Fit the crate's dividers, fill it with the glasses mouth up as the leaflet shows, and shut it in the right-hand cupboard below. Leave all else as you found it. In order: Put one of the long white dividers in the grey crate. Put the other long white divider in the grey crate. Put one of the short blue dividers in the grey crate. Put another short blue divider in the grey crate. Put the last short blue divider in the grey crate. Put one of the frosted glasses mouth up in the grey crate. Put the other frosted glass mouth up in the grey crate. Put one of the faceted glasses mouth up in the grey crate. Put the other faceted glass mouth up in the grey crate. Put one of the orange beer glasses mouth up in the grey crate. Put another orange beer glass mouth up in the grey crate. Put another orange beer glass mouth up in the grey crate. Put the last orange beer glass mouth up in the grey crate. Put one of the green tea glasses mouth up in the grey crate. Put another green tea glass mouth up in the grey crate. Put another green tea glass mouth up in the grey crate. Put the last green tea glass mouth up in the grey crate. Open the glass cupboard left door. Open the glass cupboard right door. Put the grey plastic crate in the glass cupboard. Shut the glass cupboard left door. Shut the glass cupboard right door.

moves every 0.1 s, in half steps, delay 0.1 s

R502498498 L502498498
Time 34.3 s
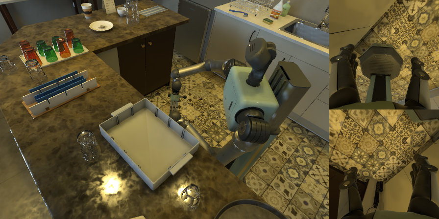C547 R538800543501600500492500400126t500425645i523574647m500574647r477574647e601713573 L528786448501600499508501600126t500576645i523426647m500426647r477426647e588755388

L511498508t500496500i500504500m500504500r500504500
L528498524t500493500i500508500m500508500r500508500
L537498530t500490500i500510500m500510500r500510500
L535498527t500489500i500510500m500510500r500510500
L521498517t500491500i500510500m500510500r500510500
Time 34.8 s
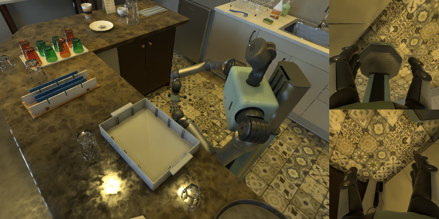C547 R538800543501600500492500400126t500425645i523574647m500574647r477574647e601713573 L534786453500600499508501600110t500565645i523437647m500437647r477437647e589755389

Lt500493500i500510500m500510500r500510500
L502500500t500494500i500511500m500511500r500511500
Lt500494500i500511500m500511500r500511500
Lt500493500i500511500m500511500r500511500
Lt500492499i500511500m500511500r500511500
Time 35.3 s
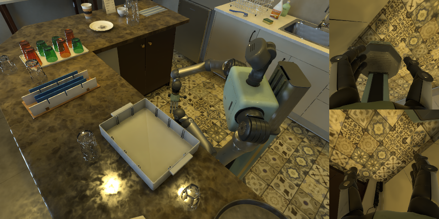C547 R538800543501600500492500400126t500425645i523574647m500574647r477574647e601713573 L535786454501600499508501600084t500556646i523454647m500454647r477454647e589755389

Lt500491499i500505500m500505500r500505500
L502496498t500490500i500505500m500505500r500505500
Lt500490500
Lt500501500i500501500m500501500r500501500
Lt500493499i500506499m500506499r500506499
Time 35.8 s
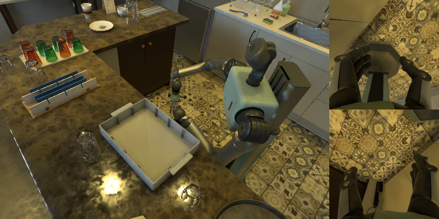C547 R538800543501600500492500400126t500425645i523574647m500574647r477574647e601713573 L535786454501600499508501600063t500544645i523463646m500463646r477463646e589755389

Lt500499500i500501500m500501500r500501500
Lt500496500
Lt500495500i500501500m500501500r500501500
R500494500 L502494500t500497500i500499500m500499500r500499500
R500486500e500490500 L502488500e500488502
R502478500e500480498 L502480498e502480502
R502474498e500474498 L502474498e502472502
R502468498e498470498 L502468498e500468502
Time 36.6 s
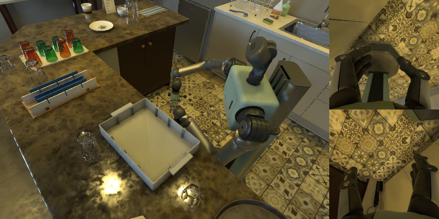C547 R538797543501600500492500400126t500425645i523574647m500574647r477574647e601709573 L535783454501600499508501600060t500540645i523462647m500462647r477462647e590751389

R500460498e498462500 L500462500e498462502
R502454500e500460500 L502456500e496460503
R502448500e500458502 L502450498e494458501
R502450498e498458500 L502450498e496458501
R500452498e498456500 L502452498e498458502
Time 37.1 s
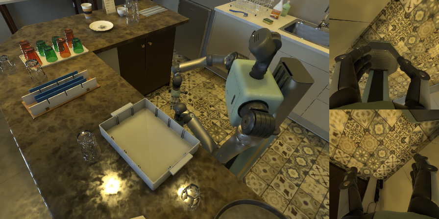C547 R538785543501600500492500400126t500425645i523574647m500574647r477574647e601697573 L535771454500600499508501600060t500540645i523462647m500462647r477462647e589740389

R502458498e498460500 L502458500e500460502
R502458500e500460500 L502460500e498460502
R502458500e500462498 L500458498e498460502
R502460500e500462498 L500460498e500460502
R502458498e498462498 L502460498e500460502
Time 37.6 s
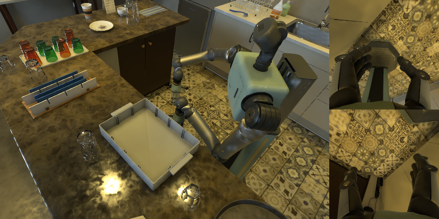C547 R538773543501600500492500400126t500425645i523574647m500574647r477574647e601686574 L535759454501600499508501600060t500540645i523462647m500462647r477462647e589729389

R502458498e498460498 L502460498e500460500
R500456498e498460498 L502458498e498458500
R502458500e500460498 L502460500e500458502
R502456500e500458500 L502456500e500458502
R502458498e498460500 L502456498e498458502
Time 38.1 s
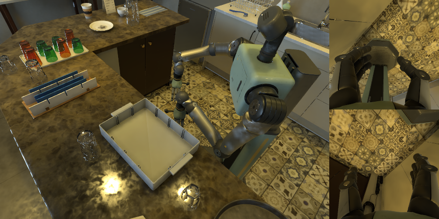C547 R538762543501600500492500400126t500425645i523574647m500574647r477574647e601675574 L535749454501600499508501600060t500540645i523462647m500462647r477462647e589718389

R502460498e498462498 L502460498e498460500
R502460498e500462498 L502460498e500460502
R502456498e498460500 L502456498e498458502
R502456498e498460500 L502458498e498458502
R500456500e498460498 L502460498e500458502
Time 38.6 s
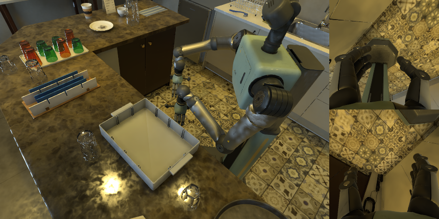C547 R538751543501600500492500400126t500425645i523574647m500574647r477574647e601664574 L535737454501600499508501600060t500540645i523462647m500462647r477462647e589706389

R502456500e500460498 L502458498e498458502
R502456498e500460498 L502456500e498458502
R502456498e498458500 L502456500e498458502
R502460498e498460498 L502460498e500460502
R502458498e500460498 L502458498e498458502
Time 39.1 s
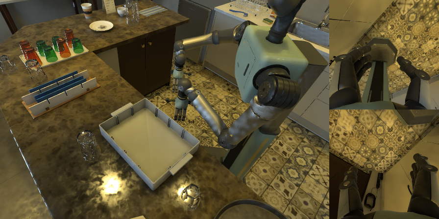C547 R537740543501600500492500400126t500425645i523574647m500574647r477574647e601652574 L535726454501600499508501600060t500540645i523462647m500462647r477462647e589695389

R502454498e500458500 L502454498e498458502
R502458498e498460500 L502460498e498460502
R502460500e498462498 L502462498e500460502
R502458500e500462498 L502458498e498458502
R502456498e500460498 L502456498e498458502
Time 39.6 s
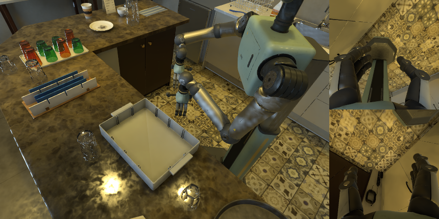C547 R537728543501600500492500400126t500425645i523574647m500574647r477574647e601641573 L535715454501600499508501600060t500540645i523462647m500462647r477462647e589684389

R502454498e498458500 L502456498e498458502
R502454498e498458500 L502456498e498458502
R502458498e498462498 L502458498e498460502
R502458498e498462498 L502458500e498458502
R502462498e500462498 L502464500e500460502
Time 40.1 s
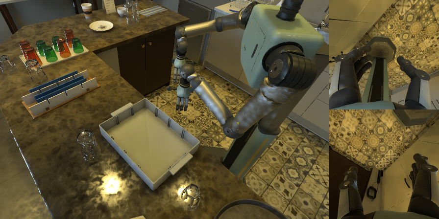C547 R537717543501600500492500400126t500425645i523574647m500574647r477574647e601630573 L535703454501600499508501600060t500540645i523462647m500462647r477462647e589672389

R502468498e500464498 L502468498e502460502
R502474498e499470496 L502474498e502466502
R502480498e500480498 L502480498e500476502
R502486498e500490500 L502488498e500488502
hold
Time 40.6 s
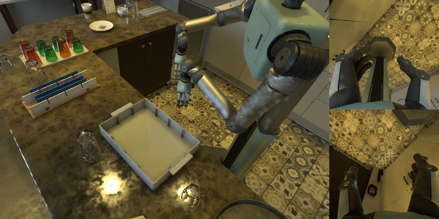C547 R537710543501600500492500400126t500425645i523574647m500574647r477574647e601623573 L535697454501600499508501600060t500540645i523462647m500462647r477462647e590665389

hold
hold
L500496498
L496494501501502504500
L490492504499506508500
L483490505498510512500
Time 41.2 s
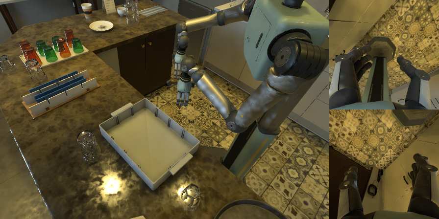C547 R537710543501600500492500400126t500425645i523574647m500574647r477574647e601623573 L534696455499600499509501600060t500540645i523462647m500462647r477462647e588665389

L475486510499514516500
L470482513498518523500
L464478516496524527500
L459474521497528529500
L458472525497530531500
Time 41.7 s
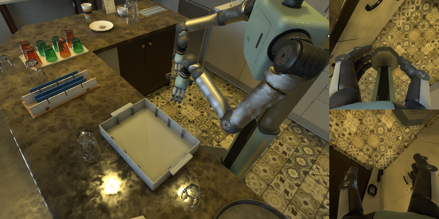C547 R537710543501600500492500400126t500425645i523574647m500574647r477574647e601623573 L525691459478598498526508596060t500540645i523462647m500462647r477462647e579662385

L458470527496534535500
L459468531494540537500
L461468531492542536500
L461466531490548538500
L462468531488554538500
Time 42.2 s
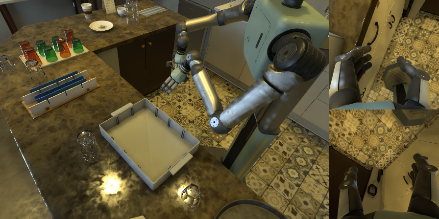C547 R537710543501600500492500400126t500425645i523574647m500574647r477574647e601623573 L512683468448585505553527580060t500540645i523462647m500462647r477462647e562654379

L465470524484556537500
L468470517480558536500
L469472511475562534500e439440459
L472474503471564533500e442434455
L474476490466566530500e445426450
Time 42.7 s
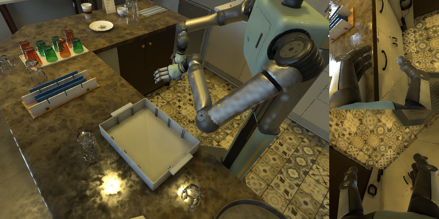C547 R537710543501600500492500400126t500425645i523574647m500574647r477574647e601623573 L502675474430567525571561535060t500540645i523462647m500462647r477462647e543637368

L476478478462566529500e451420447
L480482465458566527500e457414446
L482488452455562524500e467414445
L481492436453560520500e472408444
L485496421450556516500e479402445
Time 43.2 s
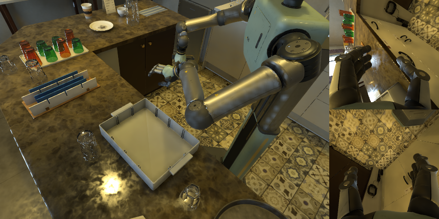C547 R537710543501600500492500400126t500425645i523574647m500574647r477574647e601623573 L495671466435563542553578466060t500540645i523462647m500462647r477462647e532613353

L487496407449552512500e489402445
L489494396448548507500e495402446
L493494386450544502500e503404447
L498490379453540500500e516410451
L503486370453536496500e520414450
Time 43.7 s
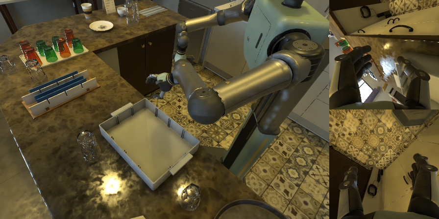C547 R537710543501600500492500400126t500425645i523574647m500574647r477574647e601623573 L492670439449577537518552417060t500540645i523462647m500462647r477462647e533587337

L511484372458530491500e525424455
L516480374462526488500e532424458
L522476377465524485500e534434462
L529474384469520485500e537444466
L535472393473516484500e538448469
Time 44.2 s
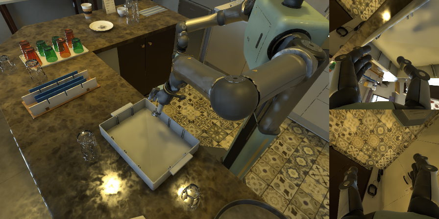C547 R537710543501600500492500400126t500425645i523574647m500574647r477574647e601623573 L497665404465592518496518402060t500540645i523462647m500462647r477462647e543568324

L539470402477514482500e538458471
L544472410481512481500e538466473
L545472419485510480500e537470476
L545474432487510482500e533478478
L543478442489508484500e530478483
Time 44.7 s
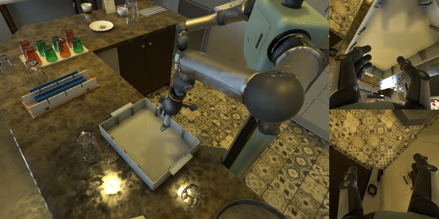C547 R537710543501600500492500400126t500425645i523574647m500574647r477574647e601622573 L509658379482598505485502401060t500540645i523462647m500462647r477462647e555559315

L542478450493506485500e528482487
L538480461496506487500e524488488
L535484468496504487500e517492491
L530486473496504488500e513494494
L525490480499502492500e513494494
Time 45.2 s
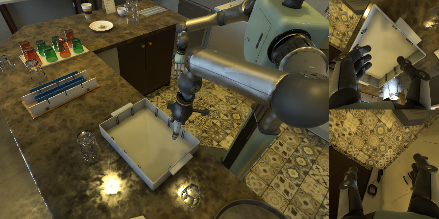C547 R537710543501600500492500400126t500425645i523574647m500574647r477574647e601623573 L519653367496600500479500402060t500540645i523462647m500462647r477462647e563557310

L520492487499502494500
L513494492499502496500
hold
L504498497
hold
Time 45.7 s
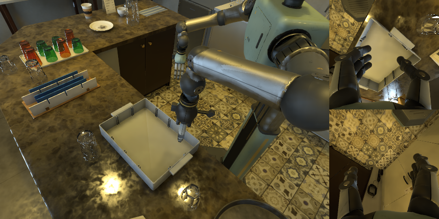C547 R537710543501600500492500400126t500425645i523574647m500574647r477574647e601623573 L523651365500600500477500403060t500540645i523462647m500462647r477462647e565556309

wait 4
L504500501
hold
L502498500
hold
hold
R490484500498498502500t500503500i500497500m500497500r500497500e488492502
R475466498496496503500t500506500i500494500m500494500r500494500e477478508
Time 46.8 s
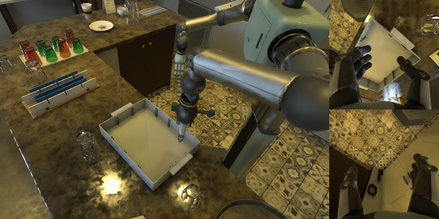C547 R537709543501600500492500400126t500425645i523574647m500574647r477573647e600622574 L523651365500600500477500403060t500540645i523462647m500462647r477462647e565556309

R461448496497492505500t500509500i500491500m500491500r500491500e465462512
R450436494495490505500t500510500i500490500m500490500r500490500e457452511
R444428495493490505500t500509500i500490500m500490500r500490500e455448509
R442424495493490505500t500508499i500490499m500490499r500490499e455446508
R444426495495490505500t500506499i500489499m500489499r500489499e456450503
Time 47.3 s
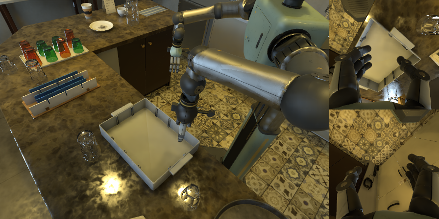C547 R524694542496600495500495400103t500438646i523559647m500559647r477559647e590609577 L523652365500600500477500403060t500540645i523462647m500462647r477462647e565556309

R442424495493490507500t500506500i500489500m500489500r500489500e455450499
R442424493493488507500t500507500i500489500m500489500r500489500e457450497
R442426495493488505500t500508499i500489500m500489500r500489500e459450495
R448434494495490505500t500509500i500489500m500489500r500489500e462456492
R453440496495492505500t500510500i500489500m500489500r500489500e466458491
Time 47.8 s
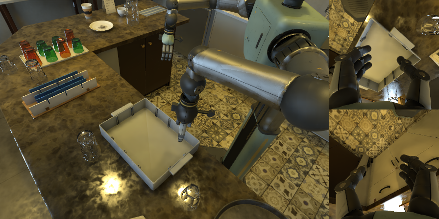C547 R507674541492599488511489401077t500447645i523542646m500542646r477542646e579595576 L523651365500600500477500403060t500540645i523462647m500462647r477462647e565556309

R467456495496494503500t500510500i500489500m500489500r500489500e476470492
R479470497498496502500t500510500i500488500m500488500r500488500e481476493
R494486499t500510500i500488500m500488500r500488500
Rt500510500i500488500m500488500r500488500
Rt500511500i500489500m500489500r500489500
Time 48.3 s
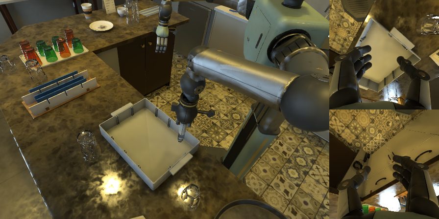C547 R500665540490598486515487402046t500461645i523525647m500525647r477525647e576590575 L523652365500600500477500403060t500540645i523462647m500462647r477462647e565556309

Rt500512500i500495500m500495500r500495500
Rt500512500i500495500m500495500r500495500
Rt500512500
Rt500510500i500499500m500499500r500499500
R504498497t500508498i500495499m500495499r500495499
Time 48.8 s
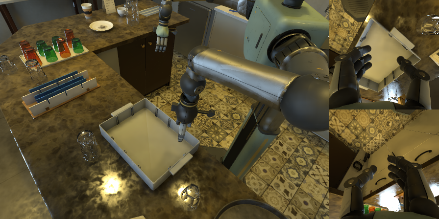C547 R500666540490598486515487402021t500477645i523516647m500516647r477516647e576590575 L523651365500600500477500403060t500540645i523462647m500462647r477462647e565556309

Rt500502500i500499500m500499500r500499500
Rt500503500
Rt500507498i500497499m500497499r500497499
Rt500516494i500492497m500492497r500492497
Rt500500501i500501500m500501500r500501500 B502499503
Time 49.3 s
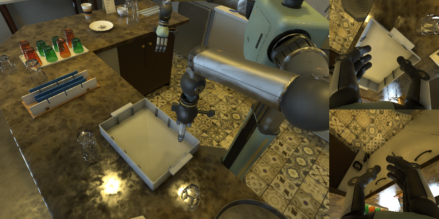C547 R501665540490598486515487402006t500487643i523511645m500511645r477511645e576590575 L523651365500600500477500403060t500540645i523462647m500462647r477462647e565556309

Rt500496502 B507494512
R502498500 B514488525
R498500502498500500500t500497501 B522482538
B530477549
B536473559
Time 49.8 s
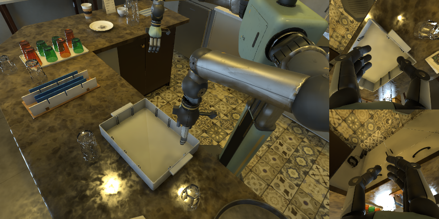C547 R482665533491598484526487404012t500484645i523514646m500514646r477514646e552590576 L524651361500600500488500401060t500540645i523462647m500462647r477462647e570556311

B540470567
B542468570
B545467574
B545467576
B544468574
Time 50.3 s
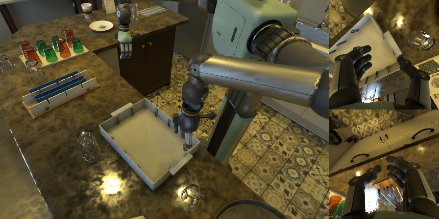C547 R438665507496598482551487415012t500484645i523514646m500514646r477514646e495590568 L525651353500600500515500401060t500540645i523462647m500462647r477462647e584556317

B540470567
B537472562
B531476552
B525481542
B517487530
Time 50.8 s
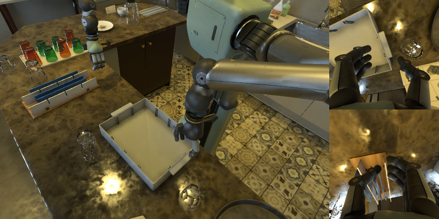C547 R409666479500598482568486428012t500484645i523514646m500514646r477514646e452590551 L526651347500600500536500407060t500540645i523462647m500462647r477462647e593556325

B509493517
hold
hold
hold
hold
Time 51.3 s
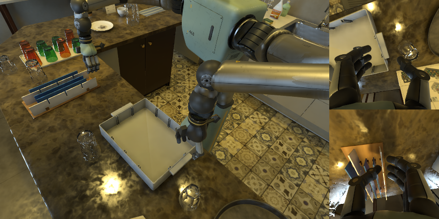C547 R408665475500598482570487430012t500484645i523514646m500514646r477514646e447590548 L529651346500600500539500408060t500540645i523462647m500462647r477462647e595556326

hold
L498500500
hold
hold
L504498501500500500500
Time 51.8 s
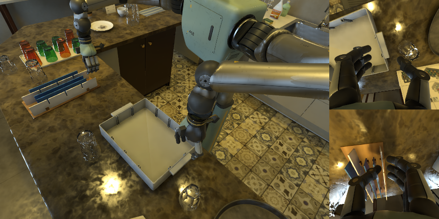C547 R407665474501598482570487430012t500484645i523514646m500514646r477514646e447590548 L528652346500600500539500408060t500540645i523462647m500462647r477462647e595556326

L504498501
R499510496
R494532487e491498481
R493546483e488496476
R493546483e490498477
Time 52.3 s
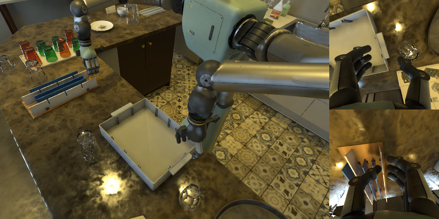C547 R406671472501598482570487430012t500484645i523514646m500514646r477514646e446589545 L528651346500600500539500408060t500540645i523462647m500462647r477462647e594556326

R496542490
R499536496
R502530502
R502526502
R502520502
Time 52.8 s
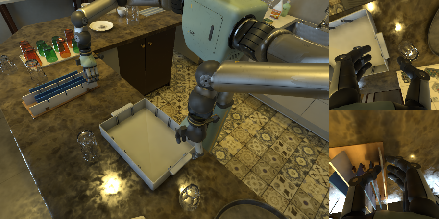C547 R405681471501598482570487430012t500484645i523514646m500514646r477514646e445592543 L528651346500600500539500408060t500540645i523462647m500462647r477462647e594556326

hold
hold
Rt500501500
Rt500504500i500496500m500496500r500496500
Rt500505500
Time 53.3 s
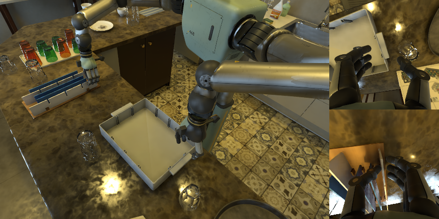C547 R405683471500598482570487430011t500485645i523514646m500514646r477514646e445593543 L528651346500600500539500408060t500540645i523462647m500462647r477462647e594556326

Ri500496500m500496500r500496500
Rt500500501i500496500m500496500r500496500
Rt500499500i500496500m500496500r500496500
Ri500496500m500496500r500496500
Ri500496500m500496500r500496500
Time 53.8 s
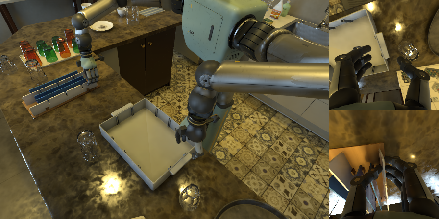C547 R405683471500598482570487430003t500487645i523507646m500507646r477508646e445593543 L528651346500600500539500408060t500540645i523462647m500462647r477462647e594556326

Rt500511495i500497498m500496498r500496498
Rt500523488i500492495m500491495r500492495
Rt500531482i500487493m500487493r500487493
R502480500t500528483r500486493
R504458499t500527484m500486493
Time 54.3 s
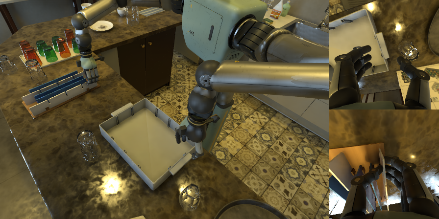C547 R405681471501598482570487430000t500490644i523506645m500506646r477507646e445592543 L528651346500600500539500408060t500540645i523462647m500462647r477462647e594556326

R504436499t500526484i500486493
R504422501e496458503
R509412492500496500500e491434495
R517414481500488500500e492432487
R529434465500478500500e490446477
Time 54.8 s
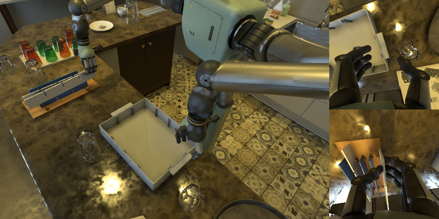C547 R406661469501598482573487433000t500491644i523505645m500506646r477507646e444579543 L528651346500600500539500408060t500540645i523462647m500462647r477462647e594556326

R538462447500468500500e487452460
R543476440500462500500e487458456
R545474440498462500500e490454451
R547476442498462500500e492456449
R547476442498462500500e493460444
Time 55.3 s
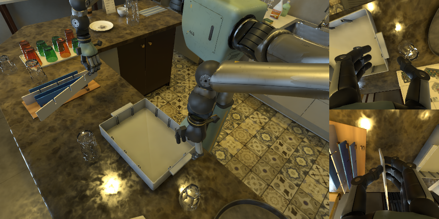C547 R417653453507598483591487460000t500491644i523505645m500506646r477507646e442567532 L528652346500600500539500408060t500540645i523462647m500462647r477462647e594556326

R545476444498464500500e493470446
R545476442498462500500e494474442
R545474440498462500500i500487494r500485492e495478436
R545476442498462500500
R543476444498464500500
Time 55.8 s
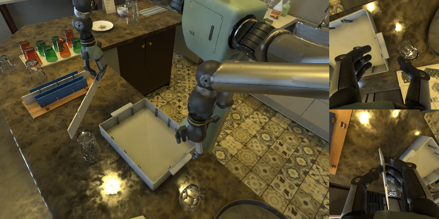C547 R429647437512598486599487495000t500491644i523505645m500506646r477507646e440559517 L528652346500600500539500408060t500540645i523462647m500462647r477462647e594556326

R543476444498464500500e505474432
R545476444498464500500e511464431
R545476442498464500500e514468427
R545476442498462500500
R545476442498462500500
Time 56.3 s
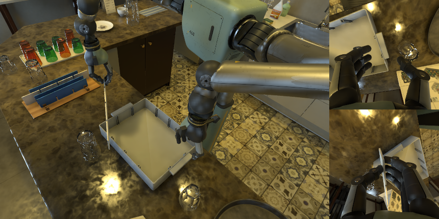C547 R441641420516598491595487530000t500491644i523505645m500506646r477507646e443551499 L528652346500600500539500408060t500540645i523462647m500462647r477462647e595556326

R543478444498464500500
R543482444498464498500
R543492444498462498500
R542508446498464500500
R537544455498470500500
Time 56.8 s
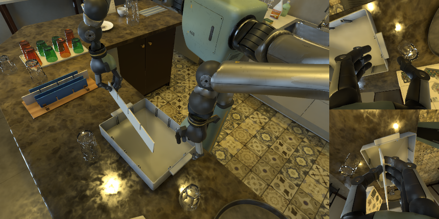C547 R453638404519598497578487561000t500491644i523506645m500506646r477507646e449548480 L528652346500600500539500408060t500540645i523462647m500462647r477462647e594556326

R527576467498478500500
R513588484498488500500
R504588497
R501568504
R501544506
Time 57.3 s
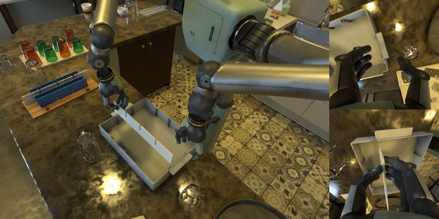C547 R456660399519598499571487569000t500490644i523506645m500506646r477507646e449561471 L528652346500600500539500408060t500540645i523462647m500462647r477462647e594556326

R503520504
hold
hold
Rt500525485m500485492r500484492
hold
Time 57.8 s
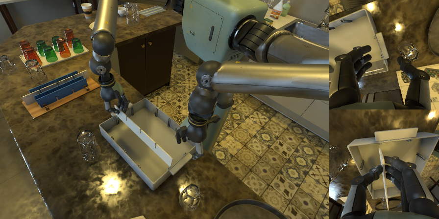C547 R456663399519598499572488569000t500490644i523506645m500506646r477507646e449563470 L528652346500600500539500408060t500540645i523462647m500462647r477462647e595556326

hold
R499496506
R499496506
hold
R501498504
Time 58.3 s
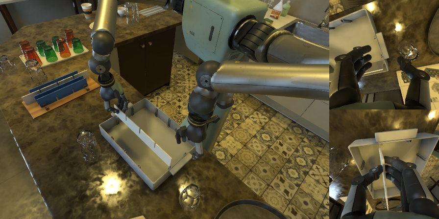C547 R456663399519598498572488569000t500490644i523506645m500506645r477506646e449562471 L528652346500600500539500408060t500540645i523462647m500462647r477462647e594556326

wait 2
R501502508508498499500
R502506510514498498500
R503508506510500498500
R503512506506500499500
R503514506
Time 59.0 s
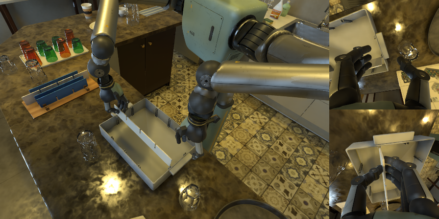C547 R456664400519598506571482568000t500490644i523506645m500506645r477506646e452563465 L528652346500600500539500408060t500540645i523462647m500462647r477462647e594556326

R503512504
R504508501500500500500
R504506501 L501498504
R502506502
R501508504498500498500
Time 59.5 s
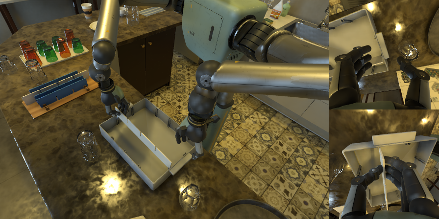C547 R457668400519598507571481568000t500490644i523506645m500506645r477506646e452565464 L528652346500600500539500408060t500540645i523462647m500462647r477462647e594556326

R501508504
R501506506498500498500
R501506506497500496500
R501508504
R499508504498500498500
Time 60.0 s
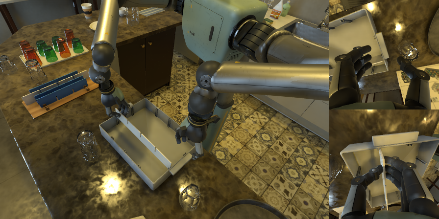C547 R457670400521598506571481568000t500490644i523506645m500506645r477506646e451567465 L528652346500600500539500408060t500540645i523462647m500462647r477462647e594556326

R499508506
R499504506498500498500
hold
hold
hold
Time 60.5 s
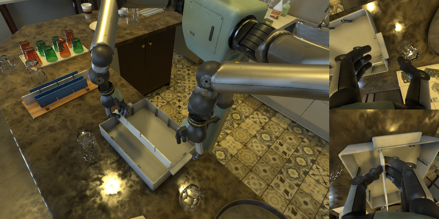C547 R456672400522597505570481568000t500490644i523506645m500506645r477506646e451568465 L528652346500600500539500408060t500540645i523462647m500462647r477462647e594556326

R501518504
R501536504
R501542504
R501540504
R501532504
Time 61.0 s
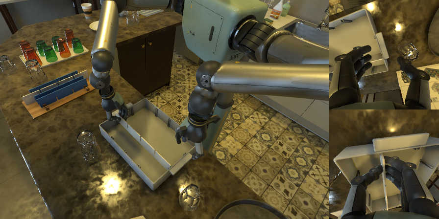C547 R456679400522597505570481568000t500490644i523506645m500506645r477506646e451574464 L528652346500600500539500408060t500540645i523462647m500462647r477462647e594556326

R499520504t500519490i500490496m500488494r500488494
R501510504t500507497i500497499m500496498r500496498
Rt500499500i500500499m500501500r500501500
Ri500501500
hold
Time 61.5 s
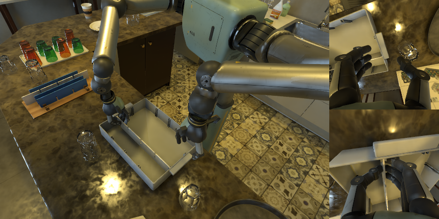C547 R456683400522597505570481568001t500489644i523507646m500507646r477508646e451576463 L528652346500600500539500408060t500540645i523462647m500462647r477462647e594556326

Rt500499500i500501500m500501500r500501500
Rt500497500i500503500m500503500r500503500
Ri500503500m500503500r500503500
R501498504i500503500
R501498504t500500499
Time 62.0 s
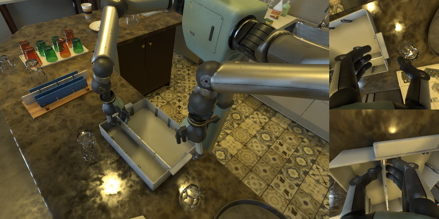C547 R456683401522597505570481568007t500486644i523510646m500511646r477511646e451576463 L528652346500600500539500408060t500540645i523462647m500462647r477462647e594556326

R501494504t500499500i500502500m500503500r500502500
R503474504i500503500r500503500
R501450504i500502501
R491434518500506502500t500499501i500502501m500502501
R479430534498516502500t500499501
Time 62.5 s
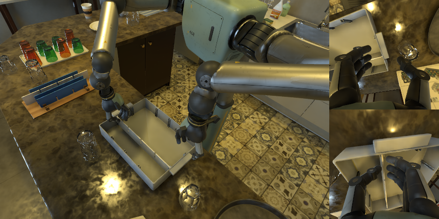C547 R455674402521598504572481567011t500485644i523514646m500513646r477514646e450570467 L528652346500600500539500408060t500540645i523462647m500462647r477462647e594556326

R464452555496526501500
R450480575498534500500t500499500
R443496584498538500500e467500593
R443498582496538501500e473502594
R444496580496538501500e479502595
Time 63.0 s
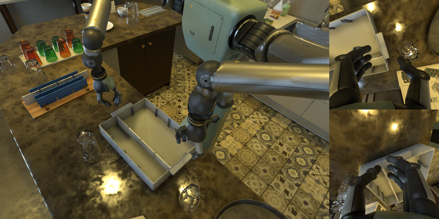C547 R442668420520598495589484542013t500484645i523514647m500514647r477514646e440567492 L528651346500600500539500408060t500540645i523462647m500462647r477462647e594556326

R446494580496538501500
R446494580496538503500
R445496582496538503500
R444496580496538503500
R446496580498538500500
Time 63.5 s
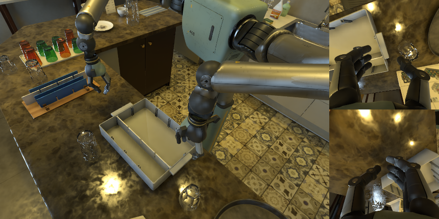C547 R427667441515598485599487508013t500484645i523514647m500514647r477514646e439569519 L528652346500600500539500408060t500540645i523462647m500462647r477462647e595556326

R446496580498538500500
R446496580496538503500e514506573
R446496580496538503500e517502568
R446496580496538503500
R448496580496538503500
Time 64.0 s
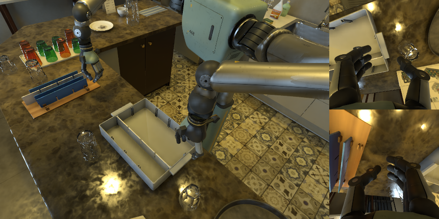C547 R411667463506597478595487473013t500484645i523514647m500514647r477514646e443571539 L528652346500600500539500408060t500540645i523462647m500462647r477462647e594556326

R446494580496538503500
R446496578498538500500
R446496578498538500500
R448496576496538503500e518504534
R453496571496536503500
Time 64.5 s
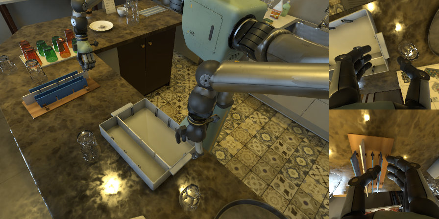C547 R396666484496596474580487441013t500484645i523514647m500514647r477514646e449573553 L528651346500600500539500408060t500540645i523462647m500462647r477462647e594556326

R465496557498528502500
R478498536500518502500
R490498516
R499498504500502500500
hold
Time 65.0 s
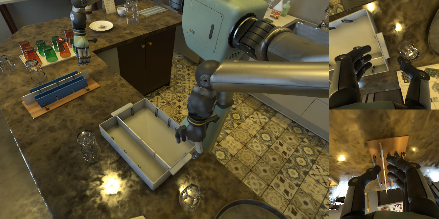C547 R390666493492596474570487429013t500484645i523514647m500514647r477514646e451574557 L528651346500600500539500408060t500540645i523462647m500462647r477462647e594556326

hold
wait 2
R504498499
R506498497
hold
hold
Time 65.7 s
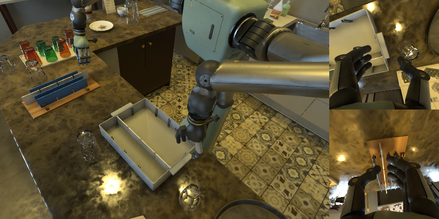C547 R390666492492596474570487430013t500484645i523514647m500514647r477514646e451574557 L528651346500600500539500408060t500540645i523462647m500462647r477462647e594556326

R502496500
hold
R499508496 L499496494
R492530491 L494490479
R488546488 L485484460
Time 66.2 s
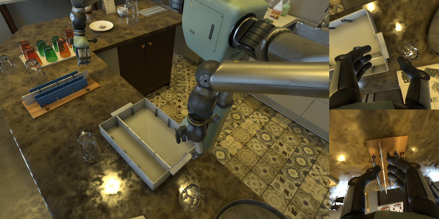C547 R389667491492596474570487430013t500484645i523514647m500514647r477514646e450575555 L528651345500600500539500408060t500540645i523462647m500462647r477462647e594555326

R486550488 L478480443
R490544491 L475476435
R498536498 L477474437
R502528502 L481478448
R505526503 L488484465
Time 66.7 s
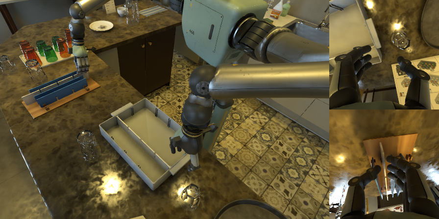C547 R386680489492596474570487430013t500484645i523514647m500514647r477514646e447579550 L521645329500600500539500408060t500540645i523462647m500462647r477462647e592554326

R504520501 L495490481
hold
R502500500
Rt500501500i500499500m500498500r500500501
Rt500504500i500495500m500494500r500496501
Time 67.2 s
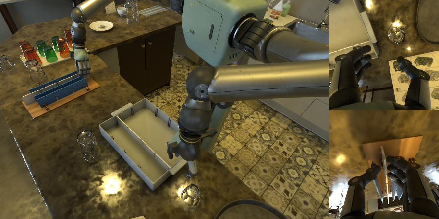C547 R387683489492596474570487430013t500484645i523514647m500514647r477514646e447580549 L520644325500600500539500408060t500540645i523462647m500462647r477462647e591553326

hold
Rt500505500i500495500m500494500r500494500
Rt500505500i500495500m500494499r500494499
Rt500505500i500495500r500494499
R502496502t500503499i500498499m500497499r500497499
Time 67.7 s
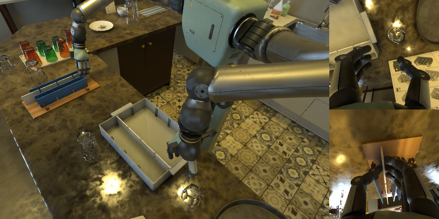C547 R387683489492596474570487430001t500489645i523507647m500507647r477508647e447580549 L520644326500600500539500408060t500540645i523462647m500462647r477462647e591553326

R502480502t500514492i500493496m500491496r500492496
R502458502t500524485i500487493m500486493r500487493
R502434502t500528482i500485493m500483492r500484492
R504422499e504468510
R513410490498496500500e506464509
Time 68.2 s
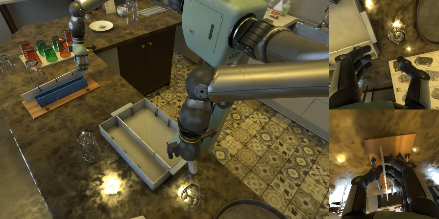C547 R387670489492596474570487430000t500491644i523506646m500506647r477507646e449575552 L520644326500600500539500408060t500540645i523462647m500462647r477462647e591553326

R525412482500488500500t500526484m500483492r500484492
R545434464500478500500
R564462447500468500500
R573472437500462500500
R575474437498460500500
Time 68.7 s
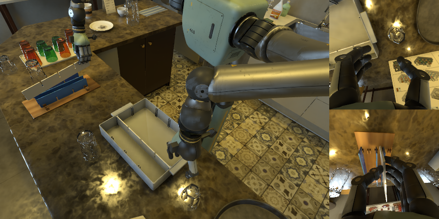C547 R400655478498596473584487447000t500491644i523506646m500506647r477507646e449570553 L520644326500600500539500408060t500540645i523462647m500462647r477462647e590553326

R573476441498462500500e493482481
R574476443500464500500 Le496496503
R573474439500462500500
R575474439498462498500
R573476439498462498500
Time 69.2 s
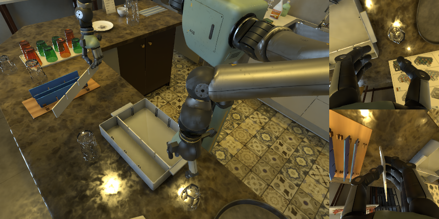C547 R420649461508596473597487480000t500491644i523506646m500506647r477507646e447565546 L520644325500600500539500408060t500540645i523462647m500462647r477462647e590552327

R573476439498462500500
R573476439498462500500
R573476441500462500500
R573474441500464500500e486474439
R575474439498462500500e489472435
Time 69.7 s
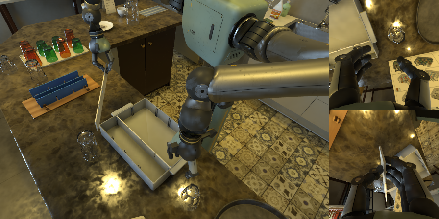C547 R439643445516596478598487516000t500491644i523506646m500506647r477507646e443560533 L520644325500600500539500408060t500540645i523462647m500462647r477462647e590552327

R575476439498462498500e491478431
R573476441498462498500e493480430
R573474439498462498500
R571478442498464500500
R575490441498464500500
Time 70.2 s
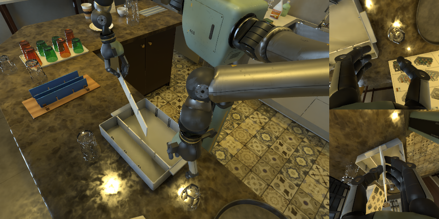C547 R459637427523596484586487550000t500491644i523506646m500506647r477507646e441554513 L520644325500600500539500408060t500540645i523462647m500462647r477462647e591552327

R572508444500464498500
R557544454500470498500
R539578467498480500500e498532439
R520592487498490500500
R506588499
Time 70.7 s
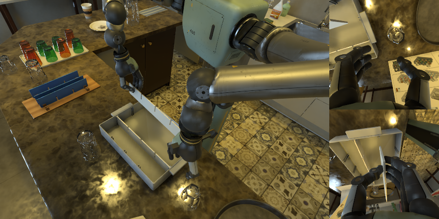C547 R473651416526596491572487568000t500491644i523506646m500506647r477507646e441559494 L520644325500600500539500408060t500540645i523462647m500462647r477462647e590552327

R501570506
R499542506
R501520504
R502504502
hold
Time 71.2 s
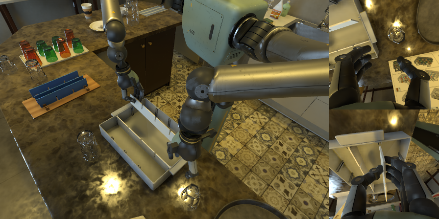C547 R473662416526596491572487568000t500491644i523506646m500506647r477507646e440566492 L520644325500600500539500408060t500540645i523462647m500462647r477462647e591552326

hold
R499498504498500498500
hold
L499498504
L499498506
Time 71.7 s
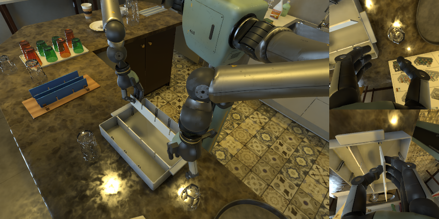C547 R473662416527596490572487568000t500491644i523506646m500506647r477507646e440566493 L520644325500600500539500408060t500540645i523462647m500462647r477462647e590552327

hold
hold
hold
R501508504504496497500
R501516504505494493500
R503520504
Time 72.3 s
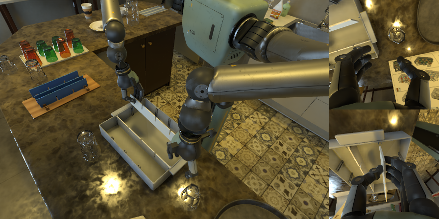C547 R473664416528596492570485569000t500491644i523506646m500506647r477507646e441567491 L520644326500600500539500408060t500540645i523462647m500462647r477462647e590552327

R502518502502500498500
R502512502
R504508499t500525485m500482491r500483491
R504506499
R502504502498500500500
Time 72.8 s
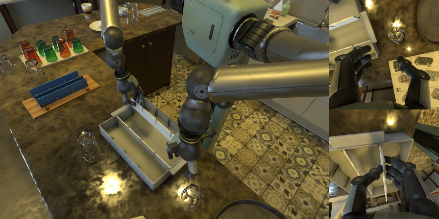C547 R473668416530595494570482570000t500491644i523506646m500506647r477507646e441570489 L520644326500600500539500408060t500540645i523462647m500462647r477462647e590552327

R501504504498500498500
R501506504498500498500
R501508504498500498500
R501508504498500498500
R499508504498500498500
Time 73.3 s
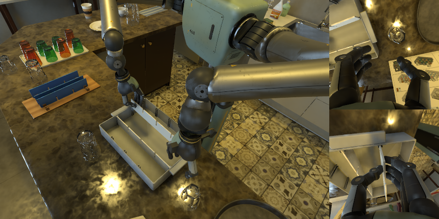C547 R473670416531595493569482570000t500491644i523506646m500506647r477507646e440571489 L520644326500600500539500408060t500540645i523462647m500462647r477462647e590552327

R499506504498500498500
R499506506498500498500
R499508506498500498500
R499506504498500498500
hold
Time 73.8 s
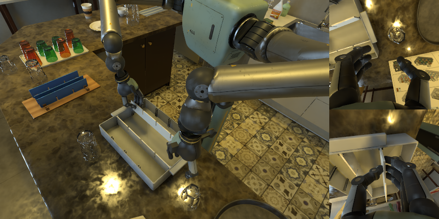C547 R473672416532594492569483570000t500491644i523506646m500506647r477507646e440573491 L520644326500600500539500408060t500540645i523462647m500462647r477462647e590552327

R501498504
hold
hold
hold
R499498506
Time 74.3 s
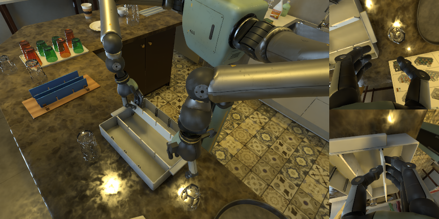C547 R473672416532594492569483570000t500491644i523506646m500506647r477507646e440573491 L520644325500600500539500408060t500540645i523462647m500462647r477462647e590552327

hold
hold
R499500506
hold
hold
hold
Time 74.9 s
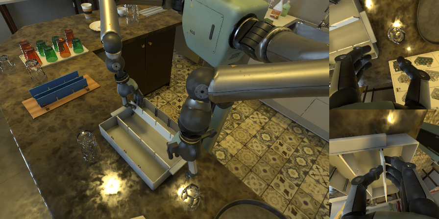C547 R473673416532594491569483570000t500491644i523506646m500506647r477507646e440573491 L520644325500600500539500408060t500540645i523462647m500462647r477462647e590552327

R499516504
R499536504
R501544504
R500540502
R500530502
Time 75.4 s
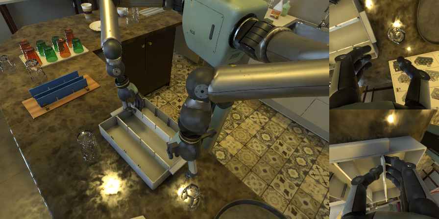C547 R473681417533594492569482570000t500491644i523506646m500506647r477507646e440578489 L519644326500600500539500408060t500540645i523462647m500462647r477462647e590552327

R501518504t500519490i500489495m500486493r500487494
R501508504t500507497i500496499m500495498r500495498
Rt500499500i500501500m500501500r500501500
hold
Ri500501500m500501500
R501500504t500500499i500501500r500500499
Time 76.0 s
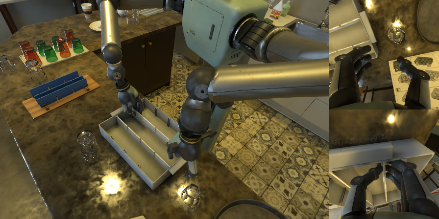C547 R473684417532594492569483570002t500489644i523508646m500509647r477509647e440580489 L520644325500600500539500408060t500540645i523462647m500462647r477462647e590552327

Rt500498499i500503499m500502499r500503499
Rt500496499i500505499m500504499r500504499
Rt500496500i500505500m500503500r500504500
Rt500498500i500505500r500502500
R501494504t500501500i500504500e499488494
R501476504i500503501e500482500
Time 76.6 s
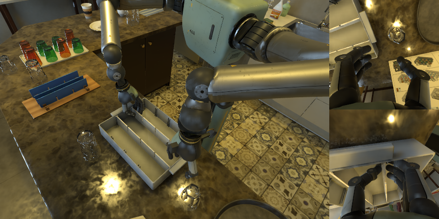C547 R473684417533594491569483570009t500485643i523512645m500512647r477513646e440579489 L520644325500600500539500408060t500540645i523462647m500462647r477462647e590552327

R499454504e499472506
R491434510500496502500t500500501m500501500r500501501e496458513 L501496504
R477428518500490502500t500499501m500503500
R451450534501480504500t500498501r500501500
R425478549499474506500r500501500
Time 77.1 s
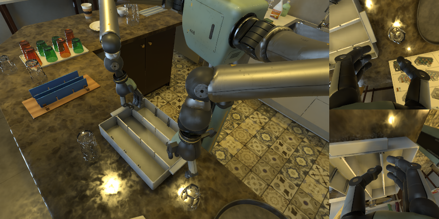C547 R468670419531595493565484574010t500486644i523514646m500513647r477514647e440569494 L520644326500600500539500408060t500540645i523462647m500462647r477462647e590552326

R414492557499470508500
R411494559501468508500
R416494556501470508500
R416492554499470508500t500499501e505472507
R414492557500468510500e505476505
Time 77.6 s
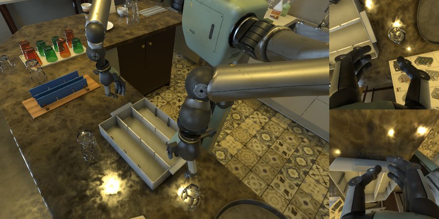C547 R444668434526597501543487589012t500485644i523514646m500515647r477514647e440561500 L519644326500600500539500408060t500540645i523462647m500462647r477462647e590552327

R414494557502468510500e501492506
R414494559501470508500e499500506
R414496559501470508500e501496504
R414494557500468510500e499502506
R412492557500468510500e499504504
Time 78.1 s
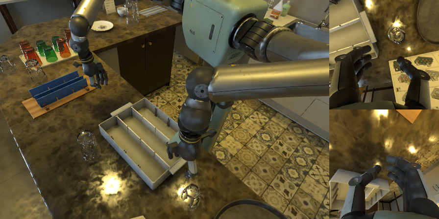C547 R420666450517598508516489598013t500484645i523514646m500515647r477514647e440560503 L519644326500600500539500408060t500540645i523462647m500462647r477462647e590552327

R416494556499470508500e500502498
R416494556500470510500e496514501
R416494556502468510500
R416494556501468508500e498516498
R414492557500468510500e497516494
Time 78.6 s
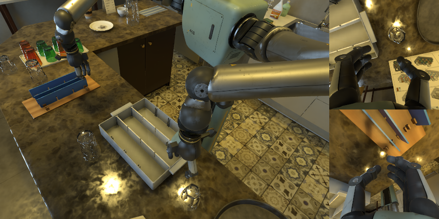C547 R396665465507599512487489599013t500484645i523514646m500515647r477514647e439562505 L519644326500600500539500408060t500540645i523462647m500462647r477462647e590552327

R416496558500470510500e495524497
R422494554500472510500e496524488
R429494550501474508500e497522484
R449496537501480506500e499516480
R469498523501488504500e500510486
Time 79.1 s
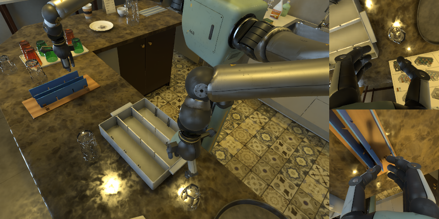C547 R374663479497599512463487592013t500484645i523514646m500515647r477514647e439566504 L519644326500600500539500408060t500540645i523462647m500462647r477462647e590552327

R486496511
R498496502500498502500
R504498501
hold
hold
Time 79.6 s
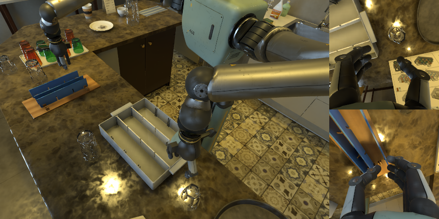C547 R371663481495599512459486590013t500484645i523514646m500515647r477514647e439566504 L519644326500600500539500408060t500540645i523462647m500462647r477462647e590552327

hold
R504500501
R506500499
hold
hold
hold
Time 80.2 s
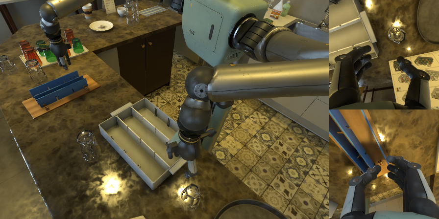C547 R371663480495599512459486590013t500484645i523514646m500515647r477514647e439566504 L519644326500600500539500408060t500540645i523462647m500462647r477462647e590552327

B500497504
R503498504 B501489516
B501478533
B502468548
B503461558
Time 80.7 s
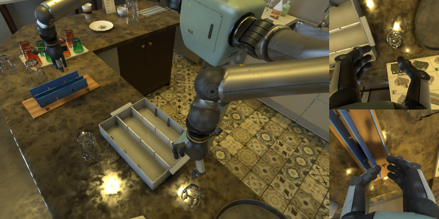C547 R366663468493599512451486586013t500484645i523514646m500515647r477514647e431566499 L528644328500600500547500412060t500540645i523462647m500462647r477462647e598552336

B504456564
B504457563
B503461558
B502467551
B502477536
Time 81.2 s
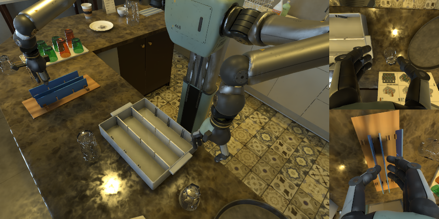C547 R356664441491599510433487573013t500484645i523514646m500515647r477514647e414566484 L545644340500600500566500425060t500540645i523462647m500462647r477462647e613552363

B501488519
hold
hold
hold
hold
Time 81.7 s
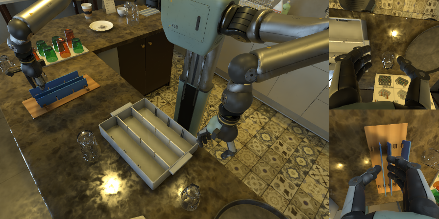C547 R357663435491599510430486571013t500484645i523514646m500515647r477514647e412566481 L549644341500600500568500427060t500540645i523462647m500462647r477462647e615552366

hold
R501502508
R515508518
R529514530e483506541
R541522542
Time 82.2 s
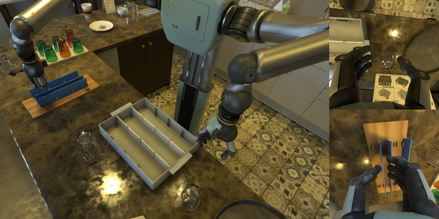C547 R359665438491599510431486571013t500484645i523514646m500515647r477514647e409566487 L548644341500600500568500427060t500540645i523462647m500462647r477462647e615552366

R549528551
R551528550
R548528547
R534528535
R520526521
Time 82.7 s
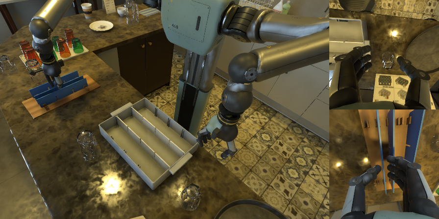C547 R371674451491599510431487571013t500484645i523514646m500515647r477514647e405567503 L549644342500600500568500427060t500540645i523462647m500462647r477462647e615552366

R510526509
R505526503e498522498
R503524504498500500500e498524498
R503520504e499524494
R502510502
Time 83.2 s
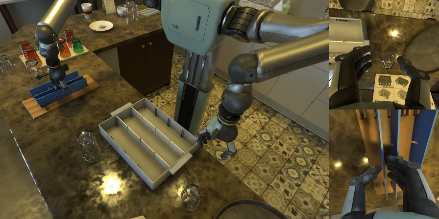C547 R372681451491599509431487571013t500484645i523514646m500515647r477514647e404572505 L549644341500600500568500427060t500540645i523462647m500462647r477462647e615552366

hold
hold
Rt500503500i500499500m500498500r500498500
Rt500506500i500496500m500494500r500495500
hold
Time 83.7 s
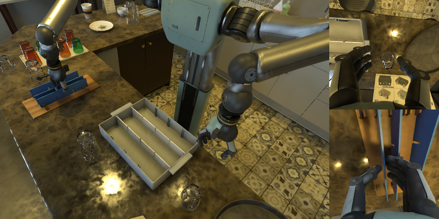C547 R372681451491599509431487571009t500486645i523513646m500513647r477513647e404572505 L549644341500600500568500427060t500540645i523462647m500462647r477462647e615552367

Rt500506500i500496500m500494500r500495500
Rt500506500i500496500m500494500r500495500
Rt500501500i500496501m500497500r500495500
Ri500495500m500499499r500500499
R501500504t500504499i500499500m500497499r500498499
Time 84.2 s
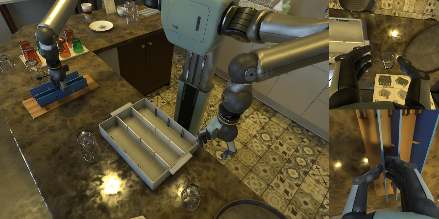C547 R372681451491599509430487571002t500489646i523508647m500508648r477508647e404572505 L549644341500600500568500427060t500540645i523462647m500462647r477462647e615552367

Rt500516493i500495497m500492497r500493497
Rt500526486i500490495m500486494r500487495
R502496502t500532480i500484492m500481491r500482492
R502478502t500530480
R502456502
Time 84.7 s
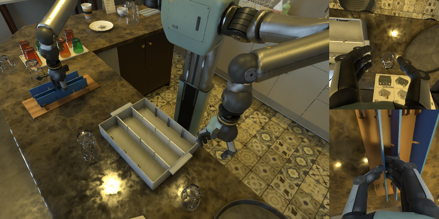C547 R372680452491599509430487571000t500492645i523508646m500507647r477508647e404572505 L549644341500600500568500427060t500540645i523462647m500462647r477462647e615552367

R502434502
R504420501i500484492
R512414496500506500500
R523422490502514500500
R541450479502524500500e506476477
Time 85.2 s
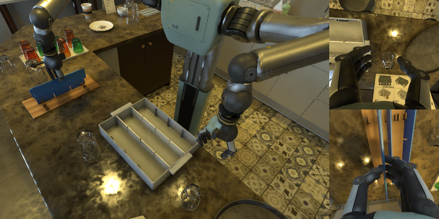C547 R375660450491599509434487574000t500492645i523508646m500507647r477508647e405563509 L549644342500600500568500427060t500540645i523462647m500462647r477462647e615552367

R556480470502532500500e508478464
R560494468502536500500e508486462
R562496468500538498500e508494460
R564496469500538498500e510488462
R560494472500536500500e511488458
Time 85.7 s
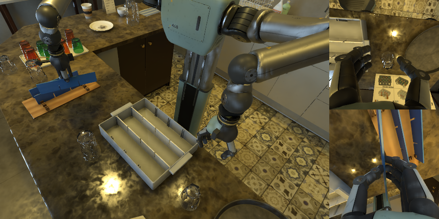C547 R390657441495599512462487592000t500492645i523508646m500507647r477508647e407558500 L549644341500600500568500427060t500540645i523462647m500462647r477462647e615552366

R560494470500536500500e512490460
R562496469500538500500e513490457
R562496468500538500500e515490455
R562496468500538498500e512498462
R562496469500538498500e516492461
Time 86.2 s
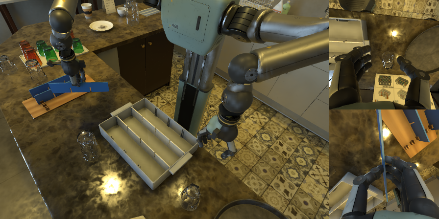C547 R407656432499599514496486599000t500492645i523508646m500507647r477508647e410556491 L549644341500600500568500427060t500540645i523462647m500462647r477462647e615552366

R562496471500538500500e516490463
R560494470500538500500e514498463
R560494470500538500500e512506464
R560496470500536500500e518496463
R560496470500536498500e520494462
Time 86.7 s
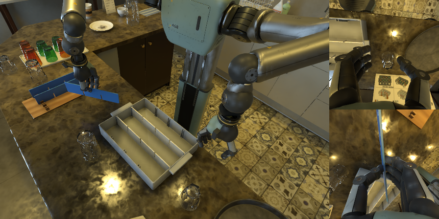C547 R424655423503599513532486594000t500492645i523508646m500507647r477508647e415554482 L549644341500600500568500427060t500540645i523462647m500462647r477462647e615552366

R560496472500536498500e516502465
R560496472500538500500
R560496470500538500500
R560496470500538500500e518506465
R558496472500538498500e523494466
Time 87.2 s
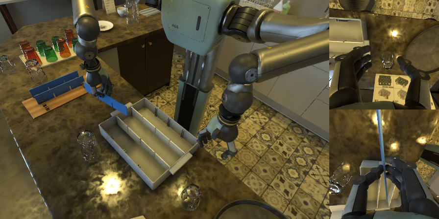C547 R440655414508599512562486577000t500492645i523508646m500507647r477508647e419555473 L549644341500600500568500427060t500540645i523462647m500462647r477462647e615552366

R560494470500538498500e523498466
R560494472500536500500
R558496472500536500500
R558496472500536500500t500529482
R560496472500538498500
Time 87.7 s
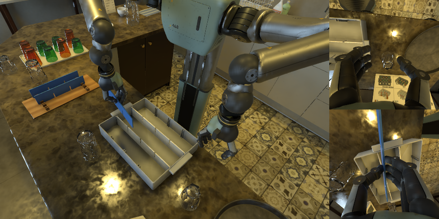C547 R457654405511599508585486551000t500492645i523508646m500507647r477508647e424556465 L549644341500600500568500427060t500540645i523462647m500462647r477462647e615552366

R560496472500538498500
R558496472500536500500
R560494472500538500500
R560494472500538500500e533506464
R560496472500538500500e537494466
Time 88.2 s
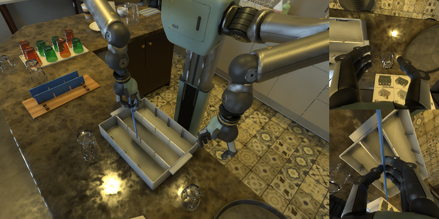C547 R474653396513599504598486517000t500492645i523508646m500507647r477508647e430560456 L549644341500600500568500427060t500540645i523462647m500462647r477462647e615552366

R558496470500536500500e541492465
R560496470500536500500e539504465
R560494472500538500500e535512468
R559496474500538498500e537514467
R558496472500536498500e541514467
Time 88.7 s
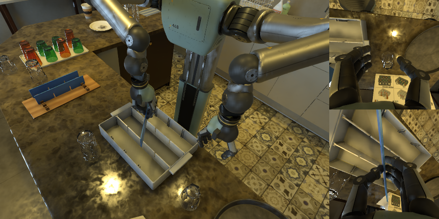C547 R490652387514599500597486482000t500492645i523508646m500507647r477508647e441560447 L549644341500600500568500427060t500540645i523462647m500462647r477462647e615552366

R558496472498536500500
R562494471500538500500
R560494472500536500500e554506469
R558494472500536500500e558492472
R547496480500530500500t500528482i500483491r500482491e551492477
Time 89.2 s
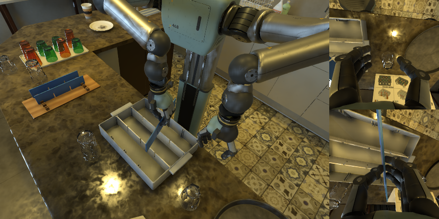C547 R507652377513599496585487449000t500492645i523508646m500507647r477508647e454562439 L549644341500600500568500427060t500540645i523462647m500462647r477462647e615552366

R534496486498520500500
R517498495498512500500
hold
hold
hold
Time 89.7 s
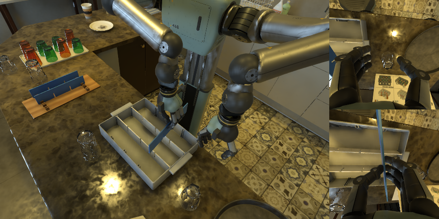C547 R511652375512599494579487441000t500492645i523507646m500507647r477508647e458562437 L549644341500600500568500427060t500540645i523462647m500462647r477462647e615552366

B500501499
B500508492
B501520479
B503533465
B504540458
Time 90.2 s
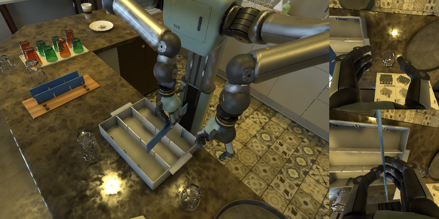C547 R509651373512599492576486436000t500492645i523507646m500507647r477508647e461562437 L545643337500600499564499423060t500540645i523462647m500462647r477462647e613552357

B503540457
B502535463
B502524474
B501510488
R492494515
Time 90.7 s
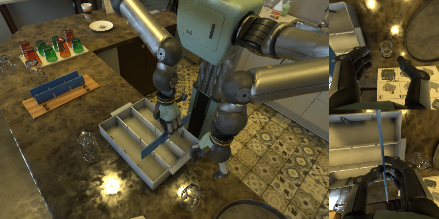C547 R508652365510599492568487428000t500492645i523507646m500507647r477508647e465562437 L540644325500600501555501416060t500540645i523462647m500462647r477462647e608552340

hold
R501496506500500500500
hold
hold
R504500497
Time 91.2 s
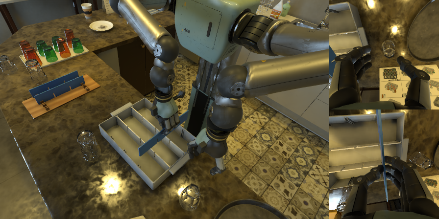C547 R508651367511599492568487428000t500492645i523507646m500507647r477508647e466562436 L539644327500600500555500416060t500540645i523462647m500462647r477462647e608552340

hold
hold
hold
R499512504
R502528500
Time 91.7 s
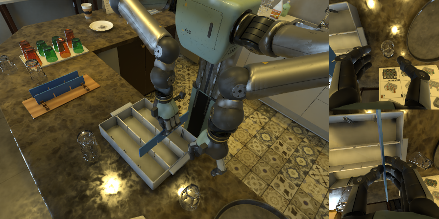C547 R507652367511599492568487428000t500492645i523507646m500507647r477508647e466562437 L538644327500600500554500416060t500540645i523462647m500462647r477462647e608552340

R502540500 L504500499
R498542500
R496534503
R497520505
R499508506
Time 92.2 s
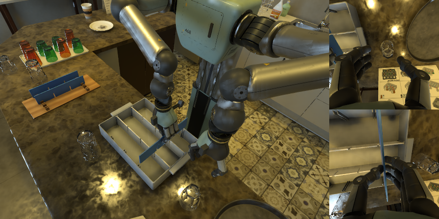C547 R507662366511599492568487428000t500492645i523507646m500507647r477508647e466568435 L539644326500600500555500416060t500540645i523462647m500462647r477462647e608552340

hold
hold
R500498502
R498500502
R492506501502500498500
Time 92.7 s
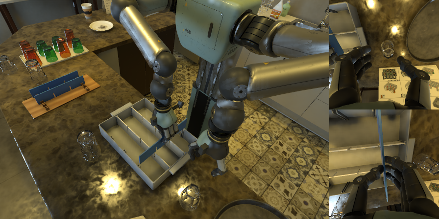C547 R507663366511599492568487428000t500492645i523507646m500507647r477508647e466569435 L539644327500600500555500416060t500540645i523462647m500462647r477462647e608552340

R488510500503500495500
R490514502503500495500
R496516503
R498512502
R498506500
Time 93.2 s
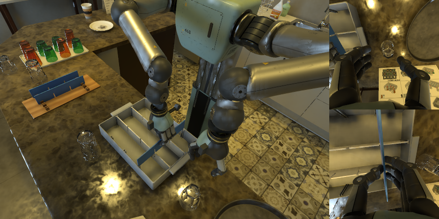C547 R505667365513599494568487428000t500492645i523507646m500507647r477508647e466572435 L539644327500600500555500416060t500540645i523462647m500462647r477462647e608552340

R498504500
R498504500496500503500
R498504502
R499506504496500503500
R501506504
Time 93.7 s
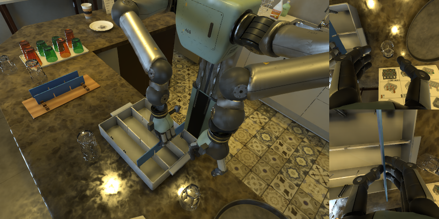C547 R505668365512599492568486428000t500492645i523508646m500507647r477507647e466572435 L539644327500600500555500416060t500540645i523462647m500462647r477462647e608552340

R501506506498500502500
R503506506498500502500
R503508506496500503500
R503504506
hold
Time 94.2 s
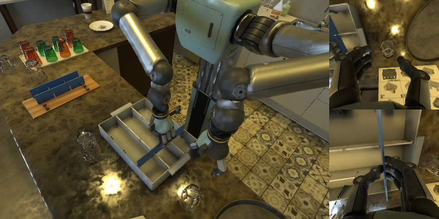C547 R505671365510599490569486429000t500492645i523508646m500507647r477507647e466574435 L539644327500600500555500416060t500540645i523462647m500462647r477462647e608552340

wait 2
Rt500528483m500481490
R501500504
R501516504
R501534504
R501542504
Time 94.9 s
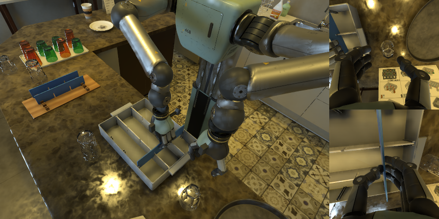C547 R505674366510599490569486429000t500492645i523508646m500507647r477507647e466576435 L539644327500600500555500416060t500540645i523462647m500462647r477462647e608552340

R499540504
R501528504500500500500e511512494
R501520504t500522488i500487493m500485493r500486493
Rt500508497i500495498m500495498r500495498
Rt500499500i500501500m500501500r500501500
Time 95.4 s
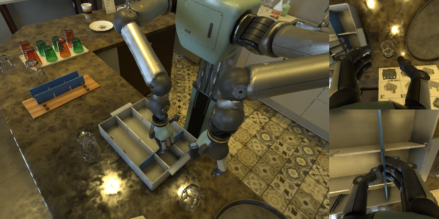C547 R505682366510599491569487429000t500491646i523508646m500508647r477507647e468580434 L539644327500600500555500416060t500540645i523462647m500462647r477462647e608552340

R499498504
Ri500501500m500501500r500501500
Rt500500499
Rt500498499i500502499m500502499r500503499
Rt500493499i500507499m500507499r500507499
Rt500493499i500506500m500506499r500506500
Rt500495500i500504501m500503500r500503501
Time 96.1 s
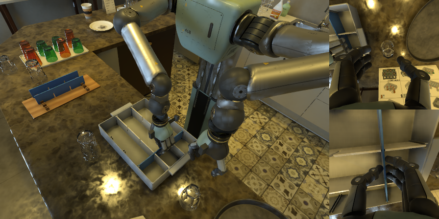C547 R505682366510599491569486429009t500486645i523513646m500513647r477513646e467580434 L539644327500600500555500416060t500540645i523462647m500462647r477462647e608552340

R501494504t500498500i500500501
R501474504r500499500
R499452506
R488434514
R474430529
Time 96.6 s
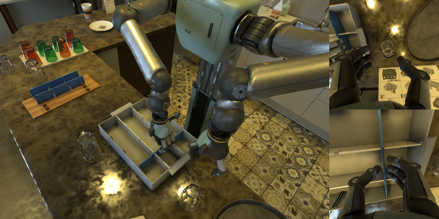C547 R505675366510599491569486429014t500483645i523515647m500515647r477515647e465574436 L539644327500600500555500416060t500540645i523462647m500462647r477462647e608552340

R449454549498500500500
R426482567498500502500
R415496575e430486564
R417498575498500502500e436484567
R419498574e441488571
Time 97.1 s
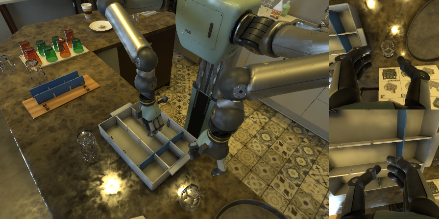C547 R487667381508599489569486429014t500483645i523515647m500515647r477515647e446568452 L539644327500600500555500416060t500540645i523462647m500462647r477462647e608552340

R421496574
R421496574498500502500
R417498575
R419498574e461492581
R417498575498500502500e467490582
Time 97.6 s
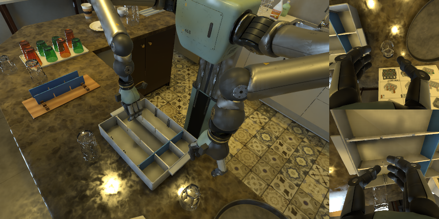C547 R465667401507599488569486429014t500483645i523515647m500515647r477515647e432566476 L539644327500600500555500416060t500540645i523462647m500462647r477462647e608552340

R419496574e472490586
R419498574498500502500
R417498575
R419498576500500502500
R421498574498500502500
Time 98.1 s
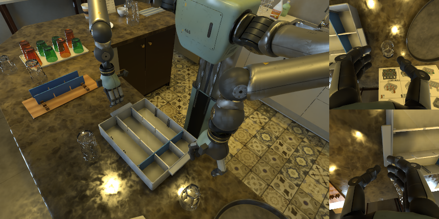C547 R442666421506599486569486429014t500483645i523515647m500515647r477515647e426565501 L539644327500600500555500416060t500540645i523462647m500462647r477462647e608552340

R419496572498500502500e497496578
R419496574498500502500e502496571
R419498574e503500568
R421498574499500504500e506504562
R421498572e507504558
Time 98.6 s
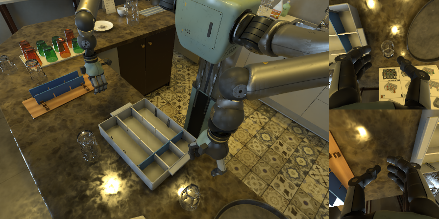C547 R420666441504599484570486429014t500483645i523515647m500515647r477515647e426565522 L539644327500600500555500416060t500540645i523462647m500462647r477462647e608552340

R421498572e508506549
R419498574500502502500e509504541
R419496574498502502500e509510539
R423496572498500502500e508516535
R425498571498500502500e507514527
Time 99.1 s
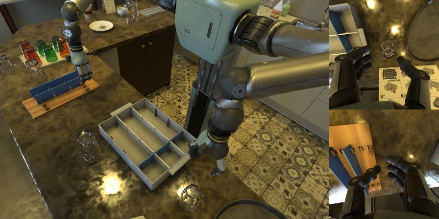C547 R397665460502599483569486429014t500483645i523515647m500515647r477515647e429568535 L539644327500600500555500416060t500540645i523462647m500462647r477462647e608552340

R431498562e502510512
R449496547500500502500
R468498530
R488498514500500502500
hold
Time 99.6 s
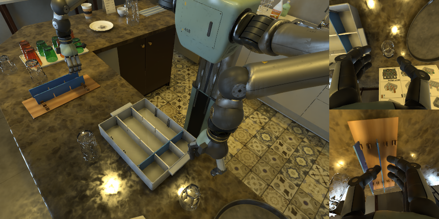C547 R383666473501598482570486430014t500483645i523515647m500515647r477515647e430570538 L538644327500600500555500416060t500540645i523462647m500462647r477462647e608552340

hold
hold
hold
hold
R502498500
R502498498
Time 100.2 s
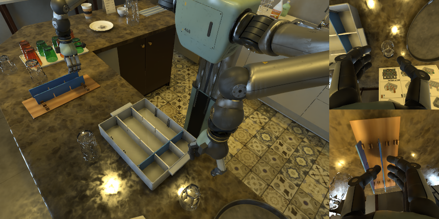C547 R383665473501598482570487430014t500483645i523515647m500515647r477515647e430570538 L539644327500600500555500416060t500540645i523462647m500462647r477462647e608552340

hold
hold
hold
R490506487 Le496508501
R475516474
R463524461
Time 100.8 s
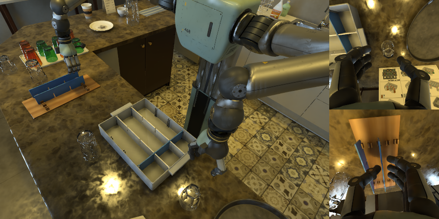C547 R381667471501598482570487430014t500483645i523515647m500515647r477515647e428571534 L539644327500600500555500416060t500540645i523462647m500462647r477462647e608553340

R454528453
R454530453
R458528456498502502500
R471524470
R483524485
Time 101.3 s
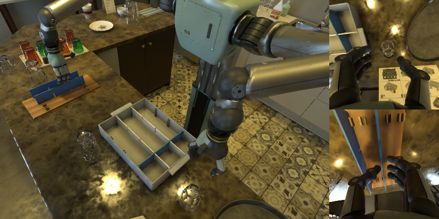C547 R368675459501598482569487429014t500483645i523515647m500515647r477515647e425576514 L538644327500600500555500416060t500540645i523462647m500462647r477462647e608553340

R495524495
R500524500
R500524502
R502520502
R502512502
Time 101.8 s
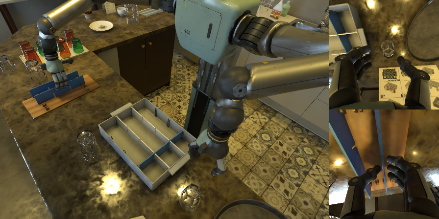C547 R367682458500598482569487429014t500483645i523515647m500515647r477515647e424580511 L539644327500600500555500416060t500540645i523462647m500462647r477462647e608553340

hold
R504496501500500500500
R504496501t500501500i500498500m500498500r500497500
Rt500505500i500494500m500495500r500494500
Rm500495500
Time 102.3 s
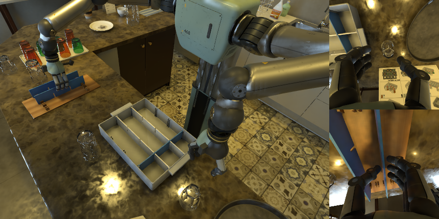C547 R367683457500598482569487429012t500484645i523514647m500514647r477513647e424581510 L539644327500600500555500416060t500540645i523462647m500462647r477462647e608553340

Rt500505500i500494500m500494500r500494500
Rt500505500i500494500m500494500r500494500
Rt500505500m500494500
Rt500505497i500497498m500497498r500496498
Rt500517491i500492495m500492495r500491495
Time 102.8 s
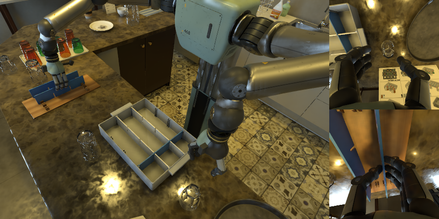C547 R367683457500598482569487429001t500489646i523507648m500507648r477507648e424580510 L539644327500600500555500416060t500540645i523462647m500462647r477462647e608553340

Rt500526484i500486493m500487493r500485492
Rt500528483i500485493m500486493r500484492
R502494502t500528483i500485493m500485493r500484492
R502476502t500527483
R502454502r500483492
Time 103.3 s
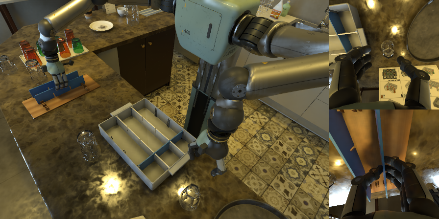C547 R367682457500598482569487429000t500491644i523506646m500506646r477507647e424580511 L539644327500600500555500416060t500540645i523462647m500462647r477462647e608553340

R503434504
R506422501e503456504
R519416493
R534422484
R560450468
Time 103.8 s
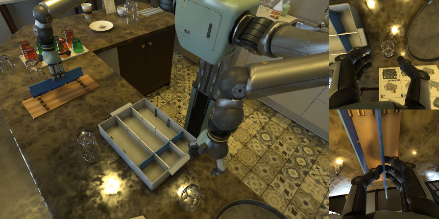C547 R369663456500598482569487429000t500491644i523506646m500506646r477506647e425568516 L539644327500600500555500416060t500540645i523462647m500462647r477462647e608553340

R584482454
R593496448
R597498447e501492492
R595498448502500498500e499494484
R595498448e498498476
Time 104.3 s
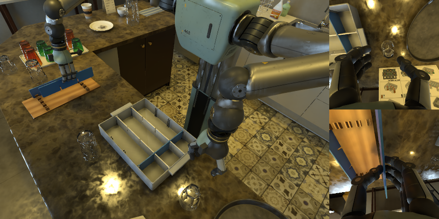C547 R391659443500598483569487429000t500491644i523506646m500506646r477506647e426566519 L539644327500600500555500416060t500540645i523462647m500462647r477462647e608553340

R597498447
R595498448
R595500448
R595500448
R595498448e501498443
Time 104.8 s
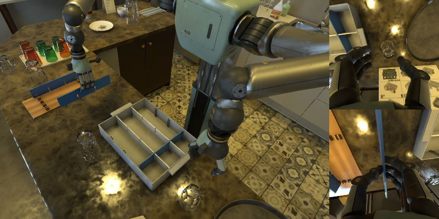C547 R417659428500599483569487429000t500491644i523506646m500506646r477506647e425567510 L539644327500600500555500416060t500540645i523462647m500462647r477462647e608553340

R593498448e504494437
R595498448500500498500e505496434
R595498450e509500430
R595498448e512500425
R593498450e519500418
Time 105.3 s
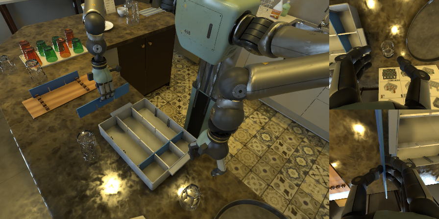C547 R443659413501599483569487429000t500491644i523506646m500506646r477506647e427565492 L539644327500600500555500416060t500540645i523462647m500462647r477462647e608553340

R593498450
R595498450500500498500
R595498450
R591498450
R593498450e546500413
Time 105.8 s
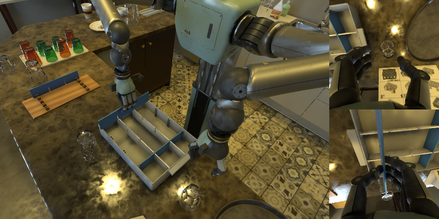C547 R469659398502599484569487429000t500491644i523506646m500506646r477506647e435566470 L539644327500600500555500416060t500540645i523462647m500462647r477462647e608553340

R593498450e551498417
R586500453
R576502459500502498500
R547512476
R519522495500500500500
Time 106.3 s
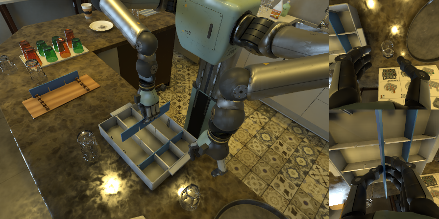C547 R492660385502599484568487428000t500491644i523506646m500506646r477506647e447568452 L539644326500600500555500416060t500540645i523462647m500462647r477462647e608553340

R503516504
R499504504
hold
hold
hold
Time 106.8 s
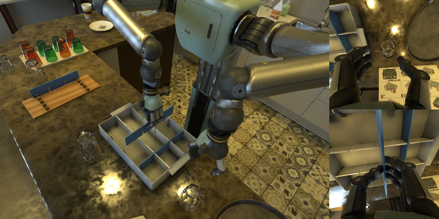C547 R492663384502599484568487428000t500491644i523506646m500506646r477506647e447569451 L539644327500600500555500416060t500540645i523462647m500462647r477462647e608553340

hold
R499498504
R497498507
hold
hold
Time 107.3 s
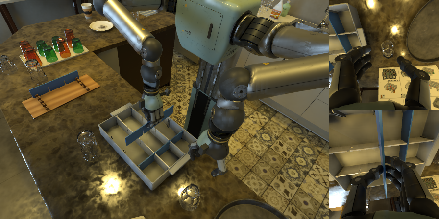C547 R492663385502599484568487428000t500491644i523506646m500506646r477506647e447569451 L539644327500600500555500416060t500540645i523462647m500462647r477462647e608553340

hold
hold
R493502497500498498500t500526484m500486493r500483491
R486506490501498494500
R484510490501498494500
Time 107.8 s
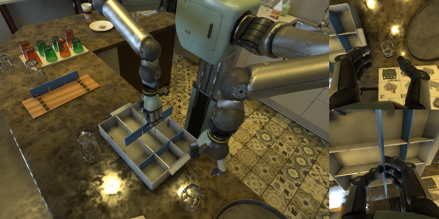C547 R491664383504599484568486428000t500491644i523506646m500506646r477506646e447570452 L539644327500600500555500416060t500540645i523462647m500462647r477462647e608553340

R489514494501498494500
R493514497
R498512500
R500510500
R498506500
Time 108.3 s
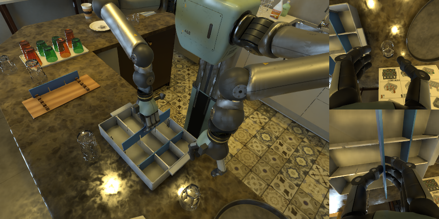C547 R489668381507599485569484429000t500491644i523506646m500506646r477506646e446573452 L539644327500600500555500416060t500540645i523462647m500462647r477462647e608553340

R498504502
R499504504498500502500
R501504504496500503500
R501504504496500503500
R501506506
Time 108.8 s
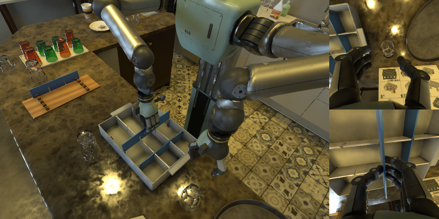C547 R489670381505598483569484429000t500491644i523506646m500506646r477506646e446574452 L539644327500600500555500416060t500540645i523462647m500462647r477462647e608553340

R503506506498500502500
R503506506496500503500
R503506506
R501504504498500502500
hold
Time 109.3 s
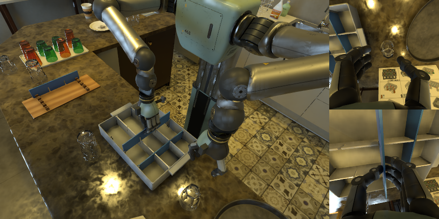C547 R489672382503598482569484430000t500491644i523506646m500506646r477506646e446575452 L539644327500600500555500416060t500540645i523462647m500462647r477462647e608553340

hold
R501516504e507506493
R501536504e505518493
R501542504e505526493
R499540504
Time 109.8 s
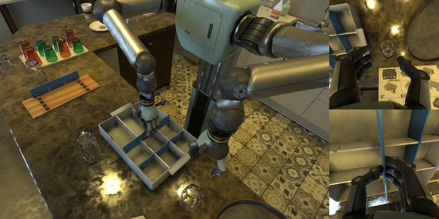C547 R489678382503598482569485430000t500491644i523506646m500506646r477506646e447578450 L539644327500600500555500416060t500540645i523462647m500462647r477462647e608553340

R499530504
R501518504t500520489i500488494m500489495r500487494
R501508504t500507497i500496498m500496498r500495498
Rt500499500i500501500m500501500r500501500
hold
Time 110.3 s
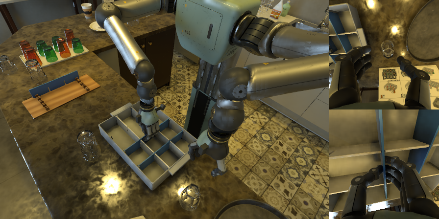C547 R489683382503598482569485430001t500489644i523508647m500508646r477508647e447582450 L539644327500600500555500416060t500540645i523462647m500462647r477462647e608553340

Rm500501500
Rt500500499i500501500r500500499
Rt500498500i500503500m500503500r500503500
Rt500495500i500507500m500505500r500507500
Rt500494501i500505500m500505500
Rt500496501r500504500
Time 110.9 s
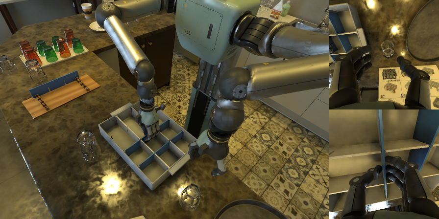C547 R489683382503598482569485430010t500485644i523513647m500512647r477513647e447582450 L539644327500600500555500416060t500540645i523462647m500462647r477462647e608553340

R501494504t500499500
R500476502m500501500
R499454504
R490434512
R476430526
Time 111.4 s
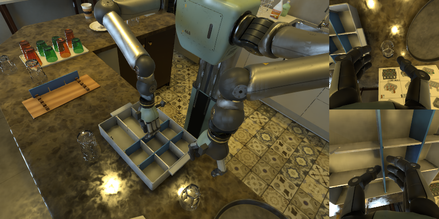C547 R488674383503598481569485430013t500484644i523514647m500514647r477515647e446576452 L539644326500600500555500416060t500540645i523462647m500462647r477462647e608553340

R453454544e467466546
R429482562e453478569
R421494572
R419496574
R421498572
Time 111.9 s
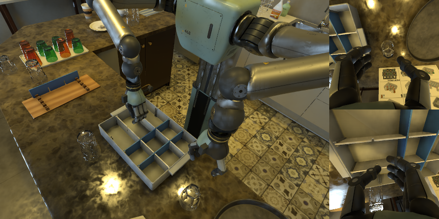C547 R470668398503598481569484430013t500484644i523514647m500514647r477515647e433571472 L539644327500600500555500416060t500540645i523462647m500462647r477462647e608553340

R420498570500500502500e467490584
R421496572
R423494572
R421498574
R421498572
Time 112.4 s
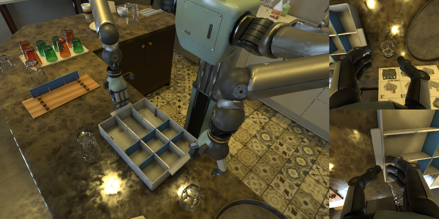C547 R449668417503598481569485430013t500484644i523514647m500514647r477515647e426570497 L539644327500600500555500416060t500540645i523462647m500462647r477462647e609553340

R421496572e495496578
R421496572e499494577
R420496570500500502500e502496573
R422498570
R421496572
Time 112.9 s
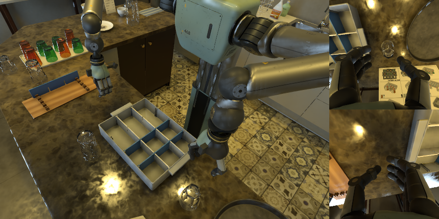C547 R427667436502598481570485430013t500484644i523514647m500514647r477515647e426569520 L539644327500600500555500416060t500540645i523462647m500462647r477462647e608553340

R423496572
R421496572
R420498570
R422496570502502502500e509496531
R423496572
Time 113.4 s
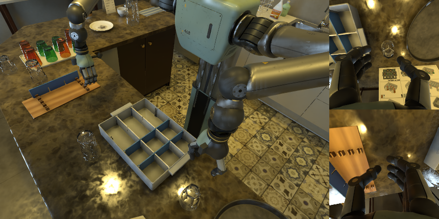C547 R405667456502598482569486429013t500484644i523514647m500514647r477515647e429571534 L539644327500600500555500416060t500540645i523462647m500462647r477462647e608553340

R422496570500500502500
R424496569
R422496570500500502500
R422496570
R430498564e497496492
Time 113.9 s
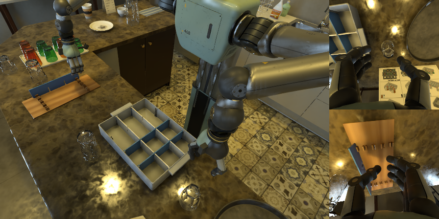C547 R383666475501598482569486429013t500484644i523514647m500514647r477515647e430572540 L539644327500600500555500416060t500540645i523462647m500462647r477462647e608553340

R436498557e496492488
R452496542
R472496529
R488496512
R499498504
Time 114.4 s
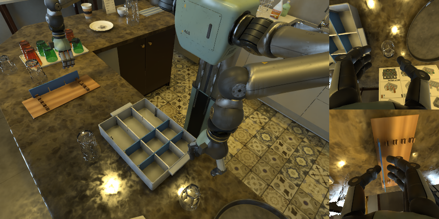C547 R371666485501598482569486429013t500484644i523514647m500514647r477515647e430571538 L538644327500600500555500416060t500540645i523462647m500462647r477462647e608553340

R504498501500500502500
hold
hold
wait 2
R504498499
R504498497
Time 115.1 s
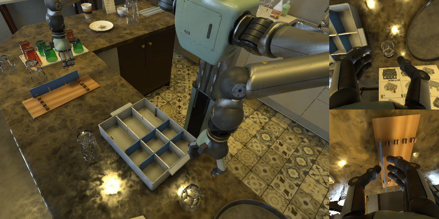C547 R371666485501598482570487429013t500484644i523514647m500514647r477515647e430571538 L539644327500600500555500416060t500540645i523462647m500462647r477462647e608553340

hold
hold
hold
R490506487
R475514474
R463522460e477522425
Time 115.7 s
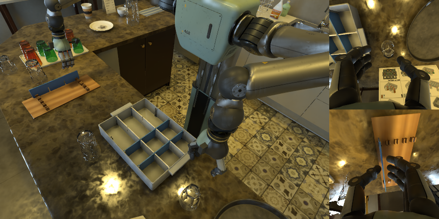C547 R369667483501598482570487429013t500484644i523514647m500514647r477515647e428572533 L539644327500600500555500416060t500540645i523462647m500462647r477462647e608553340

R456528453
R456530453
R458528456
R472524468
R487524484
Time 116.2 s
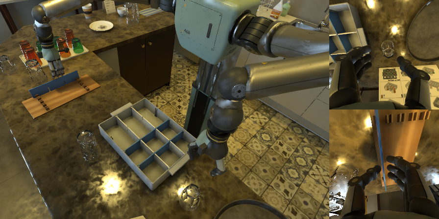C547 R357675470501598482570487430013t500484644i523514647m500514647r477515647e424580509 L538644327500600500555500416060t500540645i523462647m500462647r477462647e608553340

R495524495
R500524500
R503522504
R504520501
R504512499
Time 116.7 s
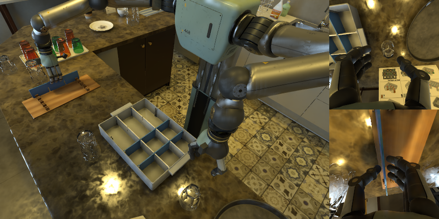C547 R355682469501598482570487430013t500484644i523514647m500514647r477515647e425585504 L539644327500600500555500416060t500540645i523462647m500462647r477462647e608553340

hold
R505498503500502500500
Rt500501501i500497500m500498500r500498500
Rt500504501i500494500m500495500r500495500
Rt500504500r500495500
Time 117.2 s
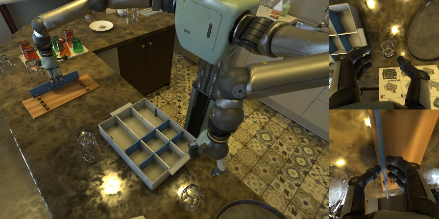C547 R355683469500598482569487429011t500484645i523513647m500513647r477514647e425586504 L539644327500600500555500416060t500540645i523462647m500462647r477462647e608553340

Rt500505500i500494500m500495500r500495500
Rt500506500i500494500m500495500r500495500
Rm500495500r500495500
Rt500505498i500496498m500498499r500497499
Rt500517491i500490495m500492496r500492496
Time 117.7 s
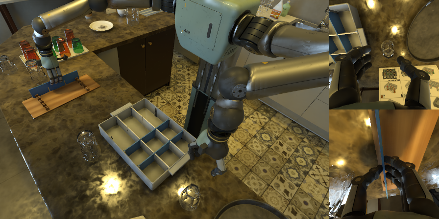C547 R355683469500598482569487429001t500489646i523506648m500507647r477508647e425585504 L539644327500600500555500416060t500540645i523462647m500462647r477462647e608553340

Rt500527483i500485492m500487493r500486493
Rt500528481i500484491m500485492r500485492
R504494501t500529482i500482491m500484492r500484492
R504474501t500528482
R504452501
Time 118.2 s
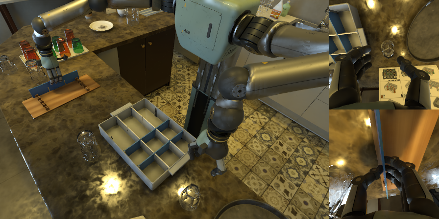C547 R355681469501598482569487429000t500491644i523506647m500506646r477507646e425584505 L539644327500600500555500416060t500540645i523462647m500462647r477462647e608553340

R504432501
R508418501
R523414492
R543424481
R569454466
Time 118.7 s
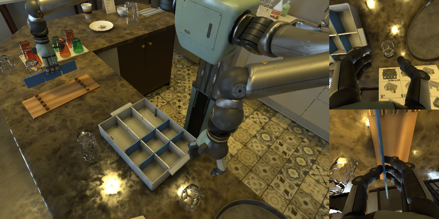C547 R359661467500598482569487429000t500491644i523506647m500506646r477507646e425572514 L539644327500600500555500416060t500540645i523462647m500462647r477462647e608553340

R589482453e506484548
R597498449e505490532
R601500447
R598498445
R598498445
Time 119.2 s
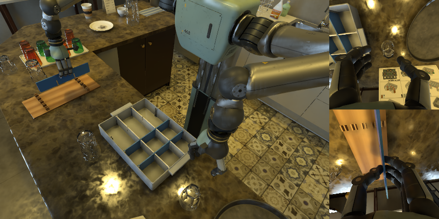C547 R385659452500598482569487429000t500491644i523506647m500506646r477507646e426569525 L539644327500600500555500416060t500540645i523462647m500462647r477462647e608553340

R597498447502500498500
R599498447
R599498447e496498474
R597500447e496494464
R597500447e495496460
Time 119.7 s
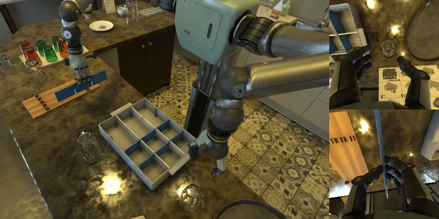C547 R411659437500599483569488428000t500491644i523506647m500506646r477507646e426569520 L539644327500600500555500416060t500540645i523462647m500462647r477462647e608553340

R601498447e496498452
R597498449e497500446
R597500449500500498500e499500435
R599500447e502500427
R597498447e506498424
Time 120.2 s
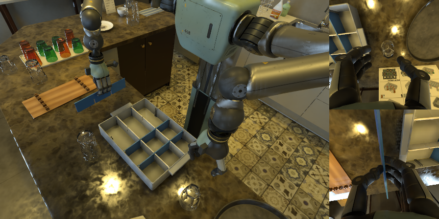C547 R438660422501599483568487428000t500491644i523506647m500506646r477507646e425569505 L539644327500600500555500416060t500540645i523462647m500462647r477462647e608553340

R599498449e509498421
R597498449500502498500e515498417
R599498447
R595498450
R593500452
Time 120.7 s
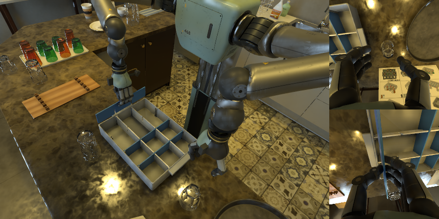C547 R465660407501599484568487428000t500491644i523506647m500506646r477507646e430568481 L539644327500600500555500416060t500540645i523462647m500462647r477462647e608553340

R580502458
R551514475
R523522490
R504516501
hold
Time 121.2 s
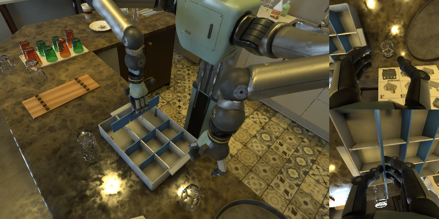C547 R477664400501599483568487428000t500491644i523506647m500506646r477507646e434571470 L539644327500600500555500416060t500540645i523462647m500462647r477462647e608553340

hold
hold
hold
hold
hold
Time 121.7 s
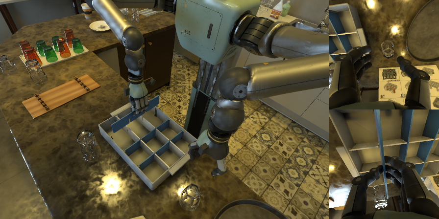C547 R477664401501599483568487428000t500491644i523506647m500506646r477507646e434571470 L539644327500600500555500416060t500540645i523462647m500462647r477462647e608553340

R499500506
hold
R499498504502500500500t500527483r500483492
hold
hold
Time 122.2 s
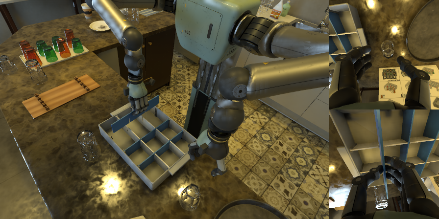C547 R476664401502599484568487428000t500491644i523506647m500506646r477507646e434571470 L539644327500600500555500416060t500540645i523462647m500462647r477462647e608553340

R493502497500500498500
R486506490501500494500
R487510492503502493500
R489512496503502495500
R496512499
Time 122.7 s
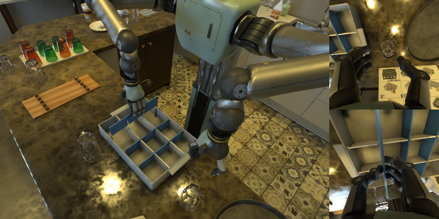C547 R474666399505599486567486427000t500491644i523506647m500506646r477507646e434573470 L539644327500600500555500416060t500540645i523462647m500462647r477462647e608553340

R498512500
R498508500
R498504500
R498504502498500500500
R498504502e502498498
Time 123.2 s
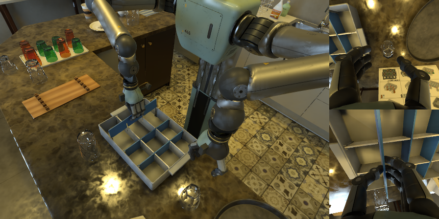C547 R473669398506599486567486427000t500491644i523506647m500506646r477507646e434575469 L539644327500600500555500416060t500540645i523462647m500462647r477462647e608553340

R501504504496500503500
R503504504
R501506504498500502500
R501506504498500502500
R503506506496500503500
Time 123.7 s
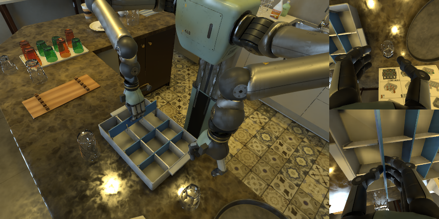C547 R473670398503599484567486427000t500491644i523506647m500506646r477507646e434575469 L539644327500600500555500416060t500540645i523462647m500462647r477462647e608553340

R503508506
hold
hold
hold
R501518504 L483496517502504510500t500503500i500496500m500496500r500496500
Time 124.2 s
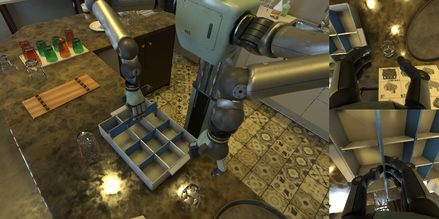C547 R473672398503598483567485427000t500491644i523506647m500506646r477507646e434576469 L539644327500600500555500416060t500540645i523462647m500462647r477462647e608553340

R501536504 L462494531505510519500t500507500i500493500m500493500r500493500
R501544506 L448492541508514525500t500510500i500490500m500490500r500490500
R499540504 L439490549509518529500t500511500i500489500m500489500r500489500
R499532504 L435490551509518531500t500512500i500488500m500488500r500488500e515528495
R501520504t500521489i500486494m500488495r500487494 L435490551509518533500t500510500i500491500m500491500r500491500
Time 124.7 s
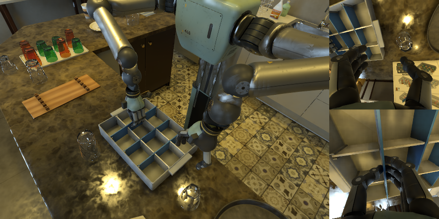C547 R474682399503599483567486427000t500491644i523506647m500506646r477507646e434583468 L524642337477597508541517410085t500552645i523449647m500449647r477449647e613558340

R501508504t500507497i500495498m500496499r500495498 L435492549509518533500
R500496502t500499500i500501500m500501500r500501500 L435492549509518533500
R498474502 L435492549509518533500
R497450505r500501500e499464504 L435492549509518533500
R488428512500502502500t500500499i500501499m500501499 L435492549509518533500
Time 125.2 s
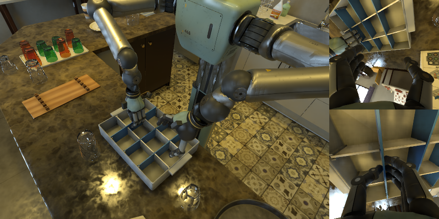C547 R473678399503598483567485427002t500489645i523508647m500508647r477509647e434580469 L505640350452585522517534408096t500558645i523444647m500444647r477444647e614564339

R473420521501506504500 L435492551509516533500
R445436537501512506500t500496500i500503499m500504499r500503499 L434492552510518535500e482518491
R423462551501516506500t500492501i500509500m500508501r500508500 L432492552510518535500e472516490
R412482555501518508500t500488501i500512500m500511501r500511500 L432494552509518533500e464518490
R410490555501518508500t500487500i500513500m500512500r500512500 L433494550509518533500
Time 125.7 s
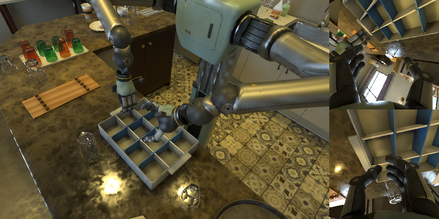C547 R457665408495599483559489420016t500483645i523516647m500516647r477516647e429570483 L487638363434565539490543410097t500558645i523444647m500444647r477444647e607569336

R408492556501518508500t500487500i500512500m500512500r500512500 L433494548509518533500
R412492555502518510500t500487500i500512500m500512500r500512500e487490559 L435494547509516533500
R414492555502520510500t500487500i500512500m500512500r500512500e491492554 L435494549509516533500
R410490557500520510500t500487500i500512500m500511500r500512500e493494558 L433494550510518535500
R410492557499520508500t500487500i500511500m500511500r500511500e495496558 L433494550509518533500
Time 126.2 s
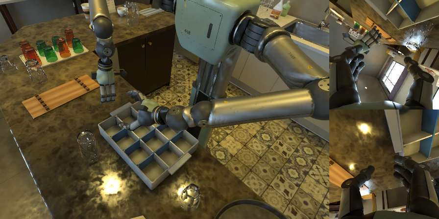C547 R432662423485598486544494411052t500464645i523534647m500534647r477534647e425569501 L468636376426539555462543418097t500558645i523444647m500444647r477444647e593577334

R410492555501520508500t500487500i500511500m500512500r500511500 L433494550509518533500
R410490553502518510500t500488500i500511500m500512500r500511500 L433494548509516533500
R412492555502518510500t500492500m500508500 L433496548509516533500
R414490555502520510500t500496500 L435494547509516533500
R414490555502518510500e502500534 L440494544509516531500
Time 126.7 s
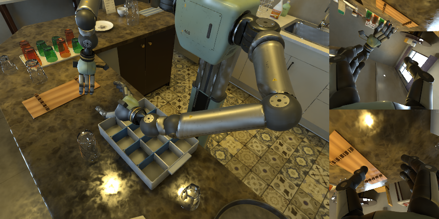C547 R407660438475596491527498404080t500450645i523547647m500548647r477547647e425569515 L448634389429512570437535430097t500558645i523444647m500444647r477444647e572592337

R414492555499518508500e503498530 L453494536506512523500
R413492553499520508500e502502524 L470496525505506515500
R415490553502520510500e503500518 L488498512503502508500
R413488553502520510500
R413488551502518510500 L504496497500500502500
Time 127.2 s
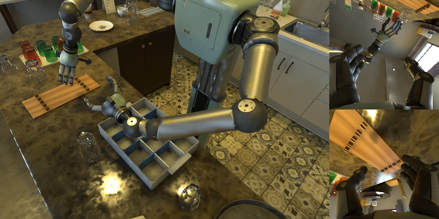C547 R381659453466594497510500400080t500450645i523548647m500548647r477548647e426569523 L440634395433500574429529436097t500558645i523444647m500444647r477444647e562600341

R415490551502518510500
R412492555500520510500
R412492555500520510500
R413490553502518510500e497498482
R415490551502518510500
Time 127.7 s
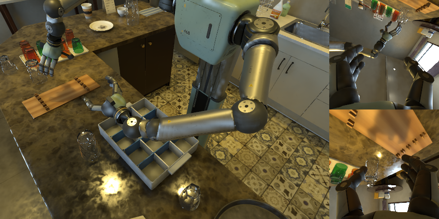C547 R356657468459591504492501400080t500450645i523548647m500548647r477548647e426570524 L440633395433500575429528436097t500558645i523444647m500444647r477444647e562600341

R415488551500518510500
R415492553502520510500
R417492548502518510500
R428492542501516508500
R449492533501512506500
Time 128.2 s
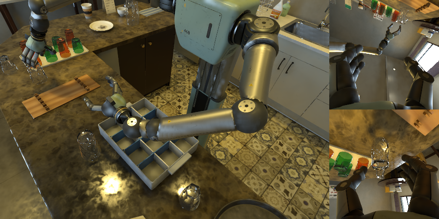C547 R332655482454588512475500403080t500450645i523548647m500548647r477548647e425573515 L440634395433500574429528436097t500558645i523444647m500444647r477444647e562600341

R471494519501506506500
R489496510
R501496504500502502500 L506498501
hold
hold
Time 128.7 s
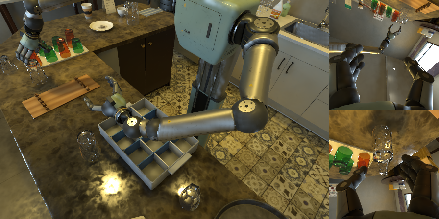C547 R328654484452587514471500404080t500450645i523548647m500548647r477548647e425574512 L441634395433500575428528436097t500558645i523444647m500444647r477444647e562600341

hold
hold
R506496499 L506498499
R508496499 L508498497
R508496499 L507498495
hold
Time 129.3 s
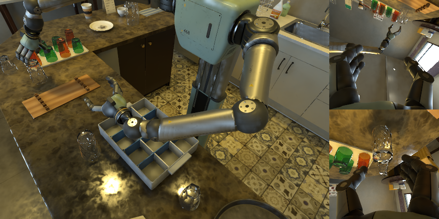C547 R328654484452586515471500404080t500450645i523548647m500548647r477548647e425574512 L441634394433500575428528436097t500558645i523444647m500444647r477444647e563600341

hold
hold
R493514507 L501498504
R482534513t500502500i500498500m500498500r500499500 L497496507
R482548513t500506500i500495500m500495500r500495500
R487550508498500500500t500505500
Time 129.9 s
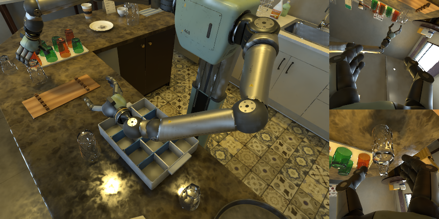C547 R325659486452587514471500404079t500451645i523547647m500547647r477548647e424579507 L440633395433500575428528436097t500558645i523444647m500444647r477444647e562600341

R497544505i500495500m500495500r500495500
R504534501i500495500m500495500r500495500
R508518501t500502500i500495500m500495500r500495500
Ri500495500m500495500r500495500
Rt500504500i500495500m500495500r500495500
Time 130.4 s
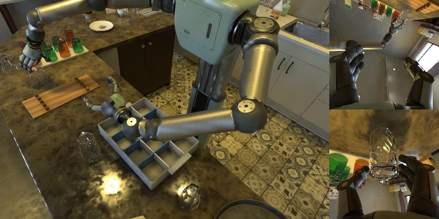C547 R323669486452587514471499404067t500455645i523540647m500540647r477540647e425585504 L440633395433500575428528436097t500558645i523444647m500444647r477444647e562600341

Rt500504500i500495500m500499500r500495500
Rt500504500i500495500r500495500
Rt500505500i500495500m500501500r500495500
Ri500499500r500495500 L504498501
Rt500499500r500495500
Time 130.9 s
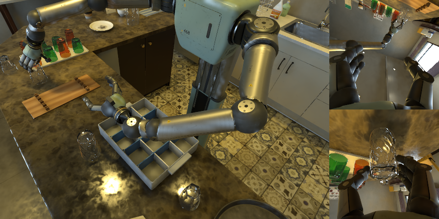C547 R323669486452587514471499404062t500459645i523535647m500539647r477533647e425585504 L440633395433500575429528436097t500558645i523444647m500444647r477444647e562600341

Rt500501500r500499500
Rt500513498i500492499m500493500r500494499
Rt500526494i500486497m500487498r500488497
Rt500534490i500481496m500482497r500482496
Rr500483496
Rt500533489i500480495m500481496r500481495
hold
R506492501
R508472499
R512450496498500498500
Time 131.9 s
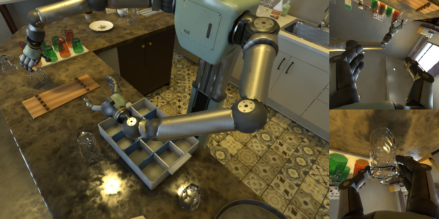C547 R323669487452587514471500404058t500462645i523534646m500538647r477531647e425584505 L440634395433500575428528436097t500558645i523444647m500444647r477444647e562600341

R534440482490500491500
R558444470481500483500e500456526 L506498501500500500500e492504503
R570454460476500478500 Le492496501
R576464455474500476500
R575472453471500474500
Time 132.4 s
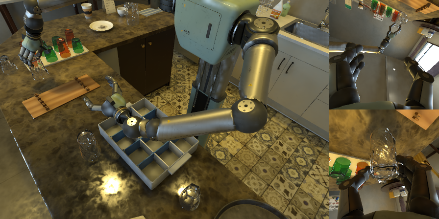C547 R335656479464593501471489405058t500462645i523534646m500538647r477531647e425573516 L440633395433500575429528436097t500558645i523444647m500444647r477444647e562599341

R575472453471500474500
R575472453471500474500
R577472451471498474500
R577472453471498474500
R577472453471500474500e504502524
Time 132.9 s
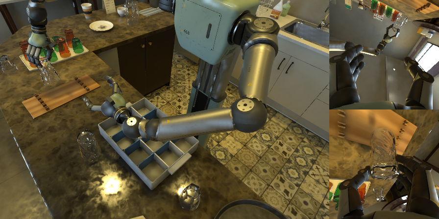C547 R354650465486596476467472410058t500462645i523534646m500538647r477531647e426573526 L440634395433500575429528436097t500558645i523444647m500444647r477444647e561599341

R577474453471500474500e504506524 L504498499
R575474453471500474500e505508519
R575476453471500474500
R575476453471498474500
R575474453471498472500
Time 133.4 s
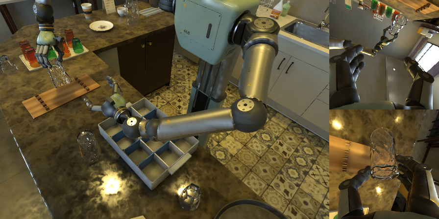C547 R375644452507587452458459419058t500462645i523534646m500538647r477530647e428575535 L440634395433500575429528436097t500558645i523444647m500444647r477444647e561599341

R575476453471500472500
R575476453469500475500
R577476453469500475500
R575476453471498474500
R575478453471498474500
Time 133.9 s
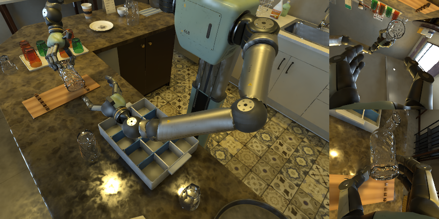C547 R395638439526568431447450431058t500462645i523534646m500537647r477530646e431582543 L440634395433500575429528436097t500558645i523444647m500444647r477444647e561599341

R573478453472500476500
R570480456472500476500e511520518
R554482469479500481500
R537486480486498488500
R520492489491498493500
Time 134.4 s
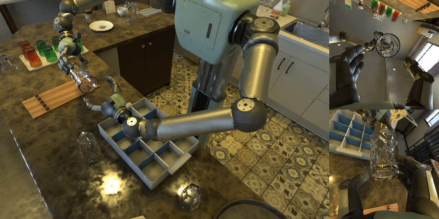C547 R411633428537545419437448442058t500462645i523534646m500537647r477530646e434587548 L440634395433500575429528436097t500558645i523444647m500444647r477444647e561599341

R510496496
hold
hold
hold
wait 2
L506496499
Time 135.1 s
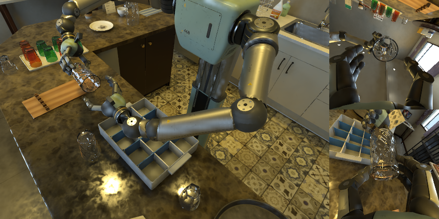C547 R413633427539542418437448443058t500462645i523534646m500537647r477530646e434587549 L440634395433500575429528436097t500558645i523444647m500444647r477444647e561599341

hold
hold
hold
L488500514
L474502529t500497500i500501500m500501500r500501500
L466502540t500493500i500504500m500504500r500504500
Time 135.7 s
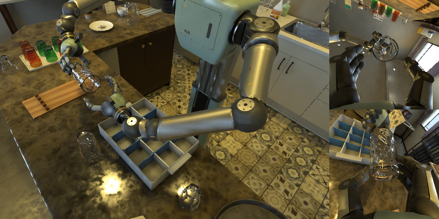C547 R413633427539542418437448443058t500462645i523534646m500537647r477530646e434587549 L438634397433500575428528436096t500558645i523444647m500444647r477444647e558600342

L466502538t500494500
L473500533t500497500i500504500m500504500r500504500
L480498526500498500500i500504500m500504500r500504500
L492496515t500499500i500504500m500504500r500504500
Lt500498500i500504500m500504500r500504500
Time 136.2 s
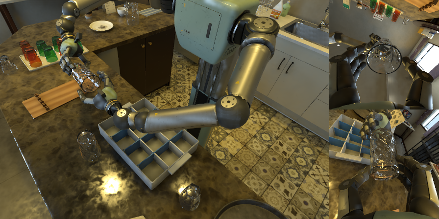C547 R412633427539542418437448443058t500462645i523534646m500537647r477530646e434587549 L430634406433500574429528436086t500553645i523449647m500449647r477449647e551602346

Lt500497500i500504500m500504500r500504500
L504498499t500497500i500505500m500505500r500505500
Lt500496500i500505500m500505500r500505500
Li500505500m500505500r500505500
Lt500496500i500505500m500500499r500505500
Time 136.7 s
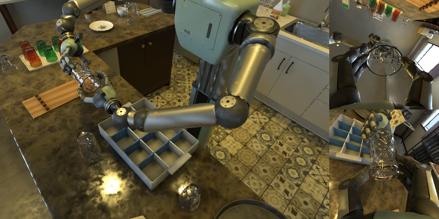C547 R412633427539542418437448443058t500462645i523534646m500537646r477530646e434587549 L430634406433500574429528436077t500550645i523456647m500455647r477456647e551602346

Lt500501500i500505500r500505500
Li500505500r500505500
Li500505500m500500501r500500499
Li500505500m500500501r500499500
R504498499t500525494i500485497m500486498r500486497 Li500501500r500499500
Rt500509499i500495500m500495500r500495500 Lt500485499i500505499m500507500r500507500
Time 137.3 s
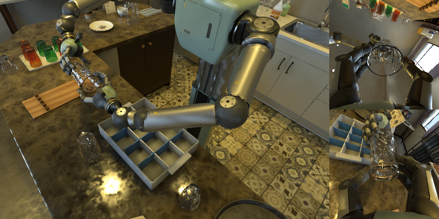C547 R412633427539542418437448443058t500462645i523534646m500537647r477530646e434587549 L430634406433500574429528436079t500551645i523463647m500454647r477459647e551602346

Rt500499500i500501500m500501500r500501500 Lt500472497i500512498m500514499r500514499
Lt500464493i500518497m500519498r500519497
Ri500501500m500501500r500501500 Li500519496
Rt500501500i500501500m500501500r500501500 Lt500466492i500520496m500521497r500520496
Rt500498500i500503500m500503500r500503500
Rt500494500i500507500m500506500r500509500 Lt500466493
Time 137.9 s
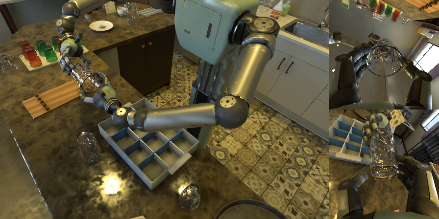C547 R413633427539542418437448443063t500459645i523536647m500540647r477533647e434587548 L430634406433500574429529436072t500546645i523463646m500456647r477461647e551602346

Rt500490500i500510500m500509500r500514500
Rt500488500i500511500m500509500r500513500
Rt500493500i500507500m500505500
Rt500499500m500501500
hold
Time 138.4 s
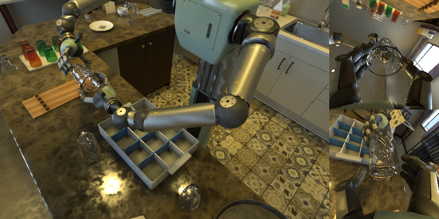C547 R412633427539542418437448443082t500449645i523548647m500549647r477548647e434587548 L430634406433501574429528436072t500546645i523463646m500456647r477461647e551601346

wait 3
R503498504 L506496497
R492498513 L520496485500500500500
R480498526 L534498470498500498500
R473496535 L539500463490500491500
R470496539 L537502467481502485500
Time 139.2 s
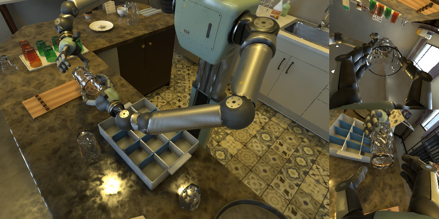C547 R408633432539542418437448443082t500449645i523548647m500549647r477548647e435587550 L435635401433506574430529434072t500546645i523463646m500456647r477461647e557598343

R475498533 L527504477476500480500
R484498523 L516506489474500478500
L512504496474502476500e484428501
L512506496474500476500e481426507
R504498499 L513506494474500476500
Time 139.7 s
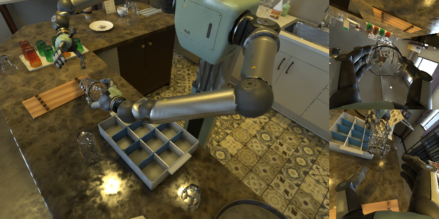C547 R403633437539542418437448443082t500449645i523548647m500549647r477548647e435586550 L439638397438537569436526428072t500546645i523463646m500456647r477461647e557578340

L515506493474500476500
L513504494474500476500
L513504496474502476500
L512506496472502476500
L512506496474500478500
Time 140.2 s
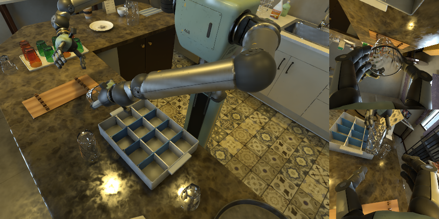C547 R403633437539542418437448443082t500449645i523548647m500549647r477548647e435586550 L442641395450567556441521422072t500546645i523463646m500456647r477461647e550562345

L512506496474500476500
L512506496474500476500
L512506496472500476500
L513508494472500476500e451458557
L512506496474500476500e450460563
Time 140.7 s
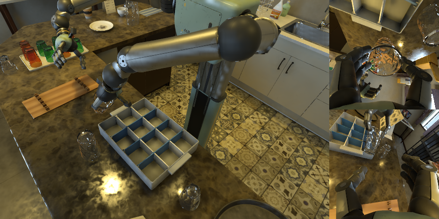C547 R403633437539542418437448443082t500449645i523548647m500549647r477548647e435586550 L445644393468588535445514417072t500546645i523463646m500456647r477461647e539548357

L512508496474500476500
L512506496472500476500
L512508496472500478500
L511508494474500478500
L512506496474500476500e447508570
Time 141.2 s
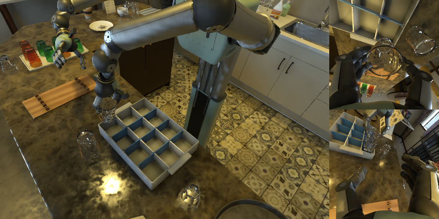C547 R403633437539542418437448443082t500449645i523548647m500549647r477548647e435586550 L447647392490599512447504415072t500546645i523463646m500456647r477461647e526542375

L510506496479500481500e456518554
L508504501486500488500e468516540
L508500499493500493500
hold
hold
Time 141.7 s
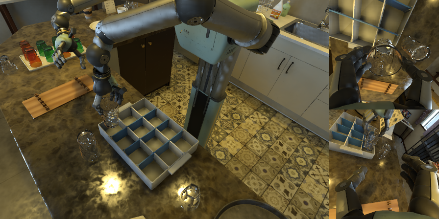C547 R403633437539542418437448443082t500449645i523548647m500549647r477548647e435586550 L448648391501600500448500415072t500546645i523463646m500456647r477461646e520544384

hold
R510504484504494510500 L506516497e491522495
R513512467509486517500 L505538495e488544486
R516514451512480522500 L505556493e485560480
R516516447512478524500 L503560493e484560487
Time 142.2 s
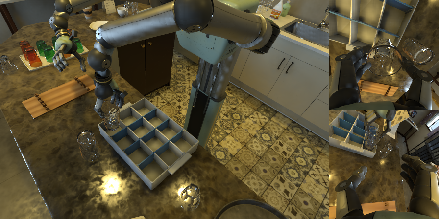C547 R405635431541551424448445435082t500449645i523548647m500549647r477548647e431585542 L449656391501600500447500415072t500546645i523463646m500456647r477461646e518552380

R519516446512476524500 L504554497
R520514450514476526500 L505542503
R520512452512478526500 L505528505e492532499
R521514454512478526500 L507516503t500474496i500515498m500515499r500515498e493530497
R522516450512476526500 Lt500491500i500505500m500505500r500505500e496520499
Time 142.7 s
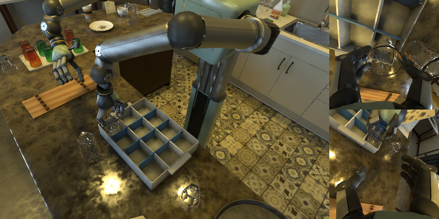C547 R409641418542569441478444420082t500449645i523548647m500549647r477548647e425579522 L448666390500600500448500415072t500546645i523463646m500456647r477461646e516560379

R519516446512478524500 Lt500501500i500499500m500499500r500499500
R521516444512478526500
R521514446512478526500 Li500499500m500499500r500499500
R524514447512478526500e508468414 Lt500501500i500499500m500499500r500499500
R526512447512478526500 Lt500502500i500497500m500497500r500498500
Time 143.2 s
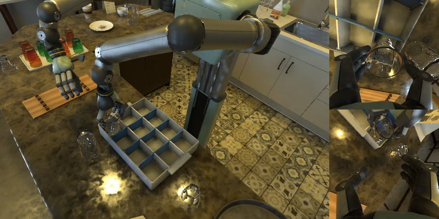C547 R414646403535584458509452413082t500449645i523548647m500549647r477548647e425572500 L449667390501600500448500415077t500548645i523462646m500454647r477458647e516561378

R526510447510478527500 Lt500507500i500491500m500493500r500491500
R526512447510478527500 L504494499t500507500i500488500m500493500r500488500
R527514445511478529500 L504474499500500502500t500504500i500490500m500496500r500492500
R527512445511480529500 L508454497503500504500t500499500i500497500m500502500r500499500
R529512444511478529500 L518448485510502513500t500501500i500497500m500499500r500499500
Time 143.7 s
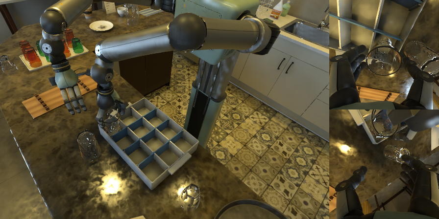C547 R419650389519594473538468413082t500449645i523548647m500549647r477548647e431566478 L449662390499600501448500415088t500554645i523450647m500448647r477448647e518558377

R532510446510478527500 L528452473519502519500t500505500i500494500m500496500r500496500
R533510442511480529500 L533462466524502524500i500493500m500495500r500494500
R533510440511480529500 L533472466527504528500
R531510444509478527500 L533478468527504528500m500498500
R530510446509478527500 L533478468527502526500
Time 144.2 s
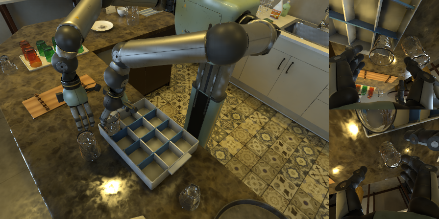C547 R426653373499599485561488422082t500449645i523548647m500549647r477548647e444564456 L456653382477595522445506417097t500558645i523443647m500444647r477443647e542556352

R525508457508482523500 L532480470527502526500
R519504470505488517500 L530480471527504528500e594532446
R510500488502494510500 L530480471525504528500
L530482471525502526500
L528482471525502526500
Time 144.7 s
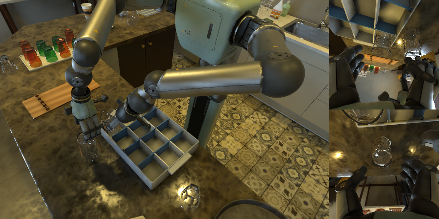C547 R430654365487598489569501428082t500449645i523548647m500549647r477548647e454564445 L464648373456578544440511420097t500558645i523443647m500443647r477443647e569565338

R499500506 L528482471525504526500
L529482469525504528500
L531482466527502528500
L531482465527502528500
L531484465525504528500
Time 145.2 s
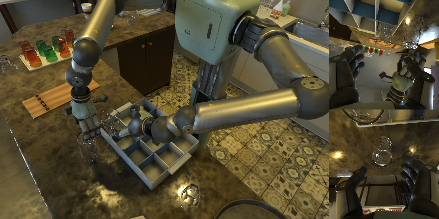C547 R430655365487598488569500428082t500449645i523548647m500549647r477548647e454564445 L472643364440552561435513425097t500558645i523443647m500443647r477443647e589577334

L529484467523504529500
L531484465523502529500
L532484462525502528500
L532484462523504529500
L532486460523504531500
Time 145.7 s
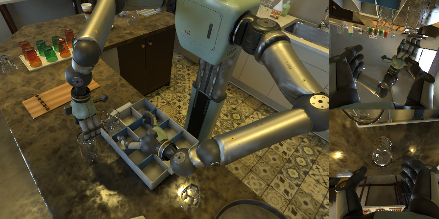C547 R429655365487598488569500428082t500449645i523548647m500549647r477548647e454564445 L480638353432520571430510430097t500558645i523443647m500443647r477443647e599589335

L532486458523504531500
L532488458523502531500
L532488460523502531500
L527490469518502525500
L518492477513502518500
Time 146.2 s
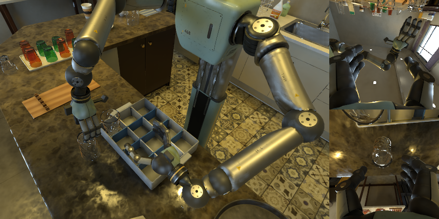C547 R429655365487598488569500428082t500449645i523548647m500549647r477548647e454564446 L489634341433488573426504433097t500558645i523443647m500443647r477443647e601606339

L509494490
L502496502505500503500
hold
hold
hold
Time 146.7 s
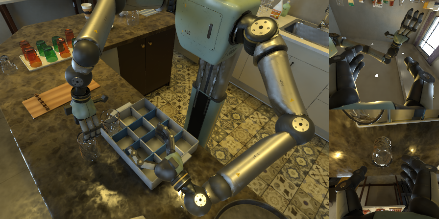C547 R429655365487598488569500428082t500449645i523548647m500549647r477548647e454564445 L490634339434482573425504434097t500558645i523443647m500443647r477443647e601610340

hold
R501498506 L499498504
R499500508 L495500507
R497500509
L499498506
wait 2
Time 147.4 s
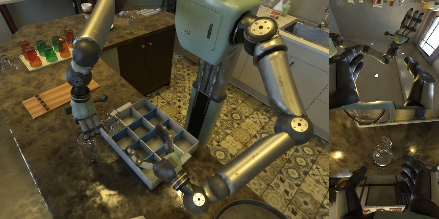C547 R429655366487599488569500428082t500449645i523548647m500549647r477548647e453564446 L490634340434482573425504434097t500558645i523443647m500443647r477443647e600611340

R496518503 L506496499
R490538500t500503500i500499500m500499500r500499500 L507496495
R492548499t500507500i500496500m500496500r500496500
R496548501498500500500t500506500 L500498502
R499542504t500503500i500495500m500496500r500495500
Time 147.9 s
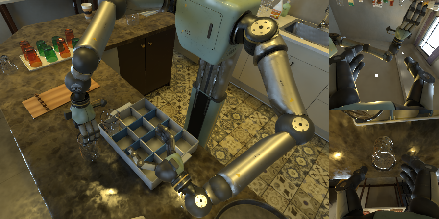C547 R428663365488599488569500428076t500453645i523546647m500547647r477546647e454571444 L491634338434482573425504434097t500558645i523443647m500443647r477443647e600611340

R499532508t500502500i500495500m500495500r500495500
R501518506i500495500m500495500r500495500
Rt500502500i500495500m500495500r500495500
Rt500504500i500495500m500495500r500495500
Rt500505500i500495500m500495500r500495500
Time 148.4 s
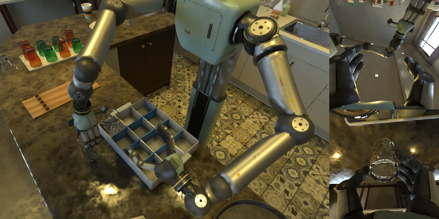C547 R427669365487598488569500428067t500456645i523539647m500540647r477539647e454574444 L491634339434482573425504434097t500558645i523443647m500443647r477443647e600610340

Rt500505500i500495500m500495500r500495500
Rt500500499i500495500m500500499r500495500
Rt500499500i500495500r500495500
Ri500499500r500495500
Rr500495499
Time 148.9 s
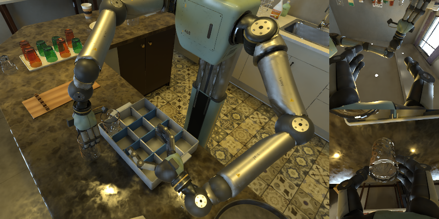C547 R427669365487598488569500428064t500457645i523534647m500539646r477532647e454574444 L491634339434482573425504434097t500558645i523443647m500443647r477443647e600610340

Rr500494500
Rm500500501r500495500
Rt500501500r500501500
Rt500513499i500493499m500493500r500495499
Rt500526495i500486497m500487498r500488497
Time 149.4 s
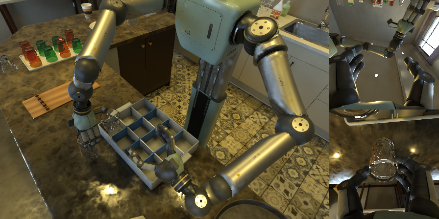C547 R427669365487598488569500428064t500457645i523534647m500539647r477529647e454574444 L491634338434482573425504434097t500558645i523443647m500443647r477443647e600610340

Rt500533491i500481496m500482497r500483495
R501494506
R501474506t500533490i500480495m500480496r500481494e509484494
R503448506498500498500r500482495
R509424507493500495500
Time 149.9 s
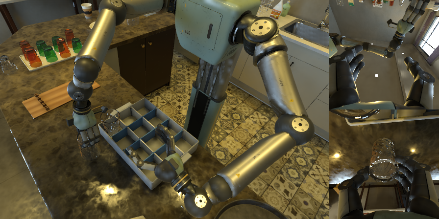C547 R427666365487598488570500428058t500461645i523533647m500537647r477527646e453570445 L490634338434482573425504434097t500558645i523443647m500443647r477443647e600610340

R514416510488500490500
R518426511481500483500 L501496506498500498500
R524450512474500476500
R526470512471500474500
R526476510471500474500
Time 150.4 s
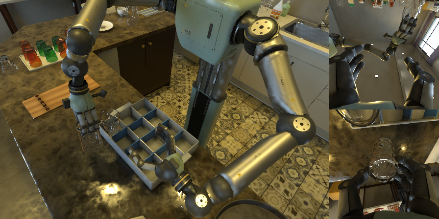C547 R432649366502596471568478430058t500461645i523533647m500537647r477527646e439564463 L491634339434483573425504434097t500558645i523443647m500443647r477443647e601610340

R528480510471500474500
R530482509471500474500e461532569 L502498502
R530484509471498474500e466536566
R528482510471498474500e472544561
R526484512471500472500e474548563
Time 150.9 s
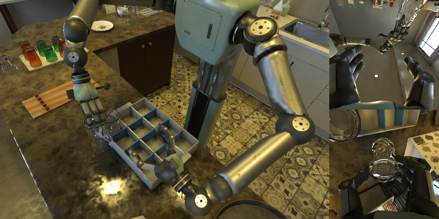C547 R441645367523582448559446440058t500461645i523533647m500537647r477526646e429572482 L491634338434483573425504434097t500558645i523443647m500443647r477443647e601610340

R526484512471500472500
R528484510471498474500
R528484510472500476500
R528486512471500474500
R528484510469500475500
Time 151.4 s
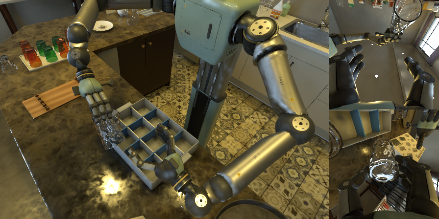C547 R448641368540558429542420458058t500461645i523533647m500537647r477526646e425586498 L491634338434483573425504434097t500558645i523443647m500443647r477443647e601610340

R528484510469500475500
R530486509471500474500
R530486507471498474500
R530488507469500475500
R530486507470500477500e514554514
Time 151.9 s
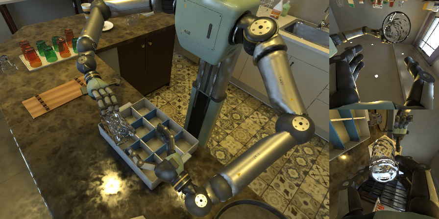C547 R456636369550526417521404482058t500461645i523532647m500537647r477526646e427602507 L491634339434483573425504434097t500558645i523443647m500443647r477443647e601610340

R530486509472500476500e515550508
R523488506478500479500
R519494505483500485500
hold
hold
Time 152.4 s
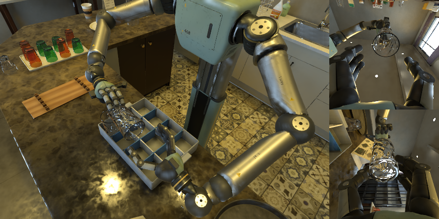C547 R463634370552500415503400502058t500461645i523532647m500537647r477526646e430612509 L491634339434483573425504434097t500558645i523443647m500443647r477443647e600610340

hold
hold
R503496504
hold
L503496504
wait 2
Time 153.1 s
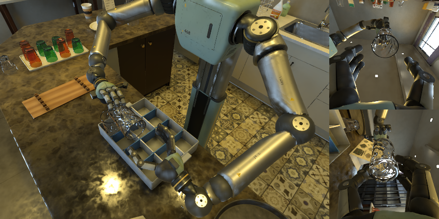C547 R463633370552500415503400502058t500461645i523532647m500537647r477526646e430612509 L491633339434483573425504434097t500558645i523443647m500443647r477443647e601610340

hold
L487502518500500502500
L471504533t500497500i500502500m500501500r500501500
R501498504498500498500 L464502542t500493500i500505500m500505500r500505500
L466500542500500500500t500494500
L472500537t500497500i500505500m500505500r500505500
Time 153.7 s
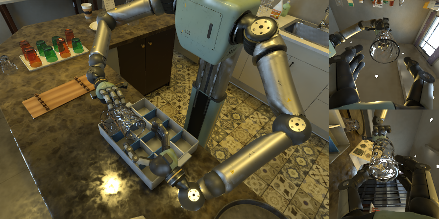C547 R463634370552499415503400503058t500461645i523532647m500537647r477526646e431612509 L485634345434482573425503434091t500555645i523446647m500446647r477446647e597611340

L477498532t500499500i500505500m500505500r500505500
L489498518500500500500t500499500i500505500m500505500r500505500
L497498509t500498500i500505500m500505500r500505500
Lt500496500i500505500m500505500r500505500
Lt500496500i500505500m500505500r500505500
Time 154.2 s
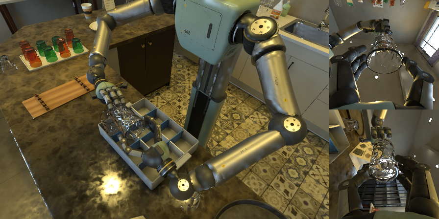C547 R463634370552499415503400503058t500461645i523532647m500537647r477526646e431612509 L480635350434482573425504434082t500552645i523453647m500453647r477453647e595611340

Lt500496500i500505500m500505500r500505500
Lt500496500i500505500m500501500r500505500
Lt500501500i500505500m500499500r500505500
Li500505500r500505500
Li500505500r500500499
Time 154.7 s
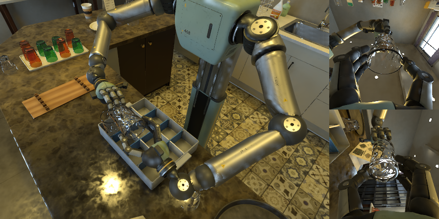C547 R463634370552499415503400503058t500461645i523532647m500537647r477526646e431612509 L480635350434482573425504434078t500550645i523460647m500455647r477459647e595611340

Li500505500r500499500
Li500505500
Lt500497500i500501500r500501500
Lt500484500i500506499m500507500r500507500
Rt500525494i500485497m500486498r500487497 Lt500471497i500512498m500513499r500514499
R501498504t500509499i500495499m500495499r500496499 Lt500463493i500518496m500518498r500519497
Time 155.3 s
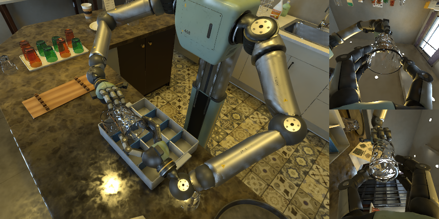C547 R463634370552499415503400503059t500461645i523532647m500537647r477526646e431612509 L480635350434482573425504434074t500548645i523464647m500456647r477459647e596611340

Rt500499500i500501500m500501500r500501500 Lt500465493i500519496m500518498
Lt500465493i500520496m500520498r500520497
Ri500501500m500501500r500501500
Rt500501500i500501500m500501500r500501500
Rt500499500i500503500m500503500r500503500
Rt500494500i500509500m500506500r500509500
Rt500490500i500512500m500509500r500515500
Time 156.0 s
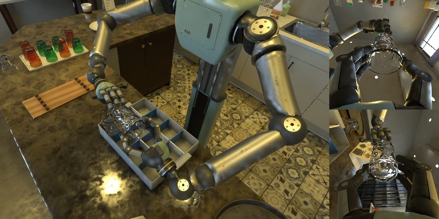C547 R463634370552499415503400503067t500456645i523537647m500541647r477531647e431612509 L480635350434482573425504434073t500547645i523465646m500456647r477460647e596611340

Rt500488500i500511500m500509500r500517500
Rt500492500m500506500
Rt500498500m500502500r500507500
Rt500502500
Rt500504500
hold
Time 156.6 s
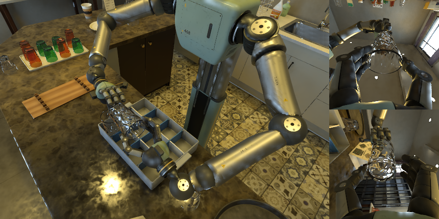C547 R463634370552499415503400503082t500449645i523548647m500549647r477548647e431612509 L480635350434483573425504434073t500547645i523465646m500456647r477460647e596611340

hold
R499498506 L504496499
R490498516 L518496485
R478498528 L532496470498500498500
R470498539 L537498467488500490500
R467498544 L530498475479500481500
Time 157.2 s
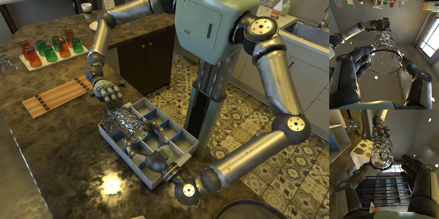C547 R458634375552499415503400503082t500449645i523548647m500549647r477548647e430611513 L486635344434488574425504434073t500547645i523465646m500456647r477460647e599607339

R472498537 L522496486474500476500
R482498525 L514496498471500474500
R490498514 L510498500471500474500
L510498500471500474500e494414491
L510498500469500475500
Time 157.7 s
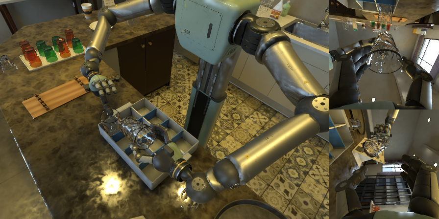C547 R454633381552499415502400503082t500449645i523548647m500549647r477548647e430610518 L490636342435523572427504432073t500547645i523465646m500456647r477460647e602583335

L509496503472502476500
L509496503471502474500
L508496501469500475500e488452502
L509496503471500474500e486464502
L509496503471500474500e478464504
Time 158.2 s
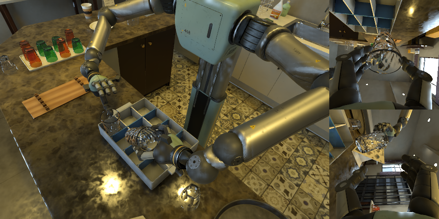C547 R454634381552499415502400503082t500449645i523548647m500549647r477548647e430610518 L492637341444556561427503431073t500547645i523465646m500456647r477460647e601568335

L507496503471500474500e472464503
L509498503471500474500
L509498503471500474500e464462506
L509500503471500474500e459466507
L507498505471500474500e455466508
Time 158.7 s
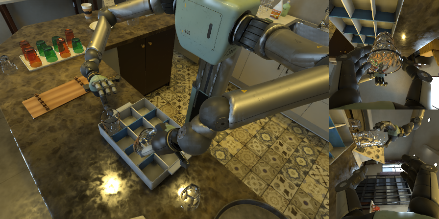C547 R454634381552499415502400503082t500449645i523548647m500549647r477548647e430610518 L494638340461582542428502430073t500547645i523465646m500456647r477460647e594558337

L507498505469502475500
L507500505471500474500
L507502503471500474500
L507518503474500476500e442490507
L507536503479500481500
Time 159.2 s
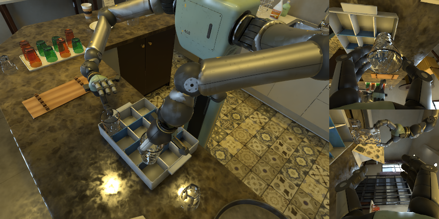C547 R454633381552498415502400503082t500449645i523548647m500549647r477548647e430610518 L496640340483597518428500430073t500547645i523465646m500456647r477460647e581550340

L505540503488500488500
L502534502
L502518502
hold
hold
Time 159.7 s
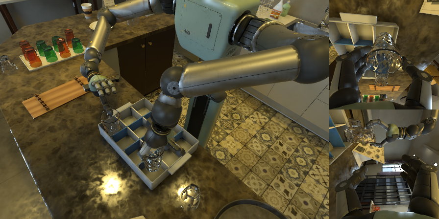C547 R454634381552499415502400503082t500449645i523548647m500549647r477548647e430610518 L497648340488598513428500430073t500547645i523465646m500456647r477460647e576552339

hold
L502496502
hold
R502498500 L502496500
L504496499
R502498500
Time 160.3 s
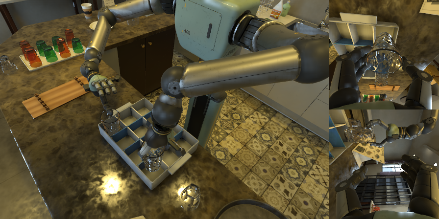C547 R454634380552498415502400503082t500449645i523548647m500549647r477548647e430610518 L497648340488598513428500430073t500547645i523465646m500456647r477460647e577552339

hold
hold
hold
R502498502491500510500t500497500i500504500m500504500r500504500 L504516499
R504498501483500521500t500494500i500507500m500506500r500507500 L506538499
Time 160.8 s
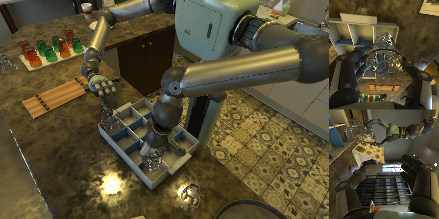C547 R454633380552498415505400506083t500449645i523549647m500549647r477549647e430610518 L497649340488598513428500430073t500547645i523465646m500456647r477460647e576553339

R504500501478502526500 L506556499
R504498499474502527500 L504562501
R504500499474502527500e500504486 L502556502
R504500501472502527500m500501500 L500544502e489536494
R502498502472502529500 L502528502e493530495
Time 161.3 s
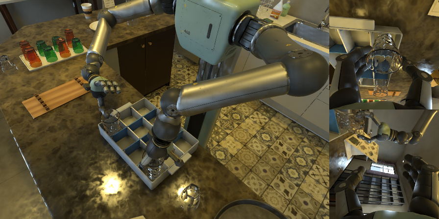C547 R454634380552491415530409528093t500444645i523554647m500554647r477555647e430611516 L497665339488598513428500430073t500547645i523465646m500456647r477460647e574562337

R502500502474502529500 L503514504t500473496i500515498m500515499r500515498e495518497
R504498501474502527500 L503506504t500491500i500505500m500505500r500505500e496508499
R504500499474502527500 Lt500501500i500499500m500499500r500499500
R502500498474502527500 L502504502500500500500
R500500498474502527500 Lt500501500r500499500
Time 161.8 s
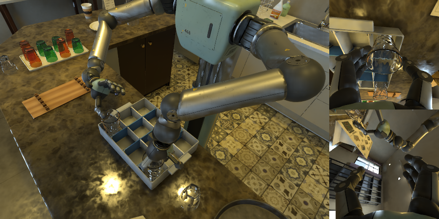C547 R455634380554484417552429548093t500444645i523554647m500555647r477555647e431613513 L498667340488598512428500430077t500549645i523463647m500454647r477458647e574564337

R500500500474502527500 Li500499500m500499500
R504498501474502527500 Lt500503500i500498500m500497500r500497500
R504498501479502522500 Lt500506500i500491500m500493500r500491500
R502498502485502517500 L502494502t500507500i500487500r500491500
R502498502 L502476502t500504500m500497500r500494500
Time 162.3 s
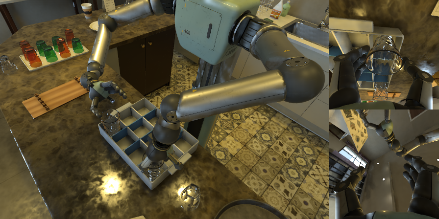C547 R455634379557479420566454559093t500444645i523554647m500555647r477555647e431614510 L498667339488598513428500430087t500553645i523455647m500449647r477451647e575564337

L504456501t500501500
L512436496500494500500t500499500m500501500
L522428488500486500500t500494500i500502500r500501500
L539450477500476500500t500493500i500505500m500505500r500504500
L554482469500470500500t500495500
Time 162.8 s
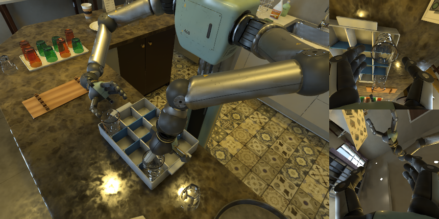C547 R455634379557479420567455559093t500444645i523554647m500555647r477555647e431614509 L502653336486598511436499423083t500550645i523451647m500449647r477450647e583558337

L559506464500466500500i500504500m500505500r500504500
L557514462500464500500r500504500e550510498
L557518462500464500500t500498500m500502500
L555516465500466500500t500496500i500504500m500503500r500503500
L557518466500466498500t500501500i500501500m500501500r500501500
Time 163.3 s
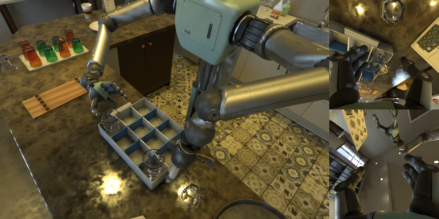C547 R455634379557479420567455559093t500444645i523554647m500555647r477555647e431614509 L518656326483598506464500407075t500547645i523456647m500455647r477455647e599562336

L557518466500464500500t500499500i500501500m500501500r500501500
L557516466500464500500i500498500r500499500
L555516467500466500500
L542512473498476500500i500499500
L528508483498482500500
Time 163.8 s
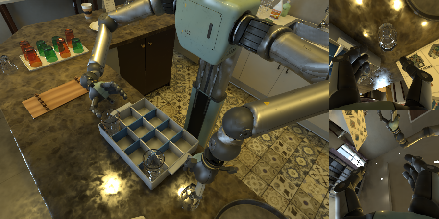C547 R455634379557479420567455559093t500444645i523554647m500555647r477555647e431614509 L532661316482598501494500400074t500547645i523455647m500455647r477455647e612568338

L513502494500490498500
hold
hold
hold
hold
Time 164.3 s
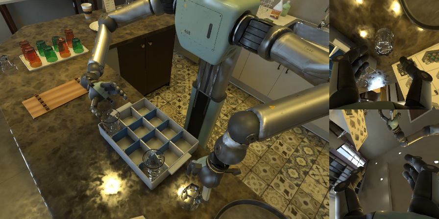C547 R455634379557479420567455559093t500444645i523554647m500555647r477555647e431614509 L534662315483598500499500400074t500547645i523455647m500455647r477455647e613569338

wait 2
R501496504 L501498504
hold
R501498504
L501498504
hold
R503498504498500500500 L501508504
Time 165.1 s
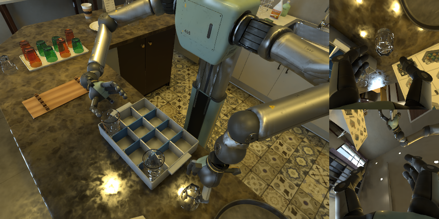C547 R455634379557479420567455559093t500444645i523554647m500555647r477555647e431614510 L534662315483598500499500400074t500547645i523455647m500455647r477455647e613569338

R503500504 L496528503
L496544503t500496500i500503500m500503500r500503500
L498548502t500495500i500505500m500505500r500505500
L501544504t500495500i500505500m500505500
L501540504t500495500i500505500m500505500r500505500
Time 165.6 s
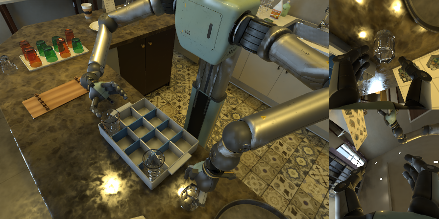C547 R455634379557479421567455560093t500444645i523554647m500555647r477555647e431614509 L533673315483599500499500400066t500543645i523459647m500459647r477459647e610572337

L500526502t500495500i500505500m500505500r500505500
Lt500495500i500505500m500505500r500505500
L503500504t500495500i500505500m500505500r500505500
Lt500495500i500505500m500501500r500505500
Lt500500501i500505500r500505500
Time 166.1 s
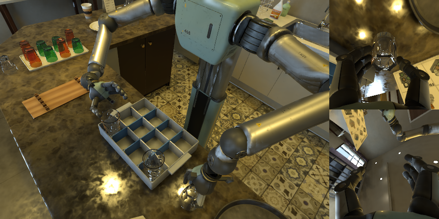C547 R455634379557479421567455560093t500444645i523554647m500555647r477555647e431614509 L533677315483598500499500400056t500537645i523466647m500464647r477465647e610574336

Lt500501500i500505500r500505500
Li500505500r500505500
Li500505500r500506500
Li500501500r500506500
L500498502r500506500
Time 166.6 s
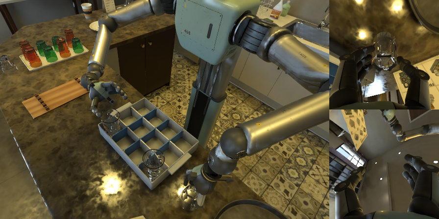C547 R455634379557479421567455560093t500444645i523554647m500555647r477555647e431614509 L533677315483598500499500400057t500539645i523471647m500464647r477473647e610574336

Lr500502500
Lt500488498i500507498m500506499r500505498
Lt500475494i500513497m500513498r500511496
Lt500467489i500518495m500517496r500517494
Lr500516495
Lt500468489i500519495m500518496r500517495
hold
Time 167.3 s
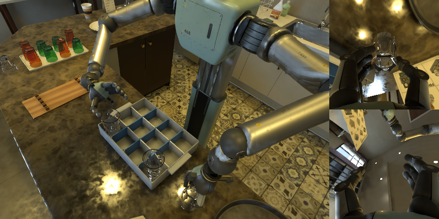C547 R455634379557479421567455560093t500444645i523554647m500555647r477555647e431614509 L533677315483599500499500400052t500535644i523472646m500466646r477476646e609574336

hold
L501484504
L501462504
L500432502
L500406502500500502500
L495396509503502506500e513468508
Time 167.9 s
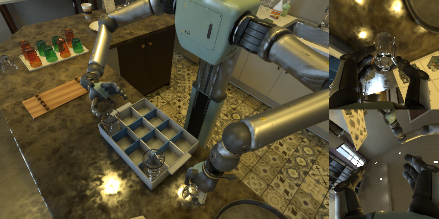C547 R455634379557479421567455560093t500444645i523554647m500555647r477555647e431614509 L533667315482598500499500400052t500535644i523472647m500466646r477476646e613570338

L484392515508504513500e518470509
L473406523515506520500e515482508
L464428528518508525500
L461452531521508527500
L459468531523508529500
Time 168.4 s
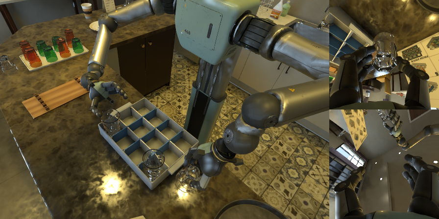C547 R455634379557479421567455560093t500444645i523554647m500555647r477555647e432614509 L526643321466593513493511401052t500535644i523472647m500466646r477476646e619567340

L459478531523508531500
L459486531521508531500
L459490533521508531500
L457492533522508533500
L457492533522508533500
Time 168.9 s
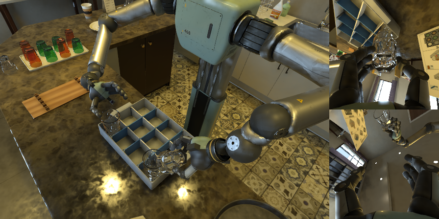C547 R455634379557479421567455560093t500444645i523554647m500555647r477555647e432614509 L514639329444576534480527406052t500535644i523472647m500466646r477476646e622572340

L459494533523508531500
L459494531521508531500
L457494532521508531500
L457494533521508531500
L455494536521508531500
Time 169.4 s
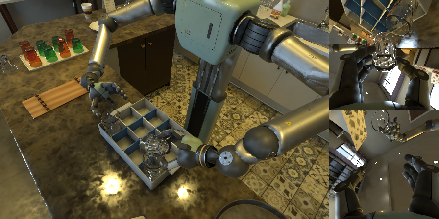C547 R455634379557479421567455560093t500444645i523554647m500555647r477555647e431614509 L501637337430548552463538415052t500535644i523472647m500466646r477476646e619579339

L457496533523506531500e468534489
L455496534524506533500e462540490
L457496533521508531500
L457494533521508531500
L455494536524506533500
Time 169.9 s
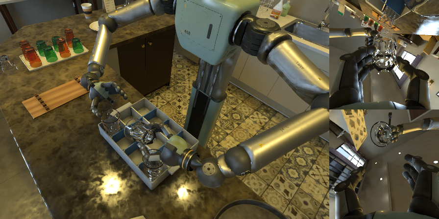C547 R455634379557479421567455560093t500444645i523554647m500555647r477555647e431615510 L489635346425515565445541427052t500535644i523472647m500466646r477476646e609591337

L457494535523506531500
L462496531519506527500
L470496525516504522500
L481496517511502514500
hold
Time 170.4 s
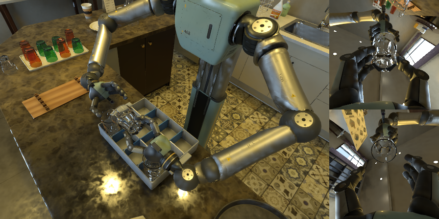C547 R455634379557479421567455560093t500444645i523554647m500555647r477555647e431615510 L478634353429486569432539438052t500535644i523472647m500466646r477476646e598607339

hold
L503498504500500502500
hold
hold
hold
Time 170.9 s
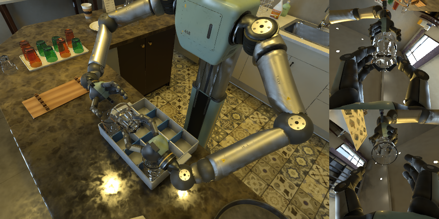C547 R455634379557479421567455560093t500444645i523554647m500555647r477555647e431615510 L478634353429484569431537438052t500535644i523472647m500466646r477476646e598608339

R518502489
R534504474t500502500i500499500m500499500r500499500
R541504467t500505500i500496500m500496500r500496500 L502496502
R539502465e508508460
R534500470i500496500m500496500r500496500e508508460
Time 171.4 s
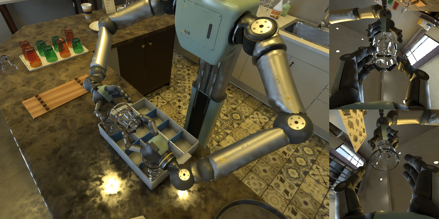C547 R462635373557479421567455560089t500446645i523552647m500553647r477553647e433616503 L478634353429484569431538438052t500535644i523472646m500466646r477476646e598608339

R526498475t500502500i500496500m500495500r500495500e507506468
R514498489t500502500i500495500e505506481
R504496499t500502500i500495500m500495500r500495500e502502489
Rt500503500i500495500m500495500r500495500e501502494
Rt500504500i500495500m500495500r500495500
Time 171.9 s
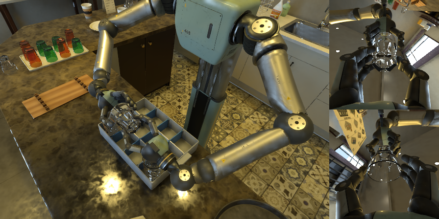C547 R466635368557479421567455560079t500449645i523546647m500546647r477546647e433617500 L478634353429484569431537438052t500535644i523472646m500466646r477476646e597608339

Rt500504500i500495500m500495500r500495500
Rt500504500i500495500m500500499r500495500
Rt500504500i500495500m500501500r500495500
Rt500504500i500495500r500495500
Rt500505500i500495500r500500499
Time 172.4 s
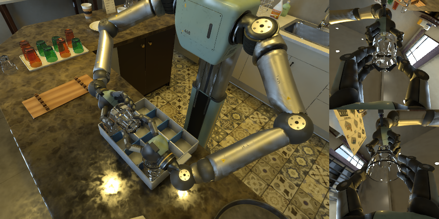C547 R466635368557479421567455560073t500454645i523539647m500545646r477540647e433617500 L478634353429484569431538438052t500535644i523472647m500466646r477476646e598608339

Rt500499500i500495500
Rt500499500i500495500
Rt500507500i500497500m500496500r500496500
Rt500521497i500492498m500490499r500489499
Rt500533493i500485497m500484498r500484498 Lt500476494i500515497m500514498r500513497
Rt500534491i500483496m500483498r500482497 Lt500492498i500505499m500505499r500504499
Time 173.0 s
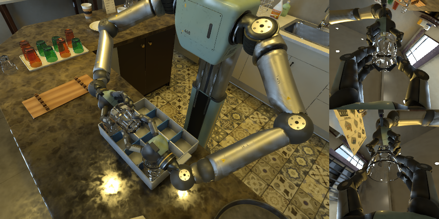C547 R466635368557479421567455560068t500458645i523535647m500543646r477539646e433617500 L478634353429484569431538438052t500535644i523472647m500466646r477476646e597608339

Rt500534491i500481496m500480498r500480497 L502498502t500501500i500499500m500499500r500499500
R501498504500500498500 L502498502500500500500
Lm500499500r500499500
Lt500500499i500499500m500499500
Lt500502500i500497500m500497500r500497500
Lt500506500i500491500m500494500r500490500
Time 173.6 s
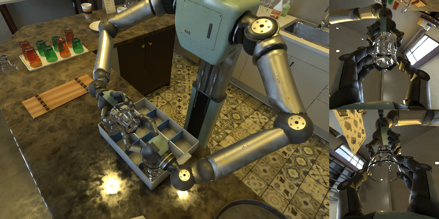C547 R466635368557478421566455560067t500458645i523535647m500543647r477539646e433617500 L478634353429484569431538438057t500538644i523470647m500464646r477474647e597608339

Lt500511501i500486500m500491500r500485500
Li500488500m500491500r500484500
Lt500505500m500495500
Lt500501500m500499500
Lt500499500m500501500
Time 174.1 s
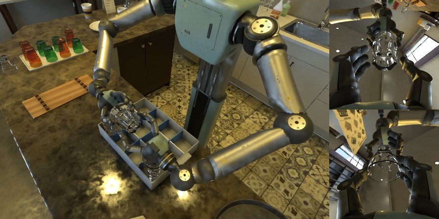C547 R466635369557478421566455560067t500458645i523535646m500543647r477539646e433617500 L478634353429484569431538438076t500548645i523456647m500454647r477456647e598608339

hold
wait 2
R499496506 L502498502
R487498520 L513498490
R475498533501500504500 L523498478
R477502530508496513500 L533498468
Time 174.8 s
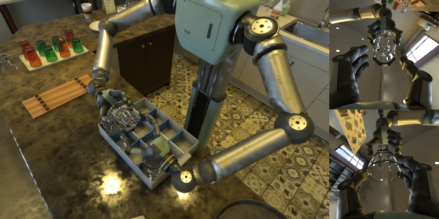C547 R463635372557480420567455559067t500458645i523535646m500543647r477539646e432616503 L481634350429484569431538438075t500547645i523455647m500455647r477455647e599608339

R489506520516494522500 L537498466
R505510503519492527500 L530498471
R513510492521492529500 L521498480
R518510485521492529500 L511498490
R518510487521492529500
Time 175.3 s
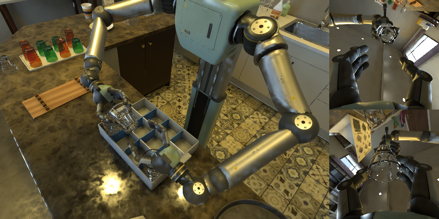C547 R463639372564508423573462557067t500458645i523535646m500543647r477539646e427601502 L487634343429484569431538438075t500547645i523455647m500455647r477455647e602608340

R518510489521492531500e491434459
R518510489521492531500e495432458
R518508487521492529500e501442455
R520508487521492529500e506440448
R520510487521492529500
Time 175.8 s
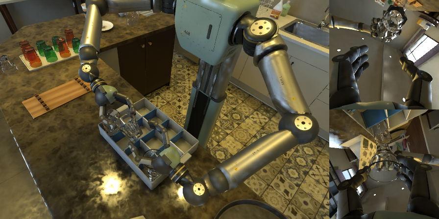C547 R468643368562541433578473556067t500458645i523535646m500543647r477539646e426584491 L487634343429484569431538438075t500547645i523455647m500455647r477455647e602608339

R518510487521492529500
R518512487521492529500
R520510487521492529500
R520512487521494529500
R522510486521492531500
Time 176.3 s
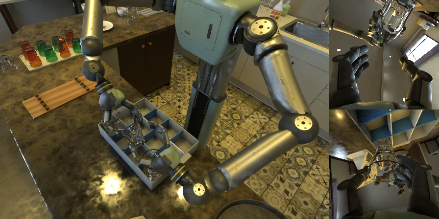C547 R473648364551569449580483558067t500458645i523535647m500543647r477539646e432569475 L487634343429484569431538438075t500547645i523455647m500455647r477455647e602608340

R520512487521492529500
R522510486519492529500
R520512489519494529500
R520512489521494529500
R520512489521492529500
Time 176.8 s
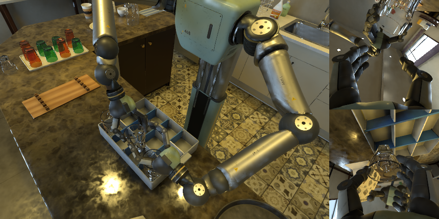C547 R477653360532589467579494561067t500458645i523535647m500543647r477539646e446558456 L487634343429484569431538438075t500547645i523455647m500455647r477455647e602608339

R520512487521492529500
R517510491516494524500
R512506496511496516500
R504500501506498509500
R501498504
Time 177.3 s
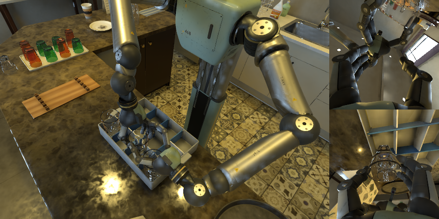C547 R481655357516597481576500565067t500458645i523535647m500543647r477539646e461554443 L487634343429483569431538438075t500547645i523455647m500455647r477455647e602608339

hold
hold
R491514508
R486532512e495518497
R488550512e498530490
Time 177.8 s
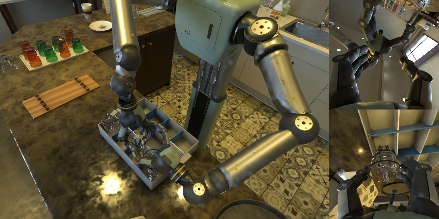C547 R479659358516597481576500565067t500458645i523535647m500543647r477539646e461556443 L487634343429484569431538438075t500547645i523455647m500455647r477455647e602608339

R495562507
R499562504
R501552504e498554488
R501532504
R501518504t500526495i500486498m500485499r500485498
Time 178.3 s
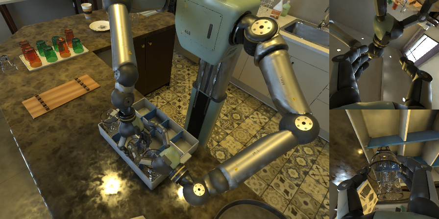C547 R478674358516597481576500565067t500458645i523535647m500543647r477539646e459567440 L487634343429484569431538438075t500547645i523455647m500455647r477455647e602608339

Rt500509500i500495500m500495500r500495500
R501502506t500499500i500501500m500501500r500501500
hold
Rt500500499i500501500m500501500r500501500
Rt500500499i500501500m500501500r500501500
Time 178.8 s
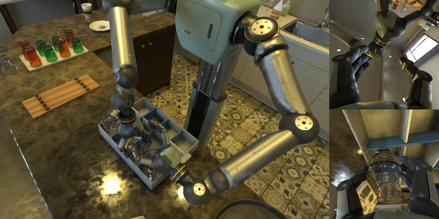C547 R478675358516597481576500565071t500456645i523537647m500545647r477541646e460568440 L487634343429484569431538438075t500547645i523455647m500455647r477455647e602608339

Rt500498500i500503500m500503500r500503500
Rt500494501i500509500m500506500r500506500
Rt500491501i500512500m500507500r500508500
Rt500494500
Rt500498500m500501500
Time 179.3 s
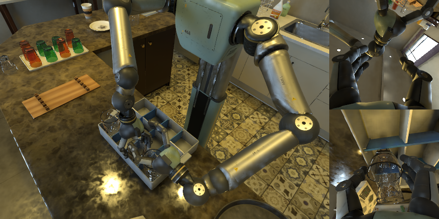C547 R478675358516597481576500565085t500449645i523547647m500552647r477548646e460568440 L487634343429484569431538438075t500547645i523455647m500455647r477455647e602608339

Rm500499500
Rm500498500
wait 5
R501494504
R501472504
R499446504
R495420507500502500500
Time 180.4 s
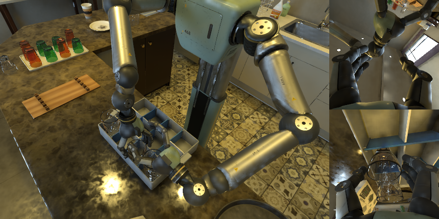C547 R478671358516597481576500565084t500449645i523549647m500550647r477549646e459564441 L487634343429484569431538438075t500547645i523455647m500455647r477455647e602608339

R490404514500504500500t500501500i500499500m500499500r500498500 L499496506t500502500i500498500m500498500r500498500
R466410530500510500500t500504500i500496500m500495500r500496500 L489496520498500498500t500505500i500494500m500495500r500495500
R443434548500518500500 L473498535497500496500t500509500i500491500m500492500r500491500
R423464563498522498500i500499500m500499500 L454498552497500492500t500508500i500492500m500492500r500492500
R414492569498524498500t500512500i500495500m500495500r500494500e446490566 L442498566496500490500
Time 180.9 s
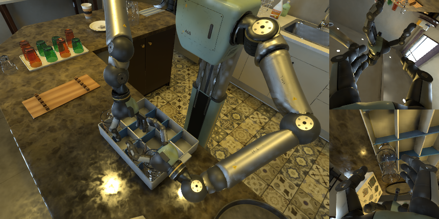C547 R469650365513597479582501557077t500452645i523546647m500546647r477546646e450551455 L483634348429485569432538438086t500552645i523449647m500449647r477449647e600606338

R410504572498526498500t500501500i500499500m500499500r500499500e450496567 L437496573494500491500
R414506569498526500500t500502500i500497500m500497500r500498500 L439496573494498491500
R416508569498526500500t500497500i500501500m500501500r500501500 L441498573494498491500
R416508569498526500500r500502500 L443498572495500493500e449490496
R414508571500526500500t500498500m500501500 L444498568495500493500e447490499
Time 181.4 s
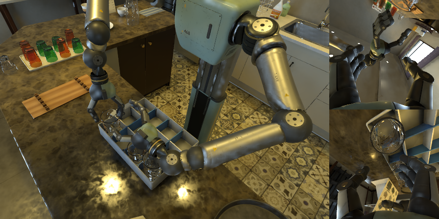C547 R445652384508596474594501535072t500455645i523544647m500544647r477544646e436551475 L466634367428494569435541436093t500556645i523446647m500445647r477445647e589603337

R414506571498526500500r500501500 L449496559497500492500e456496501
R412508569498526500500 L463496545497500494500e464498502
R414508571498526500500e473530567 L479498530497498496500e474500502
R414506569498526500500 L492498513
R414508571498526500500
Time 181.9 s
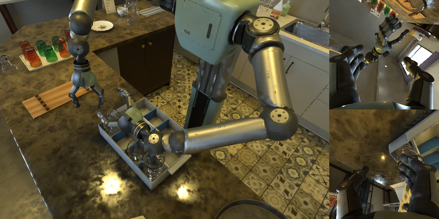C547 R421655403502596471599502510073t500454645i523545647m500545647r477545646e429556495 L455634379428500569437543435093t500556645i523446647m500445647r477445647e582602337

R416506567498526500500
R418506566498526500500e488532551 L502498502
R414508569500528500500
R414508569498528500500
R416506567498526500500
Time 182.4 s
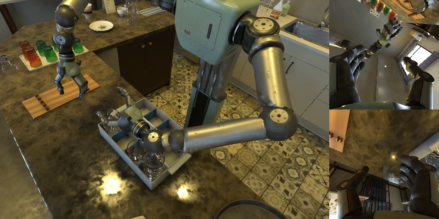C547 R397657421494595470599501485073t500454645i523545647m500545647r477545646e426562511 L455634379427500569438543434093t500556645i523446647m500445647r477445647e582602337

R416508569498526500500
R418506566498526500500
R418506566498526502500
R416506569498526502500
R416508569498526500500
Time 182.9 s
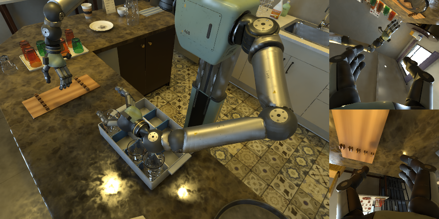C547 R373659439487595470592501461073t500454645i523545647m500545647r477545646e426567519 L455634379427500569438543434093t500556645i523446647m500445647r477445647e582602337

R414506569498528500500
R417506564498526500500
R423506561498524500500
R430506556500522502500
R450502541500518502500
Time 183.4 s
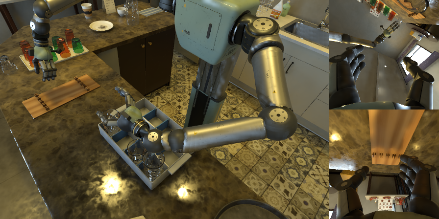C547 R349662457480594472580499440073t500454645i523545647m500545647r477545646e425572517 L455634379427500569438543434093t500556645i523446647m500445647r477445647e582602337

R468500528500512500500
R488498514500506500500
R499498504500502502500
hold
hold
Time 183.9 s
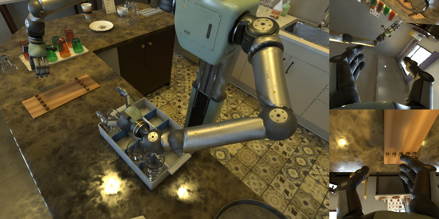C547 R342663462478594474575500434073t500454645i523545647m500545647r477545646e425574515 L455634379427500569438543434093t500556645i523446647m500445647r477445647e582602337

hold
hold
R506496499 L504498499
R506496497 L506500497
hold
hold
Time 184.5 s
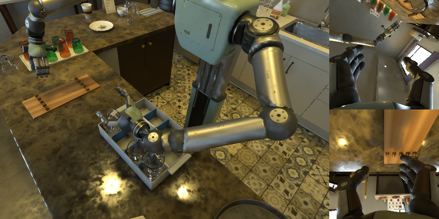C547 R342662462478594474575500434073t500454645i523545647m500545647r477545646e425574515 L455634378427500569438543434093t500556645i523446647m500445647r477445647e582602337

hold
hold
B500496501
B499489503
B498481505
B498473506
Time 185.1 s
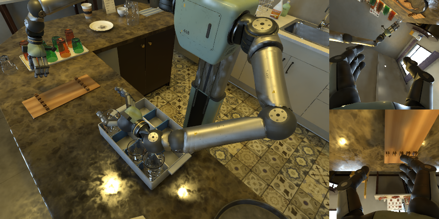C547 R341662463478594474576500435073t500454645i523545647m500545647r477545646e422574517 L454634380427499568438543434093t500556645i523446647m500445647r477445647e581602341

B498465507
B497459509
B496453510
B496449511
B496444512
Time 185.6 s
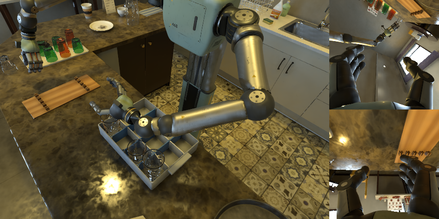C547 R326662474479594473578500438073t500454645i523545647m500545647r477545646e406574530 L442634396425500566440543432093t500556645i523446647m500445647r477445647e571602360

B496439514
B496437514
B496437514
L500498502 B496436514
B496436514
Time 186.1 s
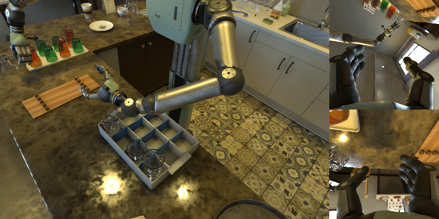C547 R305663489480594472581500442073t500454645i523545647m500545647r477545646e382574549 L425634416421500561444543429093t500556645i523446647m500445647r477445647e556602387

B496438514
B496440514
B496444513
B496448511
B496453510
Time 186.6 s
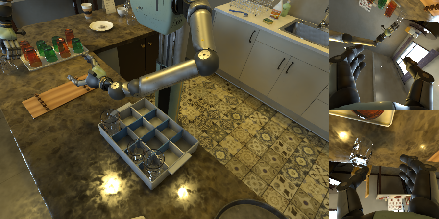C547 R285663501482594471584500446073t500454645i523545647m500545647r477545646e359574565 L408634435418500557448543426093t500556645i523446647m500445647r477445647e540602412

B497460509
B498467507
B498474505
B498482504
B499490503
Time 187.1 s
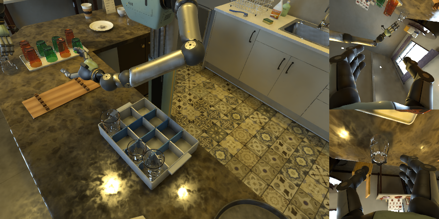C547 R274663507483594471586500448073t500454645i523545647m500545647r477545646e346573573 L399634444417500555450543425093t500556645i523446647m500445647r477445647e532602425

hold
hold
hold
hold
hold
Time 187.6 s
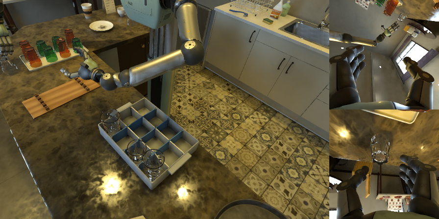C547 R274662507482594471586500448073t500454645i523545647m500545647r477545646e345574573 L399634444417500555450543425093t500556645i523446647m500445647r477445647e531602425

hold
hold
hold
hold
R495514497 L500498502491500508500
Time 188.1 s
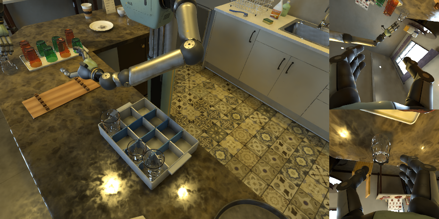C547 R273662507483594471586500448073t500454645i523545647m500545647r477545646e345574573 L399634444417500555450543425093t500556645i523446647m500445647r477445647e531602425

R485534496t500501500i500498500m500498500r500498500 L497498507482500515500
R485546496t500505500i500495500m500495500r500495500 L495500507482502515500
R492546499r500495500 L496500503486502511500
R500542500t500505500i500495500m500495500r500495500
R504534501t500505500i500495500m500495500r500495500 L503496504498500502500
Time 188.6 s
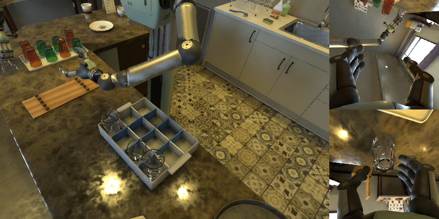C547 R270674506483594471586500448064t500458645i523540647m500540647r477540646e347582565 L397634445417499556446527421093t500556645i523446647m500445647r477445647e529602425

R507516503t500505500i500495500m500495500r500495500
Rt500505500i500495500m500495500r500495500
Rt500505500i500495500m500495500r500495500 L504498501
Rt500505500i500495500m500500499r500495500
Rt500500499i500495500m500501500r500495500
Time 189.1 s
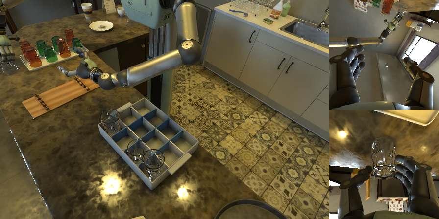C547 R270677506483594471586500448056t500463645i523533647m500537647r477533646e347584565 L398634445417498556446527421093t500556645i523446647m500445647r477445647e529602425

Rt500499500i500495500r500495500
Ri500499500r500495500
Rr500495500
Rr500495500
Rt500501500i500499500r500499500
Rt500513497i500493498m500493499r500495498
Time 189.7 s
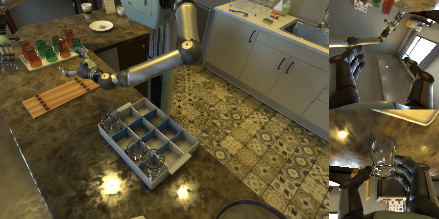C547 R270677506483594471586500449058t500462645i523531647m500537647r477527647e347584565 L398634445417498556446527421093t500556645i523446647m500445647r477445647e529602425

Rt500525493i500487497m500487498r500489497
Rt500533489i500482495m500483496r500483495
hold
Rt500532489i500481495m500482496r500482495
Rr500483495
hold
R504492501
R506474501
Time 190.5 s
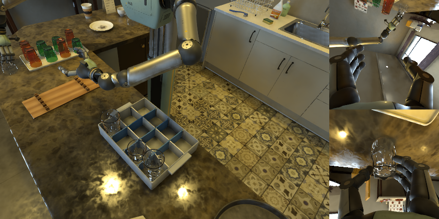C547 R270677506483594471586500448052t500465644i523529646m500535646r477525646e347584565 L398634445417498556446527421093t500556645i523446647m500445647r477445647e529602425

R512452498498500498500
R535440490492500489500
R560440482485500480500
R575452477480500475500
R583464474477500471500
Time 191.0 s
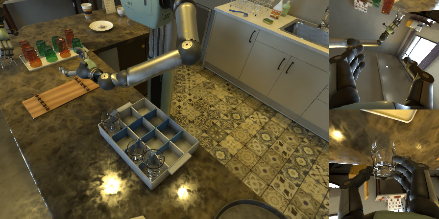C547 R278665503492593463585487449052t500465644i523529646m500535646r477525646e345576575 L398634445417498556445527421093t500556645i523446647m500445647r477445647e529602425

R585470472477500471500
R584470470477500471500
R584470470477498469500e497508533
R585470472477498469500e499510533
R587470471475500470500e500518538
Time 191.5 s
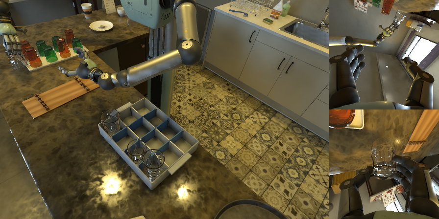C547 R301657494516582444577455455052t500465644i523529646m500535646r477525646e345578588 L397634445417498556446527421093t500556645i523446647m500445647r477445647e529602425

R585470472475500470500
R585470472477498469500
R585474472477498471500
R584474470477500471500
R582472470477500469500
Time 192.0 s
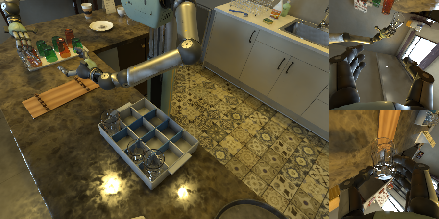C547 R324650486535561429561427468052t500465644i523529646m500535646r477525646e346585599 L397634445417498556446527421093t500556645i523446647m500445647r477445647e529602425

R585472472475498470500
R583474472475500472500
R586472470475500472500
R584472470475500472500
R586474470475500470500e504534497
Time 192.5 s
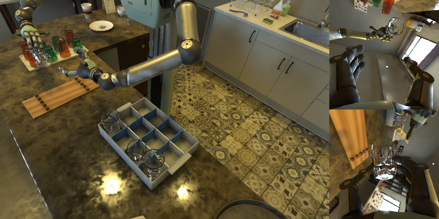C547 R346642477548532418538408486052t500465644i523529646m500535646r477525646e349593604 L398634445417498556446527421093t500556645i523446647m500445647r477445647e529602425

R586474470477500469500
R582474470477498471500
R579478473477500473500
R558482480483500481500
R539486490488500488500
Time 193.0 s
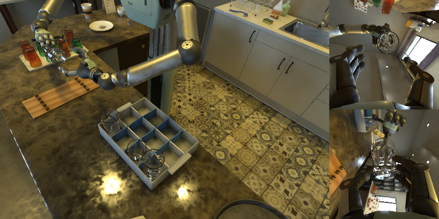C547 R368635468552501415512401506052t500465644i523529646m500535646r477525646e350603602 L398634445417498556446527421093t500556645i523446647m500445647r477445647e529602425

R521492494
R508496499498500498500
R502498502
hold
hold
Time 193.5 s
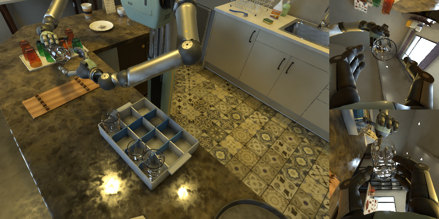C547 R371634467552496415508401510052t500465644i523529646m500535646r477525646e350605602 L398634445417498556446527421093t500556645i523446647m500445647r477445647e529602425

hold
hold
R503498504 L503498504
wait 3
L486498512
L467500524498500502500t500497500i500501500m500502500r500501500
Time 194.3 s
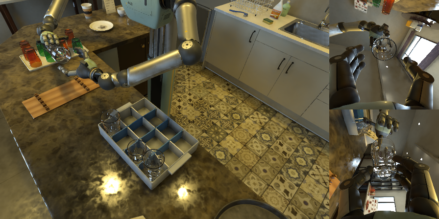C547 R371634467553496415508401510052t500465644i523529646m500535646r477525646e350605602 L396634446417498556445527421093t500556645i523446647m500445647r477445647e528602425

L461500531t500493500i500504500m500505500r500504500
L461500533t500494500
L466498530t500497500i500504500m500505500r500504500
L477498522i500504500m500505500r500505500
L490498514t500499500i500504500m500505500
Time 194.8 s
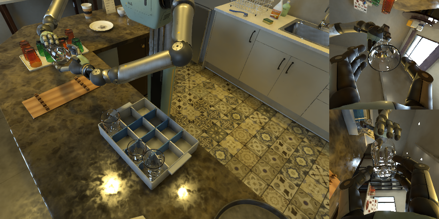C547 R371634468553496415508401510052t500465644i523529646m500535646r477525646e350605602 L386634454417498556445526421082t500551645i523450647m500451647r477450647e519605426

Lt500498500i500504500m500505500r500505500
L502498502t500497500i500504500m500505500r500505500
Lt500496500i500504500m500505500r500505500
Lt500496500i500504500m500505500r500505500
Lt500496500i500505500m500500501r500505500
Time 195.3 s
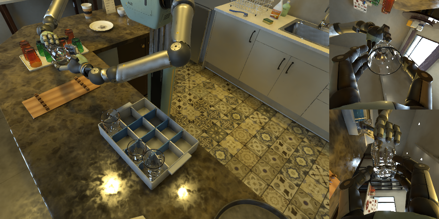C547 R371634467552496415508401510052t500465644i523529646m500535646r477525646e350605602 L385634454417498556445526420073t500548645i523456647m500457647r477458647e518605426

L504498501t500501500i500505500m500499500r500505500
Li500505500r500505500
Li500505500r500505500
Li500505500r500505500
Li500505500r500501500
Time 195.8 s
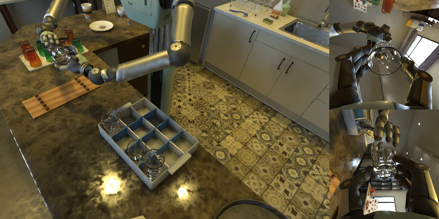C547 R371634467552496415508401510052t500465644i523529646m500535646r477525646e350605602 L385634454417498556445526420075t500549645i523463647m500456647r477464647e519605426

Li500505500
Li500505500r500499500
Rt500524494i500486497m500486498r500487497 Lt500494500i500503499m500503500r500503499
R502498502t500508498i500495499m500495499r500496499 Lt500480498i500508498m500509499r500510498
Rt500499500i500501500m500501500r500501500 Lt500468494i500515496m500516498r500516497
Lt500466493i500518496m500517498r500518497
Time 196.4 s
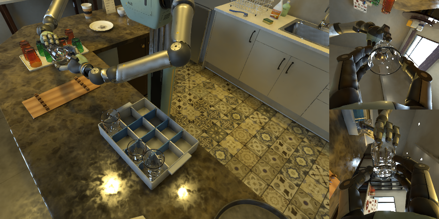C547 R371634467553496415508401510055t500463644i523530646m500535646r477526646e350605602 L385634454417498556445526420069t500545645i523467646m500458646r477464646e519605426

Ri500501500m500501500r500501500 Lt500466492i500520495m500520497r500521496
Rt500501500i500501500m500501500r500501500
Rt500498500i500503500m500503500r500503500
Rt500494500i500510500m500507500r500510500
Rt500489500i500513500m500510500r500516500
Rt500489500i500511500m500509500r500515500
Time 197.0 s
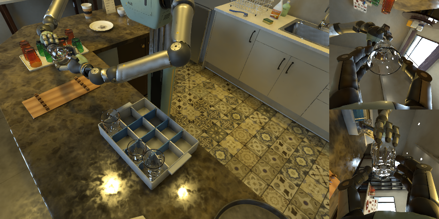C547 R371634467553496415508401510068t500457645i523539647m500542646r477535647e350605602 L385634454417498556445526420068t500544644i523467646m500458646r477465647e519605426

Rt500494500m500504500
Rt500499500
Rt500502500m500499500
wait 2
Rm500499500
R501498504 L506496499
R485498517 L522496486
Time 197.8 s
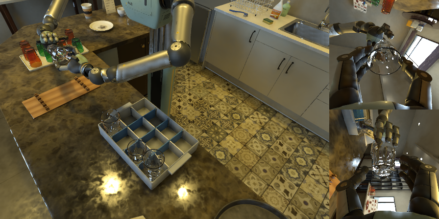C547 R371634468553496415508401510075t500453645i523545647m500546646r477545646e350605602 L385634454417498556445526420068t500544644i523467646m500458646r477465647e519605426

R466498530502500502500t500502500i500499500m500498500r500499500 L542498471498500498500e530486495
R453502544510502509500t500503500i500498500r500498500 L559498452492500491500e541460489
R446506552517502515500t500501500i500499500r500499500 L569496438487500484500e551444488
R449508549524502520500 L570496436482500477500
R455510544526504524500 L565498439477500471500
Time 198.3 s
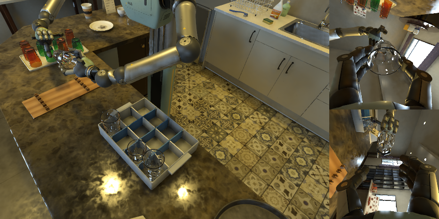C547 R358636478551508414516401501072t500455645i523544647m500544646r477544646e351596610 L399635442417510556448525418068t500544644i523467646m500458646r477465647e531593424

R458512541528504524500 L559496440475500472500
R456514542528504524500 L559498440477500471500
R454514542529504526500 L561498437477500469500
R458514541529502526500 L561498437475500470500
R458512541529502526500 L561496437475502470500e497428505
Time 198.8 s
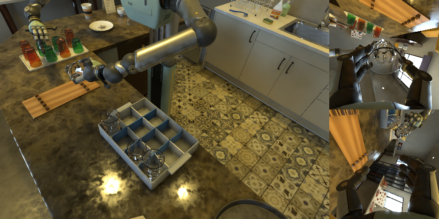C547 R345641489542541419538411475072t500455645i523544647m500544646r477544646e352588616 L415635425425544549455520413068t500544644i523467646m500458646r477465647e539575424

R458512539528504524500 L561498439477502469500
R458514539528504524500 L559498440477500469500
R458514539529504526500 L559500440475500470500
R458514539529504526500 L559498438475500470500e477456506
R460514539528504524500 L559498438475500470500e472472503
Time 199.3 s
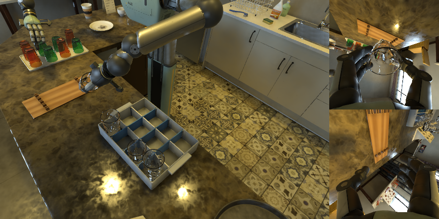C547 R333646500527568432555431453072t500455645i523544647m500544646r477544646e351584616 L432636408441572536459512410068t500544644i523467646m500458646r477465647e538560426

R458516539528504524500 L559500440477500469500e468476501
R458514539529504526500 L559500440477500469500e464476502
R458514539529504526500 L559500440474500468500e460482501
R460516539528504524500 L557500440474500468500e460488501
R460516539526504524500e492488475 L555498442475500470500e458488501
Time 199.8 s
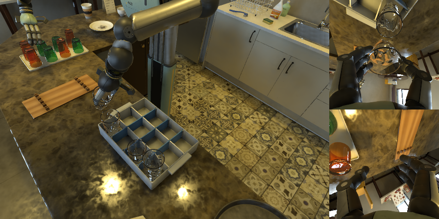C547 R320651511507588452566460436072t500455645i523544647m500544646r477544646e350581612 L448637390465592517462503408068t500544644i523467646m500458646r477465647e531555426

R458516539527504526500 L557502442477500469500
R460514539529504526500 L557516442477500469500
R462516539528504524500 L554532444477500471500
R469514532521504519500 L536558462483500481500
R477510522516502513500 L519578481490500489500e477546486
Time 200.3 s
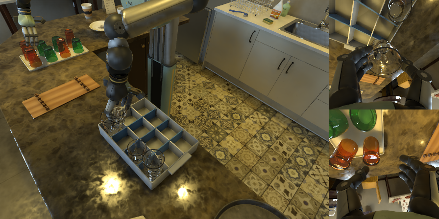C547 R308656523485596476569492428072t500455645i523544647m500544646r477544646e348580607 L463642374491600497461494408068t500544644i523467646m500458646r477465647e523554426

R490502512510502509500 L509568494e486548486
L504544501
L503518504
hold
hold
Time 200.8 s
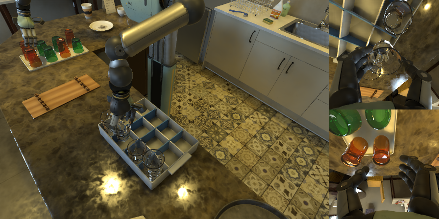C547 R305656524480596481569500427072t500455645i523544647m500544646r477544646e348579606 L465655372494600495461493408068t500544644i523467646m500458646r477465647e523561425

hold
R502500500
hold
hold
R502500502
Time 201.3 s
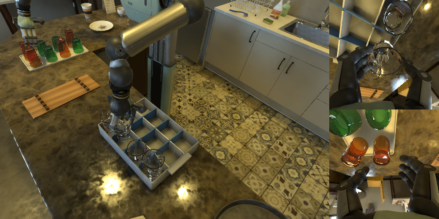C547 R305657524480596481568500427072t500455645i523544647m500544646r477544646e348579606 L465655372494600495461493408068t500544644i523467646m500458646r477465647e523561425

hold
R502498502
hold
hold
R494516503 L507516507
R488534504t500502500i500498500m500498500r500498500 L514536510e505532493
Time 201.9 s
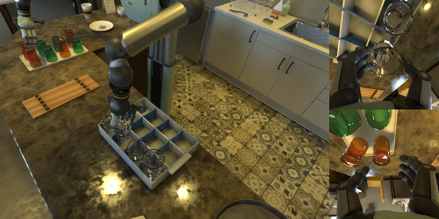C547 R305657524480596481568500427072t500455645i523544647m500544646r477544646e348580605 L465656373493600494461492408068t500544644i523467646m500458646r477465647e523561424

R490544502t500505500i500495500m500495500r500495500 L511554508e501542492
R494546501i500495500m500495500r500495500 L505562503
R498542502t500505500i500495500m500495500r500495500 L502558502
R500532502t500505500i500495500m500495500r500495500 L502546502
R502516502t500505500i500495500m500495500r500495500 L503530504
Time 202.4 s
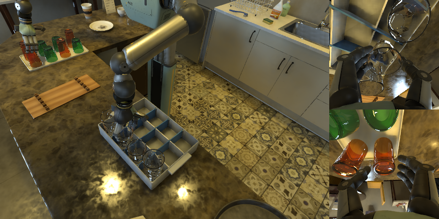C547 R302669525480596482568500427061t500460645i523538647m500538646r477538646e347583604 L466671374494600495461493408068t500544644i523467646m500458646r477465647e523571423

R505504503t500505500i500495500m500495500r500495500 L503518504t500474496i500515497m500515498r500516497
Rt500505500i500495500m500495500r500495500 Lt500491500i500505500m500505500r500505500
Rt500505500i500495500m500495500r500495500 Lt500501500i500499500m500499500r500499500
Rt500499500i500495500m500501500r500495500
Rt500499500i500495500r500495500 Li500499500m500499500r500499500
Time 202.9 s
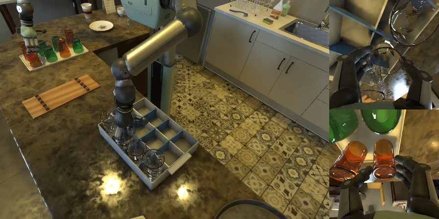C547 R303671525480596481568500427052t500465645i523531647m500534647r477531647e347584604 L466674374493600494461492408072t500547644i523466647m500457646r477464647e523572423

Ri500495500r500495500 Lt500499500i500499500m500499500r500499500
Ri500495500r500495500 Lt500501500i500497500m500497500r500497500
Ri500495500r500499500 Lt500505500i500491500m500494500r500491500
Rt500501500i500499500 Lt500509500i500485500m500492500r500488500
Rt500513497i500495498m500494499r500494498 Li500488500m500495500
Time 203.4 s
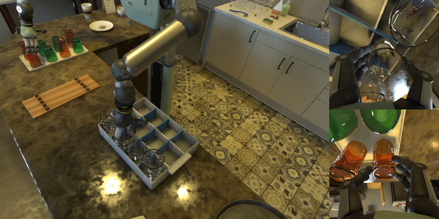C547 R303671525480596481568500427055t500463645i523525647m500535647r477527647e347584604 L466675374494600495461492408079t500549644i523460647m500453647r477458647e523572423

Rt500526493i500489497m500487498r500487497 Lt500503501m500498500
Rt500533489i500483495m500483497r500483495 Lt500499501i500498500m500501500
Ri500483495r500483495 Lt500497500
Rt500532489i500481494m500482496r500482495 Lt500497500
hold
hold
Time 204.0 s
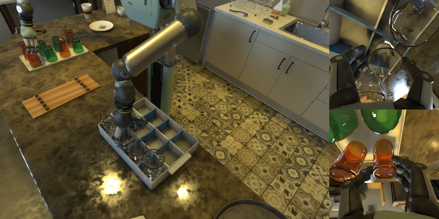C547 R303671525480596481568500427049t500467644i523525646m500533646r477525646e347584604 L466675374494600494461492408084t500552645i523451647m500450647r477451647e523572423

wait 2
L502494502
L502474502
L502450502
L497428509507498505500
L489420518516494510500t500501500i500499500m500499500r500499500
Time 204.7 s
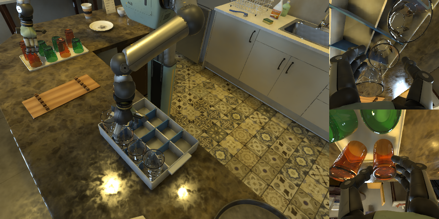C547 R302671525480596481568500427049t500467644i523525646m500533646r477525646e347584604 L465665374492600496462494408083t500552645i523451647m500450647r477451647e525568423

L482434525522488513500
L477456532527486516500
L473470535529484517500
R502492500 L475480534529484517500
R504472499 L475484534530484519500
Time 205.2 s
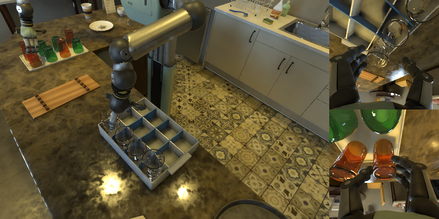C547 R302671525480596481568500427049t500467644i523525646m500533646r477525646e347584604 L458653383477596518474512404085t500552645i523450647m500450647r477450647e526567423

R510452496498500498500 L475486534530486519500
R529444481492502489500 L475484534530484519500
R552446461488506478500 L476484536530484519500
R565458449487508470500 L476486536530486519500
R569470442484508466500 L474486537530484519500
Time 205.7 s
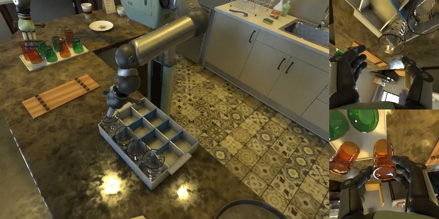C547 R312659517493596474564485425049t500467644i523525646m500533646r477525646e347581602 L450649393457582538484534407085t500552645i523450647m500450647r477450647e530573423

R569476442484506466500e496498474 L474486537530484519500
R570474444482506466500e497500480 L474486537530484519500
R570472446482508466500e495506483 L474486539530484519500
R572476445484508464500e499508480 L476484538530484519500
R572476445484508466500 L476484538530484521500e536544506
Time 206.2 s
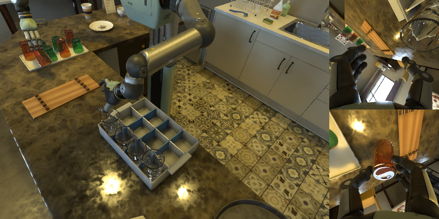C547 R331652501521589460549455425049t500467644i523525646m500533646r477525646e346582599 L441645402437561549490556418085t500552645i523450647m500450647r477450647e539584424

R570474444482508466500 L474486537530484521500
R570474444482506466500 L474484537528484520500
R568478446482506466500 L474486539528484520500
R568478446482508466500 L472486539530484521500
R570478446482508466500 L472486539530484521500
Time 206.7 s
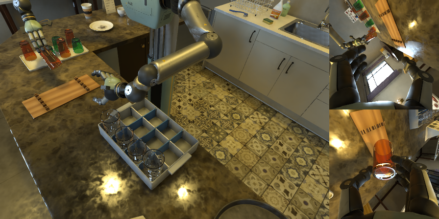C547 R350646485543571445525432432049t500466644i523525646m500533646r477525646e346586597 L433641412421533552489575435085t500552645i523450647m500450647r477450647e549598428

R568478446482508466500 L474486537528484520500
R572478445482508466500 L474486539530484519500
R570478446482508466500 L474486539530484519500
R572478445482508466500 L472486539530484519500
R568478446482508466500 L472486539528484520500
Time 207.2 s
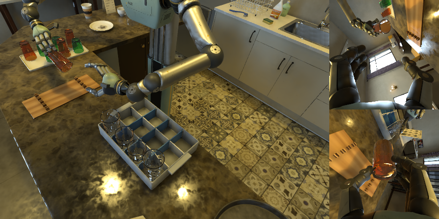C547 R370640469557546432497418442049t500466644i523525646m500533646r477525646e347596594 L425637422411506544483587455085t500552645i523450647m500450647r477450647e555613435

R572478445482508466500 L472486539528484520500
R568480448483508468500 L479488532523488516500
R563480451485508470500e512548472 L486492523516490513500
R550484461488506476500e510538474 L494494513509494507500
R533490476491504483500e507524481
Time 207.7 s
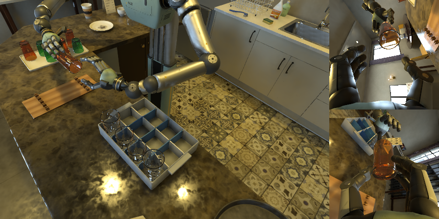C547 R387634454561519423470416455049t500466644i523525646m500533646r477525646e350608588 L419634429407487534476592469085t500552645i523450647m500450647r477450647e556624441

R517496491e506518489
R506496499e503508493 L500500502
R500498502498500500500
hold
hold
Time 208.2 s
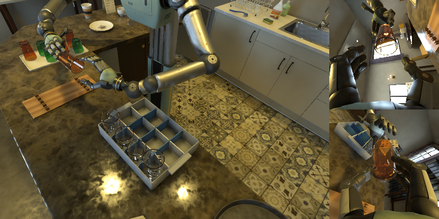C547 R389634453561515422466416457049t500466644i523525646m500533646r477525646e350610587 L419634429407487534476592469085t500552645i523450647m500450647r477450647e556624441

hold
R503498504 L501498504
R501496506
hold
hold
hold
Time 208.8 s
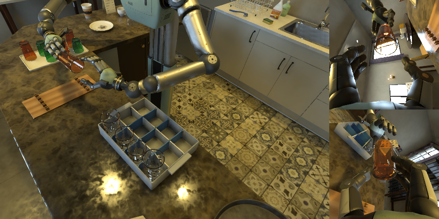C547 R389634453561515422466416457049t500466644i523525646m500533646r477525646e350610588 L419634429407487534476592469085t500552645i523450647m500450647r477450647e556624441

L484500515500500502500
R502498502 L466500526t500498500i500502500m500502500r500501500
L457500532t500494500i500505500m500505500r500505500
L459498533m500505500
L464498530t500496500i500505500m500505500r500505500
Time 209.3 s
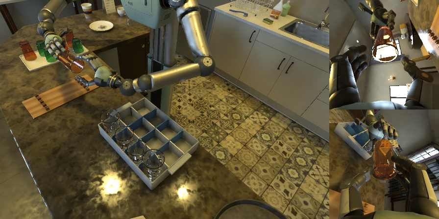C547 R389634453561515422466416457049t500466644i523525646m500533646r477525646e350610588 L410634435407486534475592469077t500548645i523454647m500453647r477453647e550628441

L474498527i500505500m500505500r500505500
L487498516t500498500i500505500m500505500r500505500
Lt500498500i500505500m500505500r500505500
Lt500497500i500505500m500505500r500505500
Lt500496500i500505500m500505500r500505500
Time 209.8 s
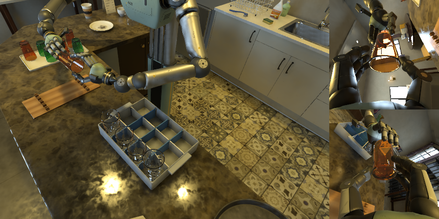C547 R389634453561515422466416457049t500466644i523525646m500533646r477525646e350610588 L406634438407486534475592469068t500546645i523461647m500460647r477460647e547629441

Lt500495500i500505500m500505500r500505500
Lt500495500i500505500m500505500r500505500
Lt500501500i500505500m500499500r500505500
Lt500501500i500505500r500505500
Li500505500r500505500
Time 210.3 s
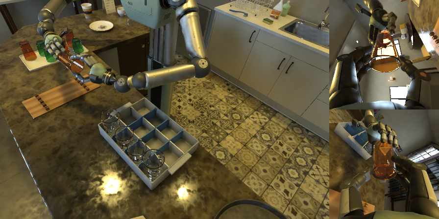C547 R389634453561515422466416457049t500466644i523525646m500533646r477525646e350610588 L406634438407486534475592469065t500544645i523468647m500461647r477467647e547629441

Li500505500r500501500
Lt500499500i500501500
Lt500486499i500505499m500507500r500506499
Lt500474495i500511497m500513498r500513497
Rt500524493i500486496m500486497r500487496 Lt500466491i500517495m500517497r500518495
Rt500508498i500495499m500495499r500495499 Li500518495m500517497r500519495
R501498504t500499500i500501500m500501500r500501500 Lt500467491i500520495m500519496r500521495
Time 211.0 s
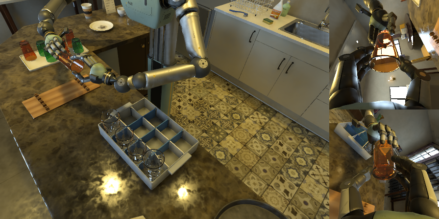C547 R389634453561515422466416457052t500464644i523526647m500534646r477526647e350610587 L406634438407486534475592469059t500540645i523470646m500463646r477469647e547629441

hold
Ri500501500m500501500r500501500
Rt500501500i500501500m500501500r500501500
Rt500498500i500503500m500503500r500503500
Rt500494500i500509500m500506500r500510500
Rt500489500i500514500m500509500r500518499
Rt500490500i500514500m500509500r500515500
Rt500494500m500505500r500508500
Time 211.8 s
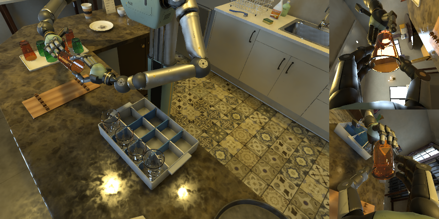C547 R389634453561515422466416457070t500455645i523539647m500543646r477542646e350610588 L406634438407487534475592469059t500540645i523470647m500463646r477469647e547629441

Rt500499500
Rt500501500m500499500
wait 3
R499498504 L506498499
R483498517 L522498486
R463500533500500502500 L542498471
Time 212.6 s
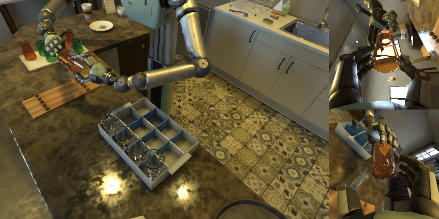C547 R388634454561515422466416457072t500454645i523543647m500544646r477544647e350610589 L407634437407486534475592469059t500540645i523470647m500463646r477469647e548629441

R444502552506498509500 L564498455493498493500
R432506564509494519500 L578496445485500484500
R422510570514492526500 L587492437480500477500
R424514569517490530500 L587494437479500471500
R425514571517488532500 L587496437477500469500
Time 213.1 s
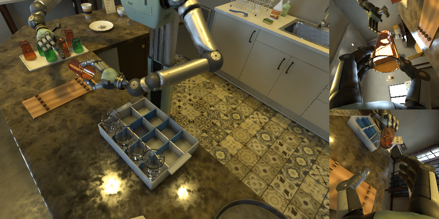C547 R370636469561531427481416449072t500454645i523543647m500544646r477544647e348599599 L426634423406503534488590459059t500540645i523470647m500463646r477469647e563613439

R423514572518488534500e490446504 L585496437477500469500
R424514569518490534500e489452498 L584494442477502471500
R426516569518490534500e493456495 L584494442475502472500
R425516571520488533500 L585494439475500470500
R425516571520488533500 L585496439477500469500
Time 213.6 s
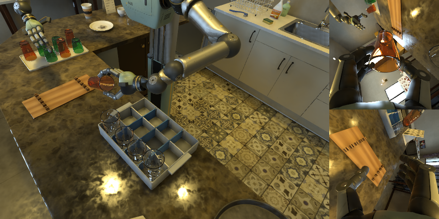C547 R348642488553559439511424436072t500454645i523543647m500544646r477544647e347586601 L450634405412537529512578439059t500540645i523470647m500463646r477469647e572595438

R426516569520490533500 L585496437477500469500
R426518569520490533500 L583496438477500469500
R428518569520488533500 L582496442477500469500
R427518571520488535500e496466488 L584494442475500470500
R426518569518490536500e501458494 L582496442475502470500
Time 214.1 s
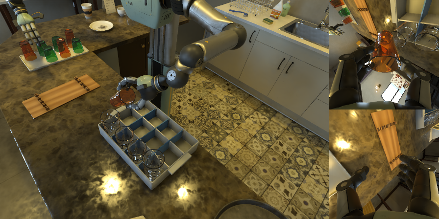C547 R327647507537582456539443427072t500454645i523543647m500544646r477544647e346579599 L473634388426565518532557424059t500540645i523470647m500463646r477469647e571587436

R425518571518490536500e503462493 L583496440474502468500
R425520571520490533500e501470494 L583496440476500467500e477468486
R426518569520490533500e501484496 L582500442476500467500e484462488
R425516571518490534500e502490500 L581494438474500468500e489454492
R427520571518490534500 L581498440475500470500e489460496
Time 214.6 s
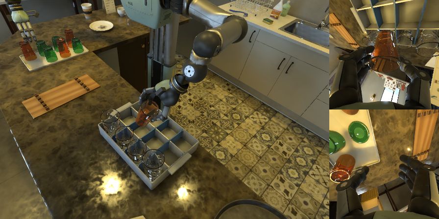C547 R306652527513596473560471425072t500454645i523543647m500544646r477544647e347572601 L497634371448586501544528414059t500540645i523470647m500463646r477469647e569577435

R430518566518490534500 L579510440475500470500e489470496
R437516561517492530500 L574526445477500471500e489480496
R453512546512494522500 L548554462485500480500
R470508529507496515500 L523576480490498489500
R486502512503498508500 L509566492
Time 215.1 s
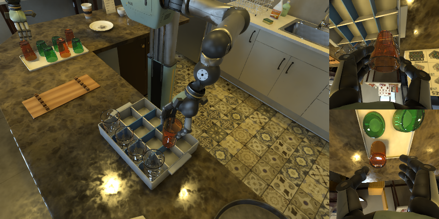C547 R289657543490599487569497428072t500454645i523543647m500544646r477544647e348573604 L514643357468594485547502412059t500540645i523470647m500463646r477469647e568575435

L502544500498500498500
L499520504
L499504504
hold
hold
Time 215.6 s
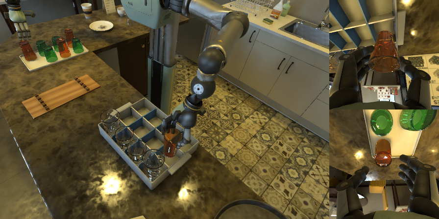C547 R288657543488599488570499428072t500454645i523543647m500544646r477544647e348573604 L515652356470594484547500412059t500540645i523470647m500463646r477469647e569577435

hold
hold
R498518500 L503518504
R492538499500500502500t500502500i500498500m500498500r500498500 L505540505
R492548499t500505500i500495500m500495500r500495500 L505556505
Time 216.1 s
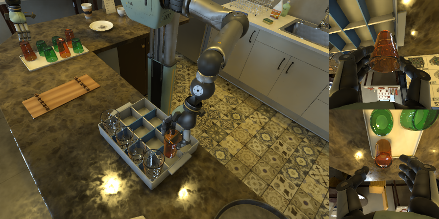C547 R287661543488598488570500428071t500455645i523543647m500543646r477543647e347574602 L515656357470594484547500412059t500540645i523470647m500463646r477469647e569578435

R496546499t500505500m500495500 L503562504
R500540502t500505500i500495500m500495500r500495500 L501556504
R502532502t500505500i500495500m500495500r500495500 L501544504
R503518504t500505500i500495500m500495500r500495500 L503530504
Rt500505500i500495500m500495500r500495500 L503518504t500475495i500515497m500514498r500515497
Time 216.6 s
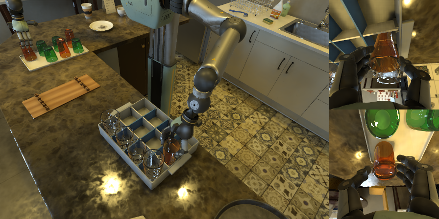C547 R286671543487598488570500428057t500461645i523536647m500536647r477536647e347577601 L516670357470594484547500412059t500540645i523470647m500463646r477469647e568582434

Rt500505500i500495500m500495500r500495500 Lt500491499i500505499m500505499r500505499
R500500502t500505500i500495500m500501500r500495500 Lt500501500i500499500m500499500r500499500
Rt500500501i500495500m500501500r500495500
Rt500499500i500494500r500495500 Li500499500m500499500
Ri500494500r500495500 Lt500501500i500499500m500499500r500499500
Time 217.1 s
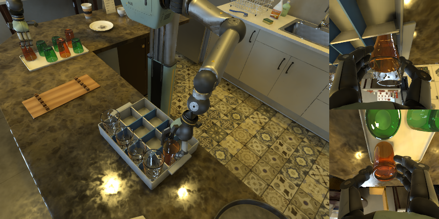C547 R286671543487598488570500428054t500464645i523528647m500536647r477529647e347577601 L515671357470594483547500412063t500543645i523468647m500462646r477467647e568583434

R502498502i500494500r500495500 Lt500502500i500497500m500497500r500497500
Ri500499500r500495500 Lt500506500i500491500m500494500r500491500
Rt500506499i500497499m500497500r500498499 Lt500508500i500487500m500493500r500485499
Rt500519496i500491498m500491499r500493498 Lt500505500i500490500m500496500r500490499
Rt500531490i500485495m500485497r500487495 Lt500501500r500496500
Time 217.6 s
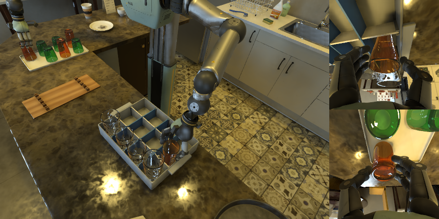C547 R286671543487598488570500428051t500465645i523525647m500534647r477526647e347577601 L516671357470594484547500412076t500549645i523457647m500455647r477455646e568583434

Rt500532489i500483495m500484497r500483495 Lt500498500
Rt500532488i500482494m500482496r500481494
hold
Rt500531489 L500498502
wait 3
L502494502
L502474502
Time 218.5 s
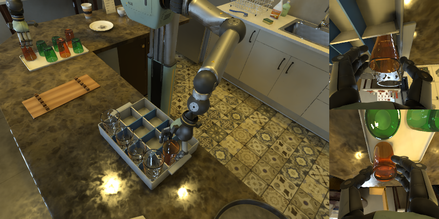C547 R286671543487598488570500428049t500467644i523524647m500534647r477525646e347577601 L516671357470594484547500412075t500547645i523455647m500455647r477455647e568583434

L501448504
L490424516497506505500
L479418530491512510500t500501500i500498500m500498500r500498500
L467440544486520514500t500505500i500494500m500494500r500495500
L457464556483526519500m500495500r500495500
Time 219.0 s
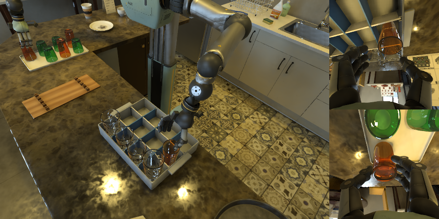C547 R286671543487598488570500428049t500467644i523524647m500534647r477525646e347577601 L511654362462590480540497408078t500549645i523453647m500453647r477453647e576580440

L453482560483526519500
R502494502 L451488561483528521500
R502474502 L451492561481528521500
R502450500 L452492563481528521500
R506422499500500498500 L454490562481528521500
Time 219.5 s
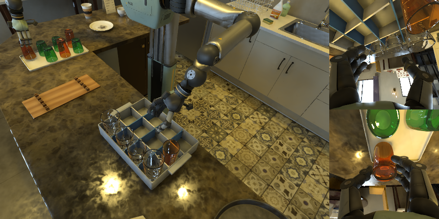C547 R286666543487598488570500428049t500467644i523524647m500534647r477525646e347576602 L496651379441578478516485402084t500552645i523450647m500450647r477450647e588581450

R512404498499502494500e501466496 L455492560481528521500
R531404491494504487500e504460499 L453492560481528521500e513504520
R550418484488504478500e503464495 L451490559482526523500e512508514
R560444480487506470500e503476493 L451490559484526523500e506506509
R563466475485508468500e501482494 L453492558483528521500e501502504
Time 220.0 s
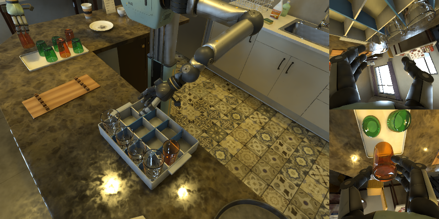C547 R296645539502598480566484427049t500467644i523524647m500534647r477525646e348567603 L482648395423561484496469405084t500552645i523450647m500450647r477450647e593582456

R563482475484508466500e500494500 L451492559481528519500e498504498
R565488477484508466500e500498502 L451492559481528521500
R567490479484508466500e501502506 L451490559481528521500
R567490479484506466500e502508512 L453492558481526521500
R567490477482506466500e502512514 L453490558481526521500
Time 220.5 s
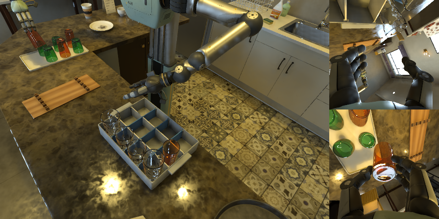C547 R313641532529589466551455427049t500467644i523524647m500534647r477525646e349567606 L468645411410543496480451415084t500552645i523450647m500450647r477450647e591583454

R567490477482508466500 L451492561481528521500
R565492477484508466500 L451490557481526521500
R567492477484508466500 L451492559481526519500
R567492477482508466500 L449490559481528521500
R569492476482508466500 L449490559481528521500
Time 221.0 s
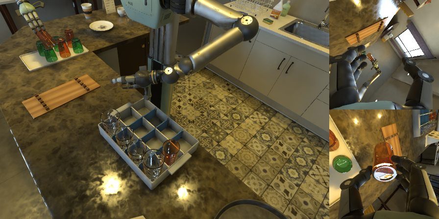C547 R332639524551570450527432432049t500467644i523524647m500534647r477525646e350574613 L453643427405526514471432433084t500552645i523450647m500450647r477450647e584585446

R567492479482508466500 L451492557483526519500
R569492476482508466500 L451490559481528521500
R569492476482508466500 L451490559481528521500
R567492477483508468500 L450490555481526519500e441512461
R567492479482508466500 L449490557481526519500e433510460
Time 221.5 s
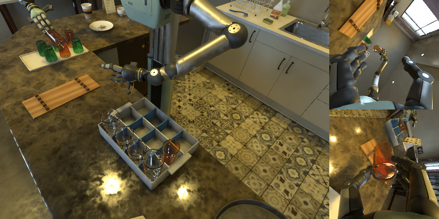C547 R350637517564544437499418443049t500467644i523524647m500534647r477525646e355581623 L439640443407513535471416454084t500552645i523450647m500450647r477450647e570589436

R567492479482508466500 L451490557481526521500
R569494476482508466500 L451492557481528521500
R567492477483508468500 L451490557483528519500
R556492483486508474500 L449490557483526519500
R539494490491506481500 L449490557481526519500
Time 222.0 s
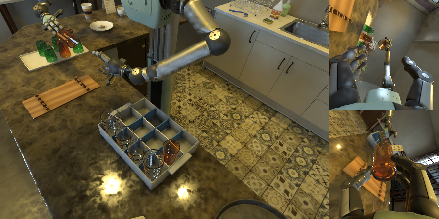C547 R367634510568515429472415456049t500467644i523524647m500534647r477525646e357584627 L424638458418504557479405476084t500552645i523450647m500450647r477450647e551593428

R522496496494504489500 L449490559481528521500
R510498498 L449488559481526521500
L449490557481526519500e409498487
R502498502 L449488557481526519500
L449488557481526519500
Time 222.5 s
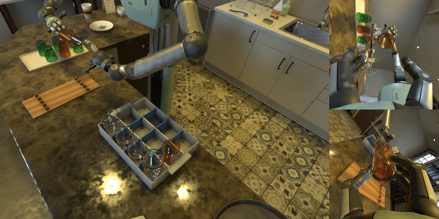C547 R370634509568510427467415458049t500467644i523524647m500534647r477525646e357585627 L409635475435502576495400498084t500552645i523450647m500450647r477450647e527594423

L452490555481526519500
L463490545484520515500
L477492530489514510500
L492496515
hold
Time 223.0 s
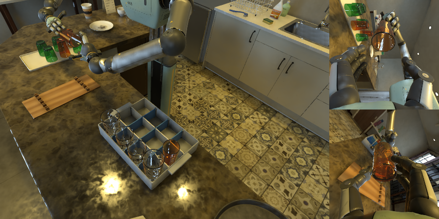C547 R370634510568509427467415458049t500467644i523524647m500534647r477525646e357585627 L400634485448504585507401510084t500552645i523450647m500450647r477450647e511592424

L504498499
hold
hold
hold
hold
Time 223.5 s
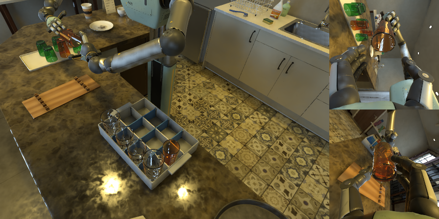C547 R370634510568510427467415458049t500467644i523524647m500534647r477525646e357585627 L400634485448504585507401509084t500552645i523450647m500450647r477450647e511592424

L506498499
hold
hold
hold
hold
B500502499
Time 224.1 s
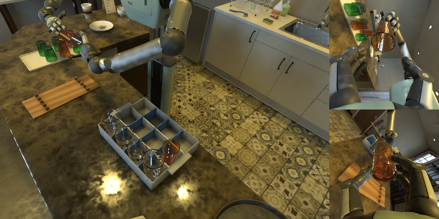C547 R370634510568510427467415458049t500467644i523524647m500534647r477525646e357585627 L400634485447504585507401509084t500552645i523450647m500450647r477450647e511592424

B500508496
B500518492
L508498497500500502500 B500527488
B500535485
B501543482
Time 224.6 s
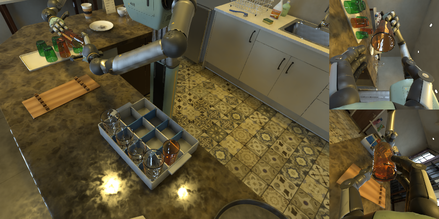C547 R377634507565509425465415459049t500467644i523524647m500534647r477525646e368585625 L406634481451504587508401509084t500552645i523450647m500450647r477450647e516592416

B501550478
B501556475
Rt500531490i500482494m500481495 B501560473
L504498501 B502564472
B502567470
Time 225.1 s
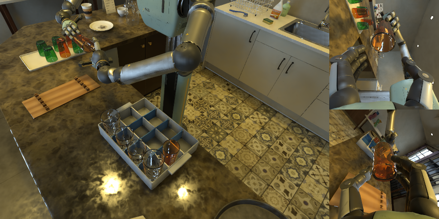C547 R396634497558510419462415463049t500467644i523524647m500533646r477525646e398585616 L422634469459504591509401508084t500552645i523450647m500450647r477450647e525592394

B502570469
B502570469
B502567471
B501564472
B501561473
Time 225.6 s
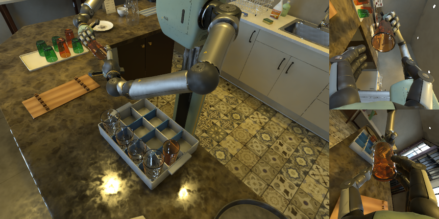C547 R418634483548510413458415467049t500467644i523524647m500533646r477525646e434585601 L441634452470504595510401507084t500552645i523450647m500450647r477450647e533592366

B501556475
B501549478
B501543481
B501536484
B500528487
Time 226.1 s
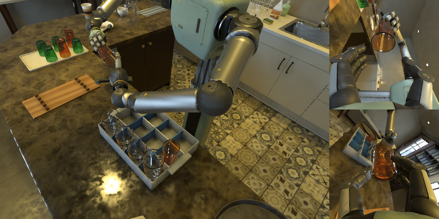C547 R431634472541510409455415471049t500467644i523524647m500533646r477525646e457585588 L452634439478504597510401506084t500552645i523450647m500450647r477450647e537592346

B500518492
B500510496
hold
hold
hold
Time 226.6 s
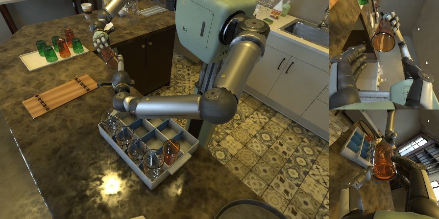C547 R434634470539510408455415472049t500467644i523524647m500533646r477525646e461585585 L454634437479504598510401506084t500552645i523450647m500450647r477450647e538592342

hold
hold
L506498497502500500500
L497500505506500489500
L488502514513500478500
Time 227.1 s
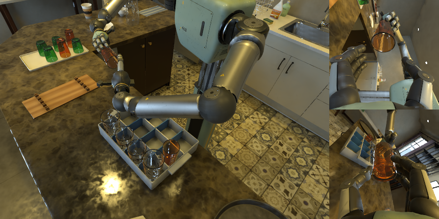C547 R434634470539510409455415472049t500467644i523524647m500533646r477525646e461585585 L453634437479503598507400504084t500552645i523450647m500450647r477450647e538594343

L483502519518500473500
L481502521519500470500t500495500i500501500m500502500r500501500
L478500528516500475500t500492500i500505500m500505500r500504500
L477500534511500482500t500493500m500505500
L478500538507500491500t500497500i500505500m500505500r500504500
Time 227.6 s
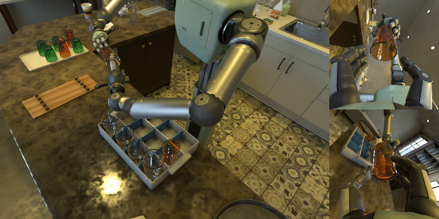C547 R434634470539510408455415472049t500467644i523524647m500533646r477525646e461585585 L447635444479493598483402490075t500546645i523453647m500454647r477453647e533604349

L483498533504500497500i500505500m500505500r500505500
L491498520i500505500m500505500
Lt500498500i500505500m500505500r500505500
Lt500496500i500505500m500505500r500505500
Lt500495500i500505500m500501500r500505500
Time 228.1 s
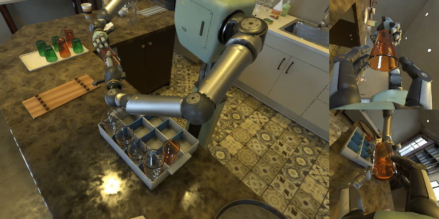C547 R434634470539509408455415472049t500467644i523524647m500533646r477525646e461585585 L444635449479492597482402488067t500544645i523460647m500460647r477459647e529606352

Lt500495500i500505500m500499500r500505500
Lt500495500i500505500m500499500r500505500
Lt500495500i500505500r500505500
Lt500501500i500505500r500505500
Lt500501500i500501500r500500499
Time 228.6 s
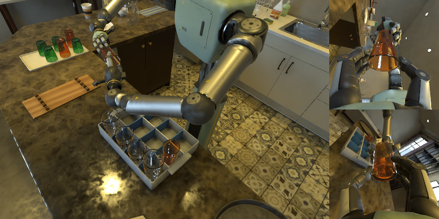C547 R434634470539509408455415472049t500467644i523524647m500533646r477525646e461585585 L444635449479492597482402488065t500541645i523467647m500459647r477465647e529606352

Lt500487498i500505499m500506499r500506499
Lt500474495i500511498m500513499r500512498
Lt500465490i500517496m500518498r500518497
Lt500467490r500518496
Rt500524493i500486496m500486497r500486496 Lt500467490i500519496m500519497r500520496
R502498502t500508499i500495499m500495499r500495499
Rt500499500i500501500m500501500r500501500
hold
Ri500501500m500501500r500501500
Rt500500499i500501500m500501500r500501500
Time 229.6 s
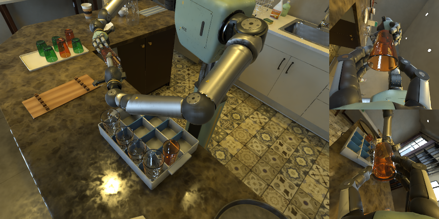C547 R434634470539509408455415472054t500463644i523526647m500535646r477527647e461585585 L444635449479492597482402488060t500537645i523467647m500460646r477465647e529606352

Rt500498500i500503500m500503500r500503500
Rt500494500i500510500m500506500r500509500
Rt500490500i500515500m500509500r500514500
Rt500491500i500515500m500509500r500514500
Rt500495500m500505500r500509500
Rt500499500
Rm500499500
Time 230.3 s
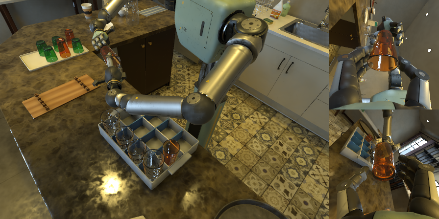C547 R433634471539509408455415472073t500454645i523543647m500545646r477543647e461585586 L444635449479492597482402488060t500537645i523467647m500460646r477465647e529606352

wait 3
R502498502 L506498497
R491498520 L517498481
R477498542502500502500 L530498461498500498500
R462500565508500509500 L548500445489500494500
R450504577515500518500 L559504442480500489500
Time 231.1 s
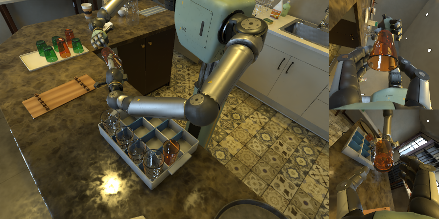C547 R429635477539511409456415471072t500455645i523544647m500544647r477543647e464584587 L448635444479494598480402490060t500537645i523467647m500460646r477465647e535602346

R443508584522502523500 L562508445475500486500
R443510584525502526500 L559508454471500483500
R441512585527500528500 L558508458468502481500
R441512583529500530500 L558510460468502481500e533420480
R441512583529500530500 L558510458468502481500
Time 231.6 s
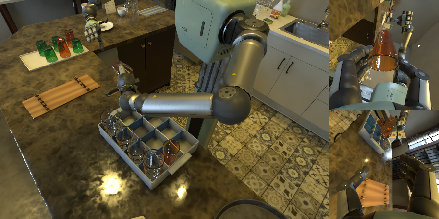C547 R413638500532538413474415454072t500455645i523544647m500544647r477543647e464581587 L464638430480523595465407515060t500537645i523467647m500460646r477465647e548582337

R444512580527500528500 L556508458468500481500
R445512582529500528500 L558510458468500481500
R445512582529500530500 L558510460468502481500
R444514580529500530500 L556510460468502481500
R442514580529500528500 L556508460468502481500e522462500
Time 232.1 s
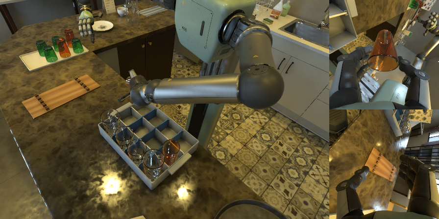C547 R396643524517565426495425434072t500455645i523544647m500544647r477543647e458580583 L479642419487553584450423540060t500537645i523467647m500460646r477465647e557565335

R443516582529500528500e481486481 L556508460468502481500
R442516580529500530500 L556510460468500481500e511472506
R441512583530502532500 L556510460468500481500e509476505
R445514582529502530500 L557510462468502481500e501476506
R444514580529502528500 L555510463468502481500e495468509
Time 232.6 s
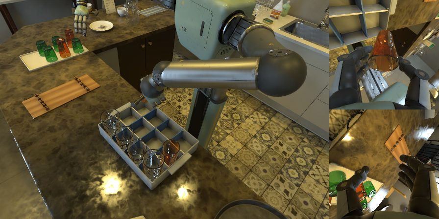C547 R379647547496583445512446417072t500455645i523544647m500544647r477543647e456578580 L494645407499576565437449559060t500537645i523467647m500460646r477465647e563558336

R442516580529502528500 L554510461468500481500
R441516583529502530500 L554510461468500481500e491480508
R441516585530502532500 L554512461468500479500e483488507
R443516582527502530500 L557512462468500479500
R442514580527502530500 L553510465471502483500
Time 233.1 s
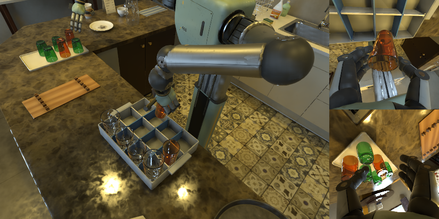C547 R362652570473591467522473406072t500455645i523544647m500544647r477543647e455578580 L509649396515591540431481569060t500537645i523467647m500460646r477465647e561552338

R444514578527502530500 L542508471475502486500
R449514573525502526500 L531506479482500489500
R462510555520502521500 L518504489491500493500
R477504532514502514500
R490500516
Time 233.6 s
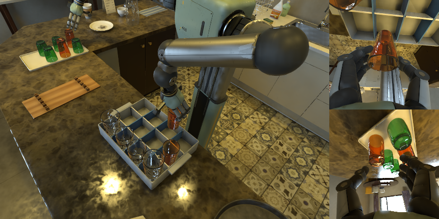C547 R349656589453587486525497403072t500455645i523544647m500544647r477543647e455580580 L517651390524594524430500571060t500537645i523467647m500460646r477465647e558549339

R499496504503500504500
R502496500
hold
hold
hold
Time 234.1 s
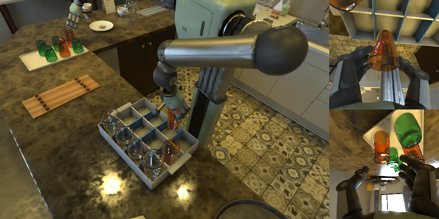C547 R347657590451587488525500403072t500455645i523544647m500544647r477543647e455580580 L517651390524594524430500571060t500537645i523467647m500460646r477465647e558549339

L504498499
R506494497
hold
hold
hold
R484514499 L487512496
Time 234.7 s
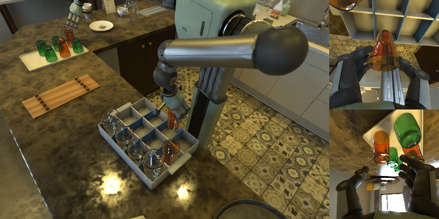C547 R348656590451586488524500403072t500455645i523544647m500544647r477543647e455580580 L517651390524594524430500571060t500537645i523467647m500460646r477465647e558549339

R465530498t500502500i500499500m500498500r500498500 L474526492
R465544496t500505500i500496500m500495500r500495500 L479548493
R475550498500500500500t500505500m500495500 L491564495e472552492
R492546501t500505500i500495500m500495500r500495500 L504564499e484564487
R504536499t500505500i500495500m500495500r500495500 L508554501e485552492
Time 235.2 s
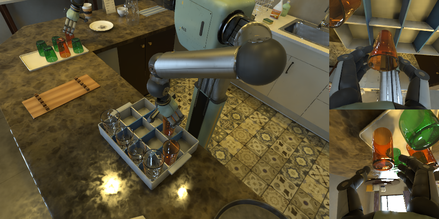C547 R339669590452587487525500403063t500459645i523540647m500539647r477539647e444588565 L512665389525594524430500571060t500537645i523467647m500460646r477465647e551560338

R508516501t500505500i500495500m500495500r500495500 L508536501
Rt500505500i500495500m500495500r500495500 L506522501t500475493i500514497m500515498r500514497
Rt500505500i500495500m500495500r500495500 L502508500t500491499i500505500m500505500r500505500
Rt500505500i500495500m500499500r500495500 Lt500501500i500499500m500499500r500499500
Rt500499500i500494500r500495500
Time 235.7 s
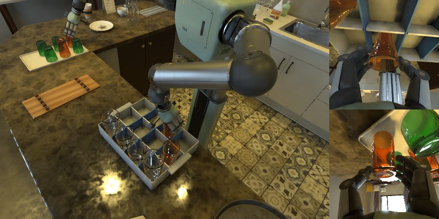C547 R340671590451586487525500403053t500465645i523533647m500535647r477532647e443590564 L513670389525594524430500572062t500539645i523467647m500459646r477465647e549564338

Rt500499500i500494500r500495500 Li500499500m500499500r500499500
Ri500499500r500495500 Lt500500499i500499500m500499500r500499500
Rr500495500 Lt500502500i500497500m500497500r500497500
Rr500495500 Lt500506500i500492500m500494500r500492500
Rt500505500i500495499m500497500r500497499 Lt500508500i500490500m500494500r500492500
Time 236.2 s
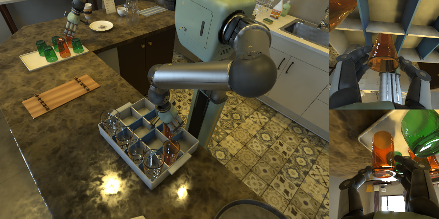C547 R340671590451587488525500403054t500463645i523531647m500535647r477526647e443590564 L513671389524594524430500571068t500542645i523463647m500456646r477461647e549564338

Rt500518496i500489497m500491498r500492497 Lt500506500m500496500
Rt500530491i500483496m500485497r500486495 Lt500502500m500499500
Rt500532489i500482495m500484496r500484495 Lm500501500
Rt500532489i500481495m500482496r500483495 Lm500502500
Rr500482495
Lm500502500
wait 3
L504494499
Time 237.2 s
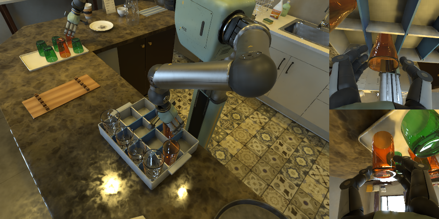C547 R340671590452587488525500403049t500466644i523529646m500533646r477524647e443590564 L513671389524594524430500571074t500547644i523455647m500455646r477455647e550564338

L504474499
L500450500
L488428504503494495500
L479420508508486489500t500502500i500498500m500499500r500498500
L463438512513478484500t500505500i500495500m500495500r500495500
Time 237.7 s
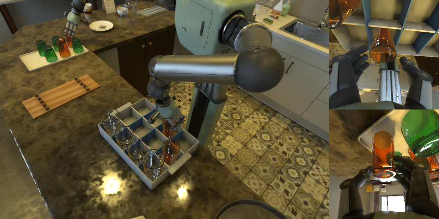C547 R340671590451587488525500403049t500466644i523528646m500533646r477524647e443590564 L511658390526593526428500569074t500547644i523455647m500455646r477455647e552557339

L454462516517474481500t500505500i500495500r500495500
L448480517517472481500i500496500m500496500
R506492497 L448486517517472479500r500498500
R506472499 L452488516517472479500
R506444499 L452488516517472481500
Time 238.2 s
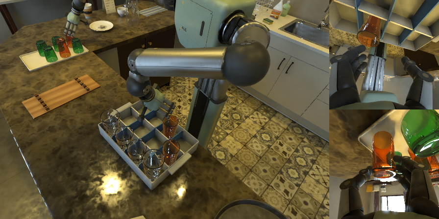C547 R340670590452587488525500403049t500466644i523528646m500533646r477524647e444588565 L497650395533582547413506549083t500551645i523450647m500450647r477450647e541560342

R508414497 L454490516517470481500
R511394494498500498500 L454490516517470481500
R517388479495500495500 L452488516517472481500
R522394460493502493500 L450488516517472481500
R534418438486504486500 L452490516517470481500
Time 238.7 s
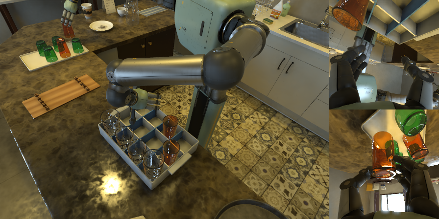C547 R341646588453587486524497403049t500466644i523528646m500533646r477524647e445575567 L483646400531567567405518526084t500551645i523450647m500450647r477450647e532568346

R545438419481504481500 L452488518517470481500
R549464407478506479500 L454490518517472481500
R553482402476508478500 L454490518517472481500
R556492397476506476500e505496503 L455488520517472481500
R554494398475506474500e500496500 L454488518515470481500
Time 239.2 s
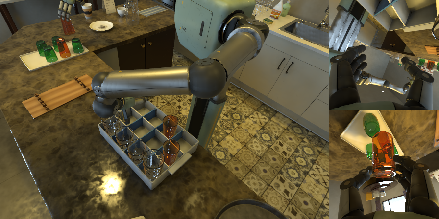C547 R352635565468590472516476404049t500466644i523528646m500533646r477524647e449571572 L469643405522549584406534505084t500551645i523450647m500450647r477450647e527578349

R554494396475506474500e500496500 L452488516517470481500
R554494398476506476500e500504502 L454488516517470481500
R554496398474506476500e500506500 L454488518517470481500
R554498400474506476500 L455488520517472481500
R553494402474506476500 L455486520517472481500
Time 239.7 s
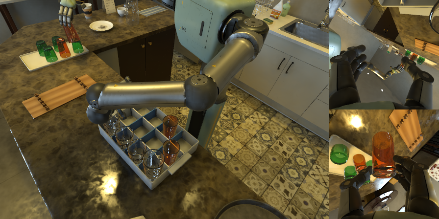C547 R365635537485587453502453412049t500466644i523528646m500533646r477524647e451572575 L454640410505533594416552486084t500551645i523450647m500450647r477450647e526593350

R552494400474508476500 L455486522517470481500
R550496400476508476500 L455488520517470481500
R552496400476506476500 L456488517517472481500
R552496398474506476500 L454488518517470481500
R551498402474506476500 L454486518515470481500
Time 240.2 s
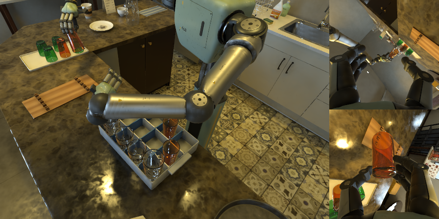C547 R379634510500576435484436425049t500466644i523528646m500533646r477524647e453576578 L440637415484519597433570476084t500551645i523450647m500450647r477450647e529609353

R552498400474506476500 L455486520517470481500
R553496402474506476500 L457486519517472483500
R551496402474508476500 L466490516514476486500
R552498398474508476500 L475490510510482488500
R552498400474506478500 L488494504505490495500
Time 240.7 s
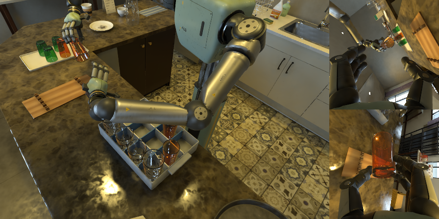C547 R392634483510558419463427443049t500466644i523528646m500533646r477524647e454581579 L428634420463510592452583472084t500551645i523450647m500450647r477450647e532622358

R552498398474506478500
R551498402476508478500e486514486
R546498413478506479500
R534498436481504485500
R524500460488504490500
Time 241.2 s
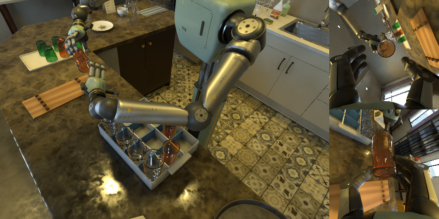C547 R405633457515538409446426460049t500466644i523528646m500533646r477524647e452585576 L426634420460509591454584472084t500551645i523450647m500450647r477450647e532622358

R515498479493502495500i500483496
hold
hold
hold
hold
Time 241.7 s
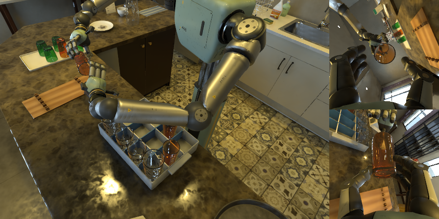C547 R406633453515534407443426464049t500466644i523528647m500533646r477524647e451586576 L426634420460509591454584472084t500551645i523450647m500450647r477450647e532622358

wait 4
L495498517
L481498534t500497500i500501500m500502500r500501500
L474498541t500494500i500504500m500505500r500505500
L475498543
L480500538i500505500m500505500r500505500
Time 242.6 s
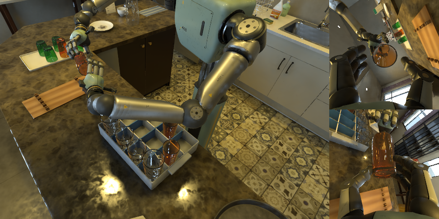C547 R406633454515534407443426464049t500466644i523528647m500533646r477524647e451586576 L421634427461509591454584472078t500548645i523452647m500453647r477452647e527622363

L487498531i500505500m500505500r500505500
L496496515i500505500m500505500r500505500
L503496504t500498500i500505500m500505500r500505500
L504498499500498500500t500497500i500505500m500505500r500505500
L504498499t500495500i500505500m500505500r500505500
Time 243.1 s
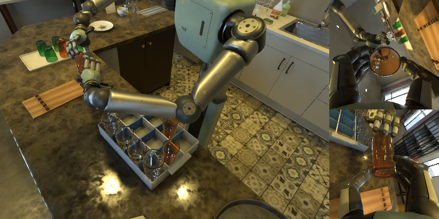C547 R407633453515534407443426464049t500466644i523528647m500533646r477524647e451586576 L418634433460509591454584472068t500545645i523459647m500460647r477459647e525622365

Lt500495500i500505500m500505500r500505500
Lt500499500i500505500m500501500r500505500
Li500505500m500499500r500505500
Li500505500r500505500
Li500505500r500505500
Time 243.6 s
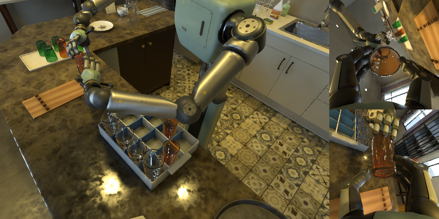C547 R406633454515534407443426464049t500466644i523528647m500533646r477524647e451586576 L418634433460509591455584471065t500543645i523466647m500461647r477466647e525623365

Li500505500r500501500
Li500506500
Li500506500
Lt500499500i500501499
Rt500525493i500487497m500487497r500487496 Lt500486498i500505498m500507499r500507498
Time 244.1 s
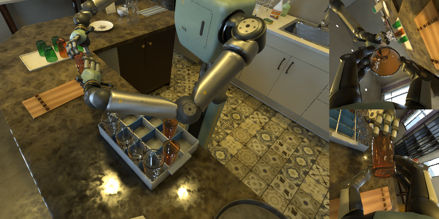C547 R406633453515534407443426464049t500466644i523529647m500533646r477524647e451586576 L418634433460509591455584471062t500542644i523472646m500462646r477468646e525623365

Rt500509498i500495499m500495499r500495499 Lt500473495i500512497m500513498r500514497
Rt500499500i500501500m500501500r500501500 Lt500466491i500517495m500517497r500518495
R502498502
Ri500501500m500501500r500501500 Lt500467491i500518495m500519497r500520495
Rt500501500i500501500m500501500r500501500
Rt500498500i500503500m500503500r500503500
Rt500494500i500509500m500506500r500509500
Rt500489500i500512500m500509500r500515500
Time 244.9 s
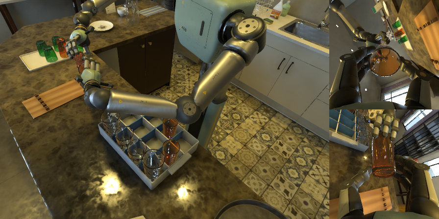C547 R406633454515533407443426464058t500461645i523533647m500537646r477529647e451586576 L418634433460509591455584471060t500540644i523473646m500463646r477469646e525623365

Rt500490500i500511500m500508500r500514500
Rt500495500m500505500
Rt500499500i500503499m500501500
Rt500501500
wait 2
Rt500501500
R502498502 L506496497
R491498520 L519498479500500500500
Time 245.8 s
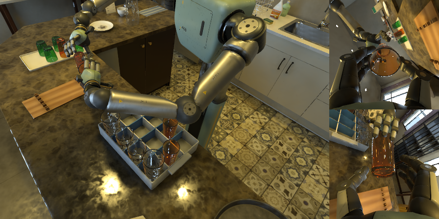C547 R406633454515533407443426464072t500454645i523544646m500544646r477543647e451586576 L418634433460510591455584471060t500540644i523473646m500463646r477469646e525622365

R477498542502500502500 L534498460498500498500
R462502565511498506500 L555498452487500492500
R454508579520496513500 L570498458477502486500
R451512585525496518500 L572500470471502485500
R451516585530496519500 L568502481468500481500
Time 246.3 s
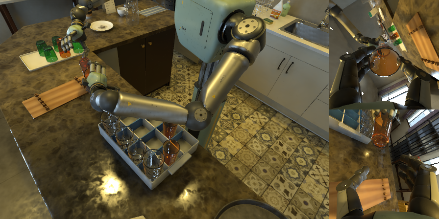C547 R396635469514544411449426456072t500454645i523544646m500544646r477543647e453583578 L430635423461524589461584461060t500540644i523473646m500463646r477469646e536620354

R449516585534494519500 L566502485468500479500
R451518583534492521500e475472472 L564500485468502481500
R451518583534494521500 L566502483466502479500
R449516583536494522500 L568500483466502479500e507442470
R453518583536494520500 L567500487468502481500e507428468
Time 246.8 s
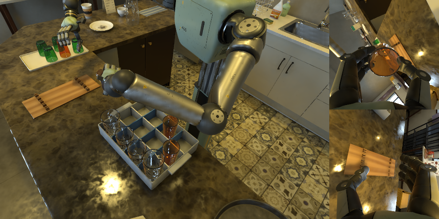C547 R381641494507569428465435433072t500454645i523544646m500544646r477543647e449577572 L448636418469557576477573436060t500540644i523473646m500463646r477469646e541609345

R453518581534494521500 L567502487468500481500e503418471
R451520583534494521500 L566502485468500479500e497420480
R449520583536494522500 L566502485468500479500e490420487
R449520583536494522500 L567504487466502479500e489416494
R451520585534494523500 L567504487466502479500e486412500
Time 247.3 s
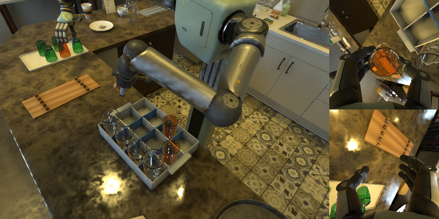C547 R367647517495588453480453414072t500454645i523544646m500544646r477543647e444572566 L466638414483582555489553416060t500540644i523473646m500463646r477469646e542587340

R451518585534494523500 L567502487468500479500e481416507
R449520585536494522500 L567502487468500479500e480418513
R449520581536494522500 L566504485468502479500e475418522
R451522583534496521500 L566506485466500477500e472422527
R452514577532496521500 L562500486466500479500e471416533
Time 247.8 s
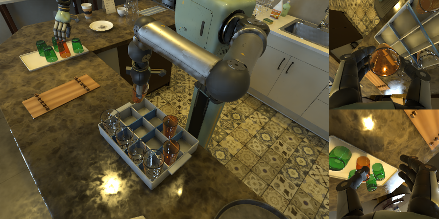C547 R352653541479596481493479402072t500454645i523544646m500544646r477543647e441571561 L483640410501596526497526404060t500540644i523473646m500463646r477469646e537565344

R458518574530494521500 L563508488468502479500e468424540
R469514558523496516500 L559522488471500483500e466440542
R482508537516498512500 L549538492477500486500e464458542
R490502516 L531542493486500490500e471472533
L513536496e481486521
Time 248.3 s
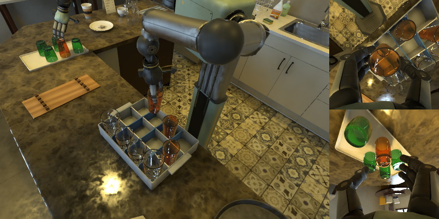C547 R342657558466594500498499400072t500454645i523544646m500544646r477543647e441573560 L498647407517599500499501400060t500540644i523473646m500463646r477469646e529550353

R504496497502500502500 L504520497e491494510
R506496497
hold
hold
hold
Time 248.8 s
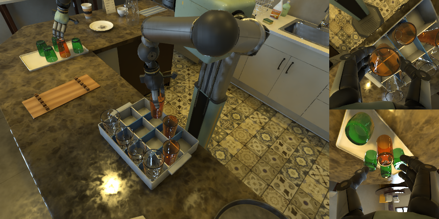C547 R342657557466594501498500400072t500454645i523544646m500544646r477543647e441573560 L498650406518598500499500400060t500540644i523473646m500463646r477469646e528549354

hold
L502498500
L502498500
hold
hold
R493514497 L506520501e489500508
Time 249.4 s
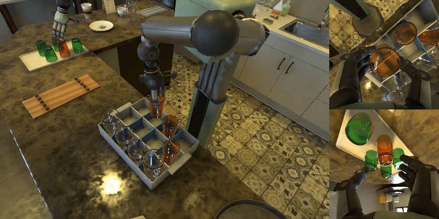C547 R342657557466594501498500400072t500454645i523544646m500544646r477543647e441573560 L498650406518598500499500400060t500540644i523473646m500463646r477469646e528549354

R483532493t500502500i500498500m500498500r500498500 L507542503e482504513
R485546492t500505500i500495500m500495500r500495500 L504558501e476520512
R491548495500500500500t500505500i500495500m500495500 L502564500
R500542498t500505500i500495500m500495500r500495500 L504558499
R504532499t500505500i500495500m500495500r500495500 L504548501
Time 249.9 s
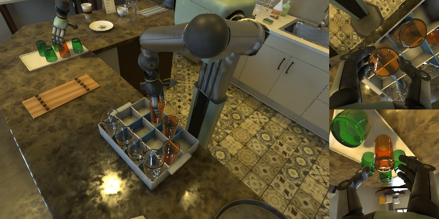C547 R338668556466594501498500400064t500458645i523540646m500540646r477539647e436580552 L498664407518598500499500400060t500540644i523473646m500463646r477469646e523556356

R506514501t500505500i500495500m500495500r500495500 L506532501
R508502499t500505500i500495500m500495500r500495500 L506520499t500474494i500513497m500514498r500515497
Rt500505500i500495500m500495500r500495500 Lt500491499i500504499m500505499r500505499
Rt500505500i500495500m500501500r500495500 L502502498t500501500i500499500m500499500r500499500
Rt500499500i500496500m500501500r500495500
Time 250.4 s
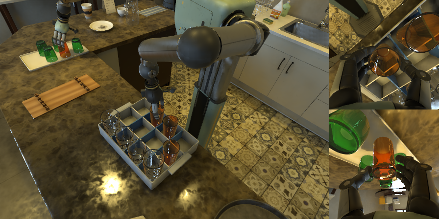C547 R338671556466594500498500400053t500464645i523533646m500534647r477532647e436581552 L499670407518598499499500400061t500541644i523472646m500462646r477468646e521559356

Rt500499500i500495500r500494500 Lt500501500
Rr500494500 Li500499500m500499500r500499500
Ri500495500r500494500 Lt500502500i500497500m500497500r500497500
Rr500499500 Lt500506500i500491500m500493500r500491500
Ri500501500r500499499 Lt500508500i500484500m500493500r500487500
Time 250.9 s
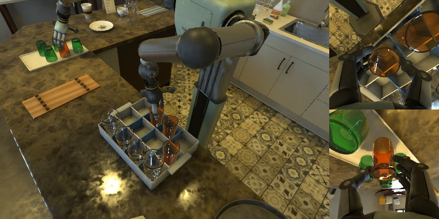C547 R338671556466594501498500400055t500463645i523527646m500536647r477526647e436581552 L499671407518598500499500400069t500544644i523467646m500458646r477463646e521559356

Rt500513498i500496499m500494499r500493498 Lt500505500m500496500r500491500
Rt500525493i500489497m500487498r500486496 Lt500501501i500493500m500499500r500496500
Rt500533488i500483495m500483496r500482494 Lt500499501m500501500
Rt500531489r500481494 Lt500498500
Rt500531489i500482495m500482496r500480494
Lt500499500
hold
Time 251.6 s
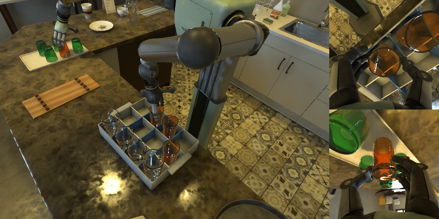C547 R338671556466594500498500400049t500467644i523526646m500533646r477525647e436581552 L499671407518598500499500400075t500547645i523455647m500455646r477455647e521559356

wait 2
L504496499
L504476499
L502452500
L492430501507500503500e529454491
L482418503513498508500t500502500i500498500m500499500r500498500e544454483
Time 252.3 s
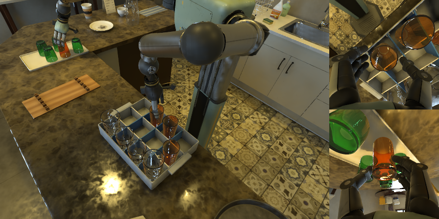C547 R338671556466594500498500400049t500467644i523526646m500533646r477525647e436581552 L497662407517599501499502400075t500547645i523455647m500455646r477455647e525553355

L468432505522494513500t500505500i500494500m500495500r500495500e552474471
L456456505529494515500t500505500r500495500e549502466
L450472504531492517500
R504492499 L448480507531492517500
R504472499 L451484508531494517500
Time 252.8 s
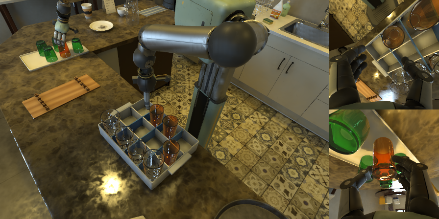C547 R338671556466594501498500400049t500467644i523526646m500533646r477525647e436581552 L485649409502596527503527404084t500551645i523450647m500450646r477450647e539553346

R509452494498500498500 L451486508531494517500
R527444469489500492500 L453486508531492517500
R543446442478500487500 L453484508532492519500
R553456426471500485500 L451484508534492519500
R558466420468500481500 L450486506534492519500
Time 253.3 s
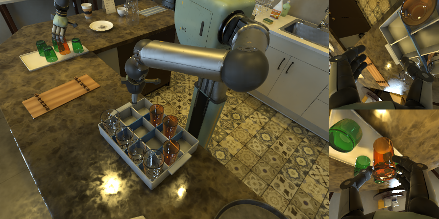C547 R345659546473596487498486401049t500467644i523526646m500533646r477525647e439575557 L470645412484583553502554416084t500552645i523450647m500450646r477450647e546564339

R559472415468500479500 L448486507532492519500
R559474413468500479500 L449486508532492519500e507540493
R559474417468500479500 L451486510531494517500
R561474417466498479500 L453484510531494517500
R562474419466498479500 L451484508534492519500
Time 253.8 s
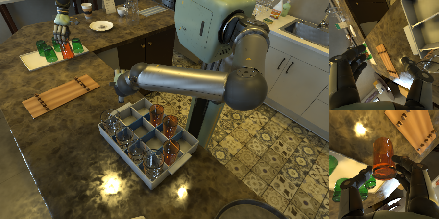C547 R360652522491591459492459409049t500467644i523526646m500533646r477525647e441574562 L454641415469560573496576435084t500552645i523450647m500450646r477450647e548576337

R561474417466500479500 L451486508534490519500
R559474417468500479500 L451486508532492519500
R559474415466500479500 L451486510532492519500
R559476415466500479500e509514517 L451488510532492519500
R559476417466498479500 L451488510531492517500
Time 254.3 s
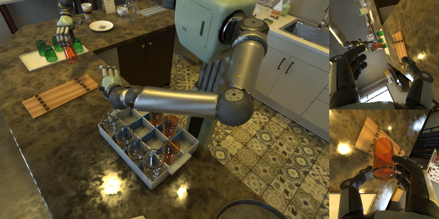C547 R376646499507575434482436425049t500467644i523526646m500533646r477525647e445578567 L439637418455530584486591460084t500552645i523450647m500450646r477450647e546592338

R561474417466498479500 L449486510534492519500
R559476417468500479500 L451486510532492519500
R559476415466500479500 L461488509527494514500
R559476417466500481500 L474490504518494509500
R561478417466500481500 L488494502509496507500
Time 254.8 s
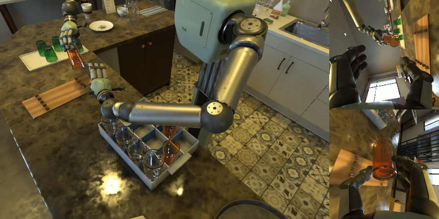C547 R391639476519549415469421447049t500467644i523526646m500533646r477525647e448584572 L427634420448502585475595482084t500552645i523450647m500450646r477450647e541608345

R561476415466500479500
R558478420468500481500
R553480426471500483500
R541484443476500488500e496524490
R526490463484500490500
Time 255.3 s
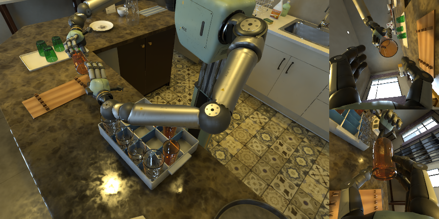C547 R404634455525522406456416469049t500467644i523526646m500533646r477525647e450592572 L426634420447500585474595484084t500552645i523450647m500450646r477450647e541609346

R513494484491500495500
hold
hold
R506496499
hold
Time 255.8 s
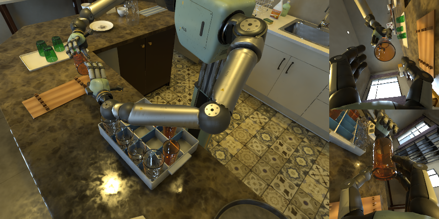C547 R406633453525518405454416472049t500467644i523526646m500533646r477525647e449593572 L426634420447500585474595484084t500552645i523450647m500450646r477450647e541609346

hold
hold
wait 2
B501497500
B502487500
B504474499
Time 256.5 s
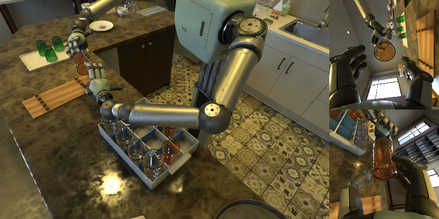C547 R405633453525518405454416472049t500467644i523526646m500533646r477525647e448593574 L426634420447500585474595484084t500552645i523450647m500450646r477450647e539609347

B505462499
B507453499
B508448499
L501498504500500500500 B508448499
R506496497 B507451499
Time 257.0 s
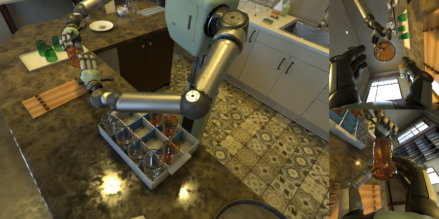C547 R389634473525518405454416472049t500467644i523526646m500533646r477525647e432593594 L410634440448500585474595484084t500552645i523450647m500450646r477450647e522609367

B506459500
L511496492 B505469500
B503482500
hold
hold
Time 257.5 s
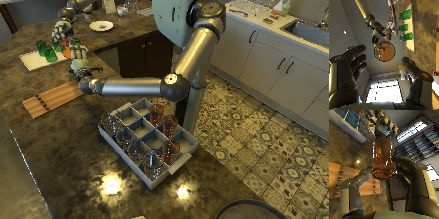C547 R378633487525518405454416472049t500467644i523526646m500533646r477525647e423593605 L398634453448500585474595484084t500552645i523450647m500450646r477450647e513609377

hold
hold
hold
hold
hold
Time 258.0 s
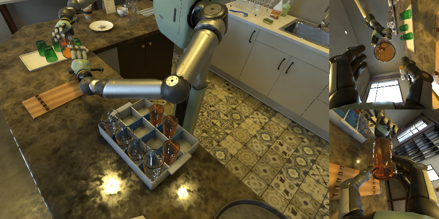C547 R379633486525518405454416472049t500467644i523526646m500533646r477525647e423593604 L399634453448500585474595484084t500552645i523450647m500450646r477450647e513609378

hold
hold
hold
L490498516
R502498502 L473498533t500496500i500502500m500502500r500502500
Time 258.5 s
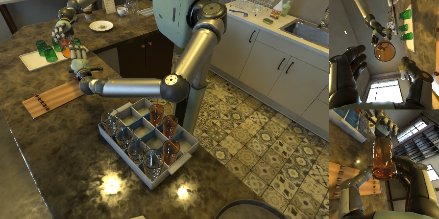C547 R379633486525518405454416472049t500467644i523526646m500533646r477525647e423593604 L399634453448500585474595484084t500552645i523450647m500450646r477450647e512609378

L469498544500500498500t500492500i500505500m500506500r500505500
L471498543t500494500
L478498538t500497500i500505500m500506500r500505500
L486498529i500505500m500505500r500505500
L496498515i500505500m500505500r500505500
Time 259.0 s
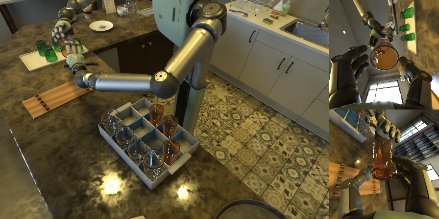C547 R378633486525518405454416472049t500467644i523526646m500533646r477525647e423593605 L390634464448501585475595484072t500546645i523455647m500456646r477455647e503611385

L501498504t500498500i500505500m500505500r500505500
Lt500496500i500505500m500505500r500505500
Lt500495500i500505500m500505500r500505500
Lt500495500i500505500m500499500r500505500
Lt500499500i500505500m500499500r500505500
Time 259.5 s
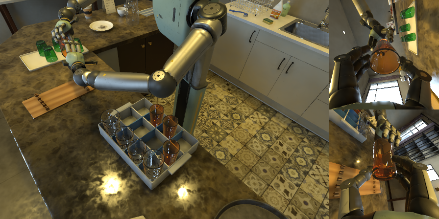C547 R378633486525518405454416472049t500467644i523526646m500533646r477525647e423593605 L389634465448501585475595484064t500543645i523462647m500461646r477463647e503611385

Lt500501500i500505500r500505500
Li500505500r500505500
Li500505500r500505500
Li500505500r500499500
Li500505500r500499500
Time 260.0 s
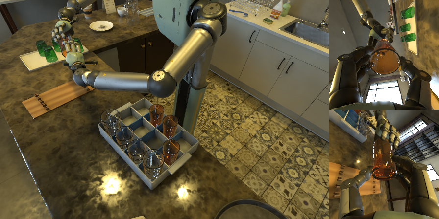C547 R378633486525518405454416472049t500467644i523526646m500533646r477525647e423593605 L389634465448501585475595484066t500544645i523470647m500460646r477467647e503611385

Lt500494500i500502500m500503500r500504500
Lt500480497i500508498m500510499r500511498
Rt500524493i500486496m500486497r500485496 Lt500469493i500514496m500516498r500516496
Rt500508499i500495499m500495499r500495499 Lt500467491i500517495m500517497r500518495
Rt500499500i500501500m500501500r500501500 Lt500466490i500519495m500519497r500520495
R502498502
Ri500501500m500501500r500501500
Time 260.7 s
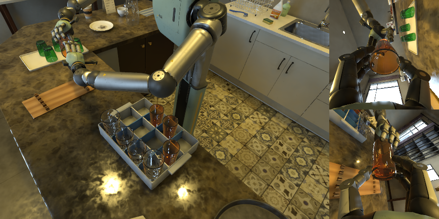C547 R378633486525518405454416472053t500464645i523527646m500534646r477526647e423593605 L389634465448501585475595484060t500540645i523471646m500462646r477469647e503611385

Rt500501500i500501500m500501500r500501500
R504498499t500498500i500503500m500503500r500503500
Rt500494500i500510500m500507500r500509500
Rt500489500i500514500m500510500r500516500
Rt500490500i500513500m500509500
Rt500495500m500505500
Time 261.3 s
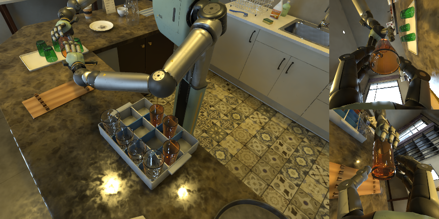C547 R378633486525518405454416472071t500455645i523540647m500544646r477540647e423593605 L389634465448501585475595484060t500540645i523471646m500462646r477469647e503611385

Rt500499500m500501500
Rt500501500m500499500
Rm500498500
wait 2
R502498502 L508496497
R491498520 L517496481
R480498540502500502500i500501500r500501500 L530498461500500500500
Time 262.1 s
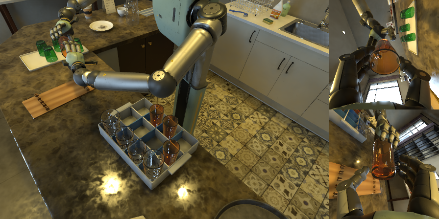C547 R378633487525518405454416472072t500454645i523543646m500544646r477543647e423593605 L390634464448501585475595484060t500540645i523471646m500462646r477469647e504611384

R469504560511500506500 L546502448491500495500
R461510571520500513500 L559504442480500489500e547446452
R461512569525500516500 L562504447473500484500
R462516567530500519500 L562508455471500483500
R464520565532500519500 L559510462470502481500
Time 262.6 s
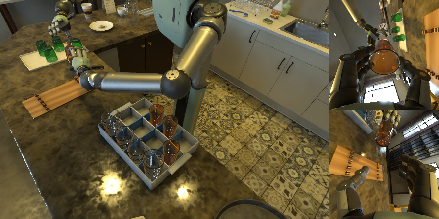C547 R368637504522535409462417459071t500454645i523544646m500544646r477544647e423587606 L403635451448519583484594468060t500540645i523471646m500463646r477469647e517598372

R464520565534500519500 L558508460468502481500
R465520560534500519500 L557508462468502481500
R465518560534500521500 L559510462470500481500
R468518562534500521500 L558508460470500481500
R468520562534500519500 L560508460468502481500e515438495
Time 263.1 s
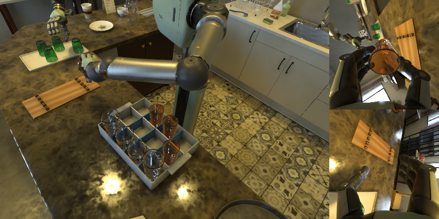C547 R356643522512563424476427436071t500454645i523544646m500544646r477544647e421581604 L419640440454551573501582443060t500540645i523471646m500463646r477469647e526582367

R466520562534500519500e485476480 L559508462468502481500
R466520562534500521500 L557510462468500481500
R465520560532500521500 L557510462468500481500
R466522562532500519500 L559510462468500481500
R466520562534500519500 L559510462468502481500
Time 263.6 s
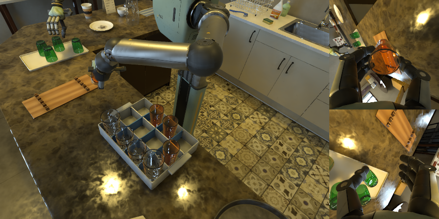C547 R346650541499584446488446416071t500454645i523544646m500544646r477544647e419576601 L434643429466577554513560421060t500540645i523471646m500463646r477469647e530569366

R465520560534500521500 L557510462468502481500
R465522560534500521500 L557510462468500479500
R466522562532502521500 L557512462468500479500
R466522562532502521500 L557512464468500481500
R466522562534500521500 L559512464468500481500e480466515
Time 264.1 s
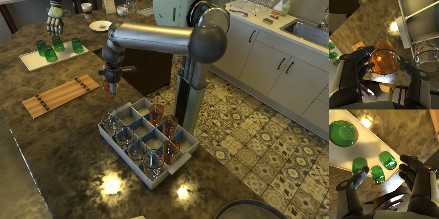C547 R335657559482595474496473404071t500454645i523544646m500544646r477544647e419576600 L449647418482594528522531408060t500540645i523471646m500462646r477469647e528560368

R467520560532500519500e494496491 L557510464468500481500
R469520556530500519500 L553510465470500481500
R475516545523500516500 L544510470477500486500
R485512531516502512500 L533508480484500488500
R496502515509502505500 L518502489491500493500
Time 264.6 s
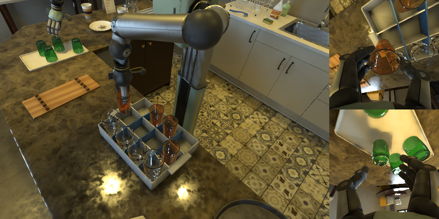C547 R326662574467594498499497400071t500454645i523544646m500544646r477544647e418576600 L463650409498600503524504403060t500540645i523471646m500462646r477469647e524554372

R503498504
hold
hold
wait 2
L502498502
hold
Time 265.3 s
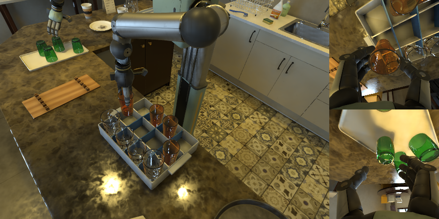C547 R325663576466594501498500400071t500454645i523544646m500544646r477544647e418576600 L464651408500600500524500403060t500540645i523471646m500462646r477469647e523554372

hold
hold
R493516495 L510518496
R484536490500500502500t500502500i500498500m500498500r500499500 L513538492
R486548490t500505500i500495500m500495500r500495500 L509554492
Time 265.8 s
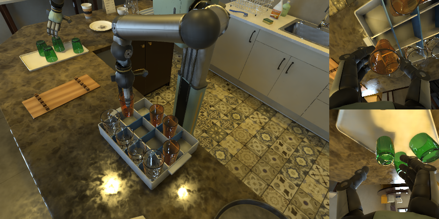C547 R323667575466594501498500400071t500455645i523544646m500543646r477544647e416578597 L465655408500600500524500403060t500540645i523471646m500462646r477469647e523556371

R491548493t500505500i500495500m500495500 L504562497
R497544496t500505500i500495500m500495500r500495500 L504560499e478530502
R502534500t500505500i500495500m500495500r500495500 L502546502e484520501
R506518501t500505500i500495500m500495500r500495500 L504532501
R506502501t500505500i500495500m500495500r500495500 L506518501t500475495i500513497m500514498r500515497
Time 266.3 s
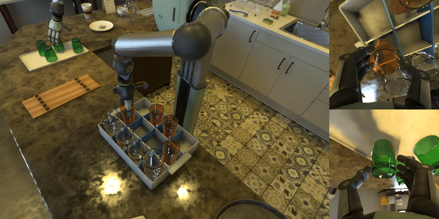C547 R321678574466594501498500400057t500461645i523536646m500536646r477536647e414582593 L465669407500600500524500403060t500540645i523471646m500462646r477469647e520563371

Rt500505500i500495500m500495500r500495500 Lt500491499i500505499m500505499r500505499
Rt500499500i500495500m500501500r500495500 Lt500501500i500499500m500499500r500499500
Rt500499500i500495500m500501500r500495500 L502500498
Ri500495500r500494500
Ri500495500r500494500 Lt500501500i500499500m500499500r500499500
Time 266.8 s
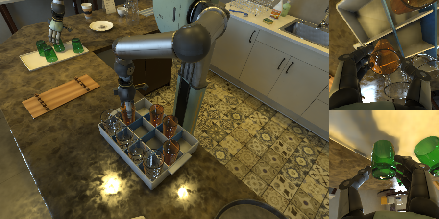C547 R322678574465594501498500400056t500462645i523530647m500536647r477529647e414582593 L465670407500600500524500403064t500542645i523469647m500461646r477467647e519564371

Ri500501500r500494500 Lt500503500i500497500m500497500r500497500
Ri500501500r500494500 Lt500507500i500491500m500493500r500491500
Rr500494500 Lt500507500i500484499m500492500r500486499
Rr500494500 Lt500504500i500487500m500495500r500491500
Rt500512498i500494499m500494499r500494498 Lt500501500i500494500m500499500
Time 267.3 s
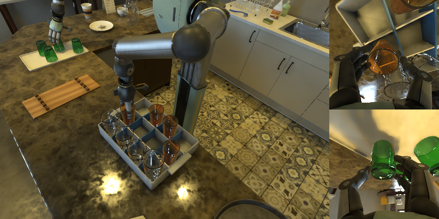C547 R322678574465594501498500400057t500461645i523530647m500536647r477522647e414582593 L465670407500600500524500403078t500548645i523456646m500453646r477455646e520564371

Rt500525494i500487497m500487498r500489496 Lt500498500m500501500
Rt500534489i500483495m500483496r500484493 Lm500502500
Rm500484497r500484494
Rt500533489i500482495m500482496r500482494
Rt500532489
hold
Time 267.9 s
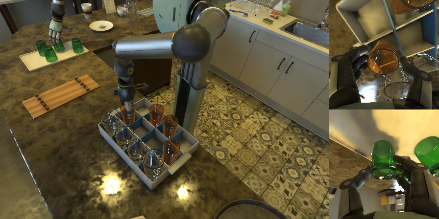C547 R322678574466594501498500400051t500465644i523528646m500533646r477521647e414582593 L465670407500600500524500403074t500547645i523454646m500455646r477454647e520564371

hold
L504496499
L504474499
L502450502500502502500
L495430507499506508500
L488422512500512514500t500502500i500499500m500498500r500499500
L479438520501518520500t500505500i500495500m500495500r500495500e524472500
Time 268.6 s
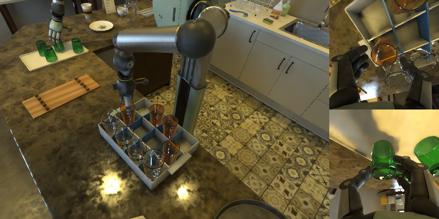C547 R322678574466594501498500400051t500465644i523528646m500533646r477521647e414582593 L464658408496600500521501402074t500547645i523454646m500455646r477454647e525558370

L472460525500522526500e520484499
L468478526501524528500t500504500
R502494500 L466484526503524530500
R504472499 L468488526503524530500
R506446497 L468488526501524530500
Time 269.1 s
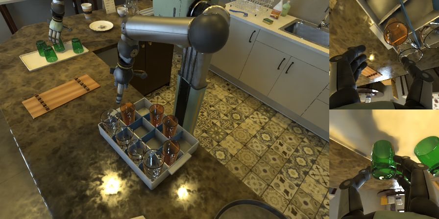C547 R322677574466594501498500400051t500465644i523528646m500533646r477521647e414581594 L454650415471596505499505400084t500552645i523450647m500450646r477450647e531558368

R514420486495498497500 L470488527501524530500
R524408472489498492500 L470488527503524530500
R535424454480500487500e502474502 L470490525503524530500
R546448434471500483500e502480502 L467490524503524530500
R550466425466500479500 L466490526503524530500
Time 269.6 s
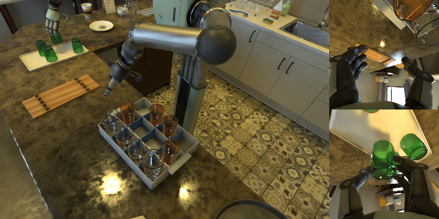C547 R327658566472595490498489401051t500465644i523528646m500533646r477521647e417575598 L444647423449585515475502403084t500552645i523450647m500450646r477450647e536565366

R552474424466500479500 L466490526501524530500e517528491
R553476426468500479500 L466488526501524530500e511526494
R553474426468500479500 L466488526503524530500e509534494
R554474422466500477500 L468490526503526532500e509538494
R554476422466498479500 L467490524503526532500
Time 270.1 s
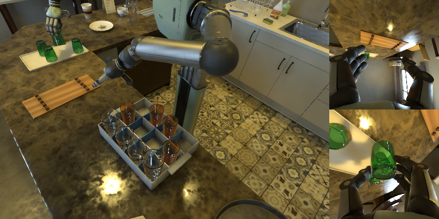C547 R340652545490591461493460409051t500465644i523528646m500533646r477521647e418575600 L433644431433568530454494411084t500552645i523450647m500450646r477450647e539573364

R552476424466498479500 L467490524503524530500
R552476424466500479500 L466490526501524530500
R551478427466500479500 L466490528501524530500
R553478426464500480500 L466490528503524530500
R553476426464500480500 L465488524503524530500
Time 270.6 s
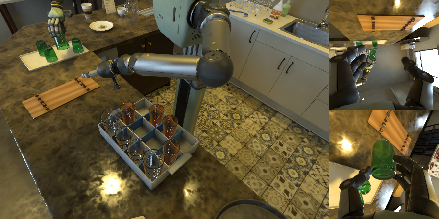C547 R354646524506575434483436425051t500465644i523528646m500533646r477521647e420579603 L423641438426547547438479424084t500552645i523450647m500450646r477450647e536582364

R552476424466498479500 L465488524501524530500
R552478424466498479500 L467490524501524530500e459522511
R554480422466500479500 L466492526503524530500
R552480424466500481500 L463490524503524530500
R554478424466500481500 L464490526503524530500
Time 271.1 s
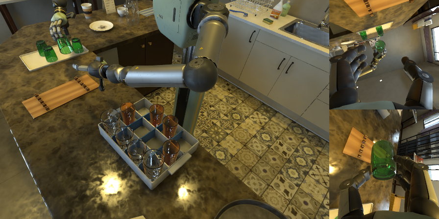C547 R368640502519549415469421448051t500465644i523528646m500533646r477521647e422586605 L412638445429526565431462439084t500552645i523450647m500450646r477450647e525589367

R553478426466500479500e497526494 L465488524503524530500
R549480431468500481500 L465490524501524530500
R540484445475500486500 L464490526501524530500
R527490465482500491500 L465490524503522528500
R515494483 L473490521502518522500
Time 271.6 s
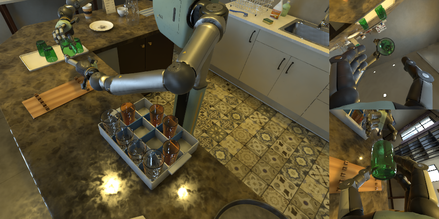C547 R380634485524522406456416469051t500465644i523528646m500533646r477521647e422592604 L401635453441507581432443455084t500552645i523450647m500450646r477450647e511597375

R509496494496500499500 L482494515501512516500
L493494507502506510500
hold
hold
R504498497
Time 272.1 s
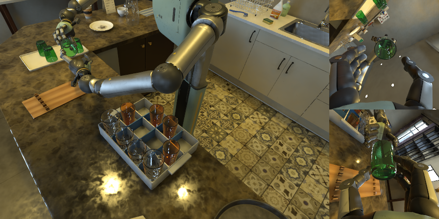C547 R381634483525519405455415472051t500465644i523528646m500533646r477521647e422592604 L398634456448500585434436460084t500552645i523450647m500450646r477450647e506600378

hold
L502498500
hold
R502498500
hold
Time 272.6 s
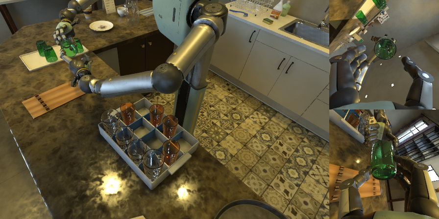C547 R380634483525519405455415472051t500465644i523528646m500533646r477521647e422593604 L397634456448500585434436460084t500552645i523450647m500450646r477450647e506600378

R504498499
hold
hold
L490500514
L478500528500498500500t500496500i500502500m500502500r500502500
L474500537t500493500i500505500m500505500r500505500
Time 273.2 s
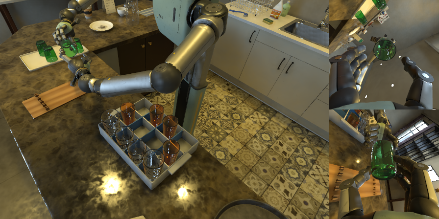C547 R380634483525519405455415472051t500465644i523528646m500533646r477521647e422593604 L395634459447500585435436460083t500551645i523450646m500450646r477450647e503601380

L476500538i500505500m500505500
L482500535t500497500i500505500m500505500r500505500
L488498528i500505500m500505500r500505500
L494498513t500499500i500505500m500505500r500505500
Lt500498500i500505500m500505500r500505500
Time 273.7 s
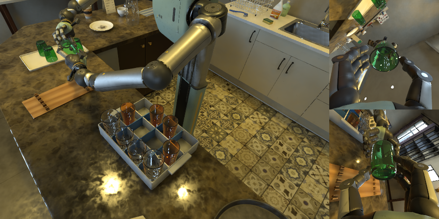C547 R380634483525519405455415472051t500465644i523528646m500533646r477521647e422593604 L389635467447500585435436459071t500546645i523458646m500458646r477458647e498602385

Lt500497500i500505500m500505500r500505500
Lt500495500i500505500m500505500r500505500
Lt500495500i500505500m500501500r500505500
L504496499t500495500i500505500m500499500r500505500
Lt500501500i500505500r500505500
Lt500501500i500505500r500505500
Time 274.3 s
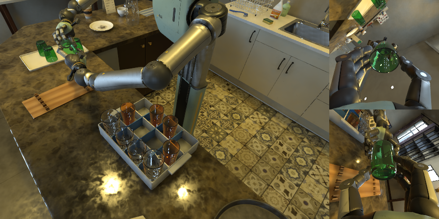C547 R380634483525519405455415472051t500465644i523528646m500533646r477521647e422593604 L389635467447500585435436459064t500542645i523465647m500460647r477465647e498602385

Li500505500r500500499
Li500505500r500499500
Lt500494500i500502500m500503500r500503500
Lt500481497i500508498m500509499r500510498
Lt500470493i500514496m500515498r500516497
Rt500525494i500486497m500486498r500486496 Lt500467491i500517495m500517497r500518496
Rt500509499i500495500m500495500r500495499 Lt500467491i500519496m500519497r500520496
Rt500499500i500501500m500501500r500501500
hold
Li500518495
Rt500500499i500501500m500501500r500501500
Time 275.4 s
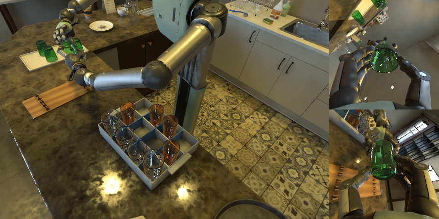C547 R380634483525518405455415472056t500462644i523530647m500536646r477523647e422593604 L389635467447500585435436459060t500540644i523471647m500462646r477467647e498602385

R504498501t500498500i500503500m500503500r500503500
Rt500493500i500509500m500507500r500509499
Rt500490500i500513500m500509500r500517499
Rt500491500i500511500m500508500r500518499
Rt500495500r500513500
Rt500499500m500501500r500506500
Rt500501500m500499500
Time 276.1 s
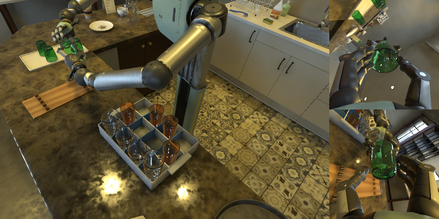C547 R380634483525518405455415472074t500453644i523543647m500545647r477543646e422593604 L389635467447500585435436459060t500540644i523471646m500462646r477467647e498602385

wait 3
R502498502 L506498497
R491498518 L517498479
R478500538502500502500 L532498458498500498500e523488478
R464504553510496509500 L551496441491500493500e540458459
R457510556517492515500 L568496434482500489500
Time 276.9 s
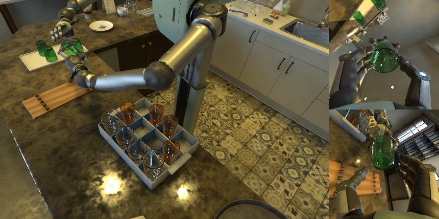C547 R377635489525520405456415470073t500454644i523543647m500544647r477544646e422591605 L393635461447502585434437460060t500540644i523471646m500462646r477467647e503598380

R456514550522490521500 L576498433473500484500
R460516541526488522500 L577498439469502483500
R461516537526488524500 L576496443468502481500
R461518537526488524500 L576498443468502479500
R461518537528486524500 L576498443466502479500
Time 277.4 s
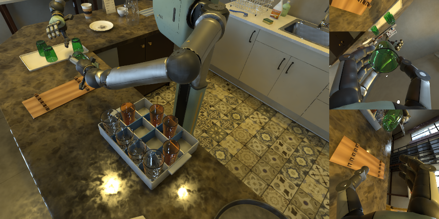C547 R364640502528544415477417449073t500454644i523544647m500544647r477544646e416583597 L413635443450532580424440476060t500540644i523471646m500462646r477468647e521576368

R461518537528486524500 L576498443466502479500
R461518537528488524500e472452444 L576498443466500479500
R461520537528488524500 L576500443466500479500e550450496
R461518537526488524500 L576498443466502479500e546468496
R463520536526488524500 L578498443466502479500
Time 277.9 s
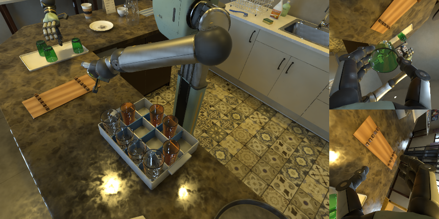C547 R352646514525569432501430429073t500454644i523544647m500544647r477544646e410571583 L433636428459563565413450493060t500540644i523471646m500462646r477468647e537561366

R461520537529488526500 L576500443466500479500e529468505
R461518537529488526500e483488448 L574500445466500479500e525474504
R461520537526488524500e484500450 L574500443466502477500
R463522536526488522500e484506454 L574500445468502479500
R464522538528488524500e489510457 L574500445466500479500e513482506
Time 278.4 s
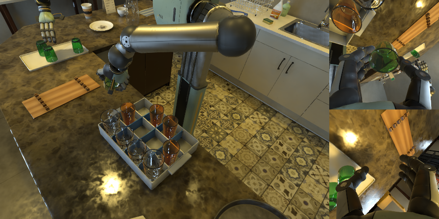C547 R341653525513588454524452415073t500454644i523544647m500544647r477544646e406569572 L453637412473587542406468507060t500540644i523471646m500462646r477468647e546553367

R464522538526488524500e490514463 L574500443466500477500e507488503
R463522536526488524500e491516469 L576498443466500477500e501476508
R463522536526488524500e494512475 L574500445466500479500e500470510
R464520538526488524500e495510483 L574514447466500479500e495478509
R466520538526490524500e496514487 L568532448468500481500e487488506
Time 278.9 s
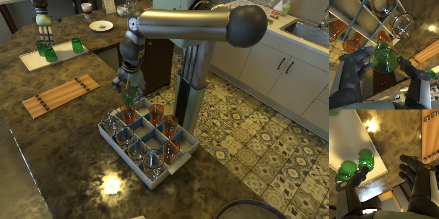C547 R329659536497597478542481411073t500454644i523544647m500544647r477544646e405571567 L473638397491599514401489513060t500540644i523471646m500462646r477468647e550548369

R473518531522492521500 L547558464477500486500
R479512522516494513500 L525574482489500492500
R490506512509496507500 L511566494495500497500
R498500502503498504500 L504542497
R504496501 L504520499
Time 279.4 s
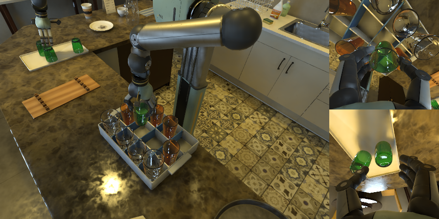C547 R322663542485599492549500413073t500454644i523544647m500544647r477544646e404573566 L481654390500600500401500513060t500540644i523471646m500462646r477468647e545553367

hold
hold
hold
hold
hold
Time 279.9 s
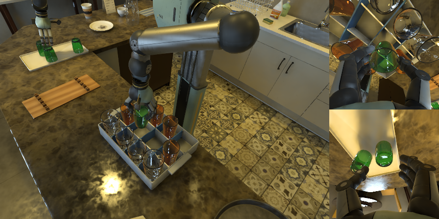C547 R322663542485598492549500413073t500454644i523544647m500544647r477544646e404573567 L482655390500600500401500513060t500540644i523471646m500462646r477468647e545553367

hold
L502498500
hold
L502498502
R504498501
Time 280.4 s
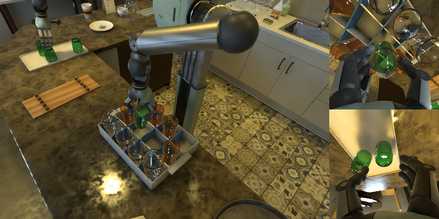C547 R322663542485598492549500413073t500454644i523544647m500544647r477544646e404573567 L481655390500600500401500513060t500540644i523471646m500462646r477468647e545553367

hold
R502508500 L502510500
R498526498 L502530498e489526494
R495542497t500504500i500497500m500496500r500496500 L502550498e484540490
R498550498t500506500i500495500m500495500r500495500 L502564498e484552488
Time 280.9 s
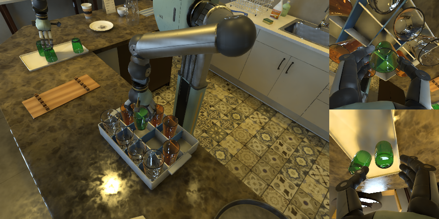C547 R321668542485599492549500413071t500454644i523543647m500543647r477543646e404577564 L481662389500600500401500513060t500540644i523471646m500462646r477468647e544558366

R502544498i500495500m500495500r500495500 L502562500e484550490
R504538499t500505500i500495500m500495500r500495500 L504554501e485542494
R504522501t500505500i500495500m500495500r500495500 L504540501e489536496
R505510503t500505500i500495500m500495500r500495500 L504526501e493530497
Rt500505500i500495500m500495500r500495500 L504512501t500483497i500509498m500509499r500510498e496518499
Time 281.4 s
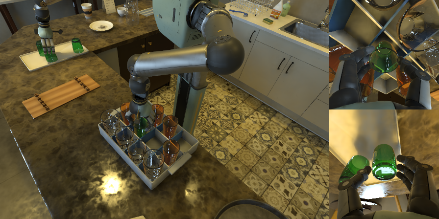C547 R320677541485598491549500413057t500462645i523536647m500536647r477535646e403582561 L481675389500600500401500513060t500540644i523471646m500462646r477468647e541569364

Rt500505500i500495500m500501500r500495500 Lt500499500i500500501m500500501r500500501
Rt500500501i500495500m500501500r500495500 L504508499t500501500i500499500m500499500r500499500
Rt500499500i500495500r500495500 Li500499500m500499500r500499500
Ri500495500r500495500 Li500499500m500499500r500499500
Ri500495500r500495500 Lt500501500i500499500m500499500r500499500
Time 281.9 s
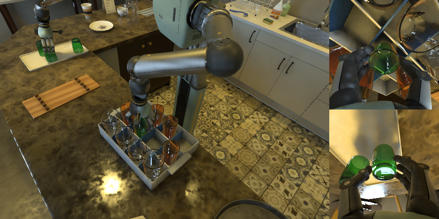C547 R320677541485598492549500413056t500463645i523529647m500536647r477528647e403582561 L481676389500600500401500513064t500542644i523469647m500460647r477466647e541570364

R506496501i500495500r500495500 Lt500504500i500495500m500495500r500495500
Ri500500499r500495500 Lt500509500i500489500m500492500r500489500
Rt500506499i500497499m500497499r500498499 Li500487500m500494500
Rt500519496i500491498m500491499r500493498 Lt500503501m500498500
Rt500530491i500485496m500485497r500487496 Lm500501500
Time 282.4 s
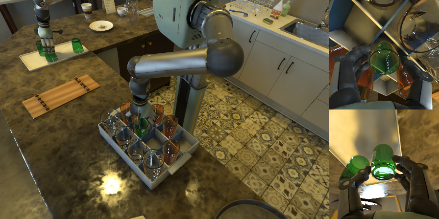C547 R321677541485598492549500413053t500464644i523526646m500534646r477525647e403582561 L481676389500600500401500513078t500549645i523457647m500454647r477456647e542570364

Rt500532490i500483495m500484497r500483495 Lt500497500
Rt500532489i500482494m500483496r500482494
Rr500481494
hold
Rm500483497
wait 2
L504486499
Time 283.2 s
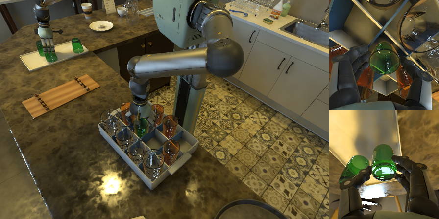C547 R321677541485598492549500413050t500466644i523525646m500534646r477525646e403582561 L481676389500600500401500513074t500547645i523455647m500455647r477455647e542570364

L504462499
L497438505504498499500
L484418515510494496500
L470422525517490491500t500504500i500496500m500497500r500496500
L455444534524484488500t500506500i500495500m500495500r500495500
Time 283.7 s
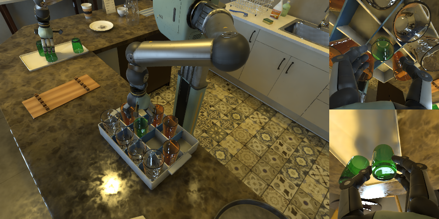C547 R321677541485598492549500413050t500466644i523525646m500534646r477525646e403582561 L478660392502600507400502509075t500547645i523454647m500454647r477454647e541563365

L448468539528482487500t500505500
L446478541531480489500e439496514
R504484499 L448482541531480489500
R506462499498500500500 L450482539529480489500i500499500
R517446491491500497500 L448484541531480489500
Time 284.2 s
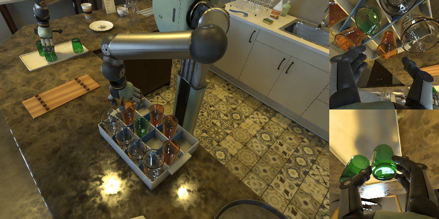C547 R320674541485598491549500413050t500466644i523525646m500534646r477525646e403580563 L462653404510593535401513492084t500552645i523450647m500450647r477450647e527563368

R533442478482500491500 L450486541531480489500
R543446465475500484500 L448484541531480489500
R548458458470500481500 L450484541531480489500
R551466455468500481500 L448484541530480487500
R552470457468500481500 L448484541530480487500
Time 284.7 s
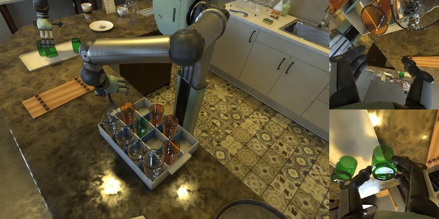C547 R331662531498595469547473416050t500466644i523525646m500534646r477525646e405575571 L447649415511578562406529480084t500552645i523450647m500450647r477450647e513569373

R552470457468498481500 L450486541529480489500
R553470455468498481500 L452486540529480489500
R553468455468500479500 L452484540531480489500
R554470457468500479500 L452484540531480489500
R551472455468500481500 L450486541531480489500
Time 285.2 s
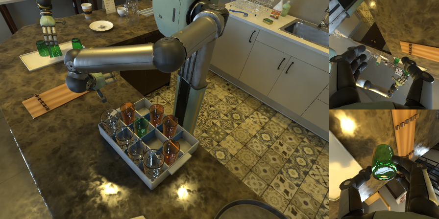C547 R344654519514581443539442428050t500466644i523525646m500534646r477525646e407577579 L432644427506557582415546474084t500552645i523450647m500450647r477450647e504579377

R551472455468500481500 L450486543531480489500
R551472455468500481500 L452484542531480489500
R551472455468498481500 L454484542531478489500
R553472455466498481500 L452484542531478489500
R551472455466500481500e514532526 L452486540529480489500
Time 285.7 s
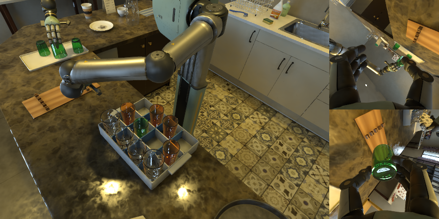C547 R357647506527557422527418449050t500466644i523525646m500534646r477525646e411585587 L417640439493531595427563474084t500552645i523450647m500450647r477450647e499594382

R551472455468500481500 L452484542529480489500
R551472455468500481500 L453484544531478489500
R551474455468500481500 L453486544531478489500
R551474453468500481500 L453484544531480489500
R551474453468500481500 L457484535527482491500
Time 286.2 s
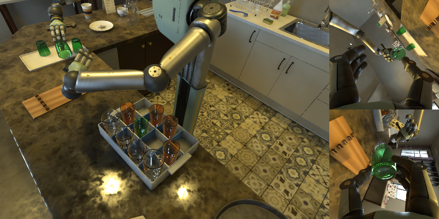C547 R370639493535526410510404476050t500466644i523525646m500533646r477525646e417596595 L403636451478506597439577481084t500552645i523450647m500450647r477450647e496611391

R551474455468500481500 L468488528521484492500
R544476462471500485500 L483492517513490496500
R536480470478500489500
R523488482487500494500
hold
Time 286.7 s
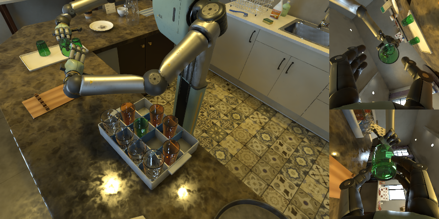C547 R380634483537502407498400497050t500466644i523525646m500533646r477525646e421607597 L397634455470496595443581486084t500552645i523450647m500450647r477450647e496618395

R504498497498500498500
hold
R504498499
hold
hold
R508496499 L509496503
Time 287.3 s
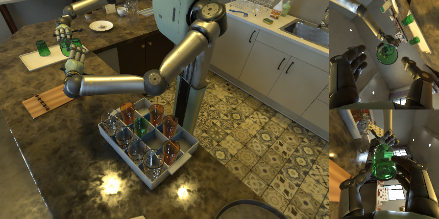C547 R380634483537500407497400498050t500466644i523525646m500533646r477525646e421608597 L397634455470496595443581485084t500552645i523450647m500450647r477450647e496618395

L509496503
hold
hold
L492498513500498498500
L480496528t500498500i500502500m500501500r500501500
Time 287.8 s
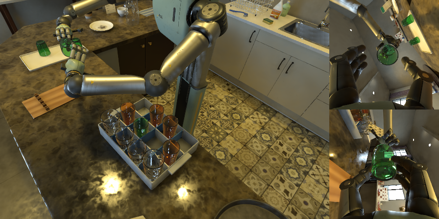C547 R381634483537500407497400498050t500466644i523525646m500533646r477525646e422608597 L397634456470497595444581485084t500552645i523450647m500450647r477450647e496619395

L476496538t500495500i500505500m500505500r500504500
L476498540t500495500
L482498535i500505500m500505500r500504500
L488498526i500505500m500505500r500504500
L496498513t500498500i500505500m500505500r500504500
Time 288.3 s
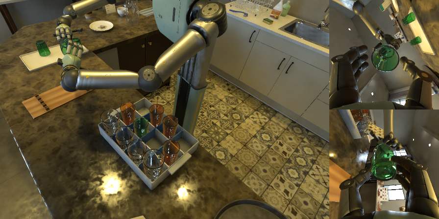C547 R381634483537500407497400498050t500466644i523525646m500533646r477525646e422608597 L390634466470497595444582485075t500547645i523455647m500455647r477454647e490618402

Lt500498500i500505500m500505500r500505500
L506498499t500497500i500505500m500505500r500505500
Lt500496500i500505500m500505500r500505500
Lt500495500i500505500m500501500r500505500
Lt500495500i500505500m500499500r500505500
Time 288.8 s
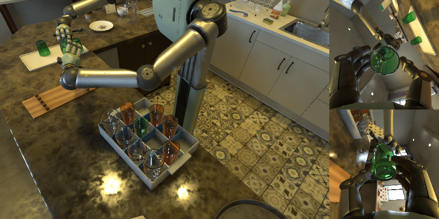C547 R381634483537501407497400498050t500466644i523525646m500533646r477525646e422608597 L390634467470497595444582485066t500544645i523463647m500461647r477461647e490618402

Lt500500501i500505500r500505500
Lt500501500i500505500r500505500
Li500505500r500501500
Rt500531490i500482495m500482496 Li500505500
Lt500499500i500501500r500501500
Lt500487499i500505499m500507500r500507499
Lt500474495i500512497m500513498r500514497
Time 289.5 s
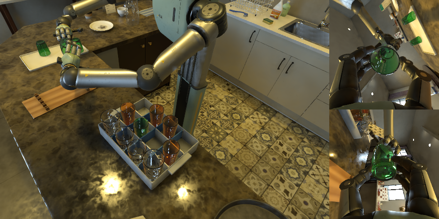C547 R381634483537500407497400498050t500466644i523525646m500533646r477525646e422608597 L389634467469497595444582485063t500542645i523470647m500461647r477466647e490618402

Rt500524494i500486496m500487497r500486496 Lt500466491i500517495m500517497r500518495
Rt500508499i500495499m500495499r500495499
Rt500499500i500501500m500501500r500501500 Lt500466491i500518496m500518497r500520496
hold
Ri500501500m500501500r500501500
Rt500500499i500501500m500501500r500501500
Rt500498500i500503500m500503500r500503500
Rt500494500i500510500m500506500r500509500
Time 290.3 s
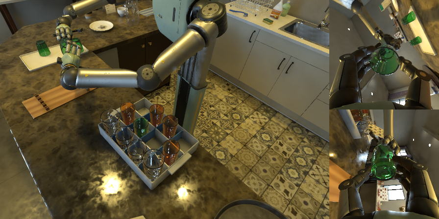C547 R381634483537500407497400498056t500462644i523527647m500536646r477527647e422608597 L389634467469497595444582485061t500541645i523471646m500462647r477467647e490618402

Rt500489500i500518499m500509500r500515500
Ri500515500m500509501r500514500
Rt500495500i500509500m500505500
Ri500503500m500501500
Rt500501501m500499500
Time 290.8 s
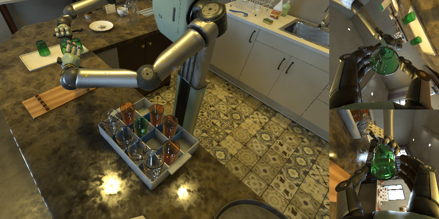C547 R381634483537500407497400498073t500453645i523544647m500544647r477543647e422608597 L390634467470497595444582485061t500541645i523471646m500462647r477467647e490618402

Rm500499500
hold
Rt500501500
R501498504 L506496497
R491498522 L517496481
R478498540502502502500 L532498462498500500500
R463504557513506504500 L553502451491500493500
R452510565521512507500 L570504448482500489500
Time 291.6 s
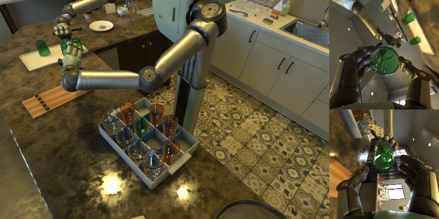C547 R376634489536502407497400496072t500454645i523544647m500544647r477543647e422604599 L394634461469499595445582483061t500541645i523471646m500462647r477467647e496619396

R450512563528514508500 L576508457475500486500
R451516559532516509500 L576512469471500483500
R450518555532518509500 L575512473468502481500
R450520555534518509500 L573512474468502481500
R448518555534518511500 L572514472470502481500
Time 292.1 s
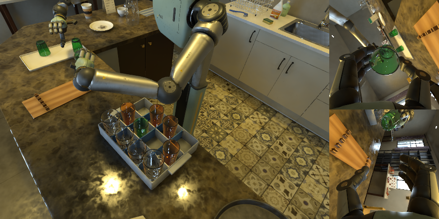C547 R361640506520530407502405469072t500454645i523544647m500544647r477543647e421593602 L414638451471529591459582461061t500541645i523471646m500462647r477467647e512617382

R452518551532518511500 L572514472470502481500
R452520553534518509500 L574512471468500481500e531462466
R450518553534518509500 L575512473468500481500e529450465
R450518553534518511500 L575514473468502481500e523444470
R450520551534518511500 L574514471468502481500e520438472
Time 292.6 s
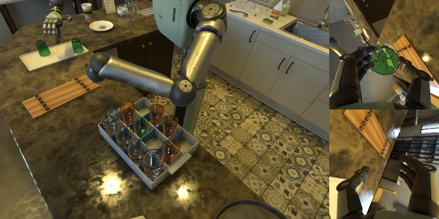C547 R345646522502559419502419441072t500454645i523544647m500544647r477544647e419588601 L433643443479558578473574438061t500541645i523471646m500462647r477467647e522606372

R450520551534518511500 L572514472468502481500e518436477
R450520551534518509500 L572514472468500481500e515432479
R450518551534518509500 L573512474470500481500e512432484
R452520551534518511500 L573514474470502481500e504434489
R451520549534518511500 L571516474468502481500e497438494
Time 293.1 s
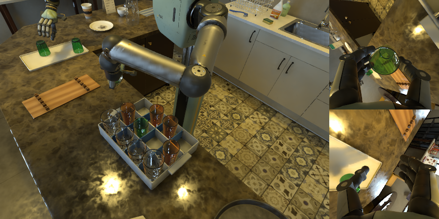C547 R330653537484580442497441419072t500454645i523544647m500544647r477544647e415584595 L452648436492581558485556419061t500541645i523471646m500462647r477467647e527588367

R449522549534518511500 L573516474468500479500e496436499
R449522549532518509500e476492455 L573514474470500481500e494438503
R450522551532518509500 L571514474468500481500e489440506
R449520547532518511500 L569514474468500481500e485442507
R453522546532518511500 L569514476470502481500e478450512
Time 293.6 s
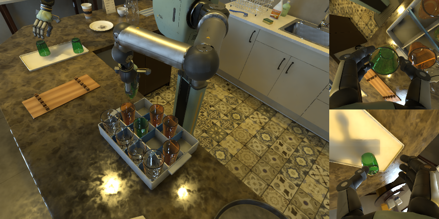C547 R315659552470591473487468406072t500454645i523544647m500544647r477544647e409582584 L472653428509595531493532405061t500541645i523471646m500462647r477467647e526571367

R461516537526514508500 L556510481477502484500e480450511
R476510524519510505500 L536508486484500490500e484464511
R490504512511506504500 L521504492e491480508
hold
R506498499
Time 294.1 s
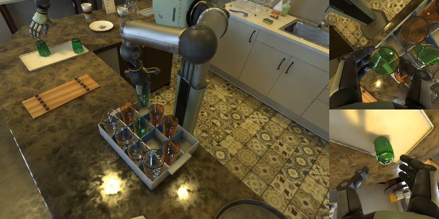C547 R306663560463593493479484404072t500454645i523544647m500544647r477544647e407583576 L482656424518597516496517402061t500541645i523471646m500462647r477467647e524563369

hold
hold
hold
L502500498
R504498499 L502500498
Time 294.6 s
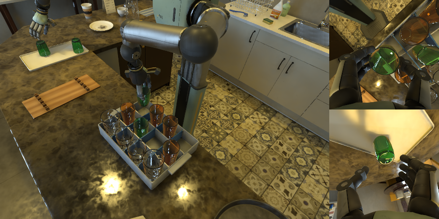C547 R306663560463593493479484404072t500454645i523544647m500544647r477544647e406583576 L482655424519597516496517402061t500541645i523471646m500462647r477467647e524563369

hold
L502498500
hold
hold
R496516490 L506520499e492498503
R489536482t500502500i500498500m500498500r500498500 L510542500e488500504
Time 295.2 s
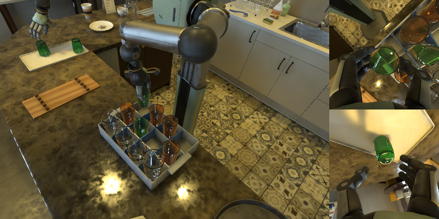C547 R306664560463592493479484404072t500454645i523544647m500544647r477544647e406584573 L482657424518597516495517402061t500541645i523471646m500462647r477467647e523563369

R489548482t500505500i500495500m500495500r500495500 L508558499
R494548487500500500500e490540415 L504562497500500500500
R501542494t500505500i500495500m500495500r500495500e496536440 L504556499
R506532499t500505500i500495500m500495500r500495500e503528471 L504546499
R511518502t500505500i500495500m500495500r500495500e502516489 L504532501
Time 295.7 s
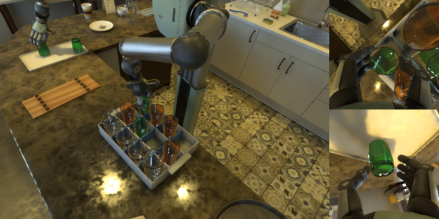C547 R303677557463593493479484404061t500460645i523538647m500538647r477537647e404593558 L482673423519597516495517402061t500541645i523471646m500462647r477467647e519570370

Rt500505500i500495500m500495500r500495500e501506494 L504518501t500474495i500513497m500514498r500515497
Rt500499500i500495500m500495500r500495500 Lt500491499i500505499m500505499r500505499
Rt500498500i500495500m500499500r500495500 Lt500501500i500500501m500499500r500499500
Ri500495500r500495500 Li500499500
Ri500495500m500501500r500495500 Lt500501500
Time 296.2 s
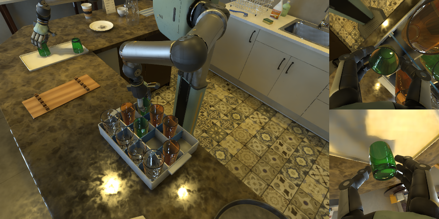C547 R303678557463593492479484404056t500461645i523531647m500535647r477530647e404593557 L483675424519597516495517402065t500542645i523469647m500460647r477465647e519572370

Ri500495500r500495500 Li500500499m500499500r500499500
Ri500495500r500495500 Lt500503500i500498500m500497500r500498500
R508496501i500495500r500494500 Lt500507500i500491500m500493500r500491500
Rt500506499i500497499m500497499r500497499 Lt500508500i500485500r500489500
Rt500520496i500492497m500490498r500492497 Lt500504500m500497500r500492500
Rt500531492i500487496m500484497r500487496 Lt500500501i500493500m500501500r500497500
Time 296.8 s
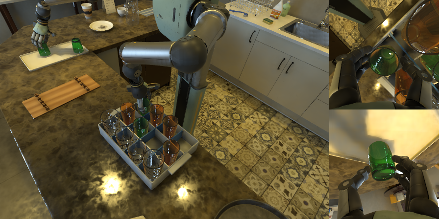C547 R303678557463593492479484404055t500461645i523526647m500534646r477525647e404593557 L483676424519597516495517402077t500549645i523459647m500454647r477456647e519572370

Rt500533490i500484495m500485497r500484495 Lt500498500i500498500m500501500
Rt500533490i500482495m500483497r500482495 Lt500498500
Lt500498500
hold
Rt500533489m500483496
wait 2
L504496499
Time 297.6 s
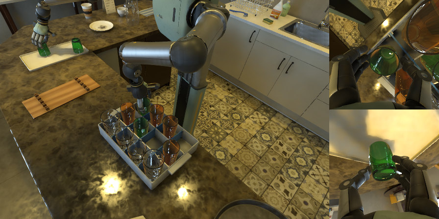C547 R303678557463593492479484404051t500464645i523526646m500532646r477524647e404593557 L482675424519597516495517402075t500547645i523455647m500455647r477455647e519572370

L504474499
L502450502
L492428503501504508500
L481418509505508515500t500502500i500498500m500498500r500498500
L468434513506514523500t500505500i500495500m500495500r500495500
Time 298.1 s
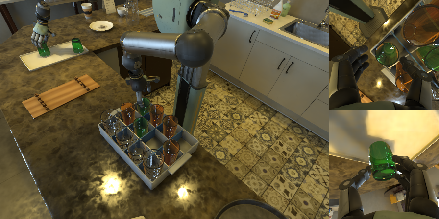C547 R303678557463593492479484404051t500464644i523526646m500532646r477524647e404593557 L480661425513598517492518402075t500547645i523455647m500454647r477455647e524565369

L458458517507516529500i500495500e522478496
L454474518509518531500e521490494
R506492499 L454482518509518533500e523506492
R508472499e499482516 L454484518508518533500
R508448499e498460537 L456484517508518533500
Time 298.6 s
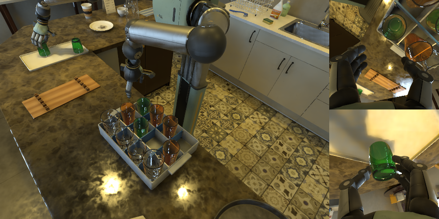C547 R303676557463593493479484404051t500464644i523526646m500532646r477524647e404591559 L466653430488596524470519407084t500551645i523450647m500450647r477450647e530563367

R508422501e500446536 L457484519509518533500
R512404502498500498500 L455484520510516535500
R526404510489498494500 L456486517510516535500
R537420518480496489500 L456486515508518533500
R547448527473494486500 L454486518508518533500
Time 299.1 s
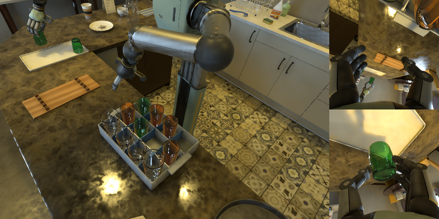C547 R306654559467593485479477405051t500464644i523526646m500532646r477524647e405577571 L453649435464587535449513415084t500551645i523450647m500450647r477450647e535568365

R554472530471494483500 L452484518510518535500
R558488529468494481500 L452486518510518535500
R556490519467494483500 L452486518510516535500
R558490505467494485500 L454486516509516533500
R559488490467492485500 L456486515508518533500
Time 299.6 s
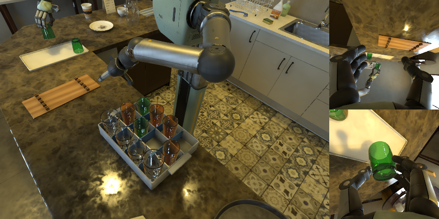C547 R320650564483589457479454414051t500464644i523525646m500532646r477524647e407577577 L438645440447569548434501425084t500551645i523450647m500450647r477450647e538577364

R562484468465492487500e519502554 L454486518508518535500
R562482445466494489500e533506578 L454486518509516533500
R564480433464494490500e532520572 L455484520509518533500
R563480425464492490500e529526554 L452484518510518535500
R560482421464492490500e530528548 L452486516510518535500
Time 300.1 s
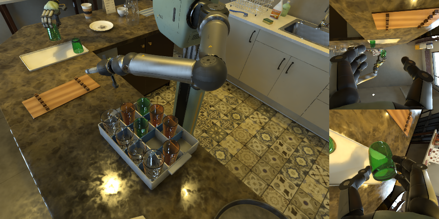C547 R335646549495571430478431431051t500464644i523525646m500532646r477524647e415580595 L424641446438547563424484437084t500551645i523450647m500450647r477450647e533585365

R558482420464494490500e530534544 L452488514509516533500
R560480421464494490500e531538539 L452488516509516533500
R558482423464494492500 L454486518508516533500
R558482423464494492500 L455486520508516533500
R560482421464492490500 L452486518509518533500
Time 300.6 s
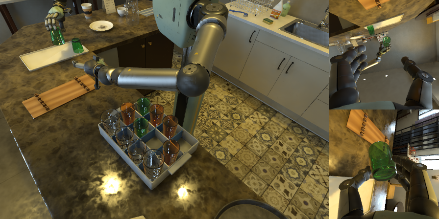C547 R350641527505545411474414456051t500464644i523525646m500532646r477524647e425589608 L410638451439522576423464448084t500551645i523450647m500450647r477450647e522595369

R560484421464492490500 L452486516509518533500e438534532
R558484420464494490500 L454486516509516531500
R560484419464494490500 L462488514507512527500
R562484419464494492500 L473490510505508519500
R563486417466494491500e502548486 L489494506504506512500
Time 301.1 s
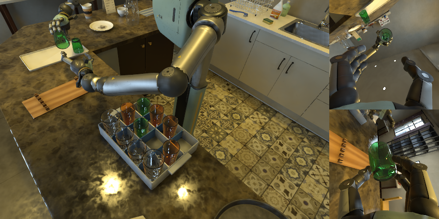C547 R366636505514513402468407483051t500464644i523525646m500532646r477524647e429598610 L398634455447502585427448456084t500551645i523450647m500450647r477450647e509603377

R563486417470496493500
R557490418479498495500
R550496425
R536496445496500499500
R525498466 L502498500
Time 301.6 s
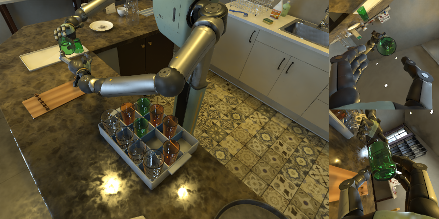C547 R379634485516497401464407497051t500464644i523525646m500532646r477524647e429607606 L397634455448500586428446456084t500551645i523450647m500450647r477450647e508604378

R514498486
R508498497
hold
hold
hold
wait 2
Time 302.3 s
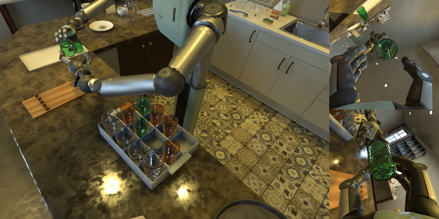C547 R380634483516496401464407498051t500464644i523525646m500532646r477524647e429608606 L397634455448500585428447456084t500551645i523450647m500450647r477450647e508603378

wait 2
B499503500
B498512500
B496525499
B494537499
B492548499
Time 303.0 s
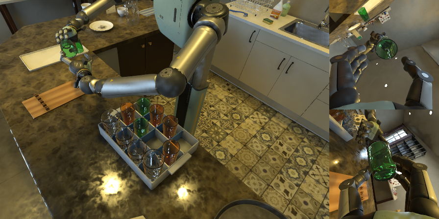C547 R384634479516496401463407498051t500464644i523525646m500532646r477524647e435608599 L401634451448501586427447457084t500551645i523450647m500450647r477450647e515603371

B490555500
B490560499
B490560499
R497500507500500500500 B490560499
L500498502 B491554499
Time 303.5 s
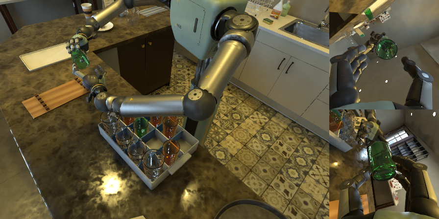C547 R406634454515497401464407497051t500464644i523525646m500532646r477524647e457608575 L423634426449500586428446456084t500551645i523450647m500450647r477450647e535604347

B492549500
B493537500
B495526500
B498514500
hold
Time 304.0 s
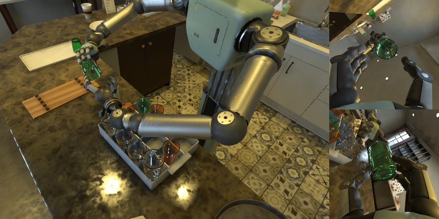C547 R421633437516497401464407497051t500464644i523525646m500532646r477524647e469608561 L438634409449500586428446456084t500551645i523450647m500450647r477450647e547603333

hold
R499500504
hold
hold
hold
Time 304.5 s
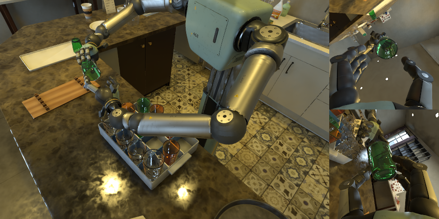C547 R420634439516496401464407498051t500464644i523525646m500532646r477524647e469608561 L436634411449500586427447457084t500551645i523450647m500450647r477450647e547603333

Rt500532490m500482495
hold
hold
L500498502
L490498512
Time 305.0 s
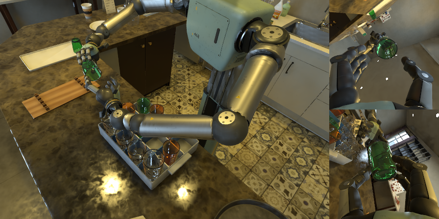C547 R420634438516497401464407497051t500463645i523525646m500532646r477524647e469608560 L437634410449500586428447457084t500551645i523450647m500450647r477450647e547603333

L478498524t500496500i500501500m500502500r500501500
L473500535t500493500i500504500m500505500r500504500
L474500539
L480498536t500497500i500505500m500505500r500504500
L486498529i500505500m500505500r500504500
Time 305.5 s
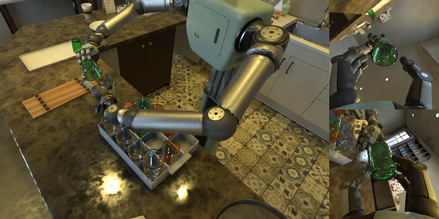C547 R420634438516497401464407497051t500463645i523525646m500532646r477524647e469608561 L430634418449500586427447457074t500546645i523453647m500454647r477453647e539605339

L496498515i500505500m500505500r500504500
Lt500498500i500505500m500505500r500505500
Lt500497500i500505500m500505500r500505500
L504498499t500496500i500505500m500505500r500505500
Lt500495500i500505500m500505500r500505500
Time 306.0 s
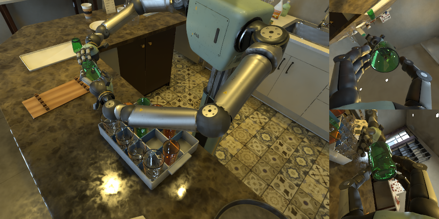C547 R420634438516497401464407497051t500463645i523525646m500532646r477524647e469608561 L428634421449500586428447457066t500545645i523460647m500461647r477460647e538606340

Lt500501500i500505500m500499500r500505500
Lt500501500i500505500m500499500r500505500
Li500505500r500505500
Li500505500r500505500
Li500505500r500506500
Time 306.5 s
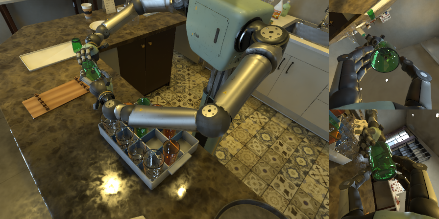C547 R420634438516497401464407497051t500463645i523525646m500532646r477524647e469608561 L428634421449500586428447457067t500545645i523468647m500460647r477467647e538606340

Li500506500r500500499
Li500506500
Li500501500r500501500
Rt500525494i500487497m500486497r500487496 Lt500487499i500505498m500506499r500508499
Rt500509499i500495499m500495499r500496499 Lt500474495i500512496m500513498r500514497
R504498501t500499500i500501500m500501500r500501500 Lt500465491i500517494m500517497r500518495
Lt500468492r500518496
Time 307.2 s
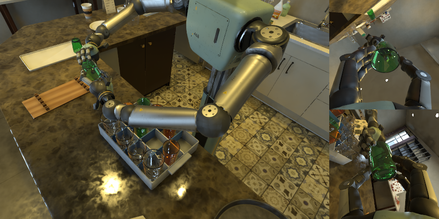C547 R420634438516497401464407498053t500462645i523526647m500532646r477524647e469608561 L428634421449500586427447457062t500542645i523473646m500463646r477468646e538606340

Ri500501500m500501500r500501500 Lt500467491i500519495m500518497r500520495
Rt500500499i500501500m500501500r500501500
Rt500498500i500503500m500503500r500503500
Rt500494500i500509500m500506500r500509500
Rt500490500i500515500m500509500r500516499
Rt500492500i500514500m500508500r500515500
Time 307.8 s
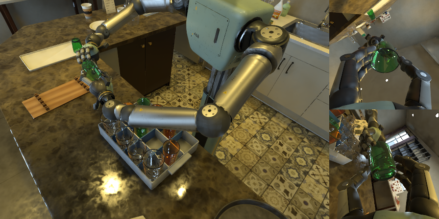C547 R420634438516497401464407498066t500456645i523535647m500539646r477534647e469608561 L428634421449500586427447457061t500541644i523473646m500463646r477468646e538606340

Rt500496500
Rt500499500i500504500
Rt500501500
Rt500502500
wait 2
R502498502 L506496497
R491498520 L517496479500500500500
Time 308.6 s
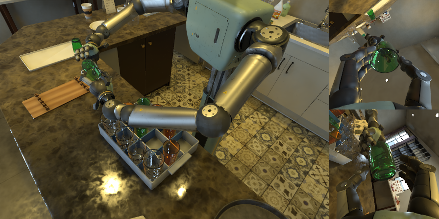C547 R420634438516497401464407498073t500453645i523544647m500544646r477544647e469608561 L428634421449500586427447457061t500541644i523473646m500463646r477468646e538606340

R479498542502500502500 L532498458498500498500
R468502566511500506500 L550500447489500492500
R463506583520500511500 L562502445478500487500
R462510589527498514500 L565504453471500483500
R464514589531498517500 L563506463466500481500
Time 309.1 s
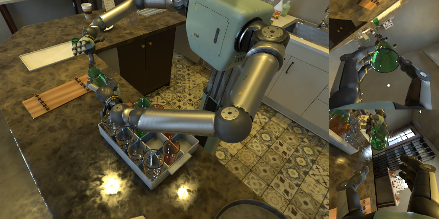C547 R411636457516511402470406485073t500454645i523544647m500544646r477544647e470599565 L441636408449518584423448464061t500541644i523473646m500463646r477468646e550594329

R462514589534500519500 L557506466466502481500e527414477
R462516589535500518500 L557506466466502479500e523418482
R464516587535498516500 L557506466466500479500e524424488
R467516584535498516500 L558508468466500479500e523434492
R467512584535498518500 L558504468466502479500e516434499
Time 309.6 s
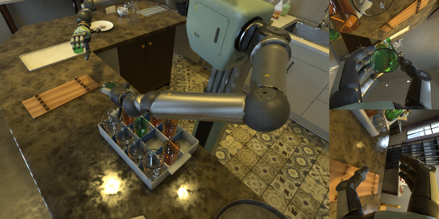C547 R399642482512543410486411456073t500454645i523544647m500544646r477544647e468588565 L456638399455552573414454479061t500541644i523473646m500463646r477468646e558573324

R468516586535498518500 L560508468466502479500e511438504
R467516584535498518500 L558506468466500481500
R467518582535498516500 L558506468466500479500
R469518580535498516500e473470472 L556506468466500479500
R465518583537498518500e480462475 L556506468466500479500
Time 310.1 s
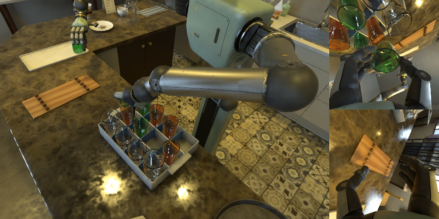C547 R389647506504570429500429430073t500454645i523544647m500544646r477544647e462582559 L471641390468579552406467492061t500541644i523473646m500463646r477468646e562557325

R463516585537498518500e480468475 L558508470466500479500
R465518585535498518500e482478477 L558508470468500479500e484452525
R465518585535498518500 L556508470468500479500
R465518583535500518500 L554506471466502479500
R463520583535500518500 L556510470466502479500
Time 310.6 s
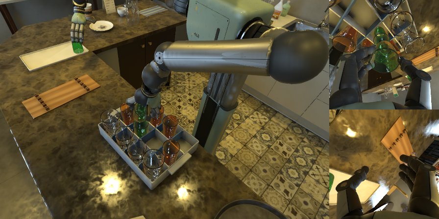C547 R378653531491589455511456411073t500454645i523544647m500544646r477544647e459576555 L487644381486596524401485500061t500541644i523473646m500463646r477468646e559544331

R463520583535498518500 L554512471466500481500
R465520583536498520500 L550528473471500483500
R465518583536500520500 L541542479477500484500
R463520585535500518500 L529544489486500490500
R463520583535500518500 L510536496
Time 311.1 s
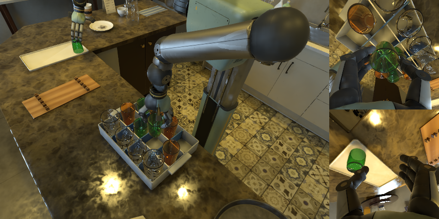C547 R368658556476596484518488402073t500454645i523544647m500544646r477544647e458577554 L498653375500600501400500502061t500541644i523473646m500463646r477468646e551541337

R465520581535500518500 L504522499
R470516574531498517500
R477512557525498514500
R486508537516500512500
R495502517
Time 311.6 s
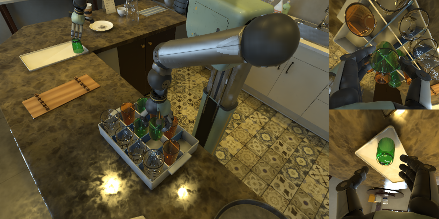C547 R359663574464593507519515403073t500454645i523544647m500544646r477544647e458580554 L498656375500600500400500502061t500541644i523473646m500463646r477468646e550543337

R500498502
hold
hold
R506498497502500500500
hold
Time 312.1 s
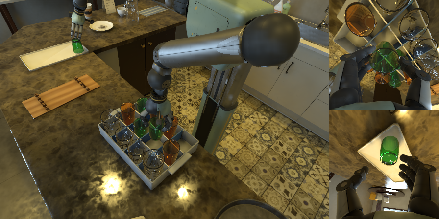C547 R359663575463593508519516403073t500454645i523544647m500544646r477544647e458580554 L498656375500600500400500502061t500541644i523473646m500463646r477468646e550543337

R499506496 L501506494
R492524489 L497522484
R488538486t500504501i500497500m500496501r500497500 L495542483e486542488
R492546489t500505501i500495500m500495501r500495500 L496558490e479564485
R499544494t500505500m500495500 L502562498e478560489
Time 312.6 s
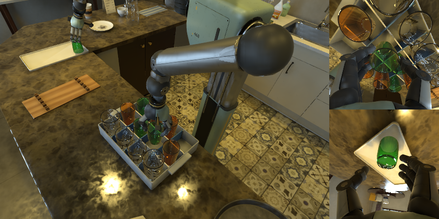C547 R356671573464593509519516403067t500456645i523542647m500541647r477542647e454585547 L497665372500600500400500502061t500541644i523473646m500463646r477468646e547552335

R504538499t500504500i500495500m500495500r500495500 L504554501
R507524503t500505500i500495500m500495500r500495500 L505542503
R507508503t500505500i500495500m500495500r500495500 L504526501
Rt500505500i500495500m500501500r500495500 L504514499t500483497i500509498m500509499r500511498
Rt500505500i500495500m500502500r500495500 Lt500501500i500501500m500501500r500501500
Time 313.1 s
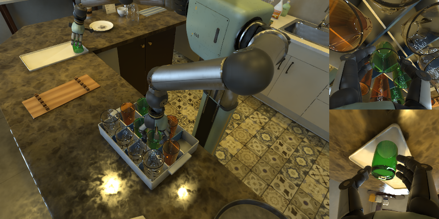C547 R356678573463593508519516403056t500462645i523535647m500536647r477535647e453589544 L497675372500600500400500502061t500542644i523473646m500463646r477468646e544559334

R506496497502502500500t500500499i500495500r500495500 L504502497i500499500m500499500r500499500
Ri500495500r500494500
Rt500499500i500499500r500494500 Lt500499500i500499500m500499500r500499500
Rr500494500 Lt500501500i500499500m500499500r500499500
Rr500494500 Lt500504500i500495500m500495500r500495500
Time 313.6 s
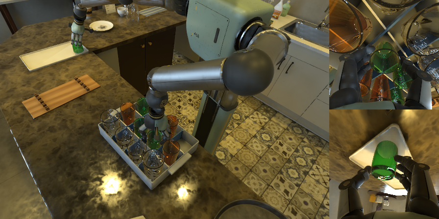C547 R356678573464593509518517403058t500462645i523531647m500538647r477527647e452589543 L497675372500600500400500502066t500544644i523471646m500461646r477466646e544559334

Rr500494500 Lt500508500i500487500m500492500r500487500
Rt500507499i500496499m500496500r500497499 Lt500506500i500486500m500494500
Rt500520496i500490498m500490499r500492497 Lt500502500i500488500m500498500r500493500
Rt500531490i500484496m500484497r500486495 Lt500499500i500494500r500499500
Rt500532489i500483495m500484496r500483494 Lt500498500
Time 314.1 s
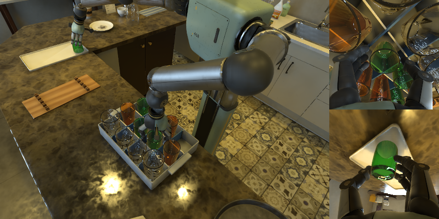C547 R356677573464593509518517403052t500465645i523530647m500535647r477525647e452589544 L497675372500600500400500502077t500550644i523456647m500455646r477455647e544559334

Rt500532489i500480495m500482496r500481494 Lt500497500
hold
hold
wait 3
L504486499
L504462499
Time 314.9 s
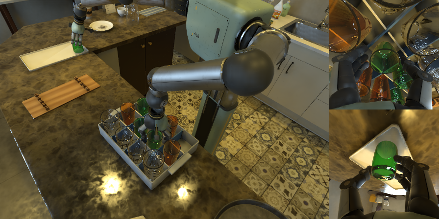C547 R356677573464593509518517403051t500466644i523529647m500535646r477524647e452589543 L497674372500600500400500502075t500547644i523455647m500455646r477455647e545559334

L496436503504500501500
L485418509511502504500
L474422516520502509500t500503500i500496500m500497500r500497500e537468490
L463440522530504511500t500505500i500494500m500495500r500495500
L458462525535506513500r500495500
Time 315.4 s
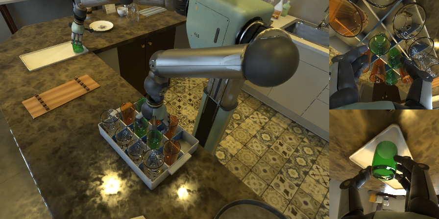C547 R356677573464593509518517403051t500466644i523529647m500535646r477524647e452589543 L491656376494599514400494503079t500549644i523452647m500452646r477453647e553551331

L454474526537504514500
R506484497 L452480526537504514500
R508462497 L454480528537504514500
R515446479494500499500 L456478530537504516500
R530442448485498492500 L458480529535506516500
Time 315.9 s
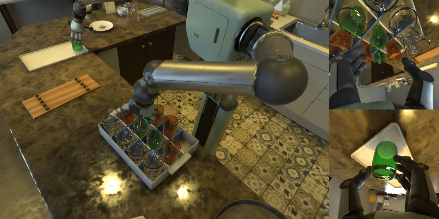C547 R356671571464593508518515403051t500466644i523529647m500535646r477524647e454585548 L477650384483587547402480503084t500552644i523450647m500450646r477450647e558560326

R542448424478498487500 L456480528535506515500
R546462411475500484500 L456482526537504514500
R547472405473500482500 L454482528537504514500
R547474405473500482500 L454482528535504515500
R547474407473500482500 L454482530535504515500
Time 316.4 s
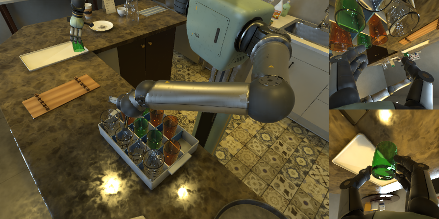C547 R368662548477596486519491402051t500466644i523529647m500535646r477524647e458578554 L464644393476564573406467499084t500552644i523450647m500450646r477450647e555572325

R549474407471500483500e502488500 L454482530537504516500
R550474409471500483500 L456480530537504516500
R549472407473500482500 L456480530537504514500
R549472405473500482500 L454482528537502514500
R549474403471500483500 L452482530537502514500
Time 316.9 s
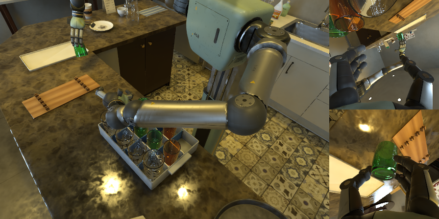C547 R380655522492592462515464408051t500466644i523529647m500535646r477524647e460577557 L450639401473532591411456489084t500552644i523450647m500450646r477450647e548589329

R549476407471500483500 L452482530537504514500
R549474407471498483500 L453482532537504514500
R549474407471498483500 L460484529533502513500
R547476407471500485500 L471486521526502512500
R547476407471500485500 L484490513517502507500
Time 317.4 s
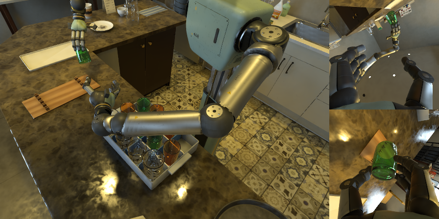C547 R392649496505579439507439421051t500466644i523529647m500535646r477524647e462580559 L438634409475500597416451478084t500552644i523450647m500450646r477450647e538606340

R549474407473500482500 L497496505507500503500
R551474404471500483500 L502496500
R549476405471500483500e502510500
R547476407471500483500 L504498499
R547476405471500485500
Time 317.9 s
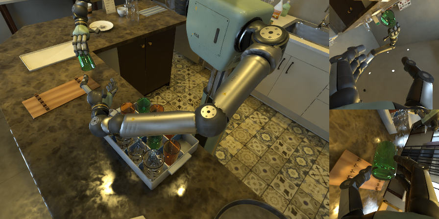C547 R405642470516560421496421439051t500466644i523529647m500535646r477524647e463583561 L437634410475497597416451477084t500552644i523450647m500450646r477450647e537608342

R548480409473500484500
R547478407471500483500
R548476409471500483500
R545478416473500486500
R537482429478500489500
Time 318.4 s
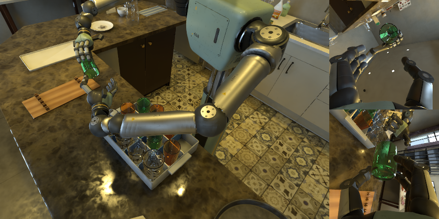C547 R417636445523536410483410460051t500466644i523529647m500535646r477524647e463589560 L437634410475497597416451477084t500552644i523450647m500450646r477450647e537608342

R526488449484500490500
R515494471491500493500
R510496488
hold
hold
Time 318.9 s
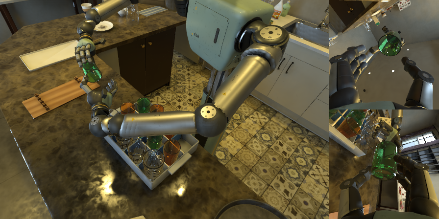C547 R420635438525528407479408467051t500466644i523529647m500535646r477524647e462592558 L436634410475497597416451477084t500552644i523450647m500450646r477450647e537608342

hold
hold
L490504512502500502500
L476510526t500495500i500502500m500503500r500502500
L474508537t500492500i500505500m500506500r500505500
L476502538t500494500
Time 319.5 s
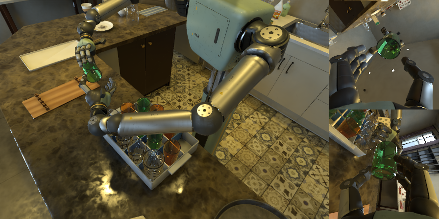C547 R420635438525528407479408467051t500466644i523529647m500535646r477524647e462592558 L433636414475496597416450477080t500550644i523451647m500451646r477451647e532609348

L482500535i500505500m500506500r500505500
L486498529i500505500m500506500r500505500
L494496513i500505500m500505500r500505500
L503496504t500498500i500505500m500505500r500505500
Lt500495500i500505500m500500501r500505500
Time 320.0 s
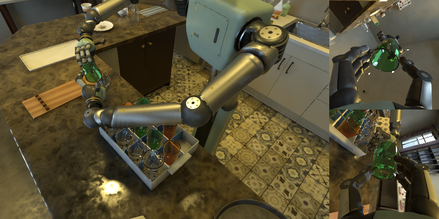C547 R420635438525527407479408467051t500466644i523529647m500535646r477524647e462592558 L428636421475496597416450477069t500545644i523458647m500459646r477458647e528610352

R504498499 L504498499i500505500m500499500r500505500
Lt500500501i500505500r500505500
Li500505500r500505500
Lt500501500i500505500r500505500
Li500505500r500501500
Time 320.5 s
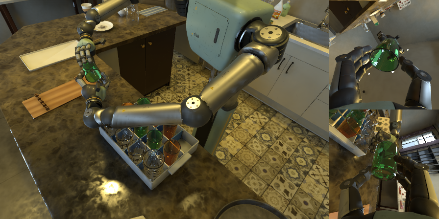C547 R420635438525527407479408467051t500466644i523529647m500535646r477524647e462592558 L428636421475496597416450477069t500544645i523465647m500458646r477465647e528610352

Li500505500
Li500505500r500499500
Lt500494500i500502499m500503500r500503499
Lt500481497i500508498m500510499r500510498
Lt500469493i500514496m500516498r500516497
Rt500524494i500485496m500486498r500486496 Lt500467492i500517496m500517498r500517497
Rt500508499i500495499m500495500r500495499 Lt500466491i500519496m500519498r500519496
Rt500499500i500501500m500501500r500501500
hold
Ri500501500m500501500r500501500 Lm500518497
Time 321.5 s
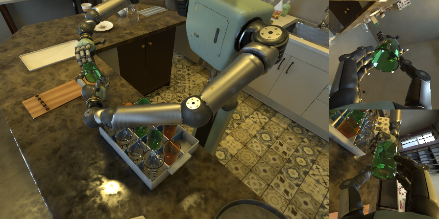C547 R420635438525527407479408467056t500463645i523531647m500537647r477526647e462592558 L428636421475496597416450476063t500541644i523471646m500461646r477467646e528610352

R502498500t500500499i500501500m500501500r500501500
Rt500498500i500503500m500503500r500503500
Rt500494500i500509500m500506500r500509500
Rt500489500i500512500m500509500r500515500
Ri500510500m500508500r500515500
Rt500495501m500504500
Rt500500501m500501500
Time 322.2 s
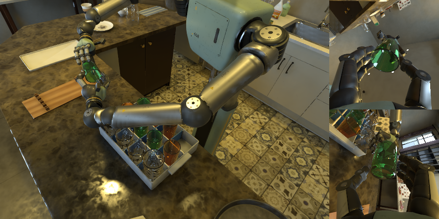C547 R420635438525527407479408467075t500453645i523543647m500546647r477542647e462592558 L428636421475496597416450477062t500541644i523471646m500461646r477467646e528610352

Rm500499500
Rt500501500m500498500
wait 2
R502498502 L508498497
R496498515 L517498479
R486498529 L532498458498500500500
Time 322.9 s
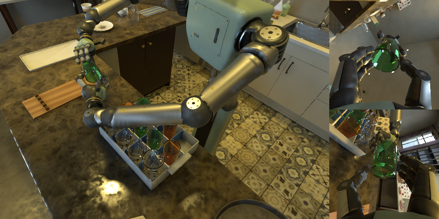C547 R419635439525527407479408467072t500454645i523544647m500544647r477544647e462592558 L429636419475496597416450477062t500541644i523471646m500461646r477467646e529610351

R480496540 L556496446491500493500
R477496544 L576496445482500487500
R484496535 L586498453473502484500
R490496524 L587496461469502483500
R496498513 L584496466466502481500
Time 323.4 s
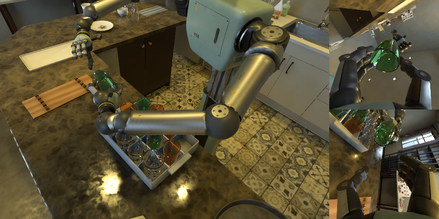C547 R413634449525527407479408467072t500454645i523544647m500544647r477544647e463591560 L448636406476517595411457485062t500541644i523471646m500461646r477467646e545596332

L582498468468502481500
R502498500 L582498468468500481500e545420466
L586498466466500479500
L586498466466502479500
L584498468468502481500
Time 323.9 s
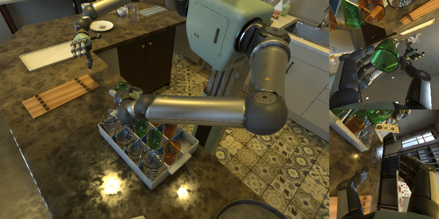C547 R413635450525527407479408467072t500454645i523544647m500544647r477544647e463591560 L470637397482549585404472496062t500541644i523471646m500461646r477467646e560576323

L584498468466502479500
L582498468466502479500
L582498466466502479500
L582498468468500481500
L582498468468500481500
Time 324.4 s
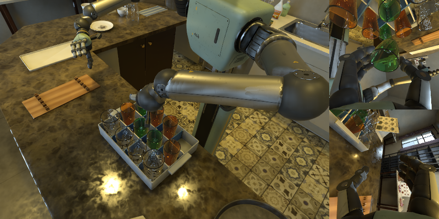C547 R413635450525527407479408467072t500454645i523544647m500544647r477544647e463591560 L492637388493575566401490502062t500541644i523471646m500461646r477467646e571561322

L584500468466502479500
L582500468466502477500e506450513
L580498469466500479500e508454513
L580498469468500479500e506460513
L582502468468502479500
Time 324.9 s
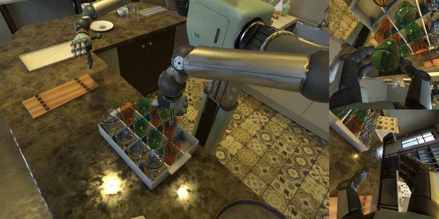C547 R413635450525527407479408467072t500454645i523544647m500544647r477544647e463591560 L515638379509591540400509502062t500541644i523471646m500461646r477467646e577550324

L580514470468502479500
L575532473468500481500
L552556481478500487500
L527574490489500492500
L509566494
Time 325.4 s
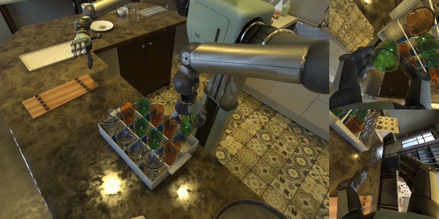C547 R413634450525527407479408467072t500454645i523544647m500544647r477544647e463591560 L531650373523596519403523498062t500541644i523471646m500461646r477467646e573550325

L504544497e478516500
L504518501
hold
L504498501
hold
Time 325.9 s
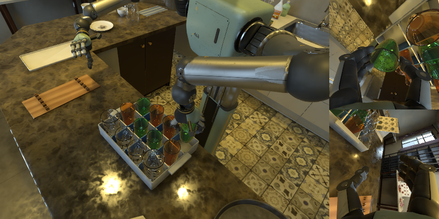C547 R413634450525527407479408467072t500454645i523544647m500544647r477544647e463591560 L531656372523596518403524498062t500541644i523471646m500461646r477467646e570552324

R504500501500500502500t500501500i500499500m500499500r500499500 L502502500
R511504508509496507500t500505500i500495500m500495500r500495500 L501520496
R521506517518490513500t500508500i500492500m500492500r500492500 L501540492
R528508522523486516500t500511500i500489500m500489500r500490500e493468497 L501554494e484546490
R534510525526484520500t500512500i500489500m500489500r500489500 L504562497e484558488
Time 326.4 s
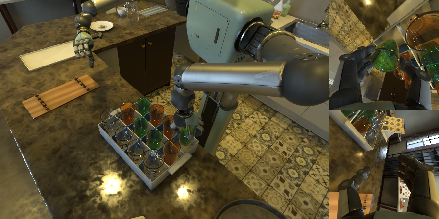C547 R417637453528539412488411456058t500461645i523536647m500537647r477537647e463587560 L530664371523595518403524498062t500541644i523471646m500461646r477467646e568558323

R535510527528484522500t500504499i500498499m500498499r500498499 L504558499e481546495
R535512527530484519500t500514497i500492499m500493499r500492499 L502548502
R533512527530484519500t500502500i500497500m500497500r500497500 L502532502
R533512525530484519500t500504500i500498500m500498500r500498500 L502518502t500474495i500513497m500514498r500514498e497522496
R533510525528484520500t500513497i500493499m500492499r500492499 L502508500t500491499i500505499m500505499r500505499
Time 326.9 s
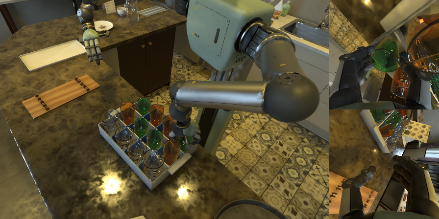C547 R425641461529566431513425435041t500471644i523528646m500529646r477529647e463581561 L531675372524595518403524499063t500541644i523471646m500461646r477467646e565567322

R534512525528484520500t500500501i500499500m500499500r500499500 Lt500501500i500499500m500500501r500501500
R532512523530484519500t500497501i500501500 Lm500500501r500500499
R532512521530484519500 Lt500501500m500500501r500501500
R534512521530484519500 Lt500501500i500499500m500500499r500501500
R536514524528484520500 Lt500503500i500497500m500498499r500498500
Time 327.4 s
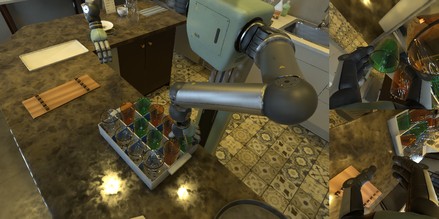C547 R433645468524586455535449421038t500471645i523528646m500528646r477527646e462578560 L530676371523595518403524498067t500543644i523469647m500459647r477464646e565568322

R535512527528484520500 Lt500507500i500490500m500494499r500492500
R535512527528484520500e489484486 L504494499t500507500i500488500m500494500r500488500
R534512525528484520500e489474480 L504474499t500504500i500489500m500497500r500492500
R534514523530484519500e484470478 L502450498t500500501i500494500r500497500
R536514522528484520500e486468474 L495424493498500502500t500498500m500501500
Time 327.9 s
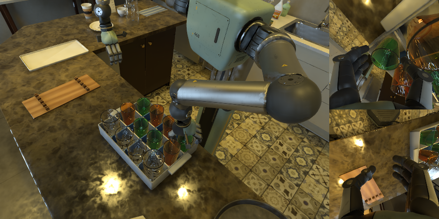C547 R441649476511598482555479419039t500471645i523528646m500528646r477528646e461573557 L531670371523596518403524498078t500549645i523456647m500454646r477454647e567564322

R534512523525486518500e485468472 L487406484497500505500t500497500i500502500m500502500r500502500
R528510520523488514500e483474472 L470408468491500510500t500494500i500506500m500506500r500505500
R521508515516492512500e486484476 L454420453488500514500t500491500i500509500m500508500r500509500
R511504508509496505500 L446428444487500516500t500489500i500511500m500510500r500511500
L442432443487498518500t500488500i500511500m500511500r500511500e507452517
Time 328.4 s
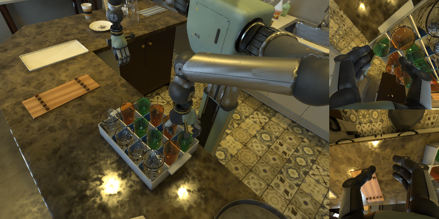C547 R447652481500600500564500423039t500471645i523528646m500528646r477528646e458567552 L520648361513599510401513497061t500541645i523464647m500461646r477462647e574552324

R502500502500500500500 L444438444487498516500t500489500i500505500m500511500r500505500e505448519
L451444449486500514500t500495500i500505500m500505500r500505500e503460516
L464456463490500512500t500496500m500504500r500504500e500476510
L478472477493500509500t500494499i500505500r500504500
L492488487t500499500i500501500m500501500r500501500
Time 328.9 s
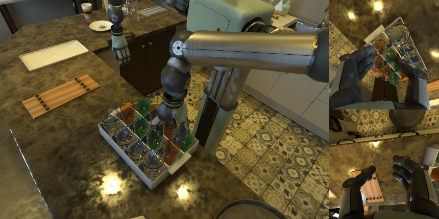C547 R447652481500600499564500423039t500471645i523528646m500528646r477528646e458567552 L508635349500600501400500495041t500530645i523472647m500471646r477471647e576542327

L499496494t500497500i500502500m500502500r500502500
Lt500500501i500499500m500501500r500501500
R502498500
Lt500501500
hold
R502498502
L503500504
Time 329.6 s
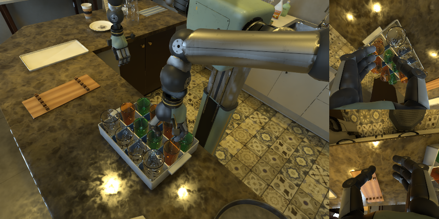C547 R447652481500600500564500423039t500471645i523528646m500528646r477528646e458567552 L507634348500600500400500495039t500530645i523472647m500472646r477472647e576542327

R502498502
hold
hold
hold
B498497501
B494490502
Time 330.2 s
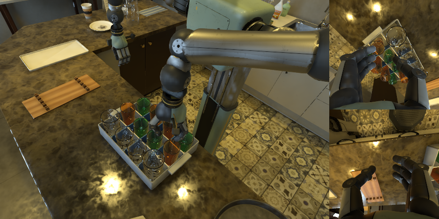C547 R447652481500600500564500423039t500471645i523528646m500528646r477528646e458567553 L508635349500600500400500495040t500530645i523472647m500472646r477472647e576542328

B489483504
B484476505
B480469506
B477463508
B473458509
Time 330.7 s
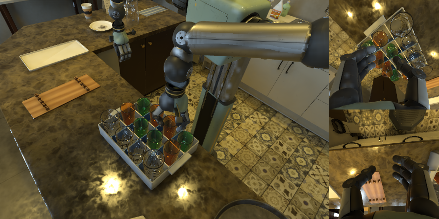C547 R447652496500600500565500424039t500471645i523528646m500528646r477528646e456568567 L511634364500600500400500493040t500530645i523472647m500472646r477472647e579542344

B470453510
B469450511
B467446512
B465444512
B463441513
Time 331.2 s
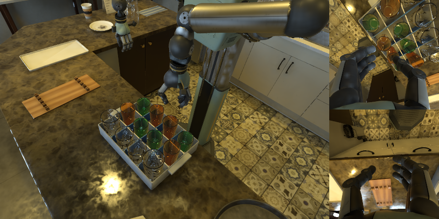C547 R446652523500600500569500427039t500471645i523528646m500528646r477528646e452567595 L515635395500600501401500489040t500530645i523472647m500472646r477472647e584542378

B463442512
B462441512
B463442513
B465444513
B466445512
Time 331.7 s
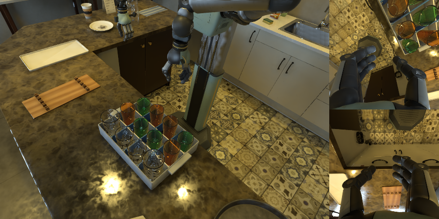C547 R443652556500600499572500431039t500471645i523528646m500528646r477528646e446567627 L518634431500600500401500484040t500530645i523472647m500472646r477472647e588542417

B469450510
R502498498 L504500497 B471453510
B474459509
B477464508
B481470506
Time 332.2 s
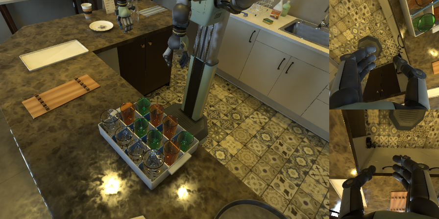C547 R440652580500600499574499433039t500471645i523528646m500528646r477528646e440567651 L519634458500600500402500480040t500530645i523472647m500472646r477472647e590542446

B485477505
B489484504
B494491502
hold
hold
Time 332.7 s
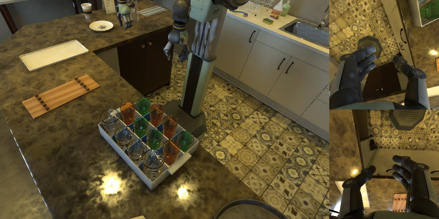C547 R439652587500600499575500434039t500471645i523528646m500528646r477528646e438567658 L520634466500600500402500479040t500530645i523472647m500472646r477472647e591543455

hold
hold
hold
hold
R502504502 L503504504
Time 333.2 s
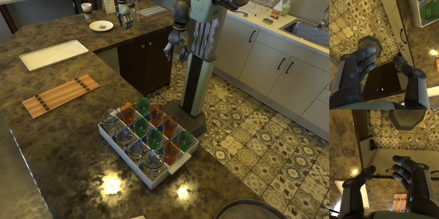C547 R439652587500600499575500434039t500471645i523528646m500528646r477528646e438567659 L520634466500600500402500479040t500530645i523472647m500472646r477472647e591542455

R502516500e497516494 L502518500e496518499
R502530500e499532496 L502532498e496534501
R502542500e499544496 L502542498e496544501
R502550500e497548496 L502550500e496548499
R502548502e497544496 L502548502e496546499
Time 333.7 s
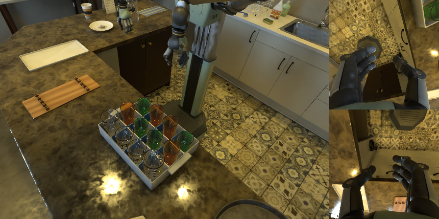C547 R439662587500600500575500434039t500471645i523528646m500528646r477528646e438576658 L520644465500600500402500479040t500530645i523472647m500472646r477472647e590551455

R502544502e497542496 L505546503e496546499
R504540501e497542496 L505542503e496544499
R504536499e499538496 L502536502e496538501
R502536502e499540496 L502536500e496538501
R502536502e499540496 L502536500e496540501
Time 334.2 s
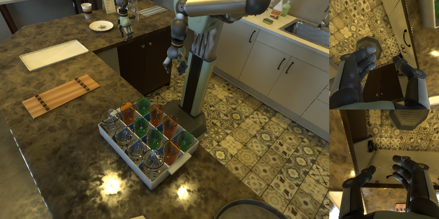C547 R439673587500600500575500434039t500471645i523528646m500528646r477528646e438588658 L520656465500600500402500479040t500530645i523472647m500472646r477472647e590563455

R502540502e499540496 L502540502e496542501
R502540500e499542496 L502540502e496542501
R502536500e499540496 L502536502e498542500
R502528502e500536498 L502528502e498536502
R502514502e500522498 L502514500e496520503
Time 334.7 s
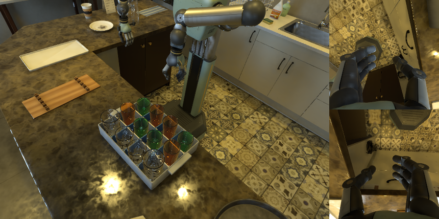C547 R439684587500600500575500434039t500471645i523528646m500528646r477528646e438599658 L520666466500600500402500479040t500530645i523472647m500472646r477472647e591574455

hold
hold
hold
hold
R504502499 L502504502500498500500
R511520492497496496500e497496492 L501524504506490499500
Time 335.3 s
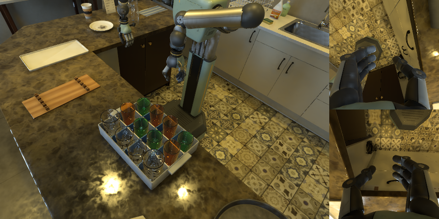C547 R439684587500600499575500434039t500471645i523528646m500528646r477528646e438600658 L520667465500600500402500479040t500530645i523472647m500472646r477472647e590575455

R518544485494492491500e494504491 L497546509510480496500
R525568478492490487500e491518485 L495564509513472496500
R530586475491488485500e487532482 L493572509515468495500
R534594470489486484500e486542476 L496576511515466493500
R535594468487486482500 L496574511515466495500
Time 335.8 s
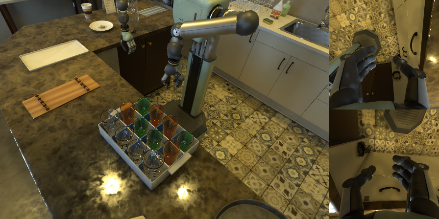C547 R445701581511599494580488441039t500471645i523528646m500528646r477528646e435605653 L518682468503599512410507457040t500530645i523472647m500472646r477472647e585584451

R536598470487486482500 L496576511517466495500
R536596470487484484500 L496576511517466495500
R538598469487484484500 L496578511515466495500
R535598468487486482500 L496576511515466495500
R535598468489486482500e493556442 L496574511515466495500
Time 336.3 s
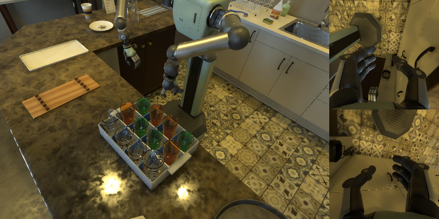C547 R455728572529595487584468455039t500471645i523528646m500528646r477528646e432619643 L517703471502596528429521433040t500530645i523472647m500472646r477472647e581600448

R536598470489486482500e495556436 L494576511515466495500
R536598470487488482500 L494576511515466495500
R533596468487490480500 L496576513515466495500
R531598466490496475500 L496576513517466495500e490560502
R527596465491502471500 L496576511517466495500e491556506
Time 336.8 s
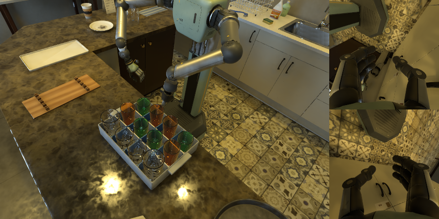C547 R464755563548586482580448469039t500471645i523528646m500528646r477528646e434638625 L515725474496591542455536418040t500530645i523472647m500472646r477472647e579616448

R521586468491512469500 L496576511515466495500
R515576471493518469500 L496576513515466495500
R509560478495524472500 L494574513515466495500
R503544481496526474500 L494574513515466495500
R500536486498528474500 L496576513515466495500
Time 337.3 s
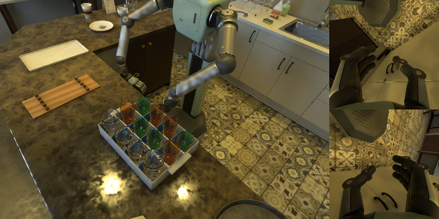C547 R469776555567568469557427463039t500471645i523528646m500528646r477528646e445661615 L513746477486584553484551415040t500530645i523472647m500472646r477472647e578634451

R498528486500530476500 L496574513515466495500
R496522488500530476500 L494570513515466495500
R494518491500530478500 L494564511515466495500
R495514493503532479500 L492558511516466497500
R493510493503532479500 L492554513518466497500
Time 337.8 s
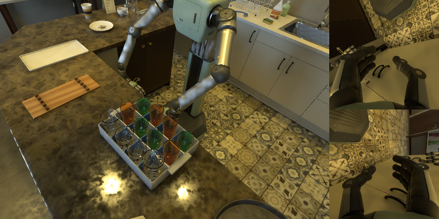C547 R468782550570552450527417451039t500471645i523528646m500528646r477528646e457675611 L511765480472576558513563424040t500530645i523472647m500472646r477472647e579652458

R491506493502532477500 L492550513517466495500
R491502495503532479500 L492544511517466495500
R493500495503532481500 L492540511518466497500
R491498495505532479500 L490538514518466497500
R489498496505532479500 L490534514518466497500
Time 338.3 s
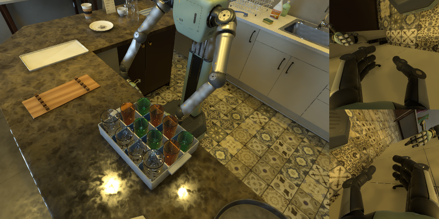C547 R465784548561540432494417445039t500471645i523528646m500528646r477528646e466682611 L508778483456567559538574444040t500530645i523472647m500472646r477472647e580667467

R489496496505532481500 L490530512518468497500
R489492496505532479500e502506538 L490526512520468497500
R489490496505532479500e503504544 L488524514520468497500
R489492498507530481500 L490520512518468497500
R489492498507532481500 L488518512520466497500
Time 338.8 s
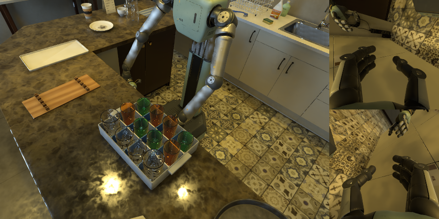C547 R461783546545534418461424447039t500471645i523528646m500528646r477528646e467684621 L504786486441559555554580473040t500530645i523472647m500472646r477472647e581677477

R489490496505532479500 L488516512520466497500
R489490498505532479500 L488512514520468497500
R489492496507532481500 L488510512520468497500
R489492496507530481500 L486506512520468499500
R489492496505532479500 L488504512520468499500
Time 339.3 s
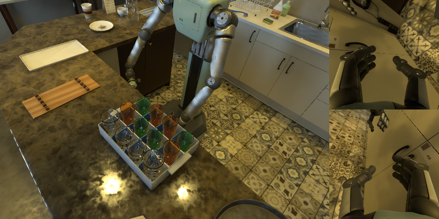C547 R458781544526533409433438459039t500471645i523528646m500528646r477528646e473686635 L500790489427551545560580506040t500530645i523472647m500472646r477472647e584684486

R489492496505532481500 L486502512520468497500
R489492496505530481500 L486500512520468497500
R489490496505532481500 L486498512520468499500
R489492496507532479500 L486496512520468499500
R489492496507532479500 L486494512520468499500
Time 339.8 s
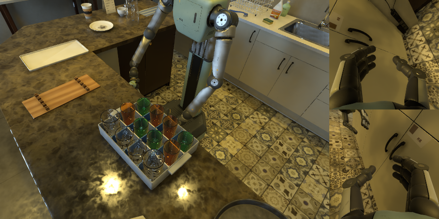C547 R454779543504535407413455479039t500471645i523528646m500528646r477528646e485690645 L496790492416546530555574539040t500530645i523472647m500472646r477472647e591689494

R489492494505532481500e553516516 L486492512520468501500
R491492493505532481500 L484490513522468500500
R491490493507532481500 L484488511520468499500e523512531
R489490494507532481500 L484486513520468499500e522512533
R489492494505532481500 L484486513520468499500e521514541
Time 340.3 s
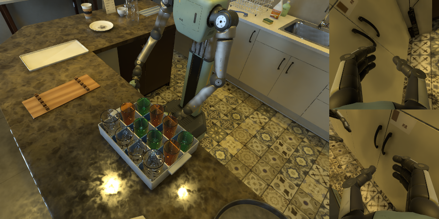C547 R450777541484542411404474505039t500471645i523528646m500528646r477528646e498693648 L491788495410542513539563567040t500530645i523472647m500472646r477472647e598693503

R489492494505532479500 L484486513522468498500
R489492494507532479500 L484484511520468501500
R489492494507532481500 L482484513520468501500
R491490493507532481500 L482484513520468499500
R491490493507530481500 L482484513520468499500
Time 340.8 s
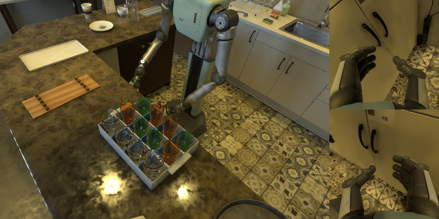C547 R446775539468552421406492533039t500471645i523528646m500528646r477528646e510696646 L486785498410542494516547587040t500530645i523472647m500472646r477472647e602697516

R491492493506524485500 L484484513520468499500
R493494497502518489500 L484484511520468499500
R498498498501510494500 L482484511520468501500
R500498500 L482484513520468501500
L482484513522468498500
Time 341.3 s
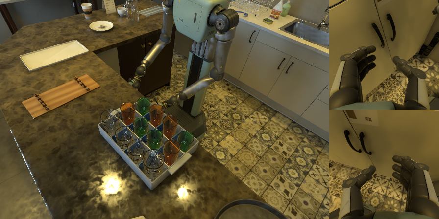C547 R444774538461559429412501548039t500471645i523528646m500528646r477528646e514697643 L481781501415546476489528595040t500530645i523472647m500472646r477472647e600699531

L482482511522468498500
L484484511520468499500
L482484511520468499500e469498548
L482482513520468499500
L482482511520468499500
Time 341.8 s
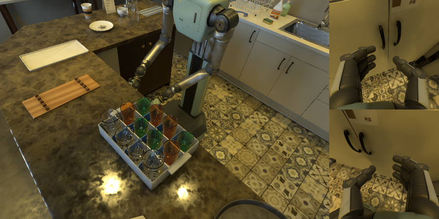C547 R444774538461559429412500548039t500471645i523528646m500528646r477528646e514697643 L476777504425554462460509591040t500530645i523472647m500472646r477472647e593698545

L485486509516474499500
L489490506512482500500e478496516
Le490500502
L500498500
L502498502
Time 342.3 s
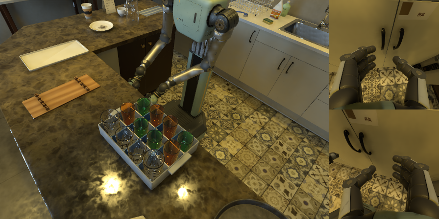C547 R444774538461559429412500548039t500471645i523528646m500528646r477528646e514697643 L473774505432559456445500584040t500530645i523472647m500472646r477472647e588698550

hold
hold
hold
L500498498
R500498498
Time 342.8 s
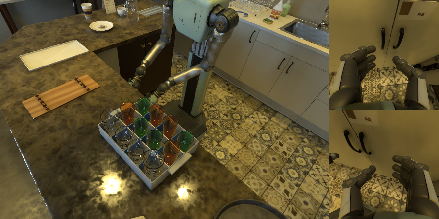C547 R444774538461559429412500548039t500471645i523528646m500528646r477528646e514697643 L473774505432559456445500584040t500530645i523472647m500472646r477472647e588698550

L502498498
hold
hold
hold
Le500502488
L500498500e503504471
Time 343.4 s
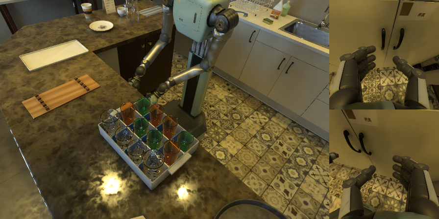C547 R444774538461559429412500548039t500471645i523528646m500528646r477528646e514697643 L473774505432559456445500584040t500530645i523472647m500472646r477472647e589698549

Le504506461
Le505506459
Rt500501500i500499500m500499500r500499500 L500500500t500499500i500502500m500501500r500501500e501506459
Rt500504500i500496500m500496500r500495500 L490510491t500495500i500505500m500504500r500505500e486502466
L476522480500502500500
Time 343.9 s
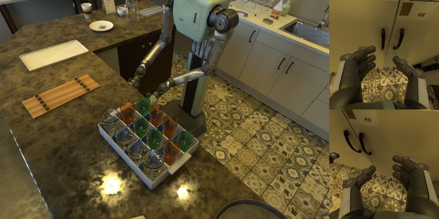C547 R444774538461559429412500548037t500472645i523527646m500527646r477526646e514697643 L472775504432559456445500584037t500529645i523474647m500474646r477473647e588699539

Rt500501500i500499500m500500501r500500501 L465530471500504500500i500502500m500501500r500502500
Rt500506499i500498500m500498500r500498500 L458536468500504498500t500489497i500506499m500505499r500505499
Rt500501500i500500501m500499500r500499500 L461534470500504498500t500499500i500501500m500499500r500501500e432488469
Rt500502499i500499500r500498499 L466528477m500501500e436486470
Rt500499500i500498500m500499500r500499500 L482518487i500498500e458488477
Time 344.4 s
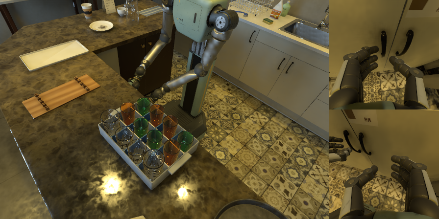C547 R444774538461559429412500548031t500476644i523525647m500524647r477523647e514697643 L462785496431559457448501585028t500523644i523478646m500476646r477478646e572696532

L493504497e482494479
Ri500499500 Le498498476
Le498498474
L500500498t500498500i500502500m500501500r500502500
R502500500 L489510494t500496500i500504500m500504500r500505500
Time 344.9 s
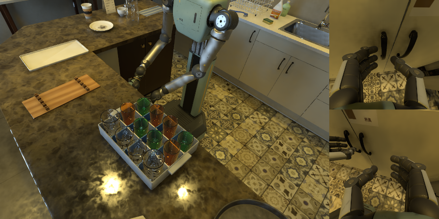C547 R444774538461559429412500548030t500475644i523523646m500523647r477523647e514697643 L461785495431559457448501585029t500524645i523477646m500477646r477478646e569695526

L480514489t500496500i500504500
L487510494t500496500i500504500m500504500r500505500
Lt500496500i500504500m500504500r500505500
Lt500496500i500503501m500504500r500505500
Lt500496500i500503501m500504500r500505500
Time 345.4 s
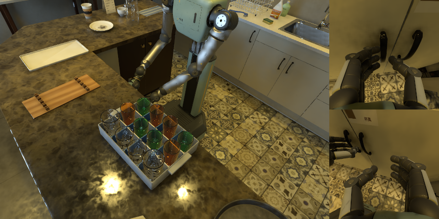C547 R444774538461559429412500548030t500475644i523523646m500523647r477523647e514697643 L458788494431559457447501585017t500518645i523484646m500483646r477485647e562693527

Lt500496500i500504500m500504500r500505500
Lt500496500i500504500m500504500r500505500
Lt500496500i500504500m500504500r500505500
Lt500496500i500504500m500504500r500505500
Lt500496500i500504500m500499500r500502500
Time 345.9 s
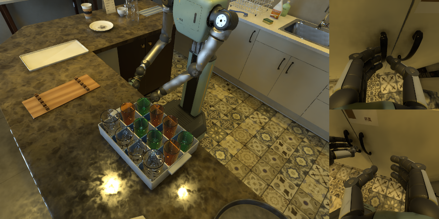C547 R444774538461559429412500548030t500475644i523523646m500523647r477523647e514697643 L458788494432559457447501585008t500513645i523490646m500488647r477491647e563693527

L505498503t500501500i500504500r500500499
L518498513500504502500t500501500i500504500r500500499e527508490
L538498524500506502500t500499500i500499501m500501500r500502500
L561500537502506500500t500487495i500504498m500508498r500508498
L574498542500508500500t500477488i500511494m500514495r500513494
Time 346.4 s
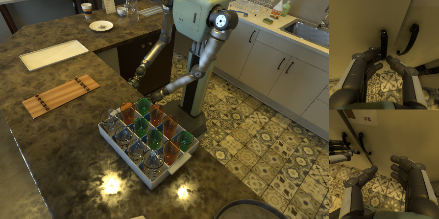C547 R444775538461559429412500548030t500475644i523523646m500523647r477523647e514697643 L465788499430559460450500587007t500511644i523492647m500486647r477494646e574697525

L584498543500510500500t500472482i500516491m500517492r500515492
R503500495500502500500 L592498540500510502500t500475484e599508486
R512506476500506500500 L595498533498510502500i500516492m500519492r500505498e596502482
R522514452500512502500 L595498525498512502500t500477486e592496483
R529522430502520502500 L596498519498512502500e588490481
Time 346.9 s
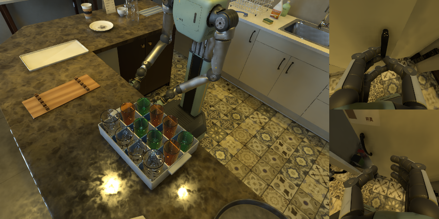C547 R446776533458558431415500552030t500475644i523523646m500523647r477523647e517698637 L489788510427560468460500592003t500507642i523493646m500486647r477508639e601698523

R537528415502524500500 L600498514498510502500t500478487i500517492e586484480
R537530415500524500500 L599498508498510502500e581480476
R533530418500520500500 L602498501498510502500e579474473
R510530436502514500500 L599498496498510502500i500517491m500521491e572472472
R494526454500508500500 L588498492496508501500e561472474
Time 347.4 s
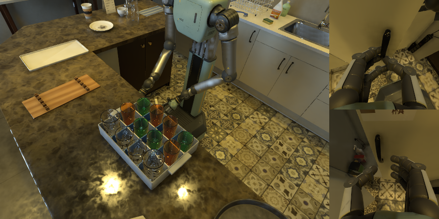C547 R453784511446559440426500567030t500475644i523523646m500523647r477523647e521698610 L517788514423560476470499595002t500505642i523493647m500485647r477508640e623692516

R490516477e472494466 L551498490496504501500
Re477498496 Lt500480489m500522490
Rm500499500r500499500e481502507 L499498492
R493506495t500503500i500496500m500496500r500496500 L526498488498502502500
R485516482t500504500m500495500r500495500 L568498481498506502500
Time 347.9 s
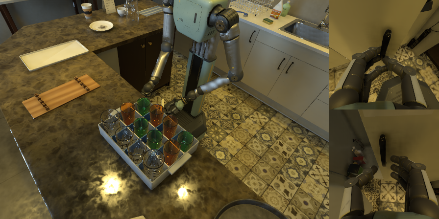C547 R451787508445559441427500568029t500476644i523522646m500522647r477521647e515697605 L525788514423560479473500596002t500505642i523492647m500485647r477508640e629689513

R487514482i500495500m500495500r500495500 L595498474498508502500
Rt500504501i500495500m500495500r500495500 L600498467498510502500
Rt500504501i500495500m500495500r500495500 L593498462498510502500t500482490i500518490m500523489
R500498502t500504500i500495500m500495500r500495500 L592500456496508503500e535462464
Rt500505500i500495500m500495500r500495500 L587500451496508503500
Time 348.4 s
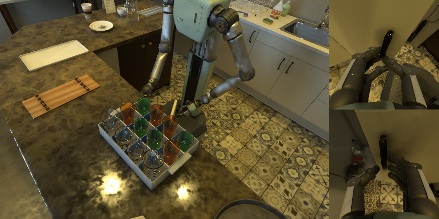C547 R449789505445558440427500568016t500481645i523515646m500515647r477514647e512696600 L552788507421560487483499599002t500504641i523493647m500485647r477508640e643678504

Rt500505500i500495500m500495500r500495500 L584500446498510502500
Rt500505500i500495500m500499500r500494500 L583498440498508502500
Rt500505500i500495500r500494500 L582500434498508502500t500483491m500525488
Rt500505500i500495500r500495500 L578500430498510502500
Rt500500499i500495500 L573500427496510503500
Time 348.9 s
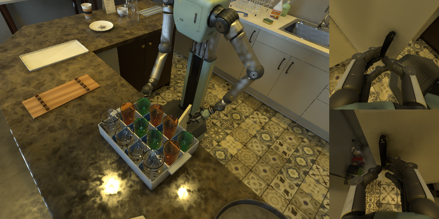C547 R449789505445559440426500568009t500487645i523508647m500514647r477506647e512696600 L575788493420560495494499600002t500504641i523493647m500484647r477508640e649669496

Rt500508497i500497499m500493498r500496498 L549498443t500484492
Rt500519490i500492495m500487495r500491495 L515498471498500502500
Rt500528484i500488493m500482492r500486493 Lt500485493i500519489m500526487
Rt500527483m500480491r500489494 L493498493
Rt500526484i500490495m500479490r500493496 L495498493
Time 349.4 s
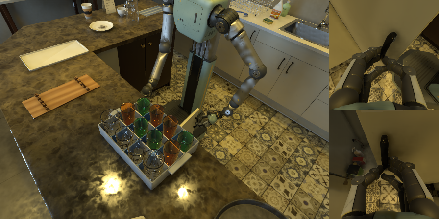C547 R449789505445559440426500568004t500492643i523503644m500514647r477493641e512696600 L582787487420560497496500600002t500504641i523493647m500484647r477508640e649667495

R507498515m500478490 L515500471498502502500
R519498531500498502500t500524485r500499500 L541500441498506502500
R533498551500496502500m500477490 L553500426498506502500
R544498568500496502500e534514584 L545500430498504502500
R546498580500494502500e536508593 L530500448
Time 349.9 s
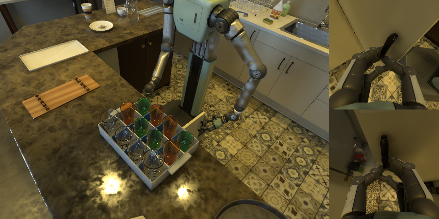C547 R457789514447559439425500566004t500492643i523503644m500514647r477491640e518699612 L593787475420559501501499600002t500504642i523494646m500484647r477508640e648666493

R547498589500494502500e538504597 L518500463t500486494i500515492m500523489
R542498592500494502500 L507500479t500494498i500507497m500512496
R538498597500494502500 Lt500501500i500501500m500501500
R532498598498494502500t500523487m500476489 L497500492i500500499m500500499r500499500
R527498599498494502500 Lt500502500i500500499m500500499
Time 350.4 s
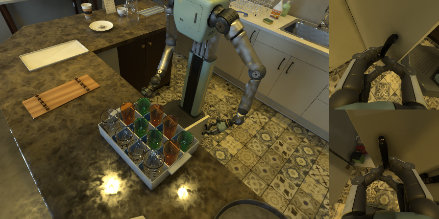C547 R470790538451559436420500560004t500493642i523502644m500515648r477491640e527698637 L596787470420559501501500600005t500505641i523492647m500482648r477508640e647667493

R521498600498494502500 L497498492i500500499r500498500
R516498599500494502500i500492497m500475488 L497498492t500502500i500499499m500499500r500497500
R509498594500494502500e496474576 Lt500507501i500494499m500495500r500491502
R505496578498496500500 L497498494t500515503i500487499m500493500r500481505
R500498561498496500500t500520488i500492496m500473487 L509492492t500520503i500487500m500492499r500479505
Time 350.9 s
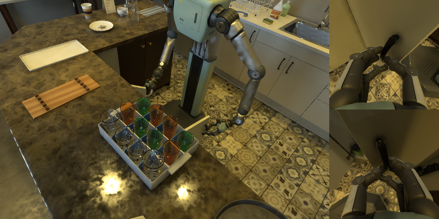C547 R476790562455559433417500556003t500495642i523502644m500515648r477491640e529691658 L596787469419559501501500600016t500512642i523486646m500478647r477499642e647668493

R497498541 L525484492t500513503i500492501m500496500r500481505
R496498523e489492518 L523486494t500506501m500499500r500488503
Re478496512 L510494500t500501501m500502500
Rt500519489e473498509 Lm500503500r500497501
R496496503t500510495i500496498m500484494 L510492498t500499500m500503500r500498500
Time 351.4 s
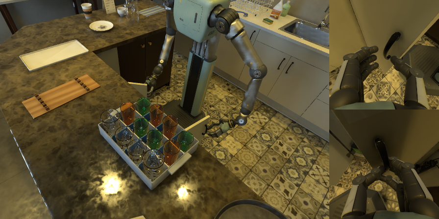C547 R476790568456559433417500555003t500495642i523502644m500515648r477491640e525689663 L600785467419559500501500600031t500524645i523478647m500476647r477480647e648666493

Rt500501500i500499500m500498500 L531480493
R497498505t500499500i500501500m500501500r500501500 L543474491
R497498505 L533478492
R497498505t500500499i500501499m500501499r500502500 L518486497
R497500505t500500499r500502500 L508492499
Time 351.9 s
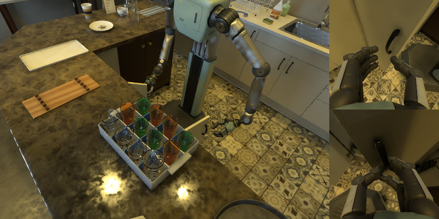C547 R476789568455559433417500555007t500492643i523503645m500517648r477491639e524689664 L608780465419559501501500600028t500524645i523478647m500478647r477478646e652662492

R499500506t500497500i500504500m500504500r500505501
Rt500489501i500512501m500506499r500517504
R508496511500504500500t500483502i500516502m500508499r500519505
R525490526500514500500t500487502i500514502m500505499r500521505
R546486535500524500500t500493501m500502499r500517503
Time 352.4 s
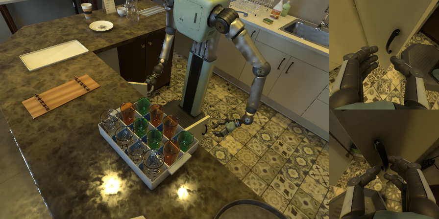C547 R478788572452559435419500559028t500479644i523518646m500524647r477511644e528688665 L608780465419559500501500600028t500524645i523478647m500478647r477478646e652662492

R567484536500530500500m500499500r500511503
R577492510500526500500i500502500m500498500r500506501
R580508467500514500500i500501500m500498500
R576518431r500501500
R574522419500502500500
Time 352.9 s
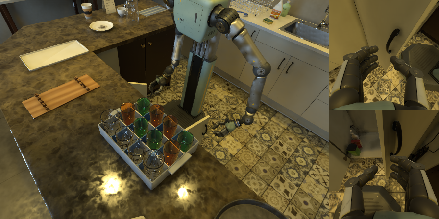C547 R497788568442559444431500572028t500477645i523522647m500523647r477522646e548687656 L608780465419559500501500600028t500524645i523478647m500478647r477478646e652662492

R567522418e521522419
R552520410e495528418
R518516412e489524419
R474508419
R443502426
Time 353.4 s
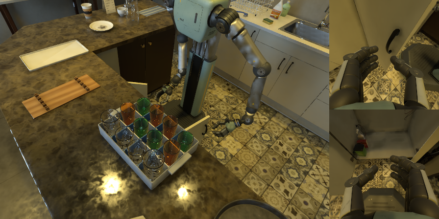C547 R505792545441558444431499572028t500477645i523522647m500523647r477522646e548693635 L608780465419559500501500600028t500524645i523478647m500478647r477478646e652662492

R428500431
R428500443
R435498464
R444498495
R467498532
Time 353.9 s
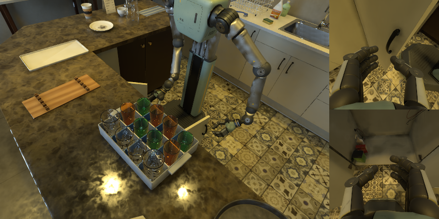C547 R488793533441559444431499572028t500477645i523522647m500523647r477522646e539696626 L608780465419559501501500600028t500524645i523478647m500478647r477478646e652662492

R483498559
R494498576500502500500e500494563
R499498581
R502500587498502500500
R499500593498504500500
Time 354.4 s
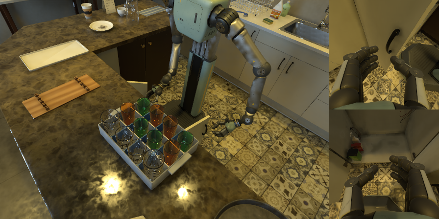C547 R486792552441559445432500573028t500477645i523521647m500522646r477522646e539694642 L608780465419559500501500600028t500524645i523478647m500478647r477478646e652662492

R495498592
R491498593500504502500
R487500591
R484500586498504500500e490480552
R478500587
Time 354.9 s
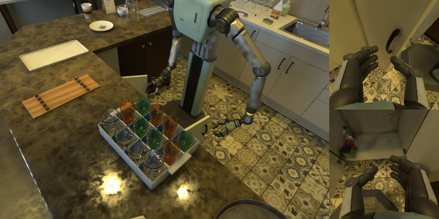C547 R483792577439559447435500576028t500477645i523522647m500522646r477522646e540689658 L608780465419559500501500600028t500524645i523478647m500478647r477478646e652662492

R475500583500502500500
R474500577500504500500
R474498565
R473498557500502500500
R476500549500502500500
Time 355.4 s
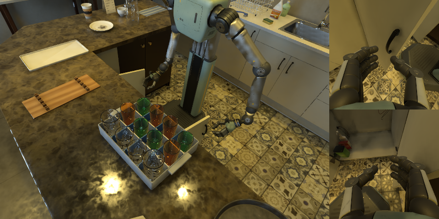C547 R477792597437559449436500577028t500477645i523522647m500522646r477522646e537684669 L608780465419559500501500600028t500524645i523478647m500478647r477478646e652662492

R477500544
R484500535500502500500
R497500519500502500500
R509500503
R516500487e505504493
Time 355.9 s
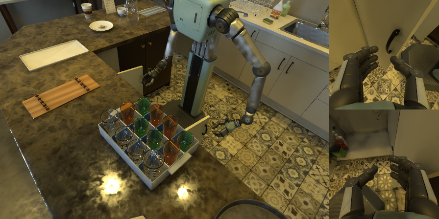C547 R474792604437559450438500578028t500477645i523522647m500522646r477522646e536682672 L608780465419559500501500600028t500524645i523478647m500478647r477478646e652662492

R517500481e505504491
R508500489e503504493
hold
hold
hold
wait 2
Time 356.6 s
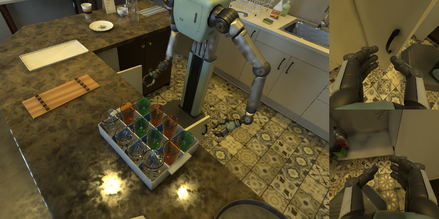C547 R477792601436559450438499578028t500477645i523522647m500522646r477522646e537682670 L608780465419559500501500600028t500524645i523478647m500478647r477478646e652662493

R498502502 L496500503
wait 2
L500498500
hold
R498498500 L500494500e495498495
R498486500e500488500 L498484500e495488495
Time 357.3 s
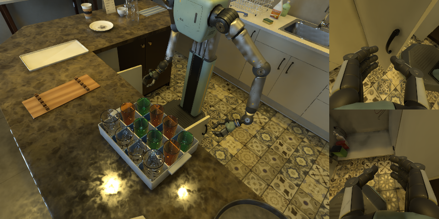C547 R476792601436559450438499578028t500477645i523522647m500522646r477522646e537682670 L608780466419559501501500600028t500524645i523478647m500478647r477478646e652662492

R498472500e500472500 L498470500e498472498
R500458502e500460502 L498456502e502458498
R500448502e503452506 L498446502e505446495
R498452502e503454504 L498450502e504450497
R498456500e500458500 L498454500e502456500
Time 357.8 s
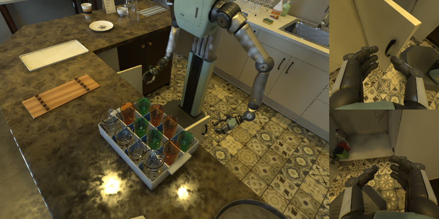C547 R476781602437559450438499578028t500477645i523522647m500522646r477522646e537672672 L608768465419559500501500600028t500524645i523478647m500478647r477478646e652650491

R498458500e500458500 L498456500e500458500
R498458500e500458500 L500456500e500458500
R500458500e500460498 L500458500e498460500
R500462500e499460496 L500460502e498464502
R498472500e496466490 L498470502e493474507
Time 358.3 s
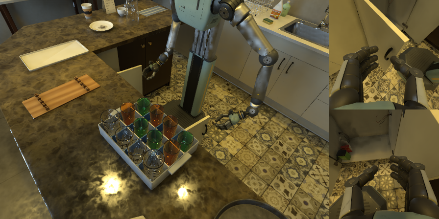C547 R476769601437559450438499578028t500477645i523522647m500522646r477522646e537660671 L608757465419559500501500600028t500524645i523478647m500478647r477478646e652639491

R498486500e497482492 L498484502e493488505
Le496498503
L498498500
hold
hold
R494480489498502498500t500498500i500502500m500501500r500502500 L486482490502498502500t500501500i500499500m500499500r500499500
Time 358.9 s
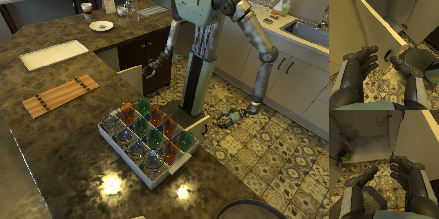C547 R476768601436559450438500578028t500477645i523522647m500522646r477522646e536658670 L608755465419559500501500600028t500524645i523478647m500478647r477478646e651637492

R489460469493502497500t500495500i500505500m500505500r500505500 L470462479507494505500t500504500i500496500m500496500r500495500
R484440452491502497500t500494500i500506500m500506500r500506500 L456444467509490507500t500506500i500494500m500494500r500494500
R480428440489502496500 L444430459511488508500
R479420437489502494500m500502500 L440424455511486508500
R477416433489502494500e494494513 L440422453511486508500
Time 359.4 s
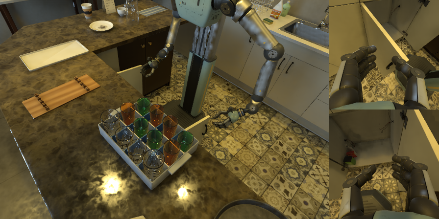C547 R473754590437557447439507579039t500471645i523528647m500528647r477528647e538655674 L598742457416554498493492599039t500529645i523473647m500472647r477473646e654625484

R479418433487502496500e491498508 L440422453512486510500
R479418435487502496500 L438420454512486510500
R479418435489502494500 L440422455514486510500
R479418435489502494500 L440424453512486510500
R479416435487502496500 L438422454512486510500
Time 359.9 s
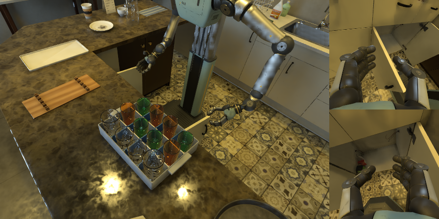C547 R467731571439555443442519579040t500470645i523528647m500528647r477528647e536655674 L581721444413548492480479596040t500530645i523472647m500472647r477472646e654612476

R479420437487502496500 L440424457512486510500
R483434448489502496500 L451436463510488509500e500472490
R488448462491502497500 L465454473507492505500e514488510
R488454465493502497500 L470456477507492505500e519496519
R488452463493502497500 L467452475507492505500e522502525
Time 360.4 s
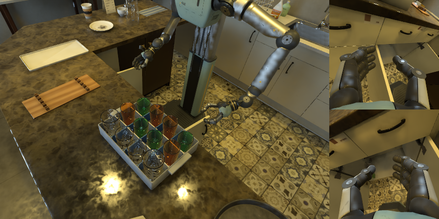C547 R462713556440552439445528578040t500470645i523528647m500528647r477528647e536659668 L567705433410543487472469591040t500530645i523472647m500472647r477472646e655605475

R486436450489502498500 L454438465509490507500e526512532
R484424440489502496500 L444426455510486509500e524526537
R481420432487502494500 L439420451510486511500e519542539
R482420430487502494500 L438420454512486510500e509558539
R486422429487502496500 L438420456511486508500e493574534
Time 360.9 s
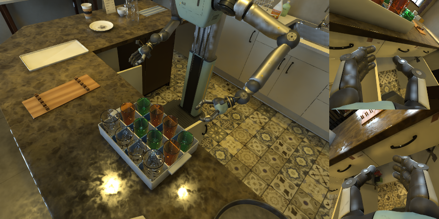C547 R458694540441548435448538576040t500470645i523528647m500528647r477528647e534667655 L553687422409537480465458584040t500530645i523472647m500472647r477472646e660615484

R488424429485504496500 L440422455511486508500e476586528
R492422426485504496500 L440420455512486510500e455600522
R492424426485502496500 L440422455514486510500e433604511
R494426424483502497500 L438422456513486508500e411604501
R496430426483504497500 L441424459511486506500e393592489
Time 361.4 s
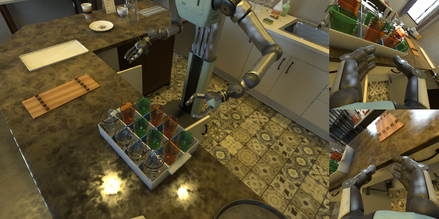C547 R455673519440541431451550572040t500470645i523528647m500528647r477528647e533673631 L537666409409532472458445572040t500530645i523472647m500472647r477472646e646641489

R499428423484504499500 L443426461511488508500e380578483
R499428423484504499500e468502414 L450434466510490509500e381558479
R502432425484502499500e430504433 L462450478507492505500e408534483
R502442437486502498500e432500444 L476468490504496501500e443516487
R501460459489502498500e450496458 L489484498
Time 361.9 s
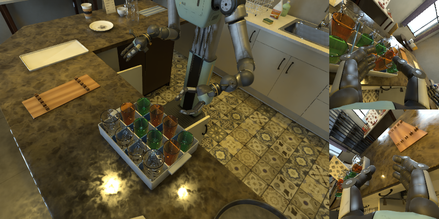C547 R455654497439531427454561565040t500470645i523528647m500528647r477528647e523673610 L523650399411529466455436563040t500530645i523472647m500472647r477472646e619655485

R504472475494502499500e459496474
R503488491e476498488
R500494500498500500500e491500495
hold
hold
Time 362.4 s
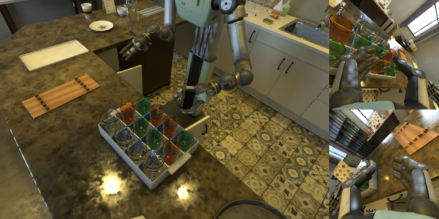C547 R455649492438529427455564563040t500470645i523528647m500528647r477528647e518673606 L523649399411529466455436562040t500530645i523472647m500472647r477472646e619655485

hold
hold
R503498504 L503496504
R503498506 L503496506
hold
hold
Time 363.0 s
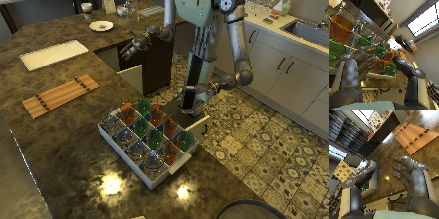C547 R455649492438529427455564563040t500470645i523528647m500528647r477528647e518673607 L523649399411529466455436562040t500530645i523472647m500472647r477472646e619655485

hold
B501502502
B506511509
L502498502500498502500 B513524521
B519536532
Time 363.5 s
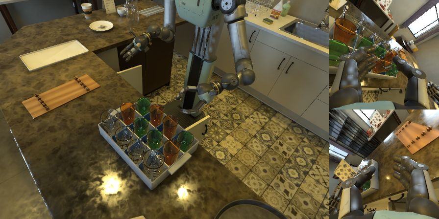C547 R459649486441528425454564561040t500470645i523528647m500528647r477528647e518673600 L529648394412529462453436561040t500530645i523472647m500472647r477472646e623655481

R506500487 B522543537
B522541535
B518533529
B510520518
hold
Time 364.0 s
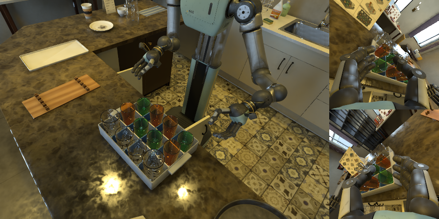C547 R479650449449529419447563556040t500470645i523528647m500528647r477528647e523673573 L559650366417529453447435554040t500530645i523472647m500472647r477472646e641655468

L491486522498500498500
hold
hold
hold
hold
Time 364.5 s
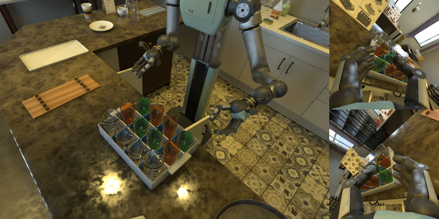C547 R477649451450529419447564555040t500470645i523528647m500528647r477528647e523673573 L558649369417529453446436555040t500530645i523472647m500472647r477472646e641655468

hold
hold
hold
hold
R492518489 L490518489e477508494
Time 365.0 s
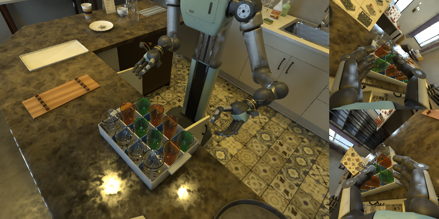C547 R478649452450529419447564555040t500470645i523528647m500528647r477528647e523673574 L558649369417529453447436555040t500530645i523472647m500472647r477472646e641655468

R484538476 L478538477e454514491
R472556468 L465556471e449512488
R466566463 L456564467
R465574461 L456570465
R467572461 L458570464
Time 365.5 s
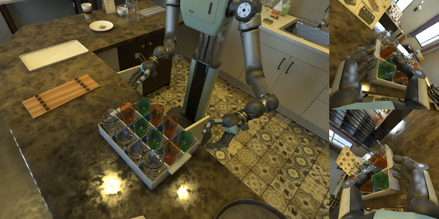C547 R470665442449529419447564556040t500470645i523528647m500528647r477528647e518673572 L549665360417529453447436555040t500530645i523472647m500472647r477472646e629657464

R465568459 L455568463
R462560456e470490466 L453558461
R457542450500498498500 L447542460
R453524451 L444524459500500498500
R455510451 L443510459
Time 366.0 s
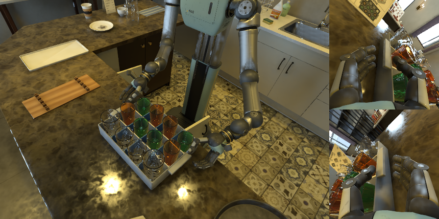C547 R459679428450529418447564555040t500470645i523528647m500528647r477528647e511670562 L535679348416529453447436555040t500530645i523472647m500472647r477472646e616652454

R457504450 L445504460
R465502457e471474450 L452502467
R473502470t500501500i500498500m500498500r500498500e474478464 L464500476500500500500t500498500i500502500m500502500r500502500
R485498484t500504500i500495500m500495500r500495500 L480496489t500495500i500505500m500506500r500505500
R497496496i500495500 L494492503t500495500i500505500
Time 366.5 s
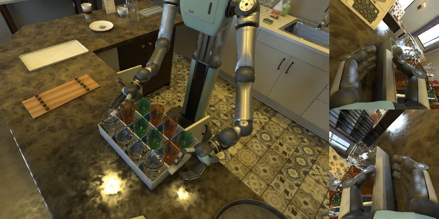C547 R450681417450529418447564555037t500471645i523526647m500526647r477526647e506664552 L524681339416529453447436555037t500528645i523474647m500474647r477474646e604641444

R504496501t500504500i500495500m500495500r500495500 L500494510t500495500i500505500m500506500r500505500
R506494501t500504500i500495500m500495500r500495500 L499494508t500495500i500505500m500506500r500505500
Rt500504500i500495500m500495500r500495500 L497494507t500495500i500505500m500506500r500505500
R502498500t500504500i500495500m500495500r500495500 L495496507t500495500i500505500m500506500r500505500
R502498500t500504500i500495500m500495500r500495500 L495496507t500495500i500506500m500506500r500505500
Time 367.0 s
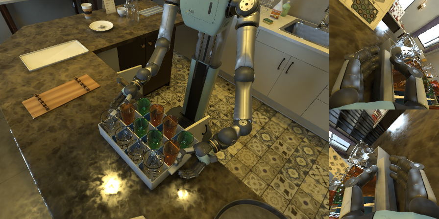C547 R451680417450529418447564555023t500478645i523519647m500519647r477519647e506664551 L523680340416529453447436555020t500521645i523481647m500483647r477482646e604642445

R502496500t500504500i500495500m500495500r500495500 L497494509t500495500i500506500m500506500r500505500
R502496502t500504500i500495500m500495500r500495500 L497494509t500495500i500506500m500506500r500505500
R504494501t500504500i500495500m500499500r500495500 L497494509t500495500i500506500m500506500r500505500
R504494499498500500500t500504501i500495500r500495500 L497494509t500495500i500506500m500501500r500505500
R504496499t500504500i500495500m500500499r500495500 L495496509t500495500i500506500m500501499r500505500
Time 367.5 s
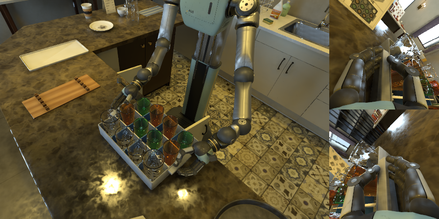C547 R452680416450529418447564555017t500483645i523512647m500517647r477512647e506664550 L523680341417529453447436555009t500514645i523490647m500487648r477489647e604643445

Rt500504500i500495500m500498499r500495500 Lt500495500i500506500r500505500
Rt500505500i500495500r500495500 L497496507t500495500r500505500
Rt500505500i500495500m500498499r500495500 Lt500495500r500504500
Rt500501500i500499500r500499500 Lt500495498i500503499m500506498r500503499
Rt500510495i500495497m500491497r500495497 Lt500484491i500509495m500513495r500508495
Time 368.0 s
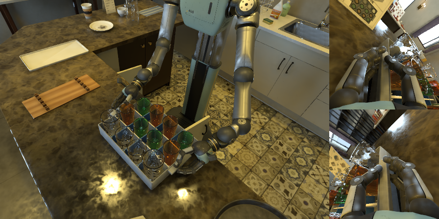C547 R452680416450528418447564555014t500487645i523505647m500519647r477506647e506664550 L523679341417529453447436555005t500509645i523496647m500486648r477493647e604643446

R500496502t500521488i500490494m500484494r500489494 L497496507t500475484i500514492m500519492r500514492
R500488502t500527483i500486492m500480492r500485492 L497488507t500475483i500513493m500520491r500515492
R502480502t500523486i500490495 L499478508t500477485m500522490r500516492
R503470504t500519489m500479492r500484492 L499468508t500480487i500503499r500518491
R503460504t500517490r500482491 L499456506t500482489r500520490
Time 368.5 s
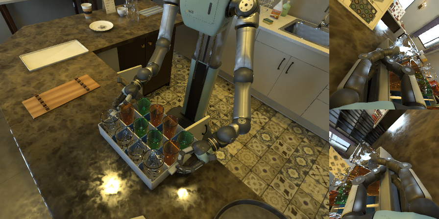C547 R452679416450530419447564556003t500497640i523492639m500518647r477506646e507664550 L522679341417530453446436555000t500500641i523511639m500486648r477492647e605645447

R503450504t500515491m500478491r500480490 L501446506t500484490m500524489r500522489
R503446506t500513492r500479489 L503446508
R503454508 L504460512
Lt500486491r500524487
L501482506
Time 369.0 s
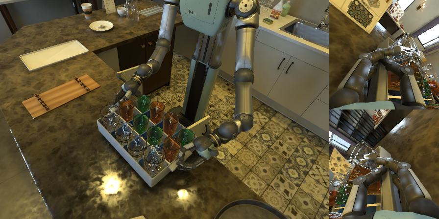C547 R452672416450529418447564555002t500498640i523491639m500518647r477508647e507664550 L522671341417529453446436555000t500500641i523511639m500486648r477491648e606645447

Rr500478487 L501488506
R501486508 L502486510
R501476520t500512493m500477490r500477487 L504476522
R502468534e490506514 L505466540t500487492r500524486
R502472559 L507470564500498500500
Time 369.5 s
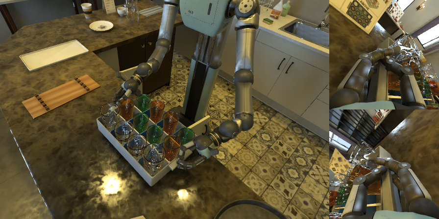C547 R452670418450529418446564555002t500498640i523491639m500518647r477507647e506665553 L523669343417529453447436555000t500500641i523511639m500486648r477491648e608648450

R503482579500498500500 L508482586
R500488587500496500500 L507488594500498502500e527550564
R500488585498496500500t500511494 L507488594498498502500e527544564
R500490583 L507490592500498502500t500488493m500525488r500525486e521540565
R500492585498498498500 L507492592500498502500e519536568
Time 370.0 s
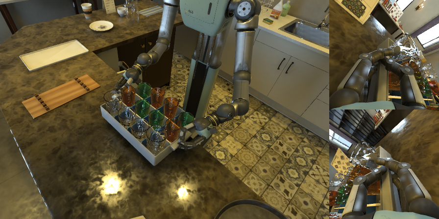C547 R452669439452529417445564554002t500498640i523491639m500518647r477507647e507672572 L524668367418529451445436554000t500500641i523511639m500486648r477491648e616663470

R500490585498496498500m500477490r500477486 L507490592500498500500e519530568
R500490587500496500500 L508490596500498500500e518528570
R500490587 L506490596500498502500e516524572
R500490587498498500500 L505490594500498502500e516520572
R500490585498496500500t500510495r500476486 L505490594t500489494r500525485
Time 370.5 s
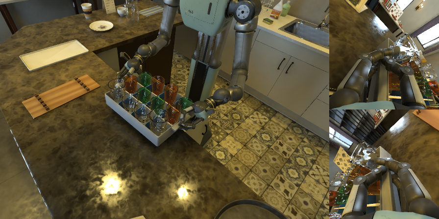C547 R452668461454529416444564552002t500498641i523491639m500518647r477507647e508674594 L526668391420529448443436552000t500500641i523511639m500486648r477491648e621671491

R500492587e491490581 L506492596500498500500
R500492585500498498500 L505492594
R498492587500498498500 L506492596500498502500
R500490587498496500500 L506492596500498502500
R502490585 L505492592500498502500t500489494m500525487r500526484
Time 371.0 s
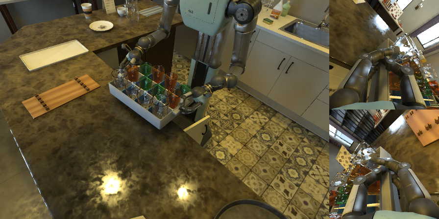C547 R452668484457529414442564550002t500498641i523491639m500517647r477507647e508669618 L528668415421529446442436550000t500500641i523511639m500487648r477492647e625673515

R501492579500498500500 L504492586
R501492567500498500500t500509495m500476489r500476485 L505492576500498500500
R500490551 L504494558
R502492534500498498500e487478535 L503494540t500490495
R501492518e487486518 L502494522
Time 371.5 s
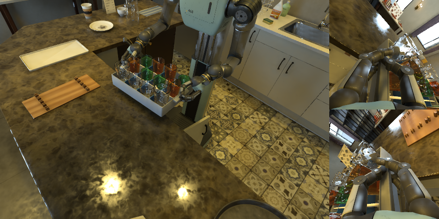C547 R452669500458529414442564550002t500498641i523491639m500517647r477506647e508661634 L529668432423529444440437550000t500501641i523511639m500487647r477492647e626670534

Re493496505
hold
R504492501498500500500t500508496r500475484
R505490503
hold
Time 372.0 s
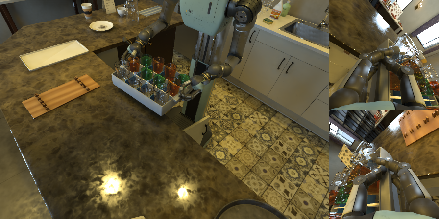C547 R451669500459529414441564550002t500498641i523491639m500517647r477506647e508661634 L529668433422529444441437550000t500501642i523511639m500487647r477492647e626670535

Lt500491496r500526484 B499500500
B491499495
B477496487
B463493479
Rt500507497m500476488 B452491473
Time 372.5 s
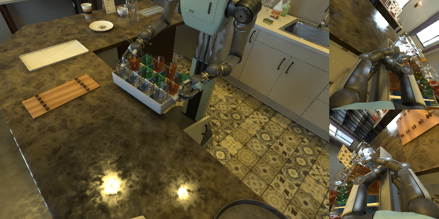C547 R453669510456529415443564552002t500498641i523491639m500517647r477506647e515661645 L528669440421529447442437551000t500500642i523511639m500487647r477492647e630669542

B447490470
B449491472
Lm500525486r500527482 B458492477
B471495483
B486498492
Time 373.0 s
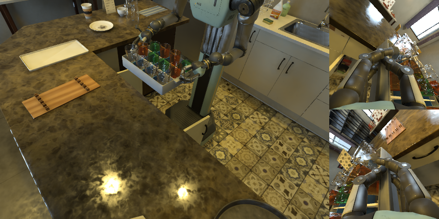C547 R463668547447528420448564556002t500497642i523491639m500517647r477506646e536661671 L532667470416529454448437557000t500501642i523511639m500487647r477493647e640670557

Rt500508496m500476488r500475483 Lt500490495m500525487r500525484
hold
hold
hold
hold
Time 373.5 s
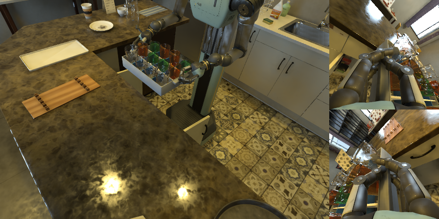C547 R462669545447529420448564557002t500497642i523491639m500517646r477505646e537661671 L530669468416529455447437557000t500501642i523511639m500488647r477493647e641670557

hold
hold
Lr500526483
hold
hold
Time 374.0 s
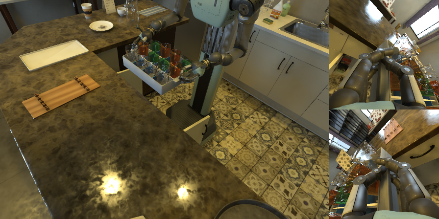C547 R463669546447529420448564557002t500497642i523491639m500517646r477505646e537661672 L531668469416529455447437557000t500501642i523511639m500488647r477493647e641670558

R507494503 L503494508r500525484
R507498503e494508499 L503498508e499510494
R507506503e494516499 L503506506e499518492
R506512501e492522499 L503514506r500526483e501524492
R504518501e492528499 L501520506e501530494
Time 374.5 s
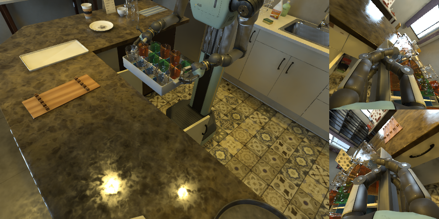C547 R463672546447529420448564557002t500497642i523491639m500517646r477505646e537664672 L531671469416529455447437557000t500501642i523511639m500488647r477493647e641673558

R504524501e494534499 L501526506e499536494
R504530501e494538499 L503530506e499540494
R506536501e496540499 L503536506e501542494
R506540501e498542498 L503542506e501542496
R504540501e498542498 L503542506e499542496
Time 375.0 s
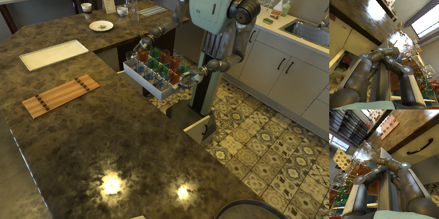C547 R463683546447529420448564557002t500497642i523491639m500517646r477505646e537675671 L531683469416529455447437557000t500501642i523511639m500488647r477493647e641683558

R504538501e496542499 L501540506e499542496
R504534501e494540501 L501534506e499542494
R505530503e492538501 L503530506e501542494
R505530503e492540501 L503532506e501542494
R504532501e494540499 L503534506e499542494
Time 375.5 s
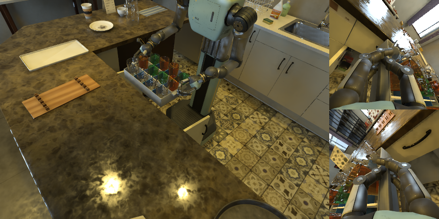C547 R463695546447529420448564557002t500497642i523491639m500516646r477505646e538686671 L531695469416529455448437557000t500501642i523511639m500488647r477493647e641694558

R504530501e494540499 L501532506e499542494
R504532501e494540499 L501532506e501542494
R504530501e492540501 L501532506e501542494
R504534501e494540501 L503536506e501542494
R504532501e494540499 L501532506e499542494
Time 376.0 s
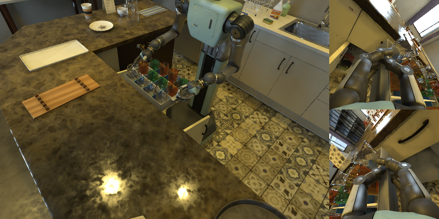C547 R463706546447529420448564557002t500497642i523491639m500516646r477505646e538697671 L531706469416529455447437557000t500501642i523511639m500488647r477493647e641705558

R504530501r500474482e494540499 L501530506e499542494
R504528501e492540501 L501530506e501542494
R504532501e494540501 L501534506e501540496
R504534501e496540499 L501536506t500490494m500524487r500527482e501540496
R504532501e494540501 L503534508502502502500e501540496
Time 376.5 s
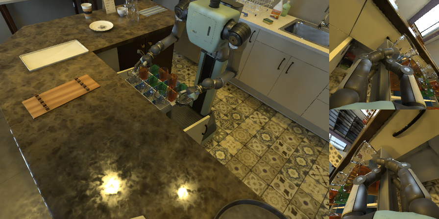C547 R463717546447529420448564557002t500497642i523491639m500516646r477505646e538708671 L531717469416529454447437557000t500501642i523511639m500488647r477493647e641716558

R504528501e492538501 L501530508e499542496
R504530501e492540501 L501530506e499542494
R504530501e494540499 L501530506e501542494
R504534501e496540499 L501536506e501542494
R504532501e494540499 L501534506e501542494
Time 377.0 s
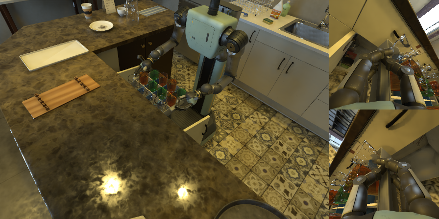C547 R463728546447529420448564557002t500497642i523491639m500516646r477505646e538719671 L531728469416529455448437557000t500501642i523511639m500488647r477493647e641727558

R504532501e492540501 L501532506e501542494
R504530501e494540499 L501532506e499542494
R504530501e494540499 L501532506e499542494
R504532501e494540499 L501534506e501542494
R504534499e494540499 L501534506e501542494
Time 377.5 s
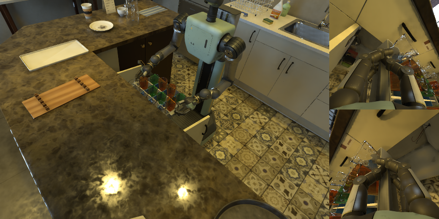C547 R463739546447529420448564557002t500497642i523491639m500516646r477505646e538731671 L531739469416529455448437557000t500501642i523511639m500488647r477493647e641739558

R504532499e494540499 L501534506e501540496
R504530501e494540501 L501532506e499540496
R504530501e494540501 L501532506e499542494
R504530501e492540501 L501530506e501542494
R504532501e494540499 L501534506e501542494
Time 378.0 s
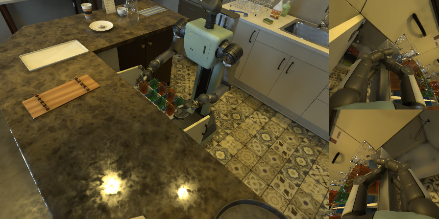C547 R463751546447529420448564557002t500497642i523491639m500516646r477505646e538742671 L531750469416529455448437557000t500501642i523511639m500488647r477493647e641750558

R502532502e494540499 L501534506e501542494
R502534500e494542499 L501536506e501542494
R502532500e492540499 L501532506e501542494
R504532501e494540501 L501532504e501542494
R504528501e494540501 L501530504e499542494
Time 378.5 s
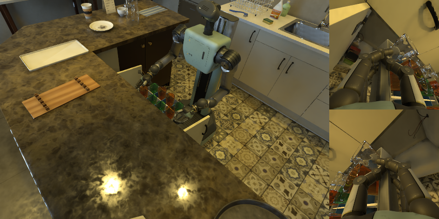C547 R463762546447529420448564557002t500497642i523491639m500516646r477505646e537753671 L531761469416529455448437557000t500501642i523511639m500488647r477493646e641761558

R504524501e492540501 L501526506e501542492
R502518502e488536502 L499518506e500540490
R502510502t500509495e490524502 L499510506e501528492
R504502499e494514499 L501504504e499516494
R504496499 Le499506496
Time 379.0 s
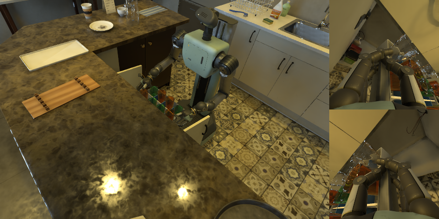C547 R463768546447529420448564557002t500497642i523491639m500516646r477505646e537761671 L531768469416529455448437557000t500501642i523511639m500488647r477493647e640770558

hold
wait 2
R504494501 L501494506
R504498501 L501498506e501506494
R504504501e494512501 L501506506e503514493
R504512501e494522501 L499514504e503524493
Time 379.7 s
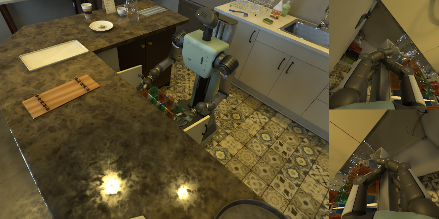C547 R463769546447529420448564557002t500497641i523491639m500516646r477505646e537762671 L531769469416529455448437557000t500501642i523511639m500488647r477493646e640771558

R504520499e494528501 L499522504e501532494
R504528499e494536499 L501528506e501538494
R504534499e494540501 L501534506e501542496
R504540501e496542501 L501542506m500525486r500526483e502542498
R504544501e498542500 L499546506e502542498
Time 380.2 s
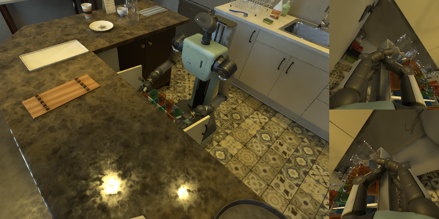C547 R463779546447529420448564557002t500497641i523491639m500516646r477505646e537772671 L531779469416529455448437557000t500501642i523511639m500488647r477493646e641781558

R502540502e498542498 L499540506e501542496
R502534500e496542499 L501536506e499542496
R504530499e494540501 L501532504e499542496
R504532499e494540501 L501534504e501542494
R504534501e494540501 L499534506e501542494
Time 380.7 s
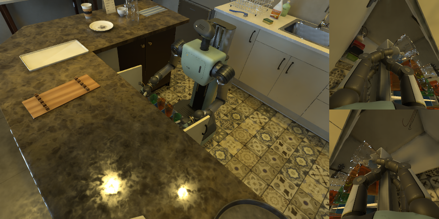C547 R463792546447529420448564557002t500497641i523491639m500516646r477505646e538784671 L531791469416529455448437557000t500501642i523511639m500488647r477493646e641792558

R502532502e494540501 L499532506e501542494
R502534502e494540501 L501534506e501542496
R502530500e494538501 L501532504e501540496
R504530499e494538501 L501532504e501540494
R504530499e494540501 L499530504e501542494
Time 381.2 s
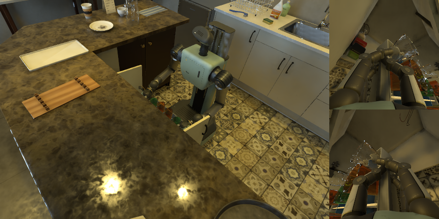C547 R463803546447529420448564557002t500497641i523491639m500516646r477505646e538795671 L531803469416529455448437557000t500501642i523511639m500488647r477493646e641803558

R502532502e494540501 L499534506e501542496
R502530502e494540501 L499534506e501542496
R502534500e494540501 L501536506e501542496
R504532499e494540501 L501532504e501542496
R504534499m500476487r500475483e494540501 L499534504e501542496
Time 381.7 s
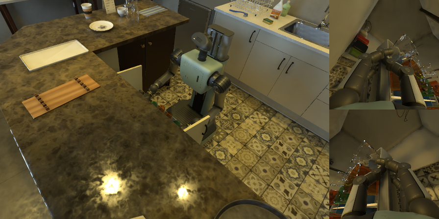C547 R463814546447529420448564557002t500497641i523491639m500516646r477505646e537806671 L532814469416529455448437557000t500501642i523511639m500488647r477493646e641815558

R502532502e494540501 L499532504e501542494
R502532502e494540501 L499534506e501542496
R502532500e494540501 L499534506e501542496
R502534500e494540501 L501534504e501542496
R502532500e494540501 L501534504e501542496
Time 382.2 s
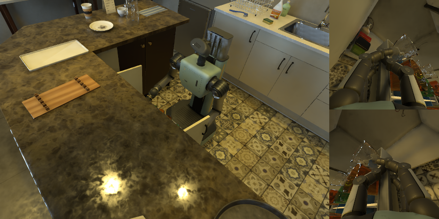C547 R463826546447529420448564557002t500497641i523491639m500516646r477505646e537818671 L531825469416529455448437557000t500501642i523511639m500488647r477493646e641826558

R502530500e494540501 L499532504e501542496
R502530502e496540501 L499532506e501542496
R502534502e496540501 L499534506e501542496
R502532500e494540501 L499532504e501542496
R502530500e494540501 L499532504e501542494
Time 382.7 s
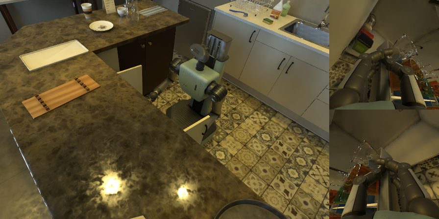C547 R463837546447529420448564557002t500497641i523491639m500516646r477505646e537829671 L531836469416529455448437557000t500501642i523511639m500488647r477493646e640837558

R504528499e494540501 L501532504e501542494
R504528499e494540501 L501530504e501542494
R502522500e492538501 L499522504e501542492
R502512500e492530501 L499512506e501532492
R502504500e494516499 L499504506e501518496
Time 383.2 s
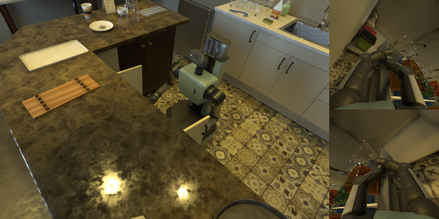C547 R463846546447529420448564557002t500497641i523491639m500516646r477505646e537839671 L531846469416529455448437557000t500501642i523511639m500488647r477493646e640848558

Re496504499 L499496504e501506496
Le501502496
hold
hold
R486504498 L480504501
R466516493 L459516495
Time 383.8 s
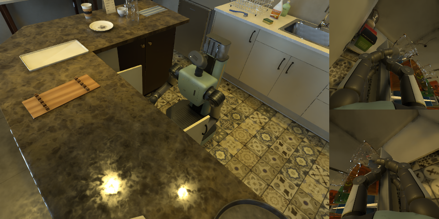C547 R463847546447529420448564557002t500497641i523491639m500516646r477505646e536840671 L531847469416529454448437557000t500501642i523511639m500488647r477493646e639849557

R448528490500502498500 L440528490502504502500
R439530488498504498500 L429534487
R431536487498504498500 L420538485502506502500
R429538487 L417538485
R431536487500502498500 L418538485500504502500
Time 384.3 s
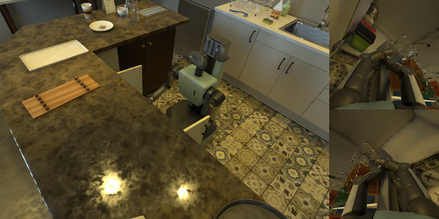C547 R447858543445529421450564558002t500497641i523491639m500516646r477505646e527843663 L513858464415529457449436558000t500501642i523511639m500488647r477493646e624852550

R429536487498504498500 L418538485500506502500
R431536487e457504460 L418538485
R429536487500502500500e453502459 L417538485502504502500
R429534487500504500500t500518487m500483494r500485492e454502457 L417536487502506502500t500480486m500518492r500516492
R431536487 L419536487
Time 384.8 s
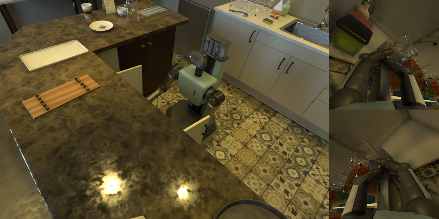C547 R427871539443529423451564560002t500497641i523491639m500516646r477505646e517845652 L491871458413528459451436560000t500501642i523511639m500488647r477493646e608852540

R427536488498502498500 L417536485502504500500
R425534488498504498500t500514490m500480492r500481490 L416536483502506500500t500484488m500521491r500521490
R425534488t500514491m500480493r500481491 L416534481t500484488m500521491r500520490
R429534489500504498500 L420534485500504502500
R431530489 L423532486500504502500
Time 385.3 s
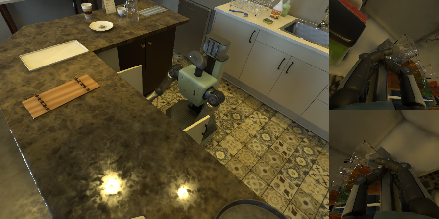C547 R408885535441529424453564561000t500501638i523491639m500519647r477509648e505844637 L469884453412529462453436561000t500497639i523511639m500485647r477489648e589846526

R437530488r500480490 L429532485502504500500
R456528493500502500500 L450530492502504500500
R475528498 L471530499
R490526500 L488528502
R496518501 L496518503
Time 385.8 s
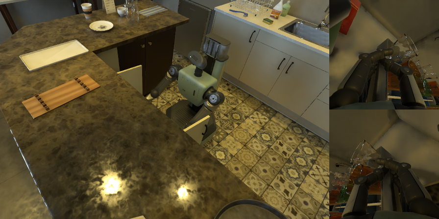C547 R396896533440529425454564562000t500502638i523491639m500519647r477510648e496840624 L456896450412529463454436562000t500497639i523511639m500485647r477489648e574836512

R500510500 L499510504
R500504500 L499506504
R502504502 L501502504
R504504501500500498500
hold
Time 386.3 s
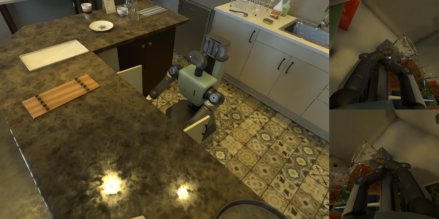C547 R396899533440528425454564561000t500502639i523491639m500519647r477509648e495839621 L455899449411528463454436562000t500497639i523511639m500485648r477489648e571832509

hold
R502506500t500507496m500490497r500490496 L501506504t500492495m500511496r500511496
R500504502t500501500m500500501r500500501 L502504502t500500501m500501500r500501500
Rt500499500i500501500m500501500r500501500 Lt500501500i500499500m500499500r500499500
R501506504 L507504503
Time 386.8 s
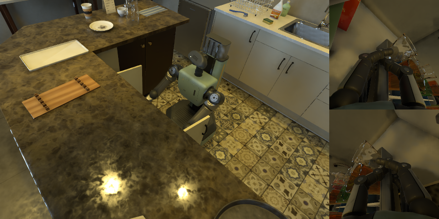C547 R395899532440528425454564561001t500501639i523491639m500520648r477511649e495839621 L455899449411528464455436562000t500498640i523511639m500484648r477488649e570831507

R499506506t500499500i500502500m500501499r500500499 L506506501t500501499i500498500m500499499r500500499
R504506510502502498500t500498500i500502500r500501499 Lt500502500m500499500r500500499
R520506521504502497500t500494501i500506501m500505500r500505499 L506506501t500506500i500494501m500495499r500496499
R538504532507502495500t500487503i500516505m500504500r500508498e535522555 L507504505t500515504i500482505m500494500r500493499
R547500541509504494500t500484505i500518506m500501500r500505499e544524570 L518502513501500496500t500519505i500480506m500497500r500495499
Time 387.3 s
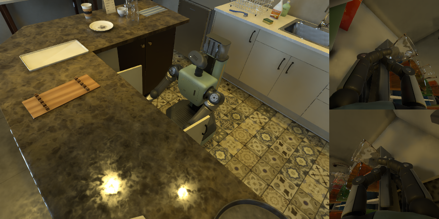C547 R399900536440531427456564563012t500494641i523499641m500524647r477515647e499841627 L456900449411528464454436562007t500504640i523503641m500480647r477484647e570831507

R549496540508504497500t500484504i500515505m500498499r500502499 L534500521501498494500t500520505i500483505m500500499r500499499
R554496544509504494500t500492503i500510503m500497499r500499500 L551498528503496493500t500509503i500490503m500502500
R558498547511506494500t500498501m500497500 L558494533503496491500t500502501i500494502m500503500r500502500
R567498550513508492500m500497500 L563496538502496489500t500498500m500503500e571544563
R576500552516508489500i500502501m500497500 L563494540502496489500m500504500e576536552
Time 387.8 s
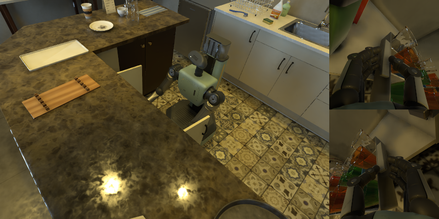C547 R415900549438542434464560572021t500482645i523515646m500521647r477516647e514846645 L469900457415537462448439559020t500519645i523485646m500481647r477484647e588846526

R578502552520508489500m500496500e553498562 L568498545504494485500i500499500e570530557
R579506548520510489500e552498554 L571500551505492481500
R576512520515508491500m500497500e547502527 L574502555505492479500e566516558
R569522478507504495500e539512491 L572504555505492479500e566512546
R559526454 L549514561505494483500e543504541
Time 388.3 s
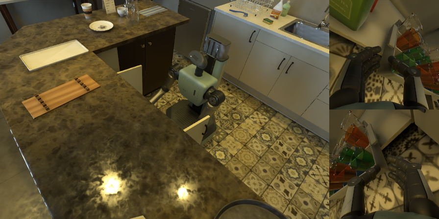C547 R436904556439557445474551582016t500483645i523516647m500516647r477516647e527847655 L489901472426553459433447553016t500518645i523484647m500484647r477484647e607852542

R544522450 L507522570503496491500e516500526
R521514458 L481524568e498498511
R495506470 L472524553e486498502
R475500474 L468516530e481500485
R465500471500498500500 L470506503e479500473
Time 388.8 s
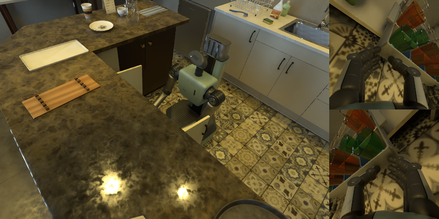C547 R439907546438557446475551582016t500482645i523516646m500516647r477516647e528849646 L486907487428556458431449551016t500518645i523484647m500484647r477484647e607852544

R454496465500494500500 L469500483e469496473
R449494462500494500500 L462498476502498500500e459494470
R447494460500494500500 L453496471500496500500e452490457
R447496460500494500500t500498501 L448496468500494500500e447486452
R447496462498494500500i500497499 L448496466500494500500e443482451
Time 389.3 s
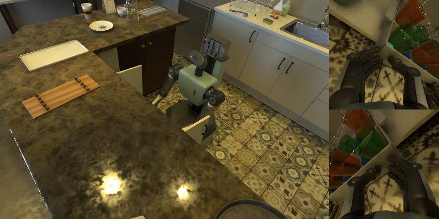C547 R426908537441557443471551581015t500483644i523518647m500516647r477516647e517848636 L475907480430557456429450549016t500517645i523483647m500484647r477484647e597850535

R447494462498494500500t500498501 L446496466500494500500e440478453
R449494464500494500500t500498501 L448496466500494500500i500502500e438472454
R449494462t500498501 L448496466e433466460
R454496467500496500500i500497500 L452496467502496500500e435464474
R464496476500496500500 L462496476502496500500t500502501i500503499e444468483
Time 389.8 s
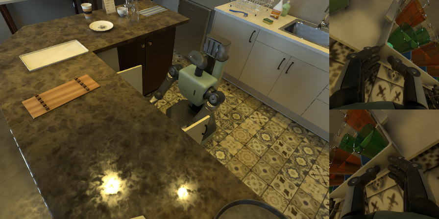C547 R412907527443556440467551579016t500482645i523516646m500516647r477516647e504844623 L462907471433557452426450545015t500516644i523483647m500484647r477484647e580842524

R477498486t500499500 L478496487500498500500
R490496491t500501500 L491496493i500503499
Li500503499
Lt500503501
Li500504499
L507488507
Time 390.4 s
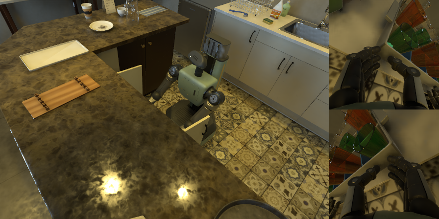C547 R409907525444557440467551579016t500482645i523516647m500516647r477516647e502843620 L459907469433557452426450544015t500517645i523483647m500484647r477484647e576840523

Ri500498499 L524476520e540524508
L544466535t500501501i500501500e567536515
L560458545498500500500t500499500i500498501e583540525
L574456544496502501500e594538527
L586462541492506499500i500498500e601532520
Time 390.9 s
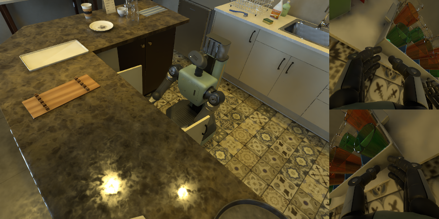C547 R409907525444557440467551579016t500482645i523516647m500516647r477516647e502843620 L469899477433556452426450545017t500519646i523485647m500484647r477484647e595849528

L593470533488508498500e607524511
L602478528486510498500e612518504
R510488509 L605482523484512499500e617508499
R524476522 L607484523483512497500e619500495
R541466540500498502500i500501500 L607484521483512497500e616490491
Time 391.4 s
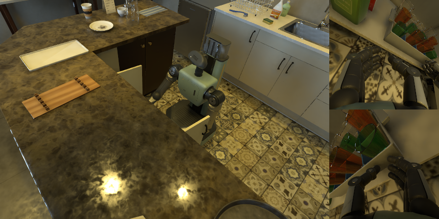C547 R411906526444557440467551579016t500482645i523515646m500516647r477516647e504844624 L496892486430552452430458557016t500518645i523484646m500484647r477484647e626853529

R555456552501498504500 L609484522481514497500e618482491
R565456560501496506500 L607484523481512497500e616472489
R566464568502492510500 L605484521483512497500
R569474576503488516500 L607484521483512497500
R572482579504486522500e552484607 L607484521481512497500
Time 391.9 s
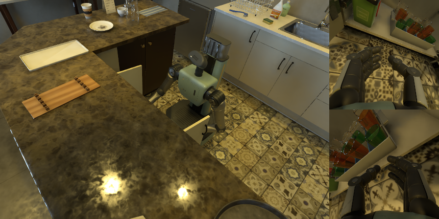C547 R427895542444554438460548578016t500482645i523516646m500516647r477516647e517846649 L525887492426547453436471571016t500518645i523484646m500484647r477484647e658844526

R572488581504486524500e550474605 L605484521482512499500
R575490585504484524500e552466603 L607484523484512499500
R573488583504484524500e550458595 L605484523483512497500
R573490583504484524500e549452589 L605486521483512497500
R573490583504486524500e546446584 L605486521483512497500e567416463
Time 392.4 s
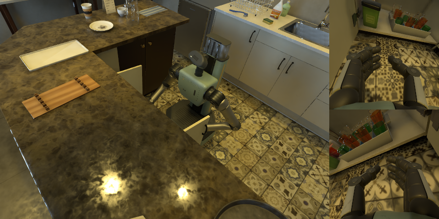C547 R447892564442545432441535573016t500482645i523516646m500516647r477516647e531836676 L554883498421542455445484582016t500518645i523484646m500484647r477484647e683825520

R575490585504484526500 L607484521481512497500e555414454
R573490583504484526500 L606486515484514499500e546410448
R573492585504484524500 L608488506486520498500
R571492584504486524500 L603492487488526500500
R573490585504484526500 L598496468494532501500e482398379
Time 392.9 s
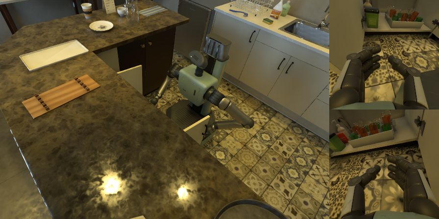C547 R467889587444535425425517564016t500482645i523516646m500516647r477516647e542818695 L583878502415538463459498591016t500518645i523484646m500484647r477484647e694798502

R567490588504482524500 L587500449498530500500e454414372
R557494590503480520500 L576502433498524500500e451432401
R538496593501478516500 L565502426498516500500
R510498587500476510500 L547502431
R494500584501474504500e487462516 L540502433
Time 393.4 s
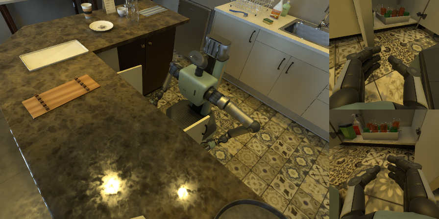C547 R481886611452528417413501550016t500482645i523516646m500516647r477516647e542800706 L604878487409537482480500598016t500518645i523484646m500484647r477484647e684781479

R474498585500476502500e513486506 L530500426
R458494590498480500500e504496501 L519500420
R443490584500488500500 L486500425
R431488572500496500500 L451500437
R426490553 L439498463
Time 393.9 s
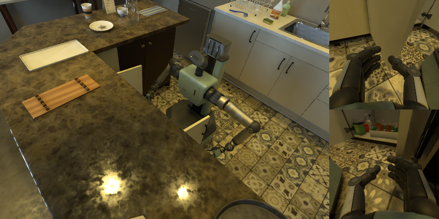C547 R472885634467528410406499534016t500482645i523516646m500516647r477516647e540797707 L606878467409536482480500598016t500518645i523484646m500484647r477484647e681778475

R417490536 L441496489
R419494499 L454498518
R428496467 L461498537
R451496451 L454494554500498500500
R483498448 L442490566
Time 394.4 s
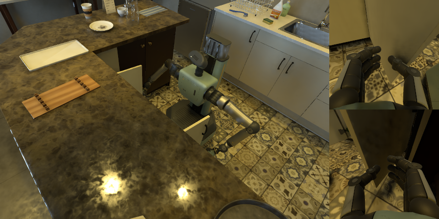C547 R451883635467527409406500534016t500482645i523516646m500516647r477516647e528802704 L593878469409537481480500598016t500517645i523484646m500484647r477484647e681781477

R508496448500502500500 L433486570500496500500
R524490447500504500500e517500503 L426482565500494502500
R536482433500506500500t500499500 L417478562500492502500
R539476419500506500500 L416478554498492502500
R538474409500506500500t500498500 L413476549498494502500
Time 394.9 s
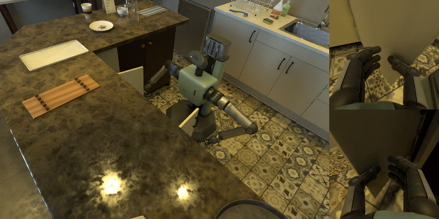C547 R455880618464527411407500537015t500484645i523516646m500516647r477516647e533804704 L572874487410536476474500597015t500517645i523484646m500484647r477484647e685796486

R535472405500508500500 L408476544500494502500
R528470400500508500500 L403476538501492504500
R520472399500508502500e509534482 L404476532501492504500t500501500
R512472401500508502500e500542476 L403476524500494502500
R508470401500508500500e499550468 L402476518498492502500
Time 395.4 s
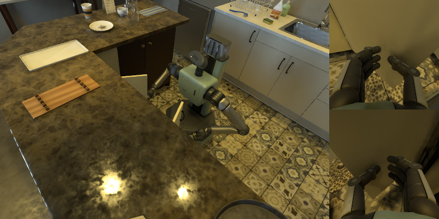C547 R463873591458527413410499544016t500482645i523516646m500516647r477516647e538812699 L546868497411533469467500594015t500517645i523484646m500484647r477484647e677822501

R501468398498508500500e493558459 L398476511498492502500
R494470400498508500500 L399476504500492502500
R486470401500508500500 L400476498500492502500
R480470402500508500500 L401474492498492502500
R474470405500508500500 L404476483498492502500
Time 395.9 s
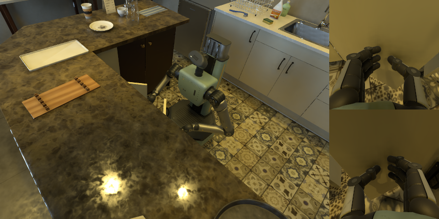C547 R461865564451526417414500550016t500482645i523516646m500516647r477516647e534830685 L518861499413531461459500591015t500517645i523484646m500484647r477484647e653844514

R466468406500510500500 L403474476500492502500
R459466410500510500500 L404474469500492502500
R453466411500508500500 L405472463499492504500
R448468417500510500500 L412472458499492504500e400508496
R443464422500510500500 L415470451498490502500e403500490
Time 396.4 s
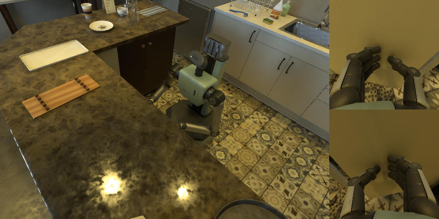C547 R449857538444526421418500558016t500482645i523516646m500516647r477516647e525844660 L492855491416528454452500588016t500517645i523484646m500484647r477484647e624851517

R442466433500508500500 L427474449498490502500e413496488
R441466439498508500500 L433474448498492502500
R452474455500508500500 L450482458500494502500
R465480469500506500500 L466484469500496502500
R474486480 L478490477
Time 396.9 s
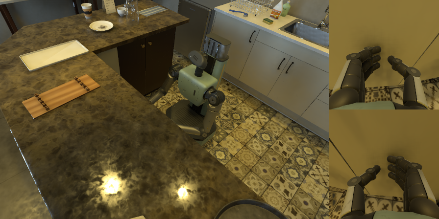C547 R434849522438526426423500564016t500482645i523516646m500516647r477516647e516848641 L474849477419526448446500584016t500517645i523484646m500484647r477484647e606849515

R479490485500502500500e481496481 L483492481500498500500
R489494492 L490494487
Ri500503503
R497494492i500505504 Li500495504
Ri500506504 Li500494504
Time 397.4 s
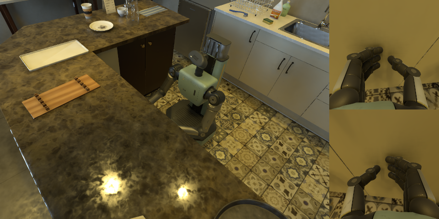C547 R431848520437526427424500565016t500482645i523512644m500516647r477516647e514847639 L471848475420525446444499583016t500517645i523489644m500484647r477484647e604848514

R499494494t500498500i500510505m500502500r500502500 L496496499t500502500i500491505m500498500r500499500
R511494504t500495500i500515505m500506500r500505500 L507496507t500505500i500486505m500495500r500495500
R525494518t500492500i500520504m500509500r500508500 L524496520t500508500i500480505m500492500r500492500
R540498536t500490500i500522502m500511500r500510500 L542498536t500510500i500477502m500490500r500489500e536508510
R557500549t500488500i500511499m500511500r500511500 L557498549t500512500i500488499m500489500r500489500e547510516
R559498553t500488500i500506498m500511500r500512500 L561500553t500512500i500494498m500488500r500488500e550512522
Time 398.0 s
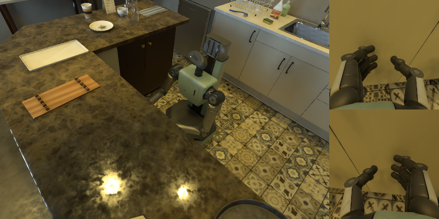C547 R440848527438526426424500565038t500472645i523534648m500527647r477527647e520847647 L479848482419526447445500583036t500528645i523466648m500473647r477473647e611850517

R555498548t500488500i500504498m500511500r500511500 L555500550t500512500i500496498m500489500r500489500e545510525
R540498536t500492500 L540500536e532506521
R528498524m500504500 L528500524e521502515
R514500510 L514498510e509502507
R505500503 L505498503e500500502
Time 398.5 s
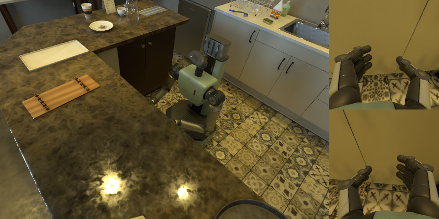C547 R449848536438526426424500565059t500461645i523538646m500538647r477537647e528846657 L489848490419526447445500583058t500539645i523462647m500463647r477463647e619852521

hold
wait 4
R502498498
hold
hold
hold
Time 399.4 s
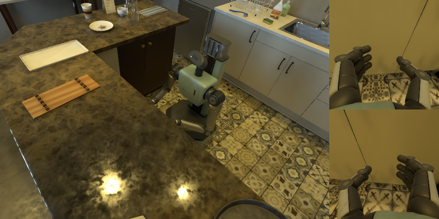C547 R449848536438526426424500565059t500461645i523538646m500538647r477537647e528846657 L489848491419526447445500583059t500539645i523462646m500463647r477463647e619852521

hold
hold
hold
hold
hold
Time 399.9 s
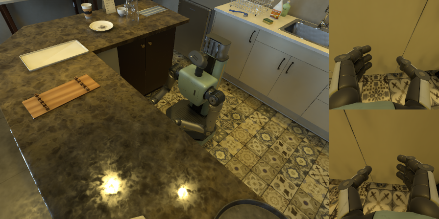C547 R449848536438526426424500565059t500461645i523538646m500538647r477537647e528846657 L489848491419526447445500583059t500539645i523462646m500463647r477463647e619852521

hold
hold
hold
hold
hold
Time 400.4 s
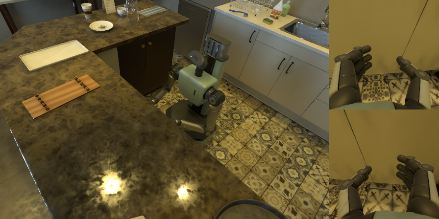C547 R449848536438526426424500565059t500461645i523538646m500538647r477537647e528846657 L489848491419526447445500583059t500539645i523462646m500463647r477463647e619852521

done
